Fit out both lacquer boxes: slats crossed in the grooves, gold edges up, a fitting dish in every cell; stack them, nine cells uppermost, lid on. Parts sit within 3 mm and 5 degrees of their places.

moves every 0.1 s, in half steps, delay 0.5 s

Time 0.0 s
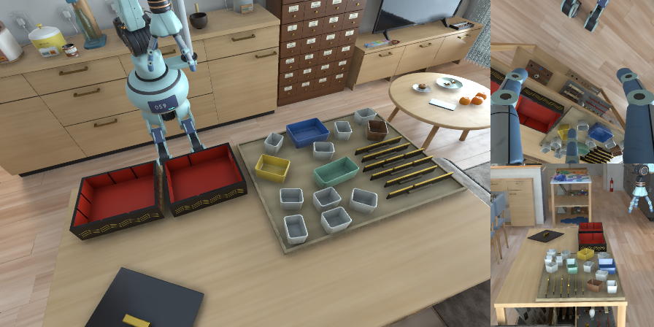C547 R437588448500600500592500539142t500418647i571541647m429541647e385510515

hold
R500496500
R500486500e499488502
R500474500e499474502
R500464500e502462501
R500456500e502458501
R501446498e499458502
R501452498e499460502
R500456500e499460502
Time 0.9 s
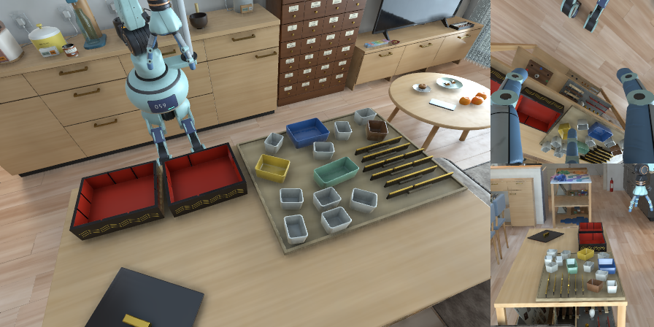C547 R437586448500600500592500539142t500418647i571541647m429541647e385510516

R500456500e499458502
R500456500e500458500
R501458498e500458500
R501460498e500458500
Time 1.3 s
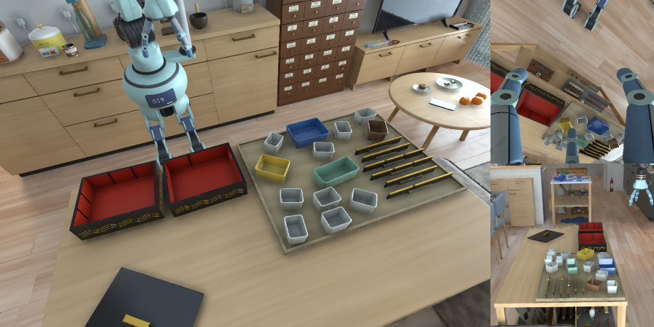C547 R437575448500600500592500539142t500418647i571541647m429541647e385501516

R500460500e499456502
R500456500498500499500e499454502
R501456498e499452502
R501458498e503452499
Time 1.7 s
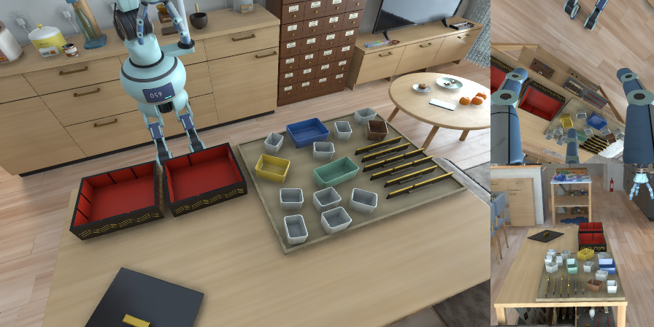C547 R437566448500600500592500539142t500418647i571541647m429541647e385492516

R501460498e503452499
R500460500e503452499
R500466500e503452499
R501476503e503454497
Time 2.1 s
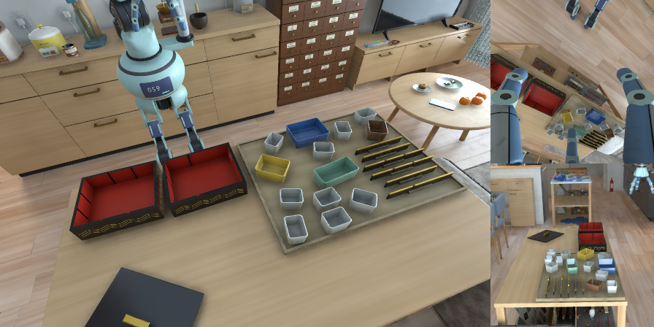C547 R437557448501600499592500539142t500418647i571541647m429541647e385482516

R499490502502500501500e503468497
R499500502
R499504504502500501500
hold
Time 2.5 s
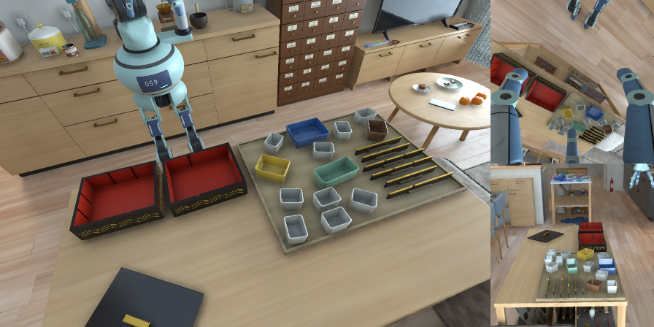C547 R437548448501600499592500539142t500418647i571541647m429541647e385472516

hold
hold
R496516475500514500500t500509500i492495500m508495500
R490534458500532500500t500512500i490494500m510494500
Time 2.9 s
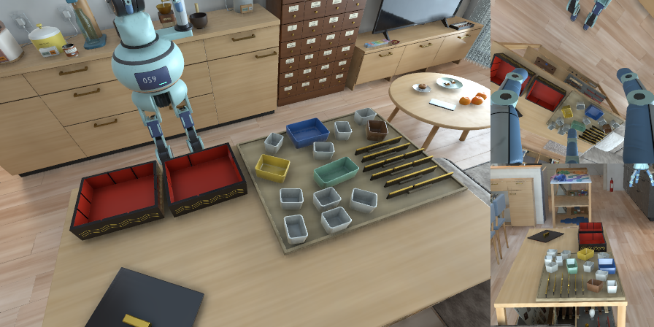C547 R438546447500600500592500539142t500418647i571541647m429541647e386465516

R484552439500546500500t500511500i491495500m509495500
R483566424498558499500t500508499i491495499m509495499
R480574414498564499500t500506500i491495500m509495500
R476574413498564499500t500505500i491495500m509495500
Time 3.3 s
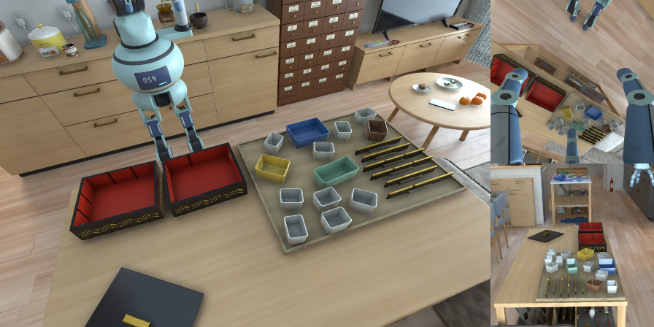C547 R437546448500600500593500538142t500419647i570541647m430541647e386466516

R473576410498564499500t500506500i490494500m510494500
R469576408498564499500t500507500i490494500m510494500
R466576405497564501500t500508500i490494500m510494500
R462574404497564501500t500508500i490494500m510494500
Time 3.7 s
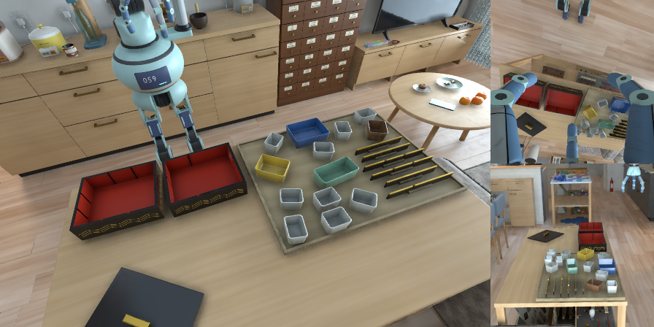C547 R434559434500600500600500502115t500433647i557533647m443533647e391468506

R458572404498564499500t500508500i490494500m510494500
R456572404498564499500t500508500i489494500m511494500
R452572404497562501500t500509500i489494500m511494500
R448570407497560501500t500512500i489494500m511494500
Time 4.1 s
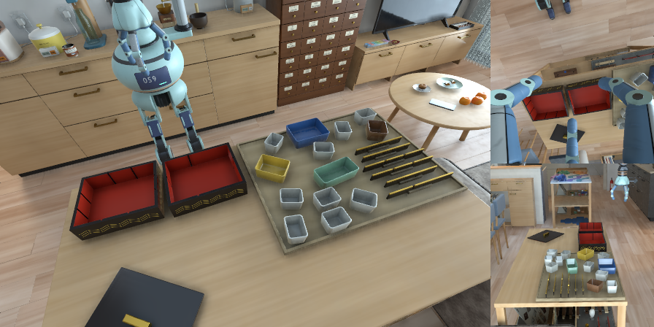C547 R428575414501600501589500455092t500441647i545526647m455526647e395476489

R442568407498558499500t500512500i489494500m511494500
R439568408498558499500t500512500i489494500m511494500
R441566411497556501500t500513500i489494500m511494500
R443562416497552501500t500513500i495497500m505497500
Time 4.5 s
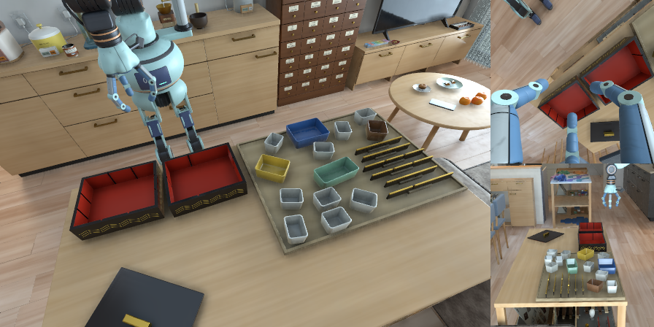C547 R419591393500600501559500419066t500452647i533519647m467519647e396489470

R455548435498542499500t500513499i496497499m504497499
R467534454498530499500t500504499i494497498m506497498
R483516475497516501500t500511495i482489490m518490490
Rt500504500i499500500m501500500
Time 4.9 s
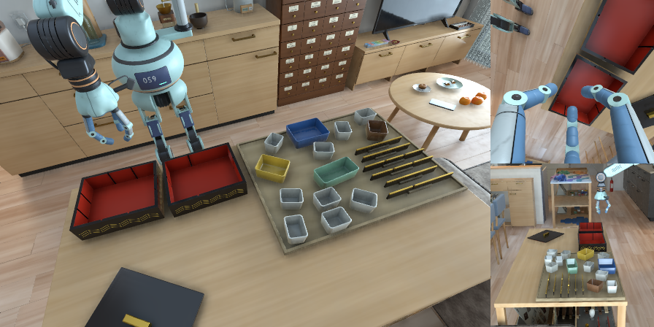C547 R407606373500600501519501402036t500467647i520512647m480511647e392508453

Rt500501502i505503503
Rt500498502i506504503m494504503
R501500498t500500501i503502502m496502502
Rt500501500i501501500m498501501 B501501501
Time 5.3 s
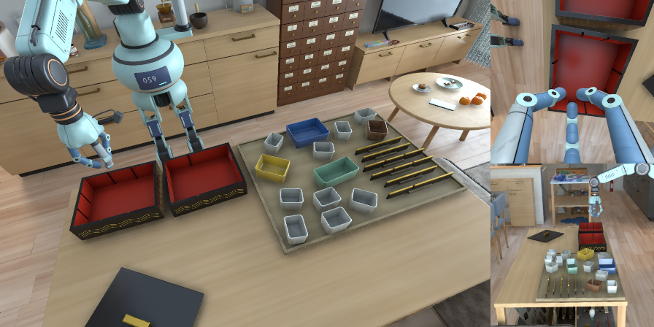C547 R398616361500600501491501400016t500480646i512507646m488507646e387527443

B504504502
Ri501500500 B507508504
B510511505
B513513507
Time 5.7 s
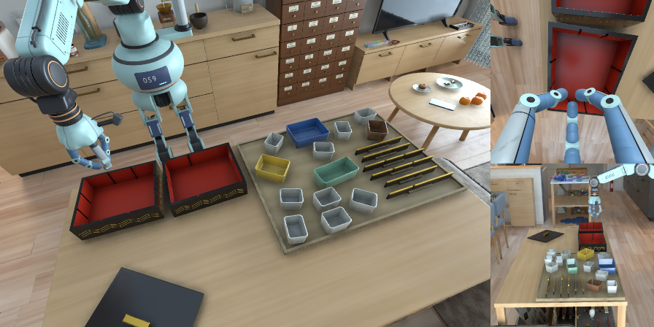C547 R398615360500600500490500400014t500483646i512507646m488507646e387528443

B516516508
B518519510
B520522511
B523524513
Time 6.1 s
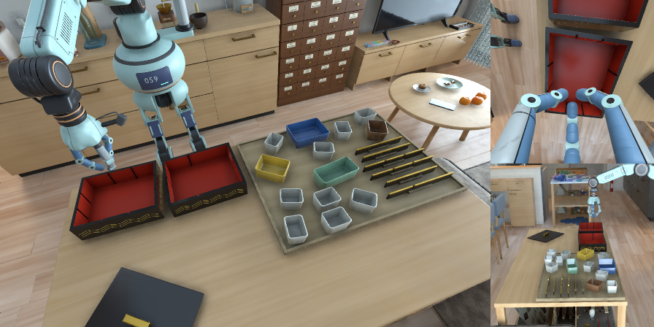C547 R402615359500600500491500400015t500484646i513508646m487508647e390529442

B525527514
B527529515
B529531516
B530533517
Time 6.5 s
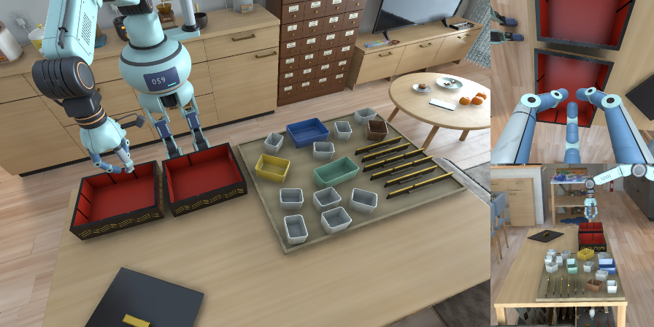C547 R416616356500600500494500400016t500484646i514508647m487508647e401529439

B532534518
B534536519
B535537519
B536539520
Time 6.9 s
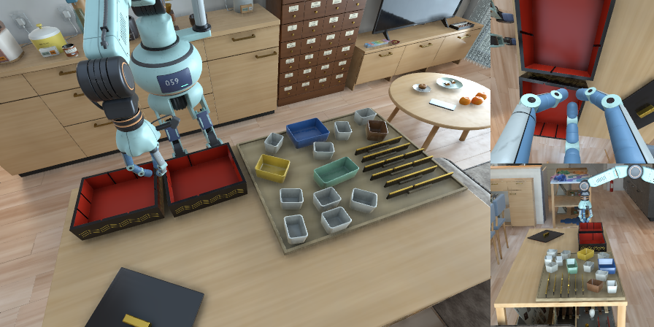C547 R439615353500600500498500400016t500484646i514508647m487508647e419529435

B536540520
B536540521
B537540521
B538540521
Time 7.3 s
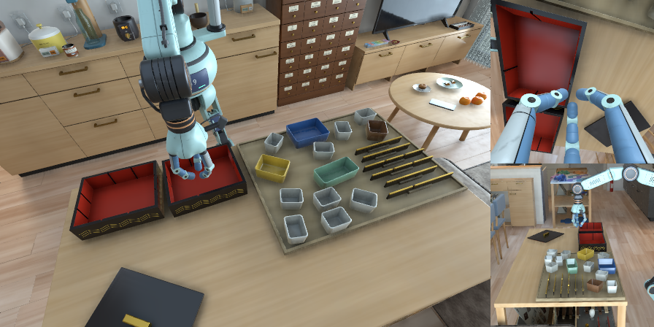C547 R468615349500600500504500400016t500484646i514508647m487508647e443529430

B538540520
B537540520
B536540521
B535538520
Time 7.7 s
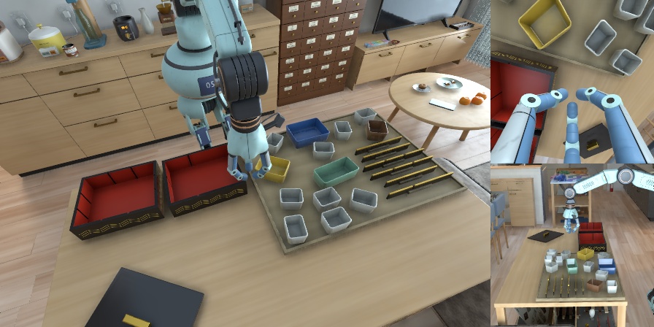C547 R502616348500600500510500401016t500484646i514508647m487508647e471529427

B535537519
B534536519
B532535518
R499500502 B531534517
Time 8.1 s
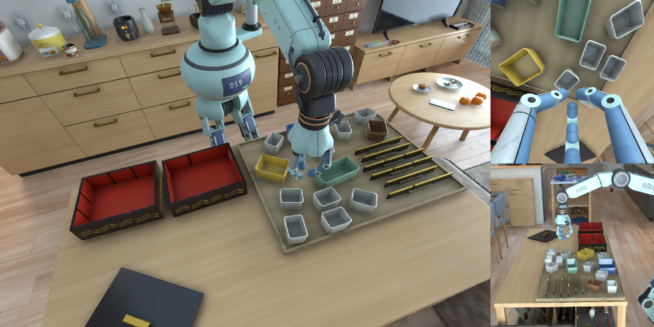C547 R535616347500600500516500401016t500484646i514508647m487508647e500529425

B529531516
B527529515
B525527514
B523524513
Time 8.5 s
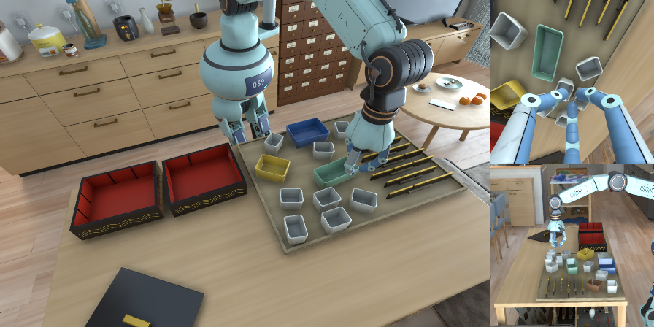C547 R566616350500600500522500402016t500484646i514508647m487508647e527529425

B520521511
B518519510
B515516508
B513513507
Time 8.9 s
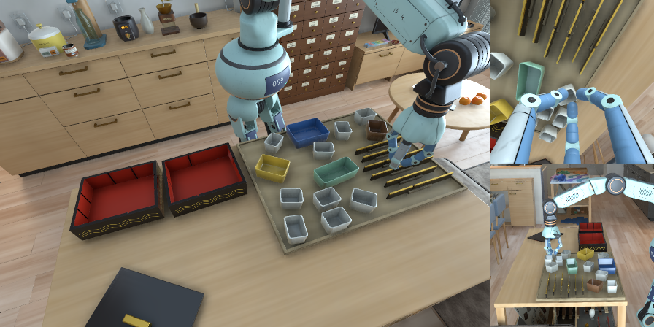C547 R592616353500600500526500404016t500484646i514508647m487508647e550529426

B510511506
B507508504
B504504502
hold
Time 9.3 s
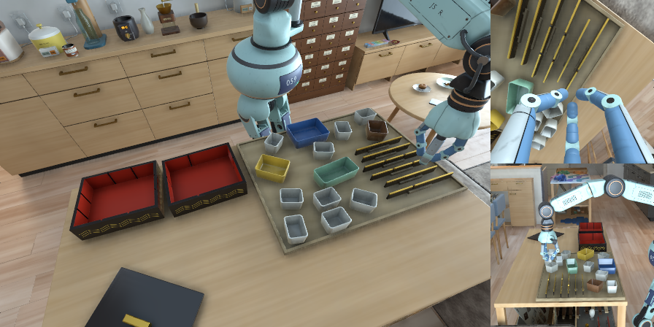C547 R609616356500600500530500405016t500484646i514508647m487508647e566529427

hold
hold
hold
R500520500
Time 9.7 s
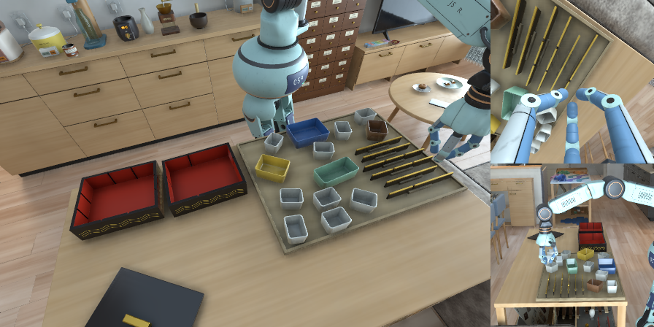C547 R617616357500600500531500405016t500484646i514508647m487508647e574529429

R497542500
R496562502
R497566500
R499560501
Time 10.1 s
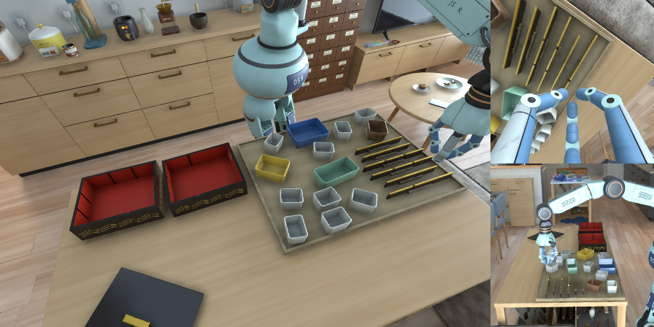C547 R617616357500600500531500405016t500484646i514508647m487508647e574529428

R500542500
R500520500
hold
hold
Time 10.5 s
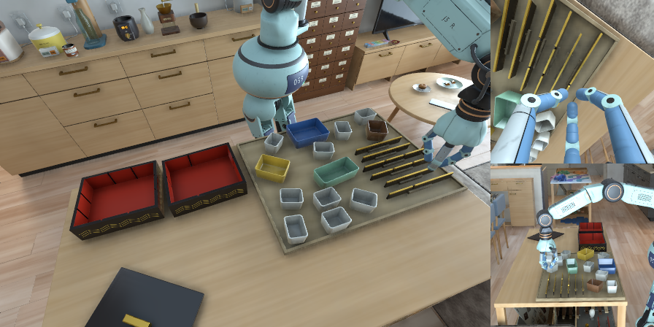C547 R616625357500600500531500405016t500484646i514508647m487508647e575532427

R508522497
R515542495500498500500
R514546494
R507540496
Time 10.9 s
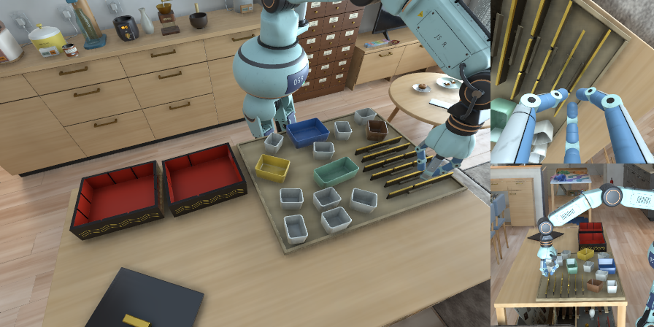C547 R616633357500600500531500405016t500484646i514508647m487508647e575538426

R501536499
R500530500
R500518500
hold
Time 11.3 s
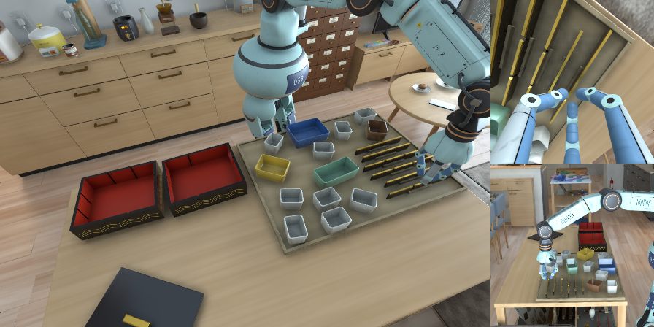C547 R618639357500600500532500405016t500484646i514508647m487508647e576543426

hold
R500500500
Rt500505500i496498500m504497500
hold
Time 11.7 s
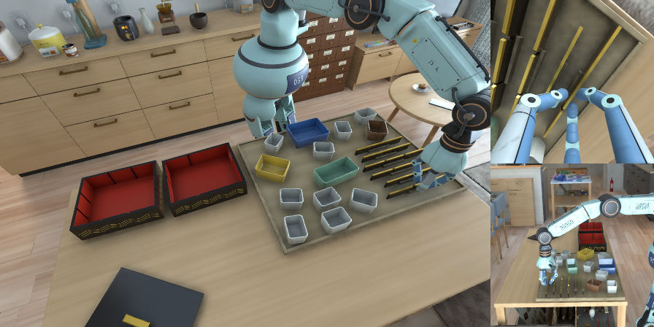C547 R619646356500600500532500405016t500484646i514508647m487508647e577550425

Rt500505500i495498500m505497500
Ri495497500m505497500
Rt500499500i495497500m500500499
Ri495496499
Rt500508496i492495495m509494495
Rt500521488i479487482m524486483
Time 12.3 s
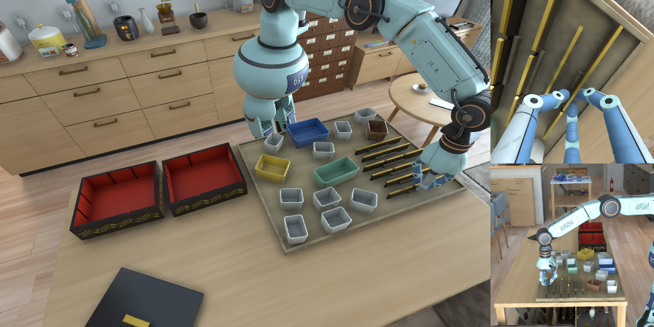C547 R619646356500600500532500405010t500487647i511506647m489506647e577551425

Rt500531479i469481468m535480468
Rt500532477i466479463m535479464
R500496500i466480464
R500470500
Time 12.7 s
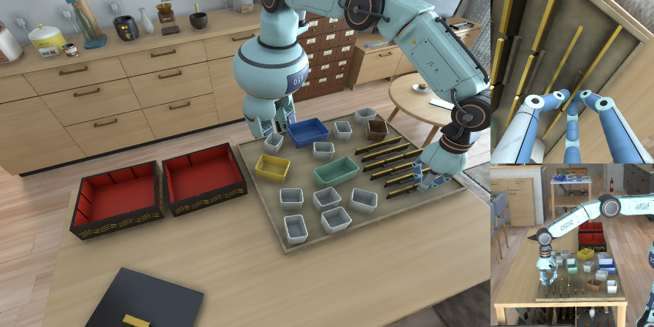C547 R619646356500600500532500405005t500487647i507505647m491506646e577551425

R497440500m534479465
R487420502
R468420505
R429446508
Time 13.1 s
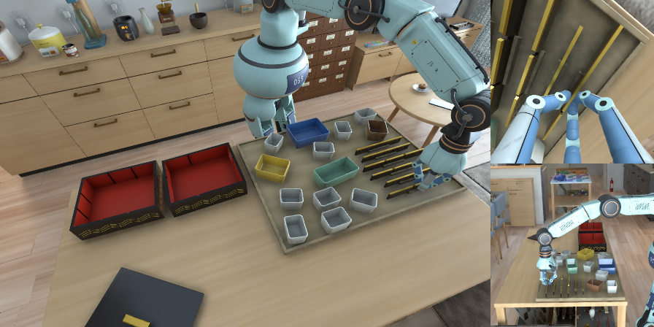C547 R619646356500600500532500405000t500490646i505504645m495504645e577551425

R393474512
R376494515
R373498515
R373500515503498500500
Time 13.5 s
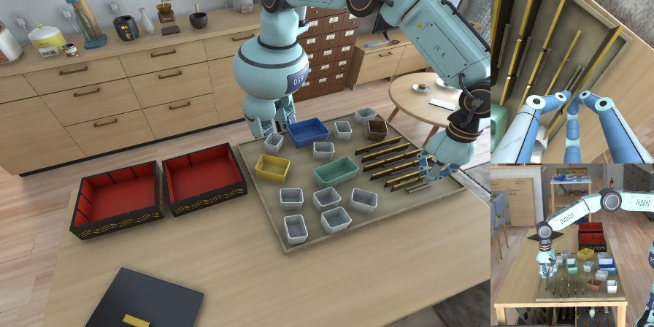C547 R618635357500600500532500405000t500490646i505504645m495504645e576541426

R373500515
R373500515
R372500516
R372500516
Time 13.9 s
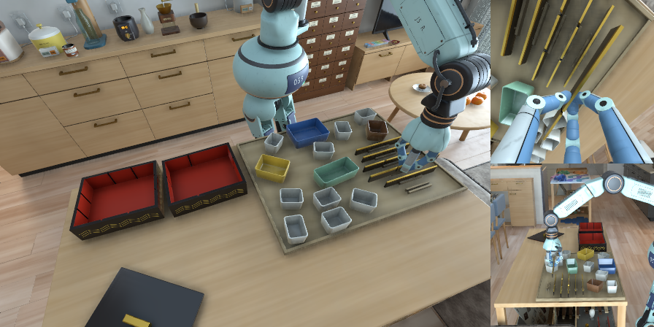C547 R598628359500600500532500405000t500490646i505504645m495504645e566522427

R373500515
R373500515
R373500515
R372500516501500501500
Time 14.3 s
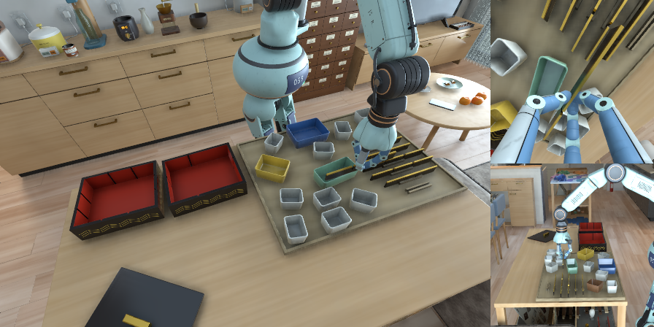C547 R570628362501600501533500406000t500490646i505504645m495504645e552511427

R373500515
R372500514501500501500
R374500514
R373500515
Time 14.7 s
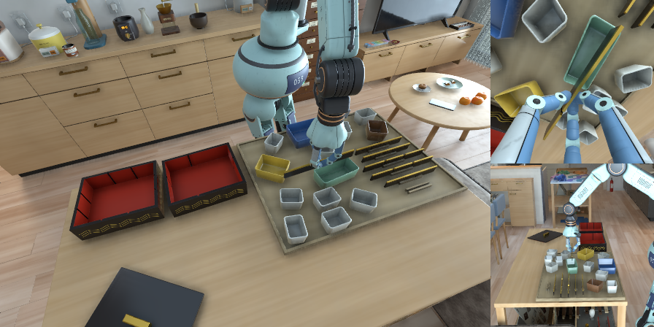C547 R543628365501600501533500406000t500490646i505504645m495504645e538506428

R375500516
R372500516
R372500516501500501500
R373500515
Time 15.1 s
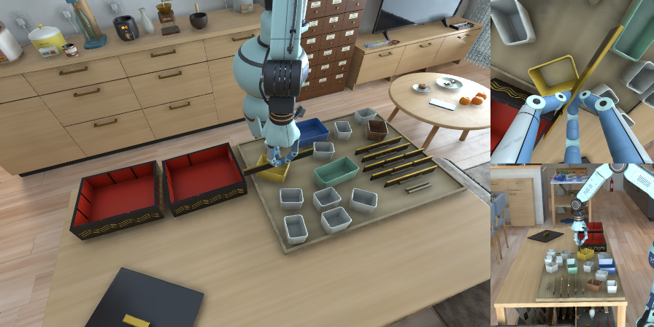C547 R515628368501600501533501406000t500490646i505504645m495504645e523504428

R382502515
R407508511
R439514509
R469510504
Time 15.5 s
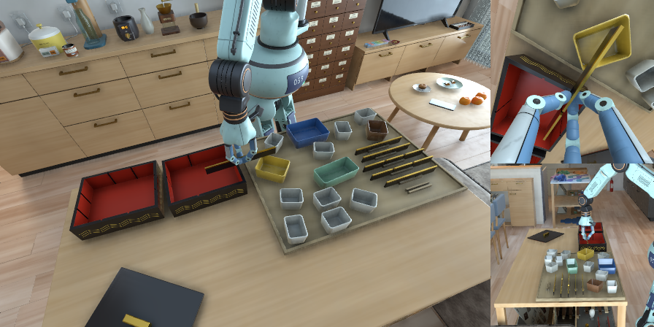C547 R487628371501600502533501406000t500490646i505504645m495504645e508506430

hold
hold
R503500500501500501500
hold
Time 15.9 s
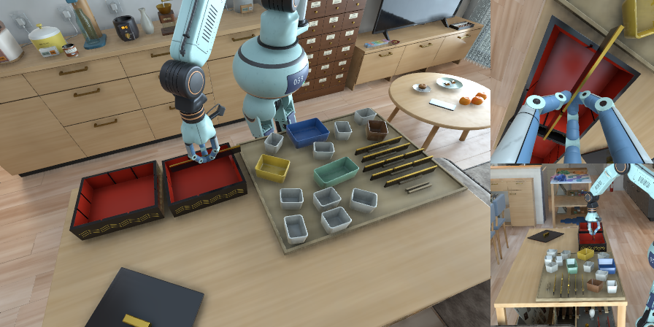C547 R462629374501600502533502406000t500490646i505504645m495504645e494511431

hold
R497508497500498497500
R496514496498498496500
R496514496498500496500
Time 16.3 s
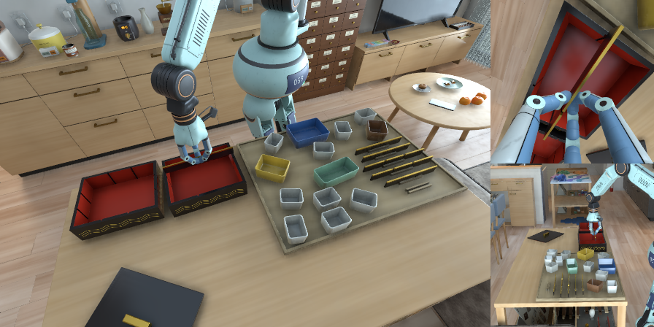C547 R458630374501600502533502406000t500490646i505504645m495504645e492513431

R497510497500500497500
R500506500
R501504499501498499500
R500504500
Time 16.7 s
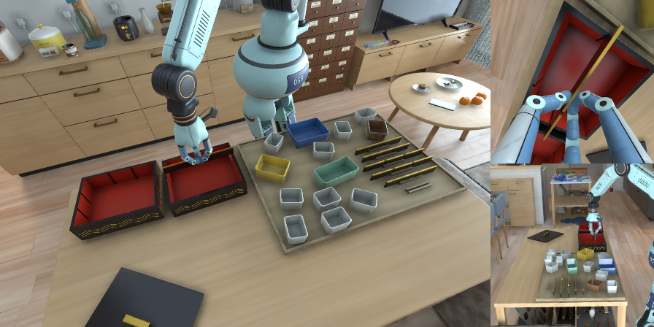C547 R458631374501600503534502406000t500490646i505504645m495504645e492514431

R499504501500500500500
R497502500
R496502499499500501500
R497504500499498504500
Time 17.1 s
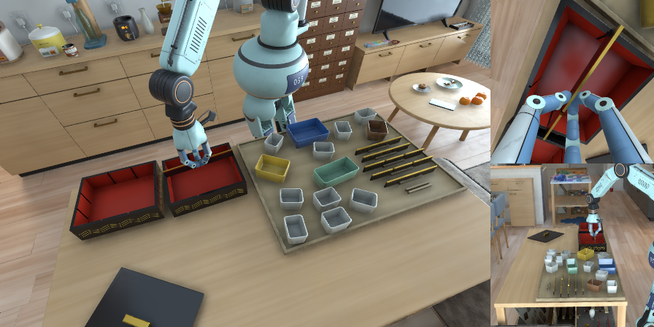C547 R458633374503600502534501406000t500490646i505504645m495504645e491516430

R500504500499500504500
R500502497
R501502496499504501500
R501504499500502503500
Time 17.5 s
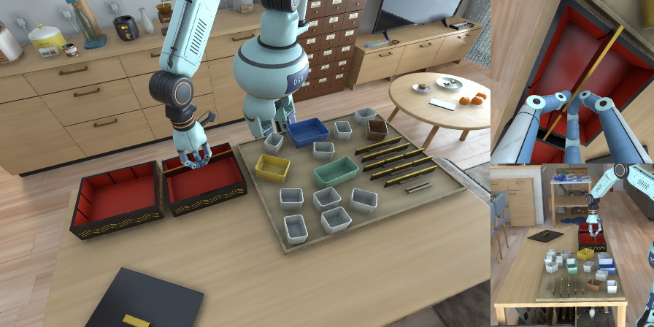C547 R458634374503600503534501406000t500490646i505504645m495504645e490517430

R500504503500496503500
R502506504
R501506501500500500500
R503506500500502500500
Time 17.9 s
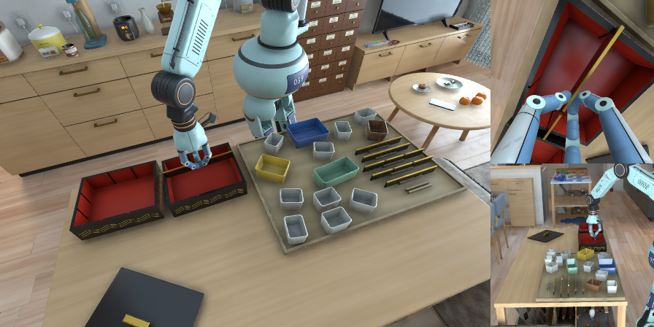C547 R458634373501600502534501406000t500490646i505504645m495504645e491517430

hold
hold
hold
R500516500499500501500
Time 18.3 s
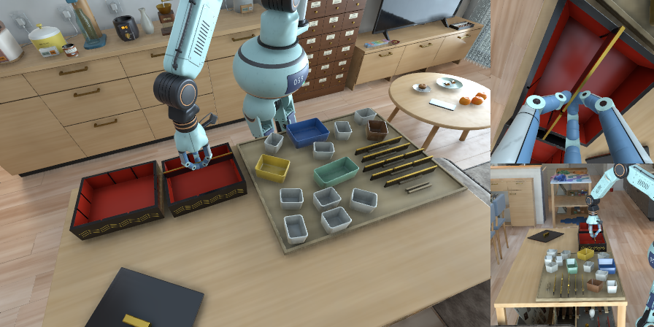C547 R458635374500600502535502406000t500491646i505504645m495504645e491516430

R500534500497500503500
R500540500
R500536500
R500530500
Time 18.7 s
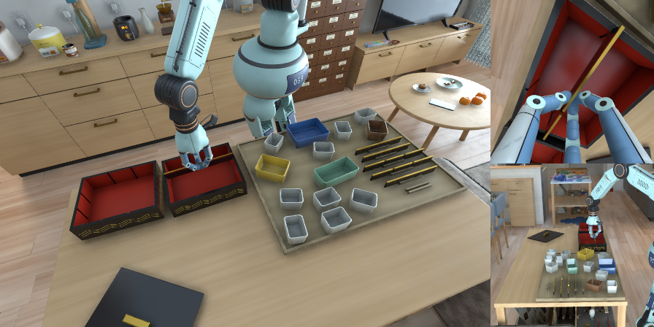C547 R458636374500600502534502406000t500491646i505504645m495504645e491517429

R500524500
R500514500
hold
hold
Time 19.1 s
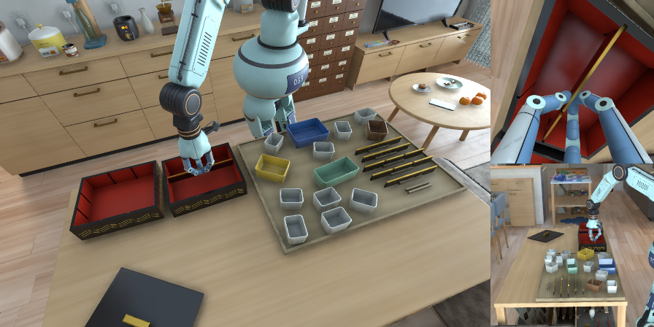C547 R458643374499600501534501406000t500491646i505504645m495504645e491520428

R500500500t500524485i473483475m527483476
Rt500509495i490494493m511494493
R500500500500502500500t500499500i501500500m499500500
Rt500497500i502501500m497501500
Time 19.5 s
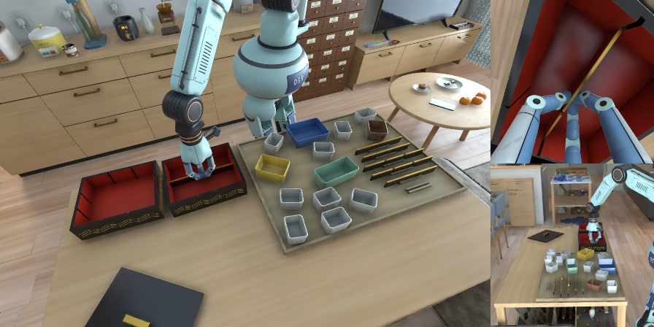C547 R458647374498600501534501406000t500491646i505504645m495504645e490524427

R500502500t500496500i503502500m496502500
hold
hold
Rt500501500i504502500m497501500
Rt500500501i504501500m497501501
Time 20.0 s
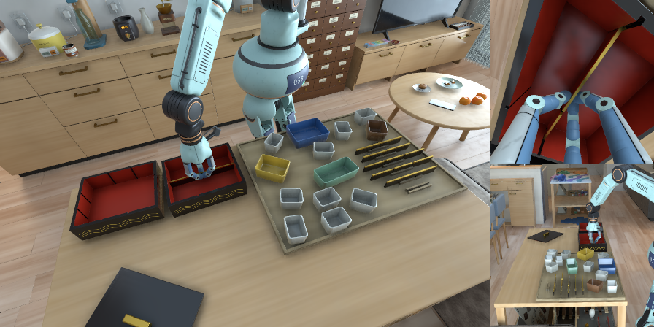C547 R458647374498600500534501406001t500489646i506505646m494505645e490523427

R500484500t500499500m497501501
R500456500i502500501
R508432500t500499500m498500501
R527422498i501500500
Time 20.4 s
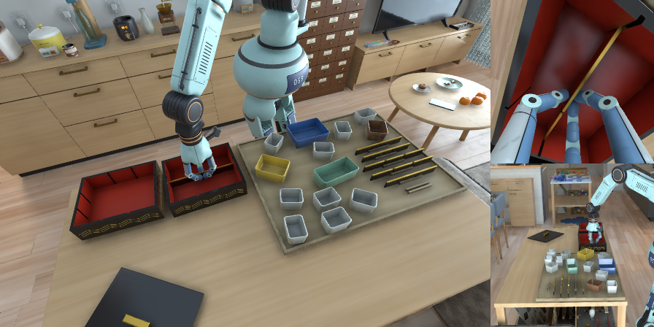C547 R458647374498600500533501406009t500485646i509507646m491507645e490524427

R558436497m499500500
R595466493
R619490491
R627500491
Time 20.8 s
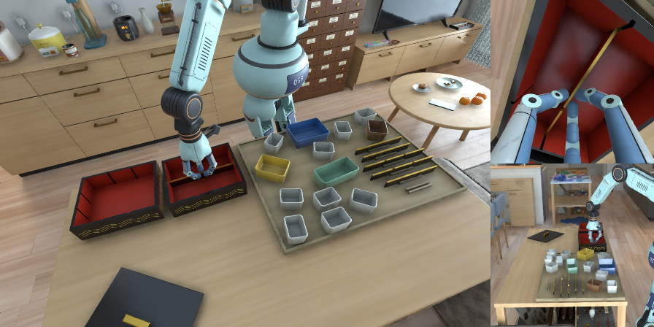C547 R458643374498600500533501406013t500485646i512507646m488508646e491521428

R624500491500500497500
R627500491
R626500489
R626500492
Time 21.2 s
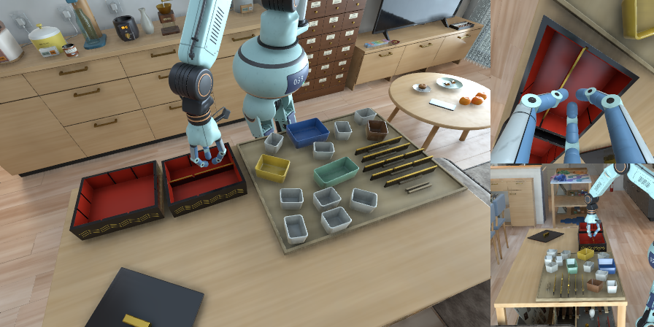C547 R470630373498600500533501406015t500484647i513507646m487508647e499509430

R626500492
R627500491
R624500491
R627500491
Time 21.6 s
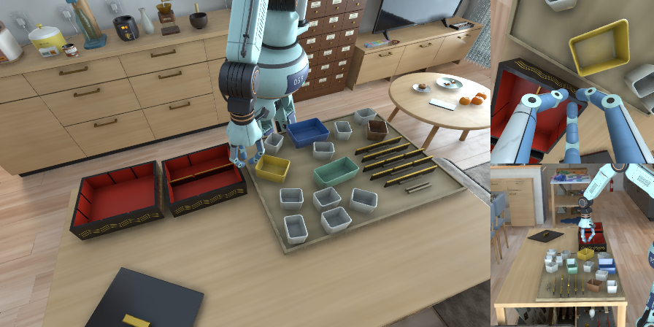C547 R497630371499600500533500406015t500484647i513508646m487508646e514505429

R627500491
R624500491
R623500492499502499500
R626500492
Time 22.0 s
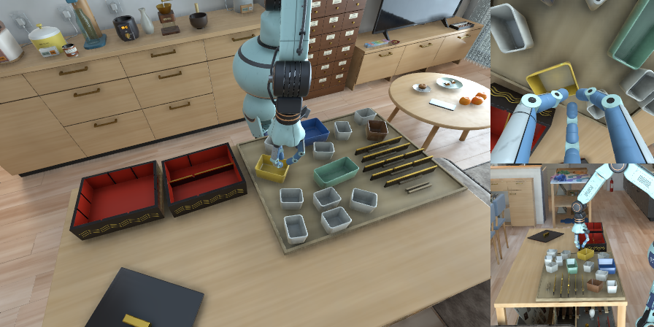C547 R525630370499600500533501406015t500484647i513508646m487508646e529504428

R627500491500500497500
R626500492
R626500492
R624500491
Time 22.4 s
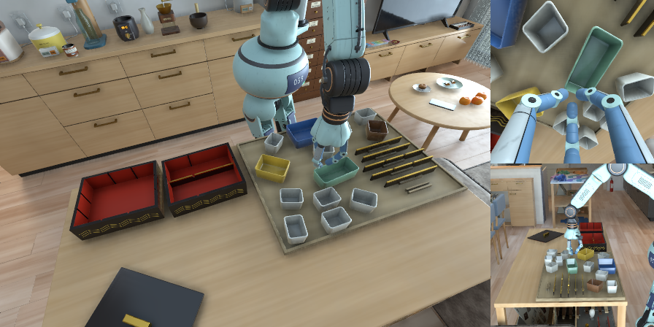C547 R552630368499600500533501406015t500484647i513508646m486508646e544506428

R624504491
R620510492
R595524493
R552542497
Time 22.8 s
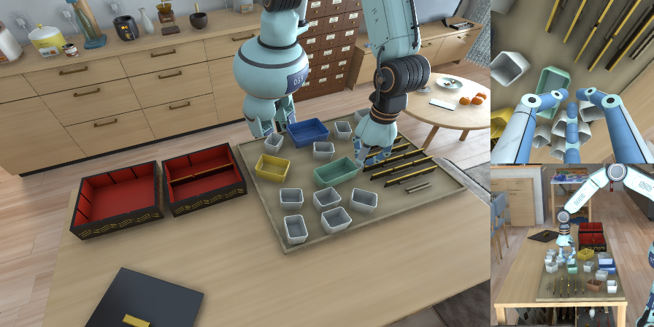C547 R579630366499600500533501405015t500484647i513508646m486508646e558512429

R518542498
hold
hold
R500500500499500499500
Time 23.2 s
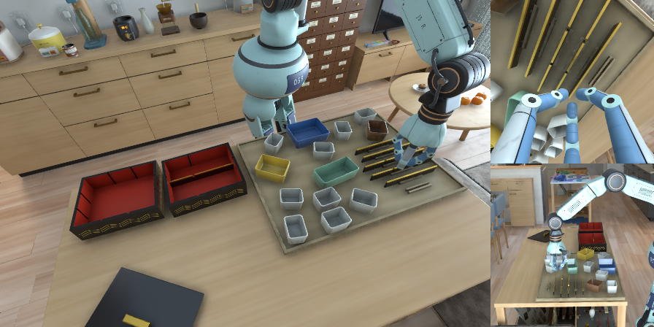C547 R606631365499600500533501405015t500484647i513508646m486508646e571523429

hold
hold
R499520499
R497538497500502500500
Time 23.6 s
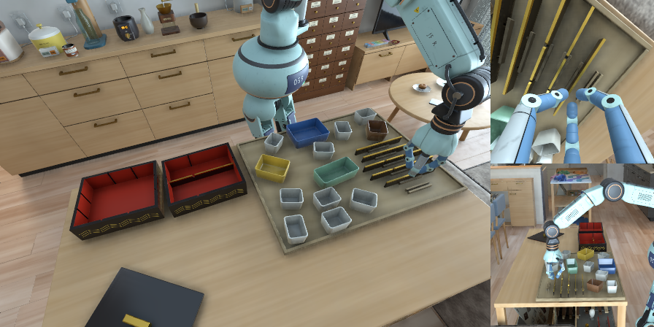C547 R614638364500600500533500405015t500484647i513508646m486508646e575531428

R499540499
R500530500
R499518501
hold
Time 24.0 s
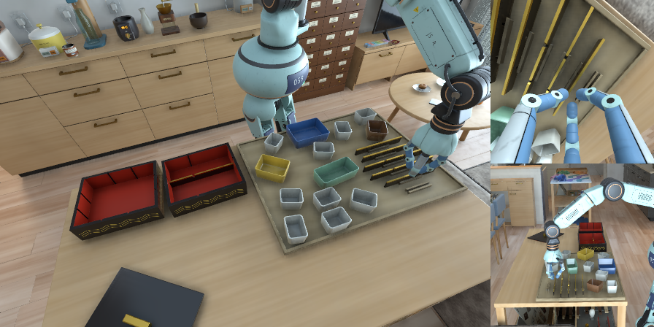C547 R614638364500600500533500405015t500484647i513508646m486508646e575531428

hold
hold
Rt500505500i496498500m504498500
hold
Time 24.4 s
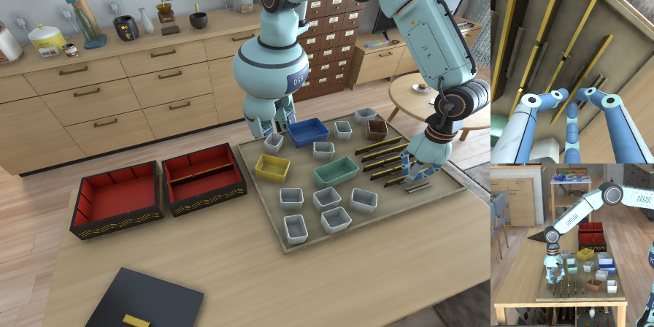C547 R613645364500600500532500405015t500484647i513508646m486508646e575536427

Rt500505500i496498500m504498500
Rt500501500i496498500m504497500
Ri501500500m504497500
Ri501500500m505497500
Rt500502499i499499499m502498499
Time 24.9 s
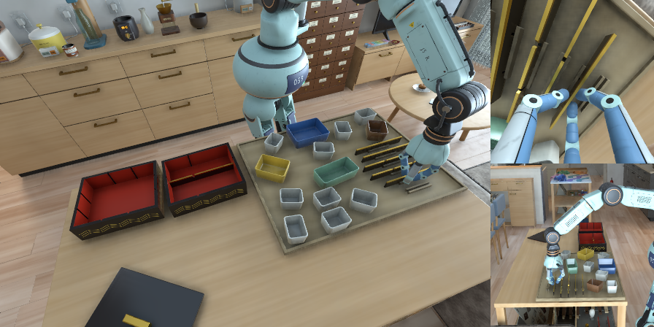C547 R613646364500600500532500405011t500487647i512507646m488507647e575536427

Rt500514493i483490490m516490489
Rt500526484i470482476m528483474
Rt500532476i465479464m534479463
R500484500i467480466
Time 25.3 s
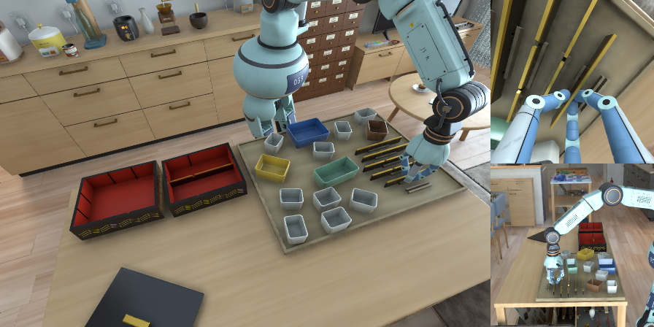C547 R613646364500600500532500405006t500488647i510506647m492505647e575536427

R500456500t500531477i467480466
R493430499t500530478
R480418501
R452430501500490500500
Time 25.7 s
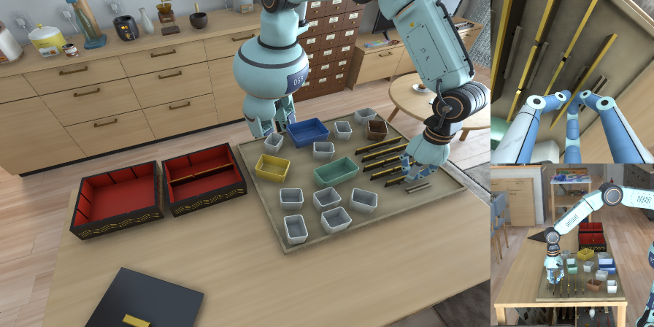C547 R613646364500600500532500405000t500490646i505504645m495504645e575536427

R415462502501472501500
R387486500501462501500
R376498501501462501500
R373500501501464501500
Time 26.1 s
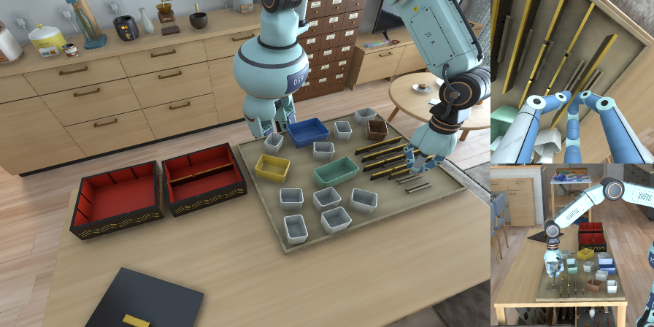C547 R612635364500600499532499405000t500491646i505504645m496504645e574530428

R374500502501464501500
R371500502501462501500
R371500502500462503500
R373500501500464503500
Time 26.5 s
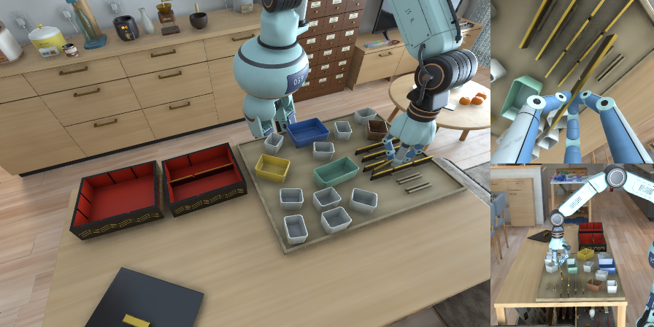C547 R593628364500600499551499414000t500491646i505504645m496504645e565516429

R374500502500464503500
R371500502501462501500
R373500501501464501500
R373500501500464503500
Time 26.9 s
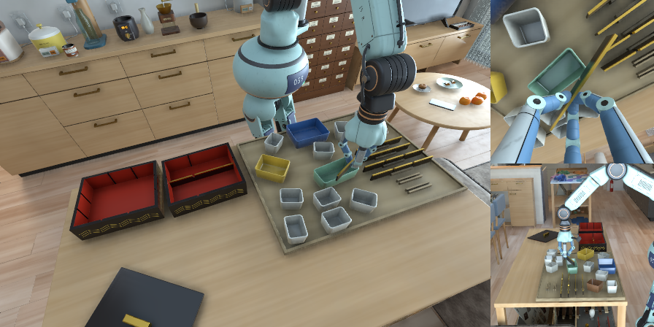C547 R565628364500600500572500431000t500491646i505504645m496504645e551509428

R374500502500464503500
R371500502500462503500
R373500501500462503500
R371500502500464503500
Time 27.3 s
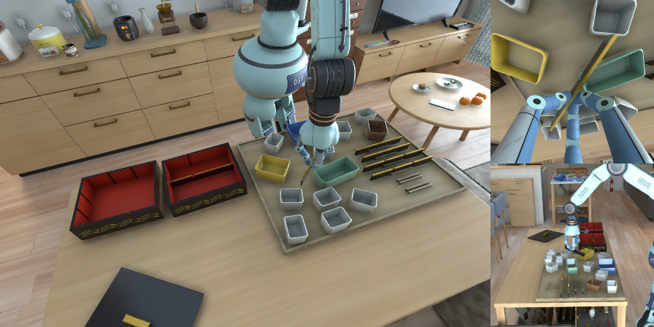C547 R537628364500600500588500453000t500491646i505504645m496504645e537506427

R373500504501464501500
R374500502501464501500
R373500501499462501500
R373502501499462501500
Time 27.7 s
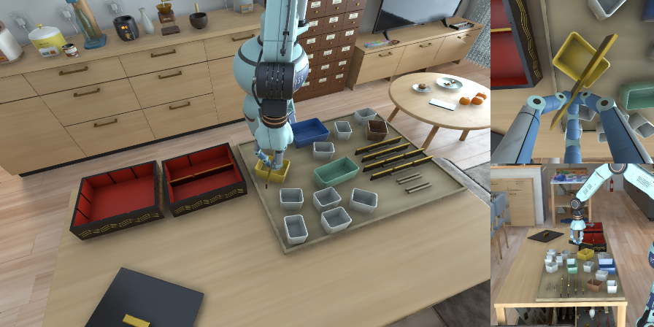C547 R510628364499600500598501479000t500491646i505504645m496504645e523506427

R374500502500464503500
R395506503500470503500
R426516502500478503500
R462516500499488501500
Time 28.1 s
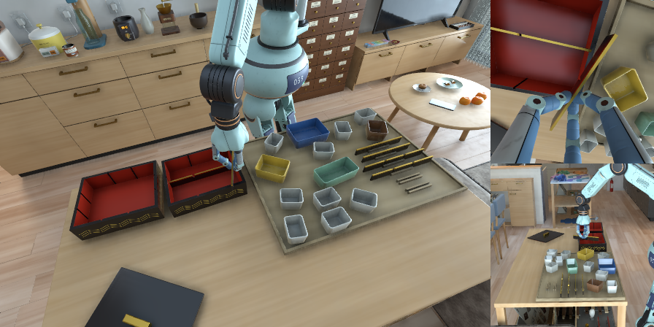C547 R482628365499600500600501506000t500491646i505504645m496504645e508510427

R484508499499496501500
hold
hold
hold
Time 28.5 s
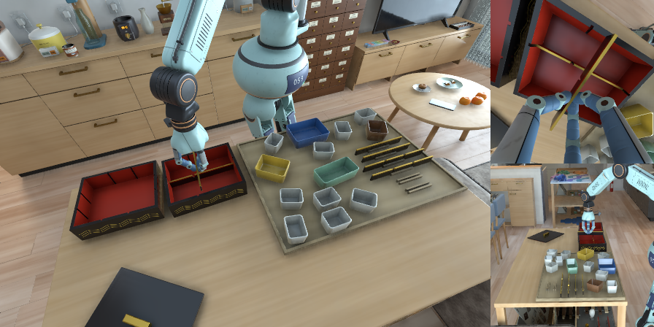C547 R457629365498600499595502531000t500491646i505504645m496504645e494517428

R503504500504502501500
R503508500507504501500
R501510499507502501500
R501510499
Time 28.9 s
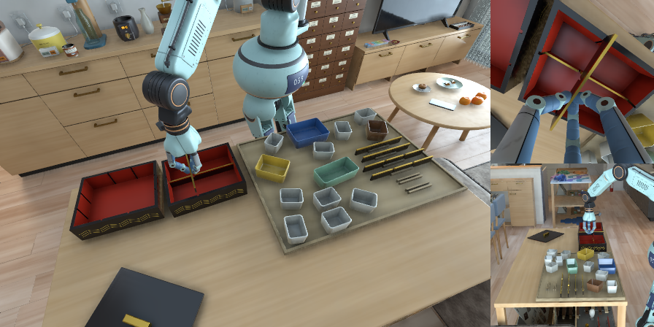C547 R454631365498600499594502534000t500491646i505504645m496504645e491520428

R503508500503498500500
R504506501501496501500
R501504501500498500500
R499502499500502500500
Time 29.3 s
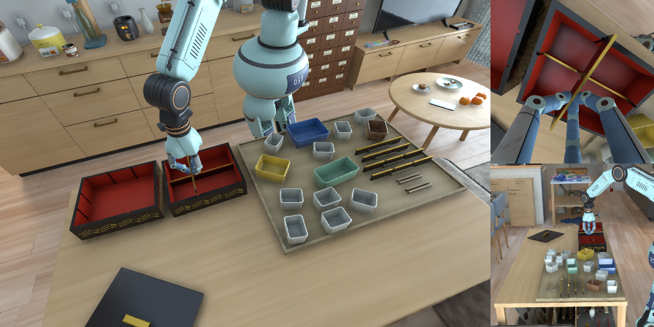C547 R454632365497600502595502533000t500491646i505504645m496504645e491521427

R497502497500502500500
R500504497499498499500
R500504497496498499500
R501502499496500499500
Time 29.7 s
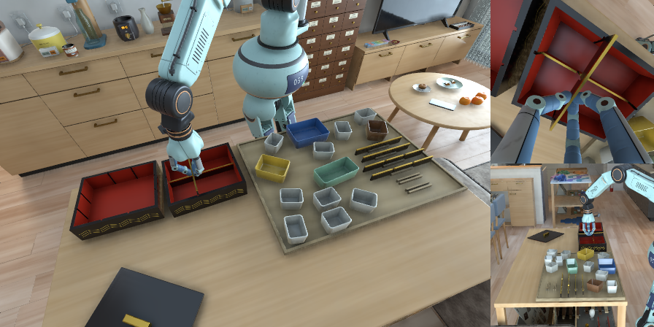C547 R455633365496600504594502534000t500491646i505504645m495504645e491523426

R503502500496504499500
R503504503
R500504500497500500500
R497504500499496499500
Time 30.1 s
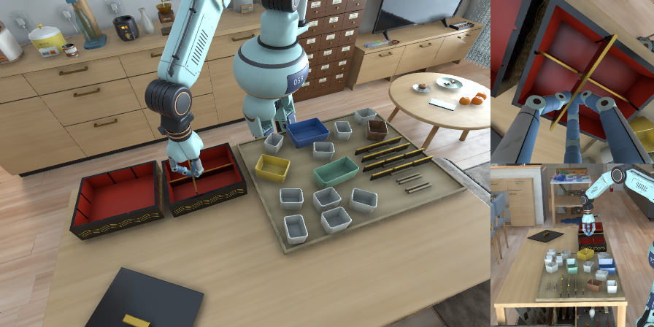C547 R455634364497600503594502534000t500491646i505504645m496504645e491524426

R499506501499498499500
R500508503
hold
hold
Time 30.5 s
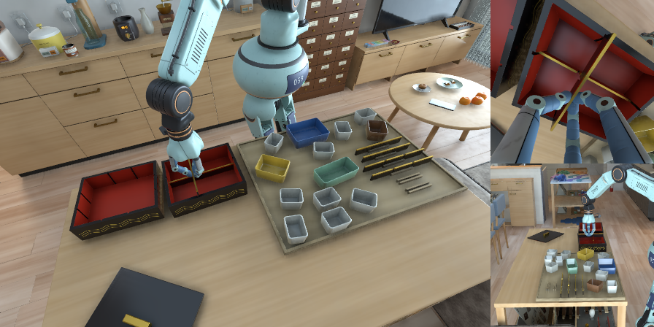C547 R455634364498600500595502533000t500491646i505504645m496504645e491523427

hold
R500518500501502499500
R501534499
R501542499
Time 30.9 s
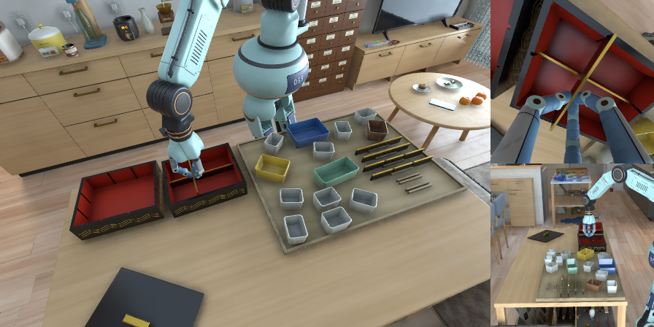C547 R455636365498600499594502534000t500491646i505504645m496504645e490523427

R500538500
R500532500
R500524500
R500516500
hold
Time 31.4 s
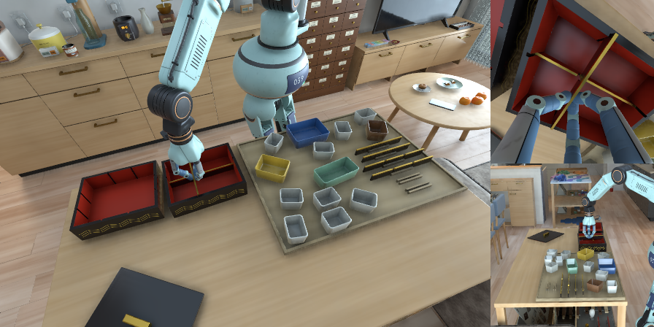C547 R455639365499600500594501533000t500491646i505504645m496504645e490526426

hold
Rt500524484i473484476m527483475
Rt500508496i490494494m510493494
Rt500499500i501500500m499500500
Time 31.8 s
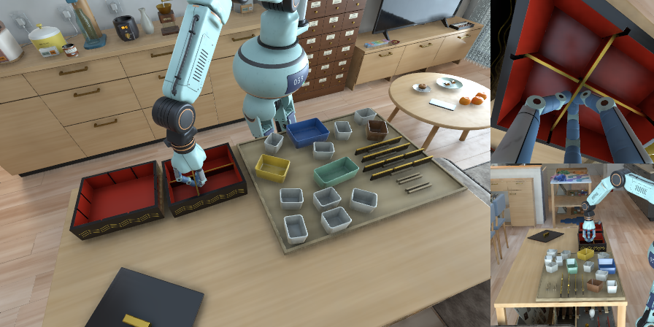C547 R455646365499600500594501533000t500491646i505504645m496504645e489531424

Rt500497500i502501500m498501500
Rt500496499i503502499m497502499
hold
Ri502501500
R500494500t500501500
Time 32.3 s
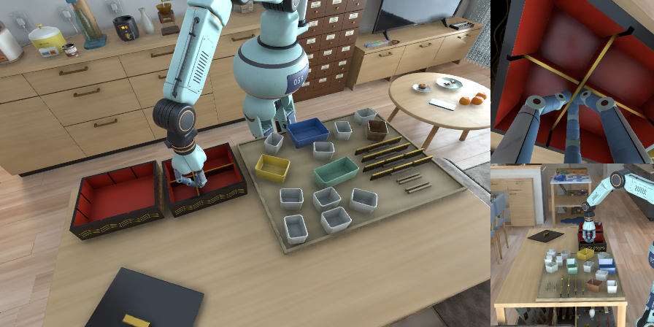C547 R455647365499600500594501533000t500490646i505504645m495504646e489531424

R500470500
R501442501t500500501i502501501m497501501
R516426507i503501501m496501501
R536424512500502500500t500499501i503501501m496501501
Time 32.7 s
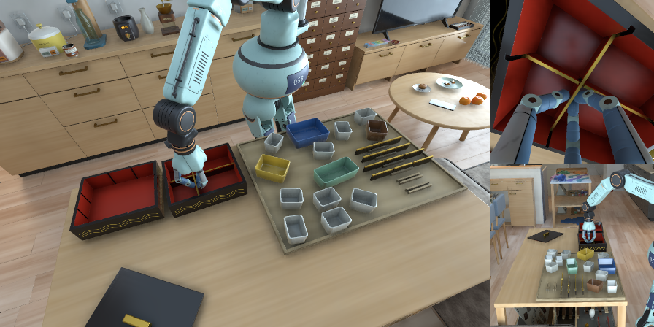C547 R455647365499600500594501533007t500486645i508506644m492506645e489531424

R573450522501506501500t500499500
R604480530501512501500t500499500i502500501
R620498536501514501500m499500500
R620500536500512500500
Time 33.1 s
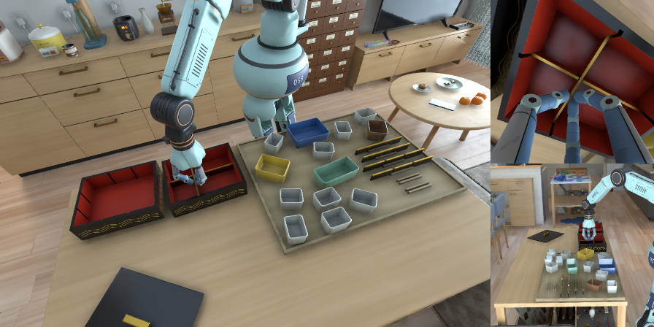C547 R455641365499600500594501533009t500486646i510507645m491507645e490527426

R620500536500512500500
R620500536501512499500
R621500538501510499500
R621500538500510500500
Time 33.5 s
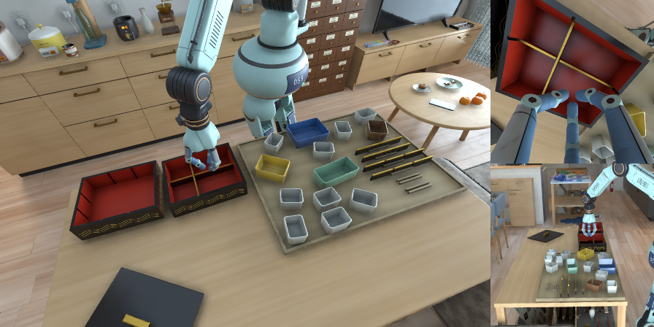C547 R469630369498600500596502528014t500485646i512508646m487508646e499511429

R621500538501512501500
R620500536501512501500
R620500536500512500500
R620500536501512499500
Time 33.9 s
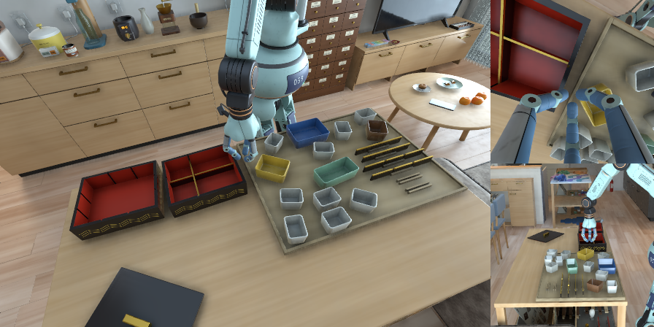C547 R495630377497600500598503519015t500484646i513508646m487508646e514502432

R620500536501512499500
R620500536500512500500
R620500536500510500500
R621500538501510499500
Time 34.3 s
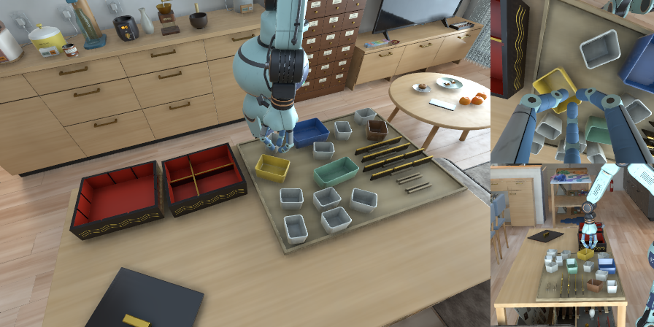C547 R521630386495600500599505511015t500484646i513508646m487508646e529496435

R621500538501512499500
R621500535500512500500
R620502536500512500500
R620502536500512500500
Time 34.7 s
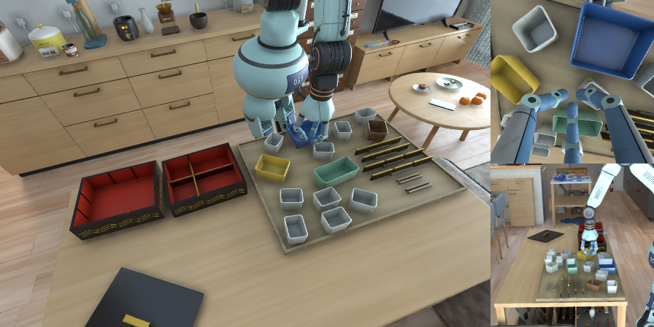C547 R547630394495600500600505502015t500484646i513507646m487508646e544493439

R620500536500512500500
R620500536501512499500
R617502536501512499500
R611508534500510500500
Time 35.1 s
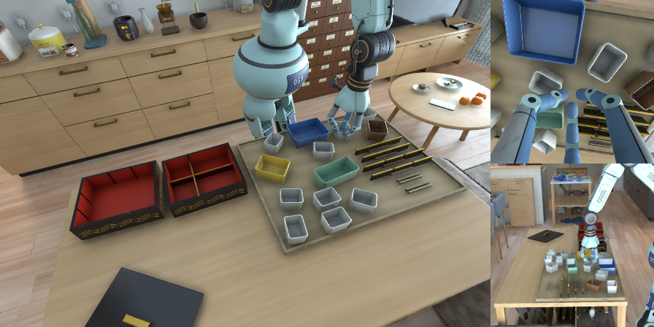C547 R573630402494600500600506493015t500484646i513508646m487508646e559494444

R577526523500506500500
R539542512
R513532504
R503510500500500497500
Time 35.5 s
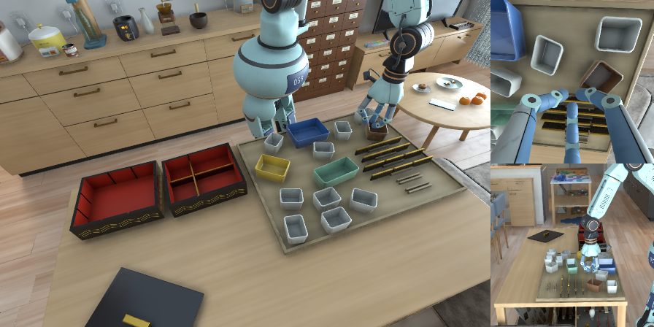C547 R599630411493600501598507484015t500484646i513508646m487508646e573497449

hold
hold
R496512502500496500500
R492524503500492500500
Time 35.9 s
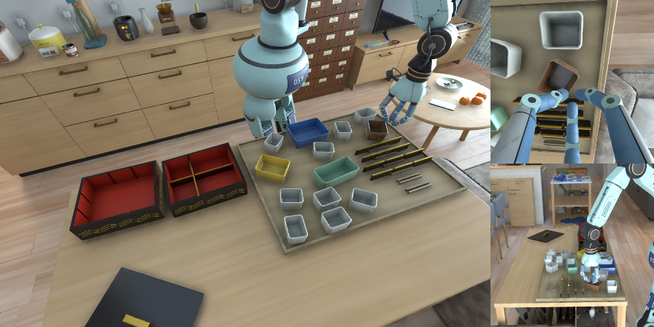C547 R616635416492600501597508479015t500484646i513508646m487508646e583503451

R494528503
R499524501
R500512500
hold
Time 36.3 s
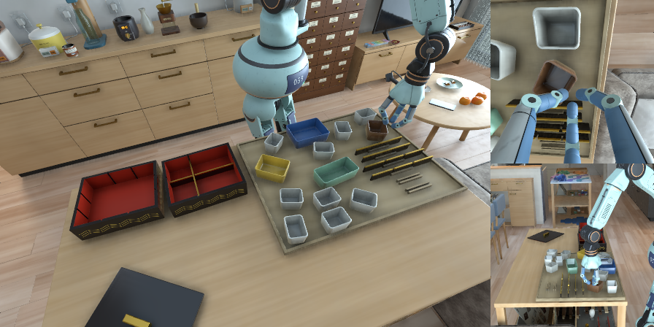C547 R617636416493600501598507479015t500484646i513507646m487508646e583504451

hold
Rt500505500i496498500m503498500
hold
Rt500505500i496498500m504498500
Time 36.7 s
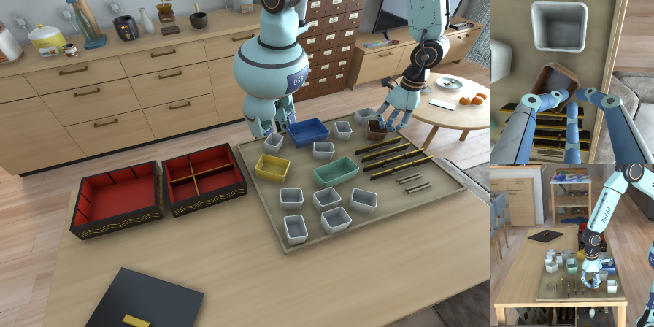C547 R616642417493600501598507483015t500484646i513508646m487508646e585507449

Rt500499500i496498500m504498500
Ri496497500m504498500
Ri495497500m504497500
Ri495497500m504497500
Rt500502499i498498498m501499499
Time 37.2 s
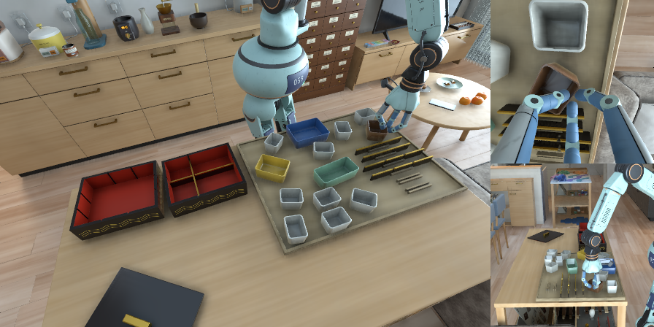C547 R616642417493600501598507483009t500488647i511506647m489507646e585507449

Rt500514493i484490488m516491489
Rt500525485i471483473m529484474
R500496500t500531478i464479462m535480463
R500472500
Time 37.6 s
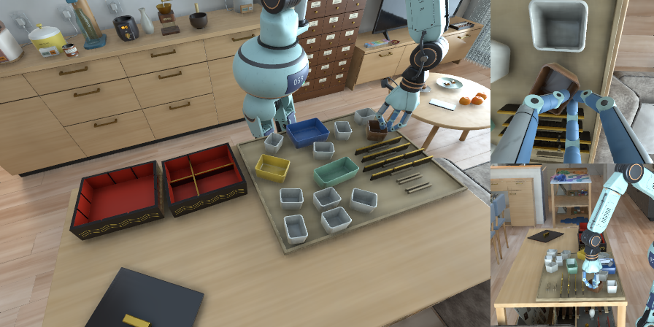C547 R616642417493600501598507483004t500487647i507505647m493505647e585507449

R497444500
R489424498
R471422492m534481465
R437446482500510500500
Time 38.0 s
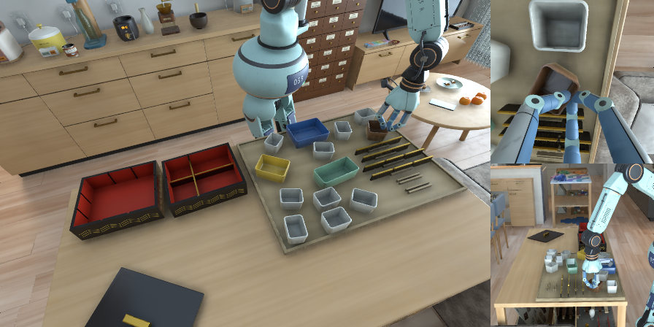C547 R616642417493600501598507483000t500489646i505503646m494503646e585507449

R403476475501520501500
R386492469501522501500
R382500468501520501500t500524482i466481464
R382500468501520501500
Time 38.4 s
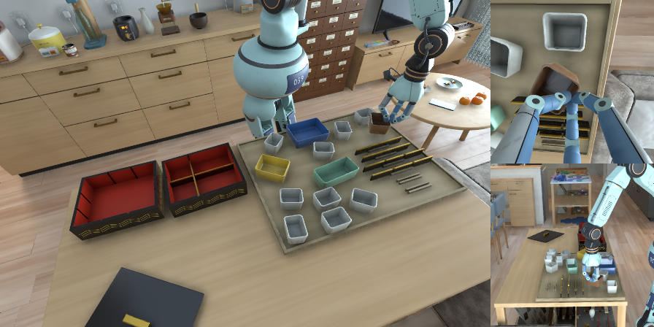C547 R615632417493600501598507483000t500490645i504503645m495503645e581500453

R383500467499520501500t500498503i499500501m502500501
R382500468499520501500m502500501
R382500468500522503500t500500502m503500501
R382500468501522501500t500504500
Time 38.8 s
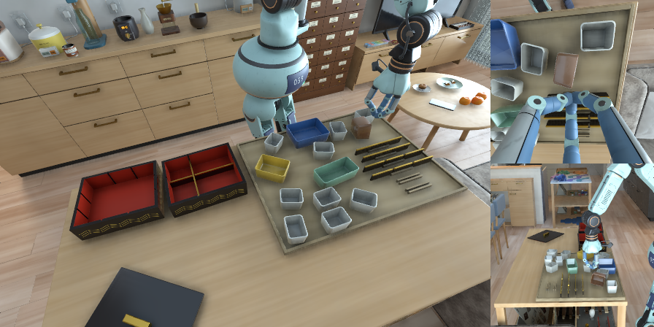C547 R596624411494600502596506471000t500494643i504502645m495501645e569492452

R382502468501520501500t500504499i494497497m506498497
R419502478499514501500t500504498i492496496m508496496
R467500491
hold
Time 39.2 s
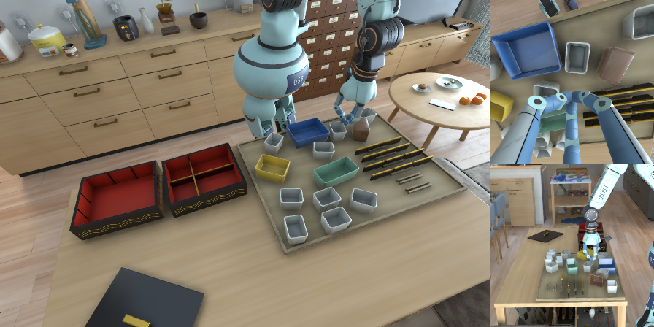C547 R570624404494600503590506457000t500491646i506503647m493503647e556489447

Ri493496496
hold
hold
R510500504500516500500t500499500i497498498m503499498
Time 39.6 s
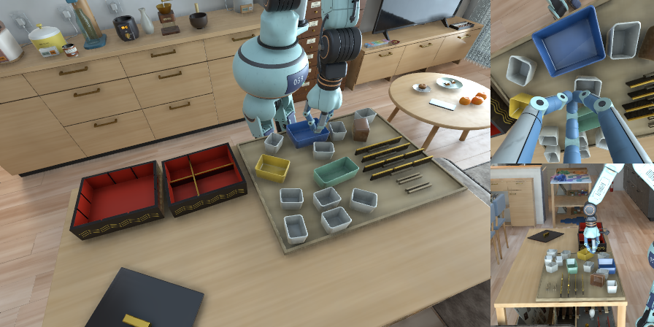C547 R548625398495600504583506445000t500492647i506504648m493503648e544490442

R523502508499534499500t500480502i516509501m485509501
R533502512496550499500t500461501i533519500m467519500
R541502514496560499500t500461499i539523499m462523499
R543502516497564500500t500473498m472517498
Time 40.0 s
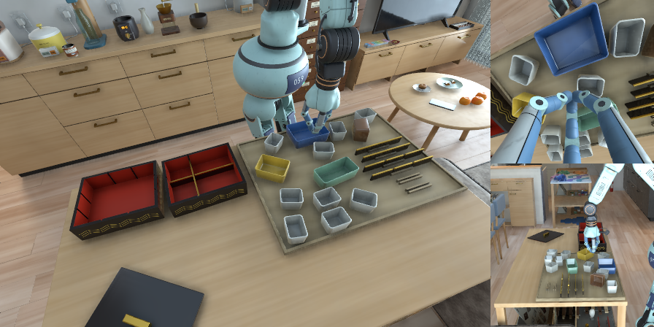C547 R547624398494600504583507445000t500492647i506504648m493503648e544489443

R543502516499564499500
R543502516497566497500
R546504516496566499500
R544504517496566499500
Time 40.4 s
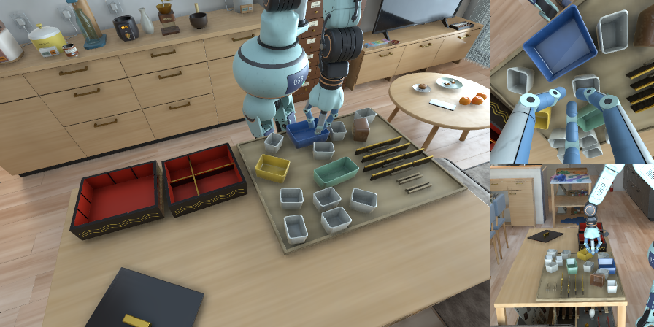C547 R551625399496600504569506428032t500472649i519511649m481511649e545489443

R543502516497566497500
R543502516497566497500
R544502514496566499500
R544502514499564499500
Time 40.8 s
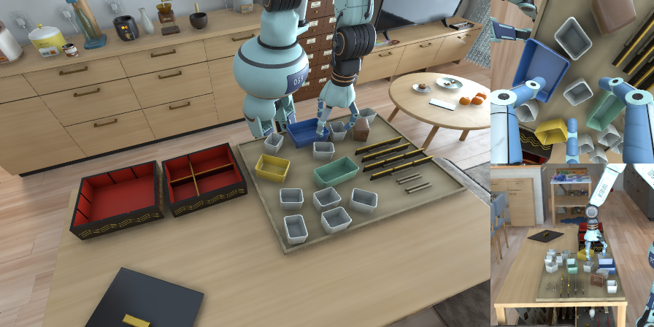C547 R561625403498600503527503404093t500445647i547527647m453527647e550489445

R543502516500564500500
R543504516500566500500
R544504517500566500500
R544502517499566499500
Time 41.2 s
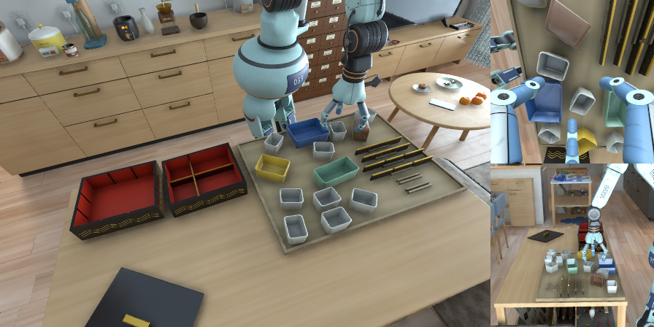C547 R570626406500600501478501403094t500445647i547527647m453527647e555489447

R543502516499566499500
R543502516501566499500
R543502516501566499500
R544502514500564500500
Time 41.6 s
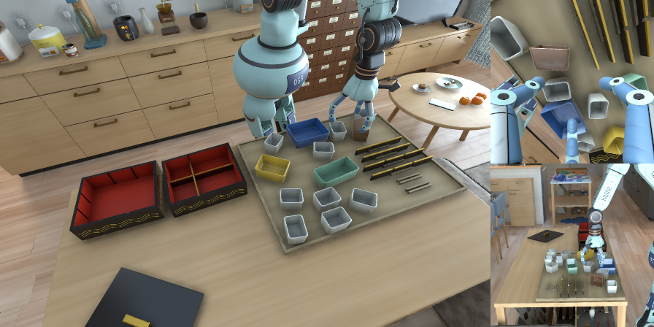C547 R580626410499600500435500424094t500445647i547527647m453527647e560489449

R541504514500560500500
R531508510500548500500
R519510507499530499500
R510506504499514499500
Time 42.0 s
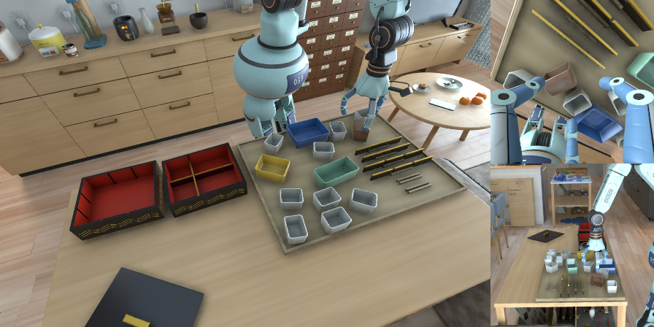C547 R589627413500600500406500465094t500445647i547527647m453527647e565490451

hold
hold
hold
R499520499500502500500
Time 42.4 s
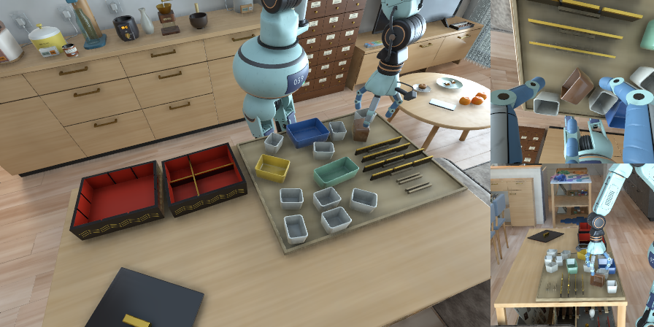C547 R597628416500600500400500507094t500445647i547527647m453527647e570492453

R497538500
R497546500503502500500
R497542500501502499500
R497536500500502500500
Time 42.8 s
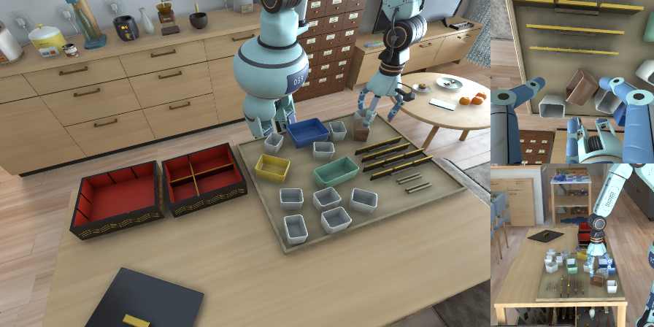C547 R599629417500600500401500514094t500445647i547527647m453527647e570492453

R499532501
R501528501
R500526500
R500516500
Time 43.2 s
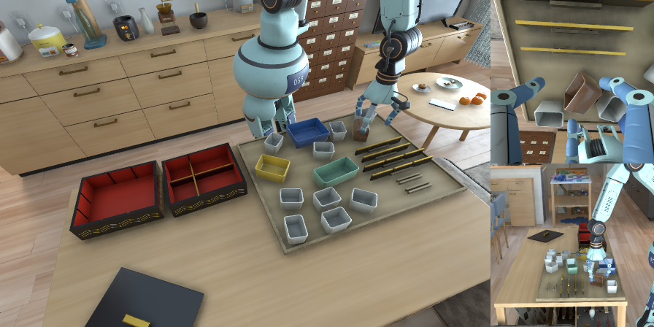C547 R598636417500600501401500515094t500445647i547527647m453527647e573496449

hold
hold
hold
Ri492495500m508495500
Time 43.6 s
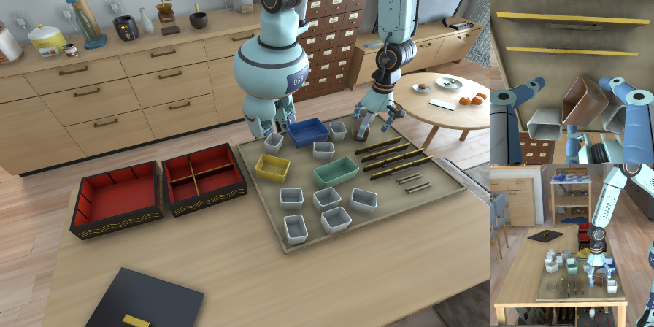C547 R598643417500600501401500516094t500445647i547527647m453527647e575502446

Ri485491500m515491500
hold
Ri489494500m510495500
Ri484493498m515494498
Ri484495498
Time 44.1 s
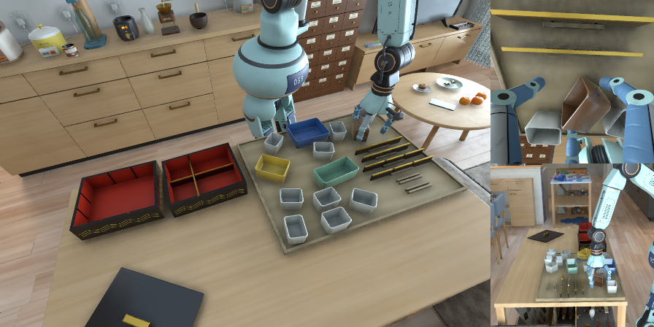C547 R598644417500600500401500516094t500445647i547527647m453527647e576503445

hold
Ri485498498m515497498
hold
hold
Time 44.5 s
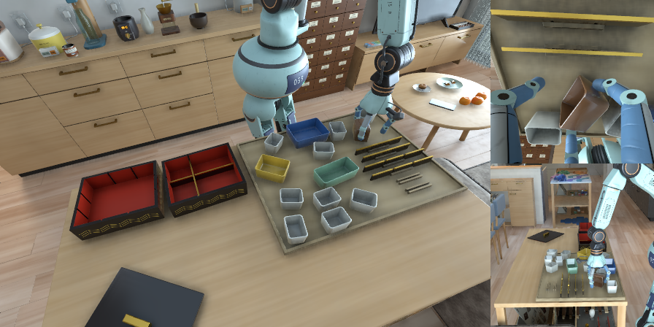C547 R598644417500600500401500516080t500445647i540520647m460521648e576503445

R501478499
R501460499500500497500
R500466500500498489500
R499484501498498479500
R499490501498496473500
R497492500498496473500
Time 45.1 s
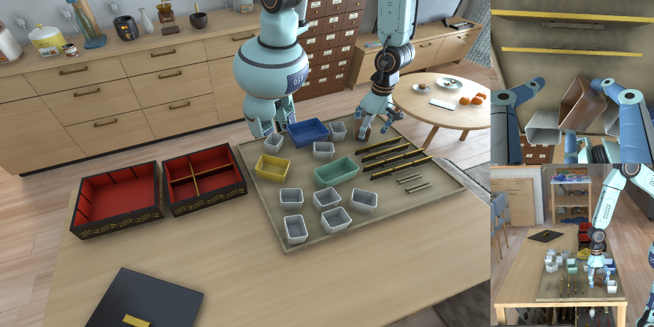C547 R598644417500600500401500516079t500445647i539518648m460519648e576503445

R499492499498496473500
R499494499498496470500
R499496499498496470500
R500496497495496470500
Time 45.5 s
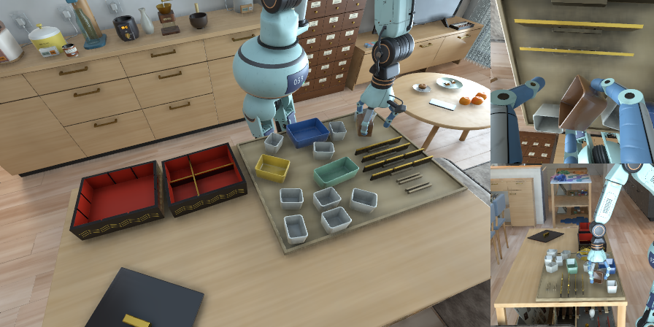C547 R599638417508600500401508515079t500445647i539518648m461519648e571497447

R500496497496496469500
R497496497494494456500
R496496499494492442500
R496496496493494438500
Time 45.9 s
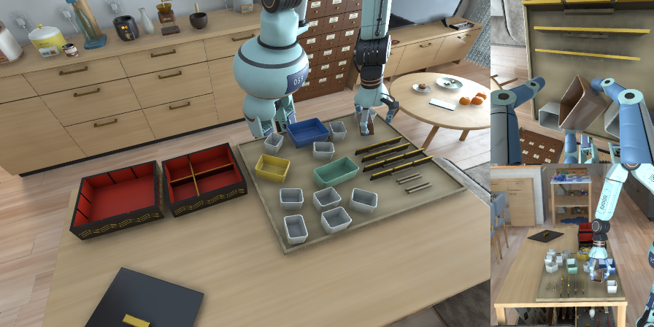C547 R598637417528596499405528512079t500445647i539519648m461519648e565496445

R496496496494494445500
R499498499496496466500
R500500500500498486500
hold
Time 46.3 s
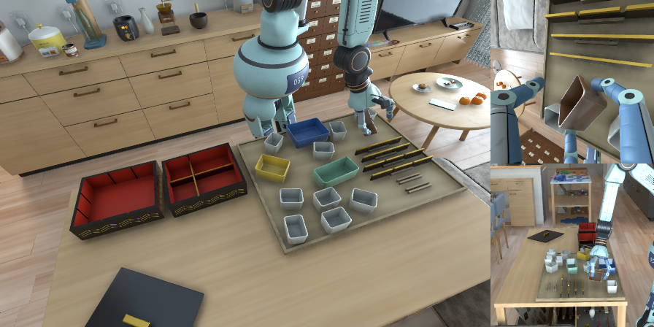C547 R599636417552586498415551508079t500445647i539519648m461519648e559498439

R500500503
hold
R500508500
R500518500
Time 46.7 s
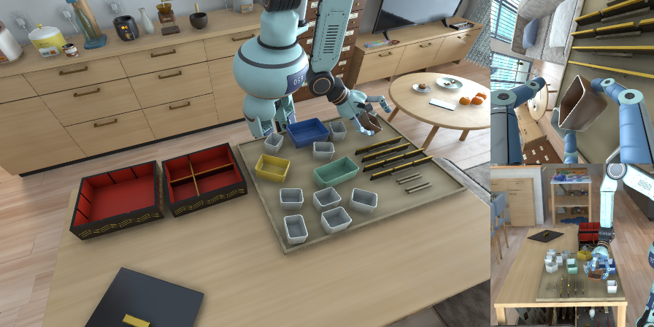C547 R599634416579561497439579502079t500445647i539519648m461519648e550509428

R499524501499500499500
R497524503
R492518500
R486512500
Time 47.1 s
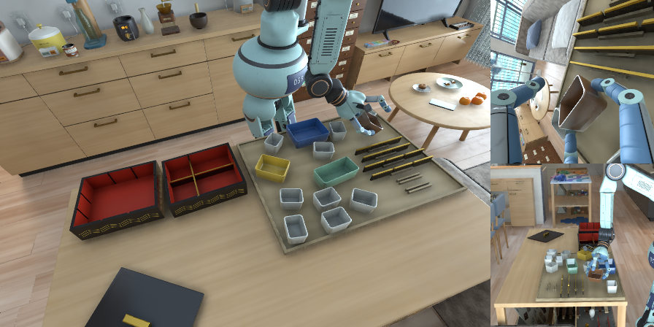C547 R599634416580560498440580502079t500445647i539519648m461519648e549510427

R484510502
R486512500
R492510500
hold
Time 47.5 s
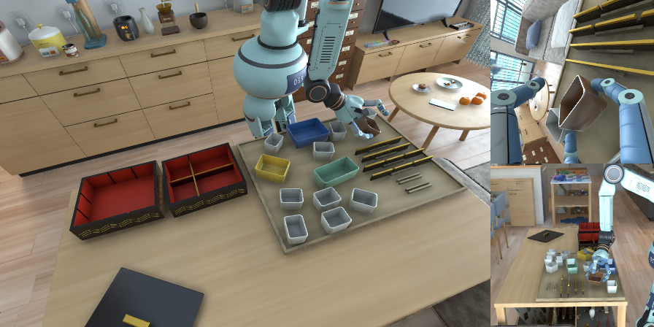C547 R599639416580560498440580502079t500445647i539519648m461519648e550515424

hold
hold
Ri492499499m508499499
Ri499500500m501500500
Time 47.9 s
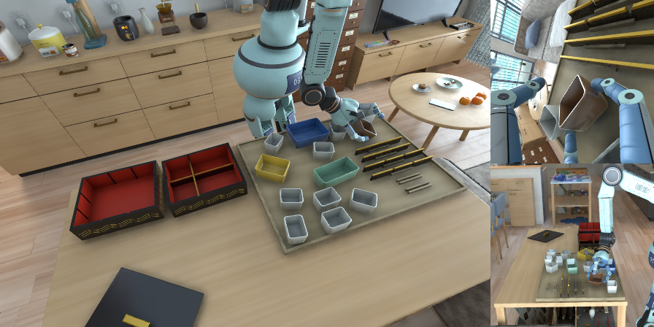C547 R596641416580560497440580502079t500445647i539519648m460518648e548517423

Rt500498500i502501500m498501500
Rt500495500i503503500m497503500
R500500500t500494500i508506499m492507499
Rt500499500i510509499m491509499
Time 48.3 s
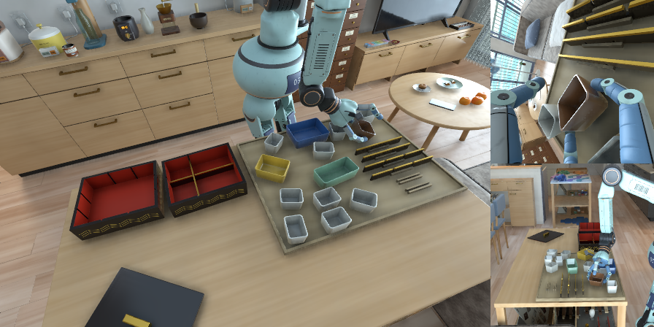C547 R596642416580560498440580502078t500445647i539518648m460518648e547518422

Rt500504500i506507499m495507499
R497494500t500505500i502503500
R492476500i499501500m501501500
R487456499500500503500
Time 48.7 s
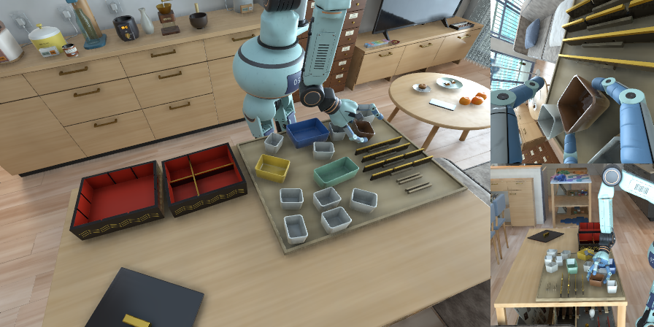C547 R596642416580560498440580502083t500443647i541519648m458519648e547518422

R486446500500500506500
R490448502502500513500
R501462501502500532500
R510478501503498552500
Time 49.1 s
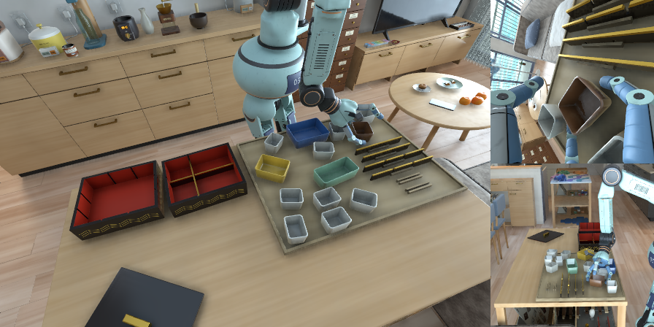C547 R596641417580560498440580502096t500444647i549527647m451527647e547517422

R514484502503498564500
R513488501503500564500
R510490498501500551500
R508494497501500540500
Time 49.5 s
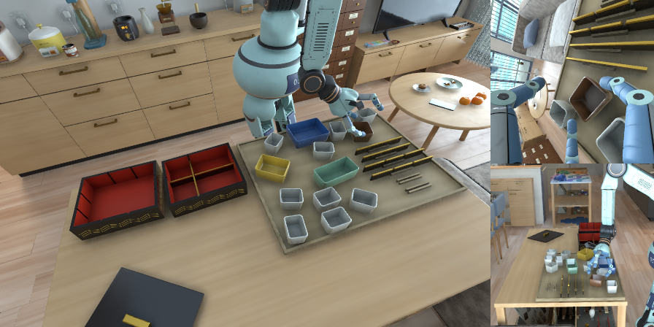C547 R593631417577564497436577502095t500445647i548528647m452527647e545505429

R508496497501500537500
R510496498501500537500
R508496500501500537500
R506496500501502537500
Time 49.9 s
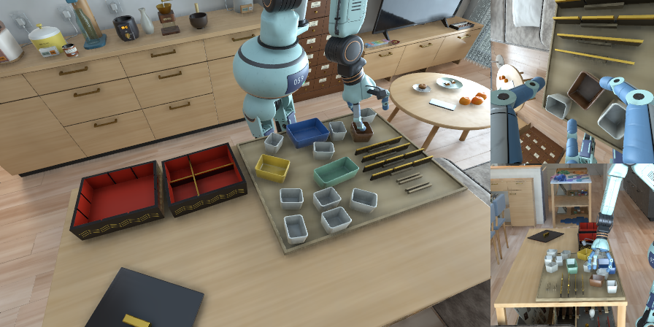C547 R594628417545589500411545503095t500445647i548528647m452527647e556491445

R503498497499502527500
hold
hold
hold
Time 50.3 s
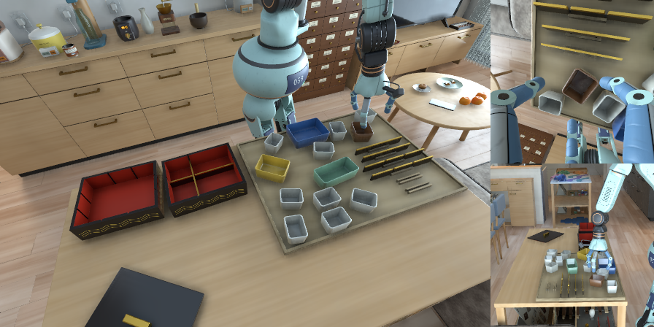C547 R595627417519598500402519503095t500445647i548528647m452527647e563489452

R498500496500484500500t500502500i498499500m503499500
R497500492500466500500t500510500i490494500m510494500
R495500490501452499500t500510500m510494500
R494500489503442497500t500510500i490494500m510494500
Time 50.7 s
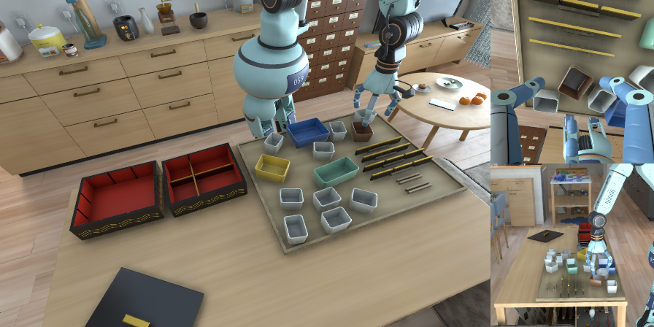C547 R596626416501600500400501503095t500445647i548528647m452527647e568490453

R495500487503436497500t500512500i489494500m511494500
R495502487501436499500t500512500i489494500m511494500
R495502487501436499500t500513500i489494500m511494500
R494502489503436497500t500513500i489493500m511494500
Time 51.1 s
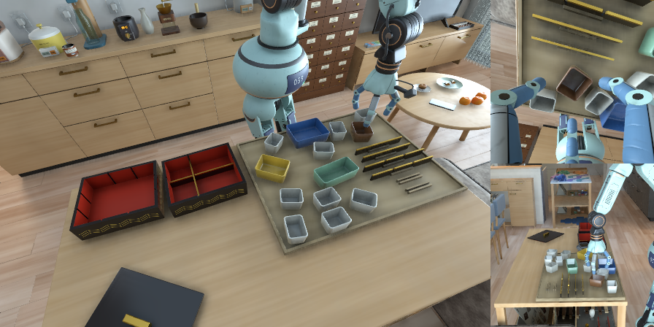C547 R595626416501600500400501491087t500448647i545526647m455526647e568490453

R495504490503434497500t500513500i488493500m511494500
R495504490501434499500t500513499i488493499m511493499
R495504490501434499500t500509496i488494495m511493495
R497506492503436497500t500504500i495498500m504498500
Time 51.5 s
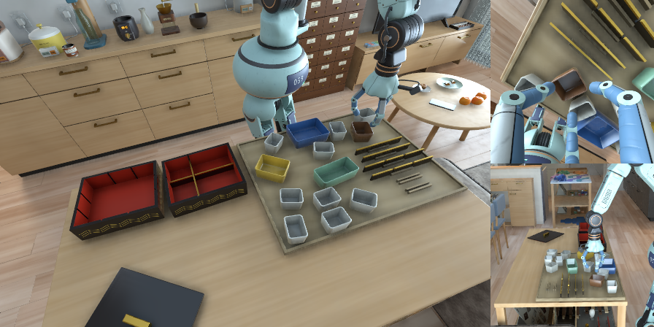C547 R594626413502600502415503448057t500464647i532518647m469518647e567491451

R495514487503442497500t500508497i490494495m510495495
R495524485501450499500t500517492i480488487m520489487
R495538487500470500500t500502499i497498499m503498499
R497546492t500493504i508505505m493504505
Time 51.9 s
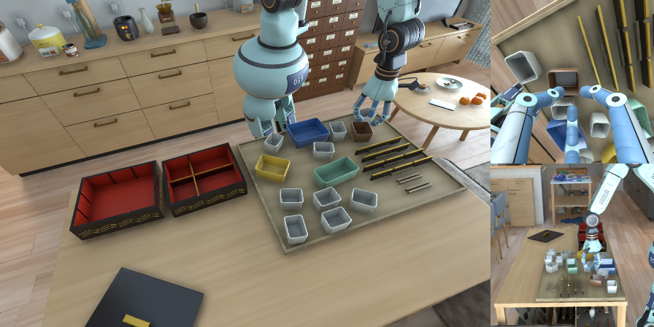C547 R593627411502600505450505414025t500480647i518510647m482511647e566493449

R498532496500498500500t500493504
Rm495503503
hold
hold
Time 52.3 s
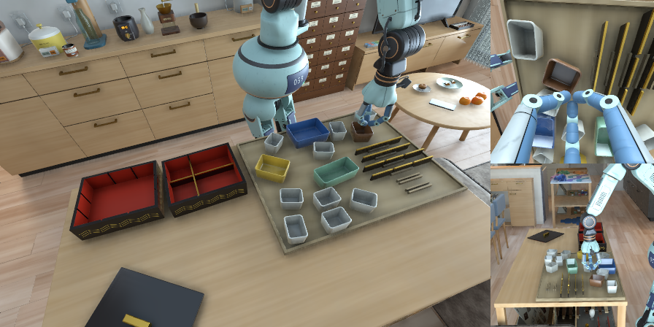C547 R592630408501600507491507401000t500492643i506503642m494504641e567496446

R504514501
R506526500
R506528500
R503522500
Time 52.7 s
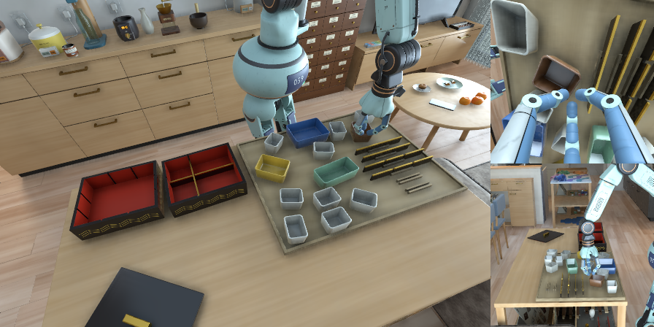C547 R592637407500600507496507400014t500485647i513507646m487507646e568501442

R500512500
hold
hold
Rt500505500i496498500m504498500
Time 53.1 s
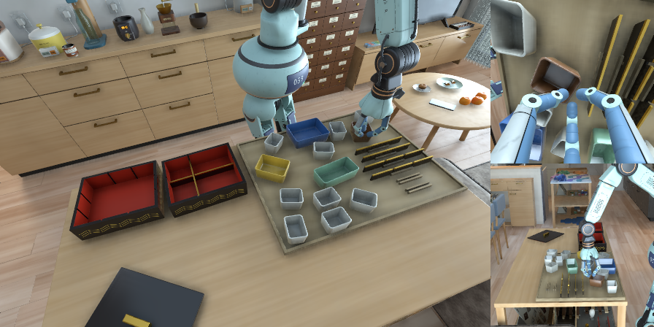C547 R593639407500600507496507400015t500485647i514508646m487507646e569503441

hold
Rt500506500i496497500m504498500
Rt500501500i496497500m504498500
Ri495497500m505497500
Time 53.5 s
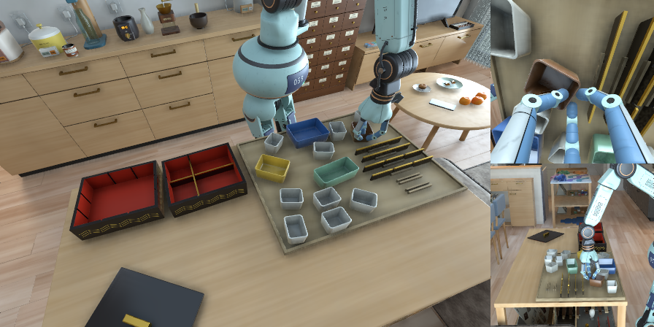C547 R593642407500600507496507400015t500485647i514508646m487507646e570505440

Ri500500499
Rt500503499i498499499m502498499
Rt500515492i484490489m515491489
Rt500526483i470483475m528483474
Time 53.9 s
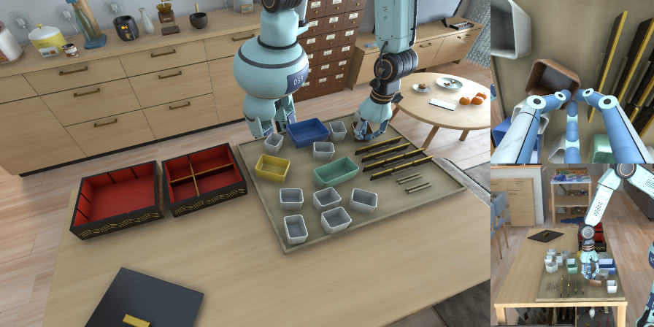C547 R593642407500600507496507400007t500489647i510506647m490506647e570505440

Rt500532475i465479463m535479462
R500494500t500531477m534479464
R500470500i466479465
R497440500
R484420499
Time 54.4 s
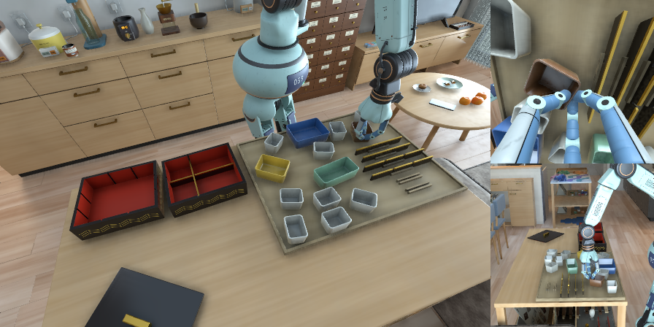C547 R593642407500600507496507400001t500490647i507504646m494504646e570505440

R466418493500496500500
R433446486500476500500
R403478480501454501500
R385496476501448501500
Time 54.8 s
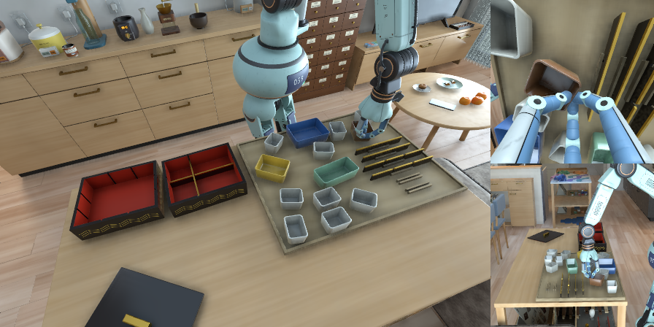C547 R593640407500600507496507400000t500491646i505504645m495504645e569503441

R378498475501450501500
R373500477501450501500
R372500475500450500500
R372500475499450501500
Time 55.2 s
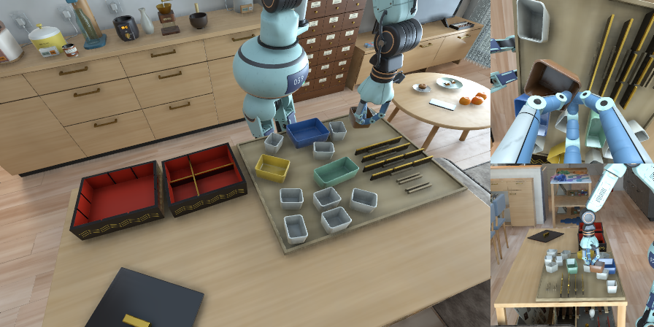C547 R585625406500600506503506400000t500491646i505504645m495504645e561492447

R372500475500450503500
R370500474500450503500
R372500475500450503500
R371502477500448503500
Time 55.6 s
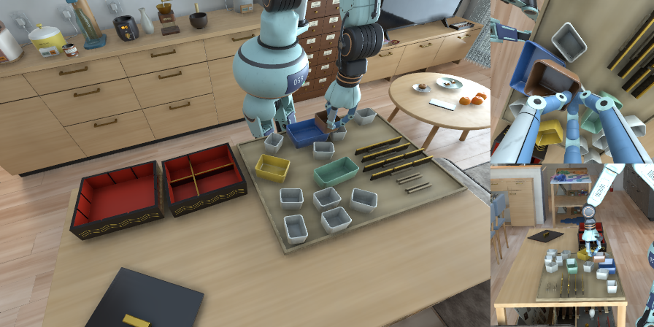C547 R559624400498600507540507409000t500491646i505504645m495504645e549490443

R372502475500450503500
R370500474499450501500
R372500475499450501500
R372500475500450503500
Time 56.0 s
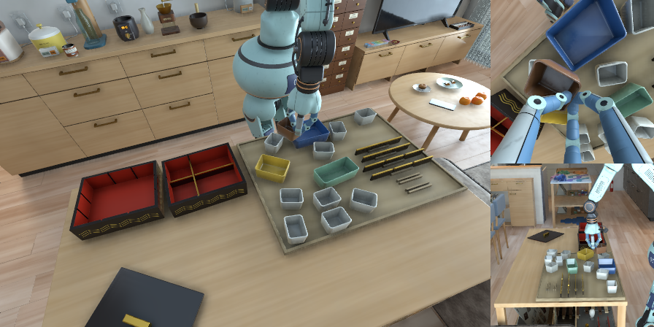C547 R532624395496600505571507430000t500491646i505504645m495504645e535490441

R372500475500450503500
R372500475499450501500
R372502475499450501500
R372502475500450503500
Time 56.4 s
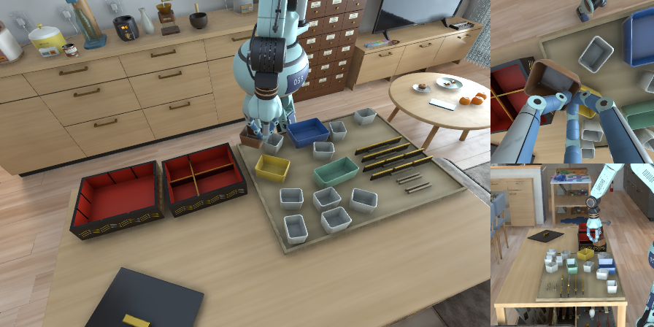C547 R504624389494600503592506461000t500491646i505504645m495504645e520493438

R379502477500454503500
R409510483499466501500
R442516489499478501500
R473512494499488501500
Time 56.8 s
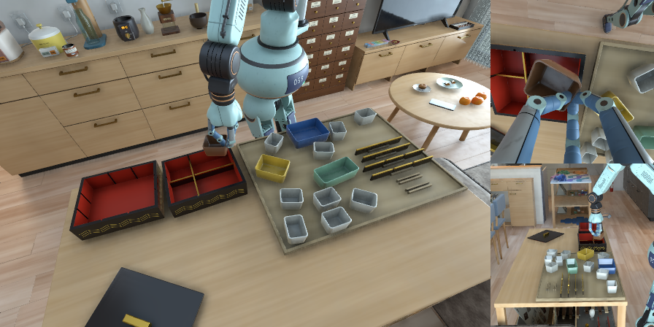C547 R476624384494600500600506498000t500491646i505504645m495504645e505498437

hold
hold
hold
R499526501501502501500
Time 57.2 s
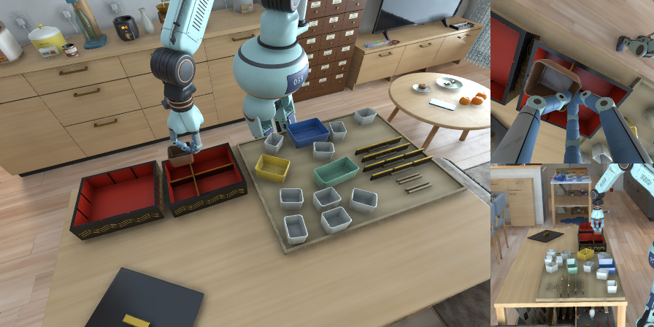C547 R452625379494600498595506530000t500491646i505504645m495504645e492506436

R497552500503504500500
R499562499501504499500
R500558500
R501546501
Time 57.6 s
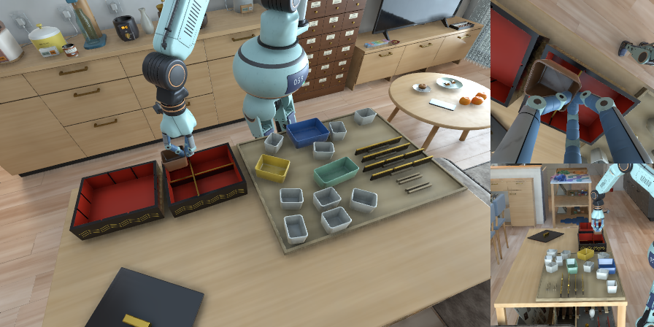C547 R448627378494600498594507535000t500491646i505504645m495504645e490509435

R501532501
R500516500
hold
hold
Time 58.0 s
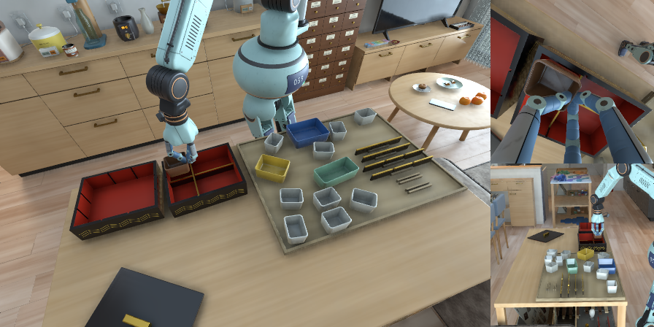C547 R448636378494600499594506533000t500491646i505504645m495504645e488515432

Rt500523485i473483476m527483476
Rt500508495i490494493m510494493
Rt500499500i501500500m499500500
Rt500497500i502502500m497502500
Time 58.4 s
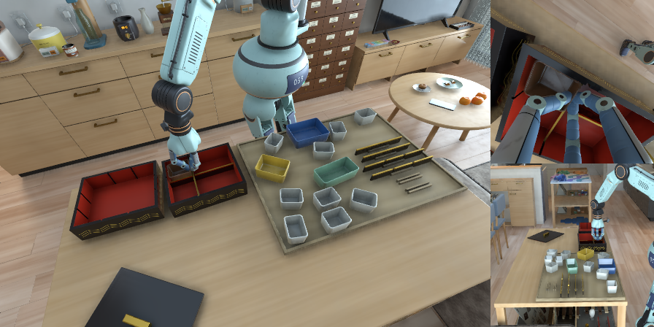C547 R448643379494600499594506533000t500491646i505504645m495504645e486520430

Rt500496500i504502500m496502500
hold
Ri502501500
R500496500t500501499
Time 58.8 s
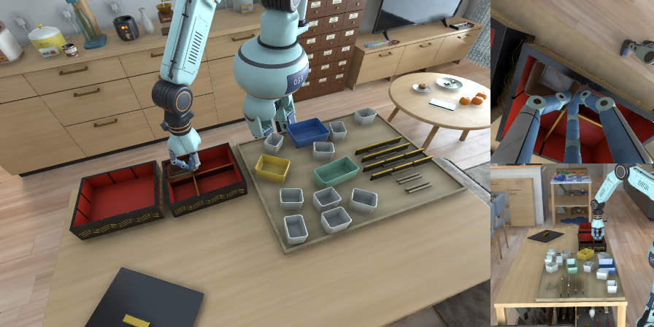C547 R448643379494600499594506533000t500491646i505504645m495504645e486519431

R500474500i501501500m498501500
R503448500501502499500t500499500i502501501m497502501
R516442498501514499500i503501501m497501501
R530450495499528499500t500498501i503501501m497501501
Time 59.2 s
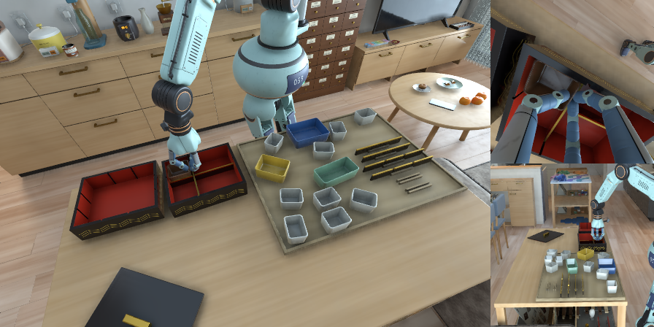C547 R448643379494600499594506533007t500486646i509506645m492506645e486519431

R544472492499544499500
R551490490498558496500
R558498488498564496500
R559500490498564496500i501500500m499500500
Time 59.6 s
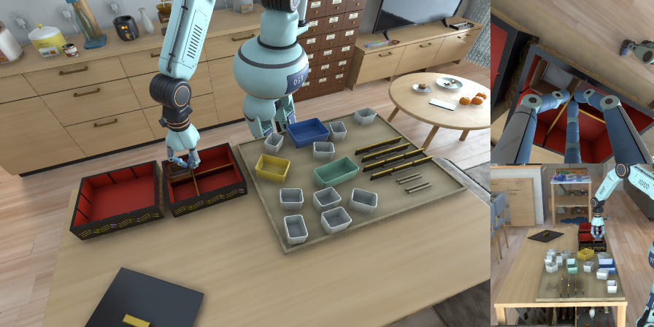C547 R448637379494600499595506532009t500486645i510507645m490507645e487516432

R559500490498564496500
R559500490498564496500
R559500490498564496500
R560500488498564496500
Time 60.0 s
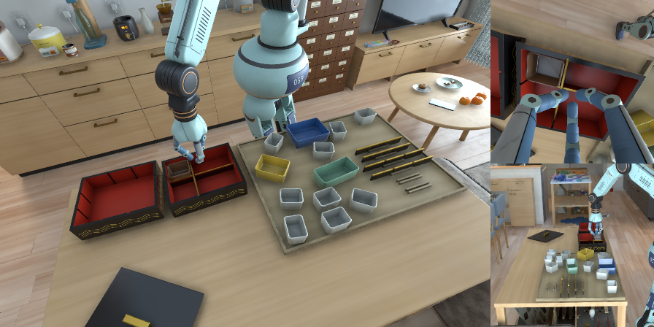C547 R457630377495600500600505501014t500485646i513508646m487508646e493510433

R560500488501564496500
R560500488503564497500
R559500490503564500500
R559500490504564501500
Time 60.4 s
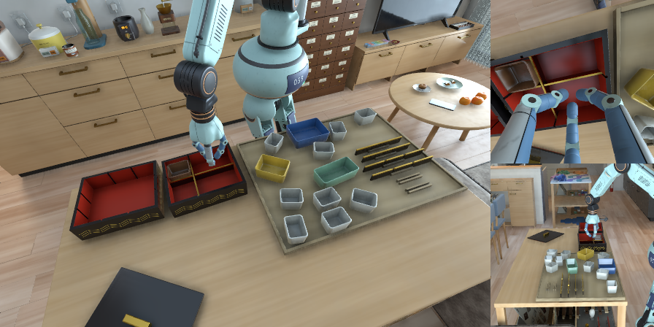C547 R470630375498600500589502454015t500485646i513508646m487508646e499508431

R560500488506566500500
R560500488504564498500
R559500490503564500500
R558500491503564500500
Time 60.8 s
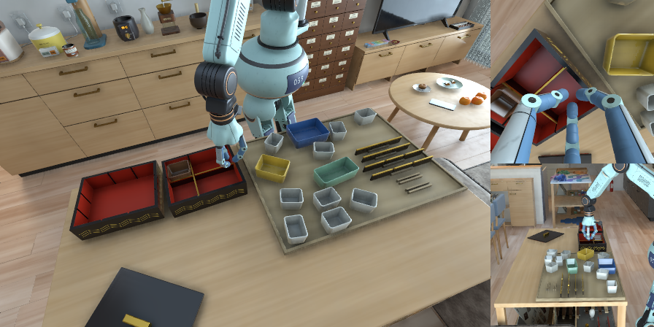C547 R483630373500600501557501418015t500485646i514508646m486508646e506507430

R552504491503564500500
R544510492503558500500
R531526493503536500500
R520540497
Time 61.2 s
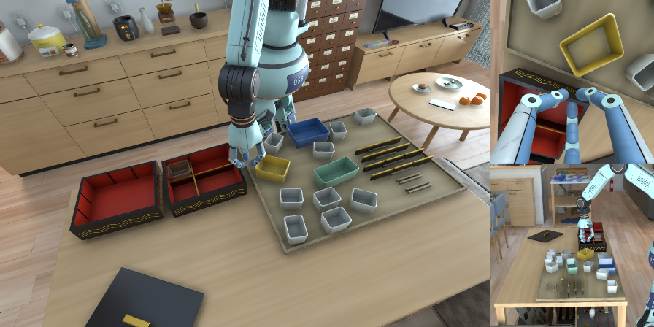C547 R496630371501600504513504401015t500484646i514508646m486508646e513507428

R508528497
R503510500
hold
hold
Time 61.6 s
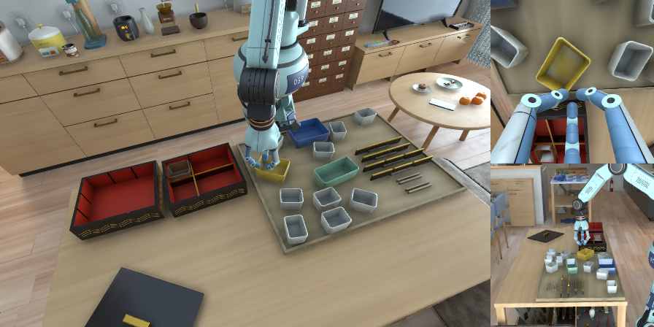C547 R508631369502600506467506406015t500484646i514508646m486508646e519508426

R500514497
R500526494
R500528497
R500522500
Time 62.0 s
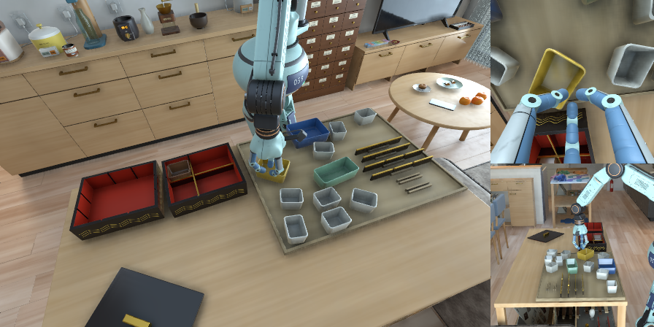C547 R510637368502600506462507408015t500484646i514508646m486508646e520512424

R500514500
hold
hold
hold
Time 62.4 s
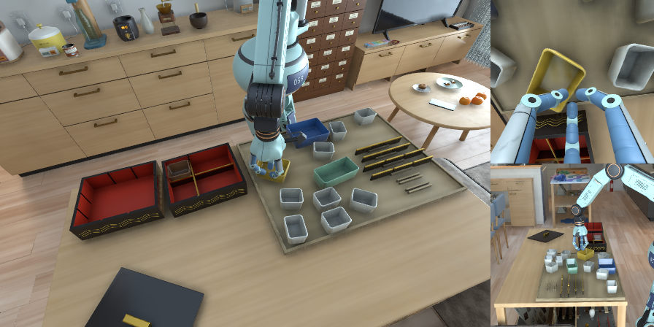C547 R510640368503600506462507408015t500484646i514508646m486508646e519514423

Rt500505500i496498500m504498500
hold
Rt500505500m504498500
Rt500499500i496498500m504498500
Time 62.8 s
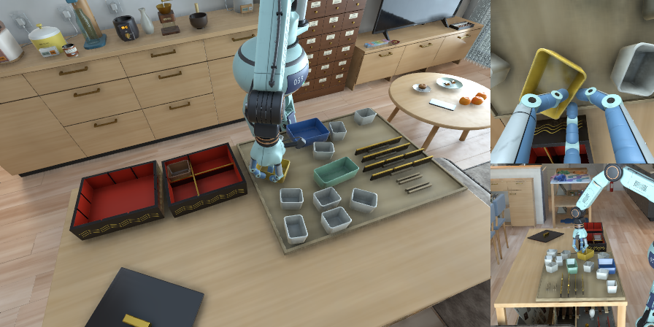C547 R510643368503600506462507408015t500484646i514508646m486508646e519516421

Rt500499500i496498500m504497500
Ri496497500m504497500
Ri496497500m504497500
Rt500506497i493496496m507495496
Rt500519489i479487483m522487483
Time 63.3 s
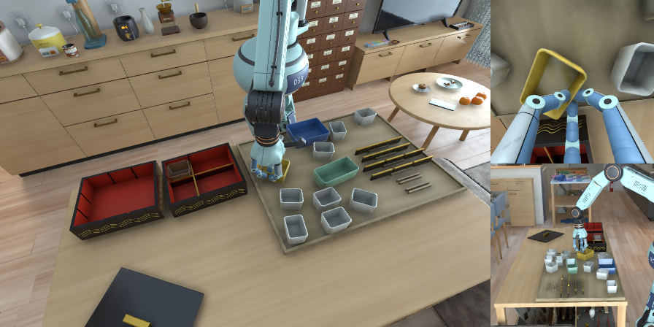C547 R510643368503600506462507408007t500489647i510506646m490506646e519516422

Rt500529480i467481467m533481467
R500484500t500530478i466480463m535480462
R500456500m535480463
R494432500t500529479i466480465m534480464
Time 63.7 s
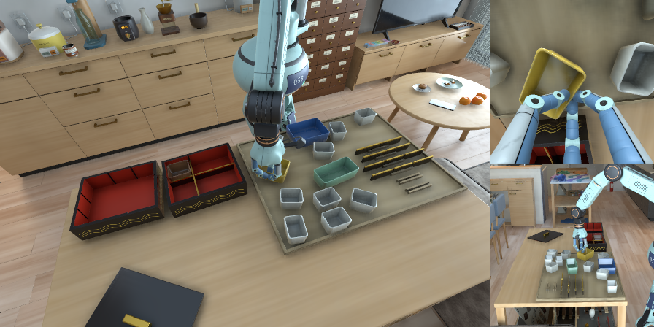C547 R510643368503600506462507408003t500487647i507504647m493504648e519516422

R484418499
R476430496500484500500
R469458495499458499500
R462484494499440499500
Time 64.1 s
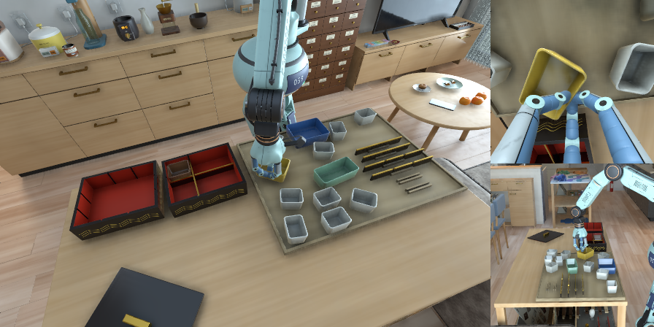C547 R510640368503600506462507408000t500490645i505503645m495503645e519515422

R453494494497434500500
R449498493496436499500
R446498493496434499500
R446500493497434500500
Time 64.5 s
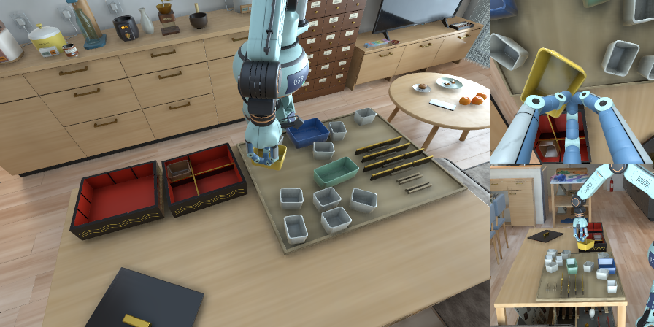C547 R507625367502600505471506405000t500490645i504503645m495503645e519506427

R446500493496434502500
R446500493496434502500
R445500495497434500500
R446500493500436503500
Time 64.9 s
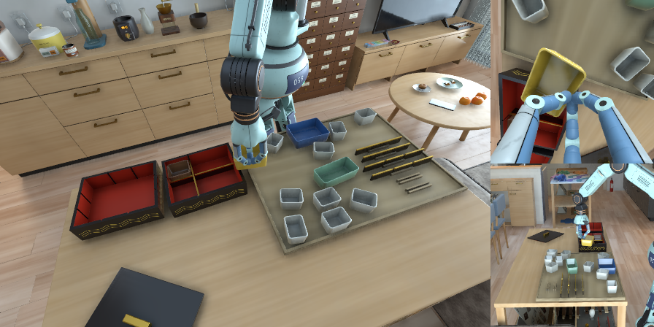C547 R496624366501600503519503402000t500490645i504503645m495503645e514506428

R446500493500434506500
R446498493500434506500
R446498493502436507500
R446500493502434507500
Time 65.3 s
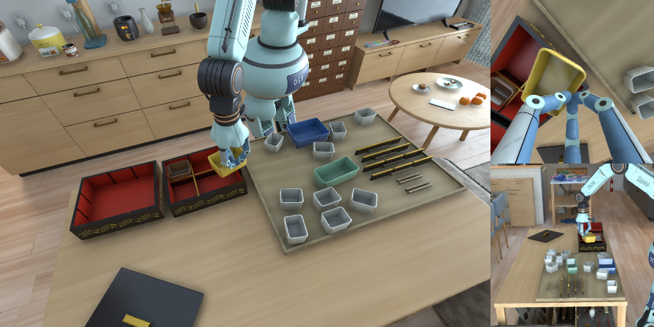C547 R485624364500600501563500423000t500490645i504503645m495503645e508508428

R446500493502434507500
R447498494500436506500
R447500494500436506500
R456504494500446506500
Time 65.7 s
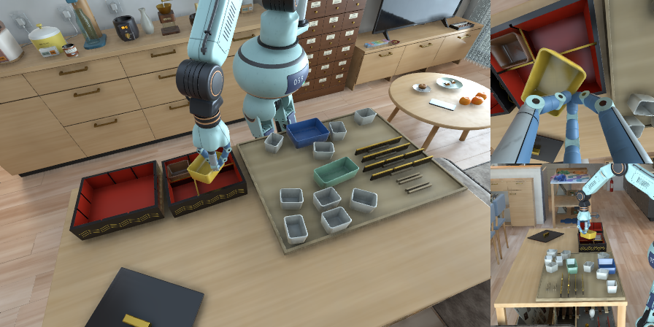C547 R473624362497600500592503462000t500490645i504503645m495503645e502511428

R470510497500462506500
R483512498499480504500
hold
hold
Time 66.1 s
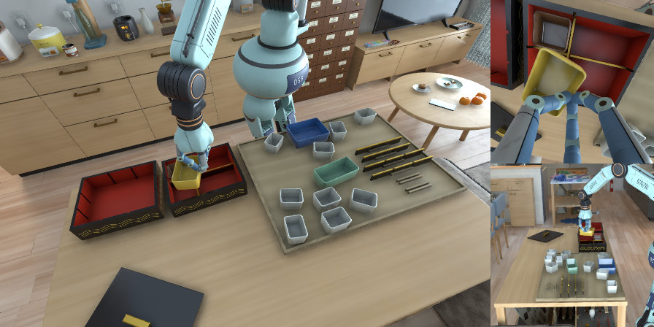C547 R461624361493600498599507510000t500490645i504503645m495503645e497515428

hold
hold
R504524498500498503500
R506550497
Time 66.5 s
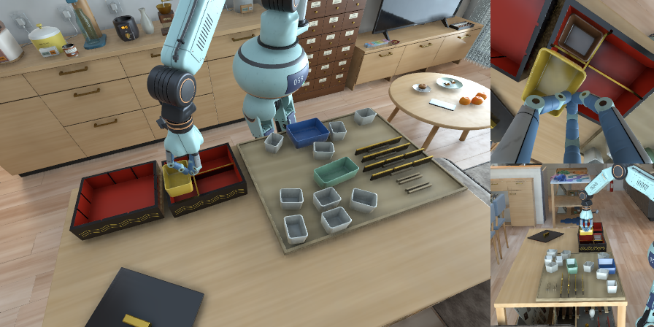C547 R455626360491600496594510533000t500490645i504503645m495503645e494518428

R504560498
R500556500
R501546501
R501532501
R500516500
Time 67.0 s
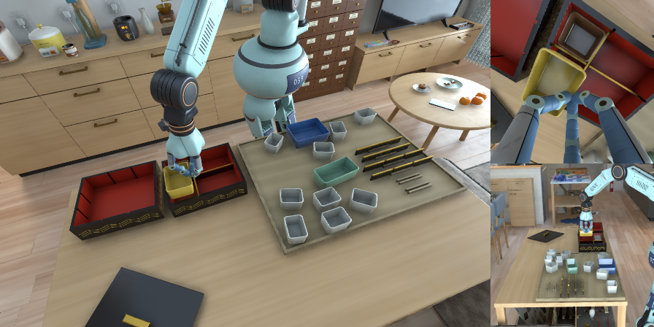C547 R456630360490599496593511534000t500490645i504503645m495503645e494519427

hold
hold
Rt500523485i473484475m528484475
Rt500508496i490494493m511494493
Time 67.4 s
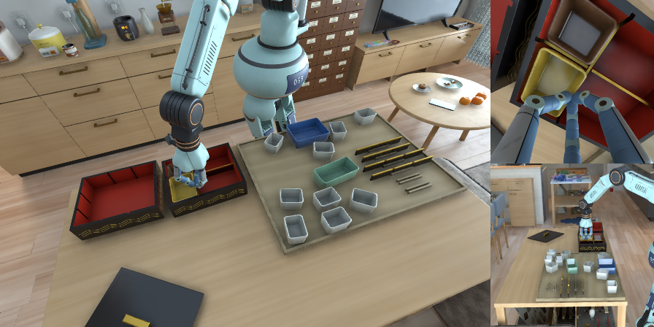C547 R456641359490599497593511534000t500490645i504503645m495503645e493526424

Rt500499500i501500500m499500500
Rt500497500i502501500m497501500
Rt500496500i503502500m497502500
Rt500498499
hold
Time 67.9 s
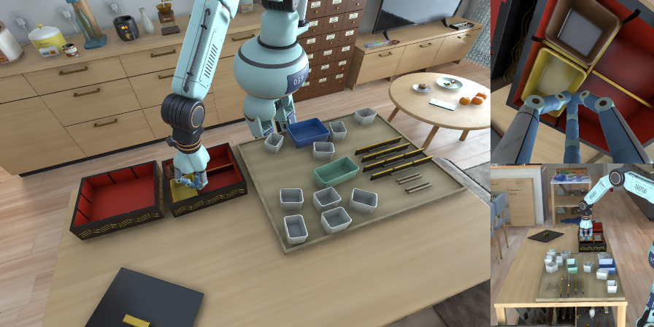C547 R456642359490599496593511534000t500490645i504503645m495503645e493528424

R500494500t500501500i504502500m496502500
R500470500t500500501i504502501m496502500
R506444503500502500500t500499501i504502501
R532442516500514500500t500499501m497501501
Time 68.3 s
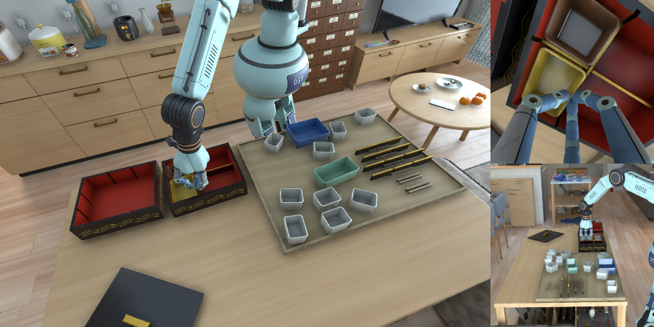C547 R456642360490599496593511534005t500486646i507505646m492505646e493528424

R563458529501530499500
R592478543501544499500
R608492549501552499500
R616500555500556497500
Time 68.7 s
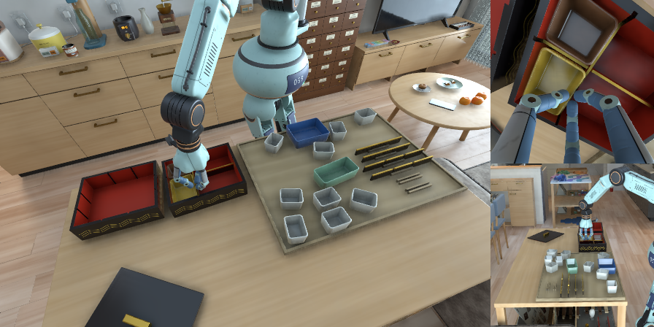C547 R456640359490599496593511534010t500486646i511506646m489506646e493526424

R618500556500556497500i501500500
R616500555500556497500
R616500555500556497500
R616502555501556499500
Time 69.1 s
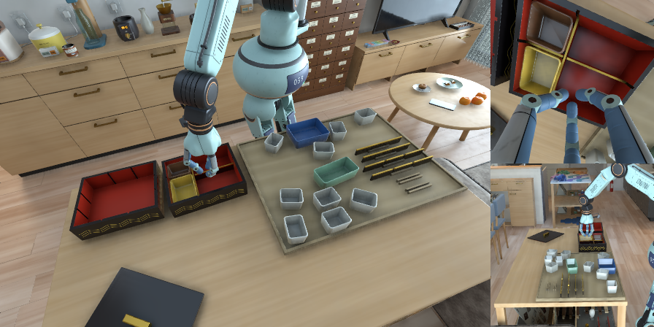C547 R468631365489599498598511515014t500485647i513508646m487507647e501513428

R615500553500556497500
R616500555500556497500
R616500555501556496500
R618502553501556496500
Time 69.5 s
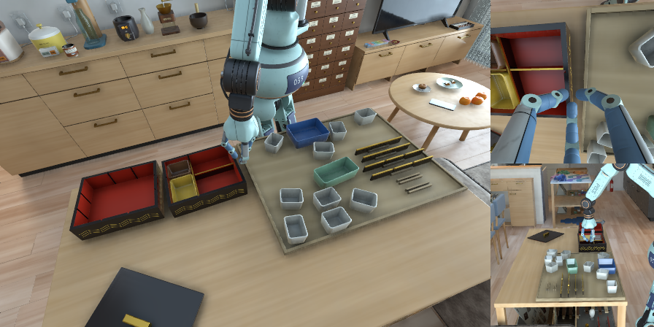C547 R493630378490600501596510473015t500485647i513508646m486507647e515502431

R615502553500556497500
R608502552500556497500
R598508545500554497500
R567526531500534497500
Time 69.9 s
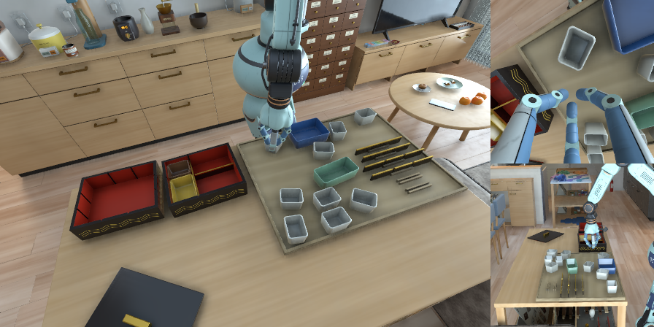C547 R518630390492600504577509436015t500485647i514508646m486507647e528495435

R537542516
R513532504
R503512500
hold
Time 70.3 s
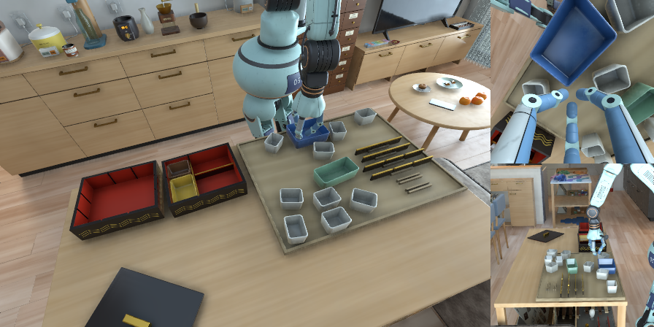C547 R542631402495600506544507411015t500485647i514508646m486507647e541492440

hold
R499514499
R500526497
R500528497
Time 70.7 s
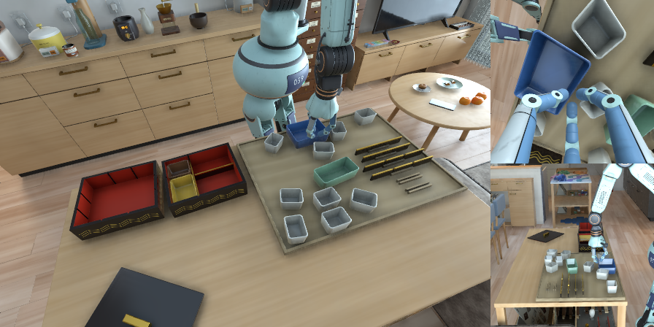C547 R551637407497600506530507405015t500485647i514508646m486507647e547495438

R500522500
R500512500
hold
hold
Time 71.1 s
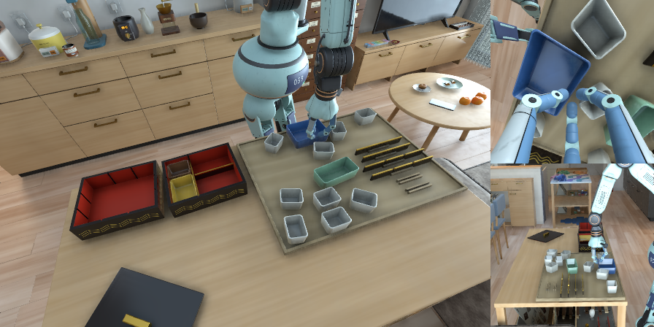C547 R551638407498600506531507405015t500485647i514508646m486507647e547496437

Rt500505500i496498500m505498500
hold
Rt500505500i496498500m505498500
Rt500500499i496498500m505497500
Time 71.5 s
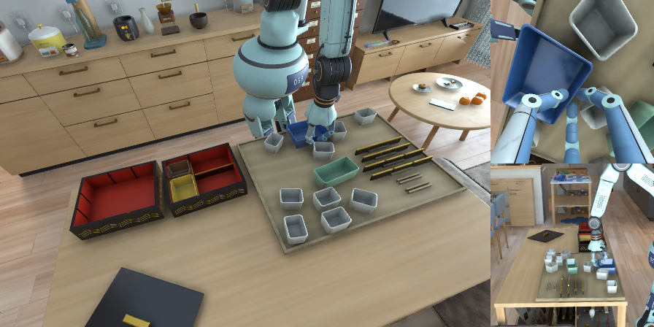C547 R551643406498600506531507405015t500485647i514508646m486507647e548500434

Ri496498500m505497500
Rt500499500i495497500m505497500
Ri495497500m504497499
Rt500507497i492495495m510494494
Rt500519489i477487481m525486480
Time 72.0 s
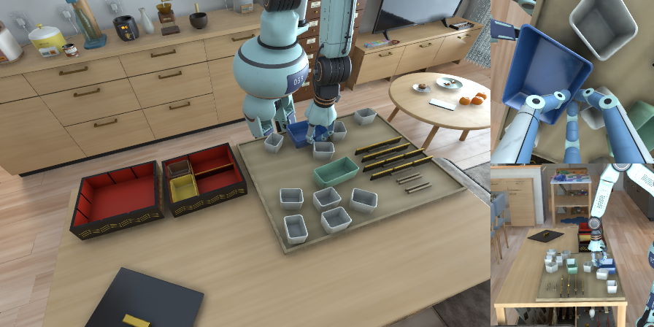C547 R551643406498600506531507405007t500488647i510506647m490506647e548500434

Rt500529480i467481466m535480464
R500494500t500530478i465480463m537479460
R500470500
R497442500
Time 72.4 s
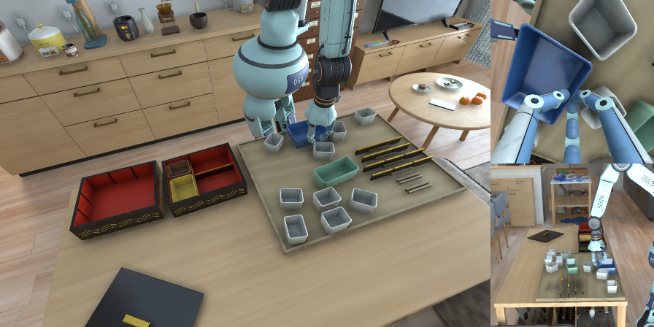C547 R551643406498600506531507405003t500487647i507504648m493504648e548500434

R487424496
R477418492500506500500
R469444490500528500500
R463474487500552500500
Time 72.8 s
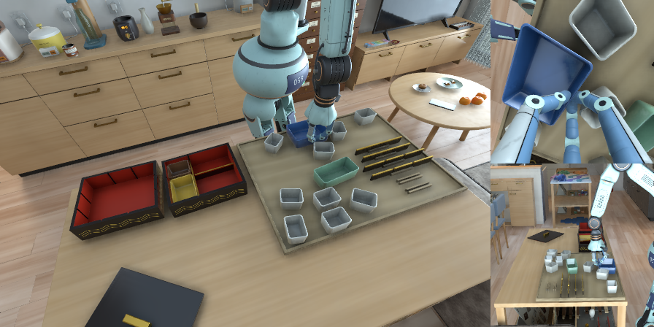C547 R551642406498600506531507405000t500490645i505502645m495502646e548499434

R451492482499564501500
R441496478497568503500
R436498481497568503500
R436500481499568501500
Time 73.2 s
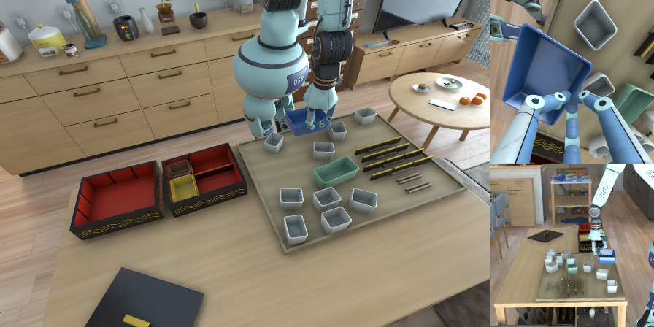C547 R548626405498600505526506404000t500490645i505502645m495502646e544489443

R437500479499566501500
R437500479497566503500
R436500481497566503500
R439498481497566503500
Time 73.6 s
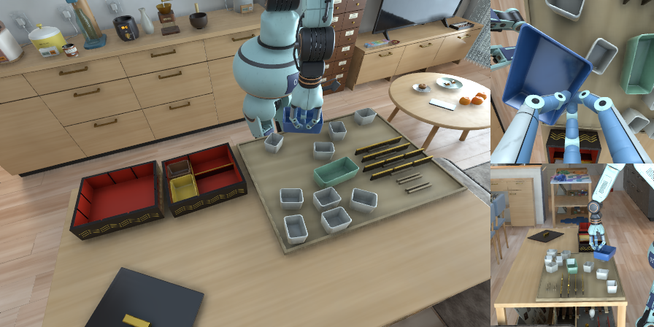C547 R537624401500600504479504402000t500490645i505502645m495502646e537487444

R437498479497566500500
R437500479497566500500
R437500479497566500500
R437498479497566497500
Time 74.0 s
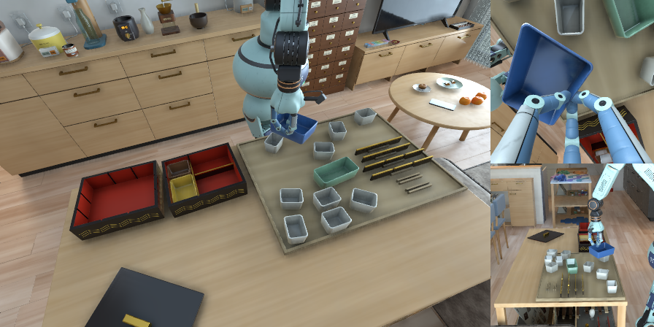C547 R523625397501600502434502425000t500490645i505502645m495502646e530489442

R436498481497566494500
R436498481497568494500
R437498479497566494500
R437500479497566494500
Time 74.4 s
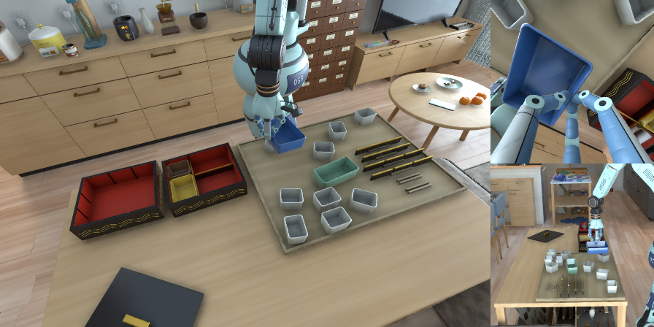C547 R510625392501600500406501465000t500490645i505502645m495502646e522491440

R437500479497566494500
R437498479497566494500
R437498479497566494500
R436498481497566494500
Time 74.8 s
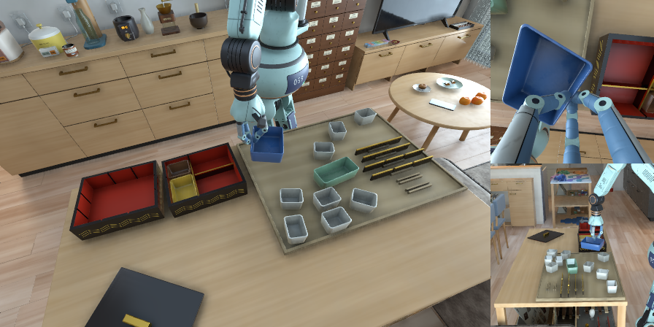C547 R496624387504600497401504515000t500490645i505502645m495502646e514493439

R437500482496566493500
R443500482496562496500
R459508486497546497500
R476512491497528497500
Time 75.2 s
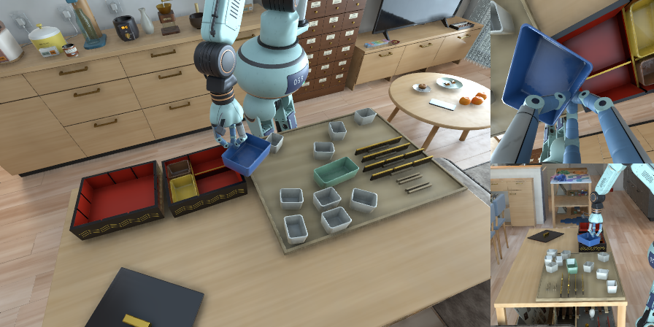C547 R483625382506600493421509561000t500490645i505502645m495502646e505497438

R489510498499512499500
R496502499499504501500
hold
hold
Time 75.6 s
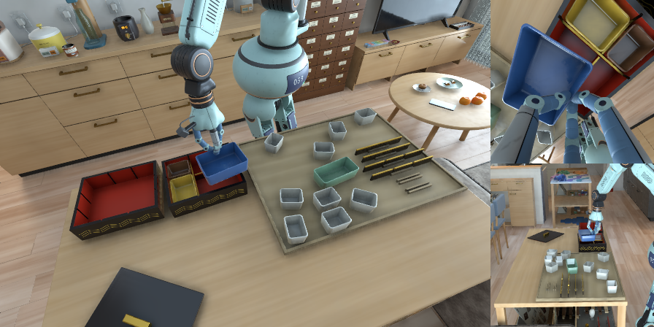C547 R470625378505599488457513590000t500490645i505503645m495502646e498500438

R499526501503498500500
R496552504504498501500
R497564503504500501500
R499558501
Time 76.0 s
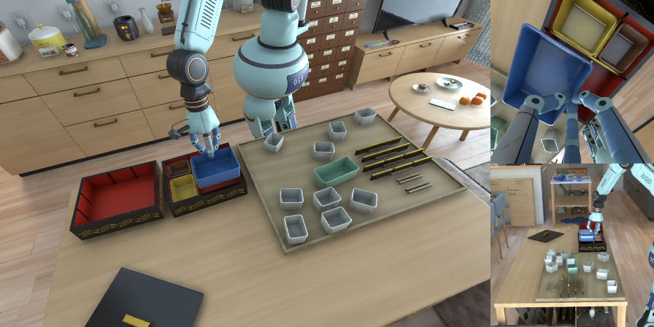C547 R467627377505599487466514593000t500490645i505503645m495502646e496503437

R501546501
R500532500
R500516500
hold
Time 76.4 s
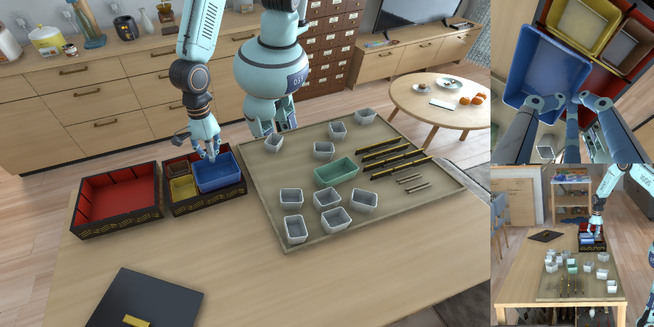C547 R467634378504599490465511593000t500490645i505503645m495502646e495506434

hold
R500506500t500523485i472484475m529483473
Rt500508496i489494493m511494493
Rt500499500i501500500m499500500
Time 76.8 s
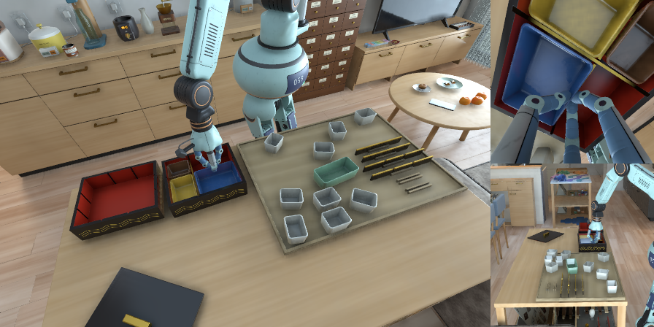C547 R467643378504599490465511593000t500490645i505502645m496502646e493513431

Rt500497500i502502500m497502500
Rt500496499i504502500m496503500
Ri503502500
Rm497502501
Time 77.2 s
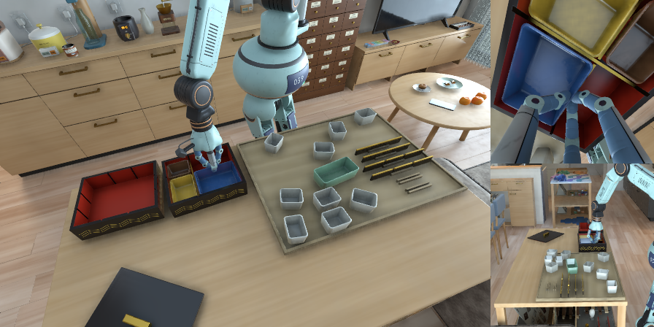C547 R467643378504599490465511593000t500489645i505502646m495502646e493513431

R501500501t500502500
R501474501t500504500i502502501m496502502
R504448501500498500500t500503500i502502501
R523440497500486500500i503502501m496503501
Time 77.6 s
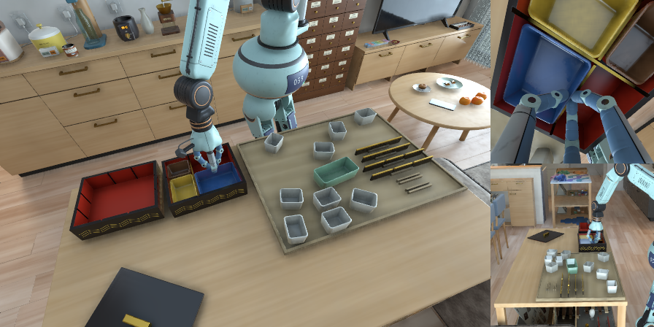C547 R467643378504599490465511593004t500485645i507503645m494503645e493513431

R548450490501472501500t500499501i503502501m496502500
R579472484501454501500t500498501i503502501m497502500
R601492480501440501500t500498501
R613500477501434501500
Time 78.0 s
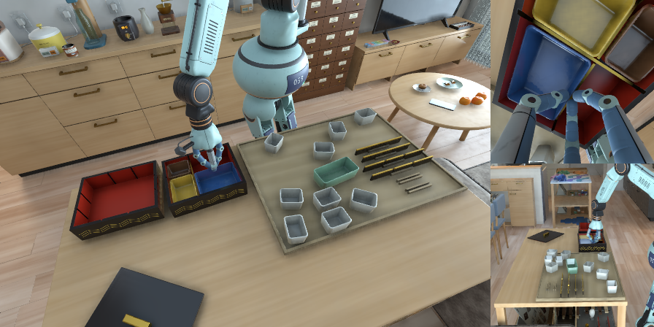C547 R467639378504599490465511593007t500487645i509505645m491505646e493512431

R613500477501432501500
R611500478500432500500t500499500
R614500478501432499500
R615500477501434499500
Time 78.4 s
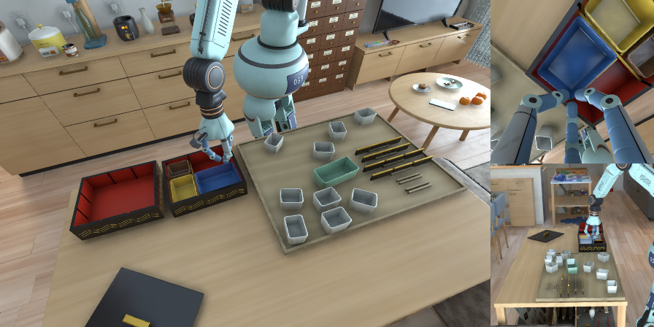C547 R480631376505599491442510581013t500486646i513507646m487507646e500504433

R614500475500434500500
R615500477500432500500
R611500478501434501500
R600502482501436501500
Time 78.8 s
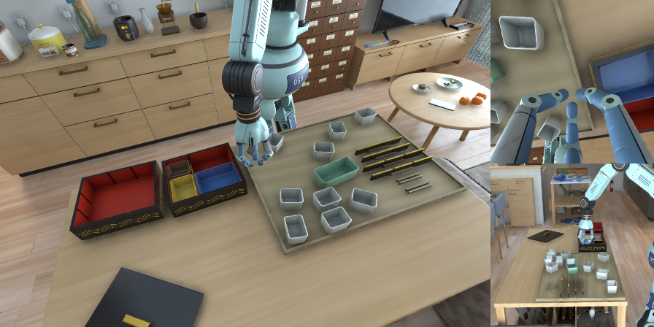C547 R504631371507600495410509542014t500485646i513507647m487508646e513504430

R587508483500440500500
R558526488500464500500
R531540493
R513530495
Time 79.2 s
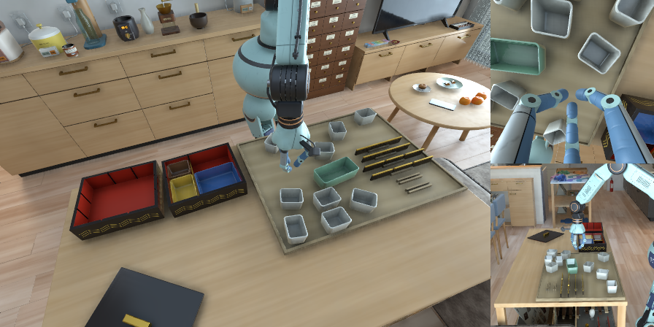C547 R529631366508600500401508493015t500484646i513507647m487508646e527506427

R504510498499500499500
hold
hold
R499512501
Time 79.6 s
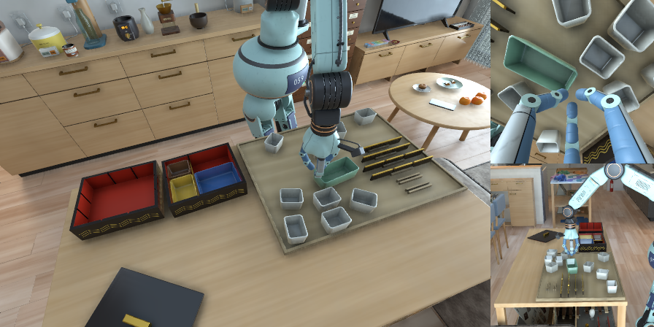C547 R545635363506600503409507459015t500484646i513507647m487508646e537511424

R500524500500498500500
R500526500
R499520499
R499512499
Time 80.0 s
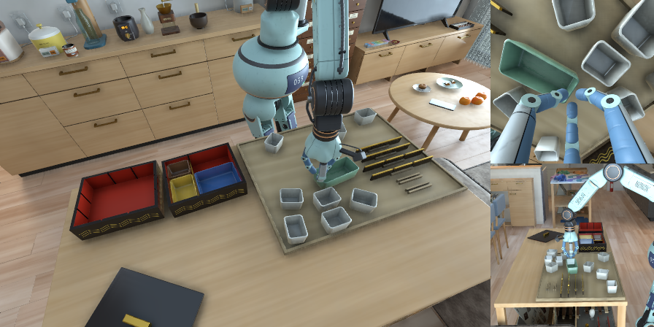C547 R546637363506600503409507459015t500484646i513507647m487508646e538514423

R500504500
hold
hold
Rt500504500i496498500m504498500
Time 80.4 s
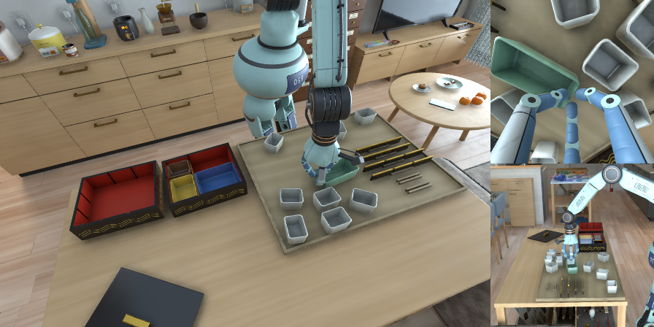C547 R546641363506600503409507458015t500484646i513507647m487508646e538516422

hold
Rt500504500i495498500m504498500
Ri495497500m504497500
Rt500499500i495497500m504497500
Ri497498500m505497500
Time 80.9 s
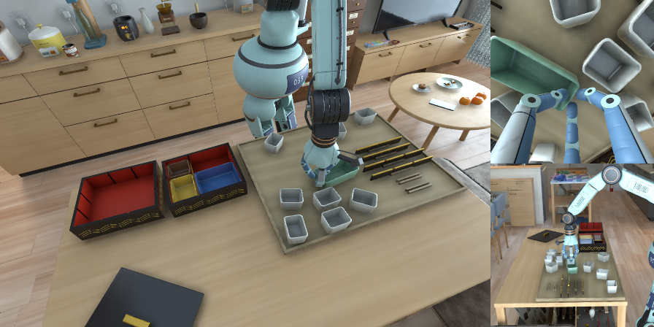C547 R546642363506600503409507458015t500484646i513507647m487508646e538517421

Rt500502500i498498499m502499499
Rt500514493i483490488m516491488
Rt500525484i470483473m529483474
Rt500531477i464479461m535480463
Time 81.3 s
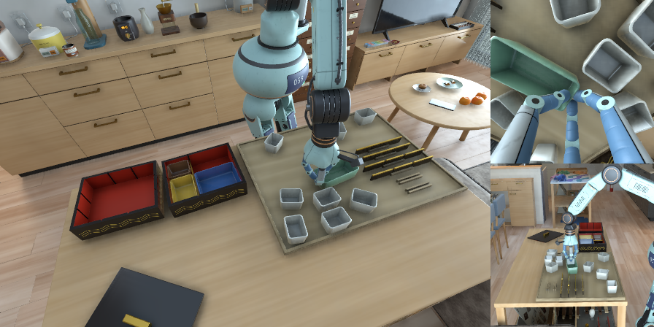C547 R546642363506600503409507459005t500488647i508505647m491505647e538517421

R500496500
R500472500t500529479i465480463
R497444500
R489424503m534480465
R475420506
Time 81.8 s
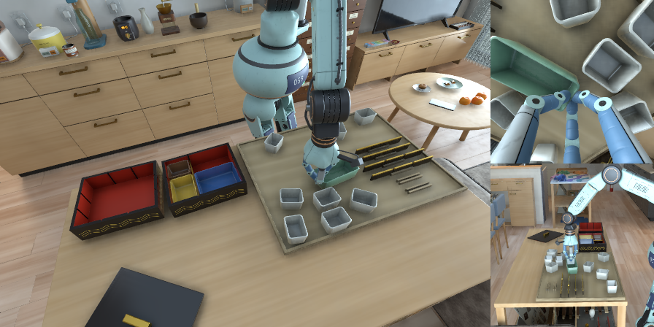C547 R546642363506600503409507459000t500490646i505503646m495503645e538517421

R438442510501502499500
R404472517
R385492520501502499500
R380498522501504499500
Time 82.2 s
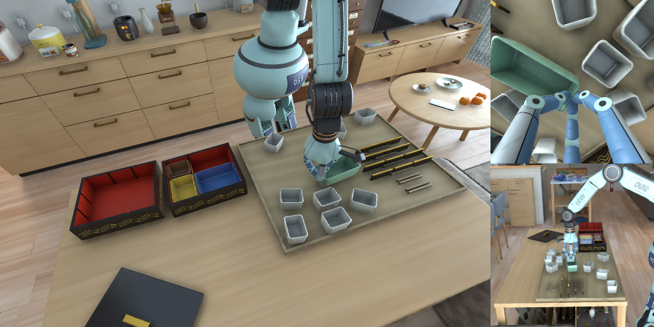C547 R546636363506600502409507458000t500490645i505503646m495503645e538513423

R380500522
R380500522501502499500
R382500523501502499500
R380500522
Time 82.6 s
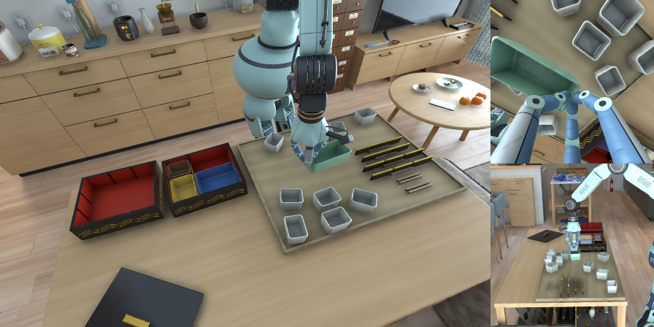C547 R533624365507600503409507459000t500490645i505503646m495503645e531504428

R382500523500502500500
R379498523500504500500
R380498522
R380500522503502500500
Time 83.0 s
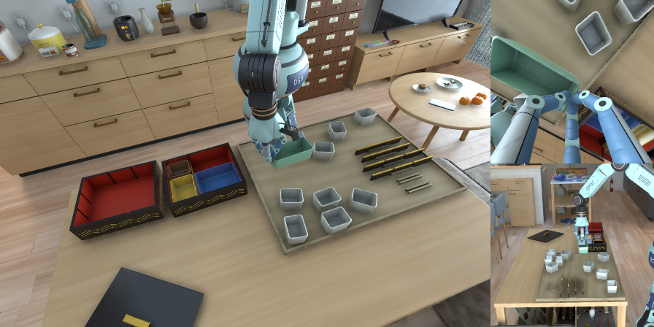C547 R507624370508600503408508461000t500490645i505503646m495503645e517503430

R383500522503504500500
R389502522
R414508518500502500500
R445514511
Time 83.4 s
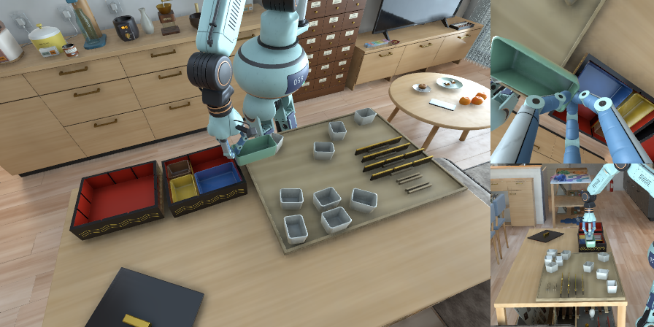C547 R482624374509600503408509463000t500490645i505503646m495503645e503505432

R475510504
hold
hold
hold
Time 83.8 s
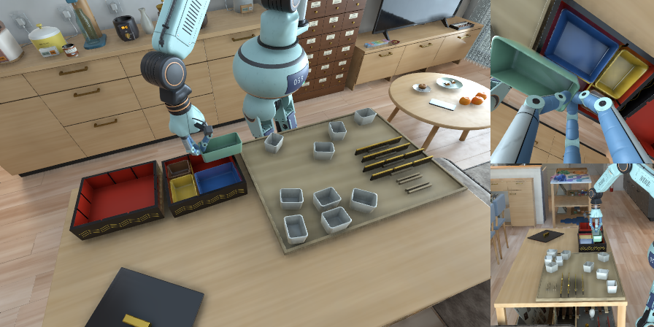C547 R456625379509600504407510465000t500490645i505503646m495503645e489510435

R500518500
R499536499500500497500
R499546499
R500548500499500501500
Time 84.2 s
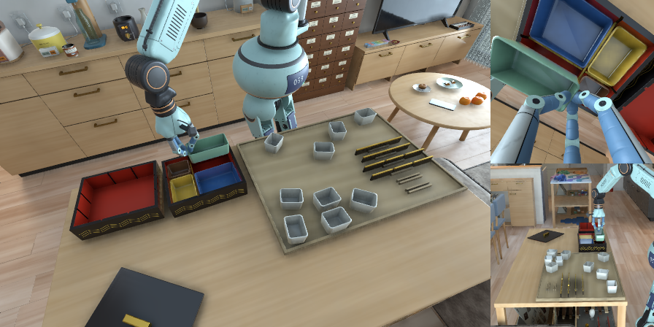C547 R449627380509600503407510465000t500490645i505503646m495503645e484514435

R503540503495500511500
R504526501492500520500
R504510501493500516500
hold
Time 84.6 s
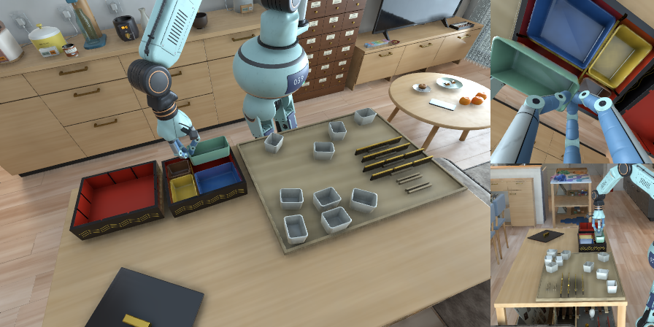C547 R449630380510599503407510465000t500490645i505503646m495503645e484516434

hold
hold
R500500500t500523485i472483474m527484475
Rt500508496i489494493m510494493
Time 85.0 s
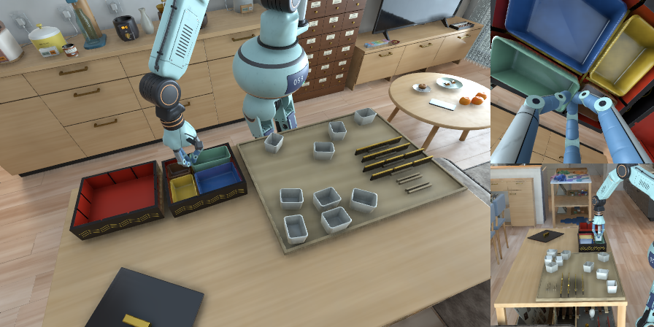C547 R449639380502600500406502465000t500490645i505503646m495503645e485518432

Rt500499500i501500500m499500500
R500498500t500497500i503502500m498502500
R500496500t500496500i504502500m497502500
R500494500t500498499
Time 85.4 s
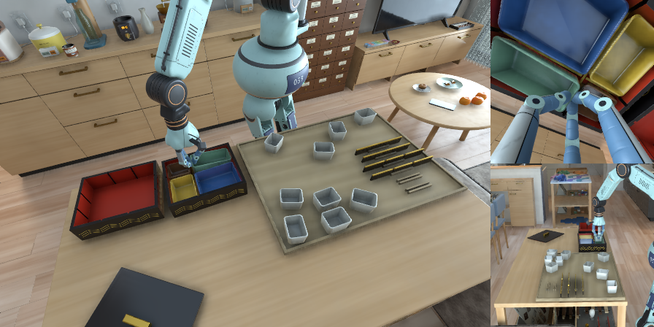C547 R449639380499600499406499465000t500490645i505503646m495503645e485517432

R500490500i504502500m496502500
R500484500t500501500i504502500m496502500
R500472500t500500501m496502501
R500462500t500499501i502501500
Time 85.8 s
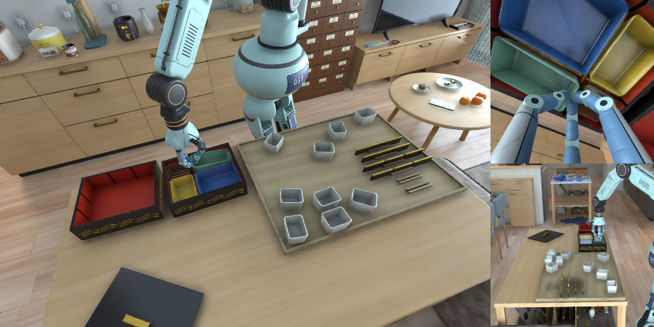C547 R449639380500600499406499465003t500487646i507504646m493504646e485517432

R500460500
R500466500
R500478500
hold
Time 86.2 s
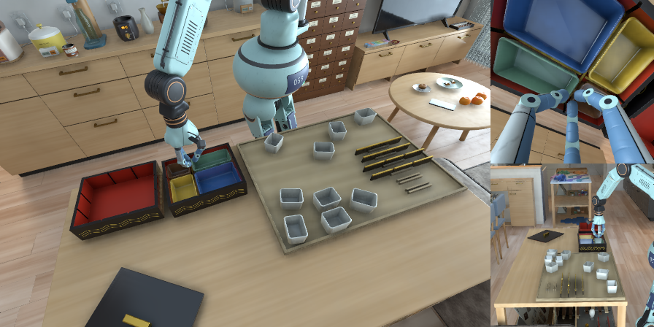C547 R449637380500600499406499465010t500485645i511506646m489506645e486516433

hold
Ri501500500
R498500496t500504500i497498500m504498500
R496506472
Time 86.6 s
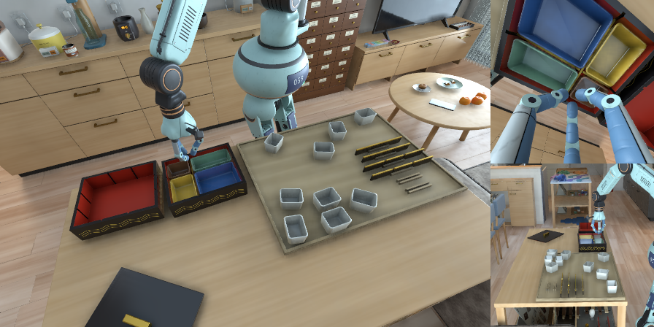C547 R449629380500600499406499465014t500485646i513507646m487508646e487511435

R493512444t500504500m504497500
R489518415501502501500t500504500i496498500m504497500
R487522403t500504500m504497500
R492524418500500500500t500504500i496498500m505497500
R494520445500500500500t500505500i496498500
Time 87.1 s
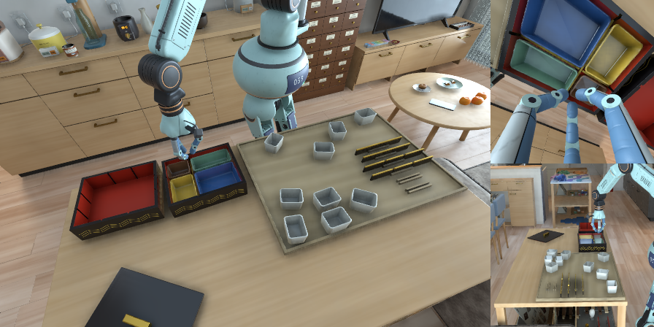C547 R449628380500600499406499465013t500485646i513507646m488507647e487510435

R496512472i496498500
Rt500504498i495497498m506496497
Rt500505497i494496496m508495495
hold
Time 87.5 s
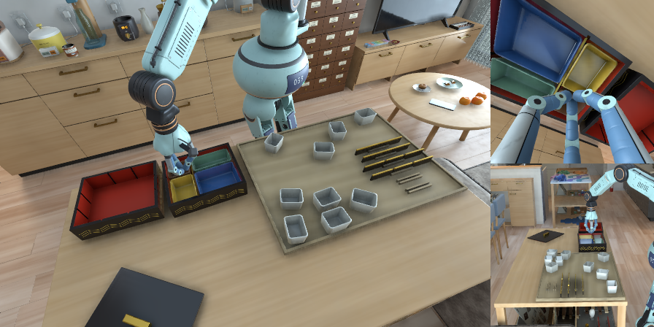C547 R447631364499600500406499466002t500491646i508505646m493504647e486526428

R500502500i494497497m507496496
R499518499
R499536499
R491538497
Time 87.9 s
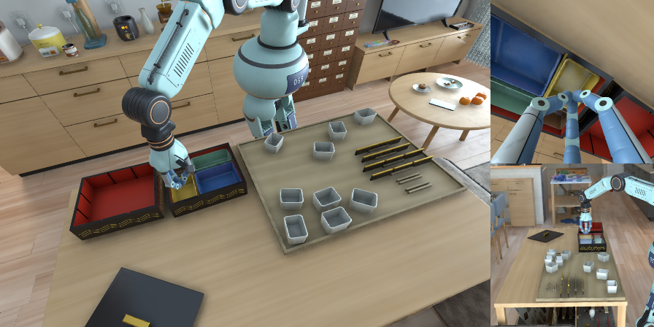C547 R446634356500600501406500466000t500493648i507504648m493504648e485536425

R484530493
R481514493
R486504495i495497497
R491500497m506497497
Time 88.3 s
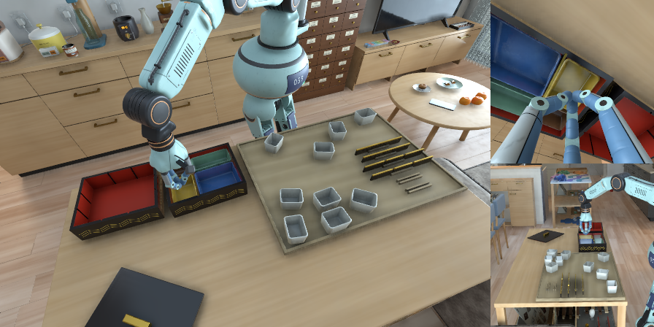C547 R446636356499600500406500466000t500493647i507504647m494504648e485537424

R500500497
R514500488
R526500481m506497496
R528500479t500504498
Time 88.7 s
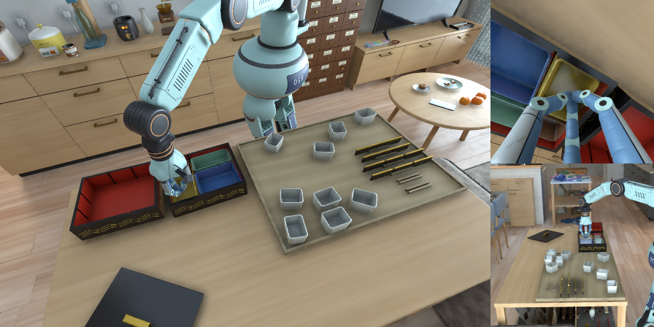C547 R443642355500600500406500466000t500493647i507504647m494504648e483545424

R521500484
R511502488
R505498491
R503486497
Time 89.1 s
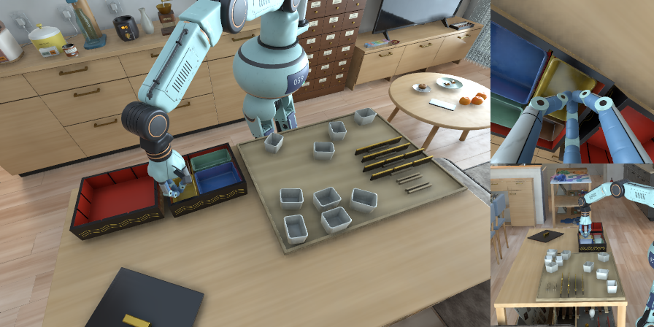C547 R443642354499600500406500466000t500493647i507504647m494504648e484547423

R500470503
R499454504
R497450503m506497497
R499468501
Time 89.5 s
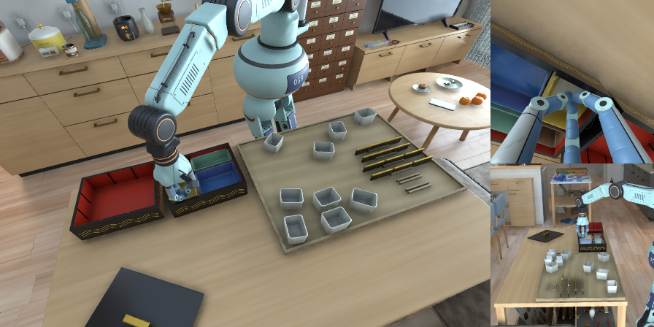C547 R448642350499600500406499466000t500493647i506504647m493504647e486549422

hold
hold
hold
R526494502500494500500i496497497
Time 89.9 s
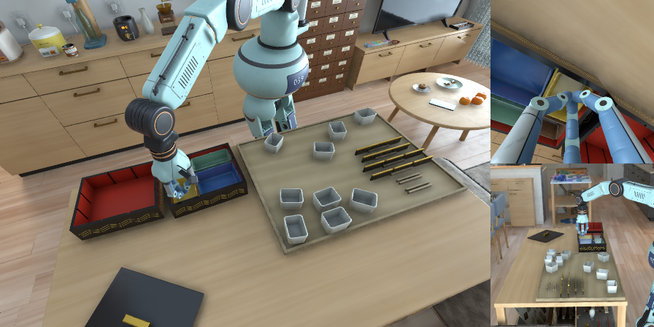C547 R448636350499600500406499466000t500493647i507504647m494504647e486543422

R555490505500486500500t500500498i499499498m502499498
R587490510500476500500t500494499i504502499m496503499
R609496515500470500500t500491500i507504500m492505500
R622498516500468500500m492505500
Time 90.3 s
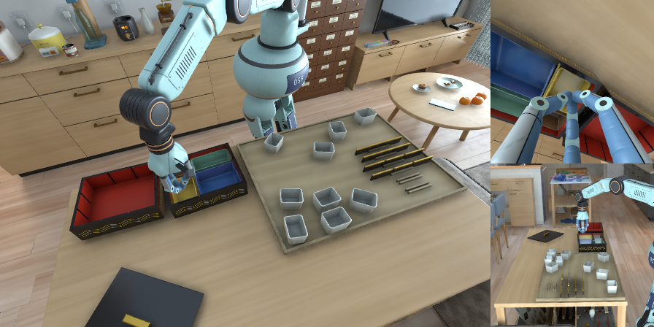C547 R448632351499600500406499466000t500493647i507504647m494504647e487541423

R624498515501468499500m495503500
R624498515501466499500
R621500515501466499500
R621500515501468499500
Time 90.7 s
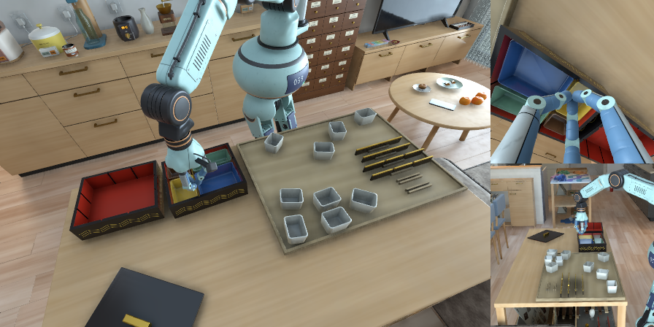C547 R461631352499600500411499454004t500489646i509505646m492505646e493531423

R622500516501468499500
R625500516501466499500t500501500m501499500
R624500515500466500500
R624498515499468499500
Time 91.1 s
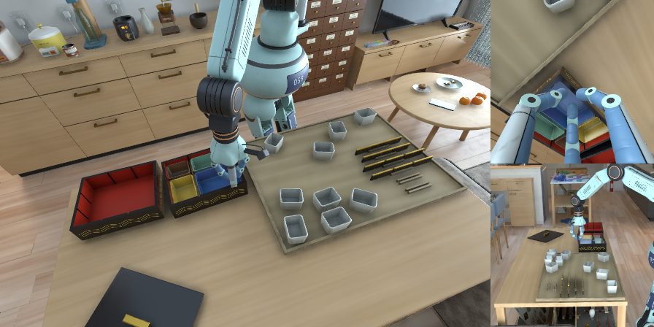C547 R488630356499600500425499433017t500483647i514508647m486509646e507517423

R622500516500468497500
R621500515501468499500
R622500516501468499500
R624498515501468499500
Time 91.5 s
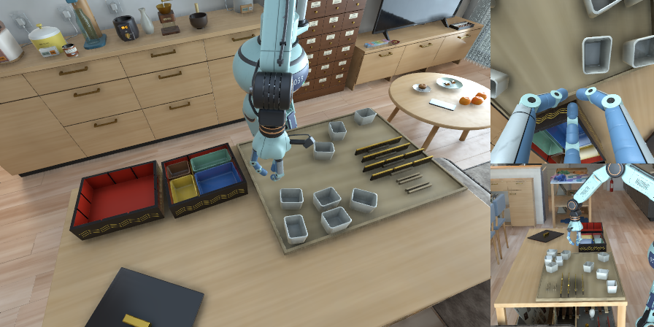C547 R515630360499600500444499417016t500484647i514508647m486509646e522511424

R621500515501468499500
R624500515500466500500
R621500515499466499500
R622500516500466497500
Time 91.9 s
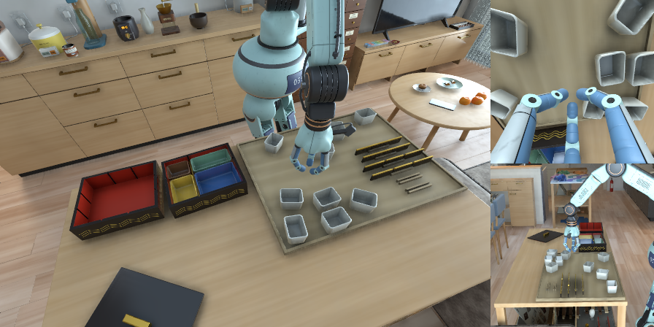C547 R541630364499600500466499406015t500484647i514508647m487508646e536508426

R622500516501468499500
R621500518501468499500
R621502518501468499500
R615506515500468500500
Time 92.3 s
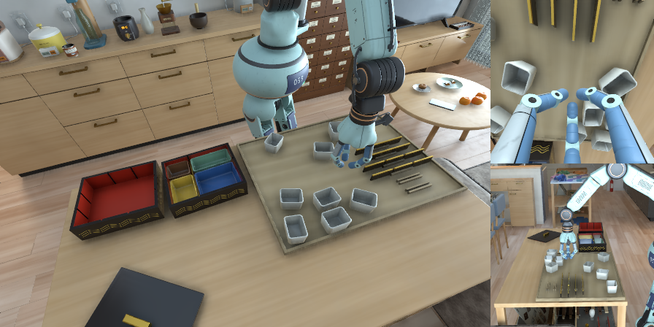C547 R568630367499600500490500400015t500484647i514508647m487508646e550508428

R605514514499470499500
R568532509500480497500
R530544503
R508532500
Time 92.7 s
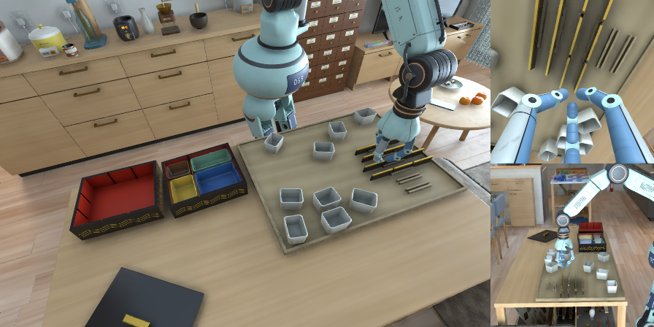C547 R594630371500600500515500401015t500484647i514508647m487508646e564512431

hold
hold
hold
R497520500
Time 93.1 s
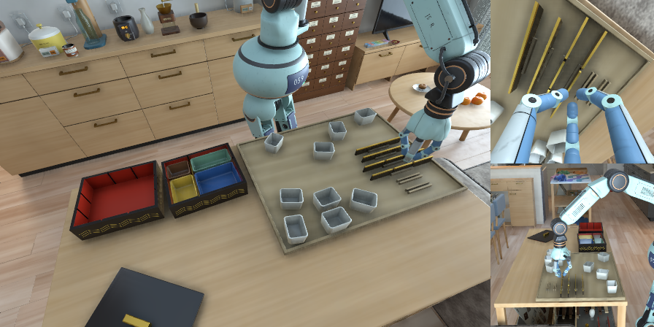C547 R613635374500600500533500405015t500484647i514508647m487508646e575520433

R497538500500502500500
R497540500
R500530500
R500516500
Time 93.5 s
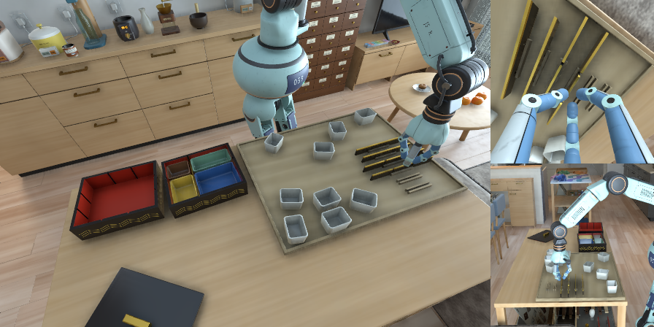C547 R614638374500600500532500405015t500484647i514508647m487508646e576523432

hold
R500500500
hold
Rt500505500i495497500m504497500
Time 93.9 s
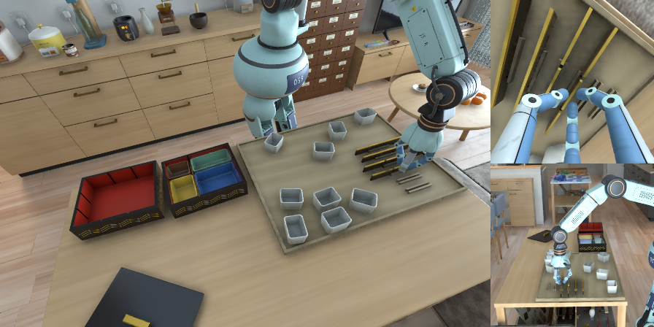C547 R613645374500600500532500405015t500484647i514508647m487508646e576527431

hold
Rt500505500i495497500m504497500
Rt500501500i495497500m505497500
Ri500500499m505497500
Rt500500499m505497499
Rt500508496i491494495m508495495
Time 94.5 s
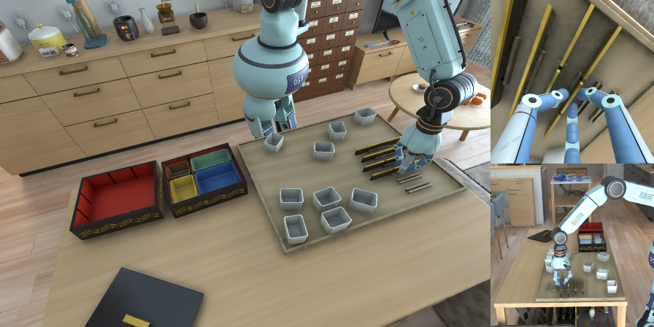C547 R613646374500600500532500405013t500486647i513507647m487507647e577528430

Rt500521488i476486483m522487482
Rt500530480i466480469m532480468
Rt500532477i465479464m534479463
R500496500
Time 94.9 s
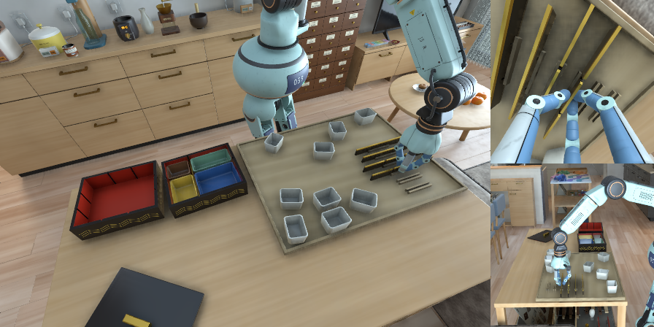C547 R613646374500600500532500405005t500488648i508505647m492505648e577528430

R500478500
R500458500
R500442500
R500436500
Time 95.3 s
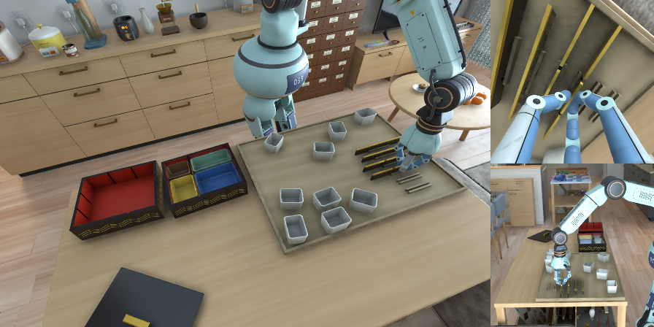C547 R613646374500600500532500405000t500490646i505504645m495504646e577528430

R500440500
R500454500
R500476500
hold
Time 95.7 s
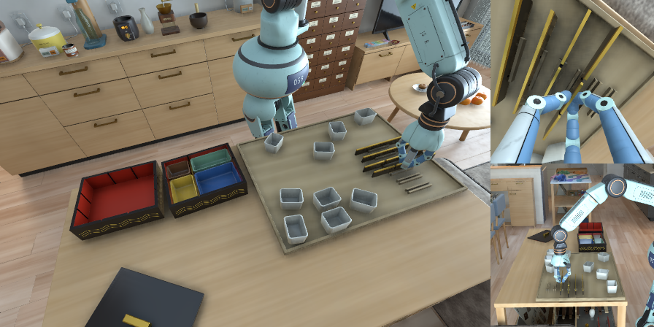C547 R613641374501600500532500405000t500490646i505504645m495504646e576525431

hold
R500500500
hold
B499498500
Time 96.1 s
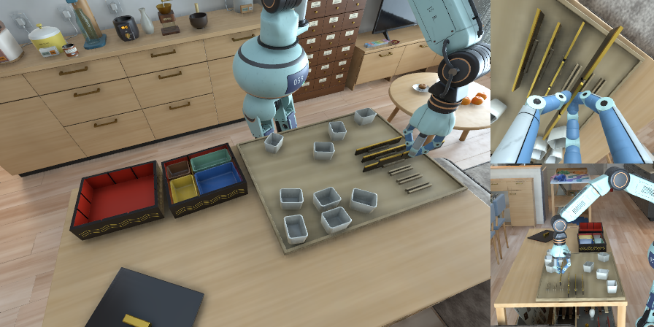C547 R613629374501600500532500405000t500490646i505504645m495504646e574517434

B497493500
B495487500
R496500499500500500500 B492482500
B490478500
B489474500
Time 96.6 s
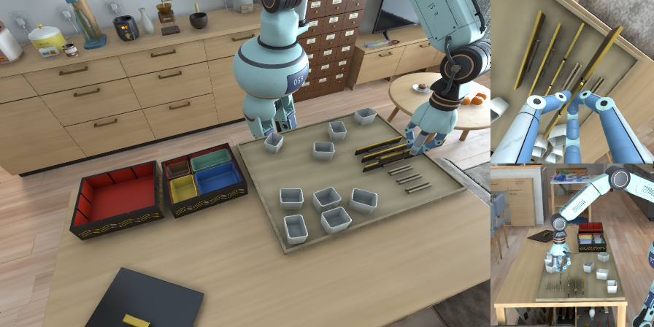C547 R613628374500600500532500405000t500490646i505504645m495504646e574517434

B487471500
B486468500
B485466500
B484464500
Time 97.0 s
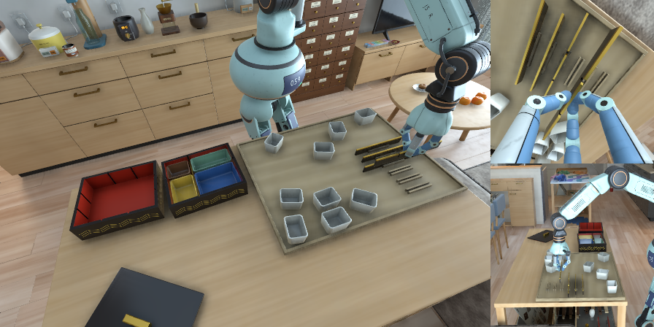C547 R608628372500600500532500405000t500490646i505504645m495504646e569517432

B484463500
B484463500
B484463501
B485465501
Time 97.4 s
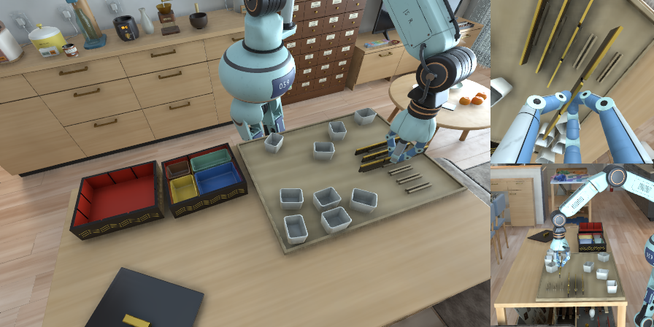C547 R596628366500600500532500405000t500490646i505504645m495504646e557517427

B486467500
B487470500
B488473500
B490477500
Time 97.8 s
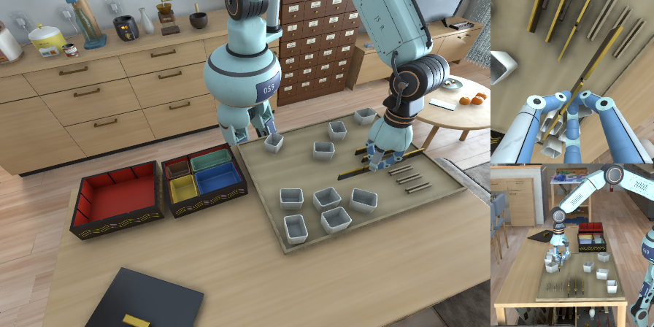C547 R580628360500600500532500405000t500490646i505504645m495504646e541517420

B492481500
B494486500
B496492500
hold
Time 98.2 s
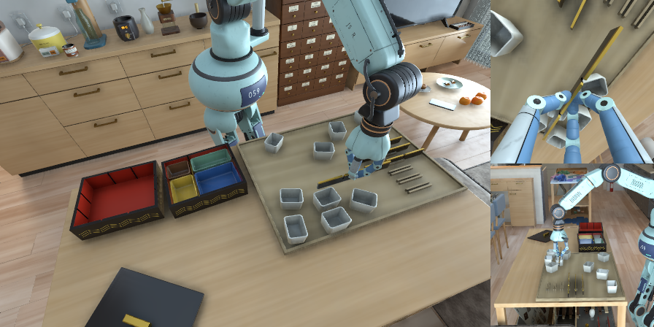C547 R565628354500600500532500405000t500490646i505504645m495504646e526517414

hold
hold
hold
hold
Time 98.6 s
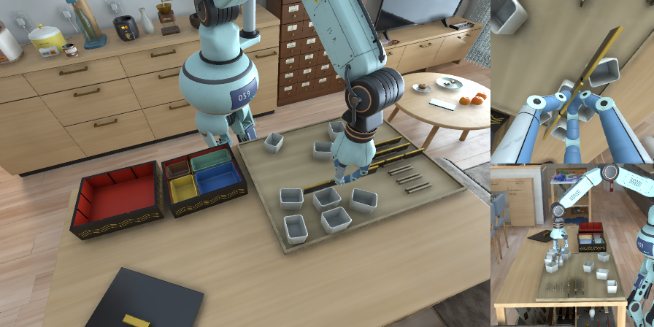C547 R557628350500600500532500405000t500490646i505504645m495504646e518517411

hold
hold
R467500499
R431500498
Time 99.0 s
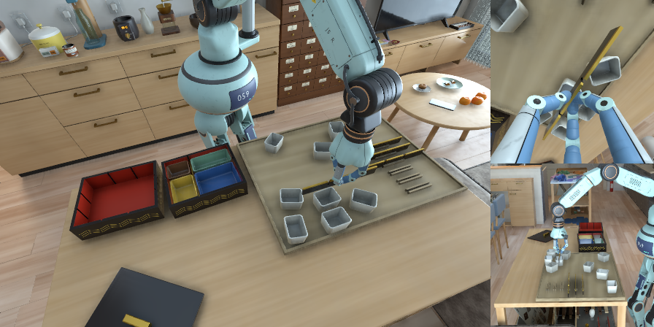C547 R556628350500600500532500405000t500490646i505504645m495504646e517517410

R399498496
R381500498
R373500498501502501500
R373500498
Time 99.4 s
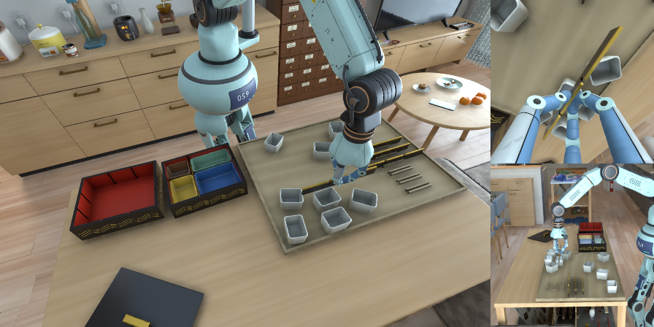C547 R556628350500600500532500405000t500490646i505504645m495504646e517517410

R373500498
R373500498
R374500496501502501500
R374500496
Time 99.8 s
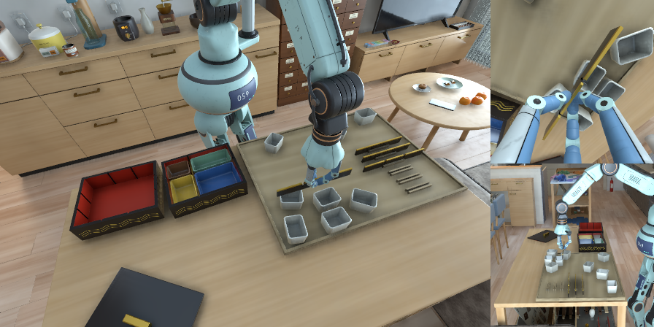C547 R536628349501600500532500405000t500491646i505504645m495504646e507510409

R371500496
R373500498
R371500496501502501500
R370500498
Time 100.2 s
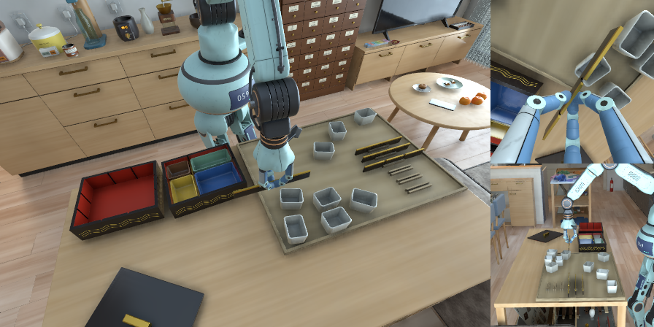C547 R508628349500600500531500405000t500491646i505504645m495504646e493504408

R373500498
R373500498
R373500498
R371500496501502501500
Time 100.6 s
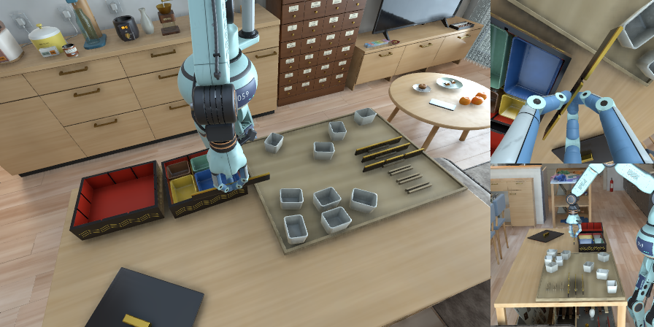C547 R481628348500600501530501405000t500491646i505504645m495504646e479502406

R373500498
R373502498
R373500498
R378500498
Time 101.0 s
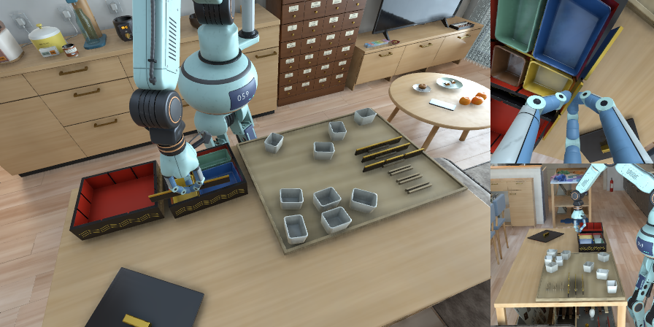C547 R453628347501600502529501404000t500491646i505504645m495504646e464503405

R401502500
R429502499501502501500
R462500500
hold
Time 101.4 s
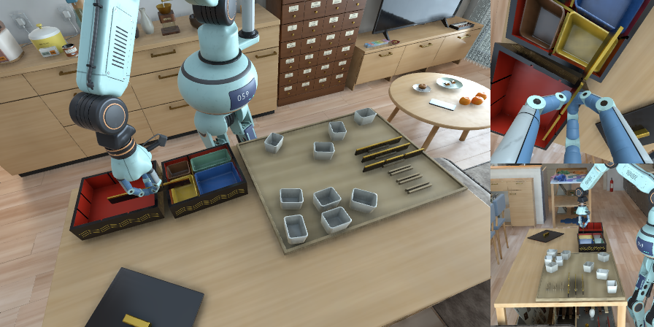C547 R425628346501600502529502404000t500491646i505504645m495504646e448508405

hold
R501500499499500501500
R500500500
hold
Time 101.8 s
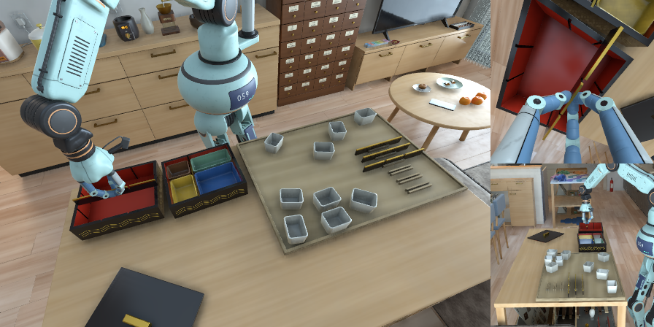C547 R404629346501600503528503404000t500491646i505504645m495504646e437515405

hold
R500504497498498496500
R498510496498498493500
R497512497501498493500
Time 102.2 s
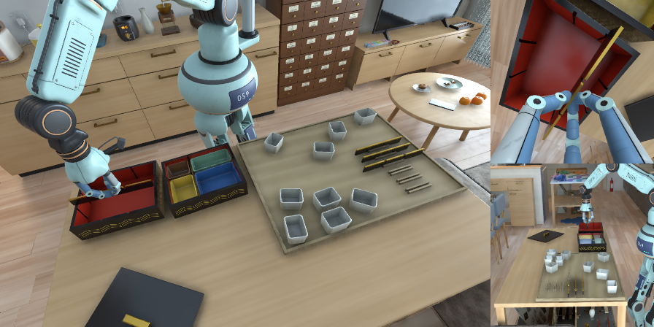C547 R402629345500600503528503404000t500491646i505504645m495504646e436515406

R500512500
R501508499500498497500
R501506499
hold
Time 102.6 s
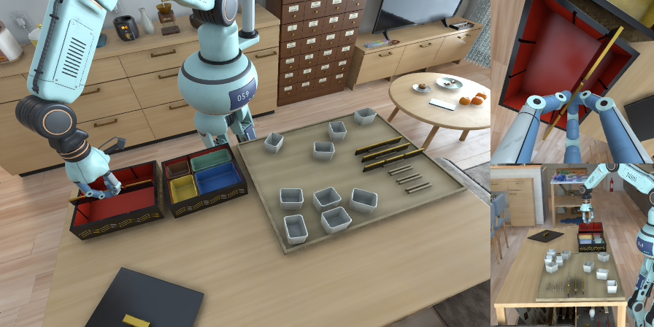C547 R402629345501600502528502404000t500491646i505504645m495504646e436516406

R499504501
R496502502
R496502502500498503500
R497504500499498504500
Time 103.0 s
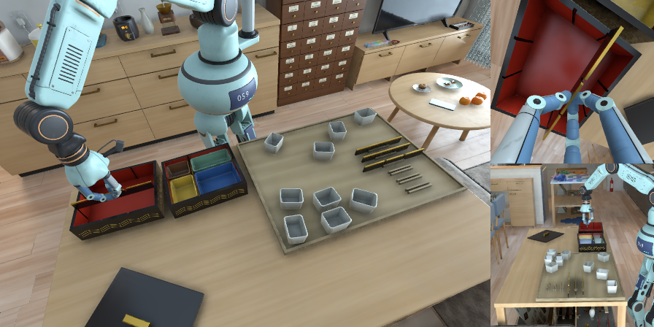C547 R402631345505600503530501405000t500491646i505504645m495504646e434518405

R501504499
R501502496500504503500
R501502496500504503500
R500504500499500501500
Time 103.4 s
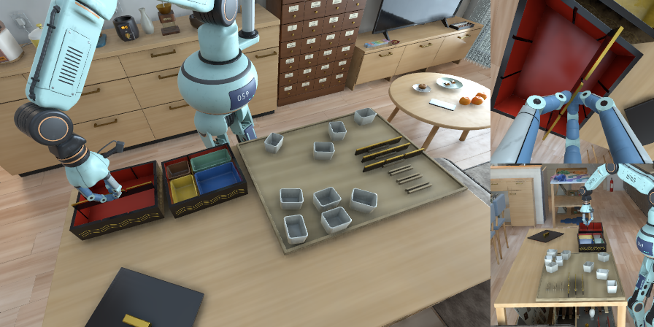C547 R402632345505600503530501405000t500491646i505504645m495504646e434519405

R500504503499496501500
R500506503499498501500
R503506500
hold
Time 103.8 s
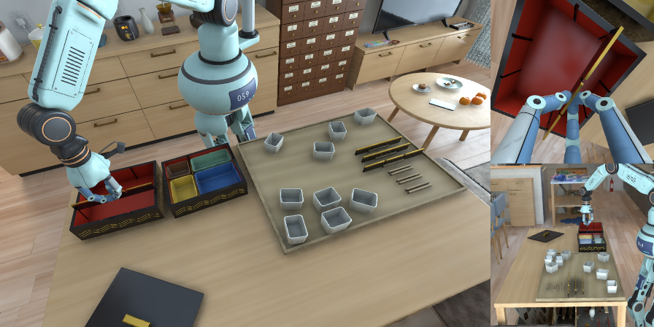C547 R401633345503600502530501404000t500491646i505504645m495504646e434519404

R500502500
hold
hold
R500518500500502503500
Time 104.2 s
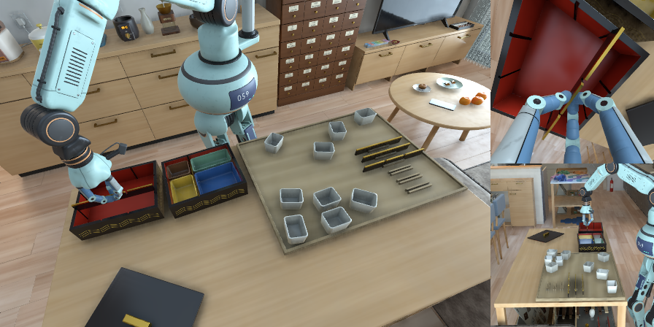C547 R402633345501600501530501405000t500491646i505504645m495504646e435519404

R500536500
R501542501
R500536500
R500532500
R500524500
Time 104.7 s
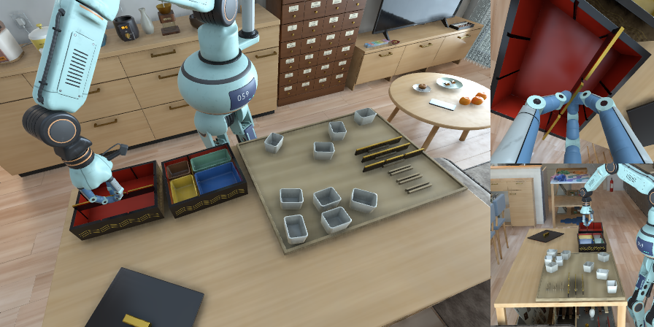C547 R402634345501600501530501405000t500491646i505504645m495504646e435519404

R500514500
hold
hold
Rt500524484i473483476m527483475
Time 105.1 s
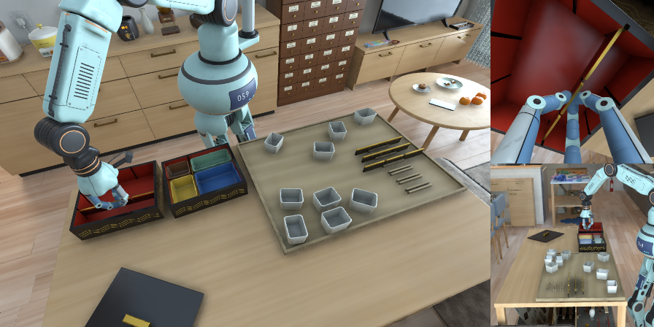C547 R402642345500600501529501404000t500491646i505504645m495504646e434524402

Rt500509495i489493493m511493493
Rt500499500i501500500m499500500
Rt500497500i502501500m498501500
Rt500496500i504502500m496502500
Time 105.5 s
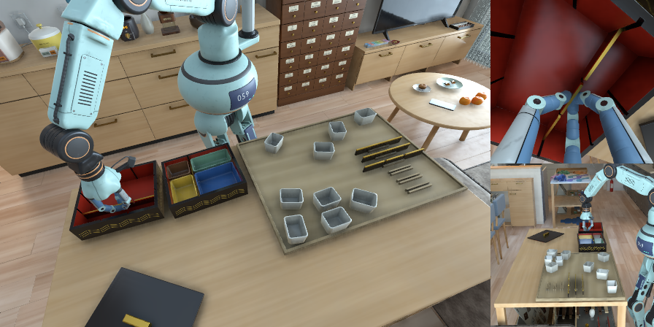C547 R402645345500600501529501404000t500491646i505504645m495504646e434526402

hold
hold
R500470500t500501500
R504442501t500501500i502501500m497501500
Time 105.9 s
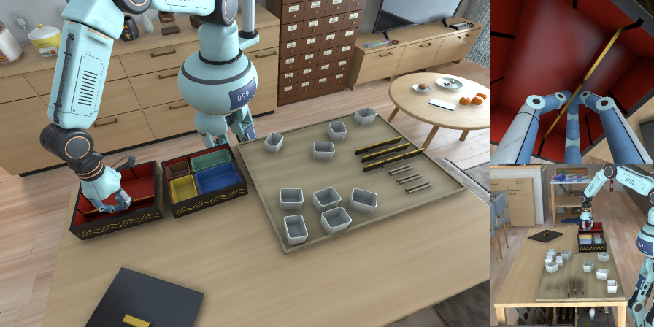C547 R402645345500600501529501404001t500489646i506505646m494505646e434526402

R524430506t500499500i503501500
R551436510i503501501m497501500
R585458512
R614486517i502500501
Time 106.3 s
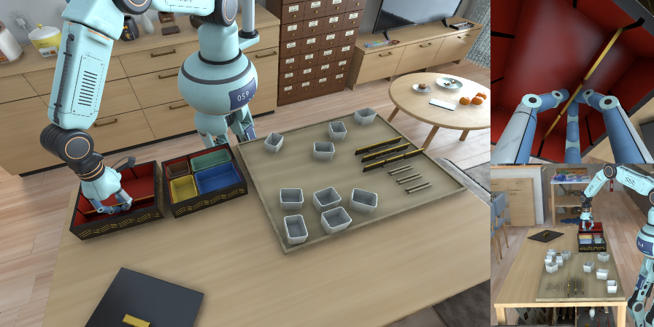C547 R402645345500600501529501404009t500485646i509507645m491507646e434526402

R625500519
R624500521
R624500521
R624500521499498499500
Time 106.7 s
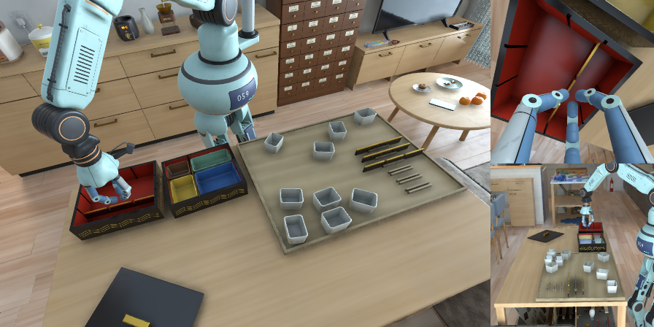C547 R407632346500600501529501404013t500485646i512508646m488508646e438514405

R624500521
R625500522
R624500521
R624500521
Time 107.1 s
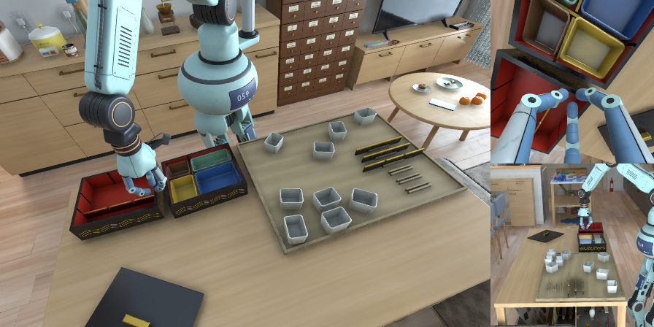C547 R433630350499600501529501404015t500484646i513508647m487508646e453505406

R622500519
R624500521
R624500521
R624500521501498499500
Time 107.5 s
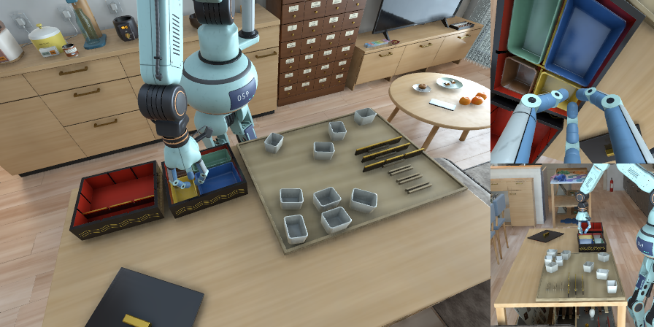C547 R459630355499600500530500405015t500484646i513508647m487508646e468499408

R624500521
R624500521
R624500521
R624502521
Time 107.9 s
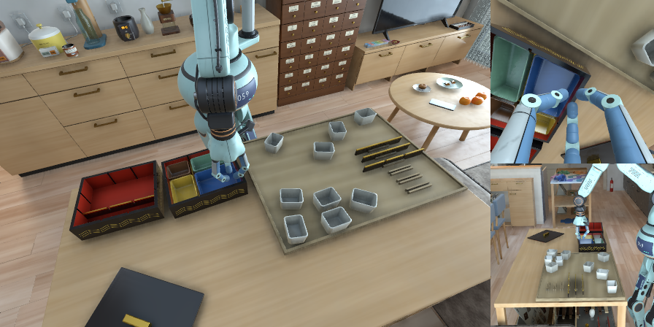C547 R486630360499600500530500405015t500484646i513508647m487508646e483497410

R624500521
R624500521
R622500519
R624500521499498499500
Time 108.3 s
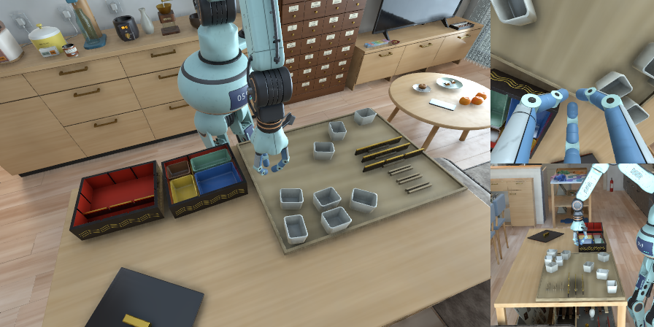C547 R513630365499600501531501405015t500484646i513508647m487508646e497498414

R624502521
R624500521
R624500521
R622500522
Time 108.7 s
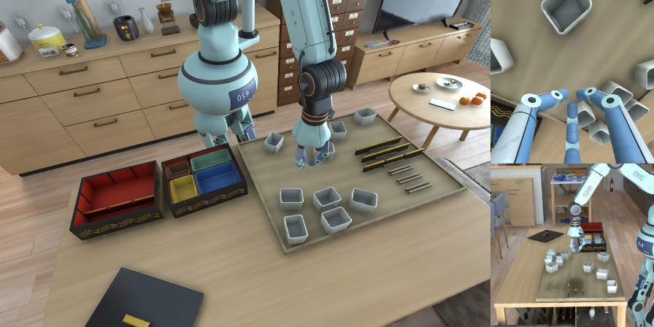C547 R540630370499600501531501405015t500484646i513508647m487508646e511502417

R622502522
R624502521
R621506521
R611512520
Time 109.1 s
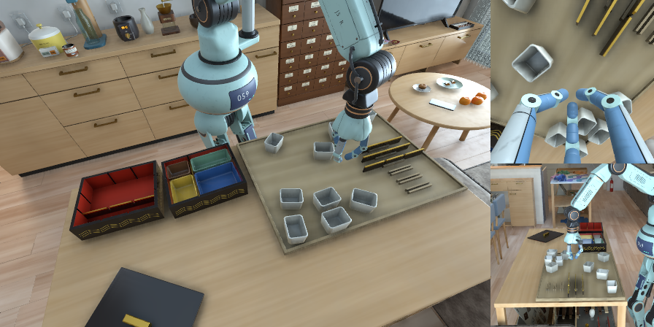C547 R567630374499600500532500405015t500484646i513508647m487508646e525509421

R574530512
R534546505
R510534501
hold
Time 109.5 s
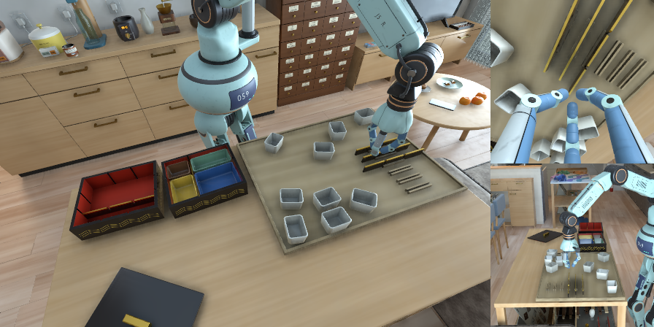C547 R593630379499600500532501405015t500484646i513508647m487508646e537521425

hold
hold
R499518499500498500500
R497536500
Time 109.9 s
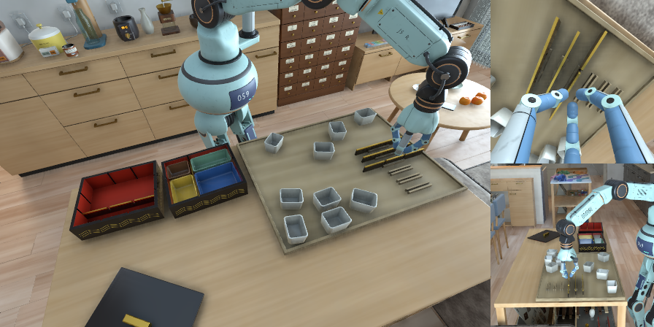C547 R610636382499600500532501405015t500484646i513508647m487508646e546538427

R497538500
R500530500
R500516500
R500506500
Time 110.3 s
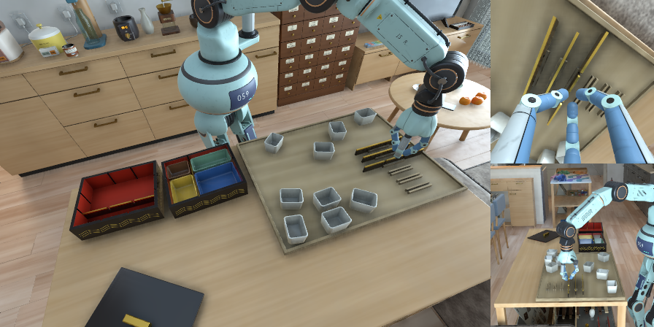C547 R610638383500600500532500405015t500484646i513508647m487508646e546539427

hold
hold
Rt500505500i496498500m503498500
hold
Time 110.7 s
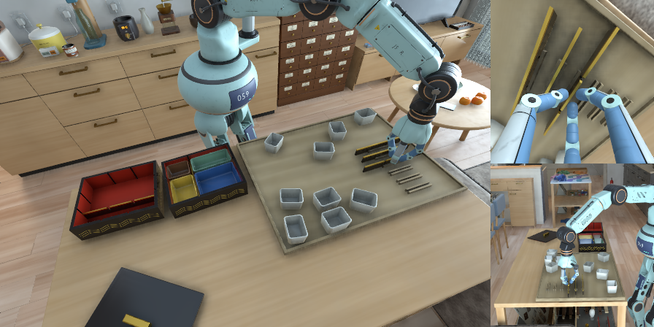C547 R610645382500600500532500405015t500484646i513508647m487508646e546544427

Rt500505500i495497500m504498500
Rt500499500i495497500m504497500
Rt500499500i495497500m504497500
Ri495496499m499500500
Rt500514494i486491490m513492491
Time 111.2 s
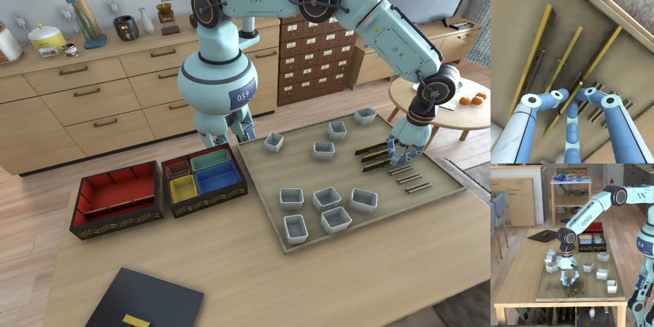C547 R610646382500600500532500405013t500486646i513507647m487508646e547544426

Rt500525485i473484475m527484477
R500496500t500532476i466479462m535480464
R500470500t500531477i467480464m534480466
R497442500
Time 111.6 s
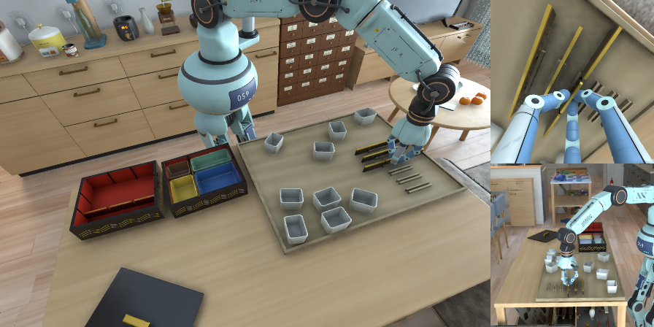C547 R610646382500600500532500405005t500487647i508505647m492505647e547544427

R486424498
R467424497
R430448492
R395476489
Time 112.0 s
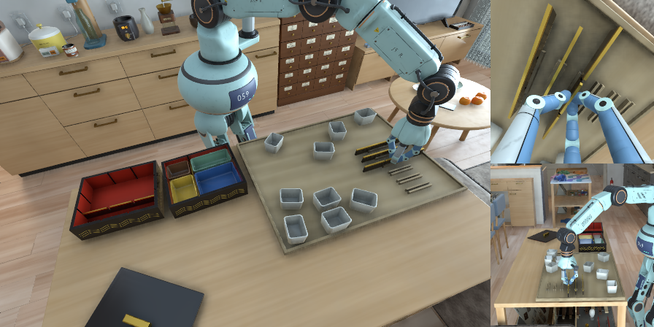C547 R610645382500600500532500405000t500490646i504504645m494504645e547544427

R378494486
R375498486
R375500486501502501500
R378500486
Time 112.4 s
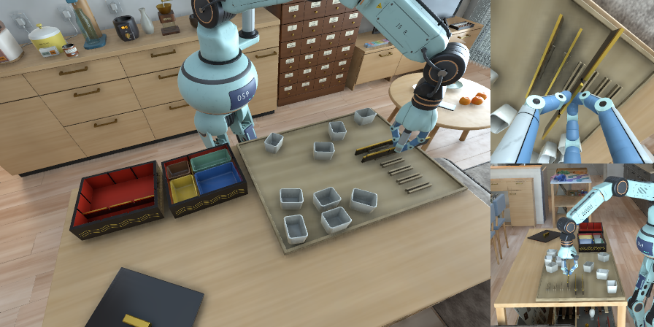C547 R607631382500600500532500405000t500490645i504504645m494504645e543530427

R377500485
R375500486
R375500486
R375500486
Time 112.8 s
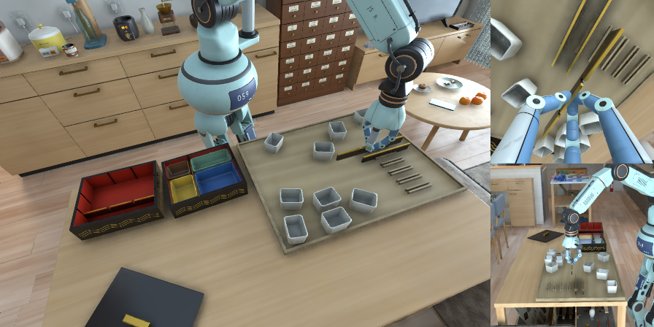C547 R582628379500600500533500405000t500490645i504504645m494504644e531512425

R375500486501502501500
R375500486
R374502485
R375500486
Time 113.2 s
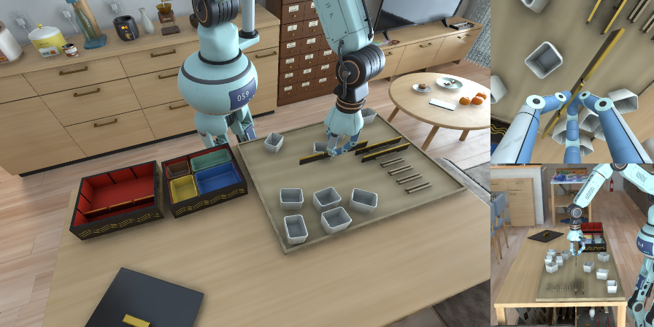C547 R555628376500600500532500405000t500490645i504504645m494504644e518502422

R377500488
R377500485
R375502486
R375502486501502501500
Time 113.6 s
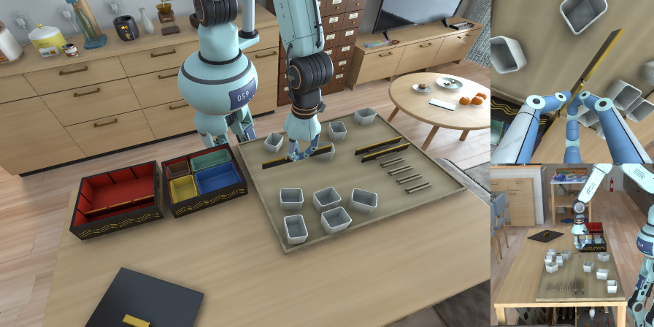C547 R528628373501600501531501405000t500490645i504504645m494504644e505496419

R374500485
R377500485
R375500486
R375502486
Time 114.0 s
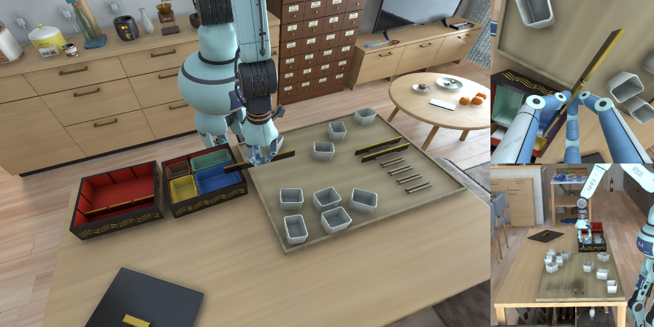C547 R501628370501600501531501405000t500490645i504504645m494504644e490493416

R375502486
R375500486
R377500485
R377502485501502501500
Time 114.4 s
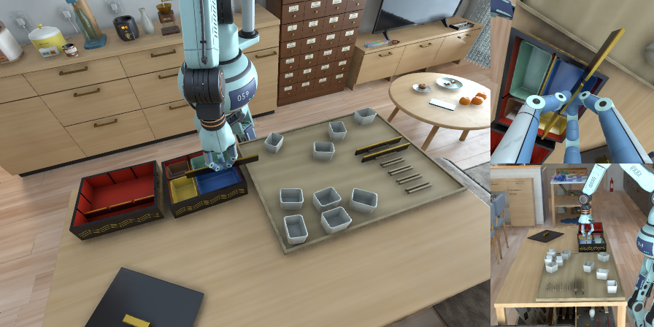C547 R474629367501600501530501405000t500490645i504504645m494504644e475493413

R375500486
R377500488
R379500488
R382502488
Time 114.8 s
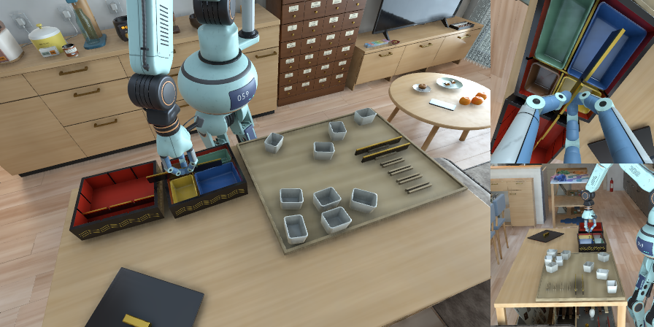C547 R446629363501600502530501405000t500490645i504504645m494504644e460496412

R405502490
R432500493
R463498495
hold
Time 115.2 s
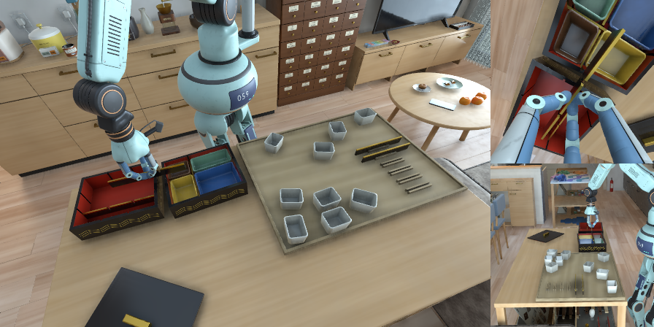C547 R420629360501600502529502404000t500490645i504504645m494504644e445502411

hold
hold
hold
hold
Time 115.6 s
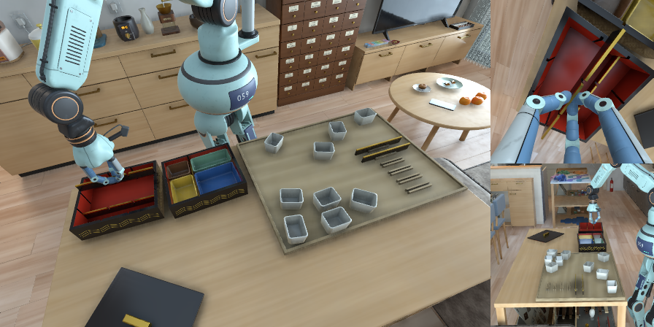C547 R399629358501600502529502404000t500490645i504504645m494504644e434509411

R500504503500498497500
R502510504500496494500
R500512503
R500510500501498499500
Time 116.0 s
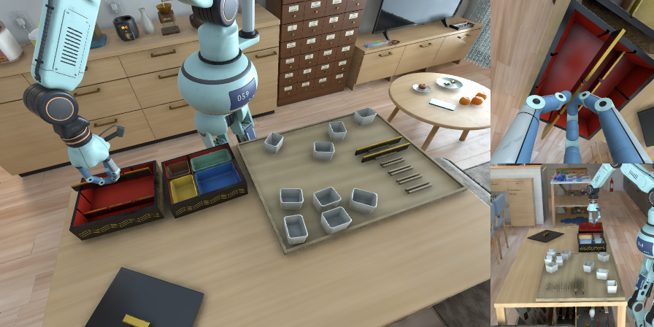C547 R397629358500600502529502404000t500490645i504504645m494504644e433509411

R500506497501498499500
R500504497501496499500
R500504500
R499504501499502499500
R496504502499502501500
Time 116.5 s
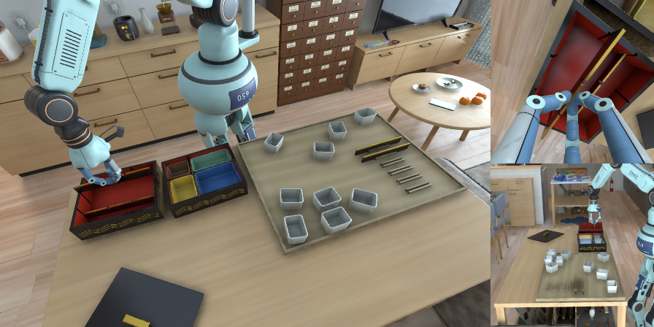C547 R397631358503600502531501405000t500490645i504504645m494504644e432510411

R494504500
R497504500500498503500
hold
R501502499499502501500
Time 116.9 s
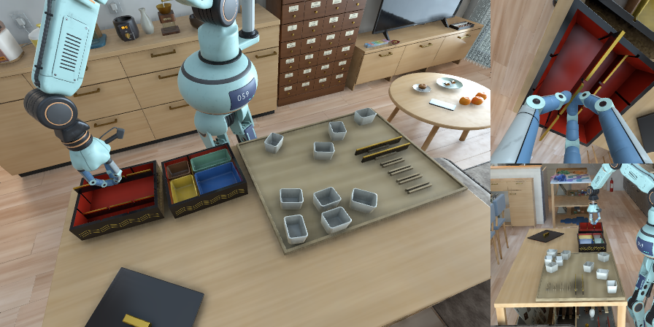C547 R397632358503600503533502406000t500491645i504504645m494504644e431512410

R503504497499504501500
R503504500500500503500
R500504503500496503500
R501504501
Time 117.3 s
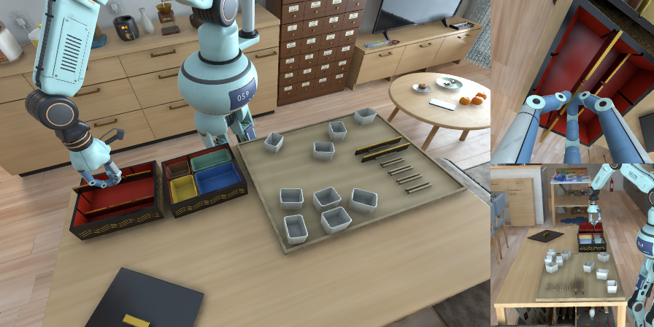C547 R397632358502600503533502405000t500491645i504504645m494504644e431512410

R503506500500502500500
hold
R500504500
hold
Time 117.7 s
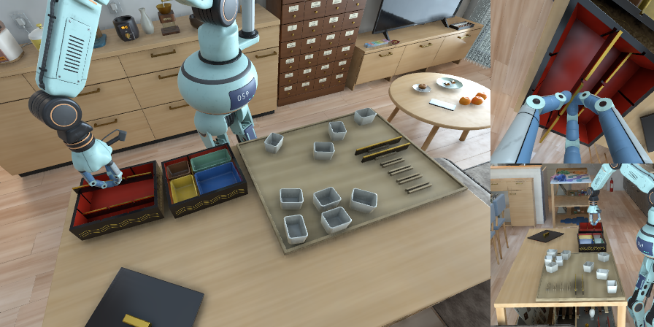C547 R397633358500600502532502405000t500491645i504504645m494504644e432512410

hold
R500484500
R500470500
R500464500
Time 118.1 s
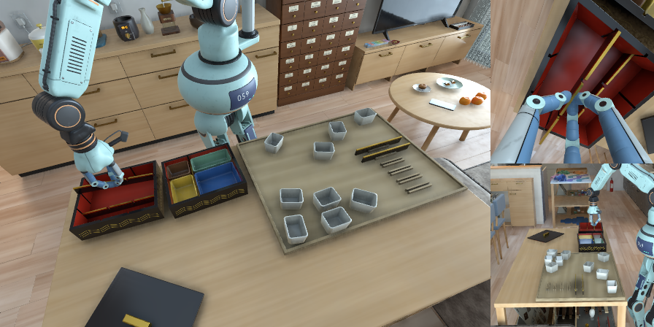C547 R397634358499600502532502405000t500491645i504504645m494504644e432512409

R500470500
R500482500
R500494500
hold
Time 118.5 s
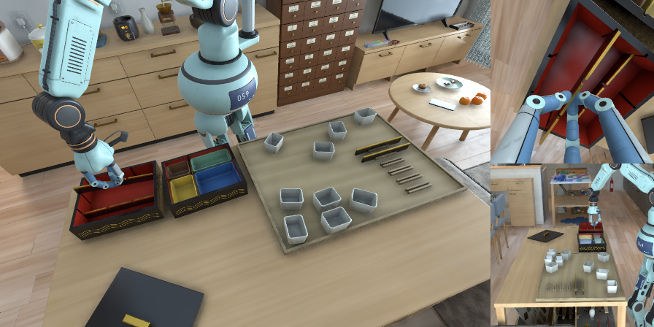C547 R397633358500600502532502405000t500491645i504504645m494504644e432511410

hold
R501514501501498490500
R503528503500498483500
R501526501501498487500
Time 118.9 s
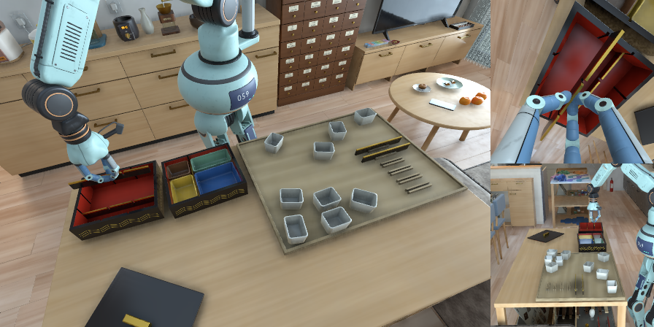C547 R397627358500600502532502405000t500491645i504504645m494504644e433508412

R500516500501498493500
R500508497500498497500
R500504497500496500500
R500504500500498500500
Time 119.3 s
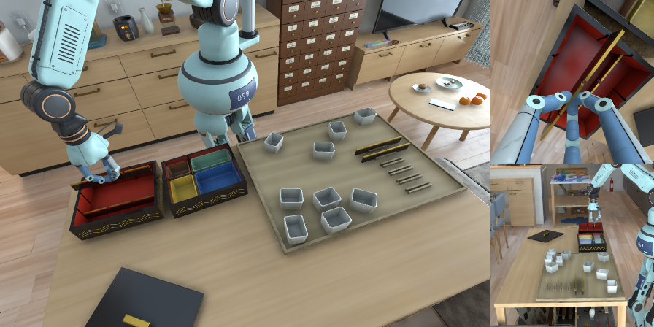C547 R398629358504600503533501405000t500491645i504504645m494504644e432509411

R499504501500502500500
R496504502
R493504499499500501500
R493502499499498504500
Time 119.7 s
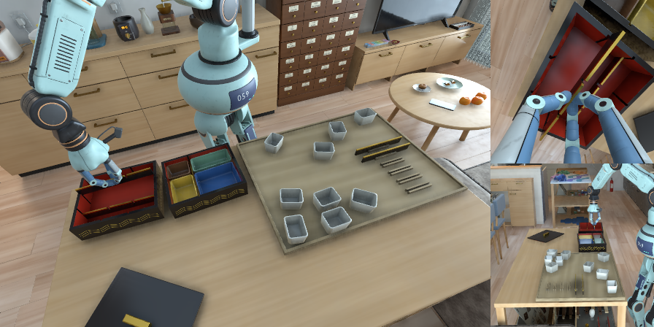C547 R398632358509600503534500406000t500491645i504504645m494504644e430513410

R497502500
R501504499500502503500
R503504497499504501500
R501504499499502501500
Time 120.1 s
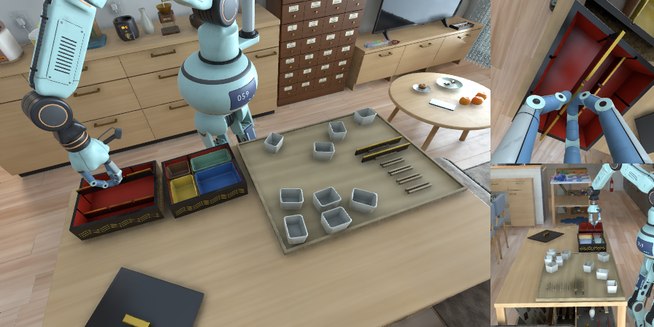C547 R397633358509600503534500406000t500491645i504504645m494504644e429514410

R501504501499498504500
R501506501
R503506500500500500500
hold
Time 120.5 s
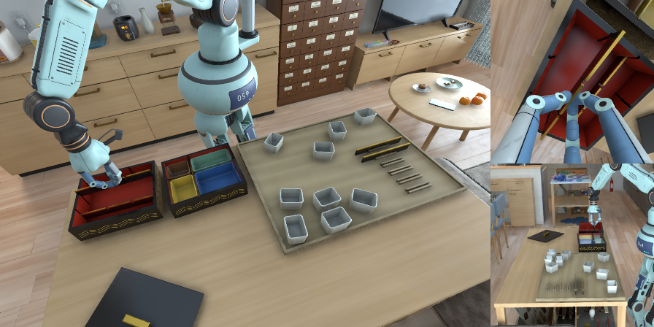C547 R397634358506600502534500406000t500491645i504504645m494504644e430514410

hold
hold
R499518499499500501500
R496536499497498506500
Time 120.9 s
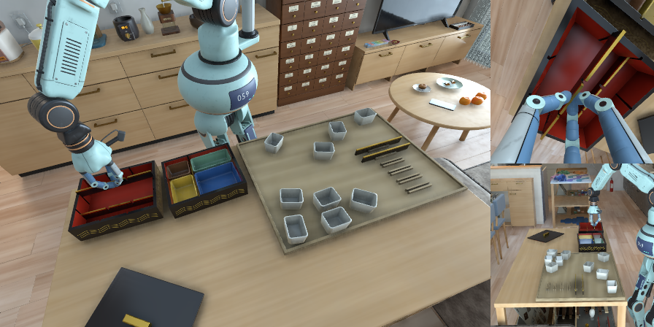C547 R397634358505600502534500406000t500491645i504504645m494504644e430513410

R497540497
R499536499
R500532500
R500526500
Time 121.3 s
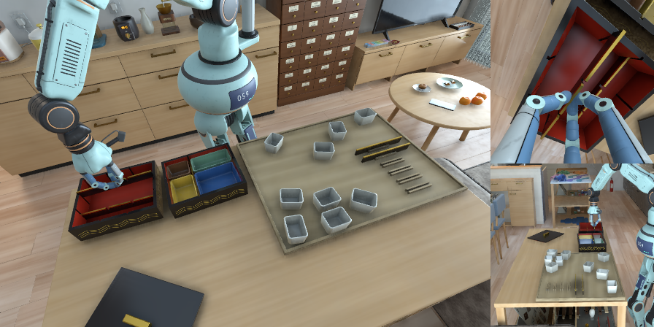C547 R397635358505600502534500406000t500490645i504504645m494504644e430514410

R500514500
R500506500
Rt500529479
hold
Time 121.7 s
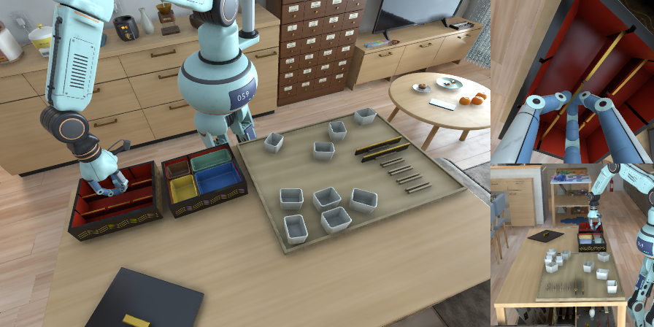C547 R397643358503600501535500406000t500491645i504504645m494504644e429518407

hold
R500508500
R500510500
hold
hold
Rt500516491i481488485m519489486
Rt500501500i499500500m501500500
Rt500498500i502501500m498501500
R500510500t500496500i503501500m497501500
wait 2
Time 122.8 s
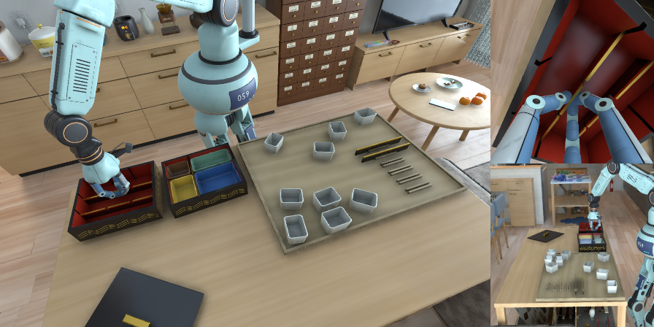C547 R397645358502600500535500406000t500491645i504504645m494504644e429520407

R500470500
R503440500t500501500
R523426505i502501500
R548430510t500499500i505502500m498501500
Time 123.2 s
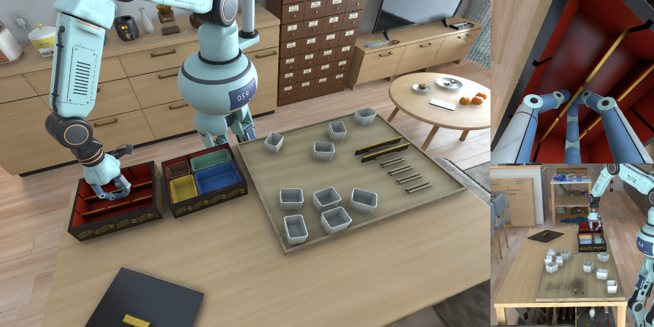C547 R397647358503600501535500406006t500487646i507506646m491506645e429521406

R582456515i505502501m497502501
R610484521t500498501i504501501m497502501
R624500523m497501501
R625500522
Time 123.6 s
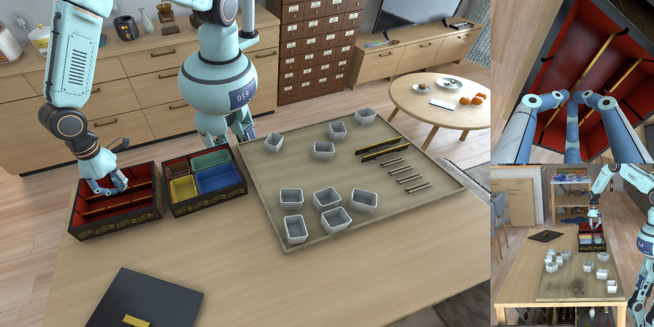C547 R397638358502600500535499406007t500486646i507506646m491506645e430516408

R624500523500502500500i501500500
R624500523
R625500525i501500500
R625500525
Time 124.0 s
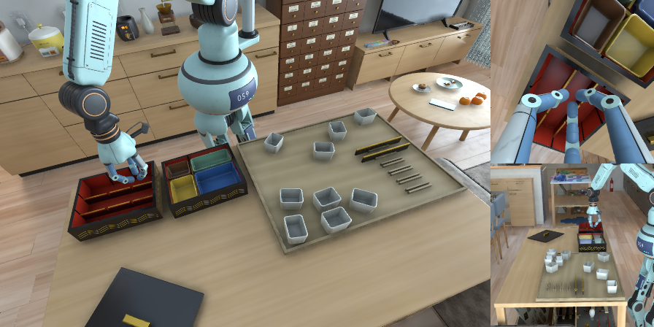C547 R417631362502600500535499406013t500485646i512508646m488507646e441504411

R625500525
R624500523
R624500523
R622500522
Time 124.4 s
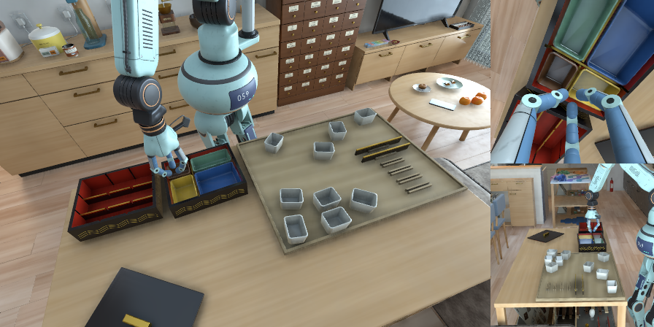C547 R443631367501600500534500406015t500484647i513508646m487507646e456496412

R624500523
R624500523501502499500
R627500523
R624500523500500500500
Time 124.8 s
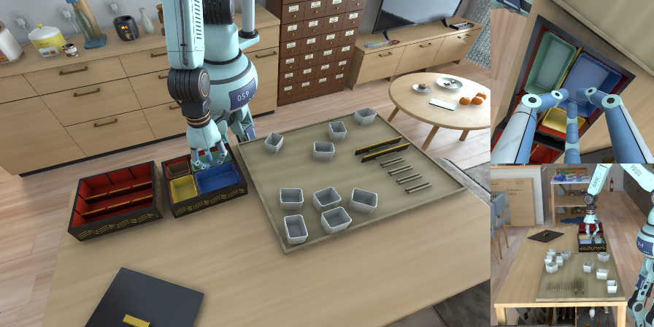C547 R470631373501600500534500406015t500484647i514508646m487507646e472492414

R624500523
R627500523
R627500523
R624500523
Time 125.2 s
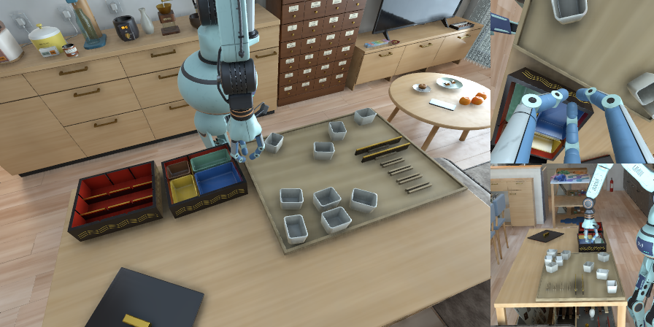C547 R497631378501600500533500406015t500484647i514508646m487507646e487491417

R624500523
R624500523
R624500523500502500500
R625500525
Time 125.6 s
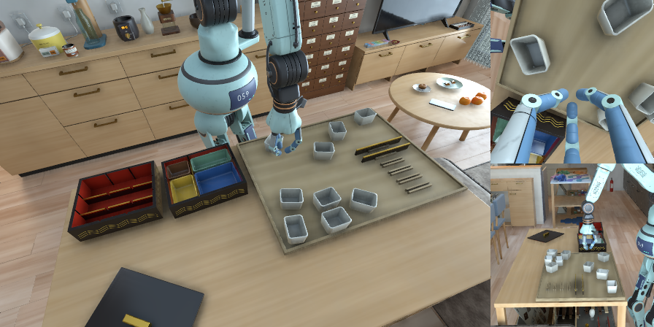C547 R524631384500600500533500406015t500484647i514508646m487508646e503492422

R625500525
R624500523
R624500523
R621500524
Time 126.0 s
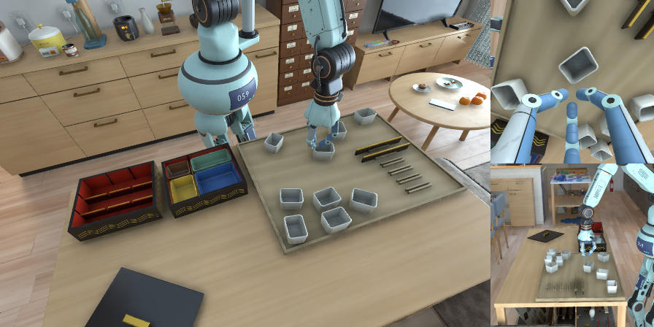C547 R551631389500600500533500406015t500484647i514508646m487508646e516496426

R621504524
R612514521
R575532513
R536546506
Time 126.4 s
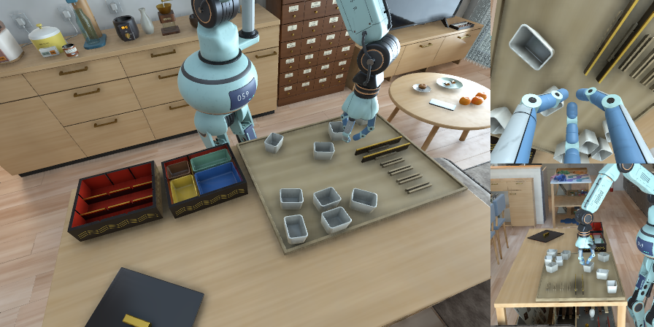C547 R578631395500600500532500405015t500484647i514508646m487508646e530504431

R510532501
hold
hold
R494518497
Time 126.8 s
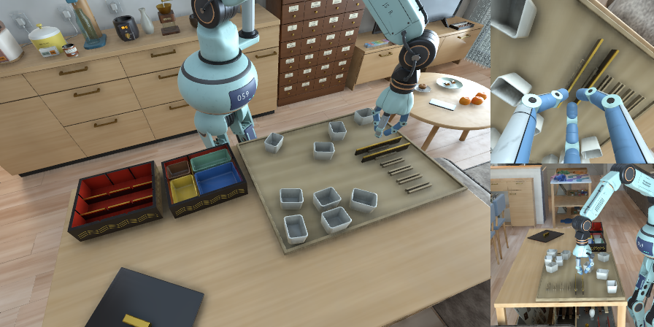C547 R603633400499600500532500405015t500484647i514508646m487508646e542516435

R491536495500502500500
R493538496
R497528497
R499518499
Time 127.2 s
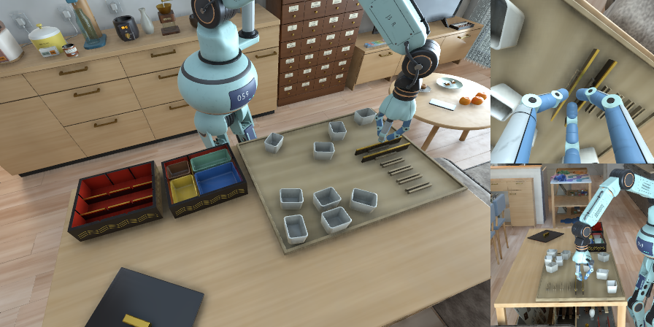C547 R605638401500600500532500405015t500484647i514508646m487508646e545523435

R500506500
hold
hold
Rt500505500i496498500m503498500
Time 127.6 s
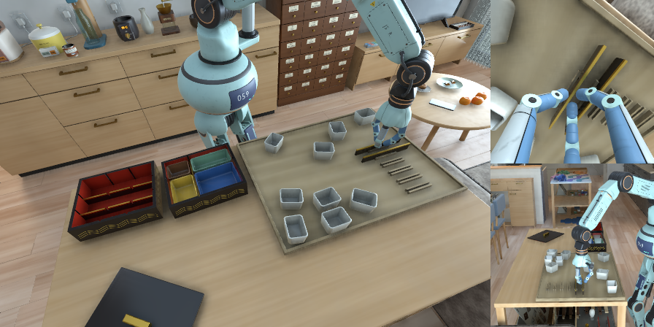C547 R604644400500600500531500405015t500484647i514508646m487508646e546526434

hold
Rt500505500i496497500m504498500
Rt500501500i496497500m504498500
Ri500499500m504498500
Rm504497500
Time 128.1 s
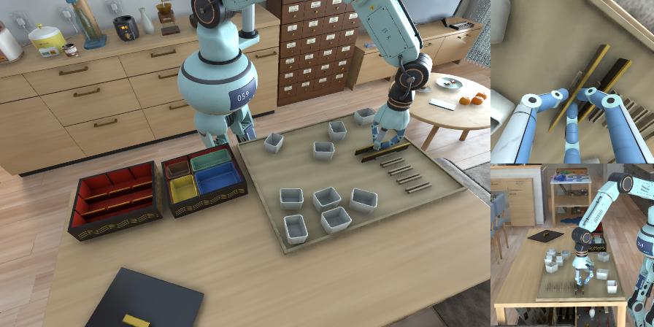C547 R604646400500600500531500405015t500484647i514508646m487508646e546528433

Rm505497499
Rt500502499i499499499m503497499
Rt500514493i484491490m515490490
Rt500526484i471483477m527483476
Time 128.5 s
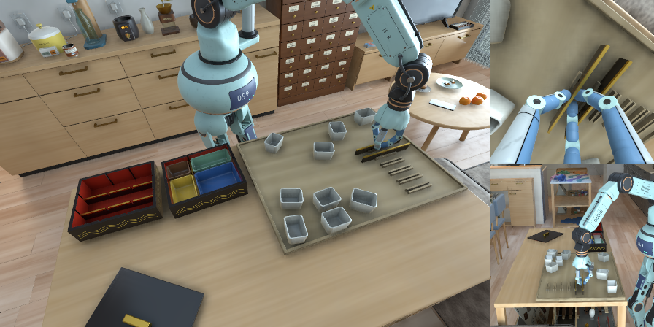C547 R604646400500600500532500405007t500488647i510506647m490506647e546528433

R500496500t500533476i465479465m534479463
R500470500
R499442499
R484422496
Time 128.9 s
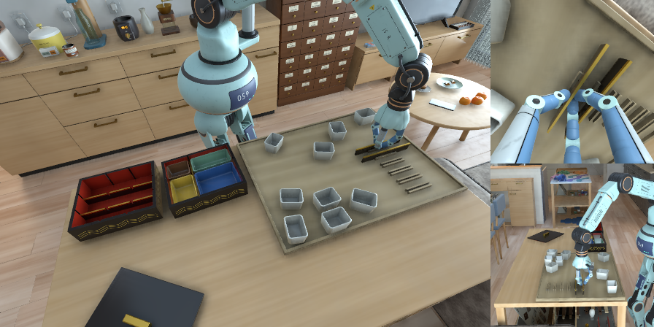C547 R604646400500600500532500405005t500488647i510506647m494505647e546528433

R466422492500498500500
R432446485500486500500
R398478477501472501500
R380494472501468501500
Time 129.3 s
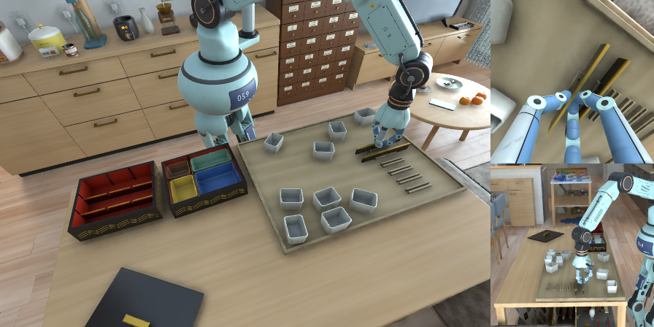C547 R604643400500600500531500405000t500491646i505504645m496504645e546526434

R376500471500470503500
R378500472500472503500
R375500472501472501500
R378500472501472501500
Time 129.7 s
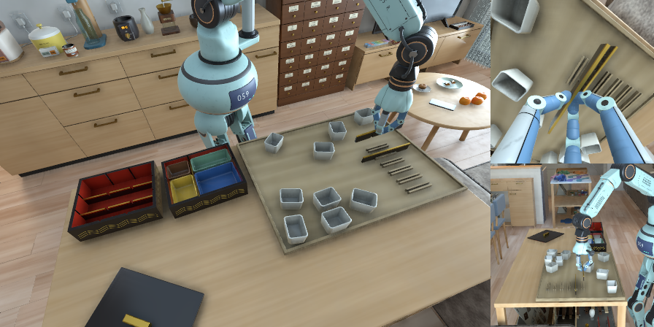C547 R596629398501600500536499407000t500491646i505504645m496504645e539512435

R376500471500472503500
R376500474500472503500
R375500472500472503500
R376500471501472501500
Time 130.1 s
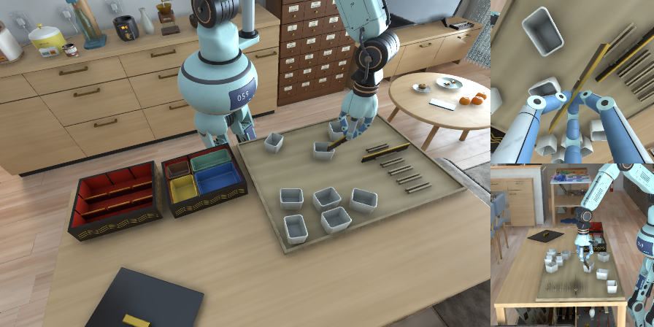C547 R570628392500600500556500417000t500491646i505504645m496504645e526501430

R376500471501472501500
R378500472499472501500
R378500472499472501500
R375500472500472503500
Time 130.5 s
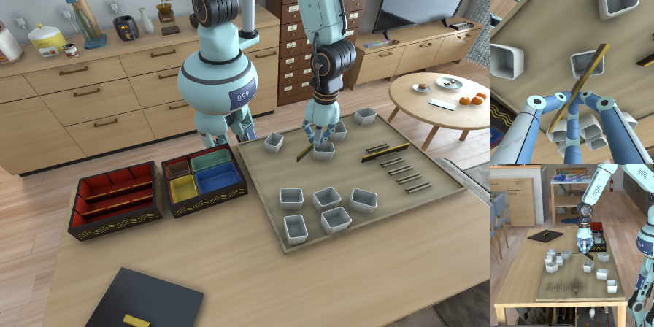C547 R543628386500600501572500431000t500491646i505504645m496504645e513495426

R373502471500472503500
R376500471500472503500
R376500471500472503500
R376500471500472503500
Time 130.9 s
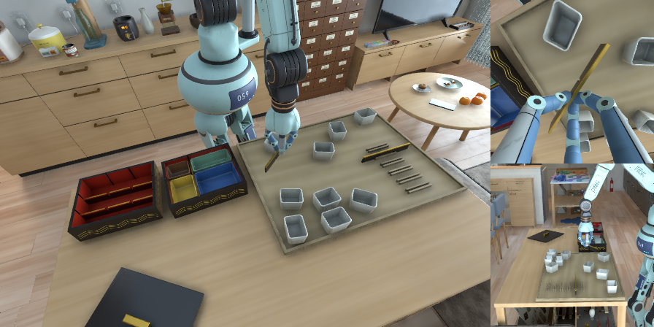C547 R516628379500600501585500447000t500491646i505504645m496504645e499491421

R376500471500472503500
R375500472500472503500
R375502472500472503500
R375502469499472501500
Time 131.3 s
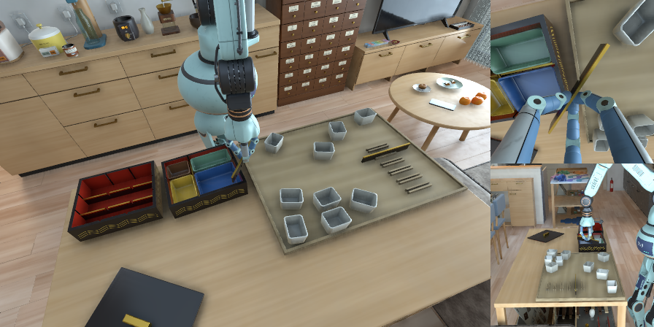C547 R489628373500600501594501466000t500491646i505504645m496504645e485491417

R375500469500472500500
R376500471500472503500
R378500472500472503500
R378500472500472503500
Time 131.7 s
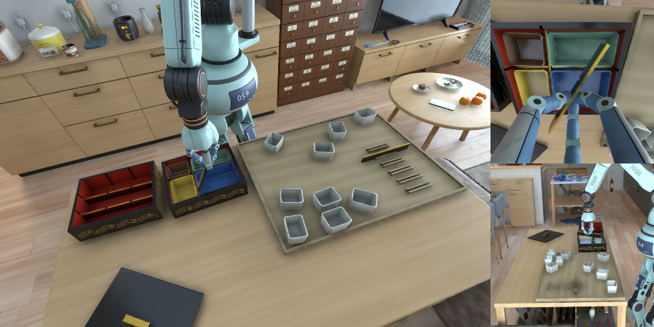C547 R462628367499600501599501487000t500491646i505504645m496504645e470493414

R382502474500472503500
R409506480499478501500
R439508486499486501500
R470506494
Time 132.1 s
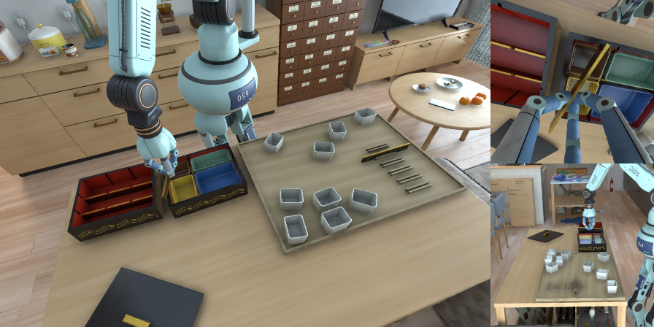C547 R436628361499600501600501508000t500491646i505504645m496504645e455498411

hold
hold
hold
hold
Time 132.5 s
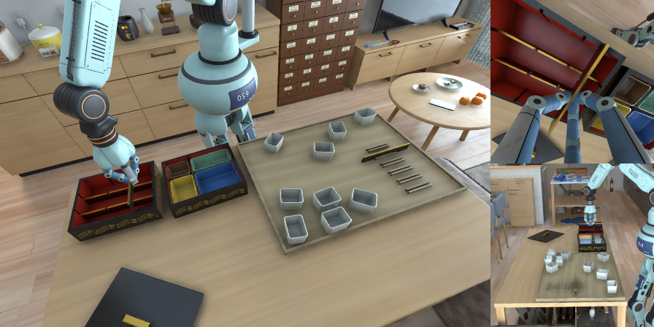C547 R411629355498600501596501527000t500491646i505504645m496504645e441505410

R500502497504502501500
R500506497507504501500
R500508497504504501500
R500510500
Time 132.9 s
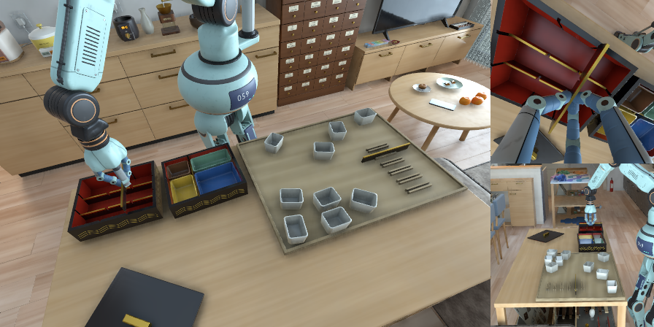C547 R408630355498600500595502530000t500491646i505504645m496504645e439507409

R503508500501498501500
R503504500503496500500
R501504499
R499504499500502500500
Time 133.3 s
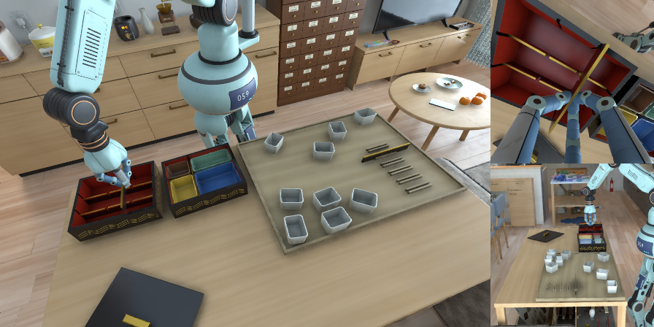C547 R408630354497600503596502528000t500491646i505504645m496504645e440508408

R497502497
R498502496497498500500
R500502497496498499500
R501502499496500499500
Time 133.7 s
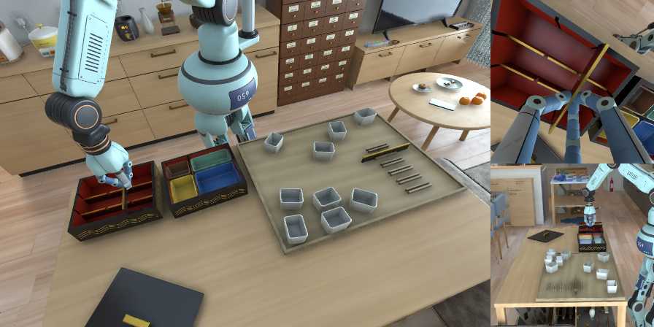C547 R408632354496600505596502529000t500491646i505504645m496504645e440510407

R503502500496502499500
R504504501496504499500
R501506501
R497504500499496499500
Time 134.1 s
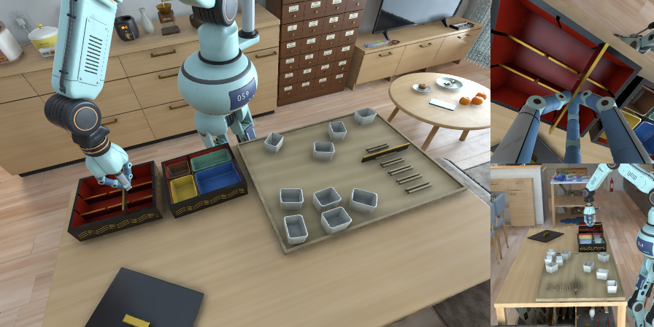C547 R407632354497600504596502529000t500491646i505504645m496504645e439510407

R497506500
R499506501500500500500
hold
R500502500
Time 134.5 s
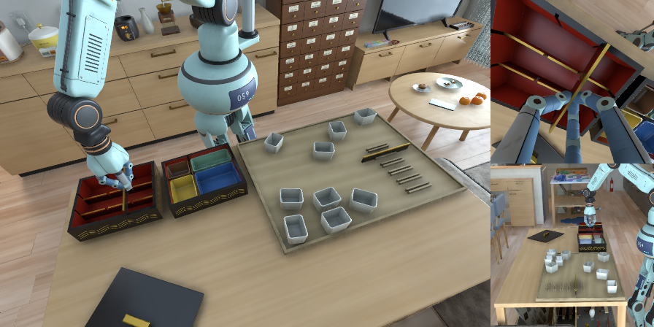C547 R408633354498600501596502528000t500491646i505504645m496504645e439510408

hold
hold
R500518500
R500536500
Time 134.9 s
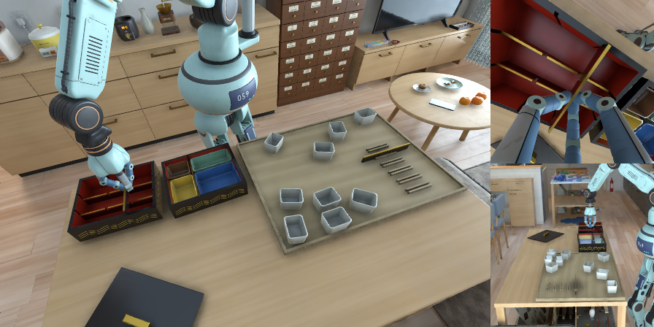C547 R408634354498600500596502529000t500491646i505505645m496504645e439510407

R500542500
R500536500
R500532500
R500526500
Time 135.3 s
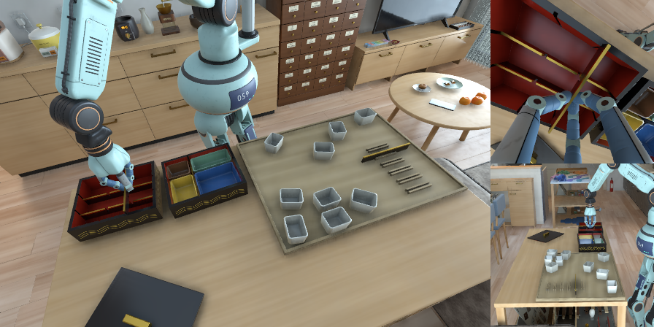C547 R408634354498600500596502529000t500491646i505505645m496504645e439510407

R500516500
R500504500
hold
hold
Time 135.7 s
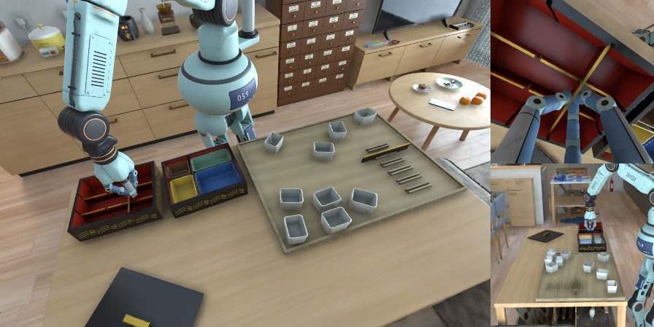C547 R408642354498600500596502529000t500491646i505505645m496504645e437515405

Rt500517491i481488486m519488485
Rt500499500i499500500m501500500
Rt500498500i502501500m498501500
Rt500496500i503502500m497502500
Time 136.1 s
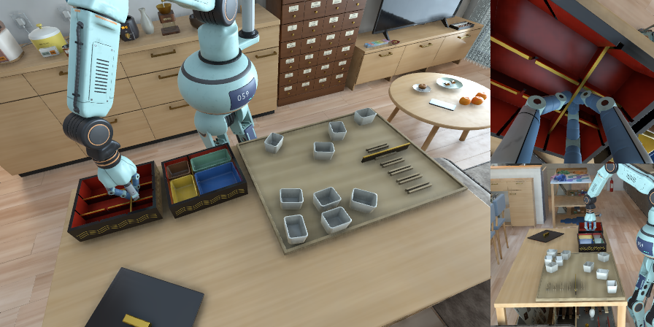C547 R408645354498600500596502529000t500491646i505504645m496504645e437518404

Rt500497499i502501499m496502499
hold
Ri502501500
R500498500i503501500m495501501
R500474500i503501501m494502502
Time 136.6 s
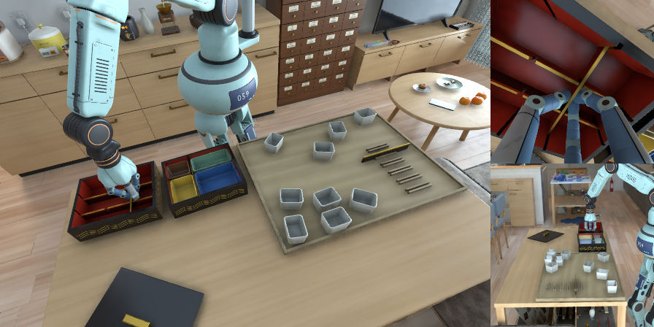C547 R408645354498600500596502529003t500488647i507506646m495505646e437517404

R506446500t500501500m495501502
R528432505500506500500m497501501
R555436508500512500500t500499501i501500501
R588462515500520500500i502500501m498500500
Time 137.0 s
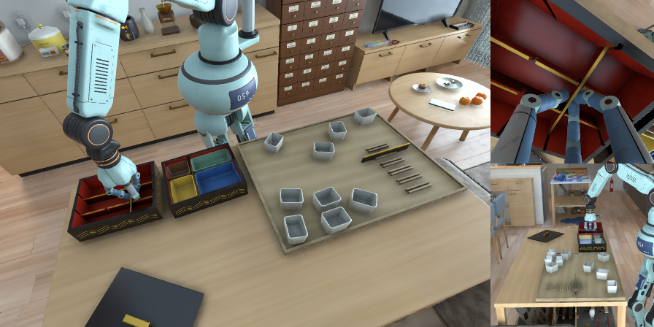C547 R408645354498600500596502529006t500486646i508506644m495506644e437518404

R614486520501526499500i502500501
R625498522501528499500m499500501
R628500522500528500500t500499500m499500501
R627500523500528500500
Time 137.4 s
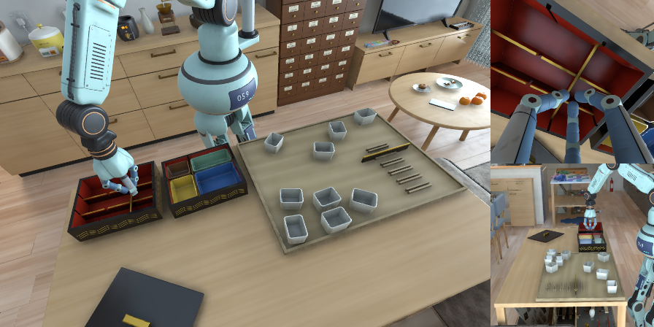C547 R410636355498600500596502527011t500486646i511507645m489508646e440510407

R625500522500526497500i501501501
R625500522500528497500
R628500522500528497500
R628500522501528499500
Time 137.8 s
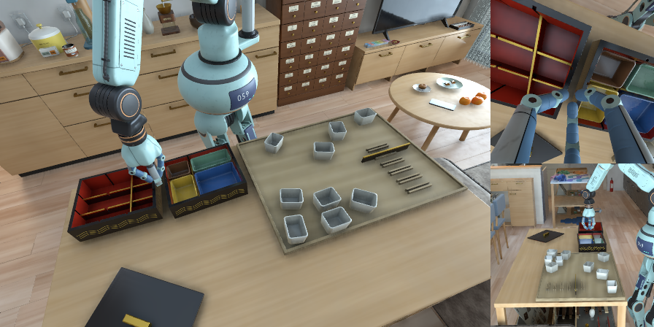C547 R432631359498600500599502510014t500485646i512507646m487508646e453500409

R626500521501528499500
R625502522500528497500
R627500523500528497500
R628500522500528497500
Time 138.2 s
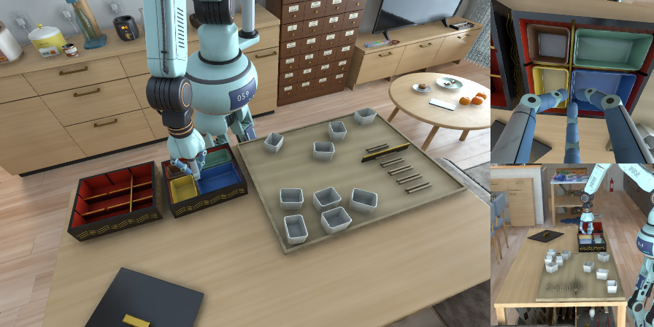C547 R460631364498600500599502489015t500484646i513508647m486508647e469496411

R626500521500528497500
R626500521500528497500
R626500521500528497500
R627500523501528499500
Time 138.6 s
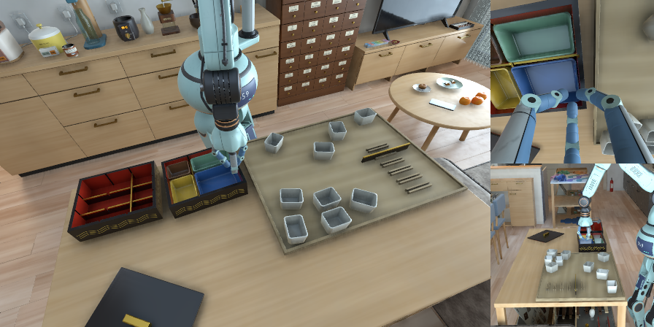C547 R487631369498600500595502468015t500484646i513508647m486508647e484494414

R628500522500528500500
R626500521499528499500
R628500522500528497500
R625502522500528497500
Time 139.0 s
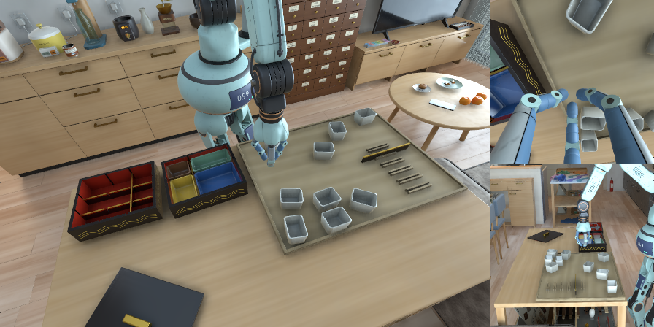C547 R514631374499600500586501449015t500484646i513508647m486508647e499495417

R626500521500528497500
R628500522500528497500
R625500522500528497500
R625502522499528499500
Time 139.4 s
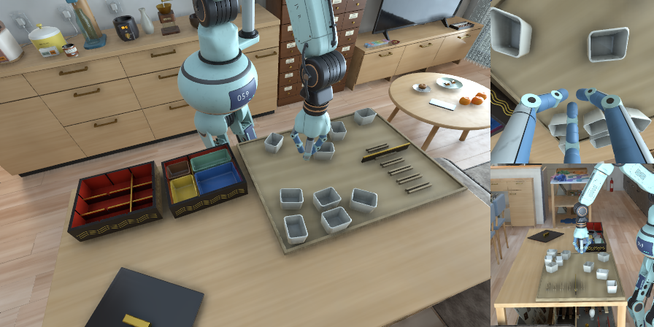C547 R542631379498600500574501432015t500484646i513508647m486508647e513498422

R624502523499526499500
R622504522500528497500
R611510520500528497500
R574530512499518499500
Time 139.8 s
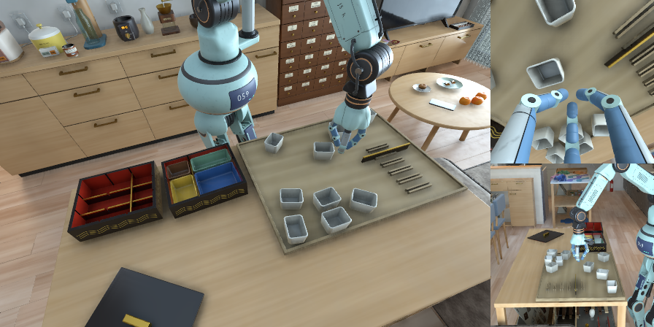C547 R569631384499600500558501418015t500484646i513508647m486508647e527506426

R536546506
R511534503
R501510499
hold
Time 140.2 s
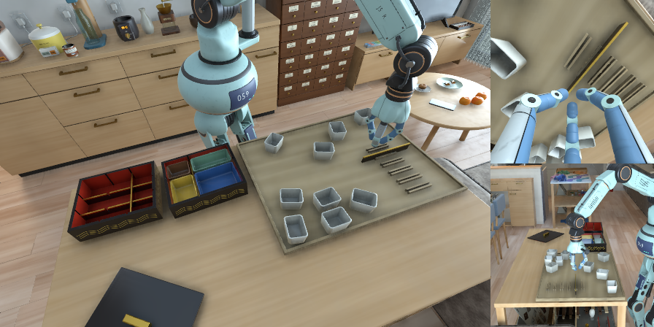C547 R597631390499600500539500408015t500484646i513508647m486508647e539518430

hold
R501520499
R501536499501500499500
R500540497
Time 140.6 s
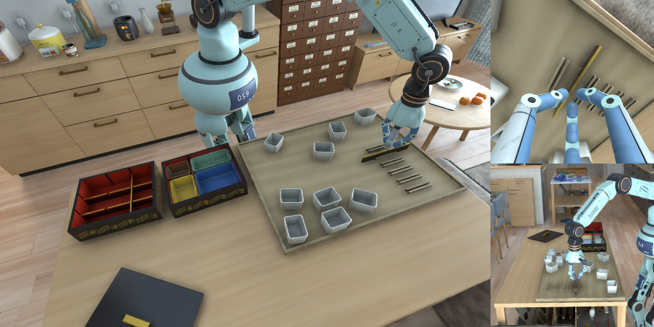C547 R607638392499600500532500405015t500484646i513508647m486508647e545529431

R500530497
R500516500
hold
hold
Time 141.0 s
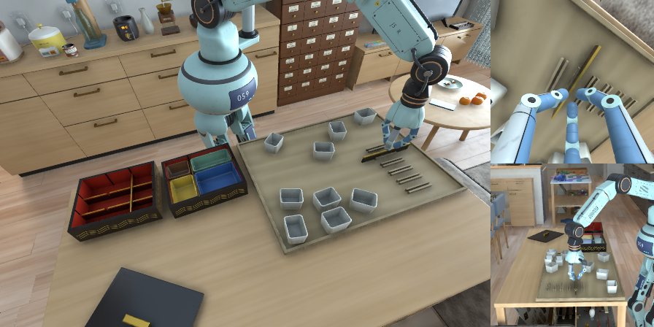C547 R607639391500600499532499405015t500484646i513508647m486508647e546530431

R500502500
Rt500505500i495497500m505497500
R500500500
Rt500505500i495497499m505497499
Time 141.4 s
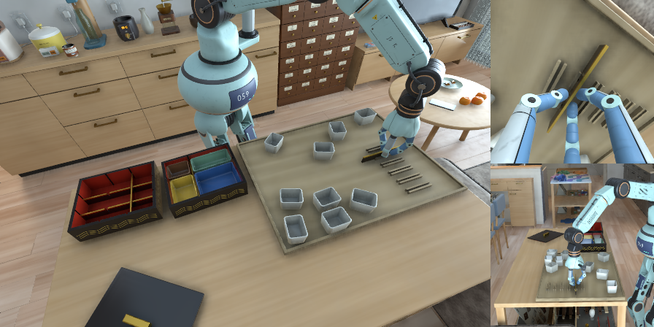C547 R607646391500600500532500405015t500484646i513508647m486508647e547534430

Rt500501500i495496499m505497499
Rt500500499i495496500m501499500
Ri495497500
Rt500514493i486492490m514491490
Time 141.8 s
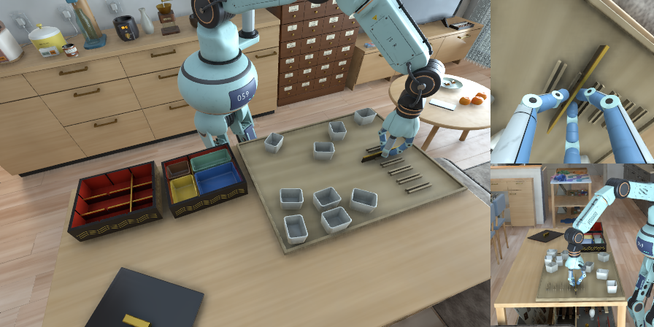C547 R607646391500600500532500405011t500487647i511507647m489507647e547535430

Rt500525485i473484475m528483476
R500496500t500532477i466479461m536479462
R500470500i467479463m535480464
R497440500t500530478
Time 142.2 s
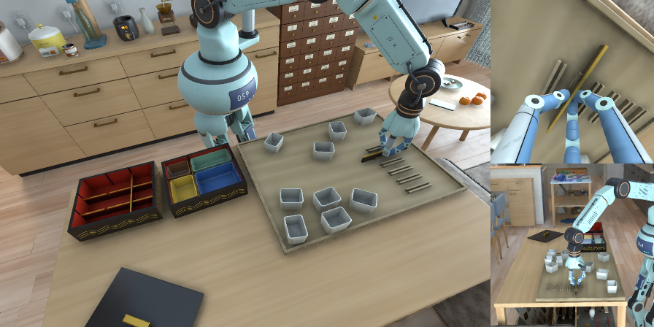C547 R607646391500600500532500405005t500487647i507505648m492505647e547534430

R483420498i468480464m534480465
R463422493501502501500
R426448485501514501500
R393480479501526501500
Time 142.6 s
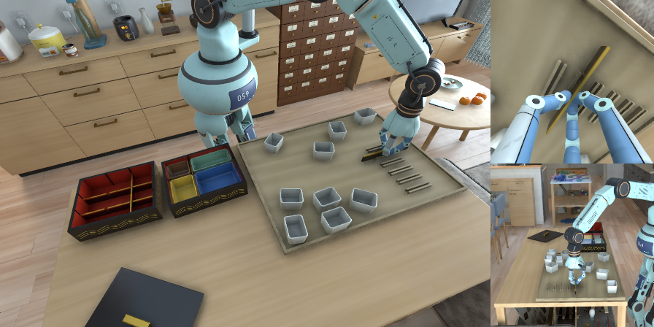C547 R607645391500600500532500405000t500490645i504504645m494504645e546534430

R375496475500530500500
R372500475500530500500
R373500477501528501500
R373500477501526501500
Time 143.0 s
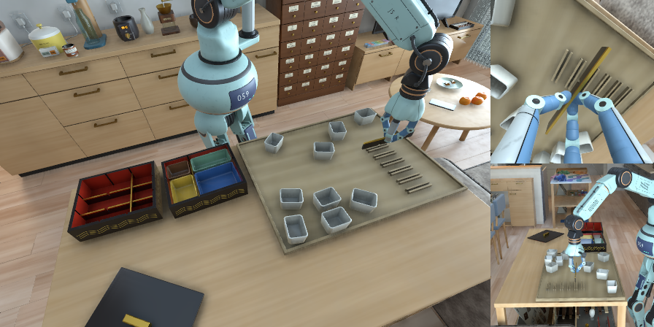C547 R602629390501600500530500405000t500490645i504504645m494504645e542521431

R372500475501526501500
R372500475501528501500
R373500477501528501500
R375500478500526503500
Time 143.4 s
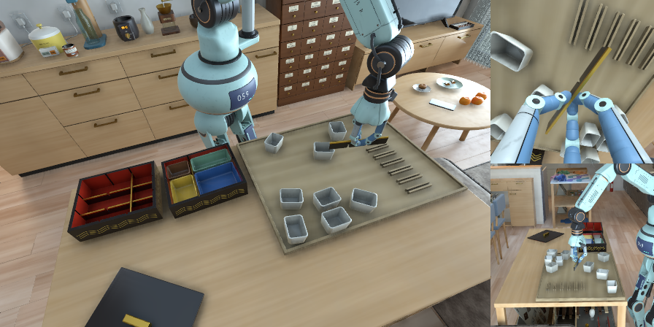C547 R575628385501600500509500400000t500490645i503504645m494504645e530507428

R373500477499526501500
R372500475500526500500
R372502475501526501500
R373500477501526501500
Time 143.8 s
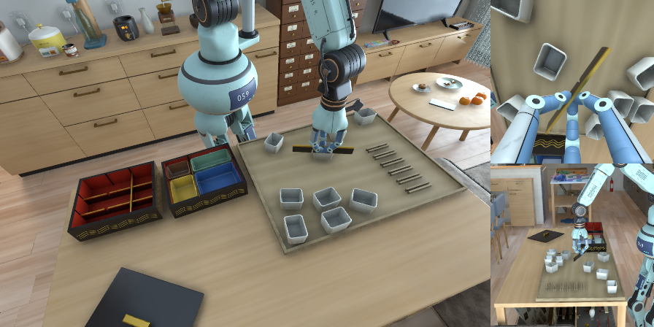C547 R547628379502600501488501401000t500491645i503504645m494504645e516499423

R375500475499526501500
R372500475499528501500
R373502477501528501500
R373502477501526501500
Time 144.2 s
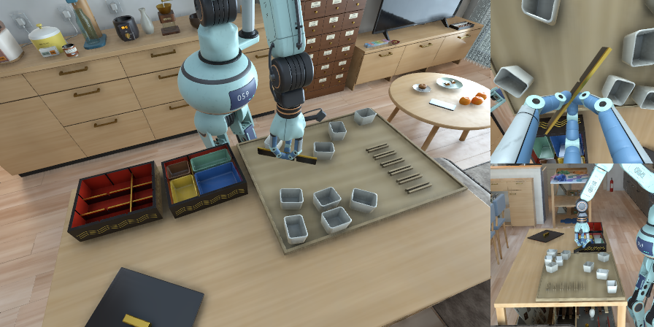C547 R519628374502600501469501405000t500491645i503504645m494504645e502494419

R372500475500526503500
R372500475500526503500
R372500475500526500500
R373500477500528500500
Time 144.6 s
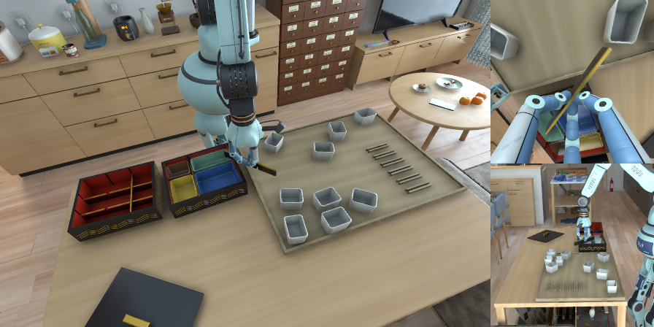C547 R492628369502600500450502413000t500491645i503504645m494504645e487493415

R373500477500528503500
R372502475500526503500
R373502477501526501500
R373500477500526500500
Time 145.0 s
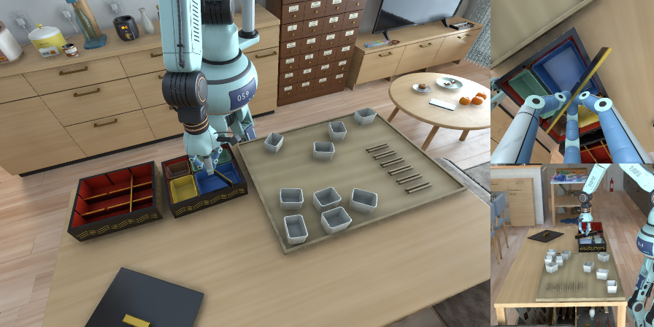C547 R464629363502600501434502425000t500491645i503504645m494504645e472494412

R373500477499526501500
R373500477500528503500
R373502477501528501500
R379502479500526500500
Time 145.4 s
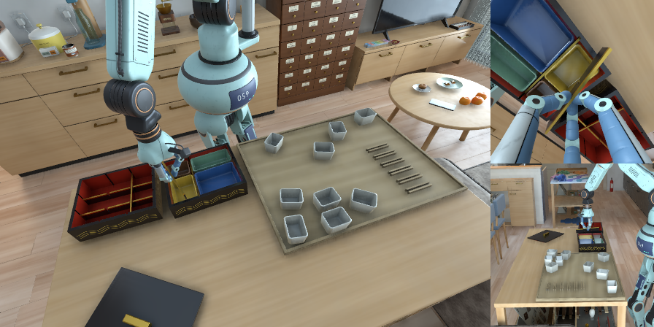C547 R437629358503600501420503440000t500491645i503504645m494504645e456499410

R400500483499520501500
R427500486499514501500
R463500493499508501500
hold
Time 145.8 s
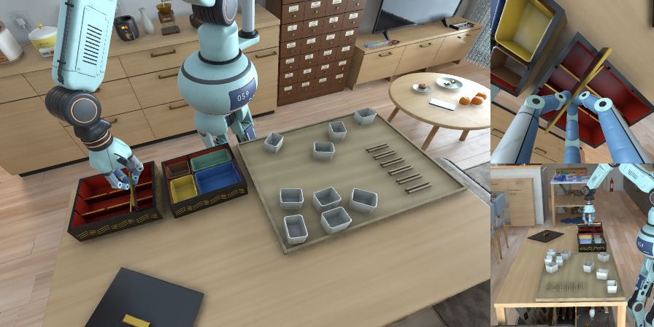C547 R410629352503600501410503457000t500491645i503504645m494504645e441507409

hold
hold
R500504500496494502500
R499508501493490502500
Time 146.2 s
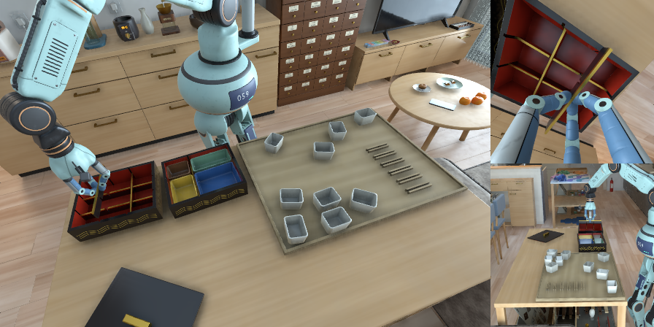C547 R390629349504600500405503470000t500491645i503504645m494504645e429517408

R500510503494494500500
R501510501497498500500
R499508499497498500500
R499504499497496500500
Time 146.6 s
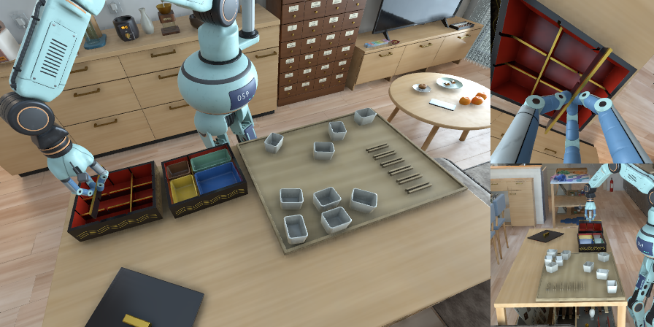C547 R390629348503600500405503470000t500491645i503504645m494504645e428518408

R500504500
R501502501500502500500
R502502504
R502502504503498500500
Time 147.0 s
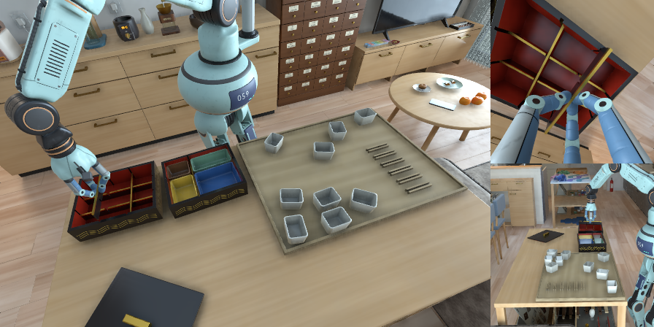C547 R390631349502600496406501466000t500491645i503504645m494504645e428517409

R499504501504498501500
R500504500504500501500
R499504499504502501500
R496504499503506500500
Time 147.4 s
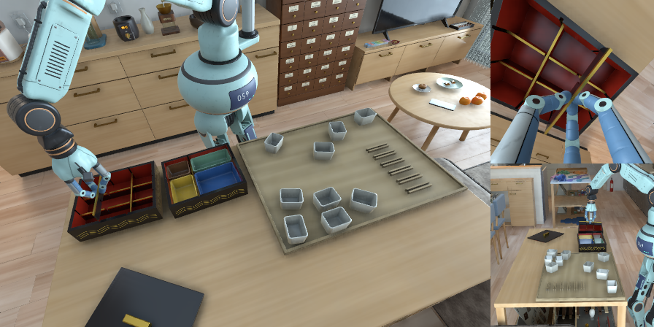C547 R390632349502600495406501465000t500491645i503504645m494504645e428517409

R499504499503502500500
R503504500501496501500
R503504500501496501500
R501506499
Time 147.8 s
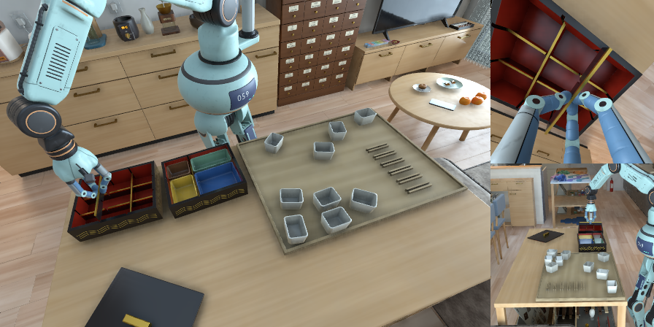C547 R390633349502600498406501465000t500491645i503504645m494504645e428518408

R501506499500502500500t500529479
hold
hold
R500518500503500500500
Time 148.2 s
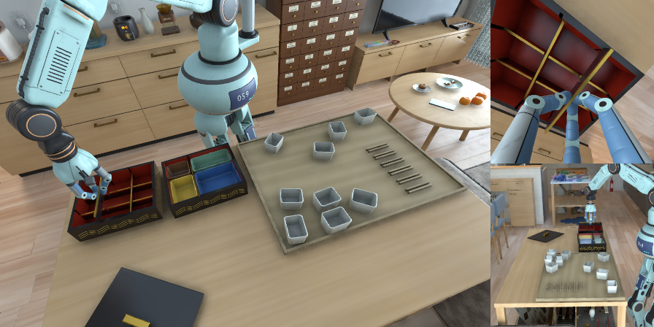C547 R390633349501600499406501465000t500491645i503504645m494504645e428520407

R500534500
R501540501501500501500
R501536501
R500532500
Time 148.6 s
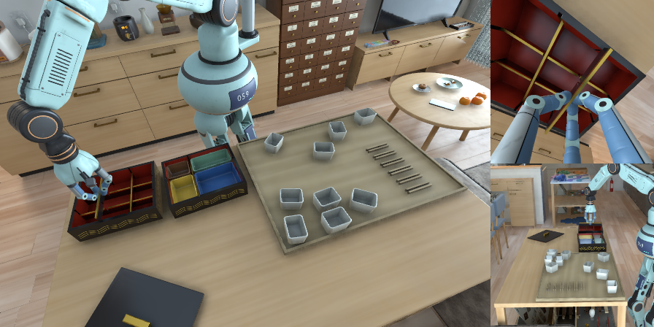C547 R390634349501600500406501466000t500491645i503504645m494504645e428520407

R500526500
R501516501
hold
hold
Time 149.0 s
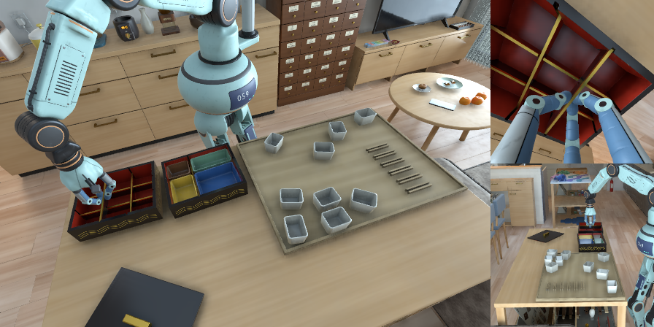C547 R390641349501600501406501466000t500491645i503504645m494504645e427525405

Rt500523485i474483475m528483475
Rt500508496i490493493m511494493
Rt500499500i501500500m499500500
Rt500497500i502501500m497501500
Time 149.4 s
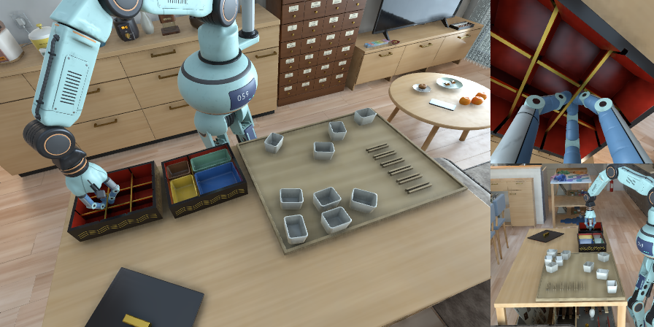C547 R390645349500600501406501466000t500491645i503504645m494504645e427528404

Rt500496500i503501500m497501500
Ri502501499
Rt500499500
R500494497t500502500i502500500m497500500
R500470497i503500500
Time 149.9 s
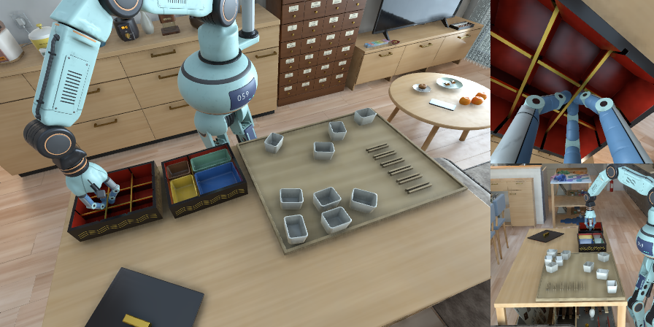C547 R390645349500600501406501466002t500490646i505506646m493505646e427528404

R506442497m498500500
R527430495501502499500i503501500
R555436489501504499500t500498500i504501501m498501501
R587464481501504499500t500497501i504501501m498501501
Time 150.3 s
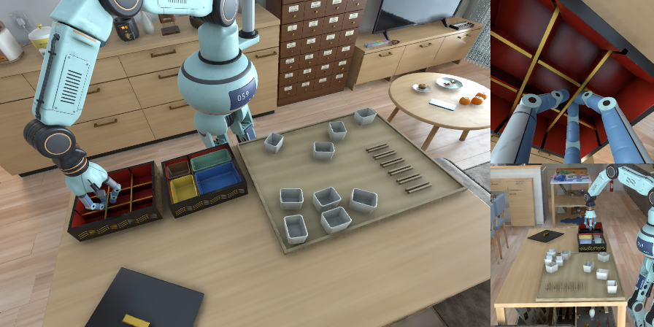C547 R390645349500600501406501466006t500486646i506507645m492506645e427528404

R612488474500506497500t500497501m498501501
R622500473500506497500i502500501
R622500473500506497500
R622500475501506499500
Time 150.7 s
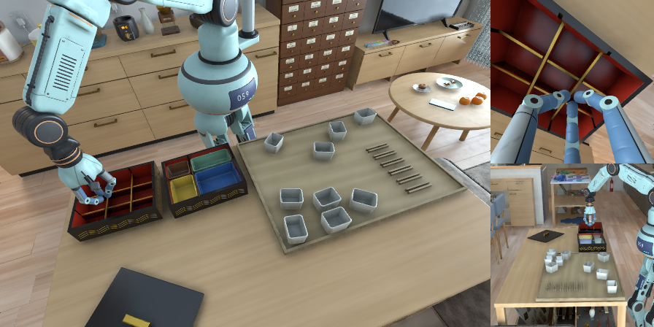C547 R392635348501600501406501466008t500488646i509507645m489507645e429521406

R622500473500506497500
R622500473500506497500
R622500473500506497500m499500500
R624500474500506497500
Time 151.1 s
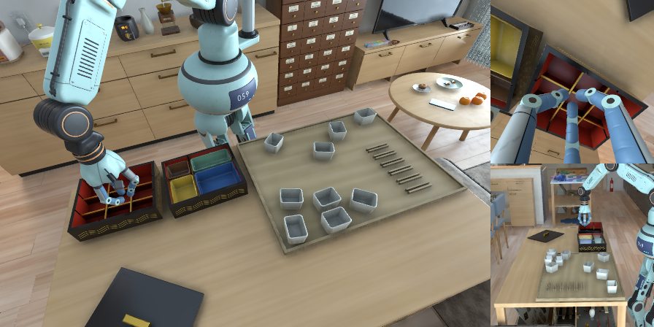C547 R415630343502600501405502470014t500485646i513508646m487508646e442513404

R622500473500506497500
R621500474500506497500
R622500473500506497500
R621502474500506497500
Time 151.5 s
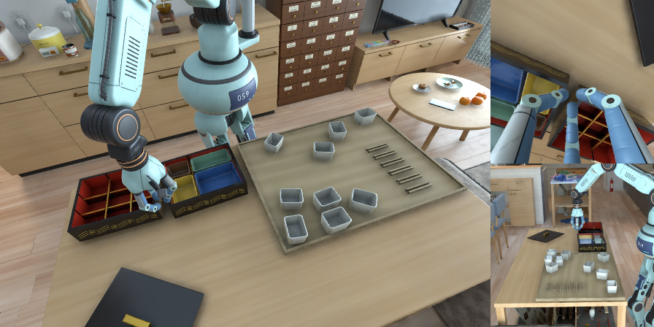C547 R441630338503600501403503474014t500485646i513508647m487508646e456512401

R622502473500506497500
R622500473500506497500
R621500474500506497500
R621502474498506496500
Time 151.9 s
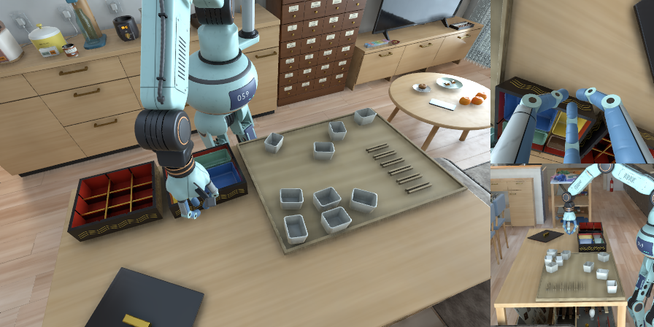C547 R468630332504600501402504479015t500485646i513508647m486508646e470513399

R611508476498506496500
R573528484
R535540492
R511530497
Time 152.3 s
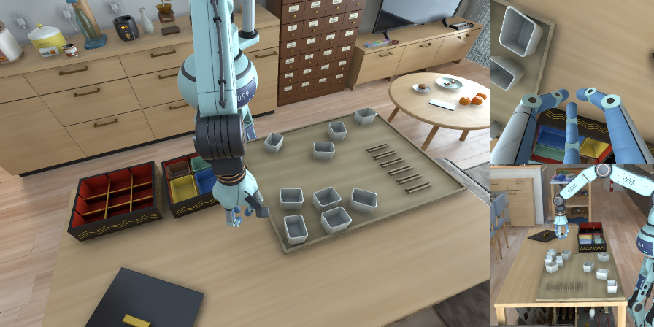C547 R495630327505600502402505483015t500485646i513508647m486508646e484519397

hold
hold
R499500501
R499512501500502500500
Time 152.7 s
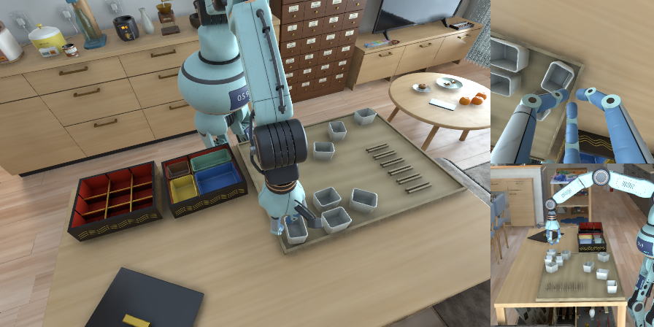C547 R517633322507600501401507487015t500485646i513508647m486508646e494528395

R499524501
R500528500
R500522500
R500512500
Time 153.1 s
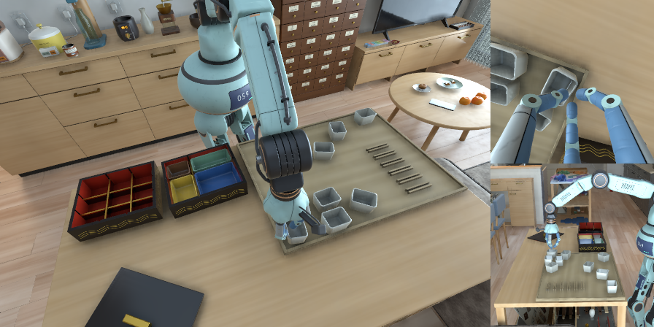C547 R519637322507600501401507487015t500485646i513508647m486508646e495532394

hold
hold
hold
Rt500505500i496497500m504498500
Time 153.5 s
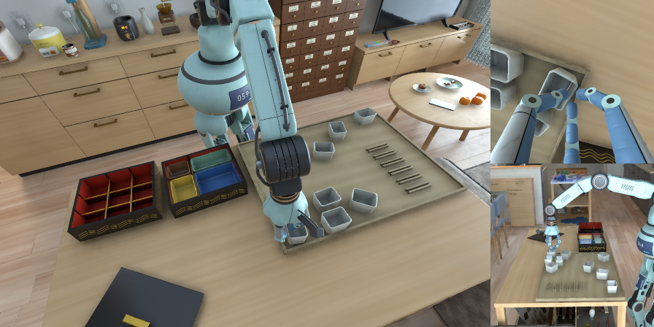C547 R518641322507600501401507488015t500485646i513508647m486508646e495534394

hold
Rt500505500i495497500m504498500
Ri495497500m504498500
Rt500500499i495497500m504497500
Rt500502499i496497499m501499499
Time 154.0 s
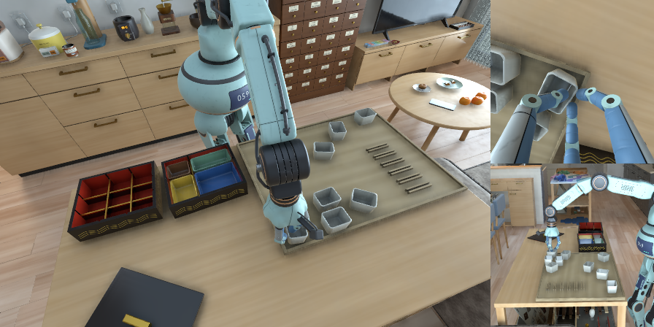C547 R518642322507600501401507488015t500485647i513508647m486508646e495535393

Rt500514493i485490489m514491490
Rt500526484i473483475m527484477
Rt500532476i466479463m534480465
Rt500531477
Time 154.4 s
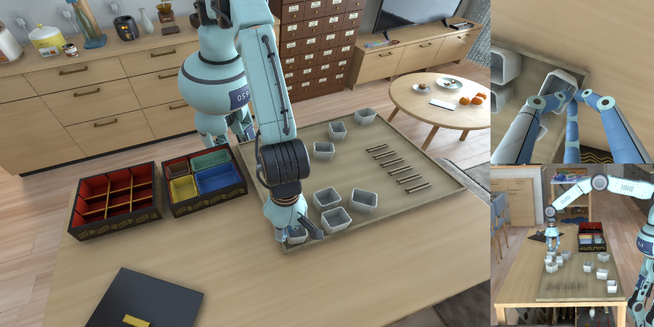C547 R518642322507600501401507488005t500489647i509505648m491506647e495535393

R500484500i467479464
R500454500
R493430502
R478418506
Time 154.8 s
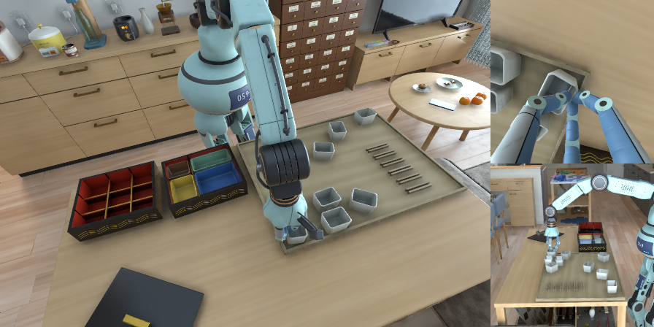C547 R518642322507600501401507488000t500491646i505504646m494504645e495535393

R451432514501512501500
R421462522501534501500
R396490528501548499500
R382498532501550499500
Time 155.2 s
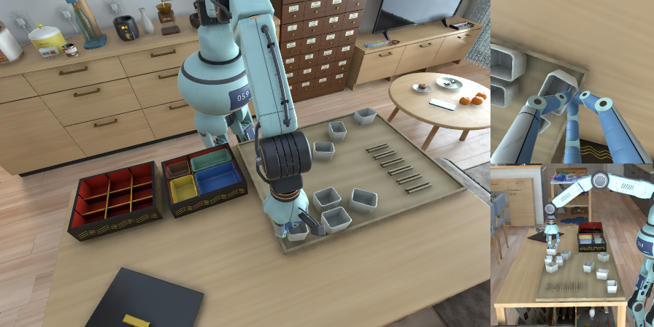C547 R518636322507600500401507488000t500492646i504504645m495504644e495532394

R378500533500550500500
R376500535501550501500
R378500536501548501500
R376500535501548501500
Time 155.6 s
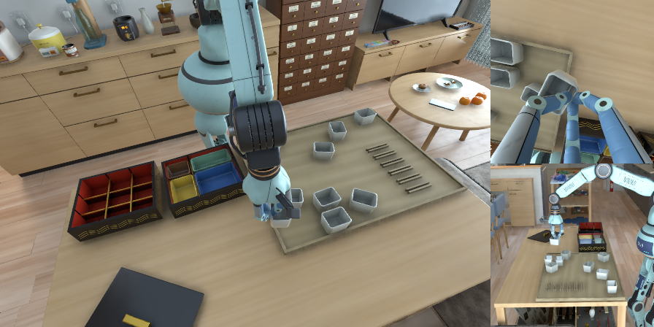C547 R505624325507600499400507504000t500492646i504504645m495504644e490518398

R376500535500548500500
R378500533500548500500
R378500533501548501500
R378500533501548501500
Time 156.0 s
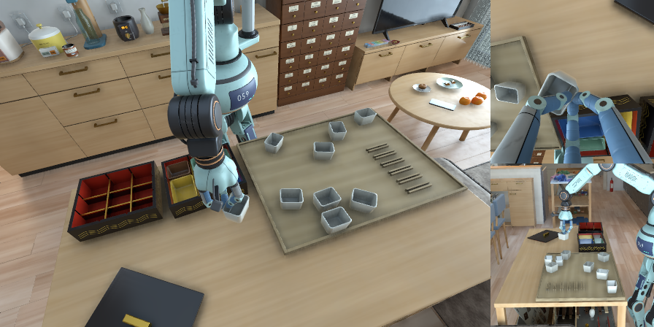C547 R479624332507600497409508541000t500492646i504504645m495504644e477509401

R379500534501548501500
R379500534500548503500
R392500530500542503500
R417500523500532500500
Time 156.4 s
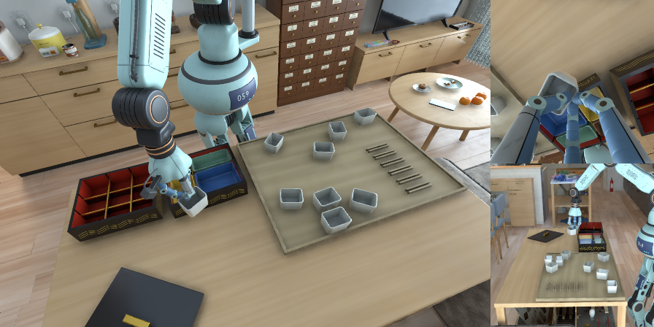C547 R452625340506600495430508571000t500492646i504504645m495504644e463504405

R448500514500520500500
R479500505
R497500500500502503500
hold
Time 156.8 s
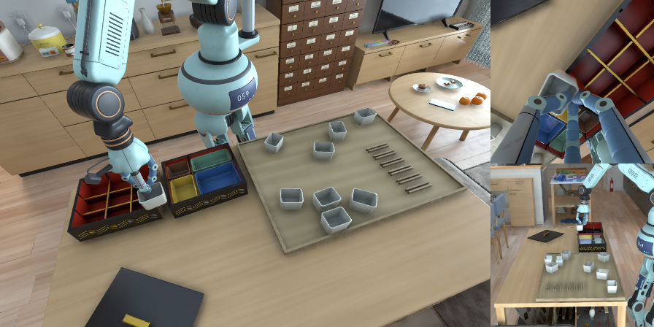C547 R426625347503600493459507591000t500492646i504504645m495504644e450503408

hold
hold
R501526501
R501552501497498500500
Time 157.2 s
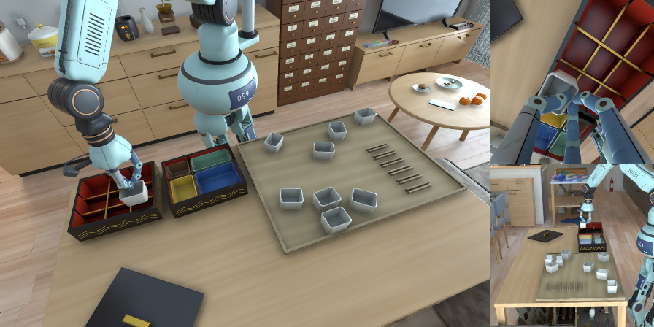C547 R416625349503600493471508595000t500492646i504504645m495504644e443503410

R501564501
R501560501
R500548500
R499532501
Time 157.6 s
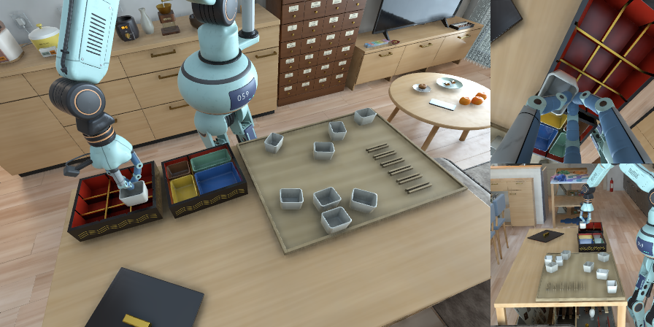C547 R416625349502600493471507595000t500492646i504504645m495504644e444503410

R500516503
hold
R500502500
hold
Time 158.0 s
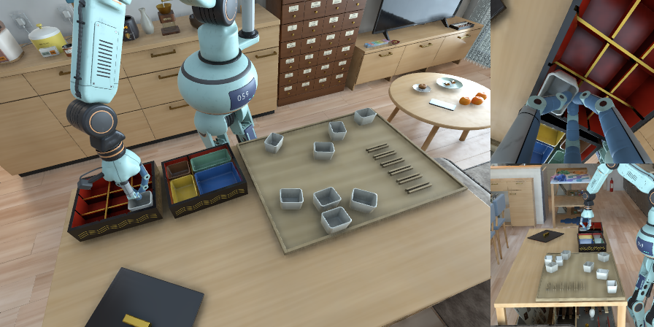C547 R417638349502600492470508595000t500492646i504504645m495504644e442510406

Rt500523484i473483475m526484477
Rt500508496i490493494m510494494
Rt500499500i501500500m499500500
Rt500497500i503502500m498502500
Rt500496500i504502500m497502500
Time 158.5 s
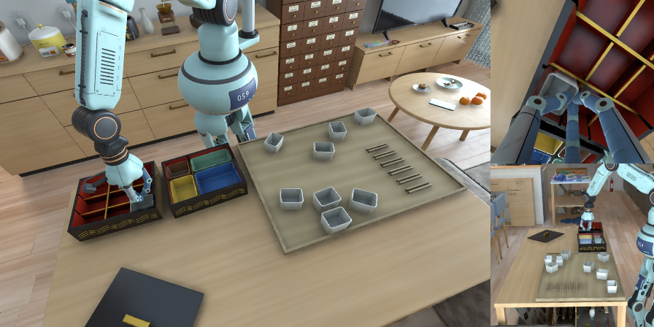C547 R417641349502600492470508595000t500492646i504504645m495504644e441513405

Rt500498499
Ri503502501m499501500
R500496500i503502501m499501500
R500472500i503502501
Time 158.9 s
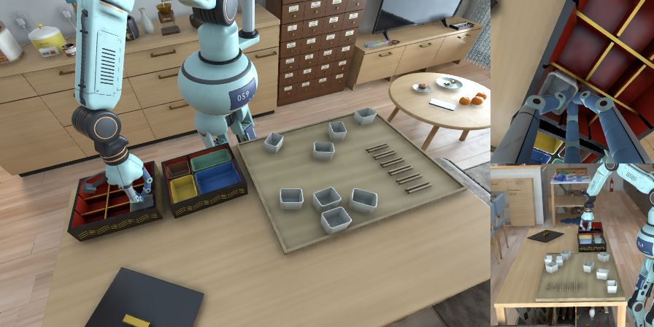C547 R417641349502600492470508595002t500489646i505505646m493505645e441513405

R506448503500498500500i504502500m499501500
R537448516500492500500t500499501i504501501m498501501
R572462529500484500500t500498501m497501502
R596480541503478500500i502500501
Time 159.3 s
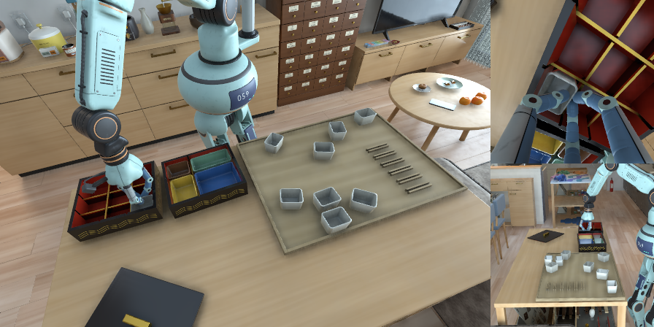C547 R417641349502600492470508595006t500486646i507506645m491506645e441513405

R607492547503476500500m498501501
R612500548501474499500i501500500
R613500549501474499500m499500500
R613500549500474500500
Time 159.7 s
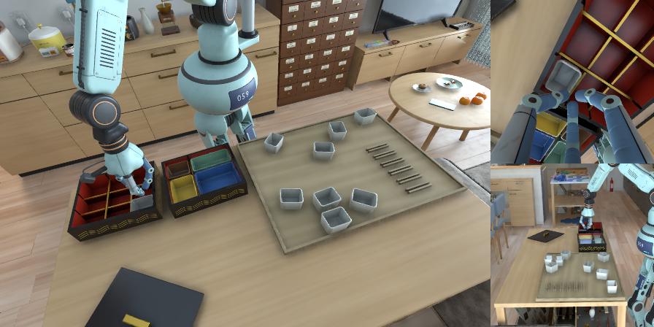C547 R422632352502600491466509594011t500486646i512508646m489507645e444506408

R612500548500474500500
R610500546501476499500
R612500548501476499500
R613500549501474499500
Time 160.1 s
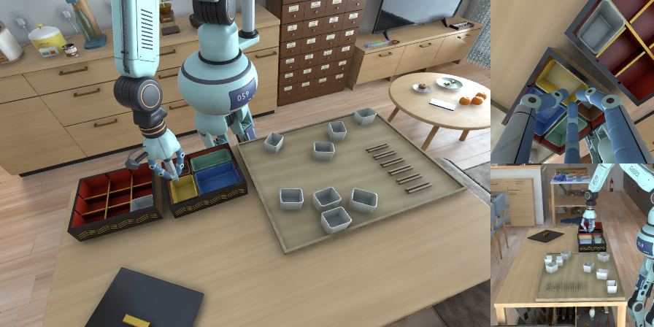C547 R445631362503600493449508586014t500485646i513508646m487508647e456497412

R612500548501474499500
R612500548501474499500
R612500548501474499500
R612500548501474499500
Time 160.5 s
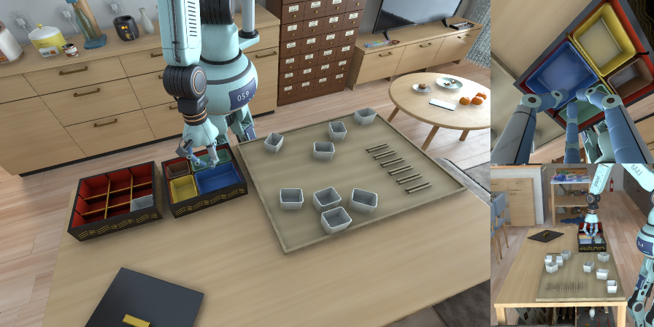C547 R469630373504600493434508575015t500485646i513508646m487508647e470491415

R612500548501476499500
R612498548501476499500
R614498548501474499500
R614500548501474499500
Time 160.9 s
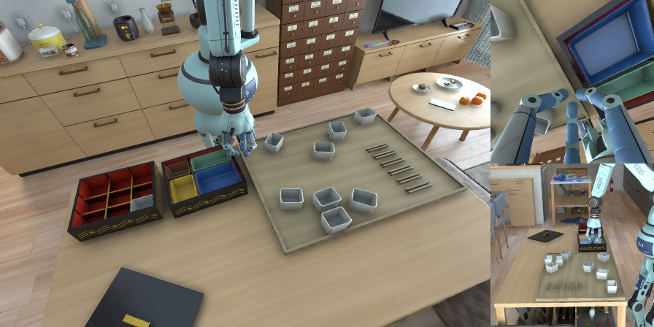C547 R493631384505600495421507560015t500485646i513508646m487508647e484488420

R613500546501476499500
R614500548501476499500
R614498548501474499500
R614500548501474499500
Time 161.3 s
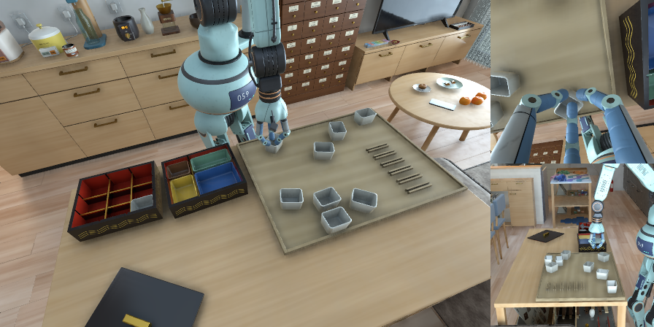C547 R517630395505600496411507544015t500485646i513508646m487508647e499487426

R612500548501474499500
R610504546501474499500
R602510544501476499500
R569528529501486499500
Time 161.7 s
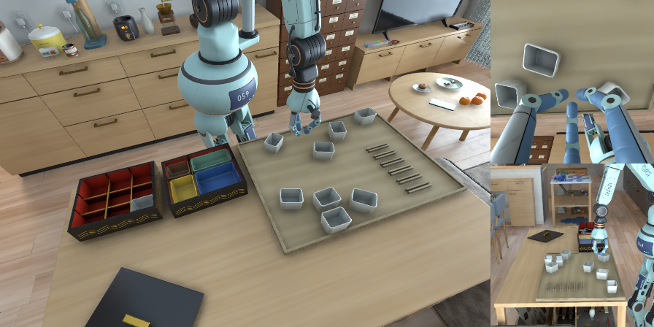C547 R541631406506600498404506527015t500485646i513508646m487508647e512489433

R533540512500494497500
R509530503
hold
hold
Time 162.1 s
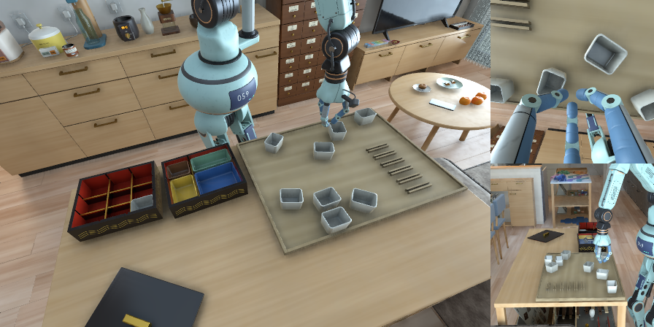C547 R565631416506600499400506507015t500485646i513508646m487508647e524492440

R500500500
R500500500501500501500
R492500500502498513500
R483498500501494525500
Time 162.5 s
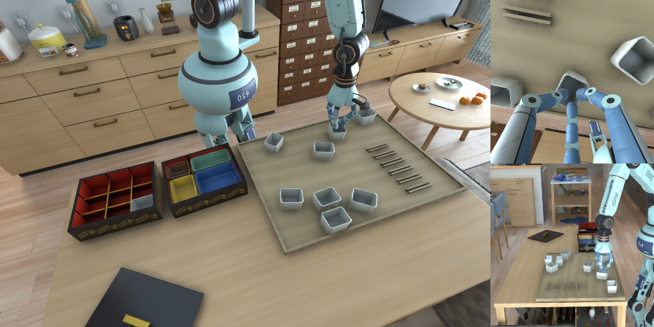C547 R572637419507600499400507503015t500485646i513508646m487508647e532498441

R482498499501494528500
R483498498499494524500
R489500500499496516500
hold
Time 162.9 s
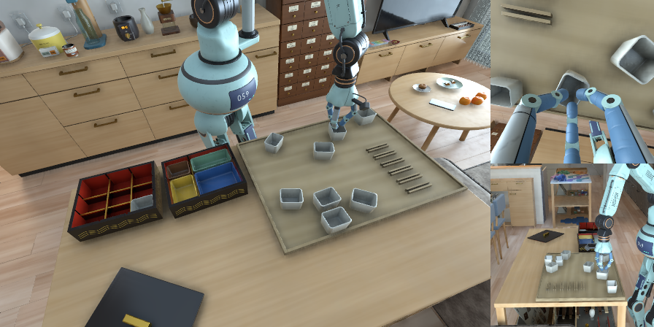C547 R571637419506600500400506503015t500485646i513508646m487508647e532498441

R500500500
hold
R500502500
R499512501
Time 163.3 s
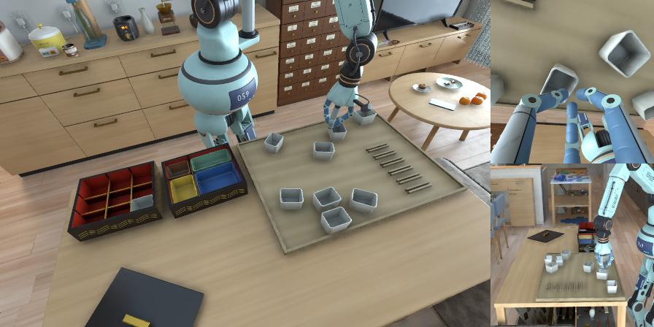C547 R567637419488599500401488498015t500485646i513508646m487508647e534501441

R499524501
R500526500
R500522500
R500512500
hold
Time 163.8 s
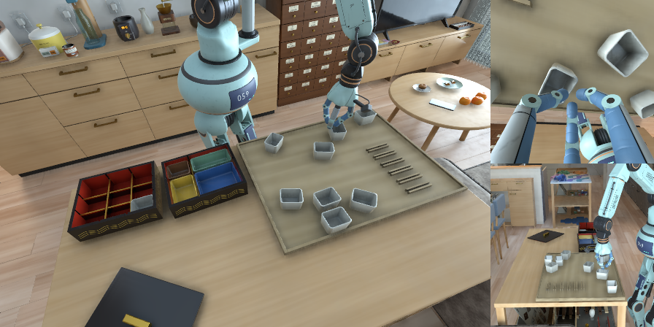C547 R567637419486599500401486498015t500485646i513508646m487508647e535501441

hold
Rt500505500i496498500m504498500
hold
Rt500505500i496497500m504498500
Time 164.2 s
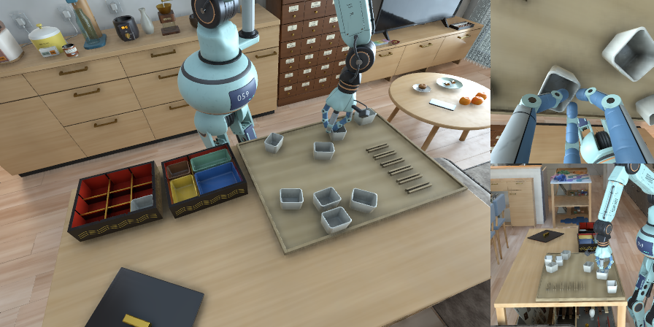C547 R567642419486599500401486498015t500485646i513508646m487508647e537505440

Ri496497500m505497500
Rt500499500i495497500
Ri495497500m505496500
Rt500502499i498498498m502498498
Rt500515493i484490488m516490488
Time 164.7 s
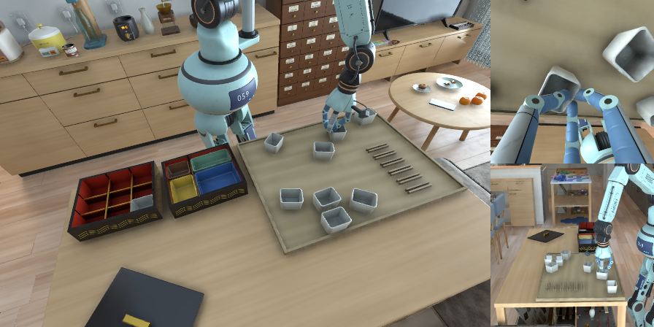C547 R567642419486599500401486498008t500488647i511506647m490506647e537505440

Rt500526484i471483474m529483474
Rt500532476i465479462m536479462
R500496500t500531477i466479464m535479463
R500472500
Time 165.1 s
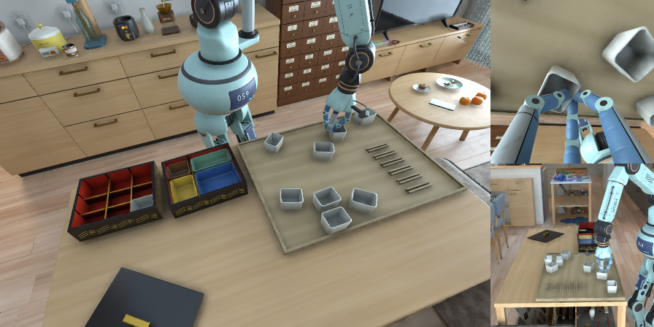C547 R567642419486599500401486498004t500487647i507505648m493504648e537505440

R499444499m534479464
R489424495
R473422488500502500500
R440446473500514500500
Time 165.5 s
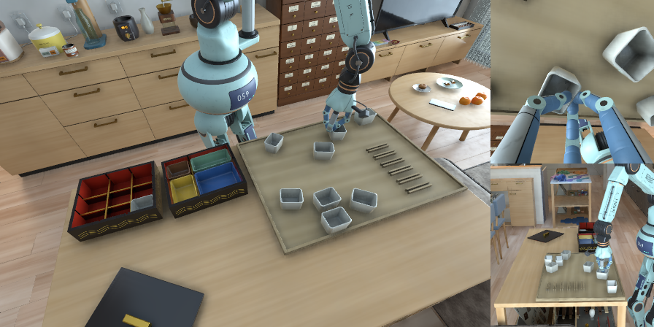C547 R567642419486599500401486498000t500491645i505504645m495504645e537505440

R408474460499524499500
R393492451499526499500
R390498451499526499500
R387500451499526499500
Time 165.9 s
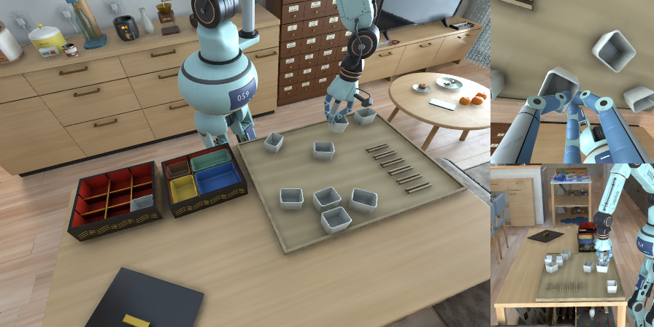C547 R565630418487599499401487498000t500491645i505504645m495504645e532498443

R387500451497524497500
R387500451496524499500
R388500449496524499500
R387500448499526499500
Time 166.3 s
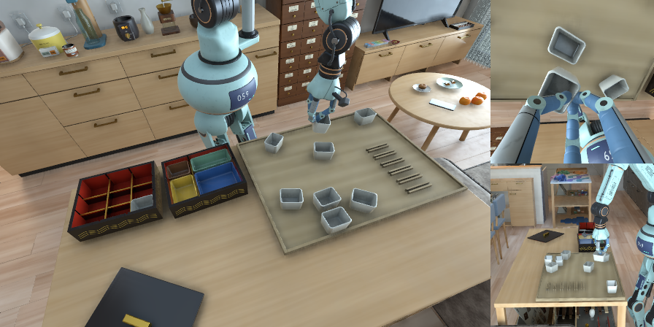C547 R546624409488599501402488514000t500491645i505504645m495504645e520489440

R385500449499526499500
R387500451497524500500
R387500451497524500500
R387500448496524499500
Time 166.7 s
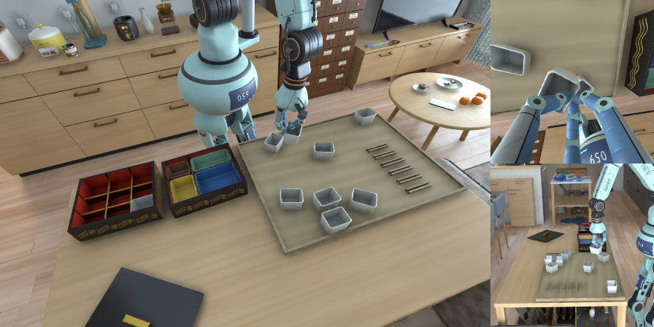C547 R522624399491600501406491533000t500491645i505504645m495504645e507486433

R387500448496524499500
R388500449499524499500
R385500449499526499500
R385502449497526500500
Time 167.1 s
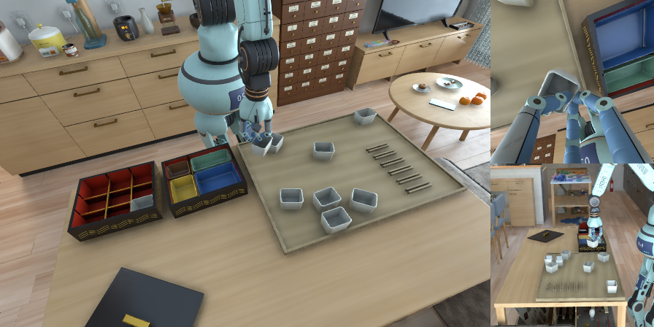C547 R497624388493600502414493550000t500491645i505504645m495504645e493485426

R385500449496524499500
R387500451496524499500
R388500449497526500500
R388500449499526499500
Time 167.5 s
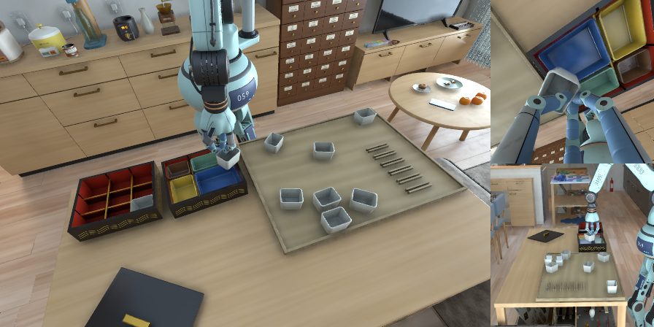C547 R473624377496600502424496565000t500491645i505504645m495504645e479487420

R388500452499524499500
R387500451496524499500
R388500449496524499500
R391500452497524500500
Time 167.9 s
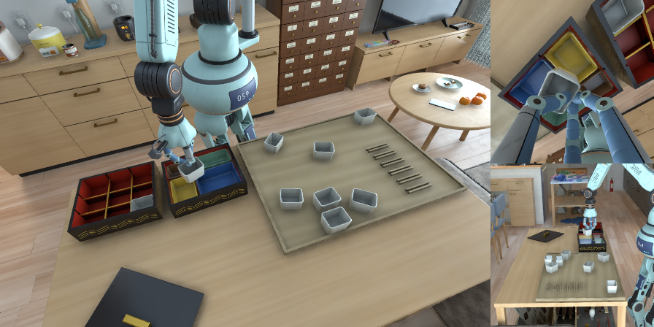C547 R448625366498600500438498579000t500491645i505504645m495504645e464491416

R396500456497524500500
R414500463497520500500
R438500472497514500500
R469500487
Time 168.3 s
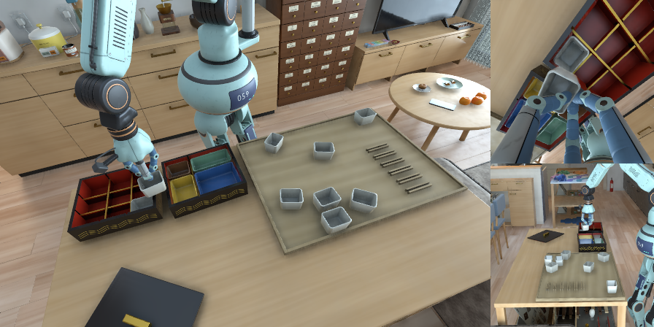C547 R424625355500600499454500589000t500491645i505504645m495504645e450499411

R490500496
hold
hold
hold
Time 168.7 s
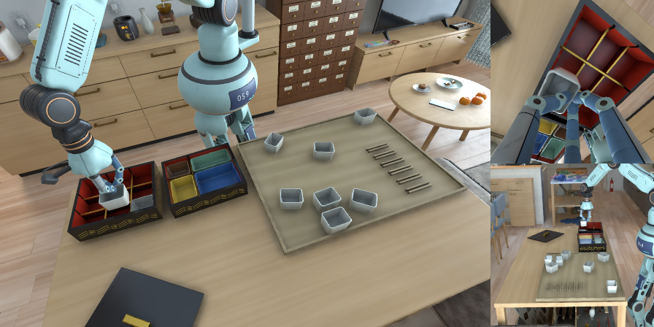C547 R404625346501600498469502595000t500491645i505504645m495504645e438510408

R501528499499504499500
R500554497499506499500
R499564499
R500562500
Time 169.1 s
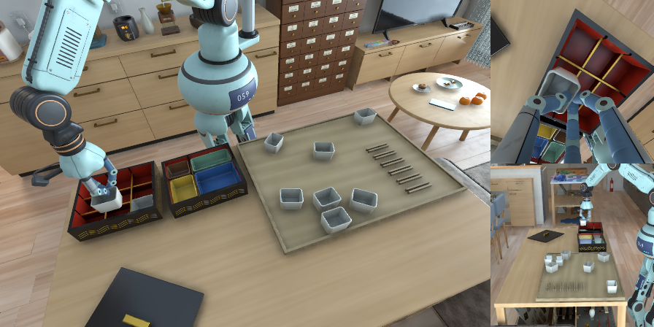C547 R401625344500600498470502595000t500491645i505504645m495504645e436512407

R501550501
R500534500
R500516500
hold
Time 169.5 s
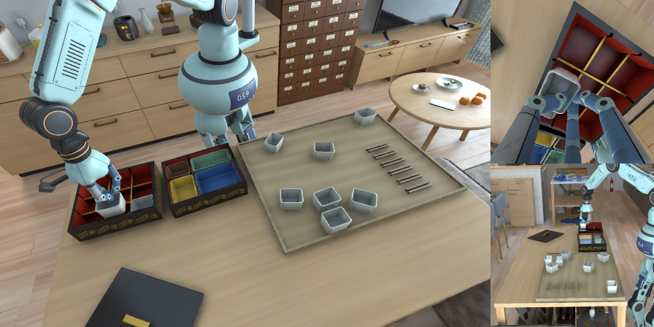C547 R401632344501600497473503596000t500491645i505504645m495504645e435516406

Ri466480465
R500504500
Rt500523484i473484475m527483475
Rt500508495i489494493m511494493
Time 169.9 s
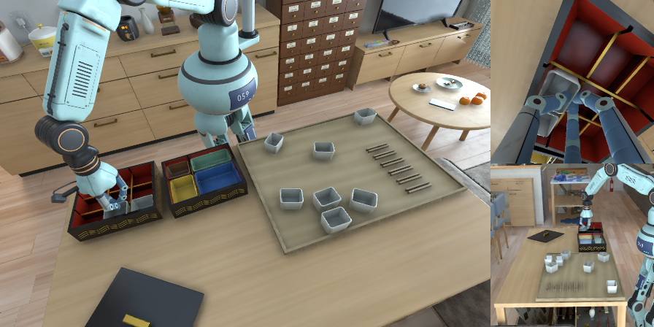C547 R401641344501600497473503596000t500491645i505504645m496504645e433522403

Rt500499500i501500500m499500500
Rt500498500i502502500m497502500
Rt500497499i504503500m496503500
hold
hold
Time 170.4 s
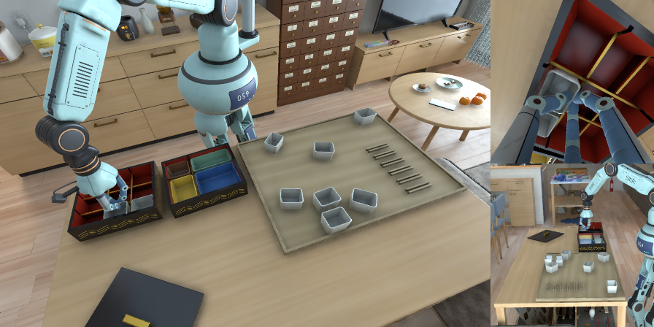C547 R401641344501600497473503596000t500491645i505504645m496504645e433523403

Ri503502501m497502501
R500498503t500501501m497502502
R501474501t500501500i503502502m497502502
R506446503500498500500t500501500m497502502
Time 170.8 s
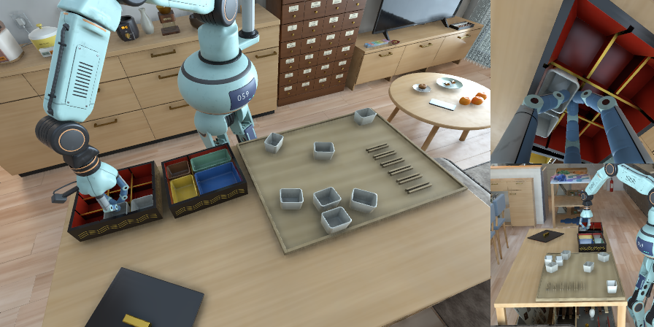C547 R401642344501600497473503596004t500487646i507504645m493505645e433523403

R534444510500484500500m497501500
R567460519500466500500t500499500i502501500
R595480524501450501500t500498501i502501500m498500500
R613494529501442501500
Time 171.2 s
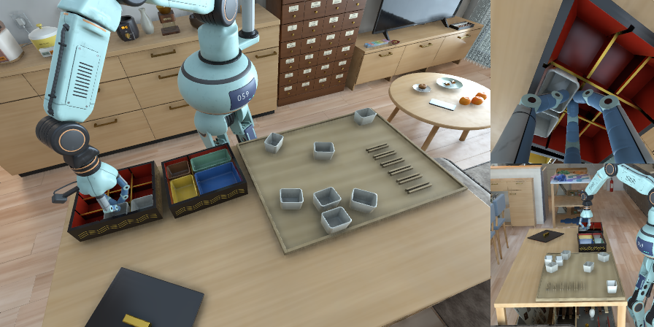C547 R401642344501600497473503596007t500486646i509506644m492506645e433522403

R621500532503438500500i501500501m499500501
R621500535503436500500
R620500534503436500500t500499500
R621500532501438501500
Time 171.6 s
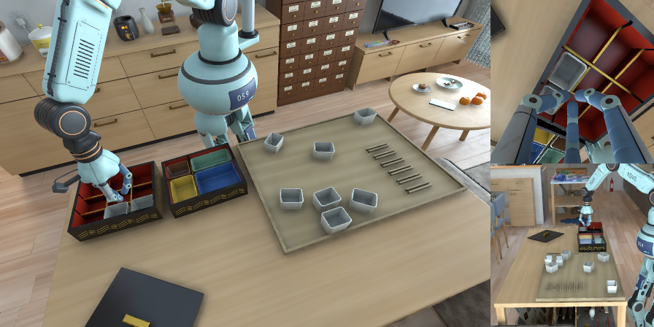C547 R409632346501600497461503592011t500487646i511507646m488507646e439512406

R623500533500438500500
R623500533501436499500
R621500532503438500500
R621500532503438500500
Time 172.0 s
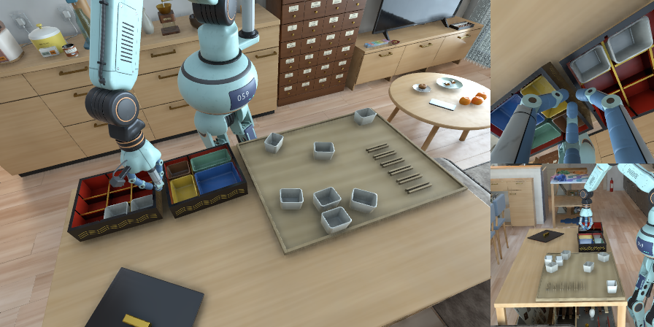C547 R434631354501600498424502565014t500485646i513508647m487508647e453502408

R623500533501436499500
R623500533503436497500
R620500534503438497500
R621500532504438496500
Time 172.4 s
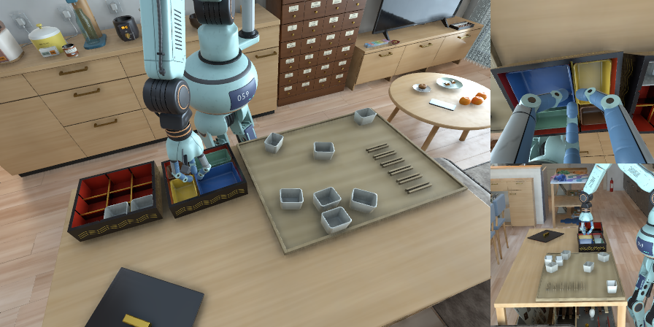C547 R460631361500600499403500523015t500484646i513508647m487508647e468497410

R621500532504438496500
R623500533504438496500
R623500533504438496500
R621500532504436496500
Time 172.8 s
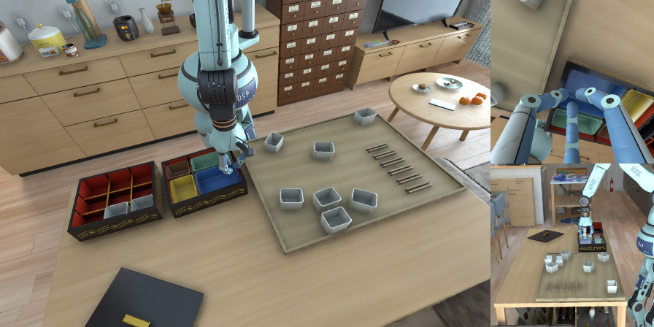C547 R486631369500600500403500475015t500484646i513508647m487508647e483494413

R621500532501436496500
R621500532501438496500
R611502531504440496500
R594508526504444496500
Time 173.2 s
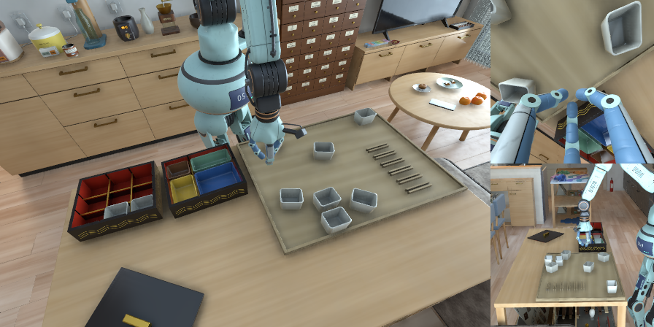C547 R513631376501600503425502434015t500484646i513508647m487508647e498494417

R564528517503466497500
R536542509501488499500
R513530504
R503510500
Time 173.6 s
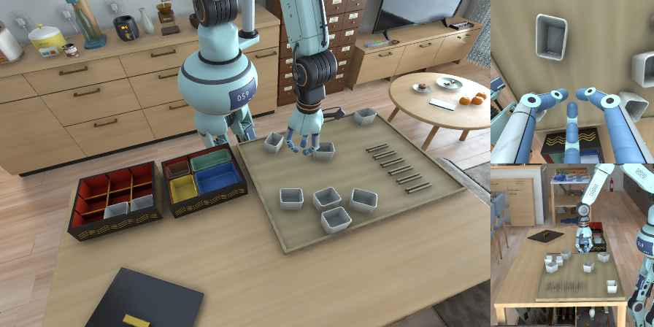C547 R539631384501600505465505407015t500484646i513508647m487508647e512497422

hold
hold
R501512499
R503524497
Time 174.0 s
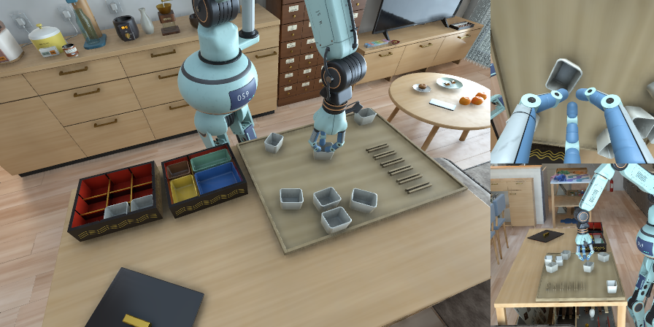C547 R554636388500600507491507401015t500484646i513508647m487508647e521503423

R503528500
R501520501
R500512500
hold
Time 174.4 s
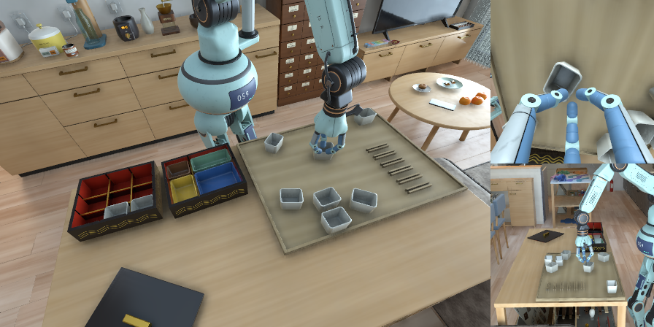C547 R554637388500600507491507401015t500484646i513508647m487508647e521504422

hold
hold
Rt500505500i495497500m504497500
hold
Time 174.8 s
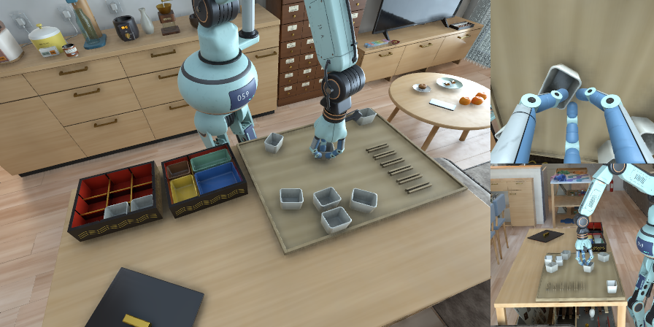C547 R555642388500600507490507401015t500484646i513508647m487508647e523508421

Rt500505500i495497500m505497500
Rt500499500i495497500m505497500
Rt500499500m505497500
Rt500502499i498498498m502499498
Rt500516493i484490488m515491489
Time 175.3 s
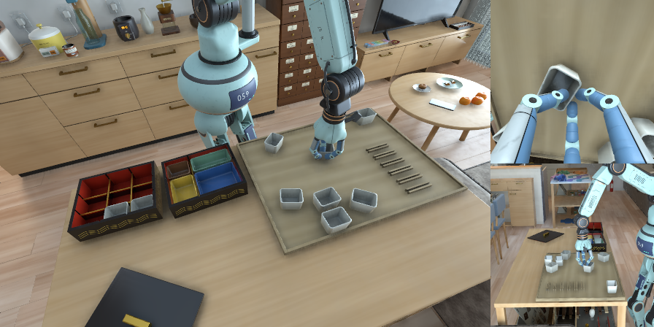C547 R555643388501600507490507401010t500487646i511506647m488506647e523508420

Rt500526484i471483474m529483474
Rt500531477i464479462m535480463
Ri465479463
R500484500
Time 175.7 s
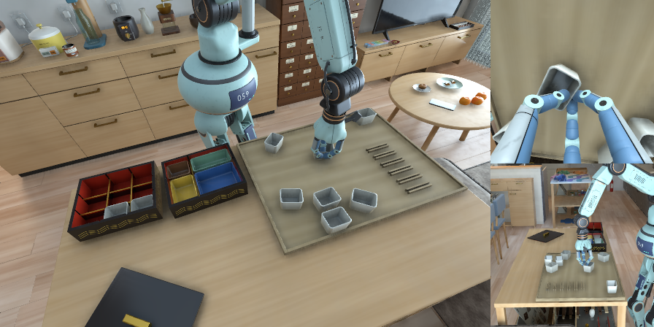C547 R555643388501600507490507401004t500487647i507504648m493504648e523508420

R500454500m534480465
R493430499t500529479
R483418498
R453432494500498500500
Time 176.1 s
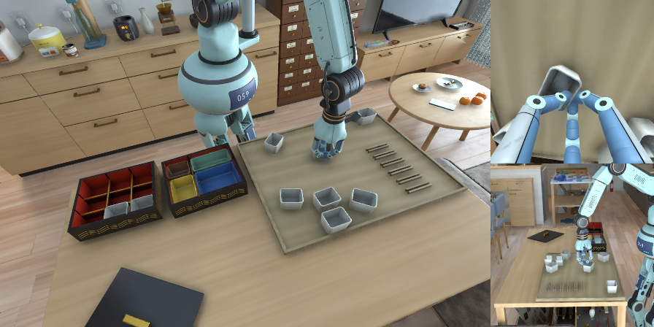C547 R555643388501600507490507401000t500491645i505503646m495504645e523508420

R415460485500492500500
R388486482501490501500
R379496479501490501500
R376500479500490500500
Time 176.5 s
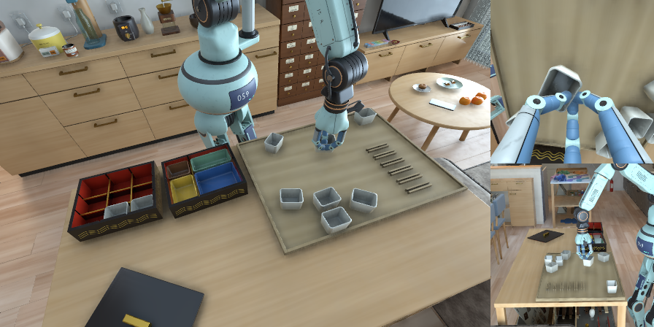C547 R554632388501600507491507401000t500491645i505504646m495504645e520502423

R376502479500490500500
R375502481500490503500
R375500481500490503500
R376500479500490503500
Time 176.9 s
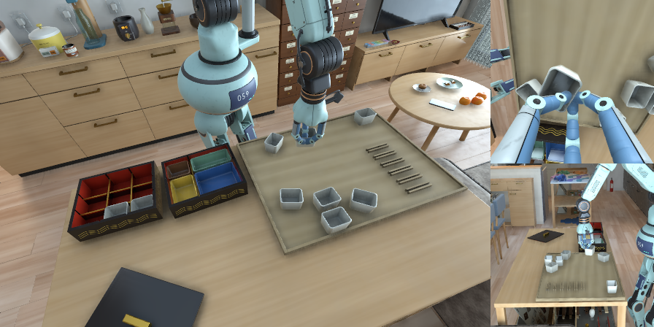C547 R535624385501600507496507400000t500491645i505504646m495504645e509493425

R375502481500490503500
R376502479500490500500
R375502478500490500500
R374502479500490503500
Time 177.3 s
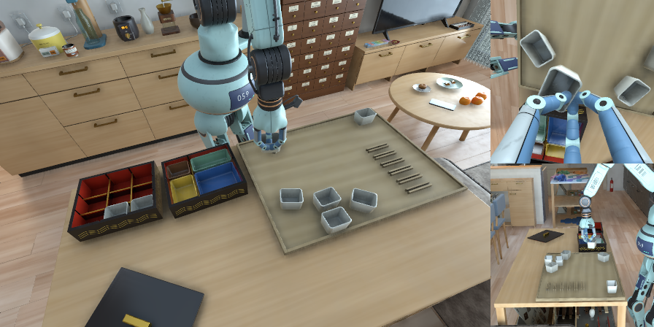C547 R508624380500600507503507400000t500491645i505504646m495504645e496490422

R376500479500490503500
R376500479500490503500
R376502479500490503500
R376502479499490501500
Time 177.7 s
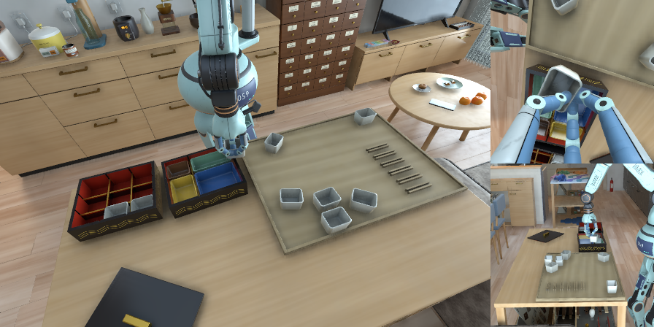C547 R481625376501600507511507401000t500491645i505504646m495504645e482489418

R374502479499490501500
R376500479500490503500
R378500481500490503500
R393502482500492503500
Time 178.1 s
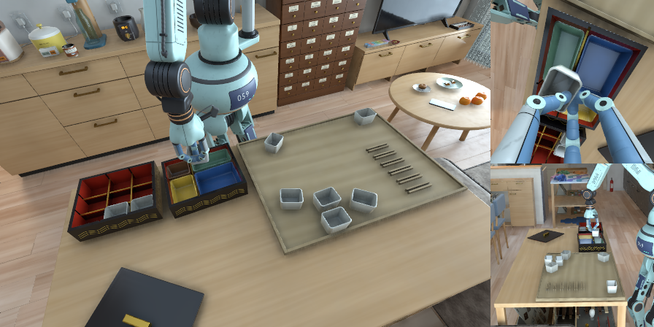C547 R455625371499600507518507402000t500491645i505504646m495504645e467491416

R418502485500494503500
R447500492
R479500496500498500500
hold
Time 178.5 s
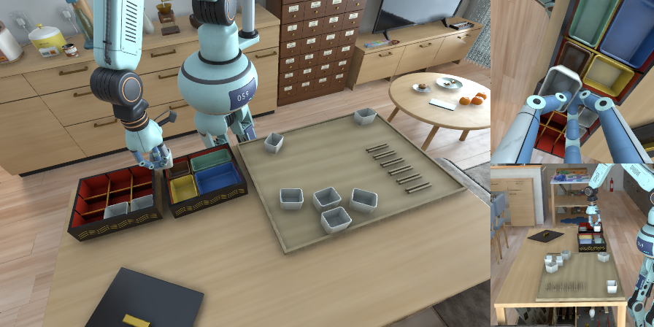C547 R428625367499600507526507404000t500491645i505504646m495504645e453495414

hold
hold
hold
R500526500496502504500
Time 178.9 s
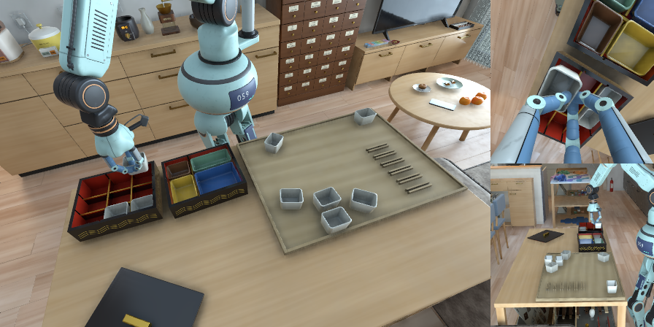C547 R412625364498600507529507405000t500491645i505504646m495504645e443500413

R499552501493504507500
R499562501
R500556500
R501546499
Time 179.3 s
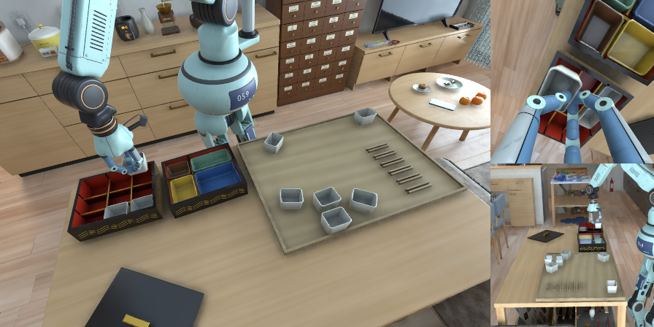C547 R412625364498600507530507405000t500491645i505504646m495504645e442501413

R501532499
R500516500
hold
hold
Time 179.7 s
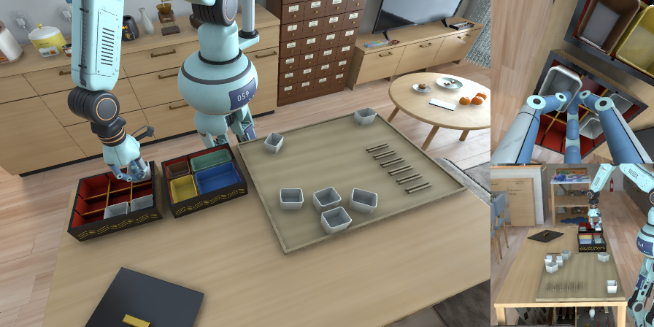C547 R412636364495600504528505404000t500491645i505504646m495504645e442505410

hold
Rt500516491i480488485m520488485
Rt500499500i499500500m501500500
Rt500498500i502501500m498501500
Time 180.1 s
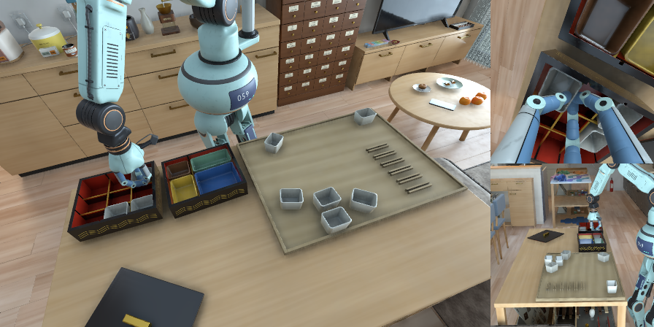C547 R412641364495600504528505404000t500491645i505504645m495504645e440510407

Rt500497500i503502500m497502500
Rt500497499i504502500m497502499
Rt500498499
Rt500500499
R500496500t500502500i503502501
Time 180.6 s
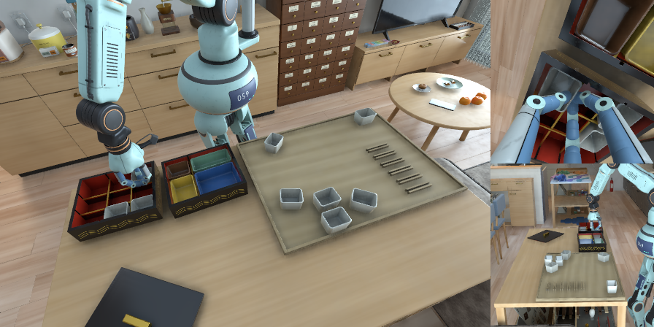C547 R412641364495600504528505404000t500490646i505504646m494504646e440509407

R500472500
R507446501t500500501i504502501m498501501
R541446514t500498501m497501501
R581464527m497501501
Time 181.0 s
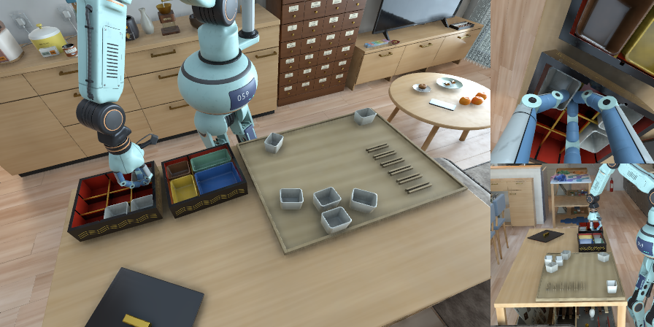C547 R412641364495600504528505404007t500486645i507505645m491506645e440509407

R607482535
R616494538501500499500t500499500i501500500
R619498541
R620500542t500499500m499500500
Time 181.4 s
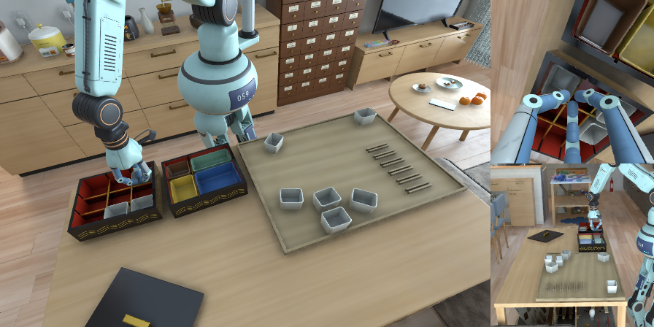C547 R413635364495600504528505404009t500487646i511507646m490507645e442505409

R620500542
R620500539
R620500539
R621500541501498496500
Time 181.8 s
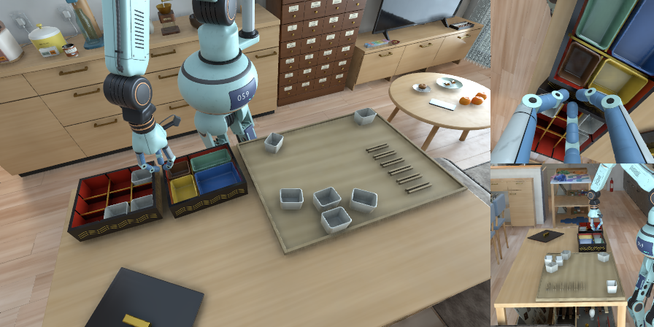C547 R433631371495600503528505404013t500485646i513508646m487508646e454496413

R620502542
R620502542
R619500541
R620500539
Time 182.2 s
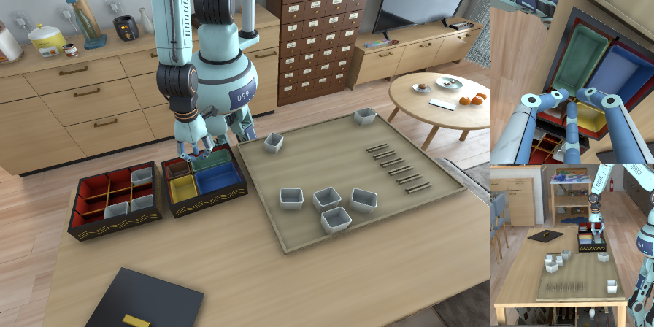C547 R459630380495600504528505404015t500484646i513508646m487508646e469490416

R620500539503500497500
R621500541
R623500539
R621500541
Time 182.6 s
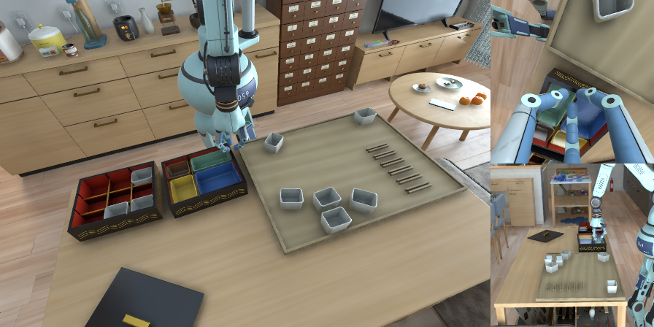C547 R485631390496600504529505404015t500484646i513508646m487508646e485488420

R621500541
R621500541
R623502539
R624502540503500497500
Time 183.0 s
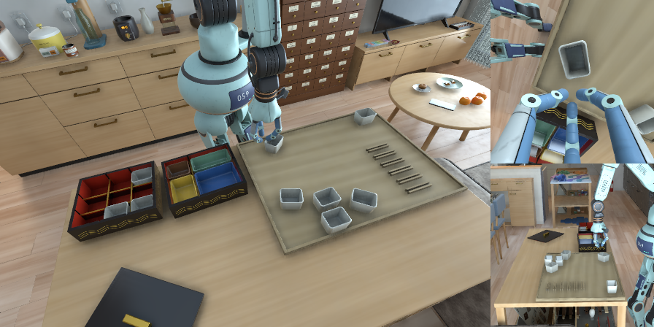C547 R510630399496600505529506404015t500484646i513508646m487508646e500487426

R623500539
R621500541
R621500541
R621502541
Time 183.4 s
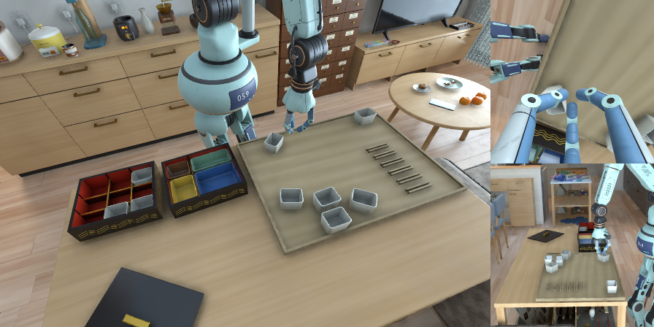C547 R536630408496600505529506404015t500484646i513508646m487508646e514489433

R621502541501498496500
R620500539
R617502539
R613508538501500499500
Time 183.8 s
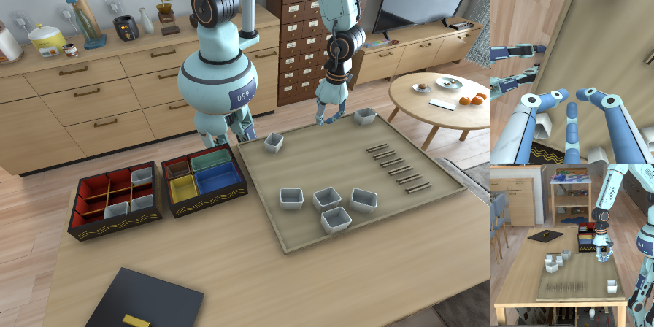C547 R562630417496600505529506404015t500484646i513508646m487508646e527494440

R577526526
R540540513
R513530504
R503512500
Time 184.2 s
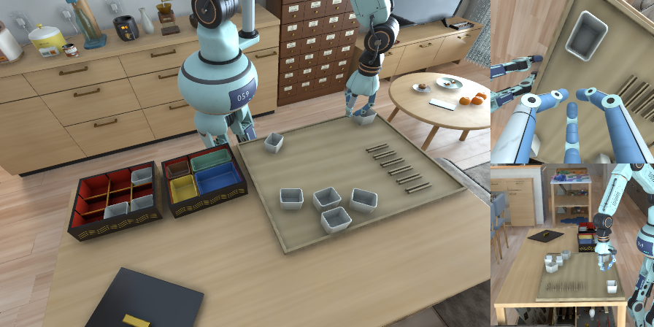C547 R588630426497600506530506405015t500484646i513508646m487508646e538502446

hold
hold
R501512499
R501524499
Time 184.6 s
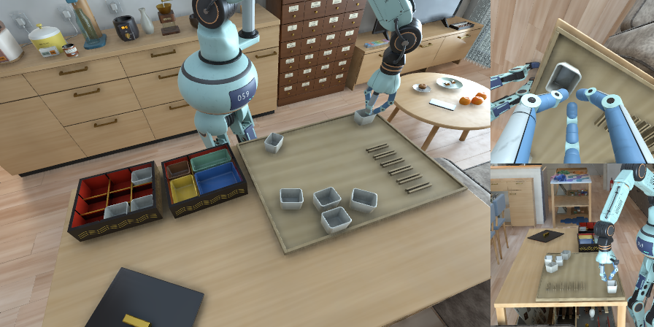C547 R605635432497600506530507405015t500484646i513508646m487508646e548513449

R501528499500498500500
R500522500
R500512500
hold
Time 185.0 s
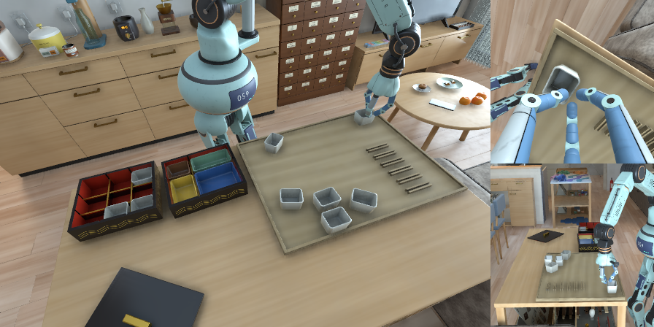C547 R605637432498600506530507405015t500484646i513508646m487508646e548514449

hold
Rt500504500i496498500m504498500
hold
Rt500504500i496497500
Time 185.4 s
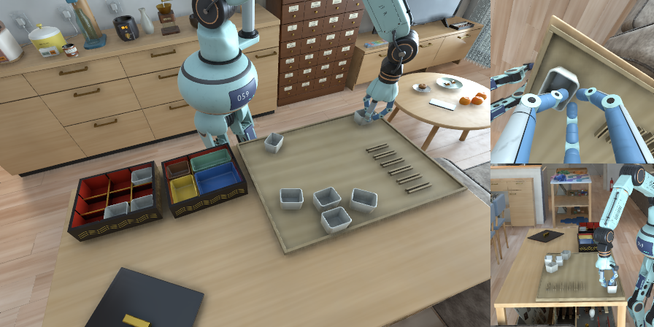C547 R606642432498600506530507405015t500484646i513508646m487508646e550518448

Rt500504500i496497500m504498500
Rt500499500i496497500m504498500
Rt500499500i495497500
Rt500502499i498499499m501499499
Rt500515493i485491489m515491490
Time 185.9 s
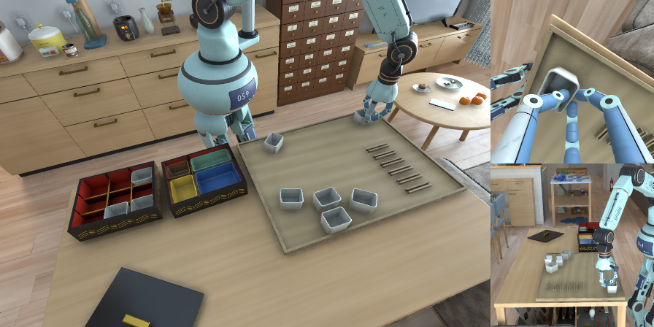C547 R606642432498600506530507405009t500487646i511507647m489506646e550518448

Rt500526485i472483475m528484476
Rt500531477i465479463m535480464
R500494500
R500468500t500530478
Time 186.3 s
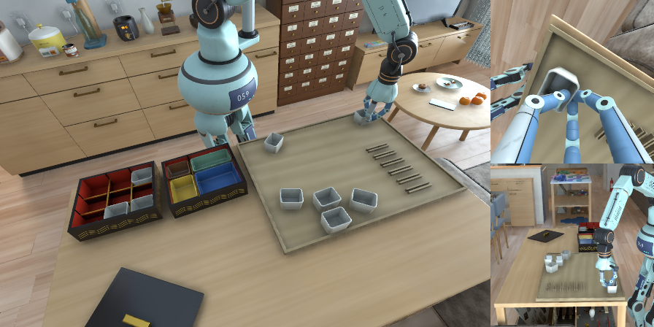C547 R606642432498600506530507405004t500487647i507505647m492505647e550518448

R497440500
R484422496
R464420488
R429446474
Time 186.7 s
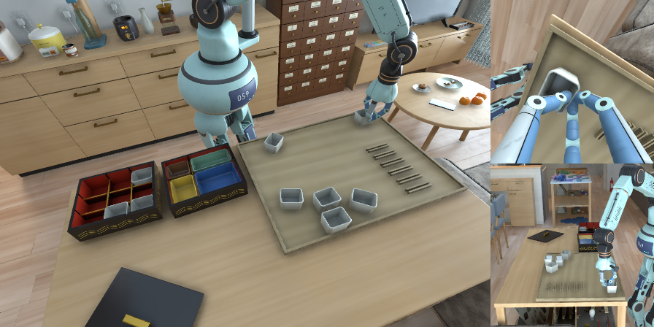C547 R606642432498600506530507405000t500491646i505504646m495504645e550518448

R397478463
R380494458
R377498458
R377500458
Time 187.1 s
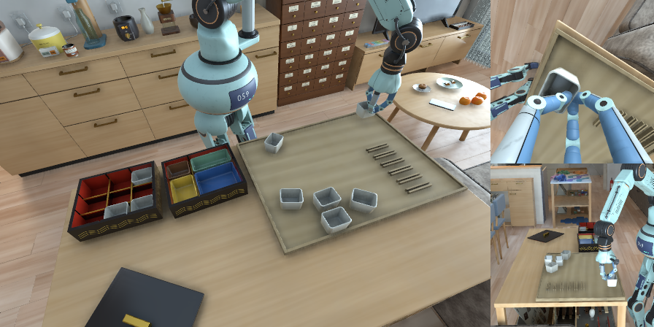C547 R604632432498600506530506405000t500492645i505504645m495504645e546510449

R377500458
R377500458
R377500458
R377502458
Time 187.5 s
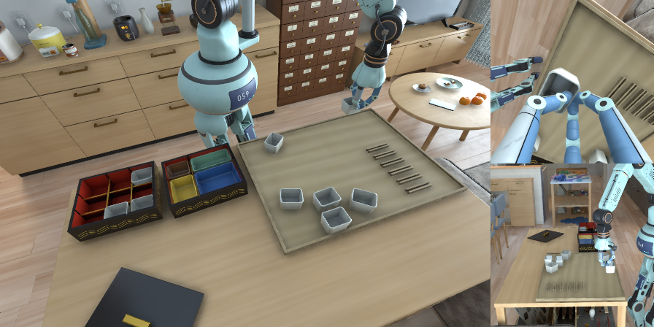C547 R585624425498600506530507405000t500492645i505504645m495504645e534497446

R376502457
R376500457
R377500458
R376500457
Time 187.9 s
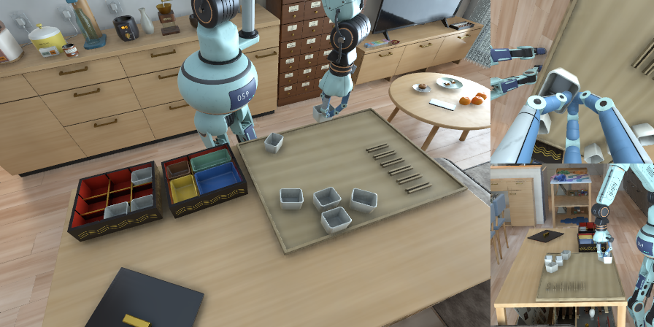C547 R558624415499600506530507405000t500492645i505504645m495504645e521489440

R377500455
R377500455500502503500
R377502458
R376502457
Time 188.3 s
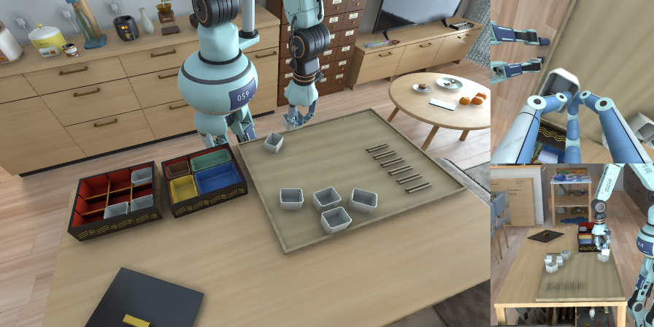C547 R531625406499600507530507405000t500492645i505504645m495504645e508485434

R376500457499500501500
R376500457
R374502455
R376502457
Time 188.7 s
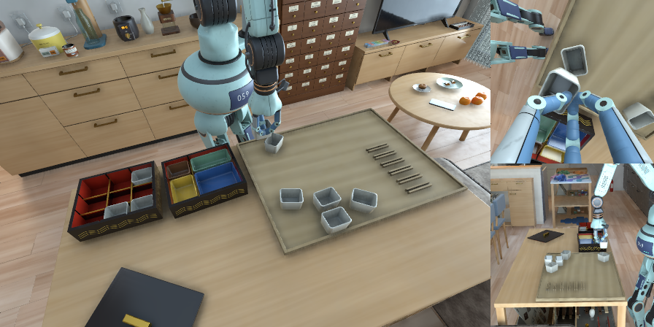C547 R505625397499600507530507405000t500492645i505504645m495504645e494484428

R374500455
R376500457
R377502455
R374502455
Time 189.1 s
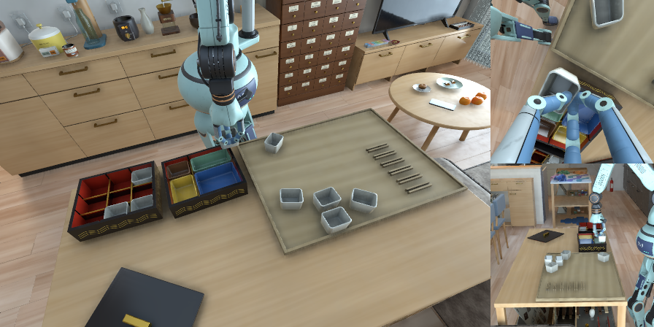C547 R478625388499600507529507405000t500492645i505504645m495504645e479485423

R374500455
R376500457
R376502457
R376502457
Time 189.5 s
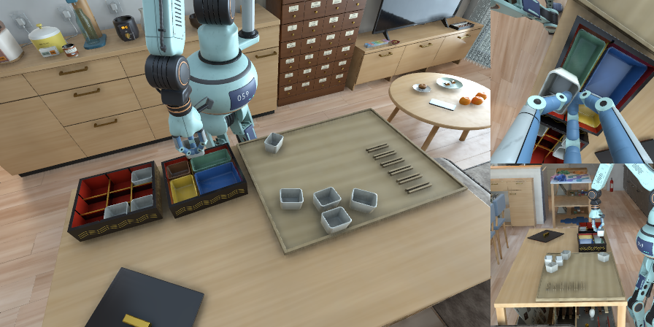C547 R452625379499600507530507405000t500492645i505504645m495504645e464488418

R384500459
R404500467
R430500475
R461500485
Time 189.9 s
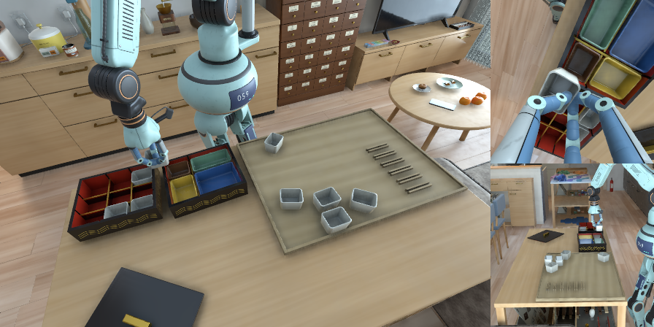C547 R425625369499600507530507405000t500492645i505504645m495504645e449495415

hold
hold
hold
R503526500500502500500
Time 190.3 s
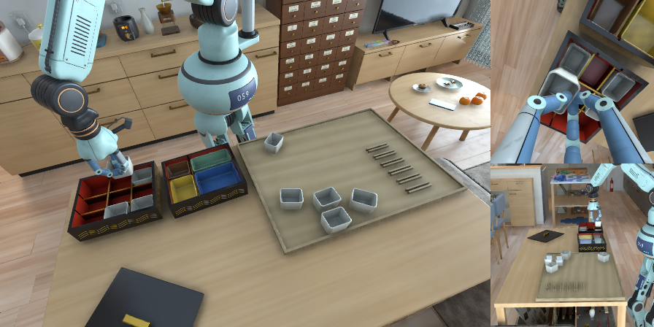C547 R401625361499600507530507405000t500492645i505504645m495504645e436505412

R504554501
R503564503
R501558501499500499500
R501544499
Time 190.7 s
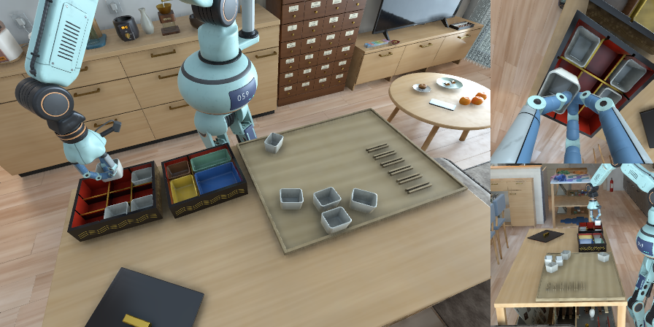C547 R396625359498600507530507405000t500492645i505504645m495504645e434508411

R500532500
R500518500
hold
hold
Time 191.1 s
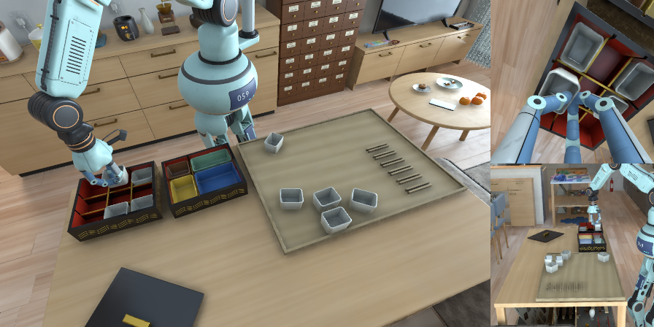C547 R397634359498600507529507404000t500492645i505504645m495504645e432513409

Rt500523485i473483475m527483476
Rt500508496i489493494m510494494
Rt500499500i501500500m499500500
Rt500497500i503502500m498502500
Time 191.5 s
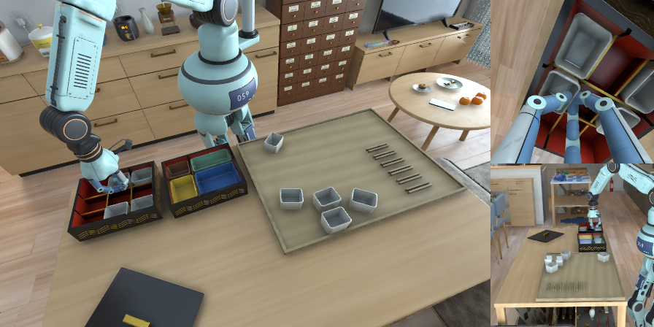C547 R397641359499600506529506404000t500492645i504504645m495504645e431518407

Rt500497499i504503500m497503500
Rt500498499m497502500
hold
R500498500i503502501
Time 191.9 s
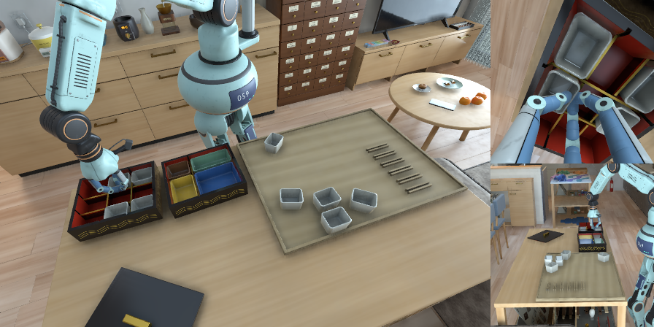C547 R397641359499600506529506404000t500491646i505504645m494504645e431518407

R500476500t500501500m498502501
R504450498i504502501m498502501
R535444495500504500500t500499501i503501501m497501501
R575458491501506499500t500498501i503501501
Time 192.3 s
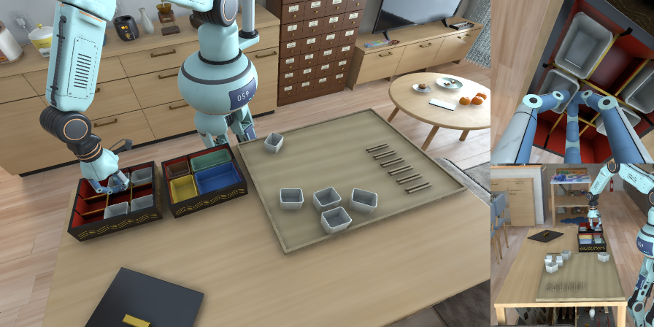C547 R397642359499600506529506404005t500487646i507505645m492505645e431518407

R604478483501506499500t500498501m498500501
R614492481501508501500m498500501
R620500481501510501500t500499500i501500500
R620500481500508500500
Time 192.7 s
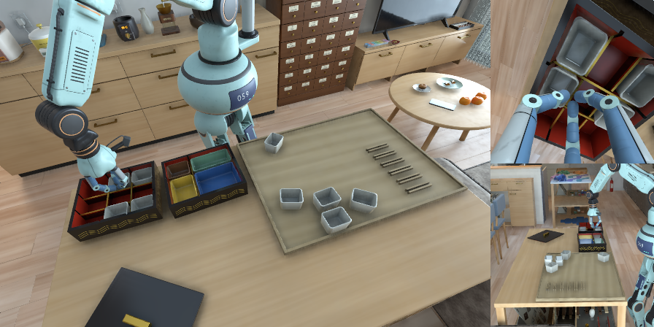C547 R397636359499600506529506404009t500487645i510507646m490507645e432514408

R620500481500508497500
R621500483500508497500i501500500
R621500483501508499500
R620500481500508500500
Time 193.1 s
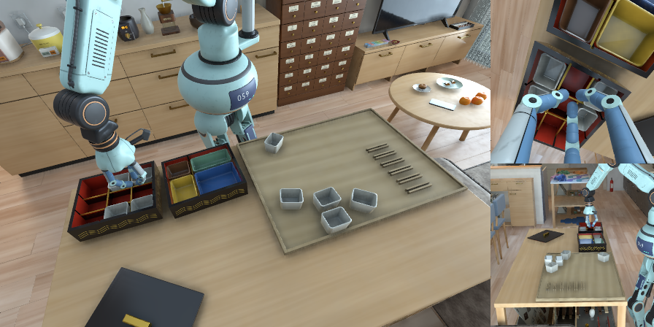C547 R417631356499600506524507403014t500485646i512508646m487507646e444507408

R618500480499510499500
R618500483500510497500
R620500484501508499500
R620500481500508500500
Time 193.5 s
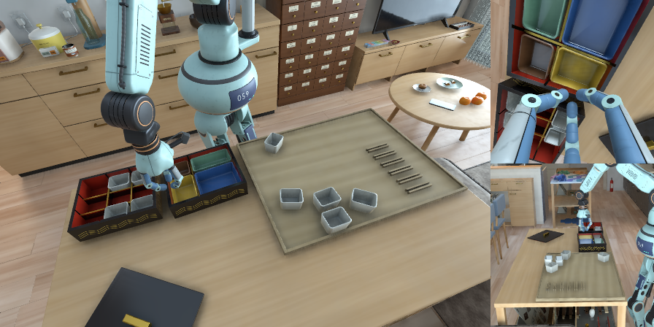C547 R443631353499600507517507402015t500485646i513508646m487507647e459504405

R620500481499508499500
R621500483499508499500
R618500483500508500500
R620500481501508499500
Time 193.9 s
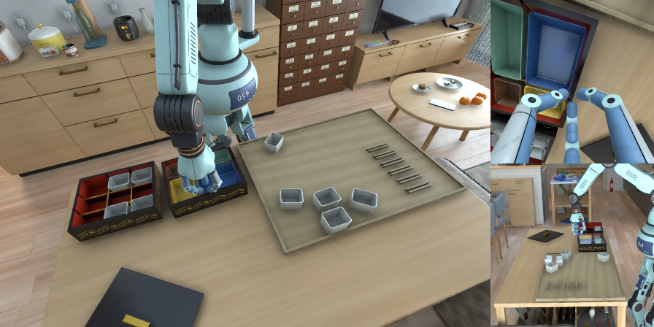C547 R469631349500600507510507401015t500485646i514508646m487507647e473505404

R618502483500508497500
R611506484499510499500
R579524489
R539540493
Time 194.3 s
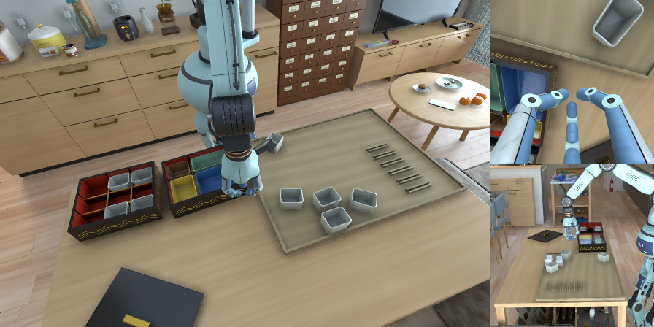C547 R495631345499600507504507400015t500485646i514508646m487507647e487508403

R514532497
hold
hold
hold
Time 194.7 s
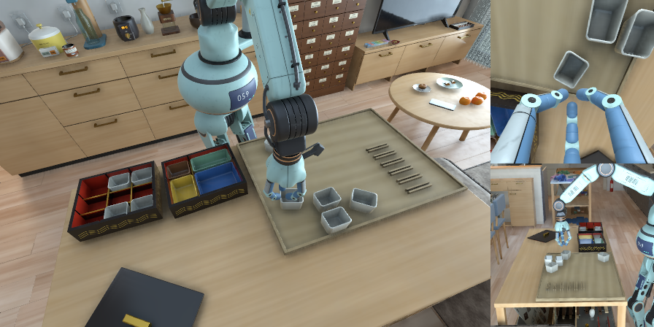C547 R521631342500600507498507400015t500485646i514508646m487507647e500515402

R497514500500498500500
R497526500
R497528500
R500522500
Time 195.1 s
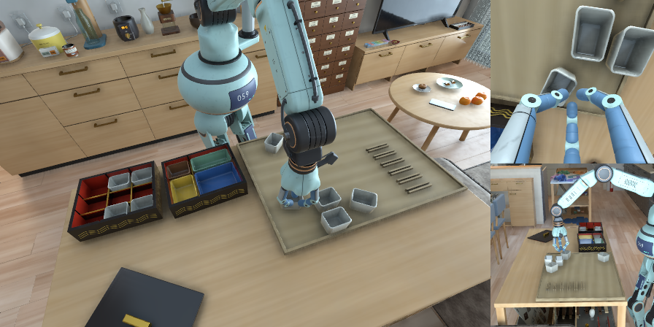C547 R526637341500600507497507400015t500485646i514508646m487507647e503521401

R500514500
hold
hold
hold
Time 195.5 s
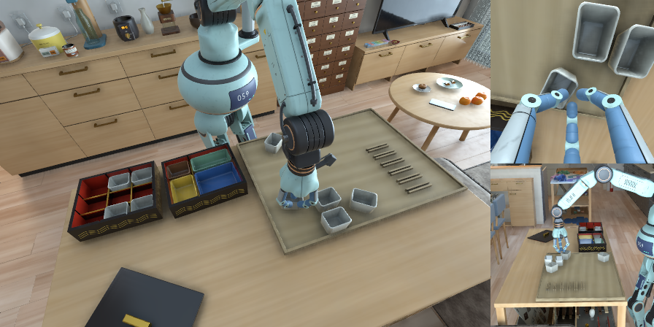C547 R526639341500600507498507400015t500485646i514508646m487507647e503523400

Rt500504500i496498500m504498500
hold
Rt500504500i496497500m505498500
Rt500505500i496497500m505497500
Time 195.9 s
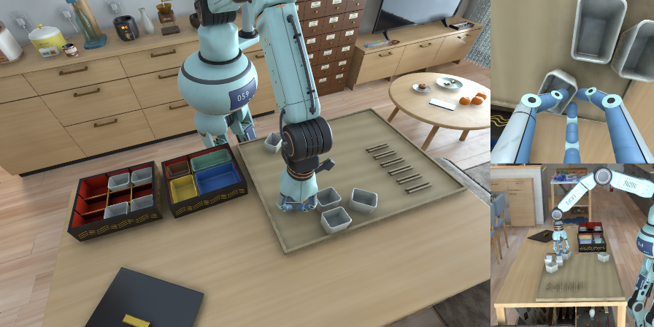C547 R526643341500600507498507400015t500485646i514508646m487507647e503525399

Rt500499500i496497500m505497500
Rt500499500i495497500m501499500
Ri495497499
Rt500514493i486492490m516491489
Rt500525485i473484476m530483475
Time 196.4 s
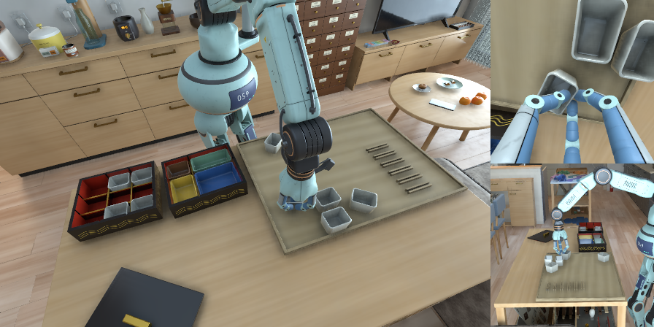C547 R526643341500600507498507400007t500488647i510506647m491506647e503525399

Rt500532477i465480462m537478461
R500484500m536479462
R500456500i467480464
R493430502
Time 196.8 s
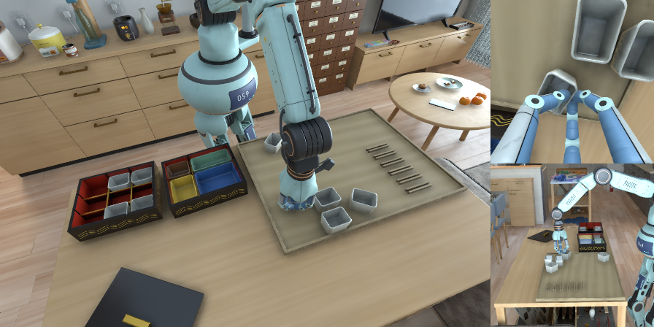C547 R526643341500600507498507400003t500487647i506504647m492504647e503525399

R480416503
R451430506500496500500m535479463
R411462507500494500500i467480465
R384488509503492500500
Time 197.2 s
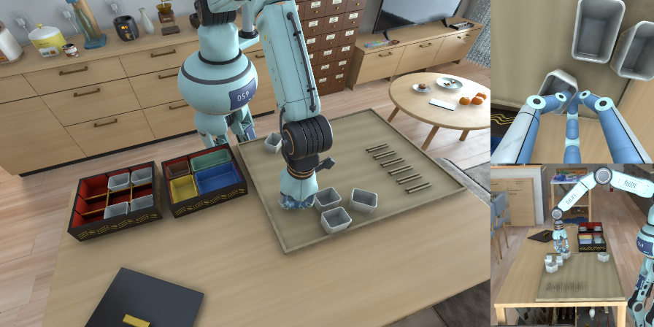C547 R526640341500600507498507400000t500491646i505503645m495503646e503524400

R376496512503492500500
R376500512501492501500
R376500512501492501500
R376500512500492500500
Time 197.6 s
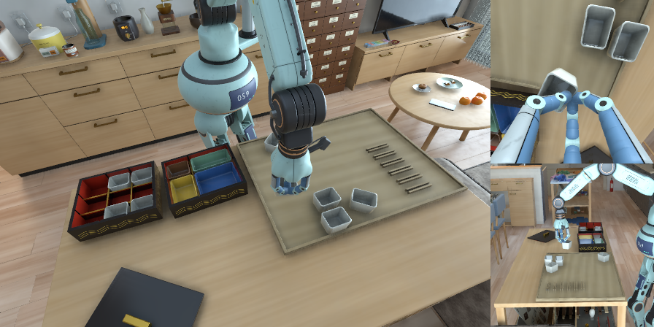C547 R518625342500600506500506400000t500491646i504503645m495503646e499512404

R376500512499492501500
R374500513500492503500
R376500512501492501500
R376500512501492501500
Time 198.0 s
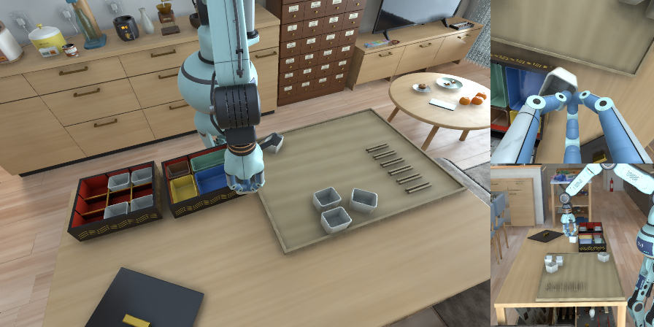C547 R491625344500600507505507400000t500491646i504503645m495503646e486506405

R374502513501492501500
R374502513500492503500
R376500512500492503500
R376498512500492500500
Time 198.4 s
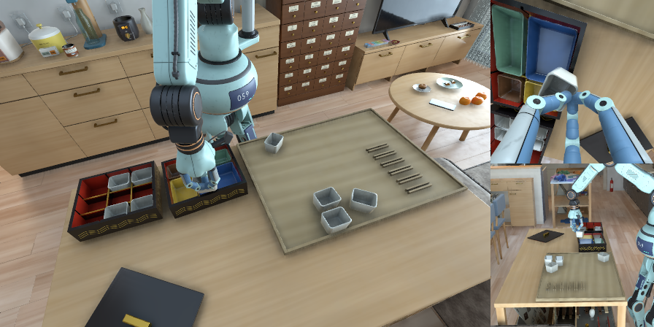C547 R464625347500600507511507401000t500491646i504503645m495503646e472503405

R374500513500492500500
R374502513500494503500
R374500511500494503500
R376500512501492501500
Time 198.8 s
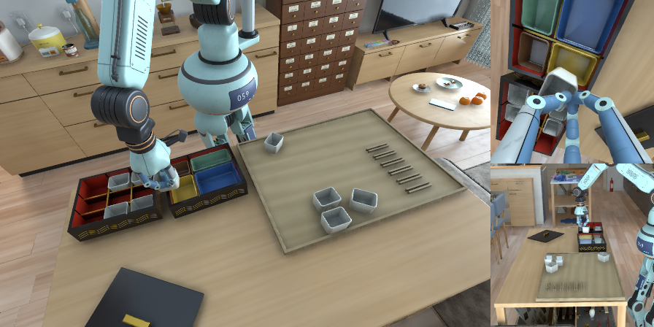C547 R437625349499600507517507402000t500491646i504503645m495503646e457504406

R377500513500492500500
R393502511499494501500
R415500508500494503500
R448500506
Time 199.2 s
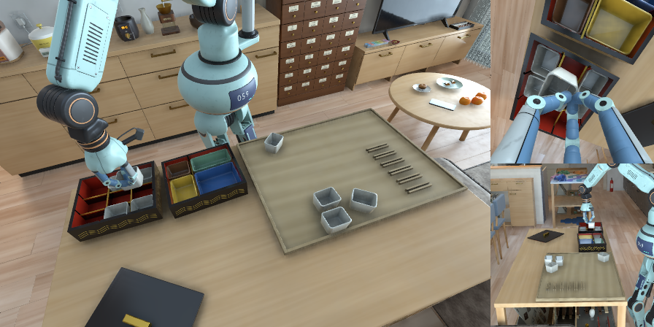C547 R410625352499600507523507403000t500491646i504503645m495503646e443508407

R479500502
hold
hold
hold
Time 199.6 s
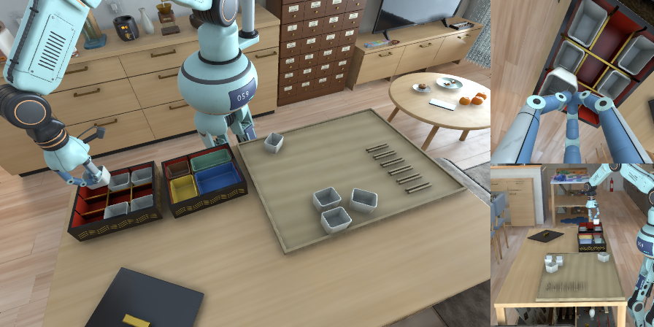C547 R385625354499600507528507404000t500491646i504503645m495503646e429515409

hold
R499526499496498504500
R497550500493496507500
R500560500495498506500
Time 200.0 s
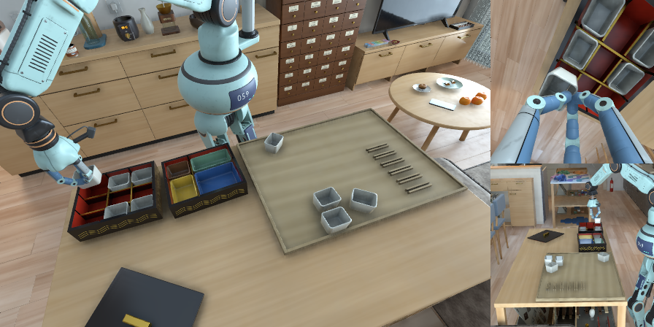C547 R381625354498600507529508405000t500491645i504503645m495503646e425518410

R501554499
R500544500
R499530499
R500516500
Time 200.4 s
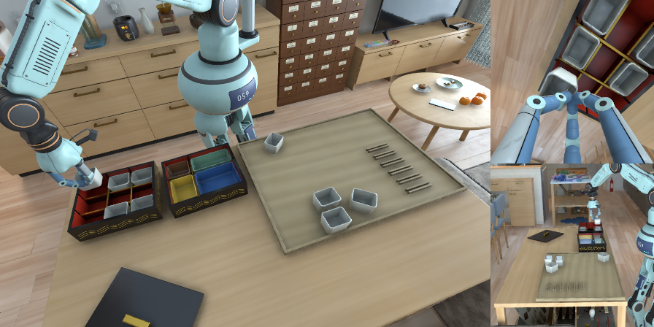C547 R380629354496600506530507405000t500491646i504503645m495503646e426518409

hold
hold
Rt500516490i481488485m521488484
Rt500499500i499500500m501500500
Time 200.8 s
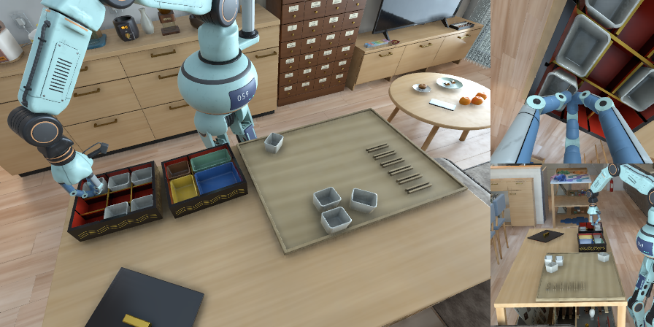C547 R380640354494600504530505405000t500491646i504503645m495503646e424524407

Rt500498500i502501500m498501500
R500504500t500497500i503502500m497502500
Rt500495500i505503500m494503500
Rt500494500i505502500
Rt500497500i506502500m495502500
R500494500t500500501i504502501
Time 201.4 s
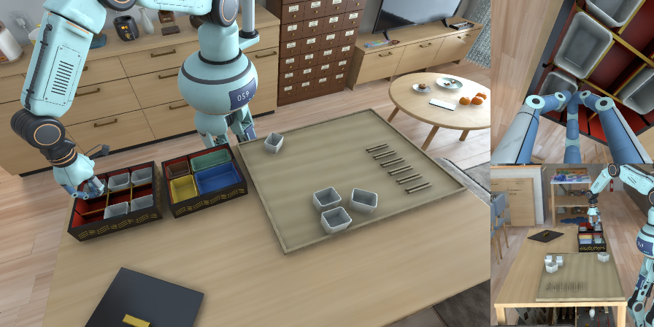C547 R380641354494600504530505405001t500489646i506504646m494504647e424525407

R500470500i502501501
R508446500
R547448497500506500500
R587466492497510500500
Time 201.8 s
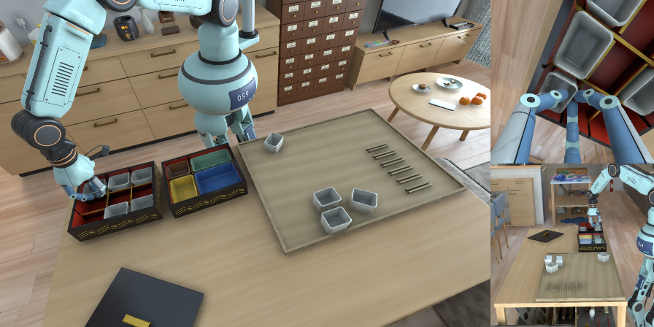C547 R380641354494600504530505405013t500483646i511507646m489507646e424525407

R613484488497512500500
R621496488496512499500
R624500488497512497500
R623500490497514497500
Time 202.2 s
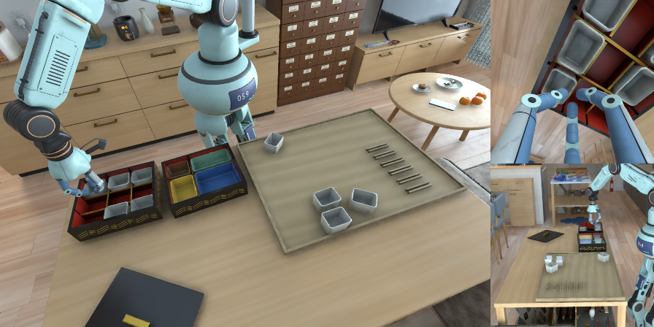C547 R382634354494600503530505405016t500484647i514508647m487508646e425521408

R623500490497514497500
R626500489497512497500
R626500489496512499500
R626500489496512499500
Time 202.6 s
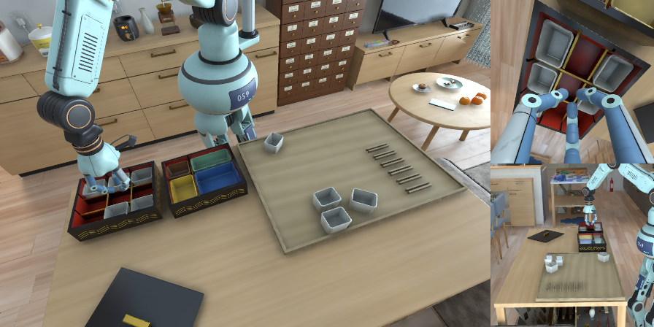C547 R407631352494600501521502402016t500484647i514508647m487508646e438510408

R624500488497514497500
R624500488497514497500
R623500490496512499500
R626500489496512499500
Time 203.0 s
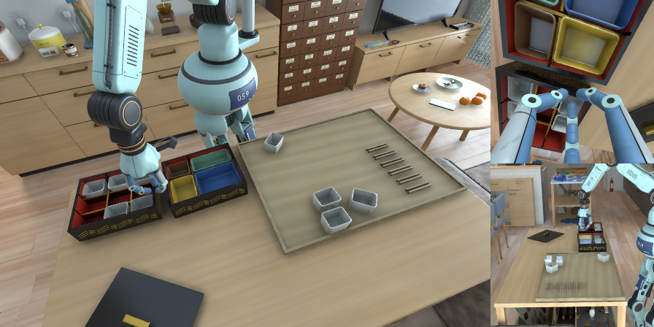C547 R434631349495600499511500401016t500484647i514508647m487508646e453505406

R624500491497512497500
R623500490497512497500
R624500488494514497500
R624500488494514497500
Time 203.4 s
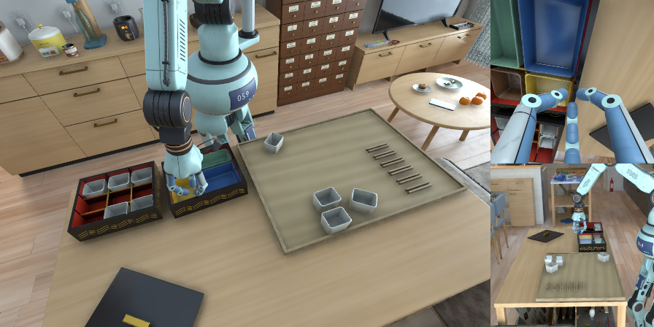C547 R461631347495600497501497400016t500484647i514508647m487508646e468502406

R624500491497512497500
R624500491497512497500
R624500488496512499500
R623500490496514499500
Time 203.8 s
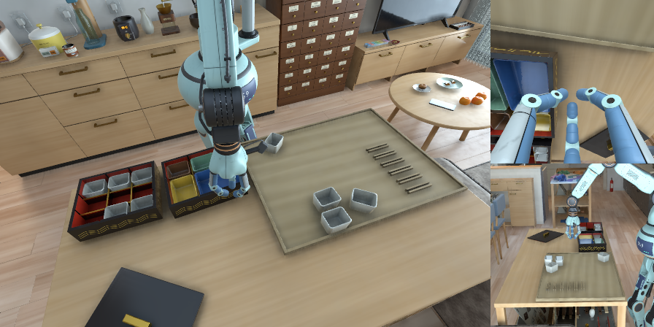C547 R488630345495600495491494401016t500484647i514508647m487508646e483503406

R624500491496514499500
R623500490496512499500
R624500488494512497500
R623500490494512497500
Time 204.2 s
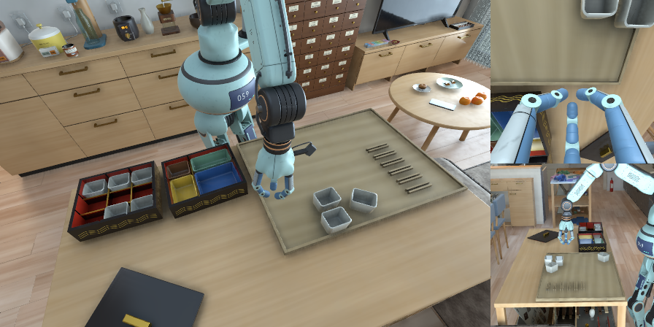C547 R515630343495600492481491402016t500484647i514508647m487508646e497507407

R621502491496514499500
R616508491497514497500
R579526492497508497500
R538540495
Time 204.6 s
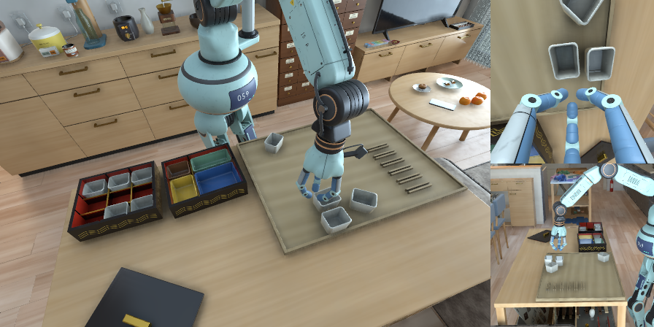C547 R542630341495599490472489405016t500484647i514508647m487508646e511514408

R513530498
hold
hold
hold
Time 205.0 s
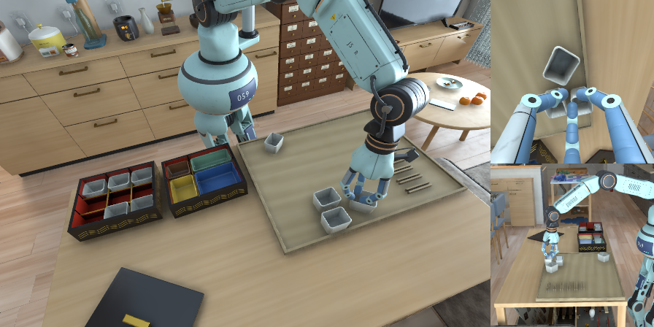C547 R567632339494599488462487408016t500484647i514508647m487508646e523528409

R497514500
R497526500500498500500
R499528501
R500522500
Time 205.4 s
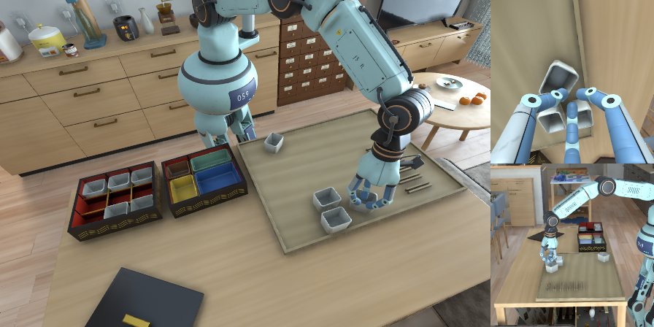C547 R570637339495599487462486408016t500484647i514508647m487508646e526536408

R500514500
hold
hold
hold
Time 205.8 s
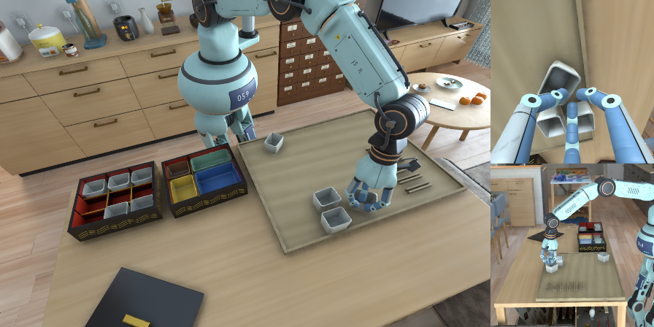C547 R570640339495599487463486408016t500484647i514508647m487508646e526537408

Rt500506500i496497500m504498500
hold
Rt500506500i495497500
Rt500500499i495497499m504497500
Ri499499499m504497500
Rm504497500
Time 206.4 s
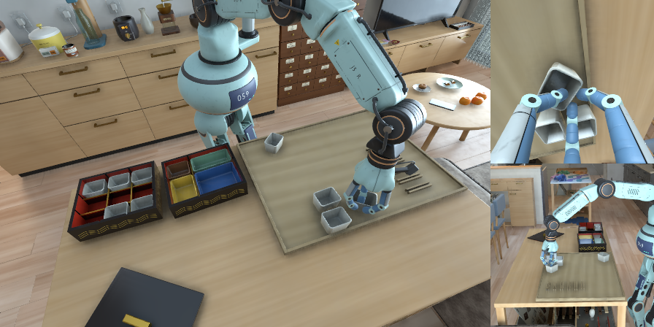C547 R570642339495599487463486408016t500484647i514508647m487508646e526539408

Ri501500500m505497500
Rt500507497i491495496m508495495
Rt500519489i477487483m522487481
Rt500529480i466481468m532481466
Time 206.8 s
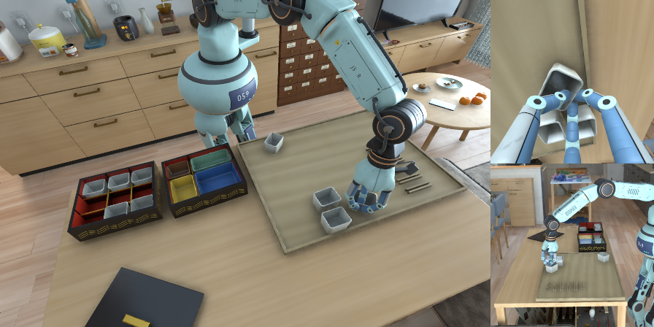C547 R570642339495599487463486408007t500489647i509506647m490506647e526539408

R500484500t500530478i466480465m534480463
R500456500t500529479m533480465
R492430500
R480420501
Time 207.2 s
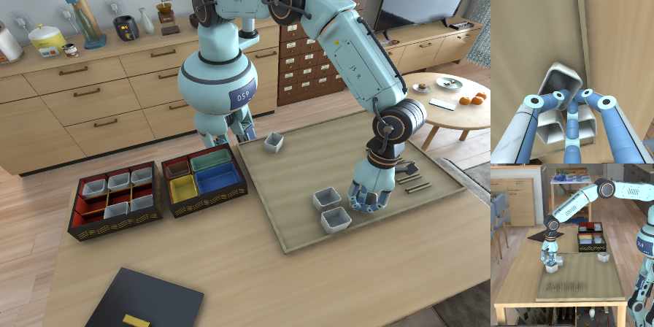C547 R570642339495599487463486408003t500488646i508505646m494504647e526539408

R453432500501512499500
R419462501503534497500
R395486500504548496500
R381496500504550496500
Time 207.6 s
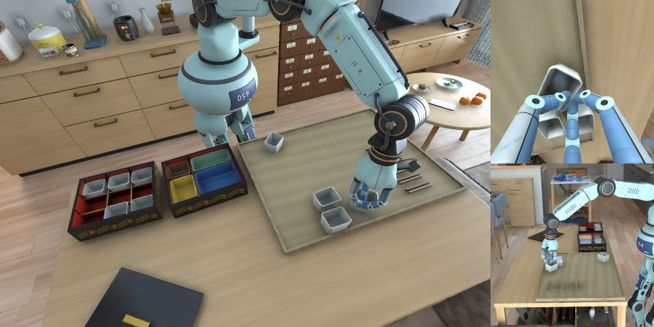C547 R570638339495599487463486408000t500491645i505503644m496503645e526536408

R374498499504550496500
R376498501504548496500
R376500501504546496500
R373500501504548496500
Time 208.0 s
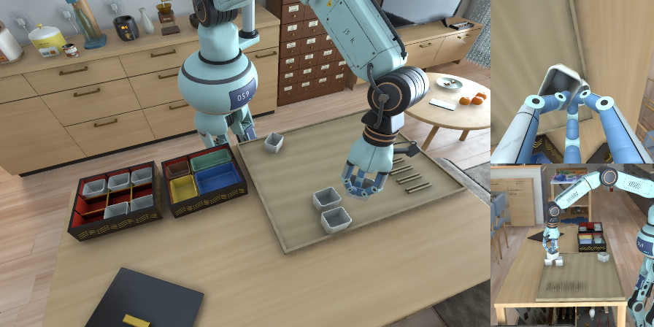C547 R559625339495599488452487413000t500491645i505503644m496503645e520521410

R376500501504548496500
R376500501503548497500
R376500501503546497500
R376500501504546496500
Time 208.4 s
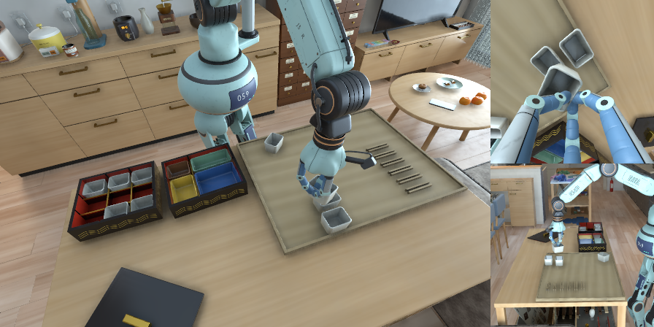C547 R533624339495600493424492436000t500491645i505503644m496503645e507511408

R376498501504548496500
R376500501503548497500
R376500501501548499500
R374500502500548500500
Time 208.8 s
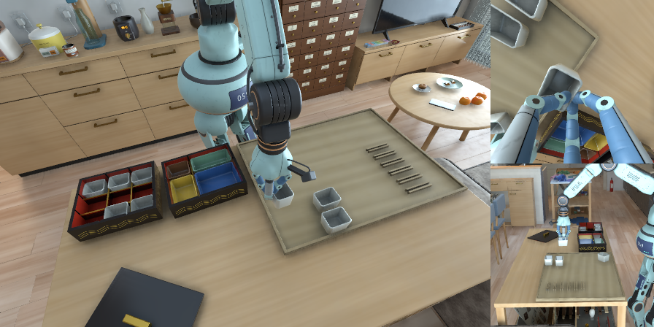C547 R506624339497600497406496467000t500491645i505503644m496503645e492506406

R374500502500548500500
R376500501500548500500
R376500501500546500500
R376500501499546501500
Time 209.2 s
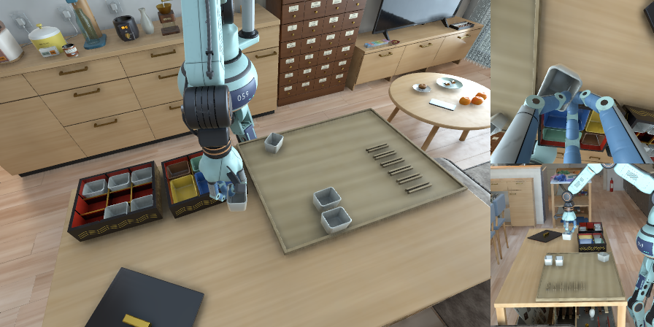C547 R479624339500600500400500502000t500491645i505503644m496503645e477504404

R376500501499548501500
R374502502500548500500
R374502502500548500500
R377500502499548501500
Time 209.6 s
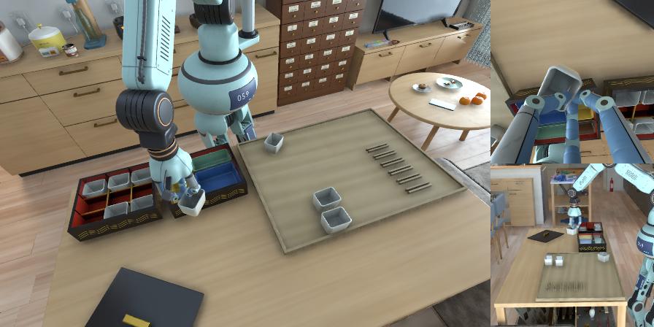C547 R452625339501600500407501538000t500491645i505503644m496503645e463505404

R377500502497546500500
R377500502497546500500
R391500502500542500500
R417500501500532500500
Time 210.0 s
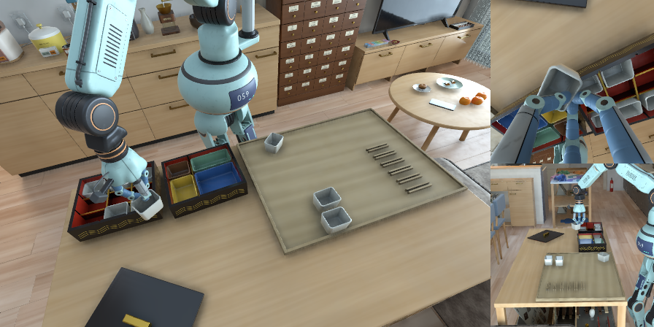C547 R424625339501600499427502568000t500491645i505503644m496503645e448510404

R450500500499520501500
R479500499
hold
hold
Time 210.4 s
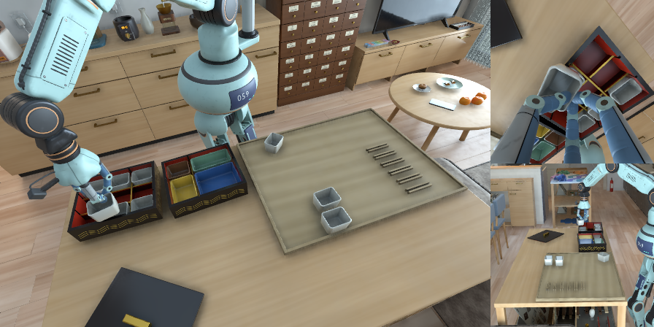C547 R398625339502600498455503589000t500491645i505503644m496503645e433518405

hold
R500526503501502501500
R502552504503504500500
R501562501
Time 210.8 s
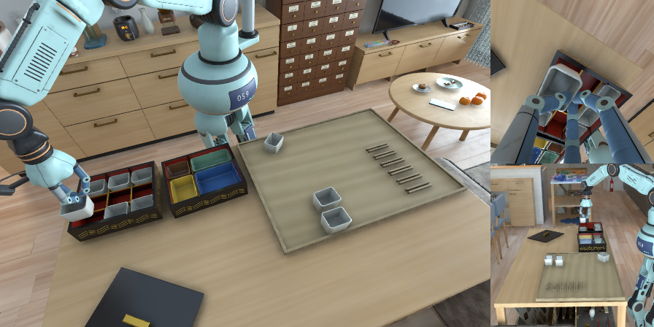C547 R385625339501600497471503596000t500491645i505503644m496503645e427524406

R500558500
R499548501
R500534500
R501518501
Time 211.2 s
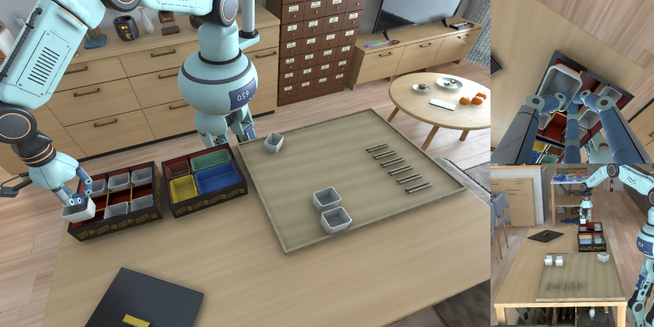C547 R385629339501600498471502596000t500491645i505503644m496503645e427525405

hold
hold
hold
Rt500515491i481489486m519489485
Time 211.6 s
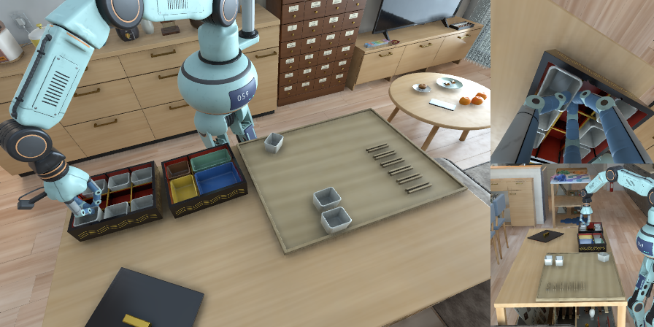C547 R385640340501600499472501596000t500491645i505503644m496503645e425533403

Rt500501500i499500500m501500500
Rt500498500i502501500m498501500
Rt500497500i503502500m497502500
Rt500498499
hold
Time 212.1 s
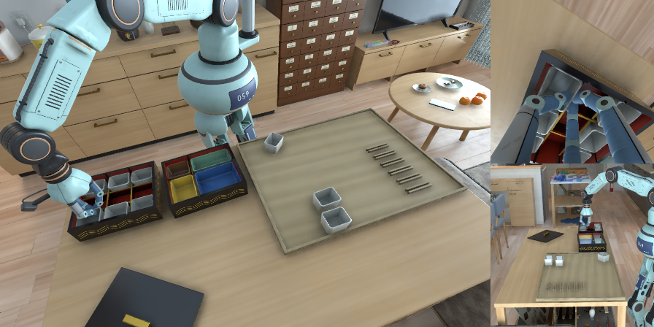C547 R385642340501600499472502596000t500491645i505503644m496503645e425534403

hold
R500472500t500502500
R507444498501498499500m498501501
R537444496500488500500t500501500i502501500m497502500
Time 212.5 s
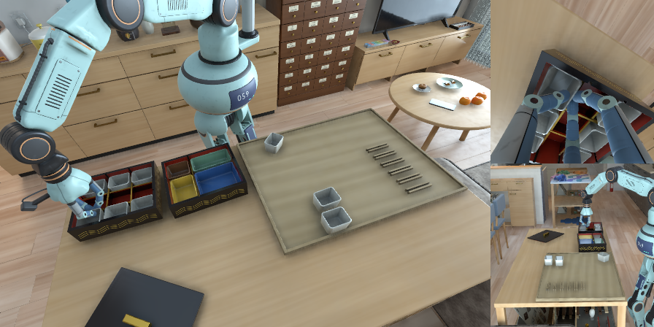C547 R385641340501600499472502596004t500487646i508504645m494504645e425534403

R575460494500478500500t500499501i503502501m495502501
R603480490501470499500t500498501i503502501
R617494487500466497500t500497501i503502501m497501501
R624500488500464497500i502501501m498501501
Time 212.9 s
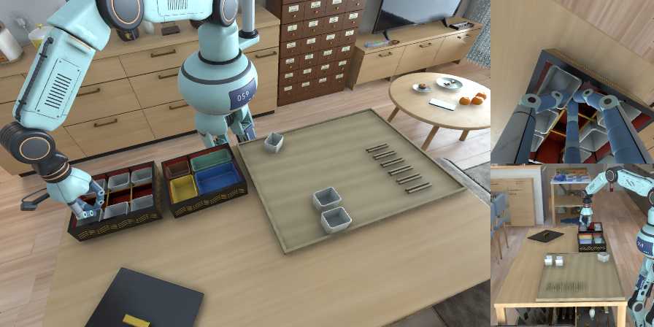C547 R385640340501600499472502596006t500486645i509505645m493505645e425533403

R623498490499464499500
R623498490499464499500
R623500490500464497500
R623502490500464497500
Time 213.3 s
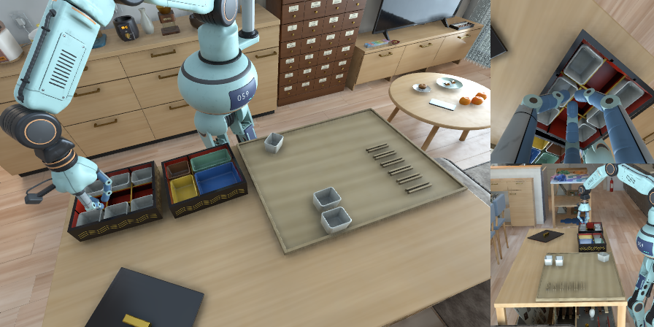C547 R399630339501600499458502591010t500487646i511507645m489507646e434521403

R621500488500464497500
R623500490500464497500
R624500488500464497500
R623500490499464499500
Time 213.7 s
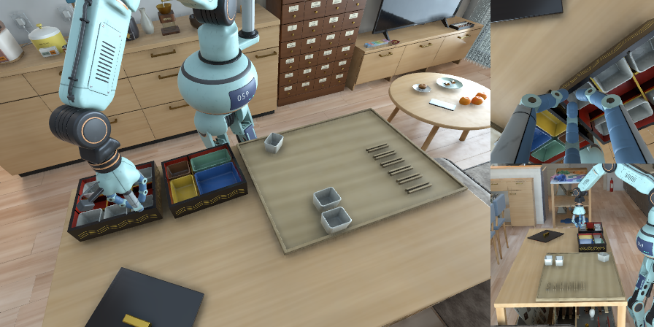C547 R426630336502600498435503576015t500484646i513508646m487508647e448514402

R623498490499464499500
R623498490500464497500
R623500490500464497500
R621502488500464497500
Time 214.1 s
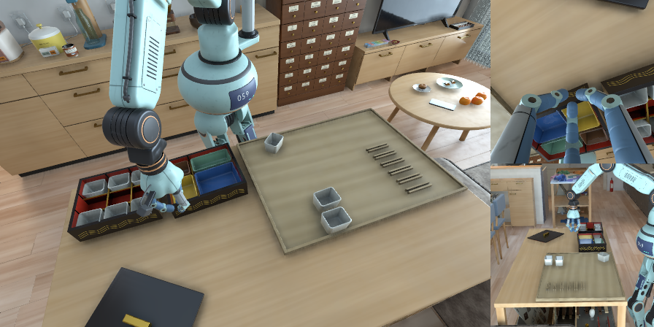C547 R453630334504600499417504556015t500484646i513508646m487508647e462512400

R623502490499464499500
R623500490499464499500
R623498490498464496500
R623500490500464497500
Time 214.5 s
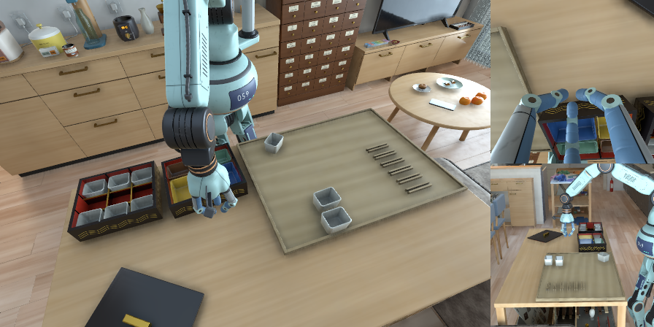C547 R480630332505600500405504532015t500484646i513508646m487508647e476513399

R621500488500464497500
R617504490500464497500
R604510491497466497500
R571526495499478499500
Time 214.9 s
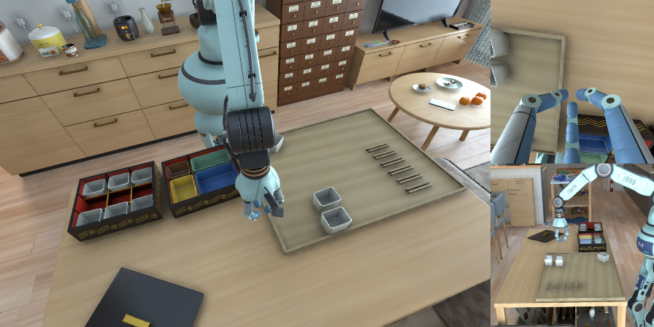C547 R507630330505600501400505504015t500484646i513508646m487508647e490517399

R537540496
R511530497
R503510500
hold
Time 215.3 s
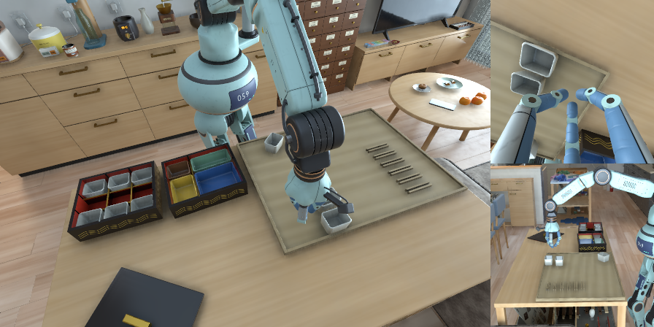C547 R533630328506600503403506477015t500484646i513508646m487508647e503527398

hold
R500514497
R500528497
R501530499
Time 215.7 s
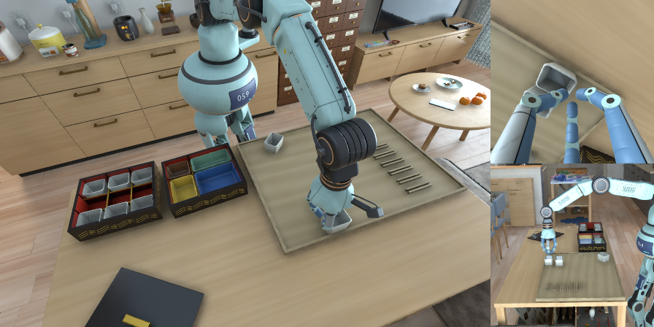C547 R543637327506600503406507468015t500484646i513508646m487508647e508537397

R501522499499500499500
hold
R499504501
hold
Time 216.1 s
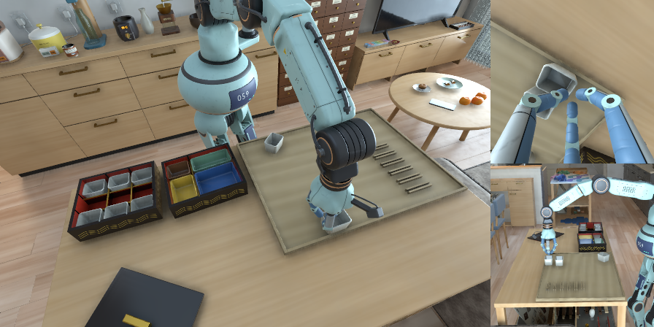C547 R543637327506600503406507468015t500484646i513508646m487508647e508537397

hold
Rt500505500i496498500m504497500
hold
Rt500505500i496498500m505497500
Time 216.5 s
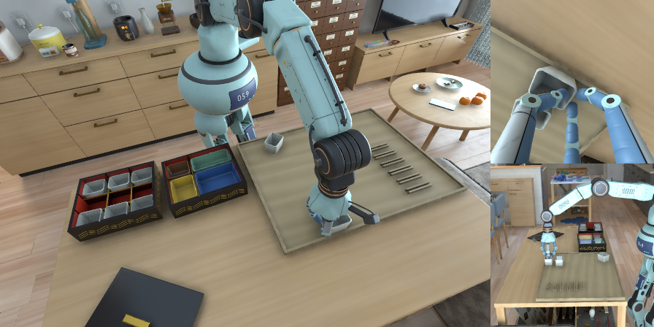C547 R543643327507600502406507468015t500484646i513508646m487508647e508541397

Rt500499500i496497500m505497500
Ri496497500m505497500
Rt500502499i499499499m502499499
Rt500515493i485492490m515491489
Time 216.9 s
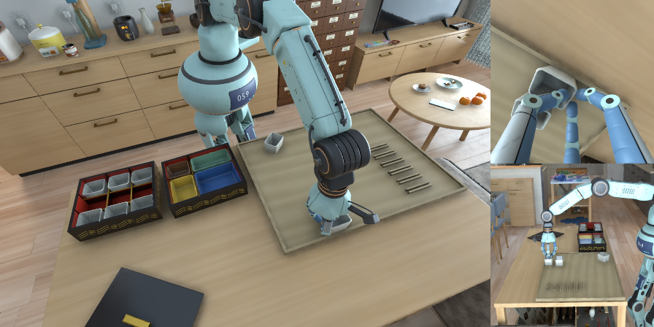C547 R543643327507600502406507468011t500487647i512507647m488506647e508541397

Rt500526484i472484475m528483474
R500496500t500532477i465480464m535479463
R500472500t500530478
R500444500i467480466
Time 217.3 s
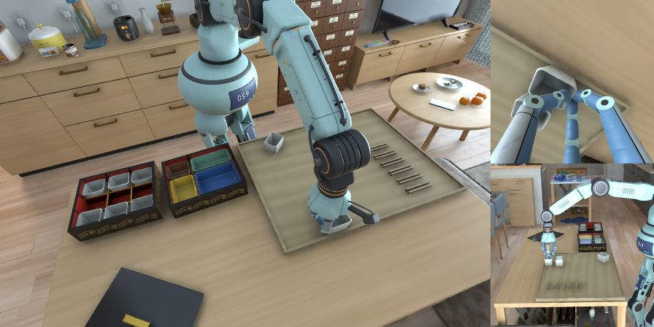C547 R543643327507600502406507468004t500487647i508504647m493504648e508541397

R490424502
R475422506
R439444512
R406472518
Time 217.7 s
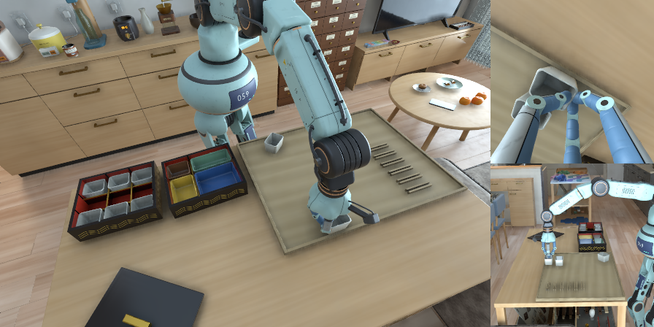C547 R543642327507600502406507468000t500491645i505504645m495504645e508540397

R387490523
R383496524
R383500524
R382500523
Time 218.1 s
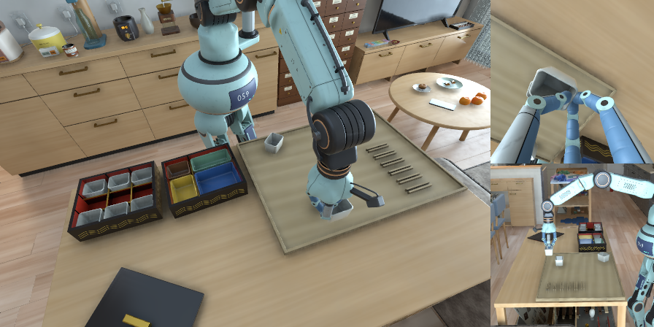C547 R540626328507600502406507468000t500491645i505504645m495504645e506529399

R380500525501502501500
R382500526
R383500524
R383500524
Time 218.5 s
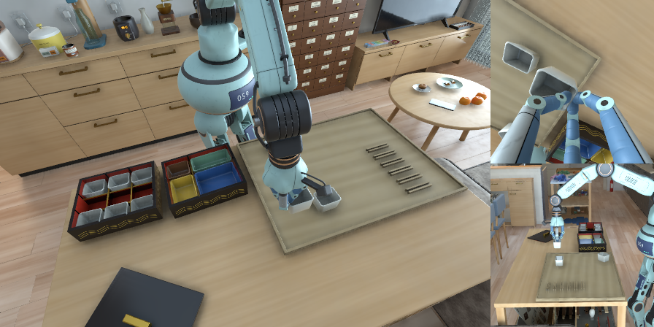C547 R515624333507600502406507468000t500491645i505504645m495504645e495515401

R380502524
R383502524
R383500524
R383498524
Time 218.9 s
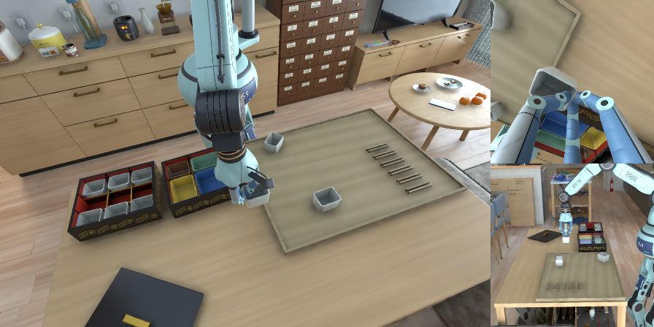C547 R490625338507600502405508469000t500491645i505504645m495504645e482507403

R382500526501502501500
R380500524
R383500524
R383500524
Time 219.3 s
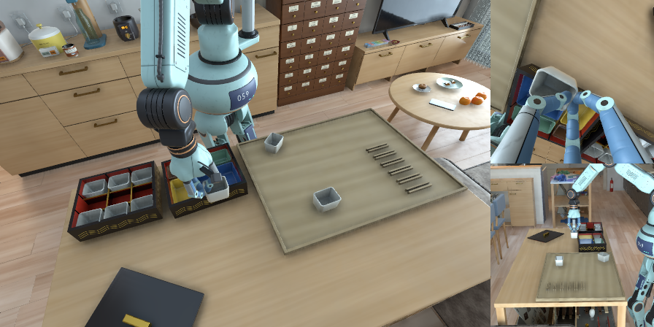C547 R464625343507600502405507469000t500491645i505504645m495504645e469504405

R383500524
R387502523
R411502518
R438500513
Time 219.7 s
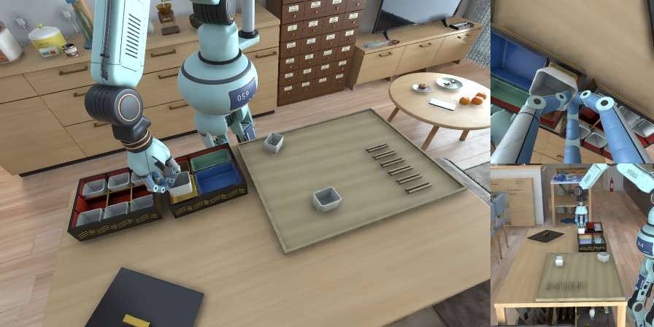C547 R438625348507600502405507470000t500491645i505504645m495504645e455503407

R468498508499502501500
hold
R500500500
hold
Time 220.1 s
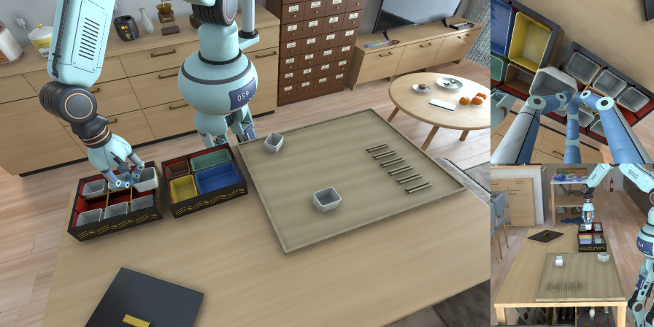C547 R414625353507600502405507470000t500491645i505504645m495504645e442506409

hold
hold
R500524500
R501550501500502500500
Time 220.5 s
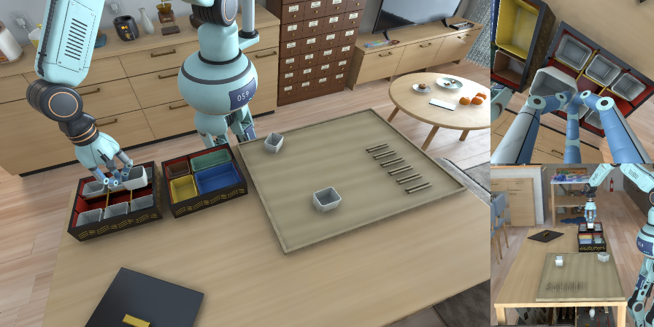C547 R408625354507600502405507471000t500491645i505504645m495504645e437507410

R501562501
R500556500
R500546500
R500532500
R499516499
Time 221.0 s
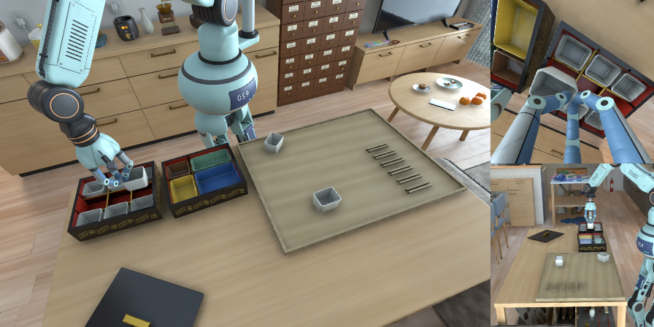C547 R408627354506600502405507471000t500491645i505504645m495504645e437508410

hold
hold
hold
Rt500528480i469481468m532480466
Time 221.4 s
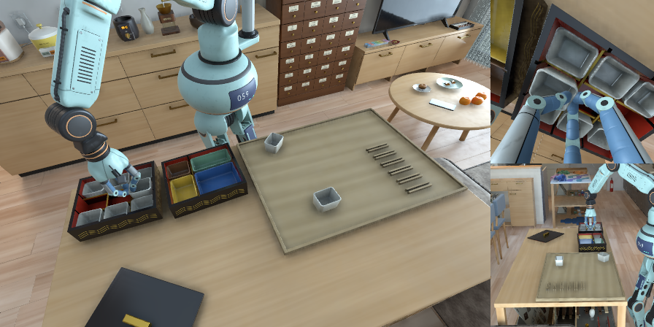C547 R408639354507600502404507471000t500491645i505504645m495504645e435515406

Rt500514492i483490488m518489487
Rt500499500i500500501m500500501
Rt500498500i502501500m498501500
Rt500497499i503502499m497502499
Rt500498499m497502499
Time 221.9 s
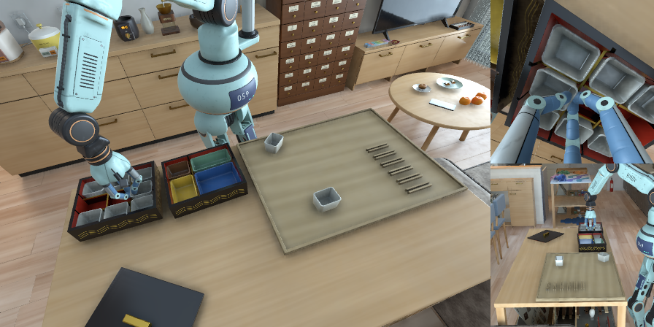C547 R408641354506600502404507471000t500491645i505504645m495504645e434517405

Ri502501500
Ri502501500m496502500
R500496500t500499501i503501501m496501501
R500472500i503501501m496501501
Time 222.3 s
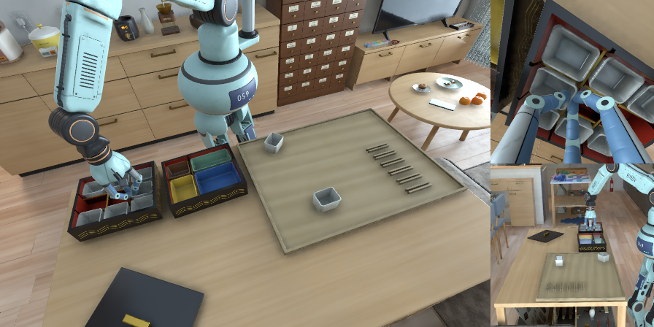C547 R408641354506600502404507471003t500488646i507505646m494505646e434517405

R507450504t500498501i503501501
R537448516497494503500i502501501
R570462531496486507500
R596478538495480509500
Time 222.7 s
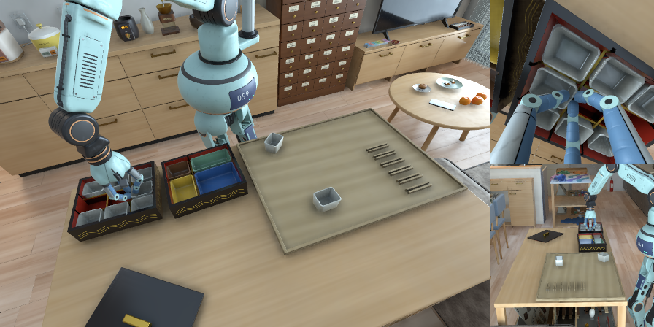C547 R408641354506600502404507471008t500486645i509506645m491507645e434517405

R607494544493478510500
R609500545493478510500
R613500546493478510500
R610500546493478507500i501500500
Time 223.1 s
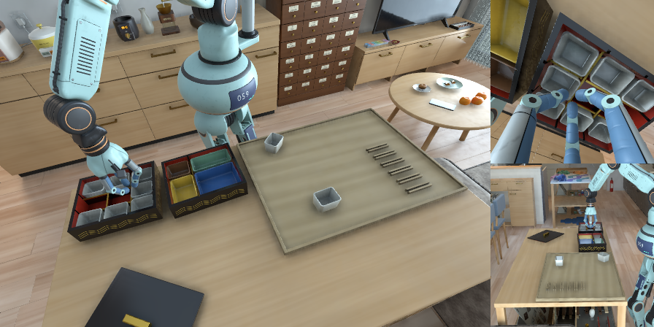C547 R411633356506600501405506470014t500485646i513508646m487508646e438509408

R612500548493478507500
R612500548493478510500
R609500545493478510500
R593500538493482507500
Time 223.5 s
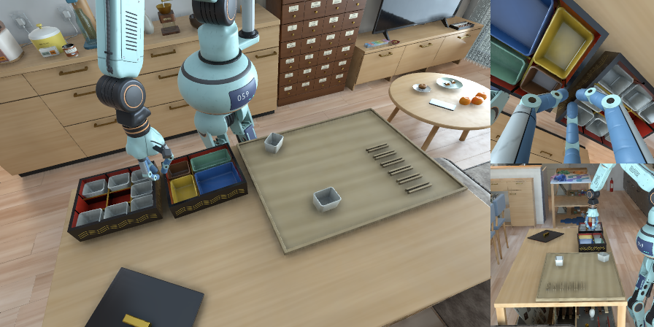C547 R432630365498600496411496455015t500484647i513508646m487508646e453496413

R573500531496486504500
R566502526496488504500
R567504528495488506500
R570504531495486506500
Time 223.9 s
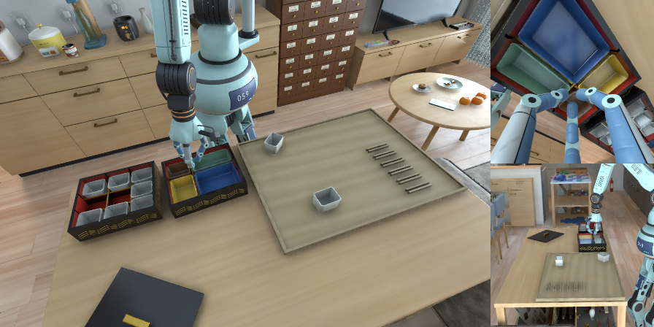C547 R456630375492599489420487441015t500484647i514508646m487508646e469489417

R573502531495486506500
R584500536493484507500
R599500541493480507500
R607502544492478509500
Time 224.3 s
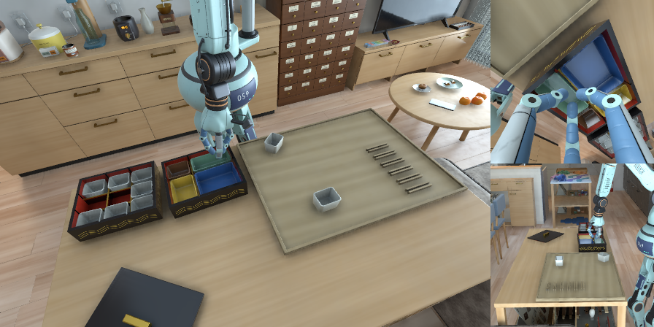C547 R474630382489598484429481433015t500484647i514508646m487508646e481487421

R606506545493478510500
R583520535496482507500
R544538517497492503500
R516536507
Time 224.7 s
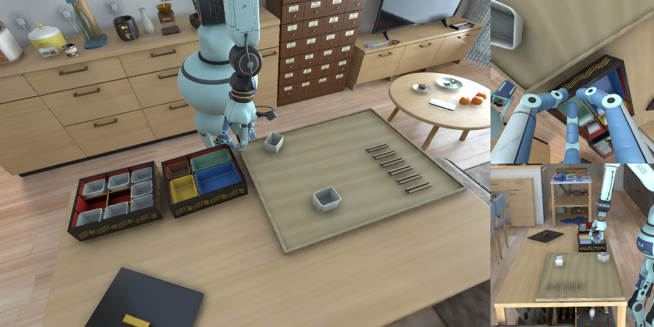C547 R490630390485597478438474426015t500484647i514508646m487508646e494486425

R504518501
hold
hold
R499510501501498499500
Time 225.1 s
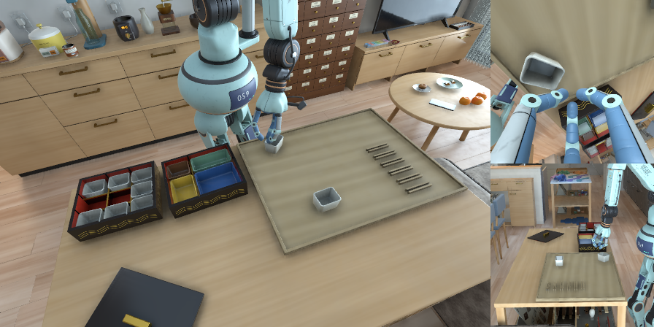C547 R511632399483594471452466419015t500484647i514508646m487508646e511488432

R497518503503498500500
R497514503
hold
R500500500
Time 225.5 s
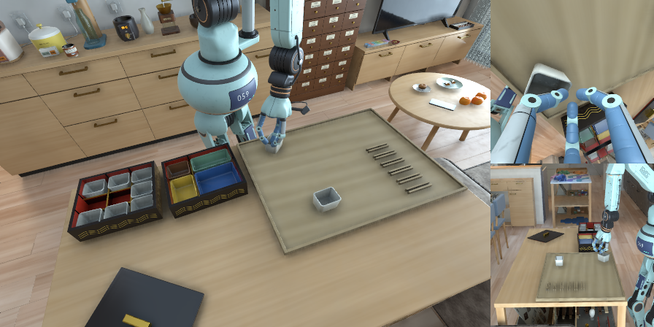C547 R513637400482594470453465419015t500484647i514508646m487508646e515493429

hold
hold
R499502499503502506500
R499506499506502508500
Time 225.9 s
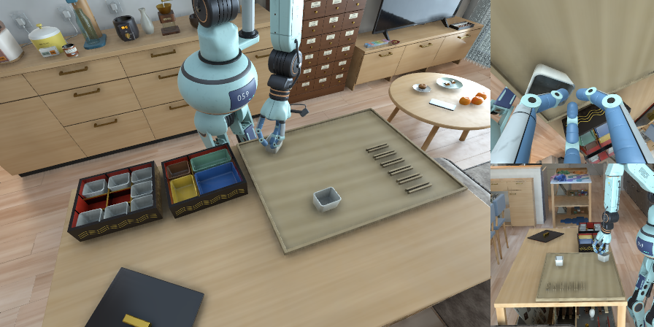C547 R513639400483594471453467418015t500484647i514508646m487508646e516495428

R500510500506502505500
R499512501504502504500
R499510501
R500508500
hold
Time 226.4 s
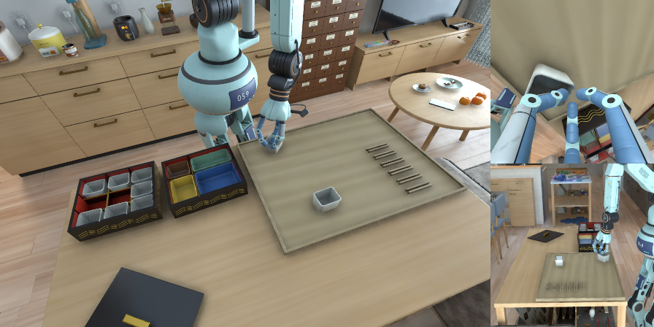C547 R512640400481594472453466418015t500484647i514508646m487508646e516495428

hold
hold
Rt500505500i496498500m503498500
hold
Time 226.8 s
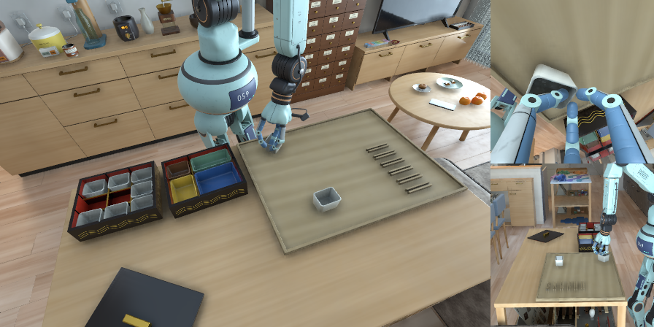C547 R512642400478594475454467418015t500484647i514508646m487508646e517497426

Rt500505500i496498500m504498500
Rt500500499i496498500m504497500
Ri496497500m504497500
Ri495497500m505497500
Ri495497499m505496499
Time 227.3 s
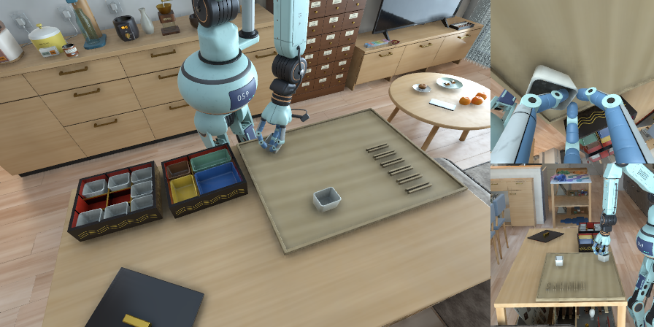C547 R512642400478594475454467418014t500485647i513508646m488507646e518498426

Rt500506498i492495495m508495495
Rt500518490i478487482m522487482
Rt500528481i467481467m533481467
R500486500t500530478i465480463m535480463
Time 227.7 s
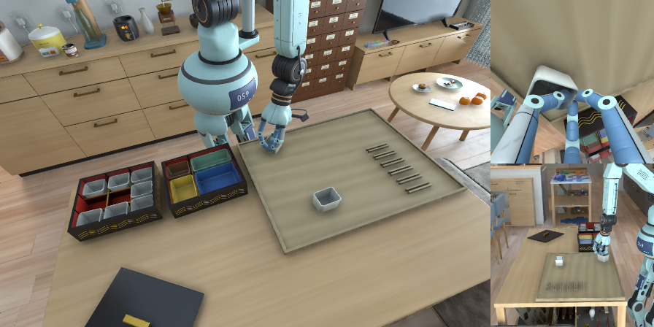C547 R512642400478594475454467418007t500487647i509506647m491506647e518498426

R500458500
R494434497t500528480
R486420492i466481465m534481465
R470432477504488501500
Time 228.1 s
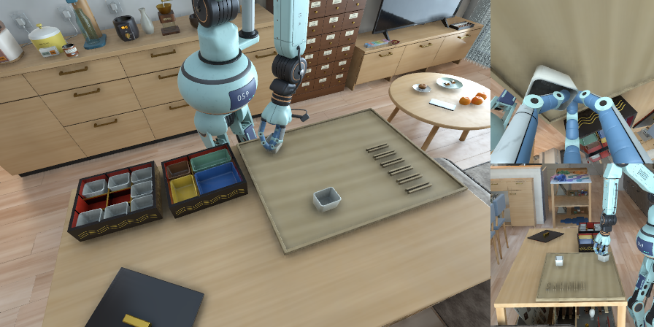C547 R512642400478594475454467418000t500488646i506503646m494503646e518498426

R446460458511466500500
R433484448514454500500
R435494447514456500500
R439498451511460500500
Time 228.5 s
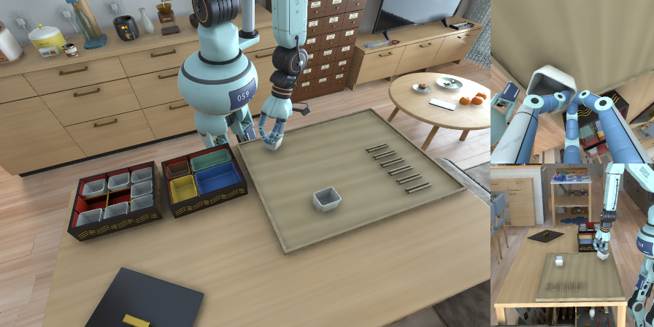C547 R512634400478594475453467418000t500490645i505502645m495502645e513491431

R442500453510462498500
R444500455511464500500
R446498455511466500500
R449498458510468498500
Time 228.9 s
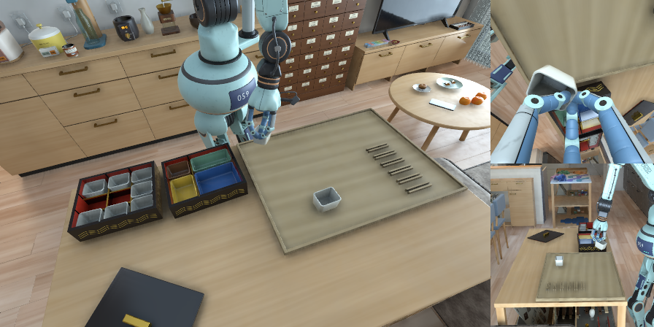C547 R502624392484596477471473408000t500490645i505502645m495502645e500483433

R442498456510464498500
R432500452511458500500
R422500446514452500500
R409500444516446498500
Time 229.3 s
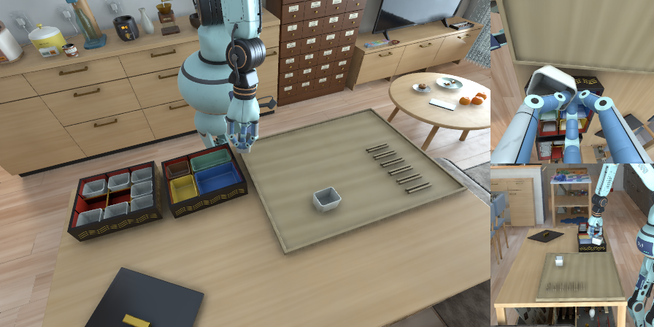C547 R490624382491598482498481402000t500490645i505502645m495502645e489484427

R397498443516440498500
R391500449511436500500
R388500455507436501500
R386500464500436503500
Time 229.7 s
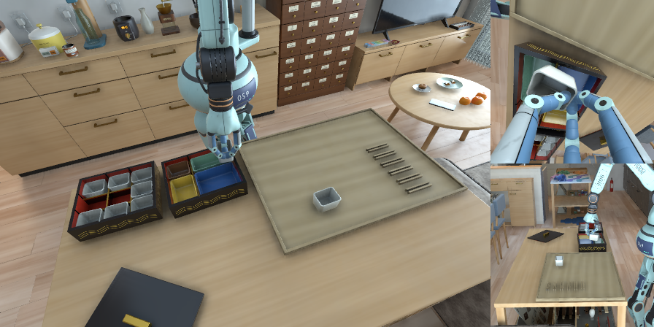C547 R477624372496599488524489403000t500490645i505502645m495502645e479486421

R382500471497436503500
R379500479496436502500
R379500485496438502500
R379500488494438503500
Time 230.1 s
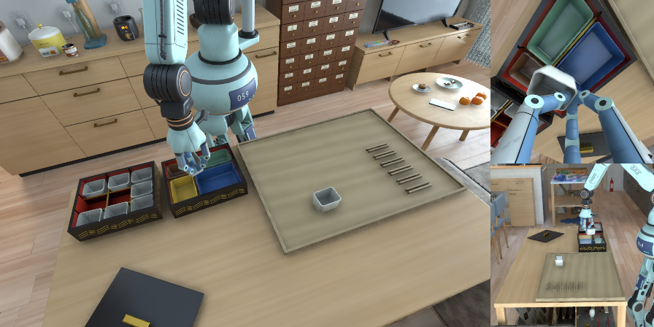C547 R456624360500600498562498422000t500490645i505502645m495502645e466493413

R379500491494438503500
R380502493496440502500
R387502495496442502500
R406500494497452503500
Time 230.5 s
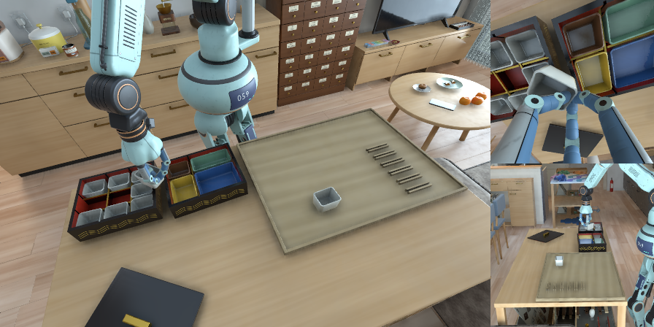C547 R431624353501600498591498459000t500490645i505502645m495502645e452499411

R435500496497466503500
R466500498499482501500
hold
hold
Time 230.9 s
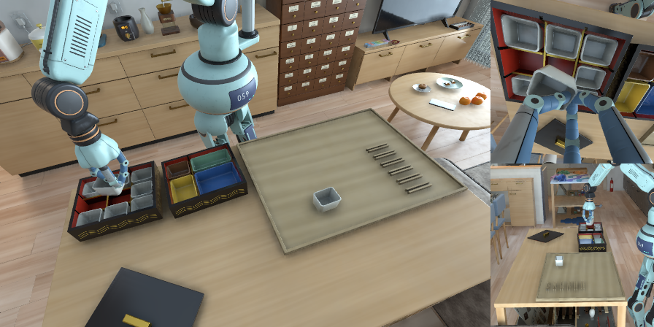C547 R405625350503600495600497503000t500490645i505502645m495502645e437507411

hold
hold
R503526500499500501500
R503554500499500504500
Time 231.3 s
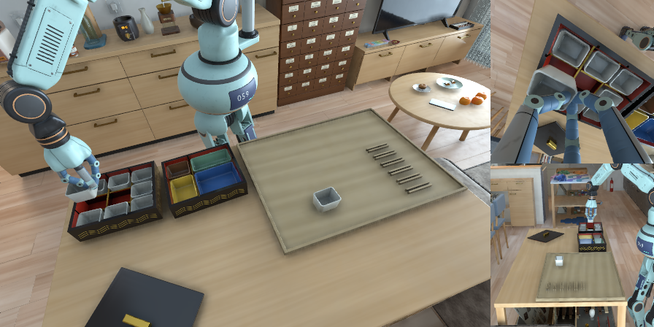C547 R389625349504600494596498529000t500490645i505502645m495502645e428513411

R503564500
R503560500
R501548501
R501534501
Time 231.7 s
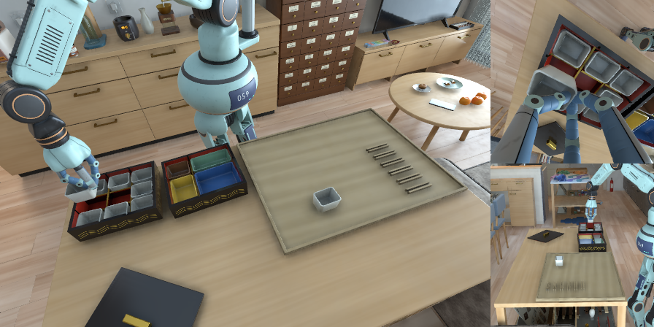C547 R390625349503600494596498530000t500490645i505502645m495502645e428513411

R500516500
hold
R500500500
hold
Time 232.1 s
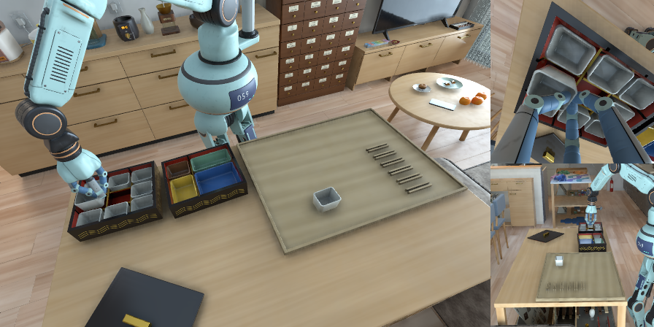C547 R390637349502600494596500530000t500490645i505502645m495502645e427519408

Rt500522486i473485476m527485476
Rt500508496i490494493m511494493
Rt500499500i501500500m499500500
R500502500500502500500t500497500i502502500m498502500
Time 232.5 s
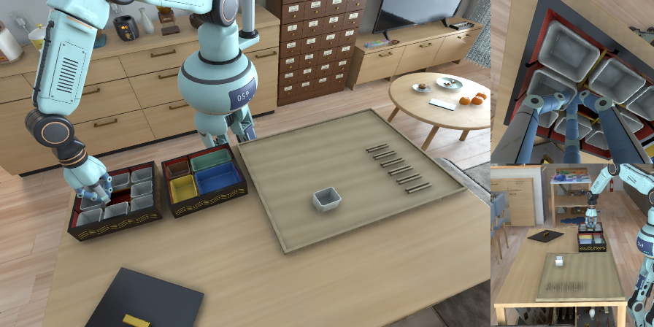C547 R390642349502600494596500530000t500490645i505502645m495502645e427522407

R500502500t500498499i503502500m498502500
Ri502501500
hold
R500496500
R500470500i502501501
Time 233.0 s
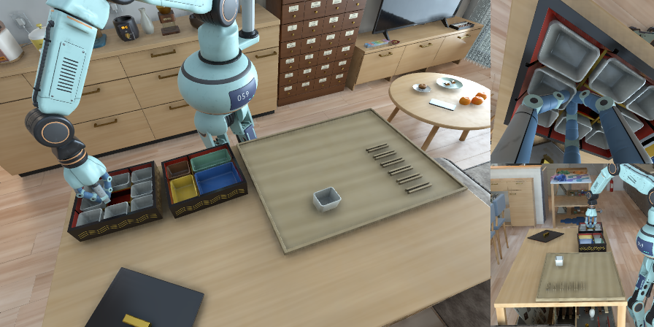C547 R390641349502600494596500529002t500487646i506503645m494503646e427522407

R508444500i501501500
R547446500t500502500i503502500m497501500
R586464499501498501500t500501501i504503501m495503501
R615482498t500499501
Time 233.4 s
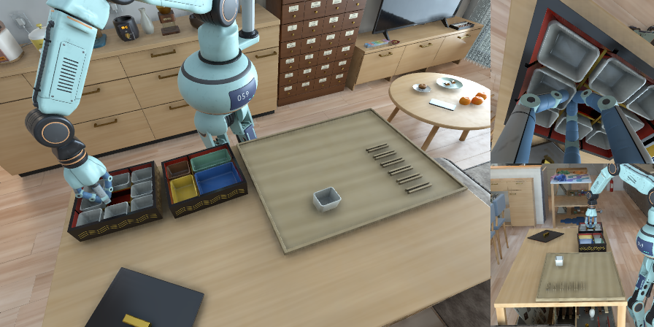C547 R390641349502600494596500529005t500485645i507504645m492504645e427522407

R624494497501498501500t500498501i503502501m497502501
R626500498i502501501
R627500499501500501500t500499501m499501500
R630500499501498501500
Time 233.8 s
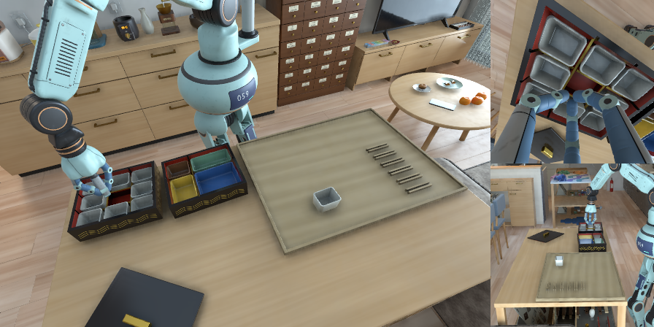C547 R397632349501600493596501529007t500486645i510505645m491505645e430515409

R629500498
R626500498
R629500498501500501500
R629500498501498501500
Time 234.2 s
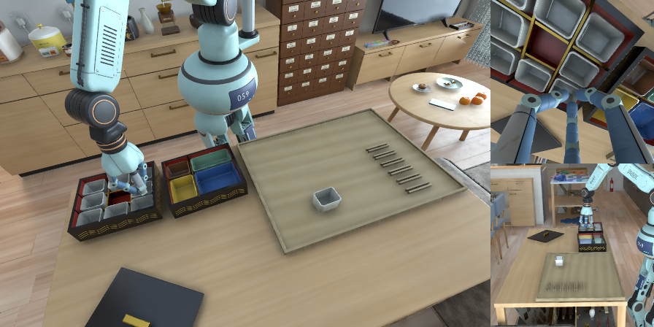C547 R423631349500600494595502530014t500485646i513507646m487507646e445506408

R630500499
R627500499501498501500
R629500498
R629500498
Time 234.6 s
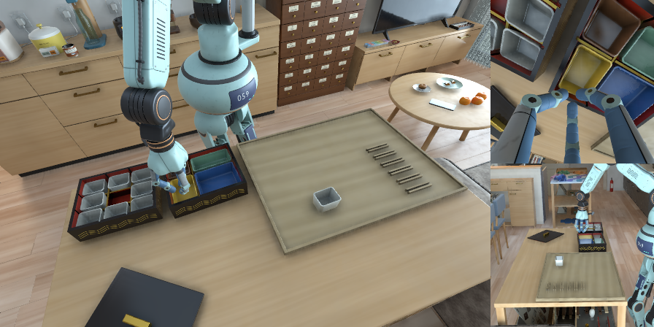C547 R451631349498600494595503531015t500484647i513508646m487508646e461502407

R629500498
R627500499501498501500
R629500501
R627500499
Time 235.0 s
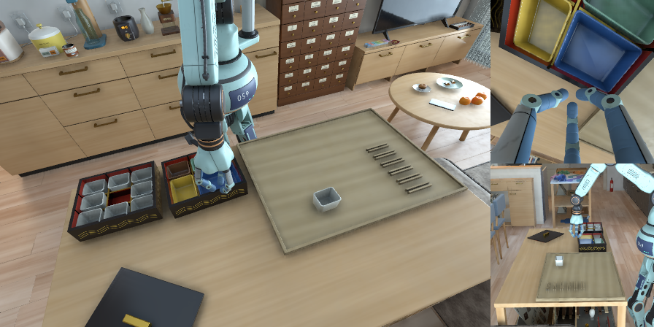C547 R479630349496600495595505532015t500484647i513508646m487508646e477501407

R627500499503498500500
R627500499501498501500
R629502498
R626502498500500500500
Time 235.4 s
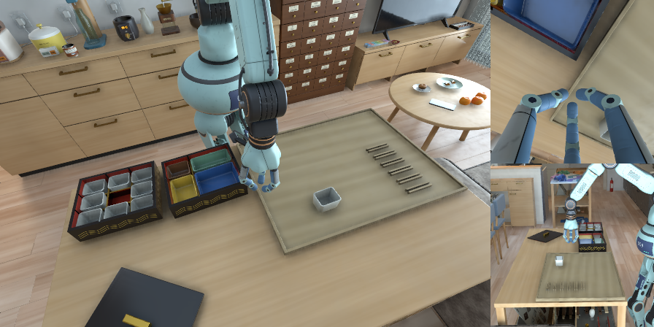C547 R507630349495600496594506533015t500484647i513508646m487508646e493503408

R619506500
R583526499500498500500
R542542499
R513532498
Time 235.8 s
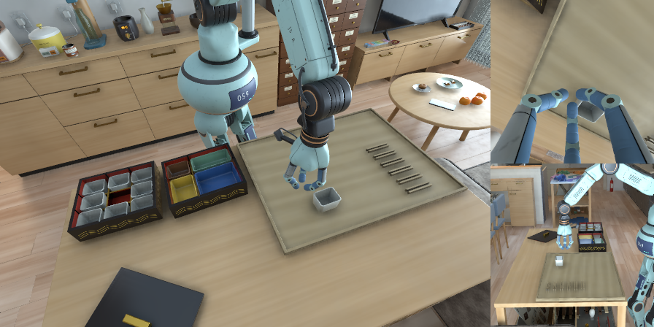C547 R535630349494600497594507534015t500484647i513508646m487508646e507510409

hold
hold
hold
R500512500
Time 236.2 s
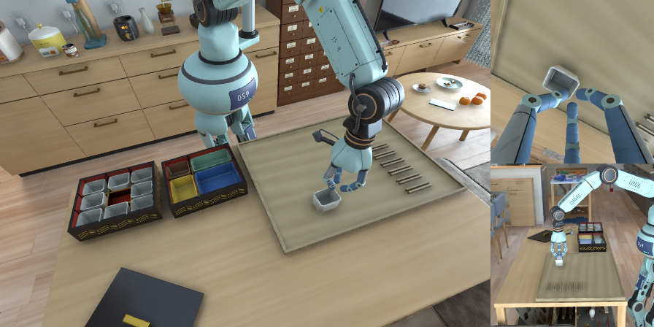C547 R556634349493600497594508534015t500484647i513508646m487508646e520521410

R501524501
R501526501
R500520500
R500512500
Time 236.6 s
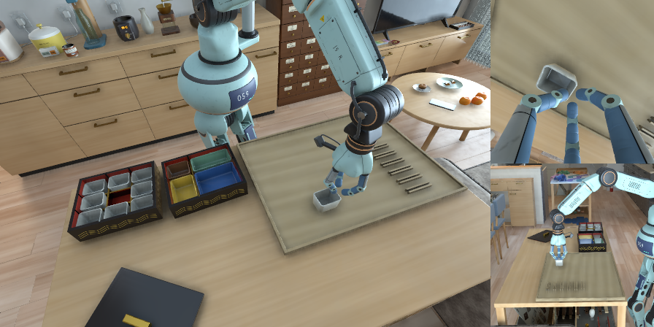C547 R557637349493600497594507534015t500484647i513508646m487508646e521524409

R499504499
hold
R500500500
hold
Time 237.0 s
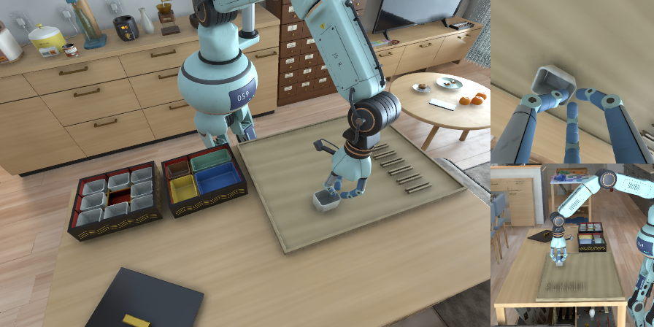C547 R557641349493600497594507534015t500484647i513508646m487508646e522526408

hold
Rt500505500i496498500m504498500
hold
Rt500506500i495498500m504498500
Rt500500499i495497500m504497500
Ri495497500m504497500
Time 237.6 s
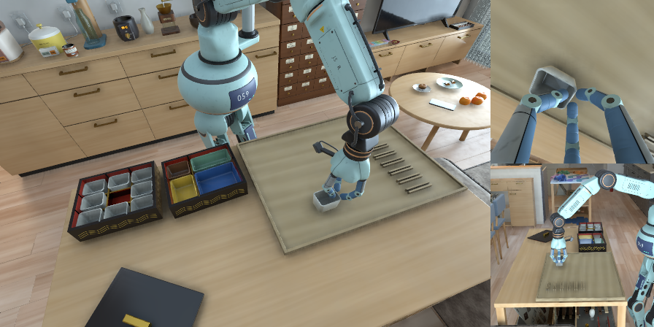C547 R557642349493600497594507534015t500484647i513508646m487508646e522527408

Rt500499500i500500499m505497500
Rt500501500i499499499m501499499
Rt500513493i484490489m515491489
Rt500525484i470482475m528483474
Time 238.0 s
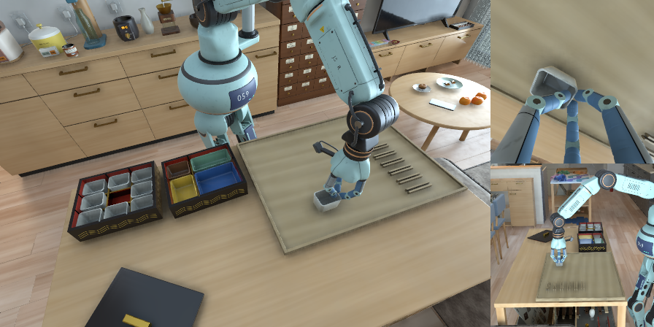C547 R557642349493600497594507534006t500489647i510506647m490506647e522527408

Rt500531477i464479463m535480463
R500484500
R500454500t500529479m534481465
R492428500
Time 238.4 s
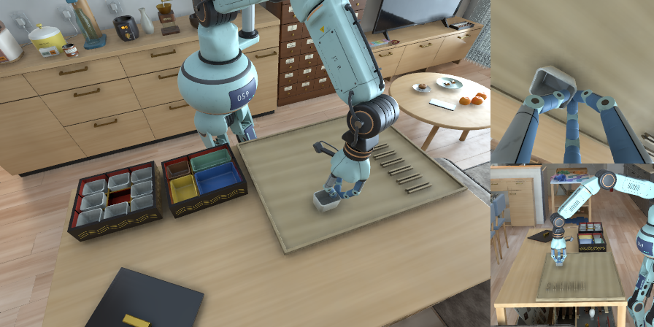C547 R557642349493600497594507534003t500488647i507505646m493504647e522527408

R476418502
R445432503
R405462504
R380490505503502500500
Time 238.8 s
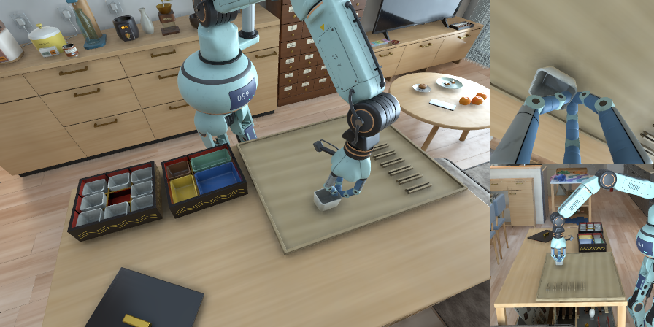C547 R557640349494600497594507534000t500490645i505503645m495503645e522527408

R371498505
R371500505
R371500505
R371500505500502503500
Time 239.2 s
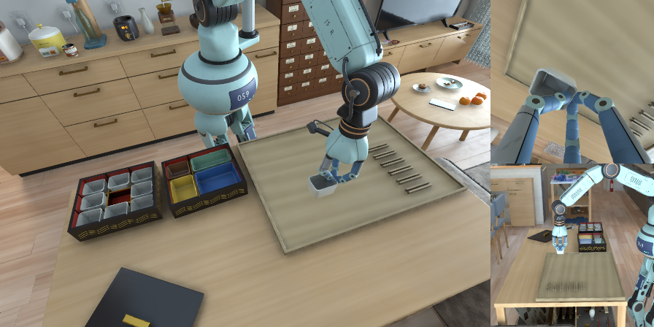C547 R548625350494600497594507534000t500490645i504503645m495503645e516514412

R371500505
R371500505
R371500505501502501500
R371500505
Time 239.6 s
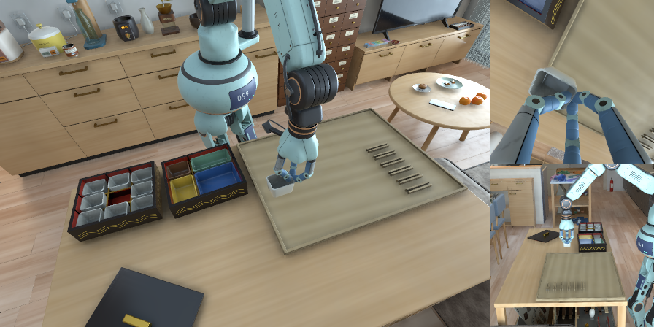C547 R521624350494600498594506534000t500491645i504503645m495503645e503504411

R373500506
R371500505499502501500
R371500505
R371502505
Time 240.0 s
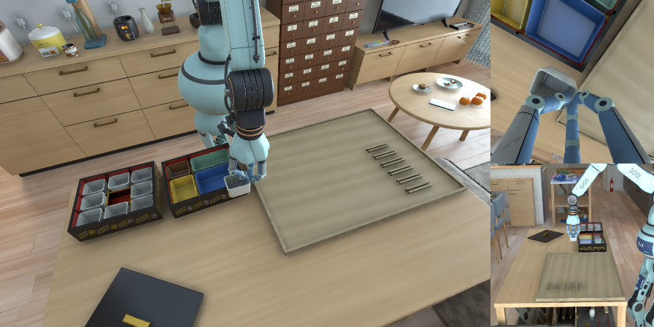C547 R493625351494600498594506533000t500491645i504503645m495503645e489499411

R371502505
R371500505501502501500
R373498506
R373500506500502503500
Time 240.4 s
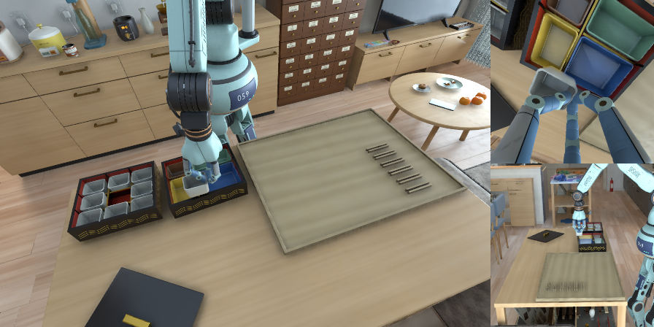C547 R465625352494600498595506531000t500491645i504503645m495503645e474497410

R371500505
R388500504
R414500504
R448500503
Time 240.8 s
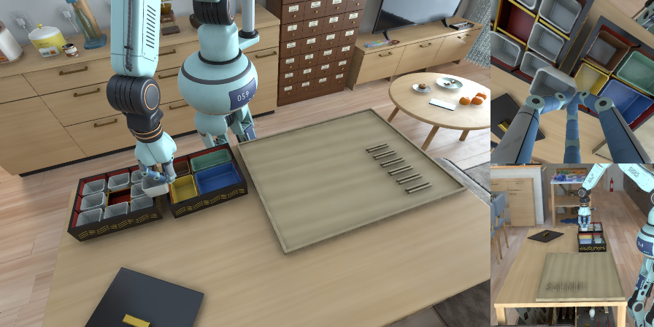C547 R437625353494600498595506531000t500491645i504503645m495503645e459498410

R477500501499502501500
hold
hold
hold
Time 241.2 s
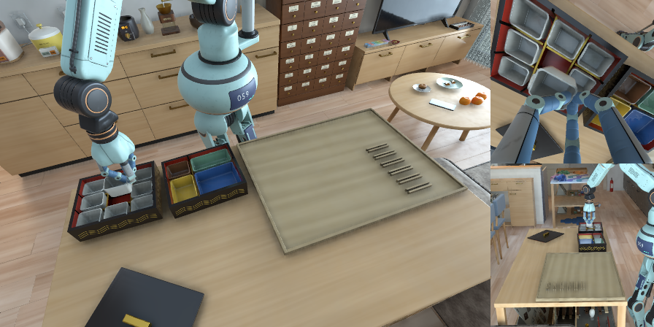C547 R411625354494600498595506530000t500491645i504503645m495503645e445502411

hold
R500520500501498501500
R501540501504498501500
R500550500
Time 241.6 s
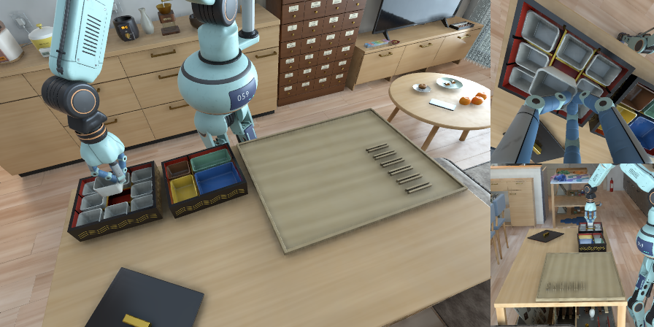C547 R407625354494600498595507529000t500491645i504503645m495503645e441503411

R497548500501500499500
R494538500504500484500
R494526500508500471500
R496514499505500477500
hold
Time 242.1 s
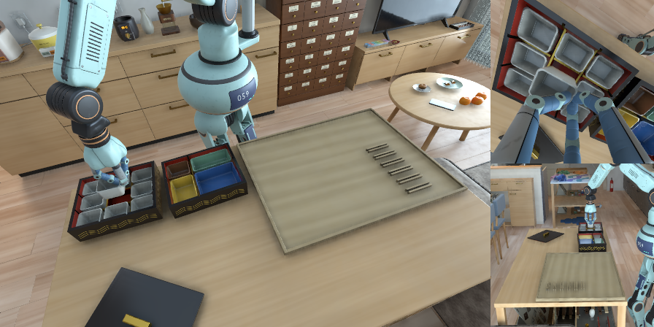C547 R407629354493600499595507530000t500491645i504503645m495503645e441506409

hold
hold
R500500500
hold
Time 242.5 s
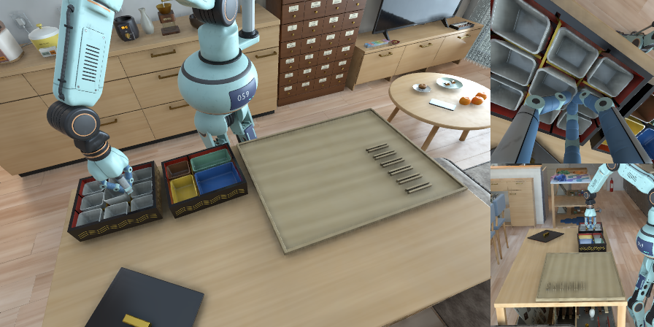C547 R406638354504600503595495530000t500491645i504503645m495503645e435515406

Rt500522485i472484475m527484475
Rt500508496i489494493m510494493
Rt500499500i501500500m499500500
Rt500497500i503501500m498502500
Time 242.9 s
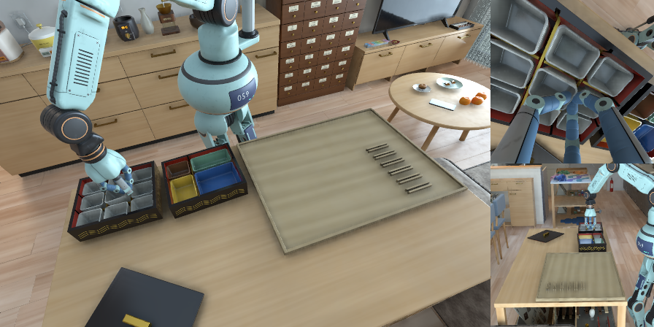C547 R406638354507600504595492530000t500491645i504503645m495503645e434516406

R500498500501500499500t500497500i503502500m497502500
R500496500t500498499
R500494500
R500490500t500501500i503502500m497502500
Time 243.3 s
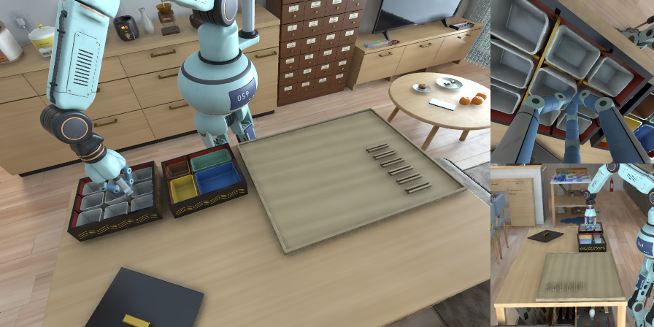C547 R406638354507600504595492530000t500490645i505503645m494503645e434516406

R500484500t500501501i504502501m497502501
R500472500t500500501i504502501m497502501
R500462500t500499501i503501501m498501501
R500460500m498501500
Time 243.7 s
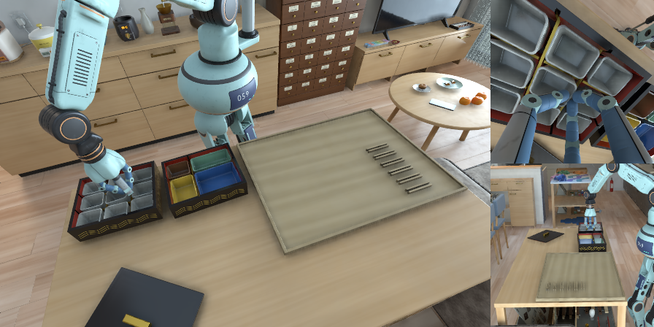C547 R406638354508600504595491530006t500486646i508505646m491505645e434517406

R500464500t500499500
R500478500t500499500
hold
hold
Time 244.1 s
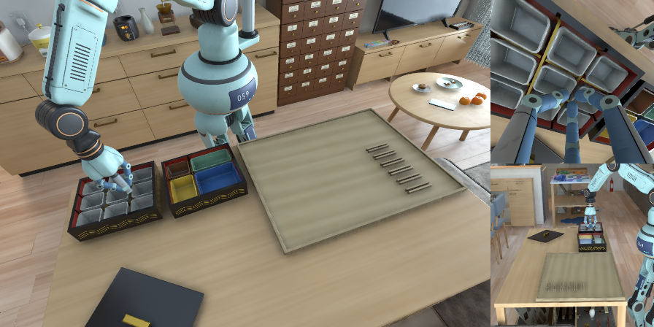C547 R406634354508600504595491530011t500486646i511507646m488507646e434514407

Rt500499500i501501500m499500500
Rt500485504i513508504m487507504
Rt500454505i541523505m460523505
Rt500429494i566538492m435538493
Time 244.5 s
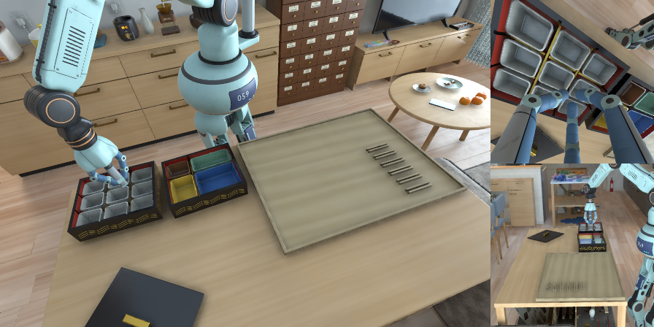C547 R406627354508600504595491530014t500485646i513507647m487508646e436510409

Rt500429478i566538479m434538479
Rt500454477i545526477m455526477
Rt500480486i521512484
Rm493504493
Rt500495494
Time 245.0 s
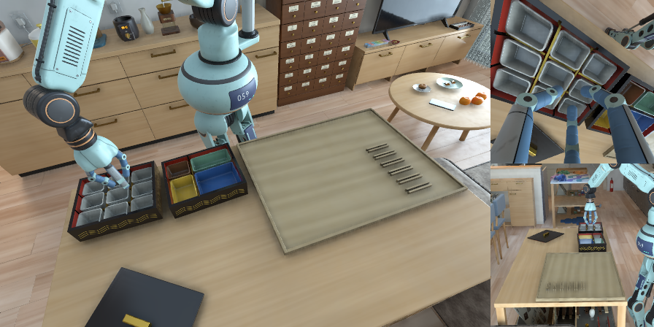C547 R406627354508600504595491530051t500465652i528516651m472516651e436510409

Rt500498497
R499500499500502500500t500503502i496498502m504498502
R497500497499516501500i498499502m502499502
R496502493500534503500t500511507i487493510m513493510
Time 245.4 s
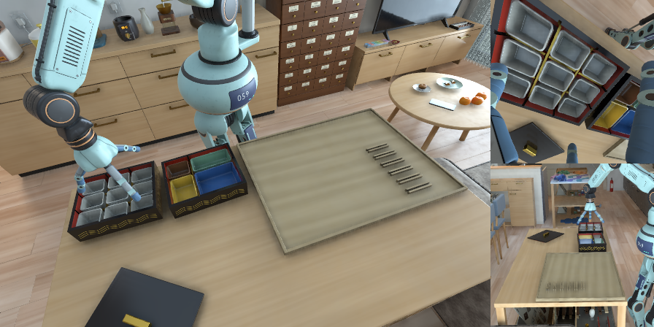C547 R406627354508600504595491530142t500397633i594554631m406554631e436510409

R494504492502552504500t500505504i495497503m505497503
R493506490502564504500t500503503i498499501m502499501
R493506487502568504500t500501502i499499500m502499501
R491506486502570504500t500503503i498498502
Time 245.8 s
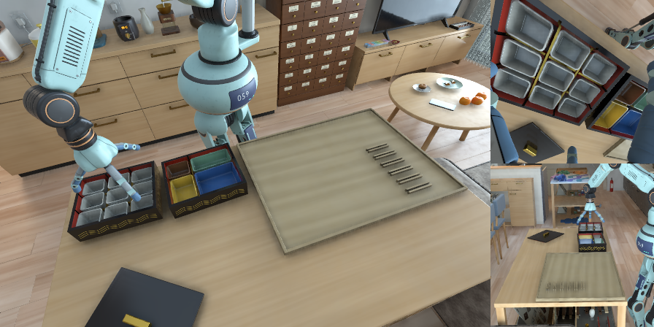C547 R406627354508600504595491530142t500393628i594554630m406554630e436510409

R491506486502572504500m502498501
R490504488502570504500t500505502i491495505m509495505
R491504489502568504500t500501500i499500500m501500500
R493504487502570504500t500499500i501501499
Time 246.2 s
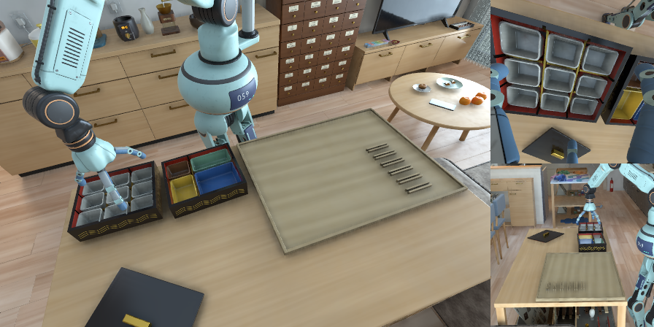C547 R405628352506600502600494494142t500400634i587550635m413550635e435511409

R493506487500570506500
R493508490500568506500
R494512492500552503500m499500500
R496518493500534500500
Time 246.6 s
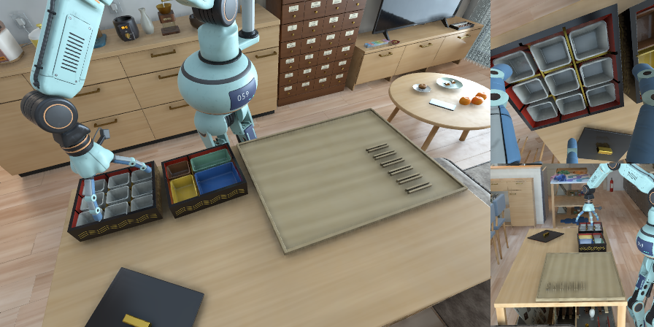C547 R403629349504600501583497444142t500404637i583547638m417548638e435513408

R497514494500516500500
hold
hold
hold
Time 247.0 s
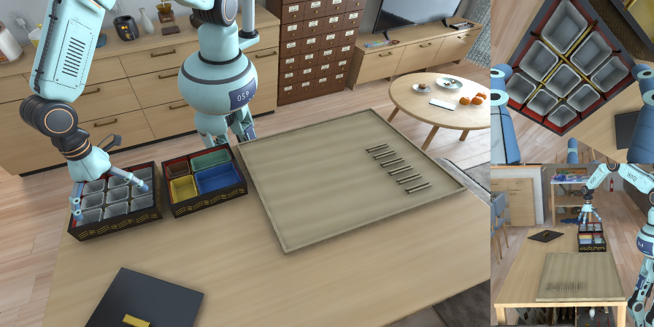C547 R401630347501600500544500410142t500403637i584548637m417549637e435515406

R500518500
R501536501
R501540501
R500530500
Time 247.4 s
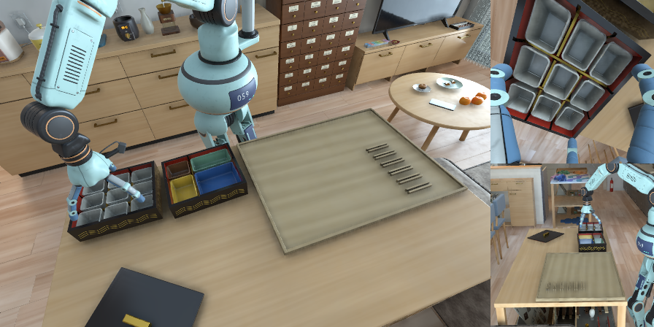C547 R400633346500600500529500404142t500403637i584548637m416549637e434517405

R500516500
hold
hold
hold
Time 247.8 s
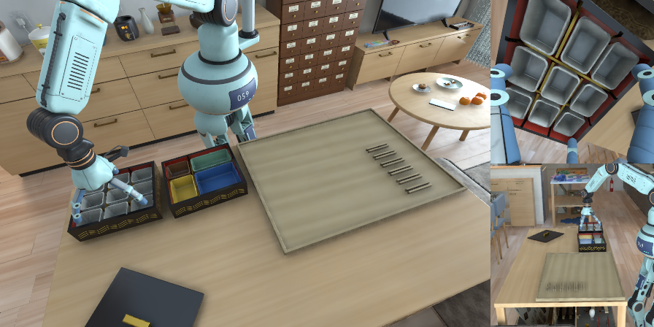C547 R401638346501600500529500404142t500403637i584548637m416549637e434520404

Rt500489490i511507492m489506492
Rt500488490i512507492
Ri509505493m491505493
Rt500490493i505504495m495505495
Rt500489491i504505494m495506494
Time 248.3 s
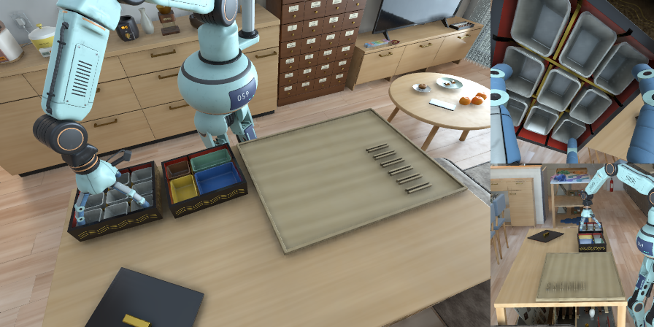C547 R401641346500600500530500404142t500403637i584548637m416548637e433522403

Rt500488489i505506493m495506493
Rt500486489i505507493m494507493
Rt500485488i506507493m494508492
Rt500483487i506508492m493509492
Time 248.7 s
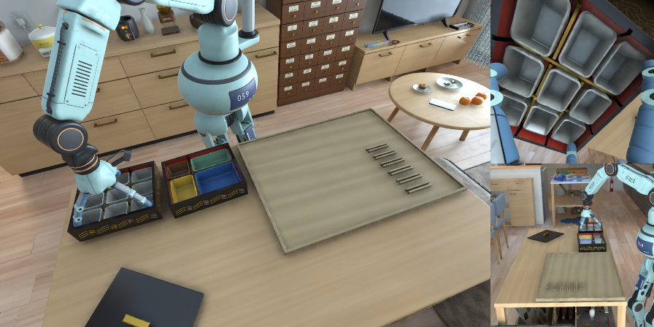C547 R401641346500600500530500404142t500399633i593551632m408551632e433522403

Rt500482485i506509491m493509491
Rt500481483i506510490m493510489
Rt500480481i507510489m493511488
Rt500479480i507511489m492512487
Rt500478480i508512489
Rt500476478i508512488m492513487
Rt500475477i508513487m492513485
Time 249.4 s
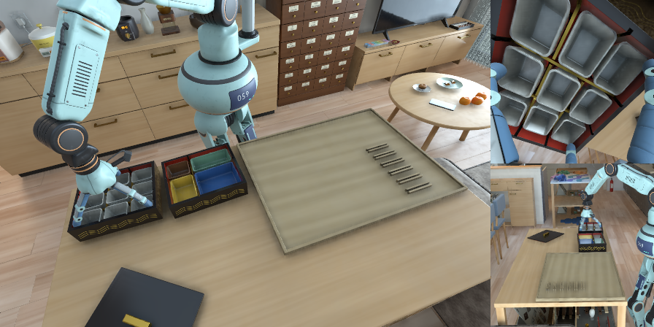C547 R401641346500600500530500404142t500399633i593551632m406551633e433522403

Rt500474475i508514485m491514484
Rt500474474i509514484m491515483
Rt500473473i509515483m491515482
Rt500472472i509515482m491515481
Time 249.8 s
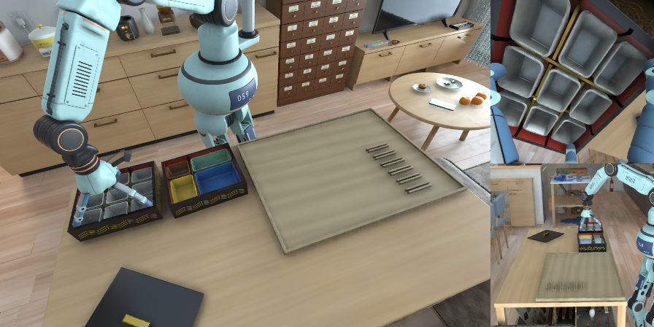C547 R401641346501600500529500404142t500399632i594551632m406551633e433522403

Ri509516480m491516479
Rt500471471i509516479m491516478
Rt500471470i510516478m493516479
Ri509517478m493516480
Rt500470469i507516479m493517479
Ri507516479m494517479
Rt500469468i507517479m494517479
Ri506517479m494517479
Rt500469467i506517479m494518479
Rt500469467i506518479m494518479
R500492500t500469467i506518479m494518479
R500484500t500468466i506518479m495518479
R500470500t500468466i506518479m495519479
R500456500t500467465i506518479m495519479
R501442501i505518479m495519479
R501430501t500467464i505519479m495519479
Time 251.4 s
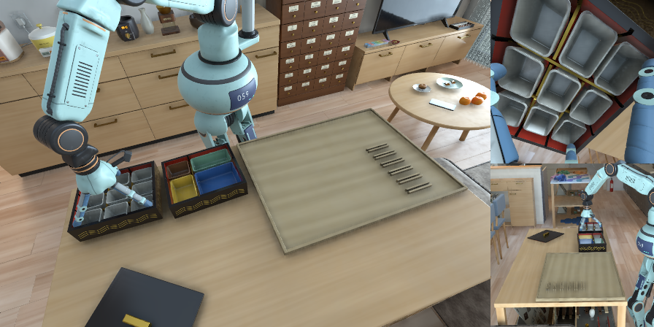C547 R400641346500600501529501404142t500399632i594551632m406551632e433522403

R517430505t500466464i505518479m495519479
R541438514501498501500i505518479m495518479
R564454519t500465465i505517480m495518480
R577474523503498500500t500465464i505517479m496518479
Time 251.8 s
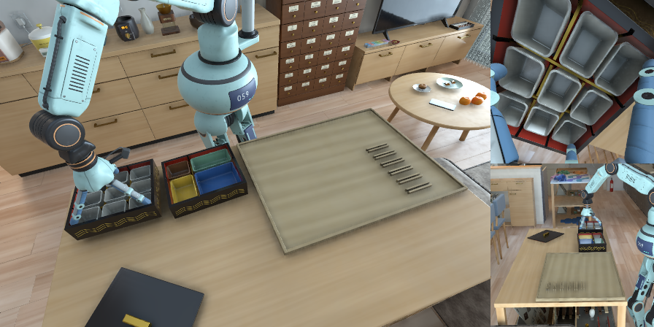C547 R401637346501600500530499404142t500400632i594552632m406552632e434519404

R584490525503496500500t500465464i505517479m496518479
R586496526t500465464i505517479m496518479
R586494526t500465465i505517480m495518480
R583492526503496500500t500464465i505517480m495517480
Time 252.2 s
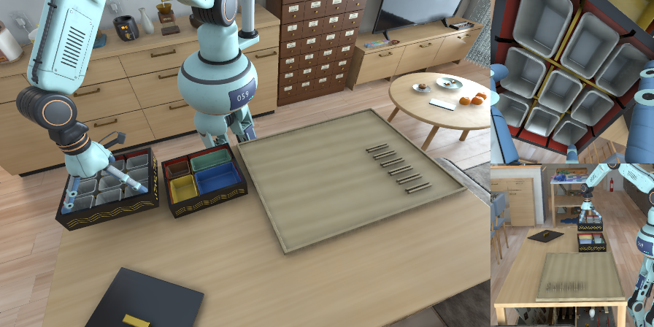C547 R405624347500600499530499405142t500401632i594554632m406554631e438509408

R583494526i505517480m495517480
R586494526t500465464i505517480m495517480
R586494526503498500500t500465464i505517480m495517480
R581494525503496500500t500464464i505517480m495517480
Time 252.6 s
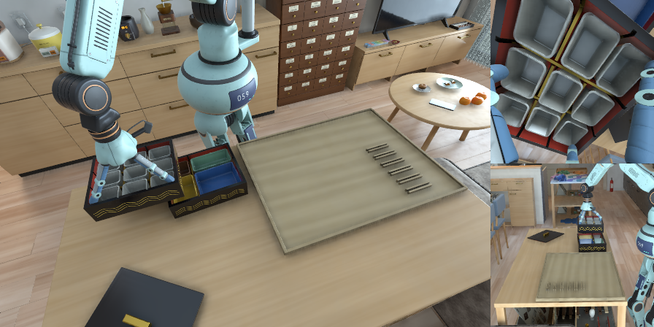C547 R422622352500600499532499405142t500402631i594554631m406554631e448500411

R571494524501496499500t500465465i505517480m495517480
R561494520t500465465i505517480m495517480
R549492516t500465464i505517480m495517480
R537492510503498500500t500465464i505517480m495517480
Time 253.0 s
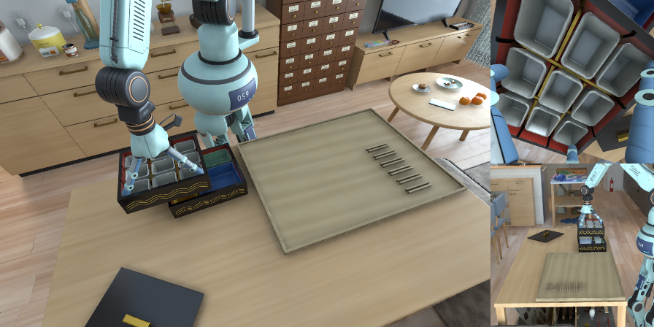C547 R440623358500600499533499406142t500402632i594554631m406554631e458495413

R523494508t500465464i505517480m495517480
R510494504t500465465i505517480m495517480
Rt500464465i505517480m495517480
Ri505517480m495517480
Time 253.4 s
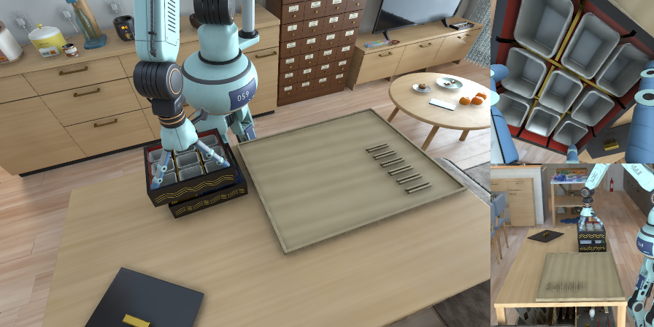C547 R456623363500600499535499406142t500402632i594554631m406554631e466491415

Rt500465465i505517480m495517480
Rt500465464i505517480m495517480
R497494503504500504500t500465465i505517480m495517480
R493500504509500508500t500465465i505517480m495517480
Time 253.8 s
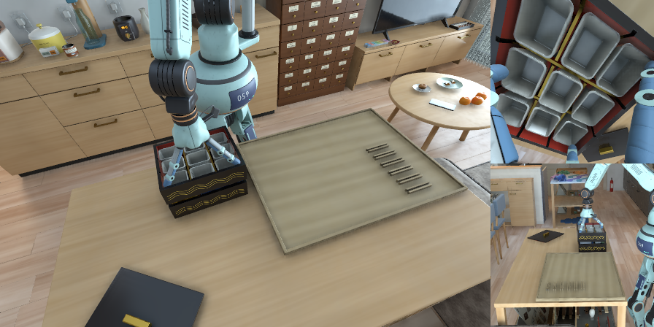C547 R462623365500600500535500407142t500402631i594554631m406554631e469491416

R492504503510500510500t500465465i505517480m495516480
R496506502t500465465i505517480m495516480
R499504501t500465466i505517480m495516480
R501500501i505517480m495516480
R506498500t500465465i505517480m495516480
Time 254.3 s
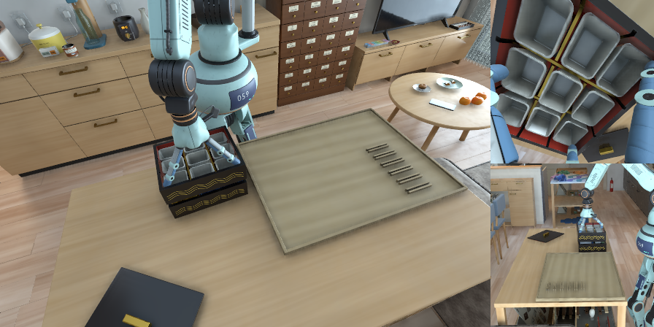C547 R461623365499600501536501407142t500402631i594554631m406554631e469491416

R511496497t500465464i505517480m495516480
R514494494t500465465i505517480m495516480
R515494493t500465465i505517480m495516480
R514496494500500500500t500465466i505517480m495517480
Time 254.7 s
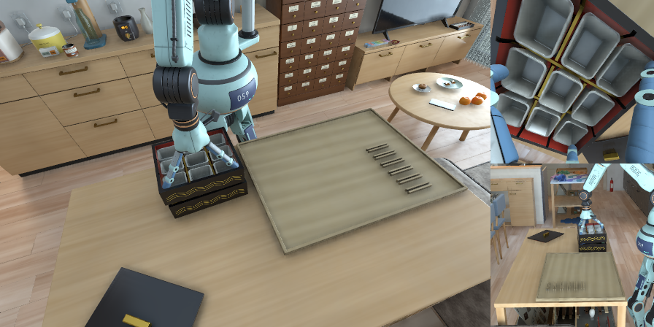C547 R460626365495600505535506407142t500402631i594554631m406554631e470493413

R507498496499500499500i505517480m495517480
R503500500497500497500t500465465i505517480m495517480
R500500500497500494500t500465465i505517480m495517480
R500500500i505517480m495517480
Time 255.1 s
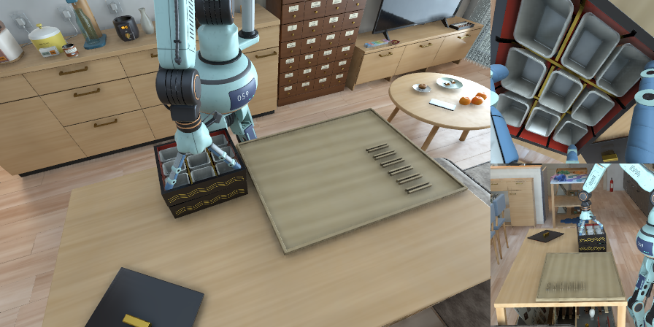C547 R462626365496600505535506407142t500402631i594554631m406554631e471494413

Rt500465465i505517480m495517480
R503496500500500500500i505517480m495517480
Rt500465465i505517480m495517480
Rt500465465i505517480m495517480
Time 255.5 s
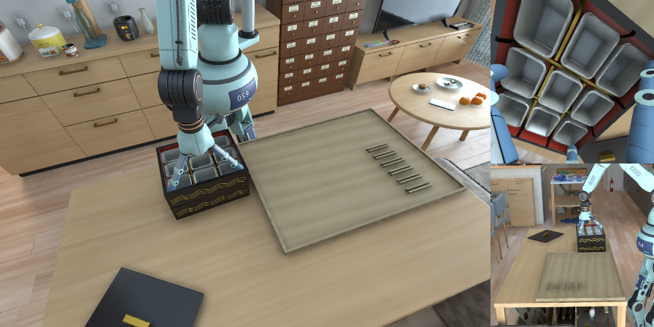C547 R463627364497600503536504407142t500402631i594554631m406554631e471494413

Ri505517480m495517480
Rt500465464i505518480m495517480
Rt500495501i491501501m509501501
Rt500502506i491496504m510497504
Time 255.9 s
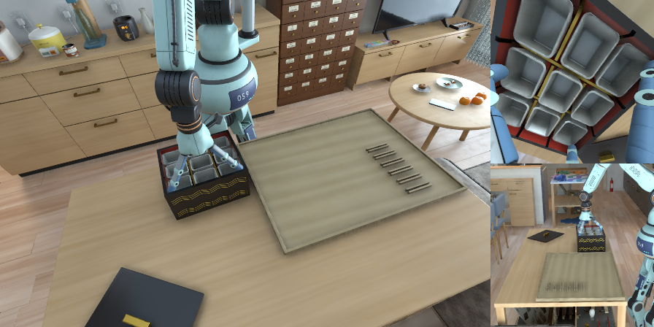C547 R463627364499600502536502407142t500402631i594554632m406554631e470494412

Rt500504506i491495505m510496505
Rt500510508i492493507m509493507
Rt500511507i490493508m509493508
Rt500511507i490493508m509494508
Rt500510505i489493508m510493508
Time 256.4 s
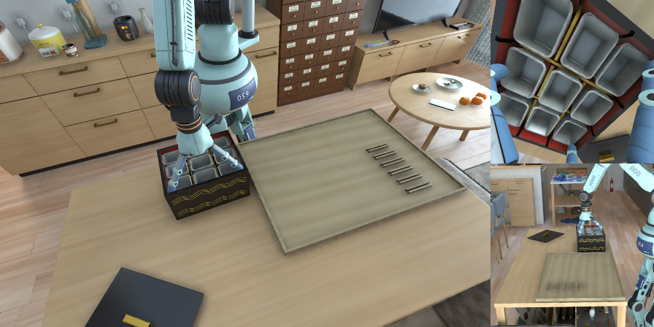C547 R463627364500600501536501407142t500401634i590553633m409553633e470494413

Rt500508503i490494505m513492507
Rt500506501i489494502m515490506
R500502503t500504500i490495500m516490505
R500500503t500503500i490495500m510494504
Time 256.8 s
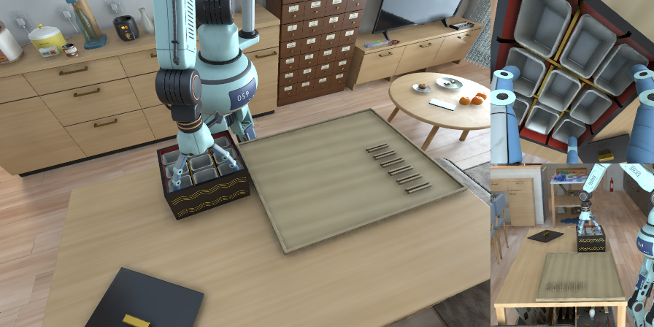C547 R463627364499600502536502407142t500412643i579546641m419548639e470494413

R500490500t500503500i490494500m509495501
R500480500t500506500i490494500m511494500
R500470500t500509500i490494500m510494500
R500464500t500509500i490494500m510494500
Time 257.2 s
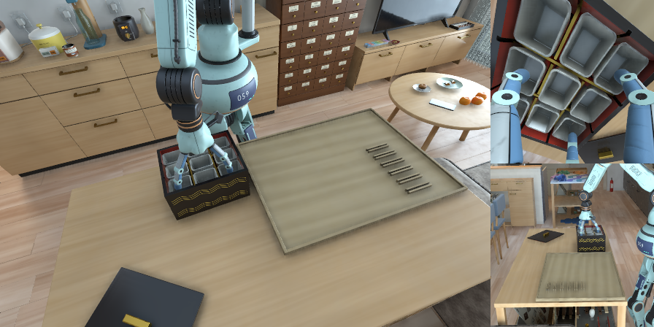C547 R463627364498600501536502407141t500422647i565538647m428541645e470493413

R500462500t500508500i490494500m510494500
R500470500t500508500i490494500m510494500
Rt500508500i490494500m510494500
Rt500509500i490494500m510494500
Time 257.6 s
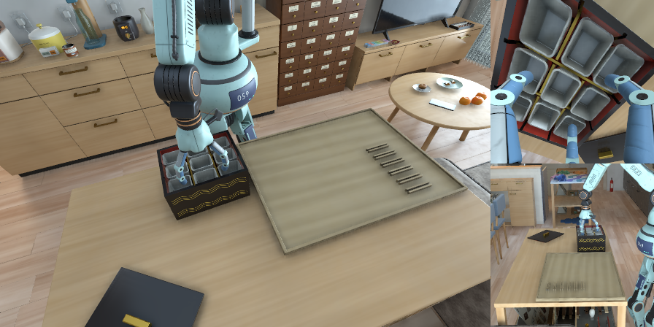C547 R463624364499600502536502407117t500428647i553531647m442534647e470492414

Rt500509500i490494500m510494500
Rt500510500i489494500m510494500
Rt500509500i491495500m510494500
Rt500511500i495497500m511494500
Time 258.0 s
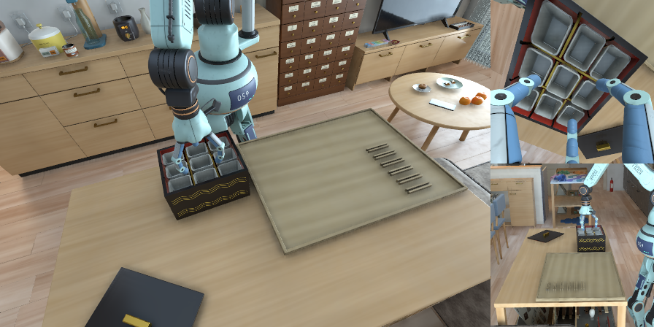C547 R463617364499600502536502407091t500440647i541524647m454527647e471488418

Rt500512500i497498500m505497500
Rt500513500m505497500
Rt500508499i496498499m504498499
Rt500516494i480488490m522487490
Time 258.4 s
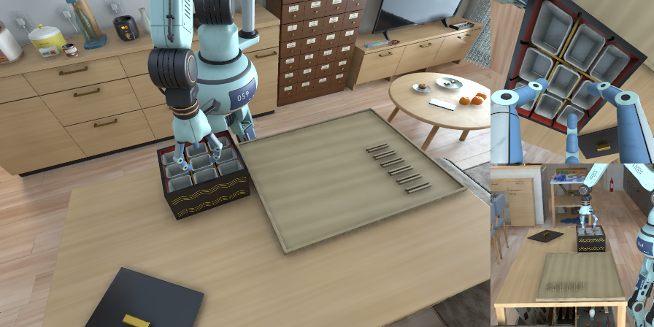C547 R463617364499600502536503407065t500452647i529517647m466520647e471488418

R504500504t500506500i496498500m504498500
R520500516i500500502m500500502
R539502529499500499500t500499502i503502504m497502504
R555504541496502499500t500504501i499499502m501499502
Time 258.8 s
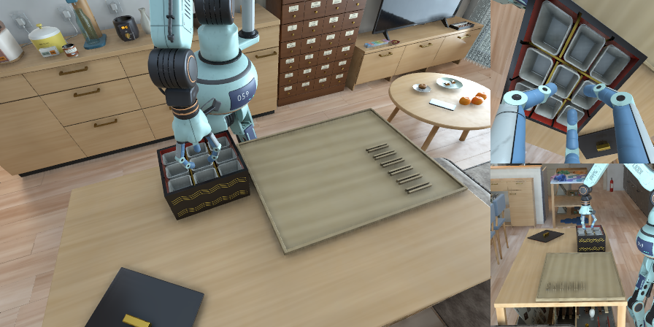C547 R463617364499600502536503407045t500467647i525514647m474515647e471488418

R558504544i497498500m503498500
R545508537499500499500t500505500i496498500m504498500
R529510522t500506500i495498500m505498500
R512506508t500506500i496498500m504498500
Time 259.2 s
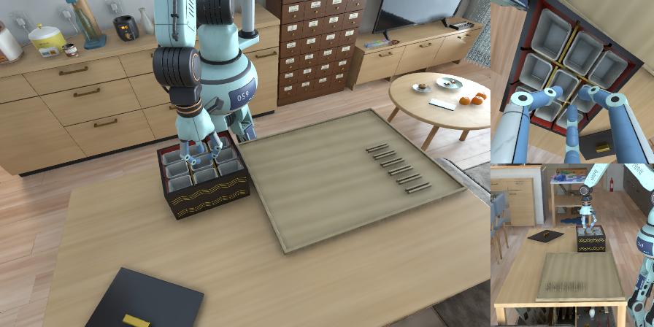C547 R466617366499600502536502407029t500474646i517510646m481511646e472488419

R503502503t500505500i496497500m504497500
Rt500506500i495497500m504497500
Rt500505500m504497500
Rt500506500i495497500m505497500
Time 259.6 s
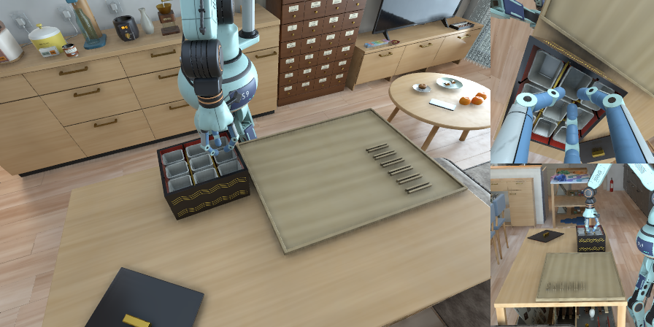C547 R477619374500600500535500406021t500479647i514508647m485509647e477484423

Rt500506500i495497500m505497500
Rt500506500m505497500
Rt500507497i491495495m509495495
Ri491495495m508496495
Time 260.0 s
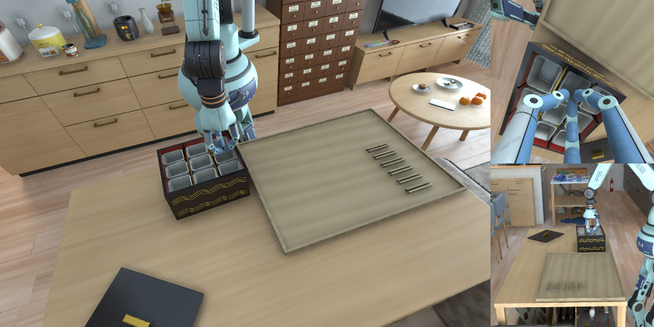C547 R478619375500600500535500406008t500487647i509505647m489506647e478484423

Rt500505497i493496496m507496496
hold
hold
R500518500
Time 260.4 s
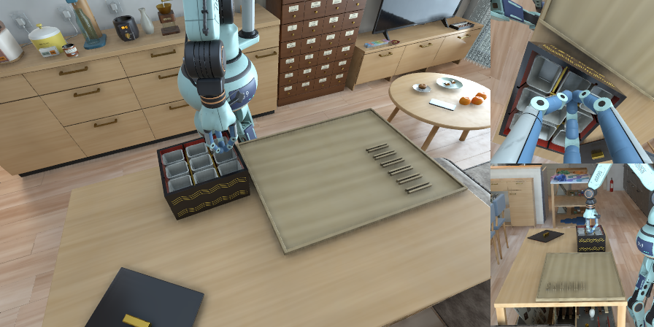C547 R478619375500600500535500406000t500492648i506504648m493504648e478484423

R499536499
R496540496
R491530495
R490516496m506496497
R491506497
R497500500
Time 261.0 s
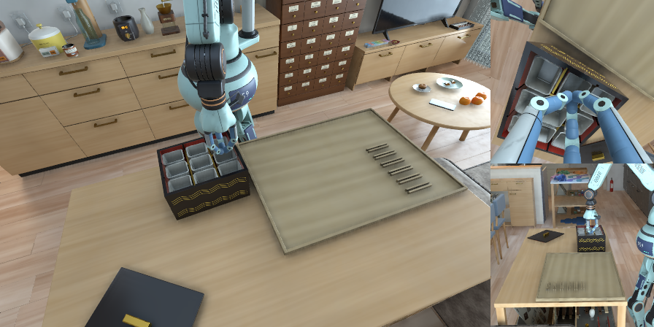C547 R478622375500600500535500406000t500492647i506503648m493503647e478485422

R504500504i494497496
R509500508
R507500513
R505500510t500504498i494497497
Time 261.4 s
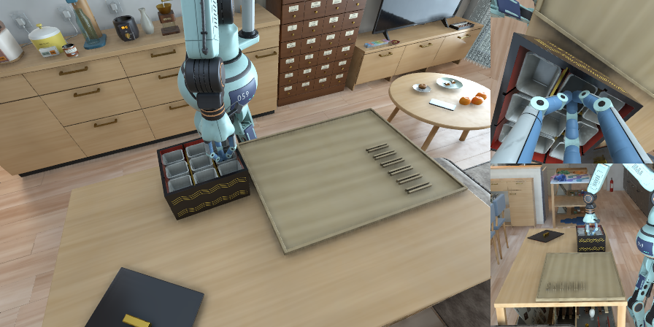C547 R476627374500600500535500407000t500492647i506503648m493503648e477489417

R502496504
R500482500
R501468496
R501456496
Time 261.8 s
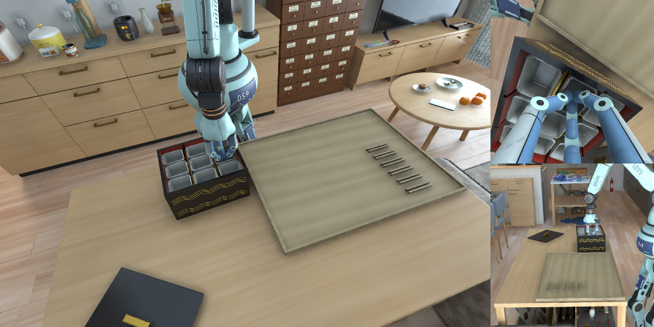C547 R477627375500600500535500406000t500492647i506504647m493503648e478489418

R501454499
R500470500
hold
hold
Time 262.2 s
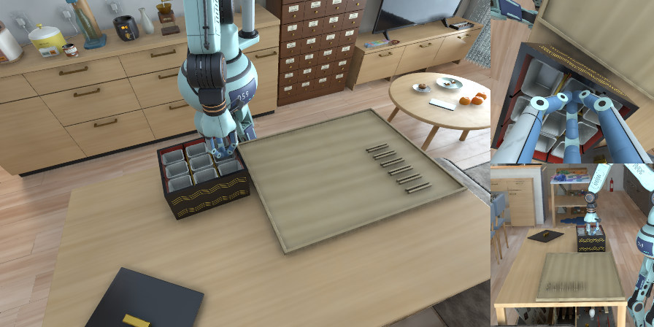C547 R477624376500600500535500407000t500492647i506504647m493503648e478488419

hold
hold
R500498500 B499498500
Rm505497497 B497493500
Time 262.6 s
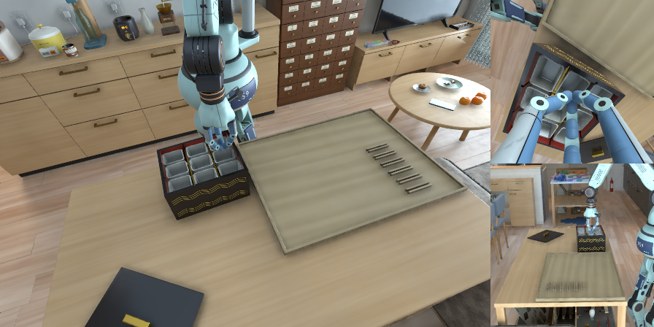C547 R477617376500600500535500406000t500492647i506504648m493503648e478483425

B494488500
B491483500
B489479500
B487475500
B485471500
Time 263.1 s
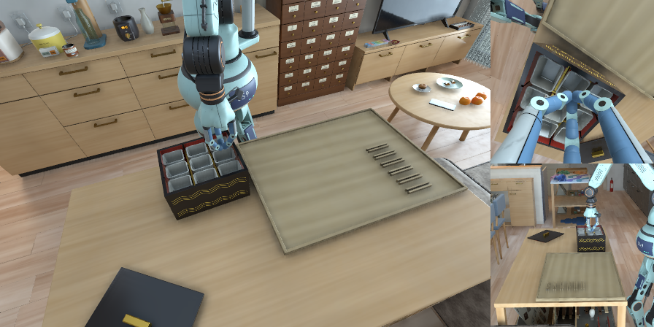C547 R477617376500600500535500406000t500492647i506504648m493503648e477483425

B484468500
B483466500
B482465500
Ri495497497 B481464500
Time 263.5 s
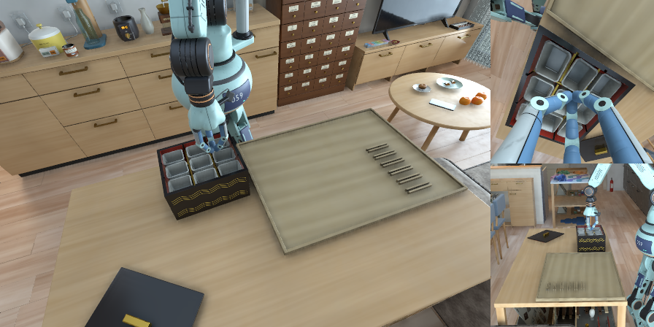C547 R470617373500600500535500406000t500492647i506504647m493503648e470483422

B481463500
B482463500
B482464500
B482466500
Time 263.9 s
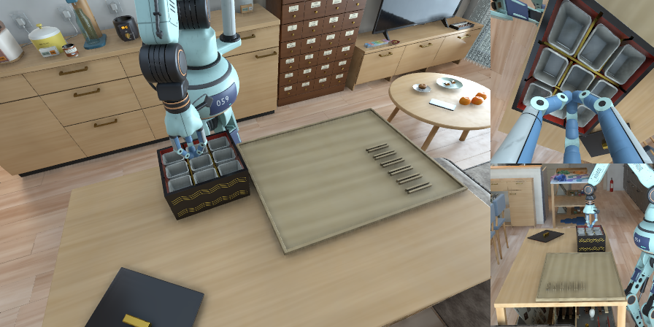C547 R456617368500600500535500406000t500492647i506504647m493503648e456483417

B483468500
B485470500
B487473500
B489478499
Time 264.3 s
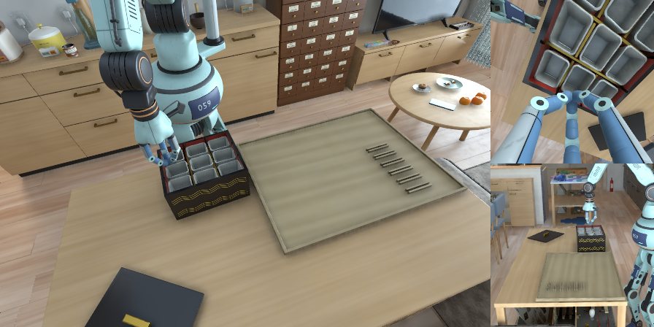C547 R438617362500600500535500406000t500492647i506504647m493503648e439483411

B491483499
B493487500
R501500501 B496491501
hold
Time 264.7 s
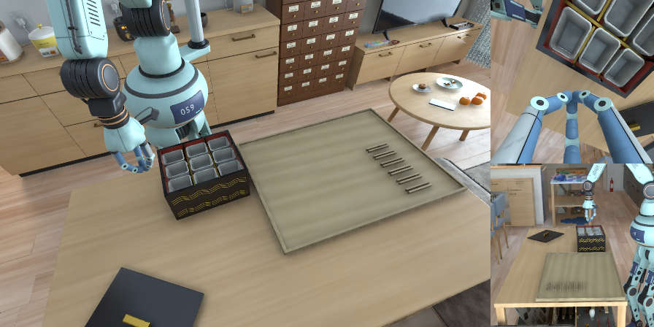C547 R423617357500600500535500406000t500492647i506504647m493503648e424483406

hold
hold
hold
hold
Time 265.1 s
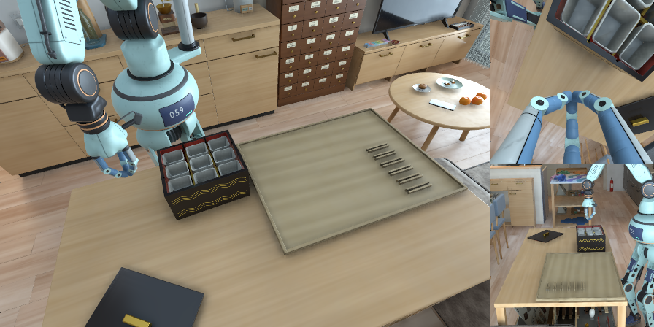C547 R415617354500600500535500406000t500492647i506504647m493503648e415483403

hold
hold
hold
R505500483500484500500t500502498i496498497m503498497
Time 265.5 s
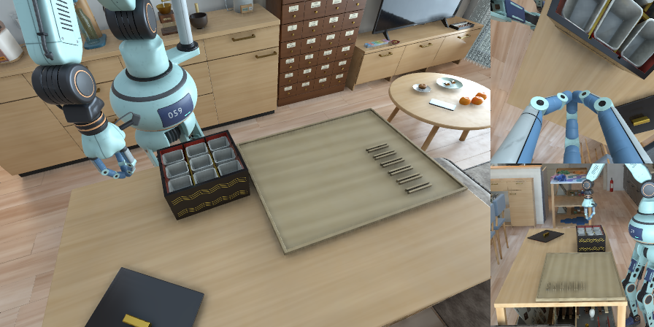C547 R414617354500600500535500406000t500492647i506504647m493503648e415483403

R509500462500464500500t500493499i505503499m494502499
R514500444500450500500t500482500i516509500m484508500
R518502434500440500500t500480500i519512500m481510500
R521500429500434500500i515509500m486509500
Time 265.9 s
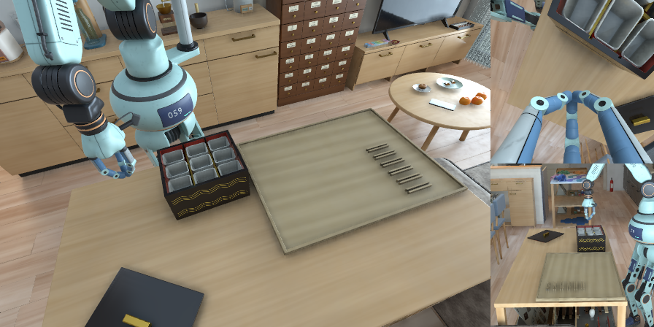C547 R414617354500600500535500406000t500492647i506504647m493503648e414483403

R519500427500432500500i507504500m493505500
R519500427499434499500t500499500m498502500
R521502429499434499500
R521500429499432501500
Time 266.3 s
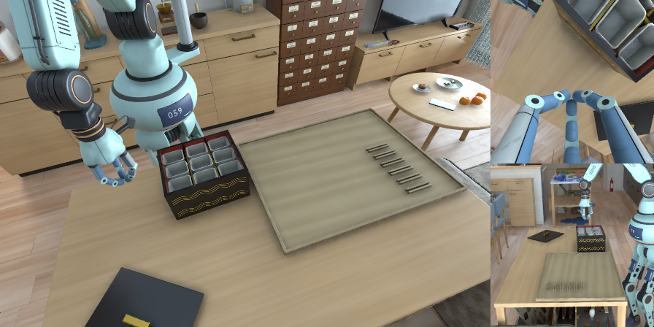C547 R416617346500600500556500417012t500484646i511506646m488505646e415486399

R519500430499434501500m501500500
R518500429496434502500t500501500i499499500
R518502429492434503500
R519500430489434506500
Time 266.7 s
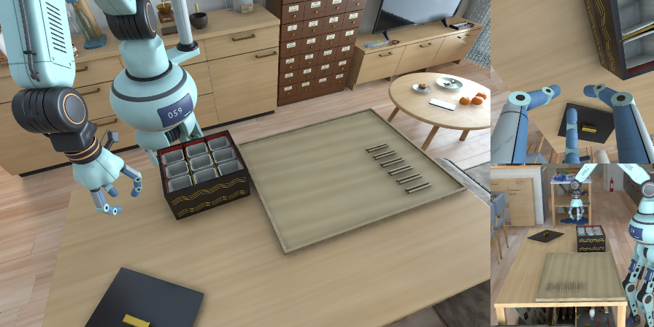C547 R420617331500600501589500454042t500471646i525515647m474514647e417493392

R521500432487434507500
R521500432487434507500
R518500432486436509500
R518500432485436507500
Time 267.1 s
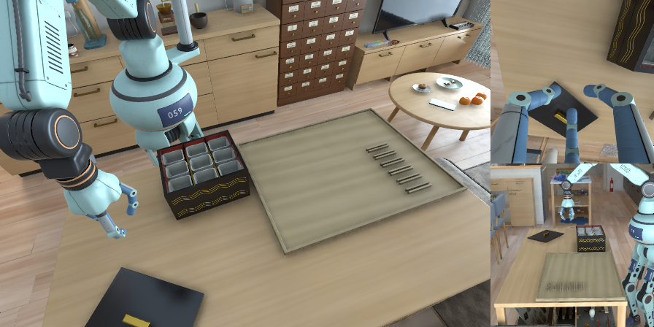C547 R425617315499600500600501503041t500471647i525514647m475514647e419502384

R519502433486436506500
R517504436487434507500
R515510440487436507500
R513528449489450506500
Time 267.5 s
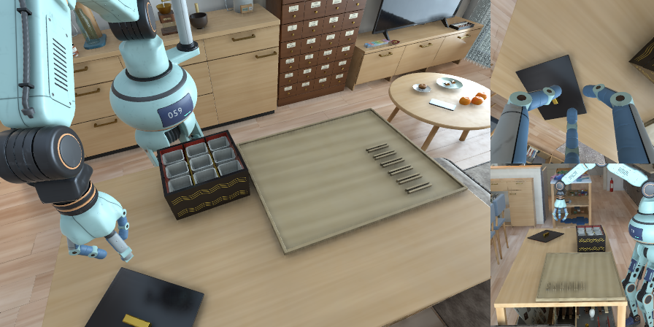C547 R429617300497600491586507550040t500472646i524514647m475514647e421510379

R512550459492466503500
R506572476494484500500
R503582491
R500576500
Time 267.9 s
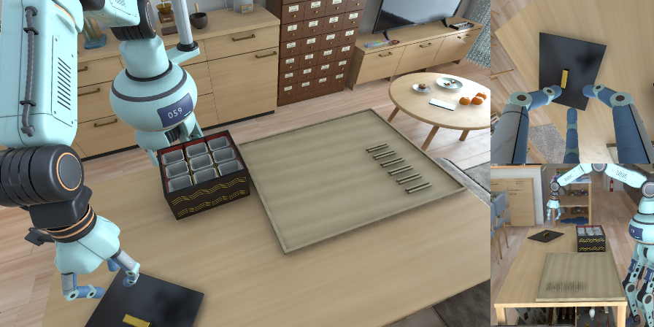C547 R433617285498598480552518584040t500472646i524514647m475514647e423519375

R500562500
R500536500
hold
hold
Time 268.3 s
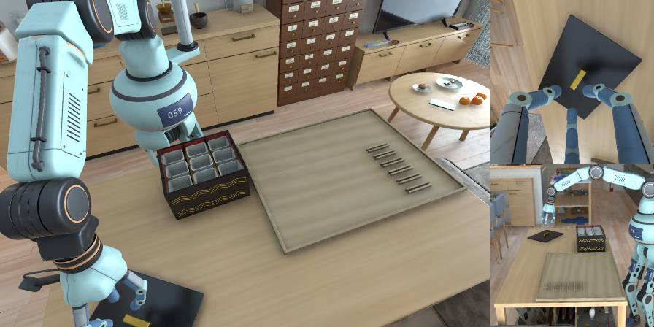C547 R436627276502597475527523593040t500472646i524514647m475514647e423532370

hold
R500516500500498500500
R501532499
R501536499
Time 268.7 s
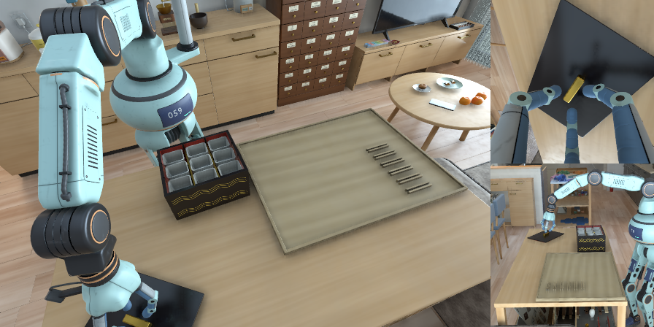C547 R436640276502597475527524593040t500472646i524514647m475514647e423540368

R501530501
R500516500
hold
R500506500i501502501
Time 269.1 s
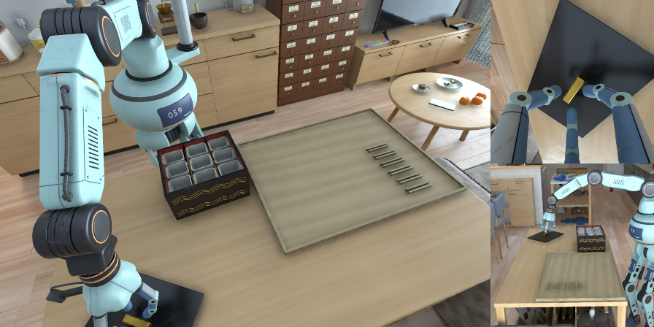C547 R436641276502597474527524593040t500472646i524514647m475514647e423541368

Ri502502501
Rt500506500i497499501m505497500
Rt500512500i491496501m511494500
Rt500511500i491496501
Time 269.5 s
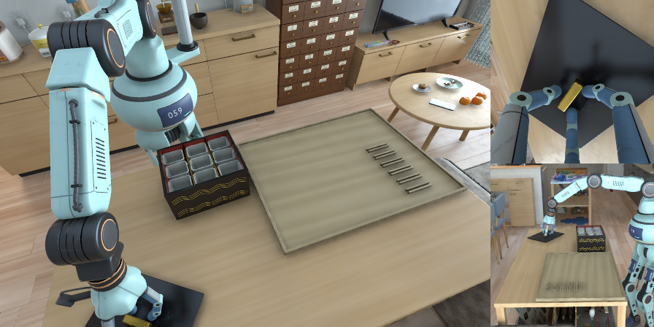C547 R436647276502597474527524593039t500472646i523513646m475514647e423545367

Rt500504499i496498499m506497498
Rt500514492i484490490m517490489
Rt500525484i472483478m527484478
R500498500t500526483i475483479m524483480
R500470500t500529481i483482484m516482485
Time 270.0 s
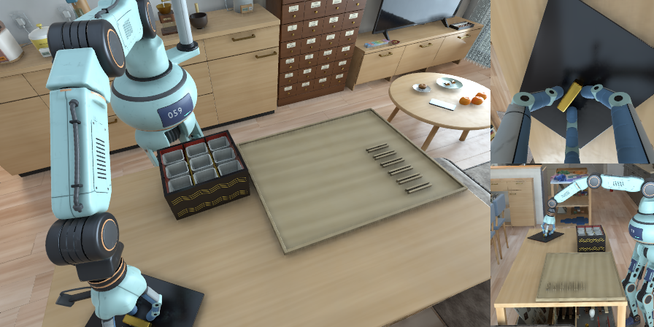C547 R436647276502597475526524593029t500478647i520511646m480511647e423546367

R500440500t500530480i483480483m517481484
R500418500t500528482i478481479m522481478
R500410500t500526483i478481478
R500406500
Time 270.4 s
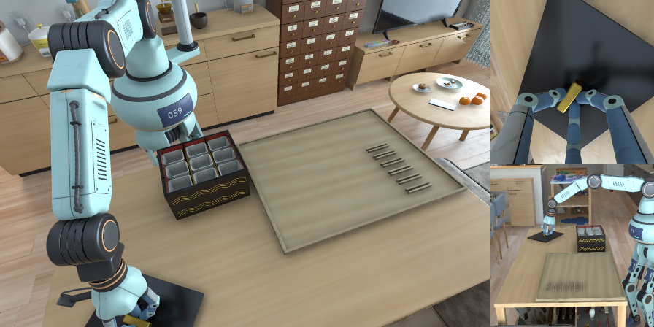C547 R436647276502597475527524593011t500481646i506509641m494509641e423546367

R500406500
R500408506
R505412513501502501500
R511432532504522498500
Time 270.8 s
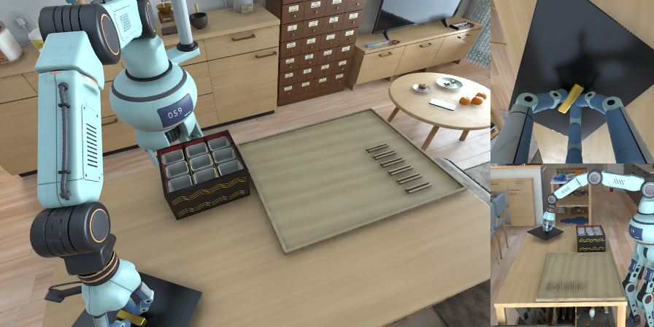C547 R436637276502597474527524593010t500483644i506510641m495509641e423538369

R517458552508546494500
R520480569511560494500
R522492579513564493500
R524498583514566491500
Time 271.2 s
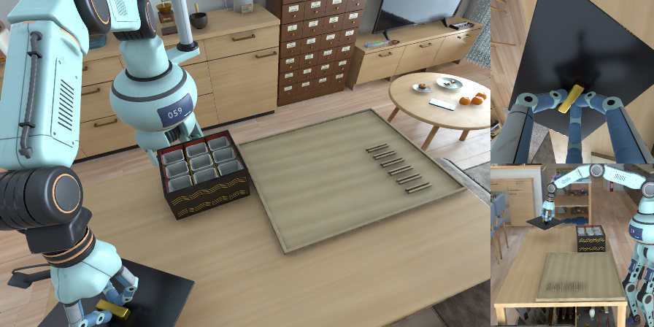C547 R436617276502597474527524593010t500484644i506510641m495510641e423525372

R525500584514568491500
R525500584515568493500
R524500583515568493500
R524500583514566491500
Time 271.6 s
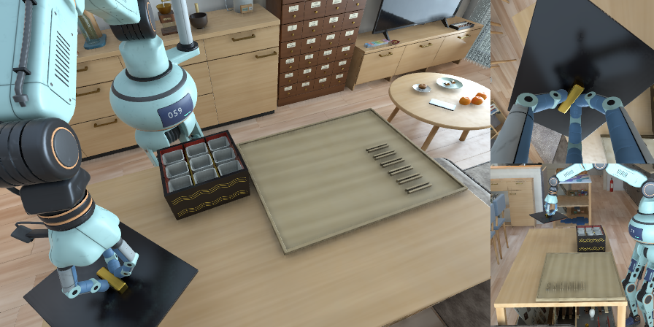C547 R439607286498598479553519583009t500484644i506510641m495510641e425513379

R525500584513568493500
R524498586507568496500
R525500587503568500500
R526500588500568503500
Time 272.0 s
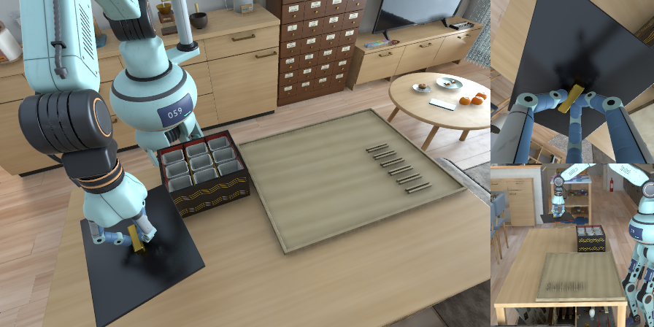C547 R444607305497599490587508548009t500484644i506510641m495510641e428503386

R525500587497568503500
R525498587497568503500
R525498587499568504500
R525498587499570504500
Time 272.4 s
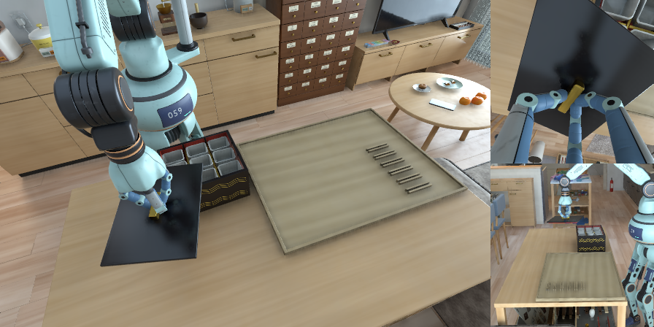C547 R449607323499600498600501501009t500484644i506510641m495510641e430495393

R525500584497570503500
R523500577497568503500
R519506565497564503500
R513524545499540501500
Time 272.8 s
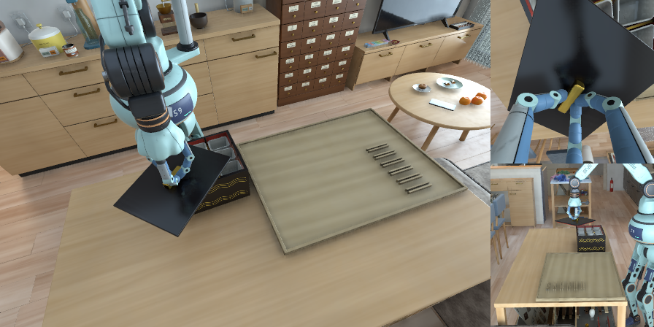C547 R454607342496600497588502452009t500484644i506510641m495510641e433486404

R508538529
R503530514
hold
hold
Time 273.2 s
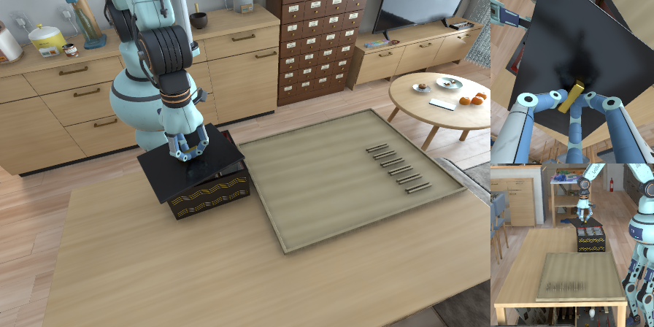C547 R459607360492600498552502415009t500484644i506510641m495510641e436481413

hold
R499506504506500505500
R496516507510500512500
R497518506507500510500
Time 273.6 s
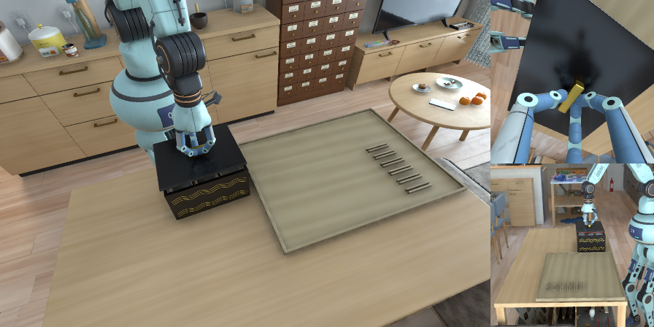C547 R461613368491600498536502407009t500484644i506510641m495510641e439482413

R500514503
R499508501
R500504500
R506502497
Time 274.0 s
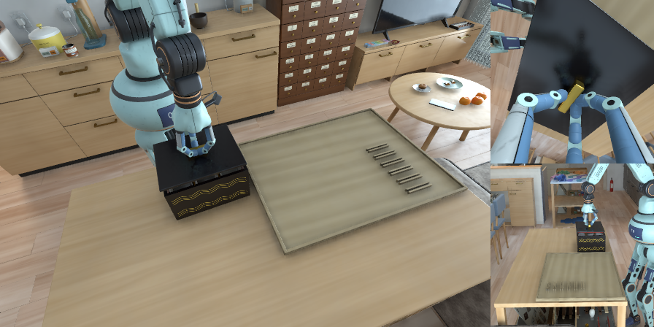C547 R461614368489599500536504407009t500484644i506510641m495510641e439482413

R514500494
R515500493
R514500494
R513502493497500497500
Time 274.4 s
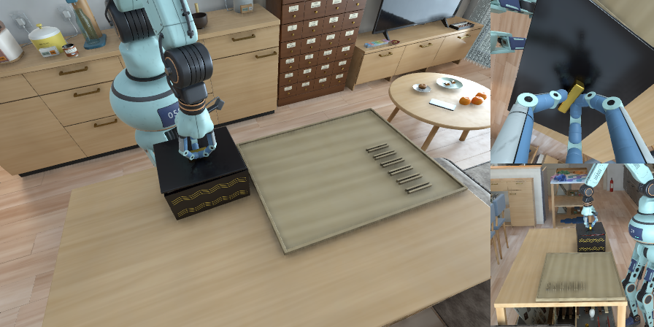C547 R460617369485599503536509407009t500484644i506510641m495510641e442485410

R511504494497500494500
R510506495496500493500
R507506496496500493500
R506504497
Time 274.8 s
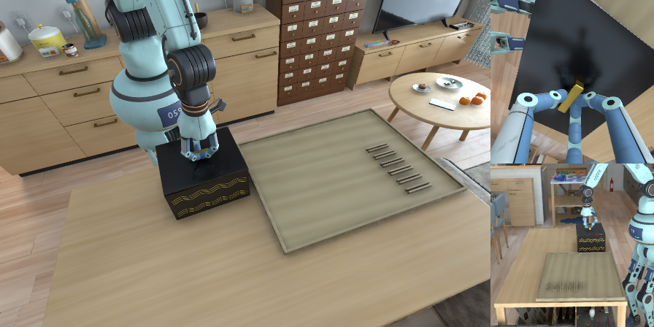C547 R462617368485599504536509407009t500483644i505509641m495509641e443486409

hold
R506502497
hold
hold
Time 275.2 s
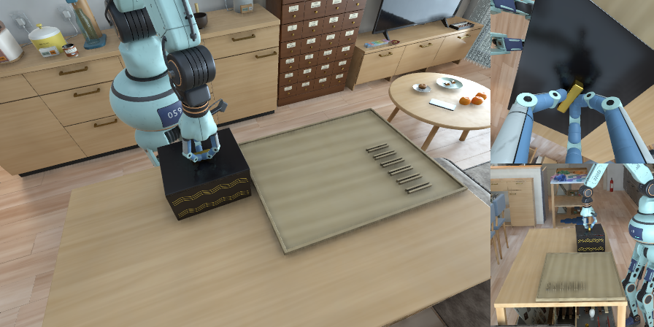C547 R463618368488599502536506407009t500483644i505509641m495508641e443486409

Rt500515493i488490491m512490490
Rt500499500i499500500m501500500
Rt500498500i502501500m498501500
Rt500497500i503502500m497502500
R501498499t500494500i509504502m491504502
R500494500t500492501i512504504m488504504
R500490500t500493501i512503504m488503504
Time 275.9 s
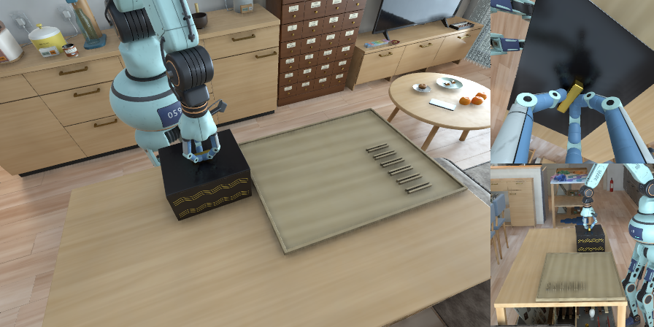C547 R463619368489599501537505407009t500482644i505509641m494508641e443486409

R500484500t500499501i509502503m491502503
R500470500i506501502
R499456501
R499452501i502500500m498501500
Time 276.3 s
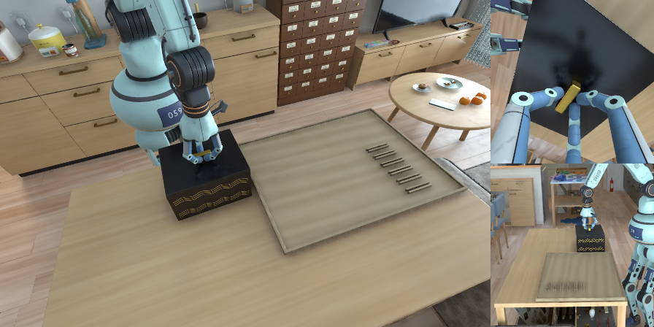C547 R464619367490599501536505407022t500475645i511511643m488511643e443486409

R500460500
R501478499i501500500m499500500
R500492500
hold
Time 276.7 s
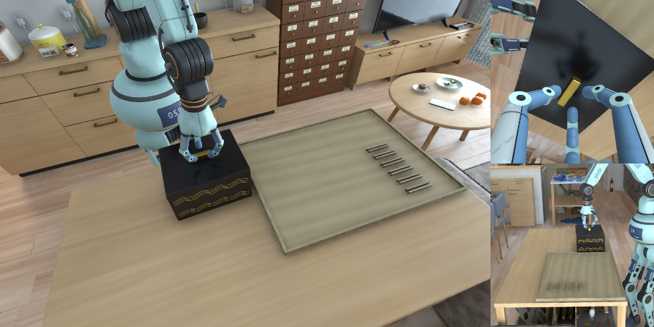C547 R464614367490599501537505407037t500472646i522514646m477514646e441484411

hold
R493480513t500487500i511506500m489506500
R484456526t500476500i521512500m479512500
R478440537t500476500i522513500m479512500
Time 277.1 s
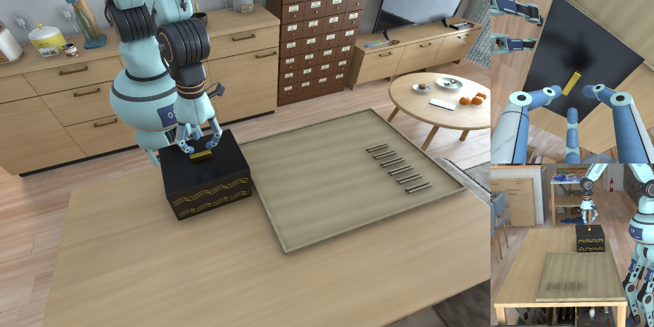C547 R464607367490599501536505407039t500473646i524514646m476514646e438480416

R476436540
R481444534
R485456527i502501500
R492476514
hold
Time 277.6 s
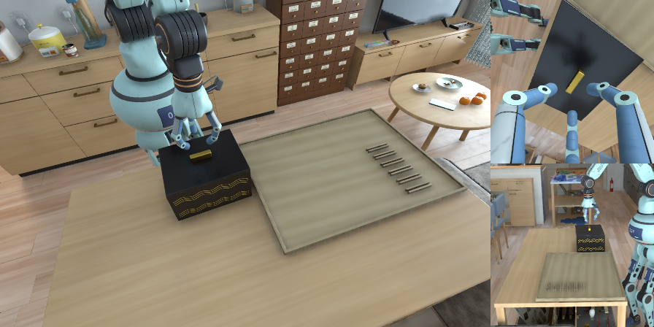C547 R462602370490599501537505407062t500460647i533519647m466519647e436477420

R500500500
hold
hold
hold
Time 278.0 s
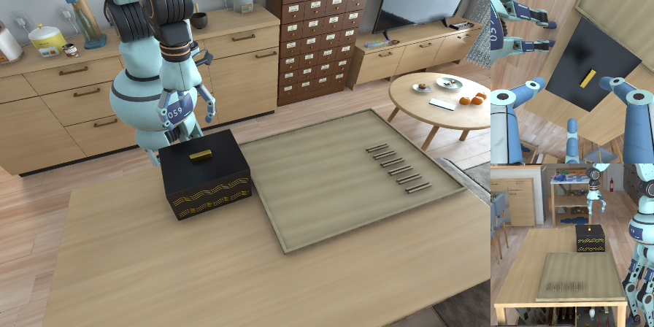C547 R458590378490599501537504407093t500446646i547527647m453527647e428470431

hold
hold
hold
hold
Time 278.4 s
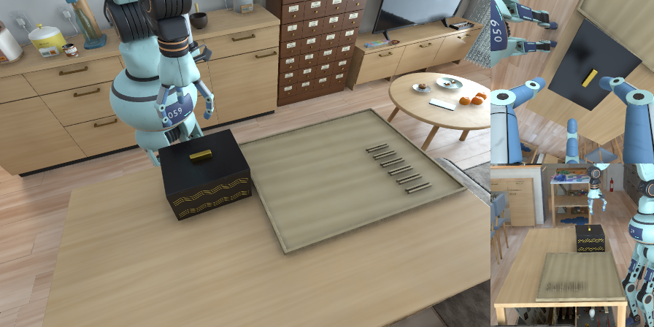C547 R457589378490599501536505407093t500446646i548527647m453527647e428470432

hold
hold
hold
hold
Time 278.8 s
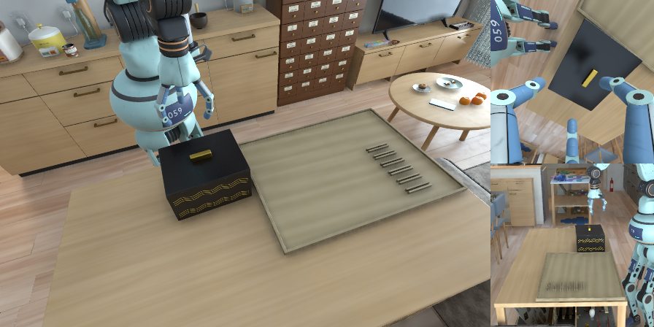C547 R457589378490599501536505407093t500446646i548527647m453527647e428470432

hold
hold
hold
hold
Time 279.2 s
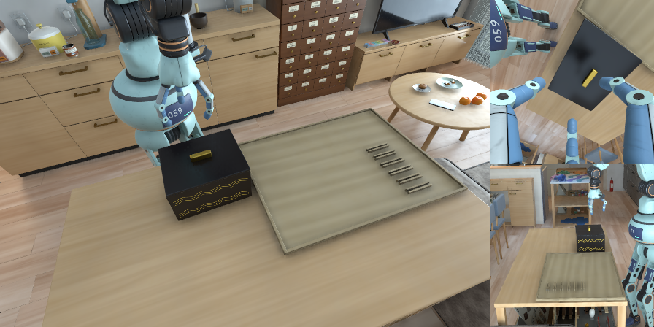C547 R457589378490599501536505407093t500446646i548527647m453527647e428470432

done
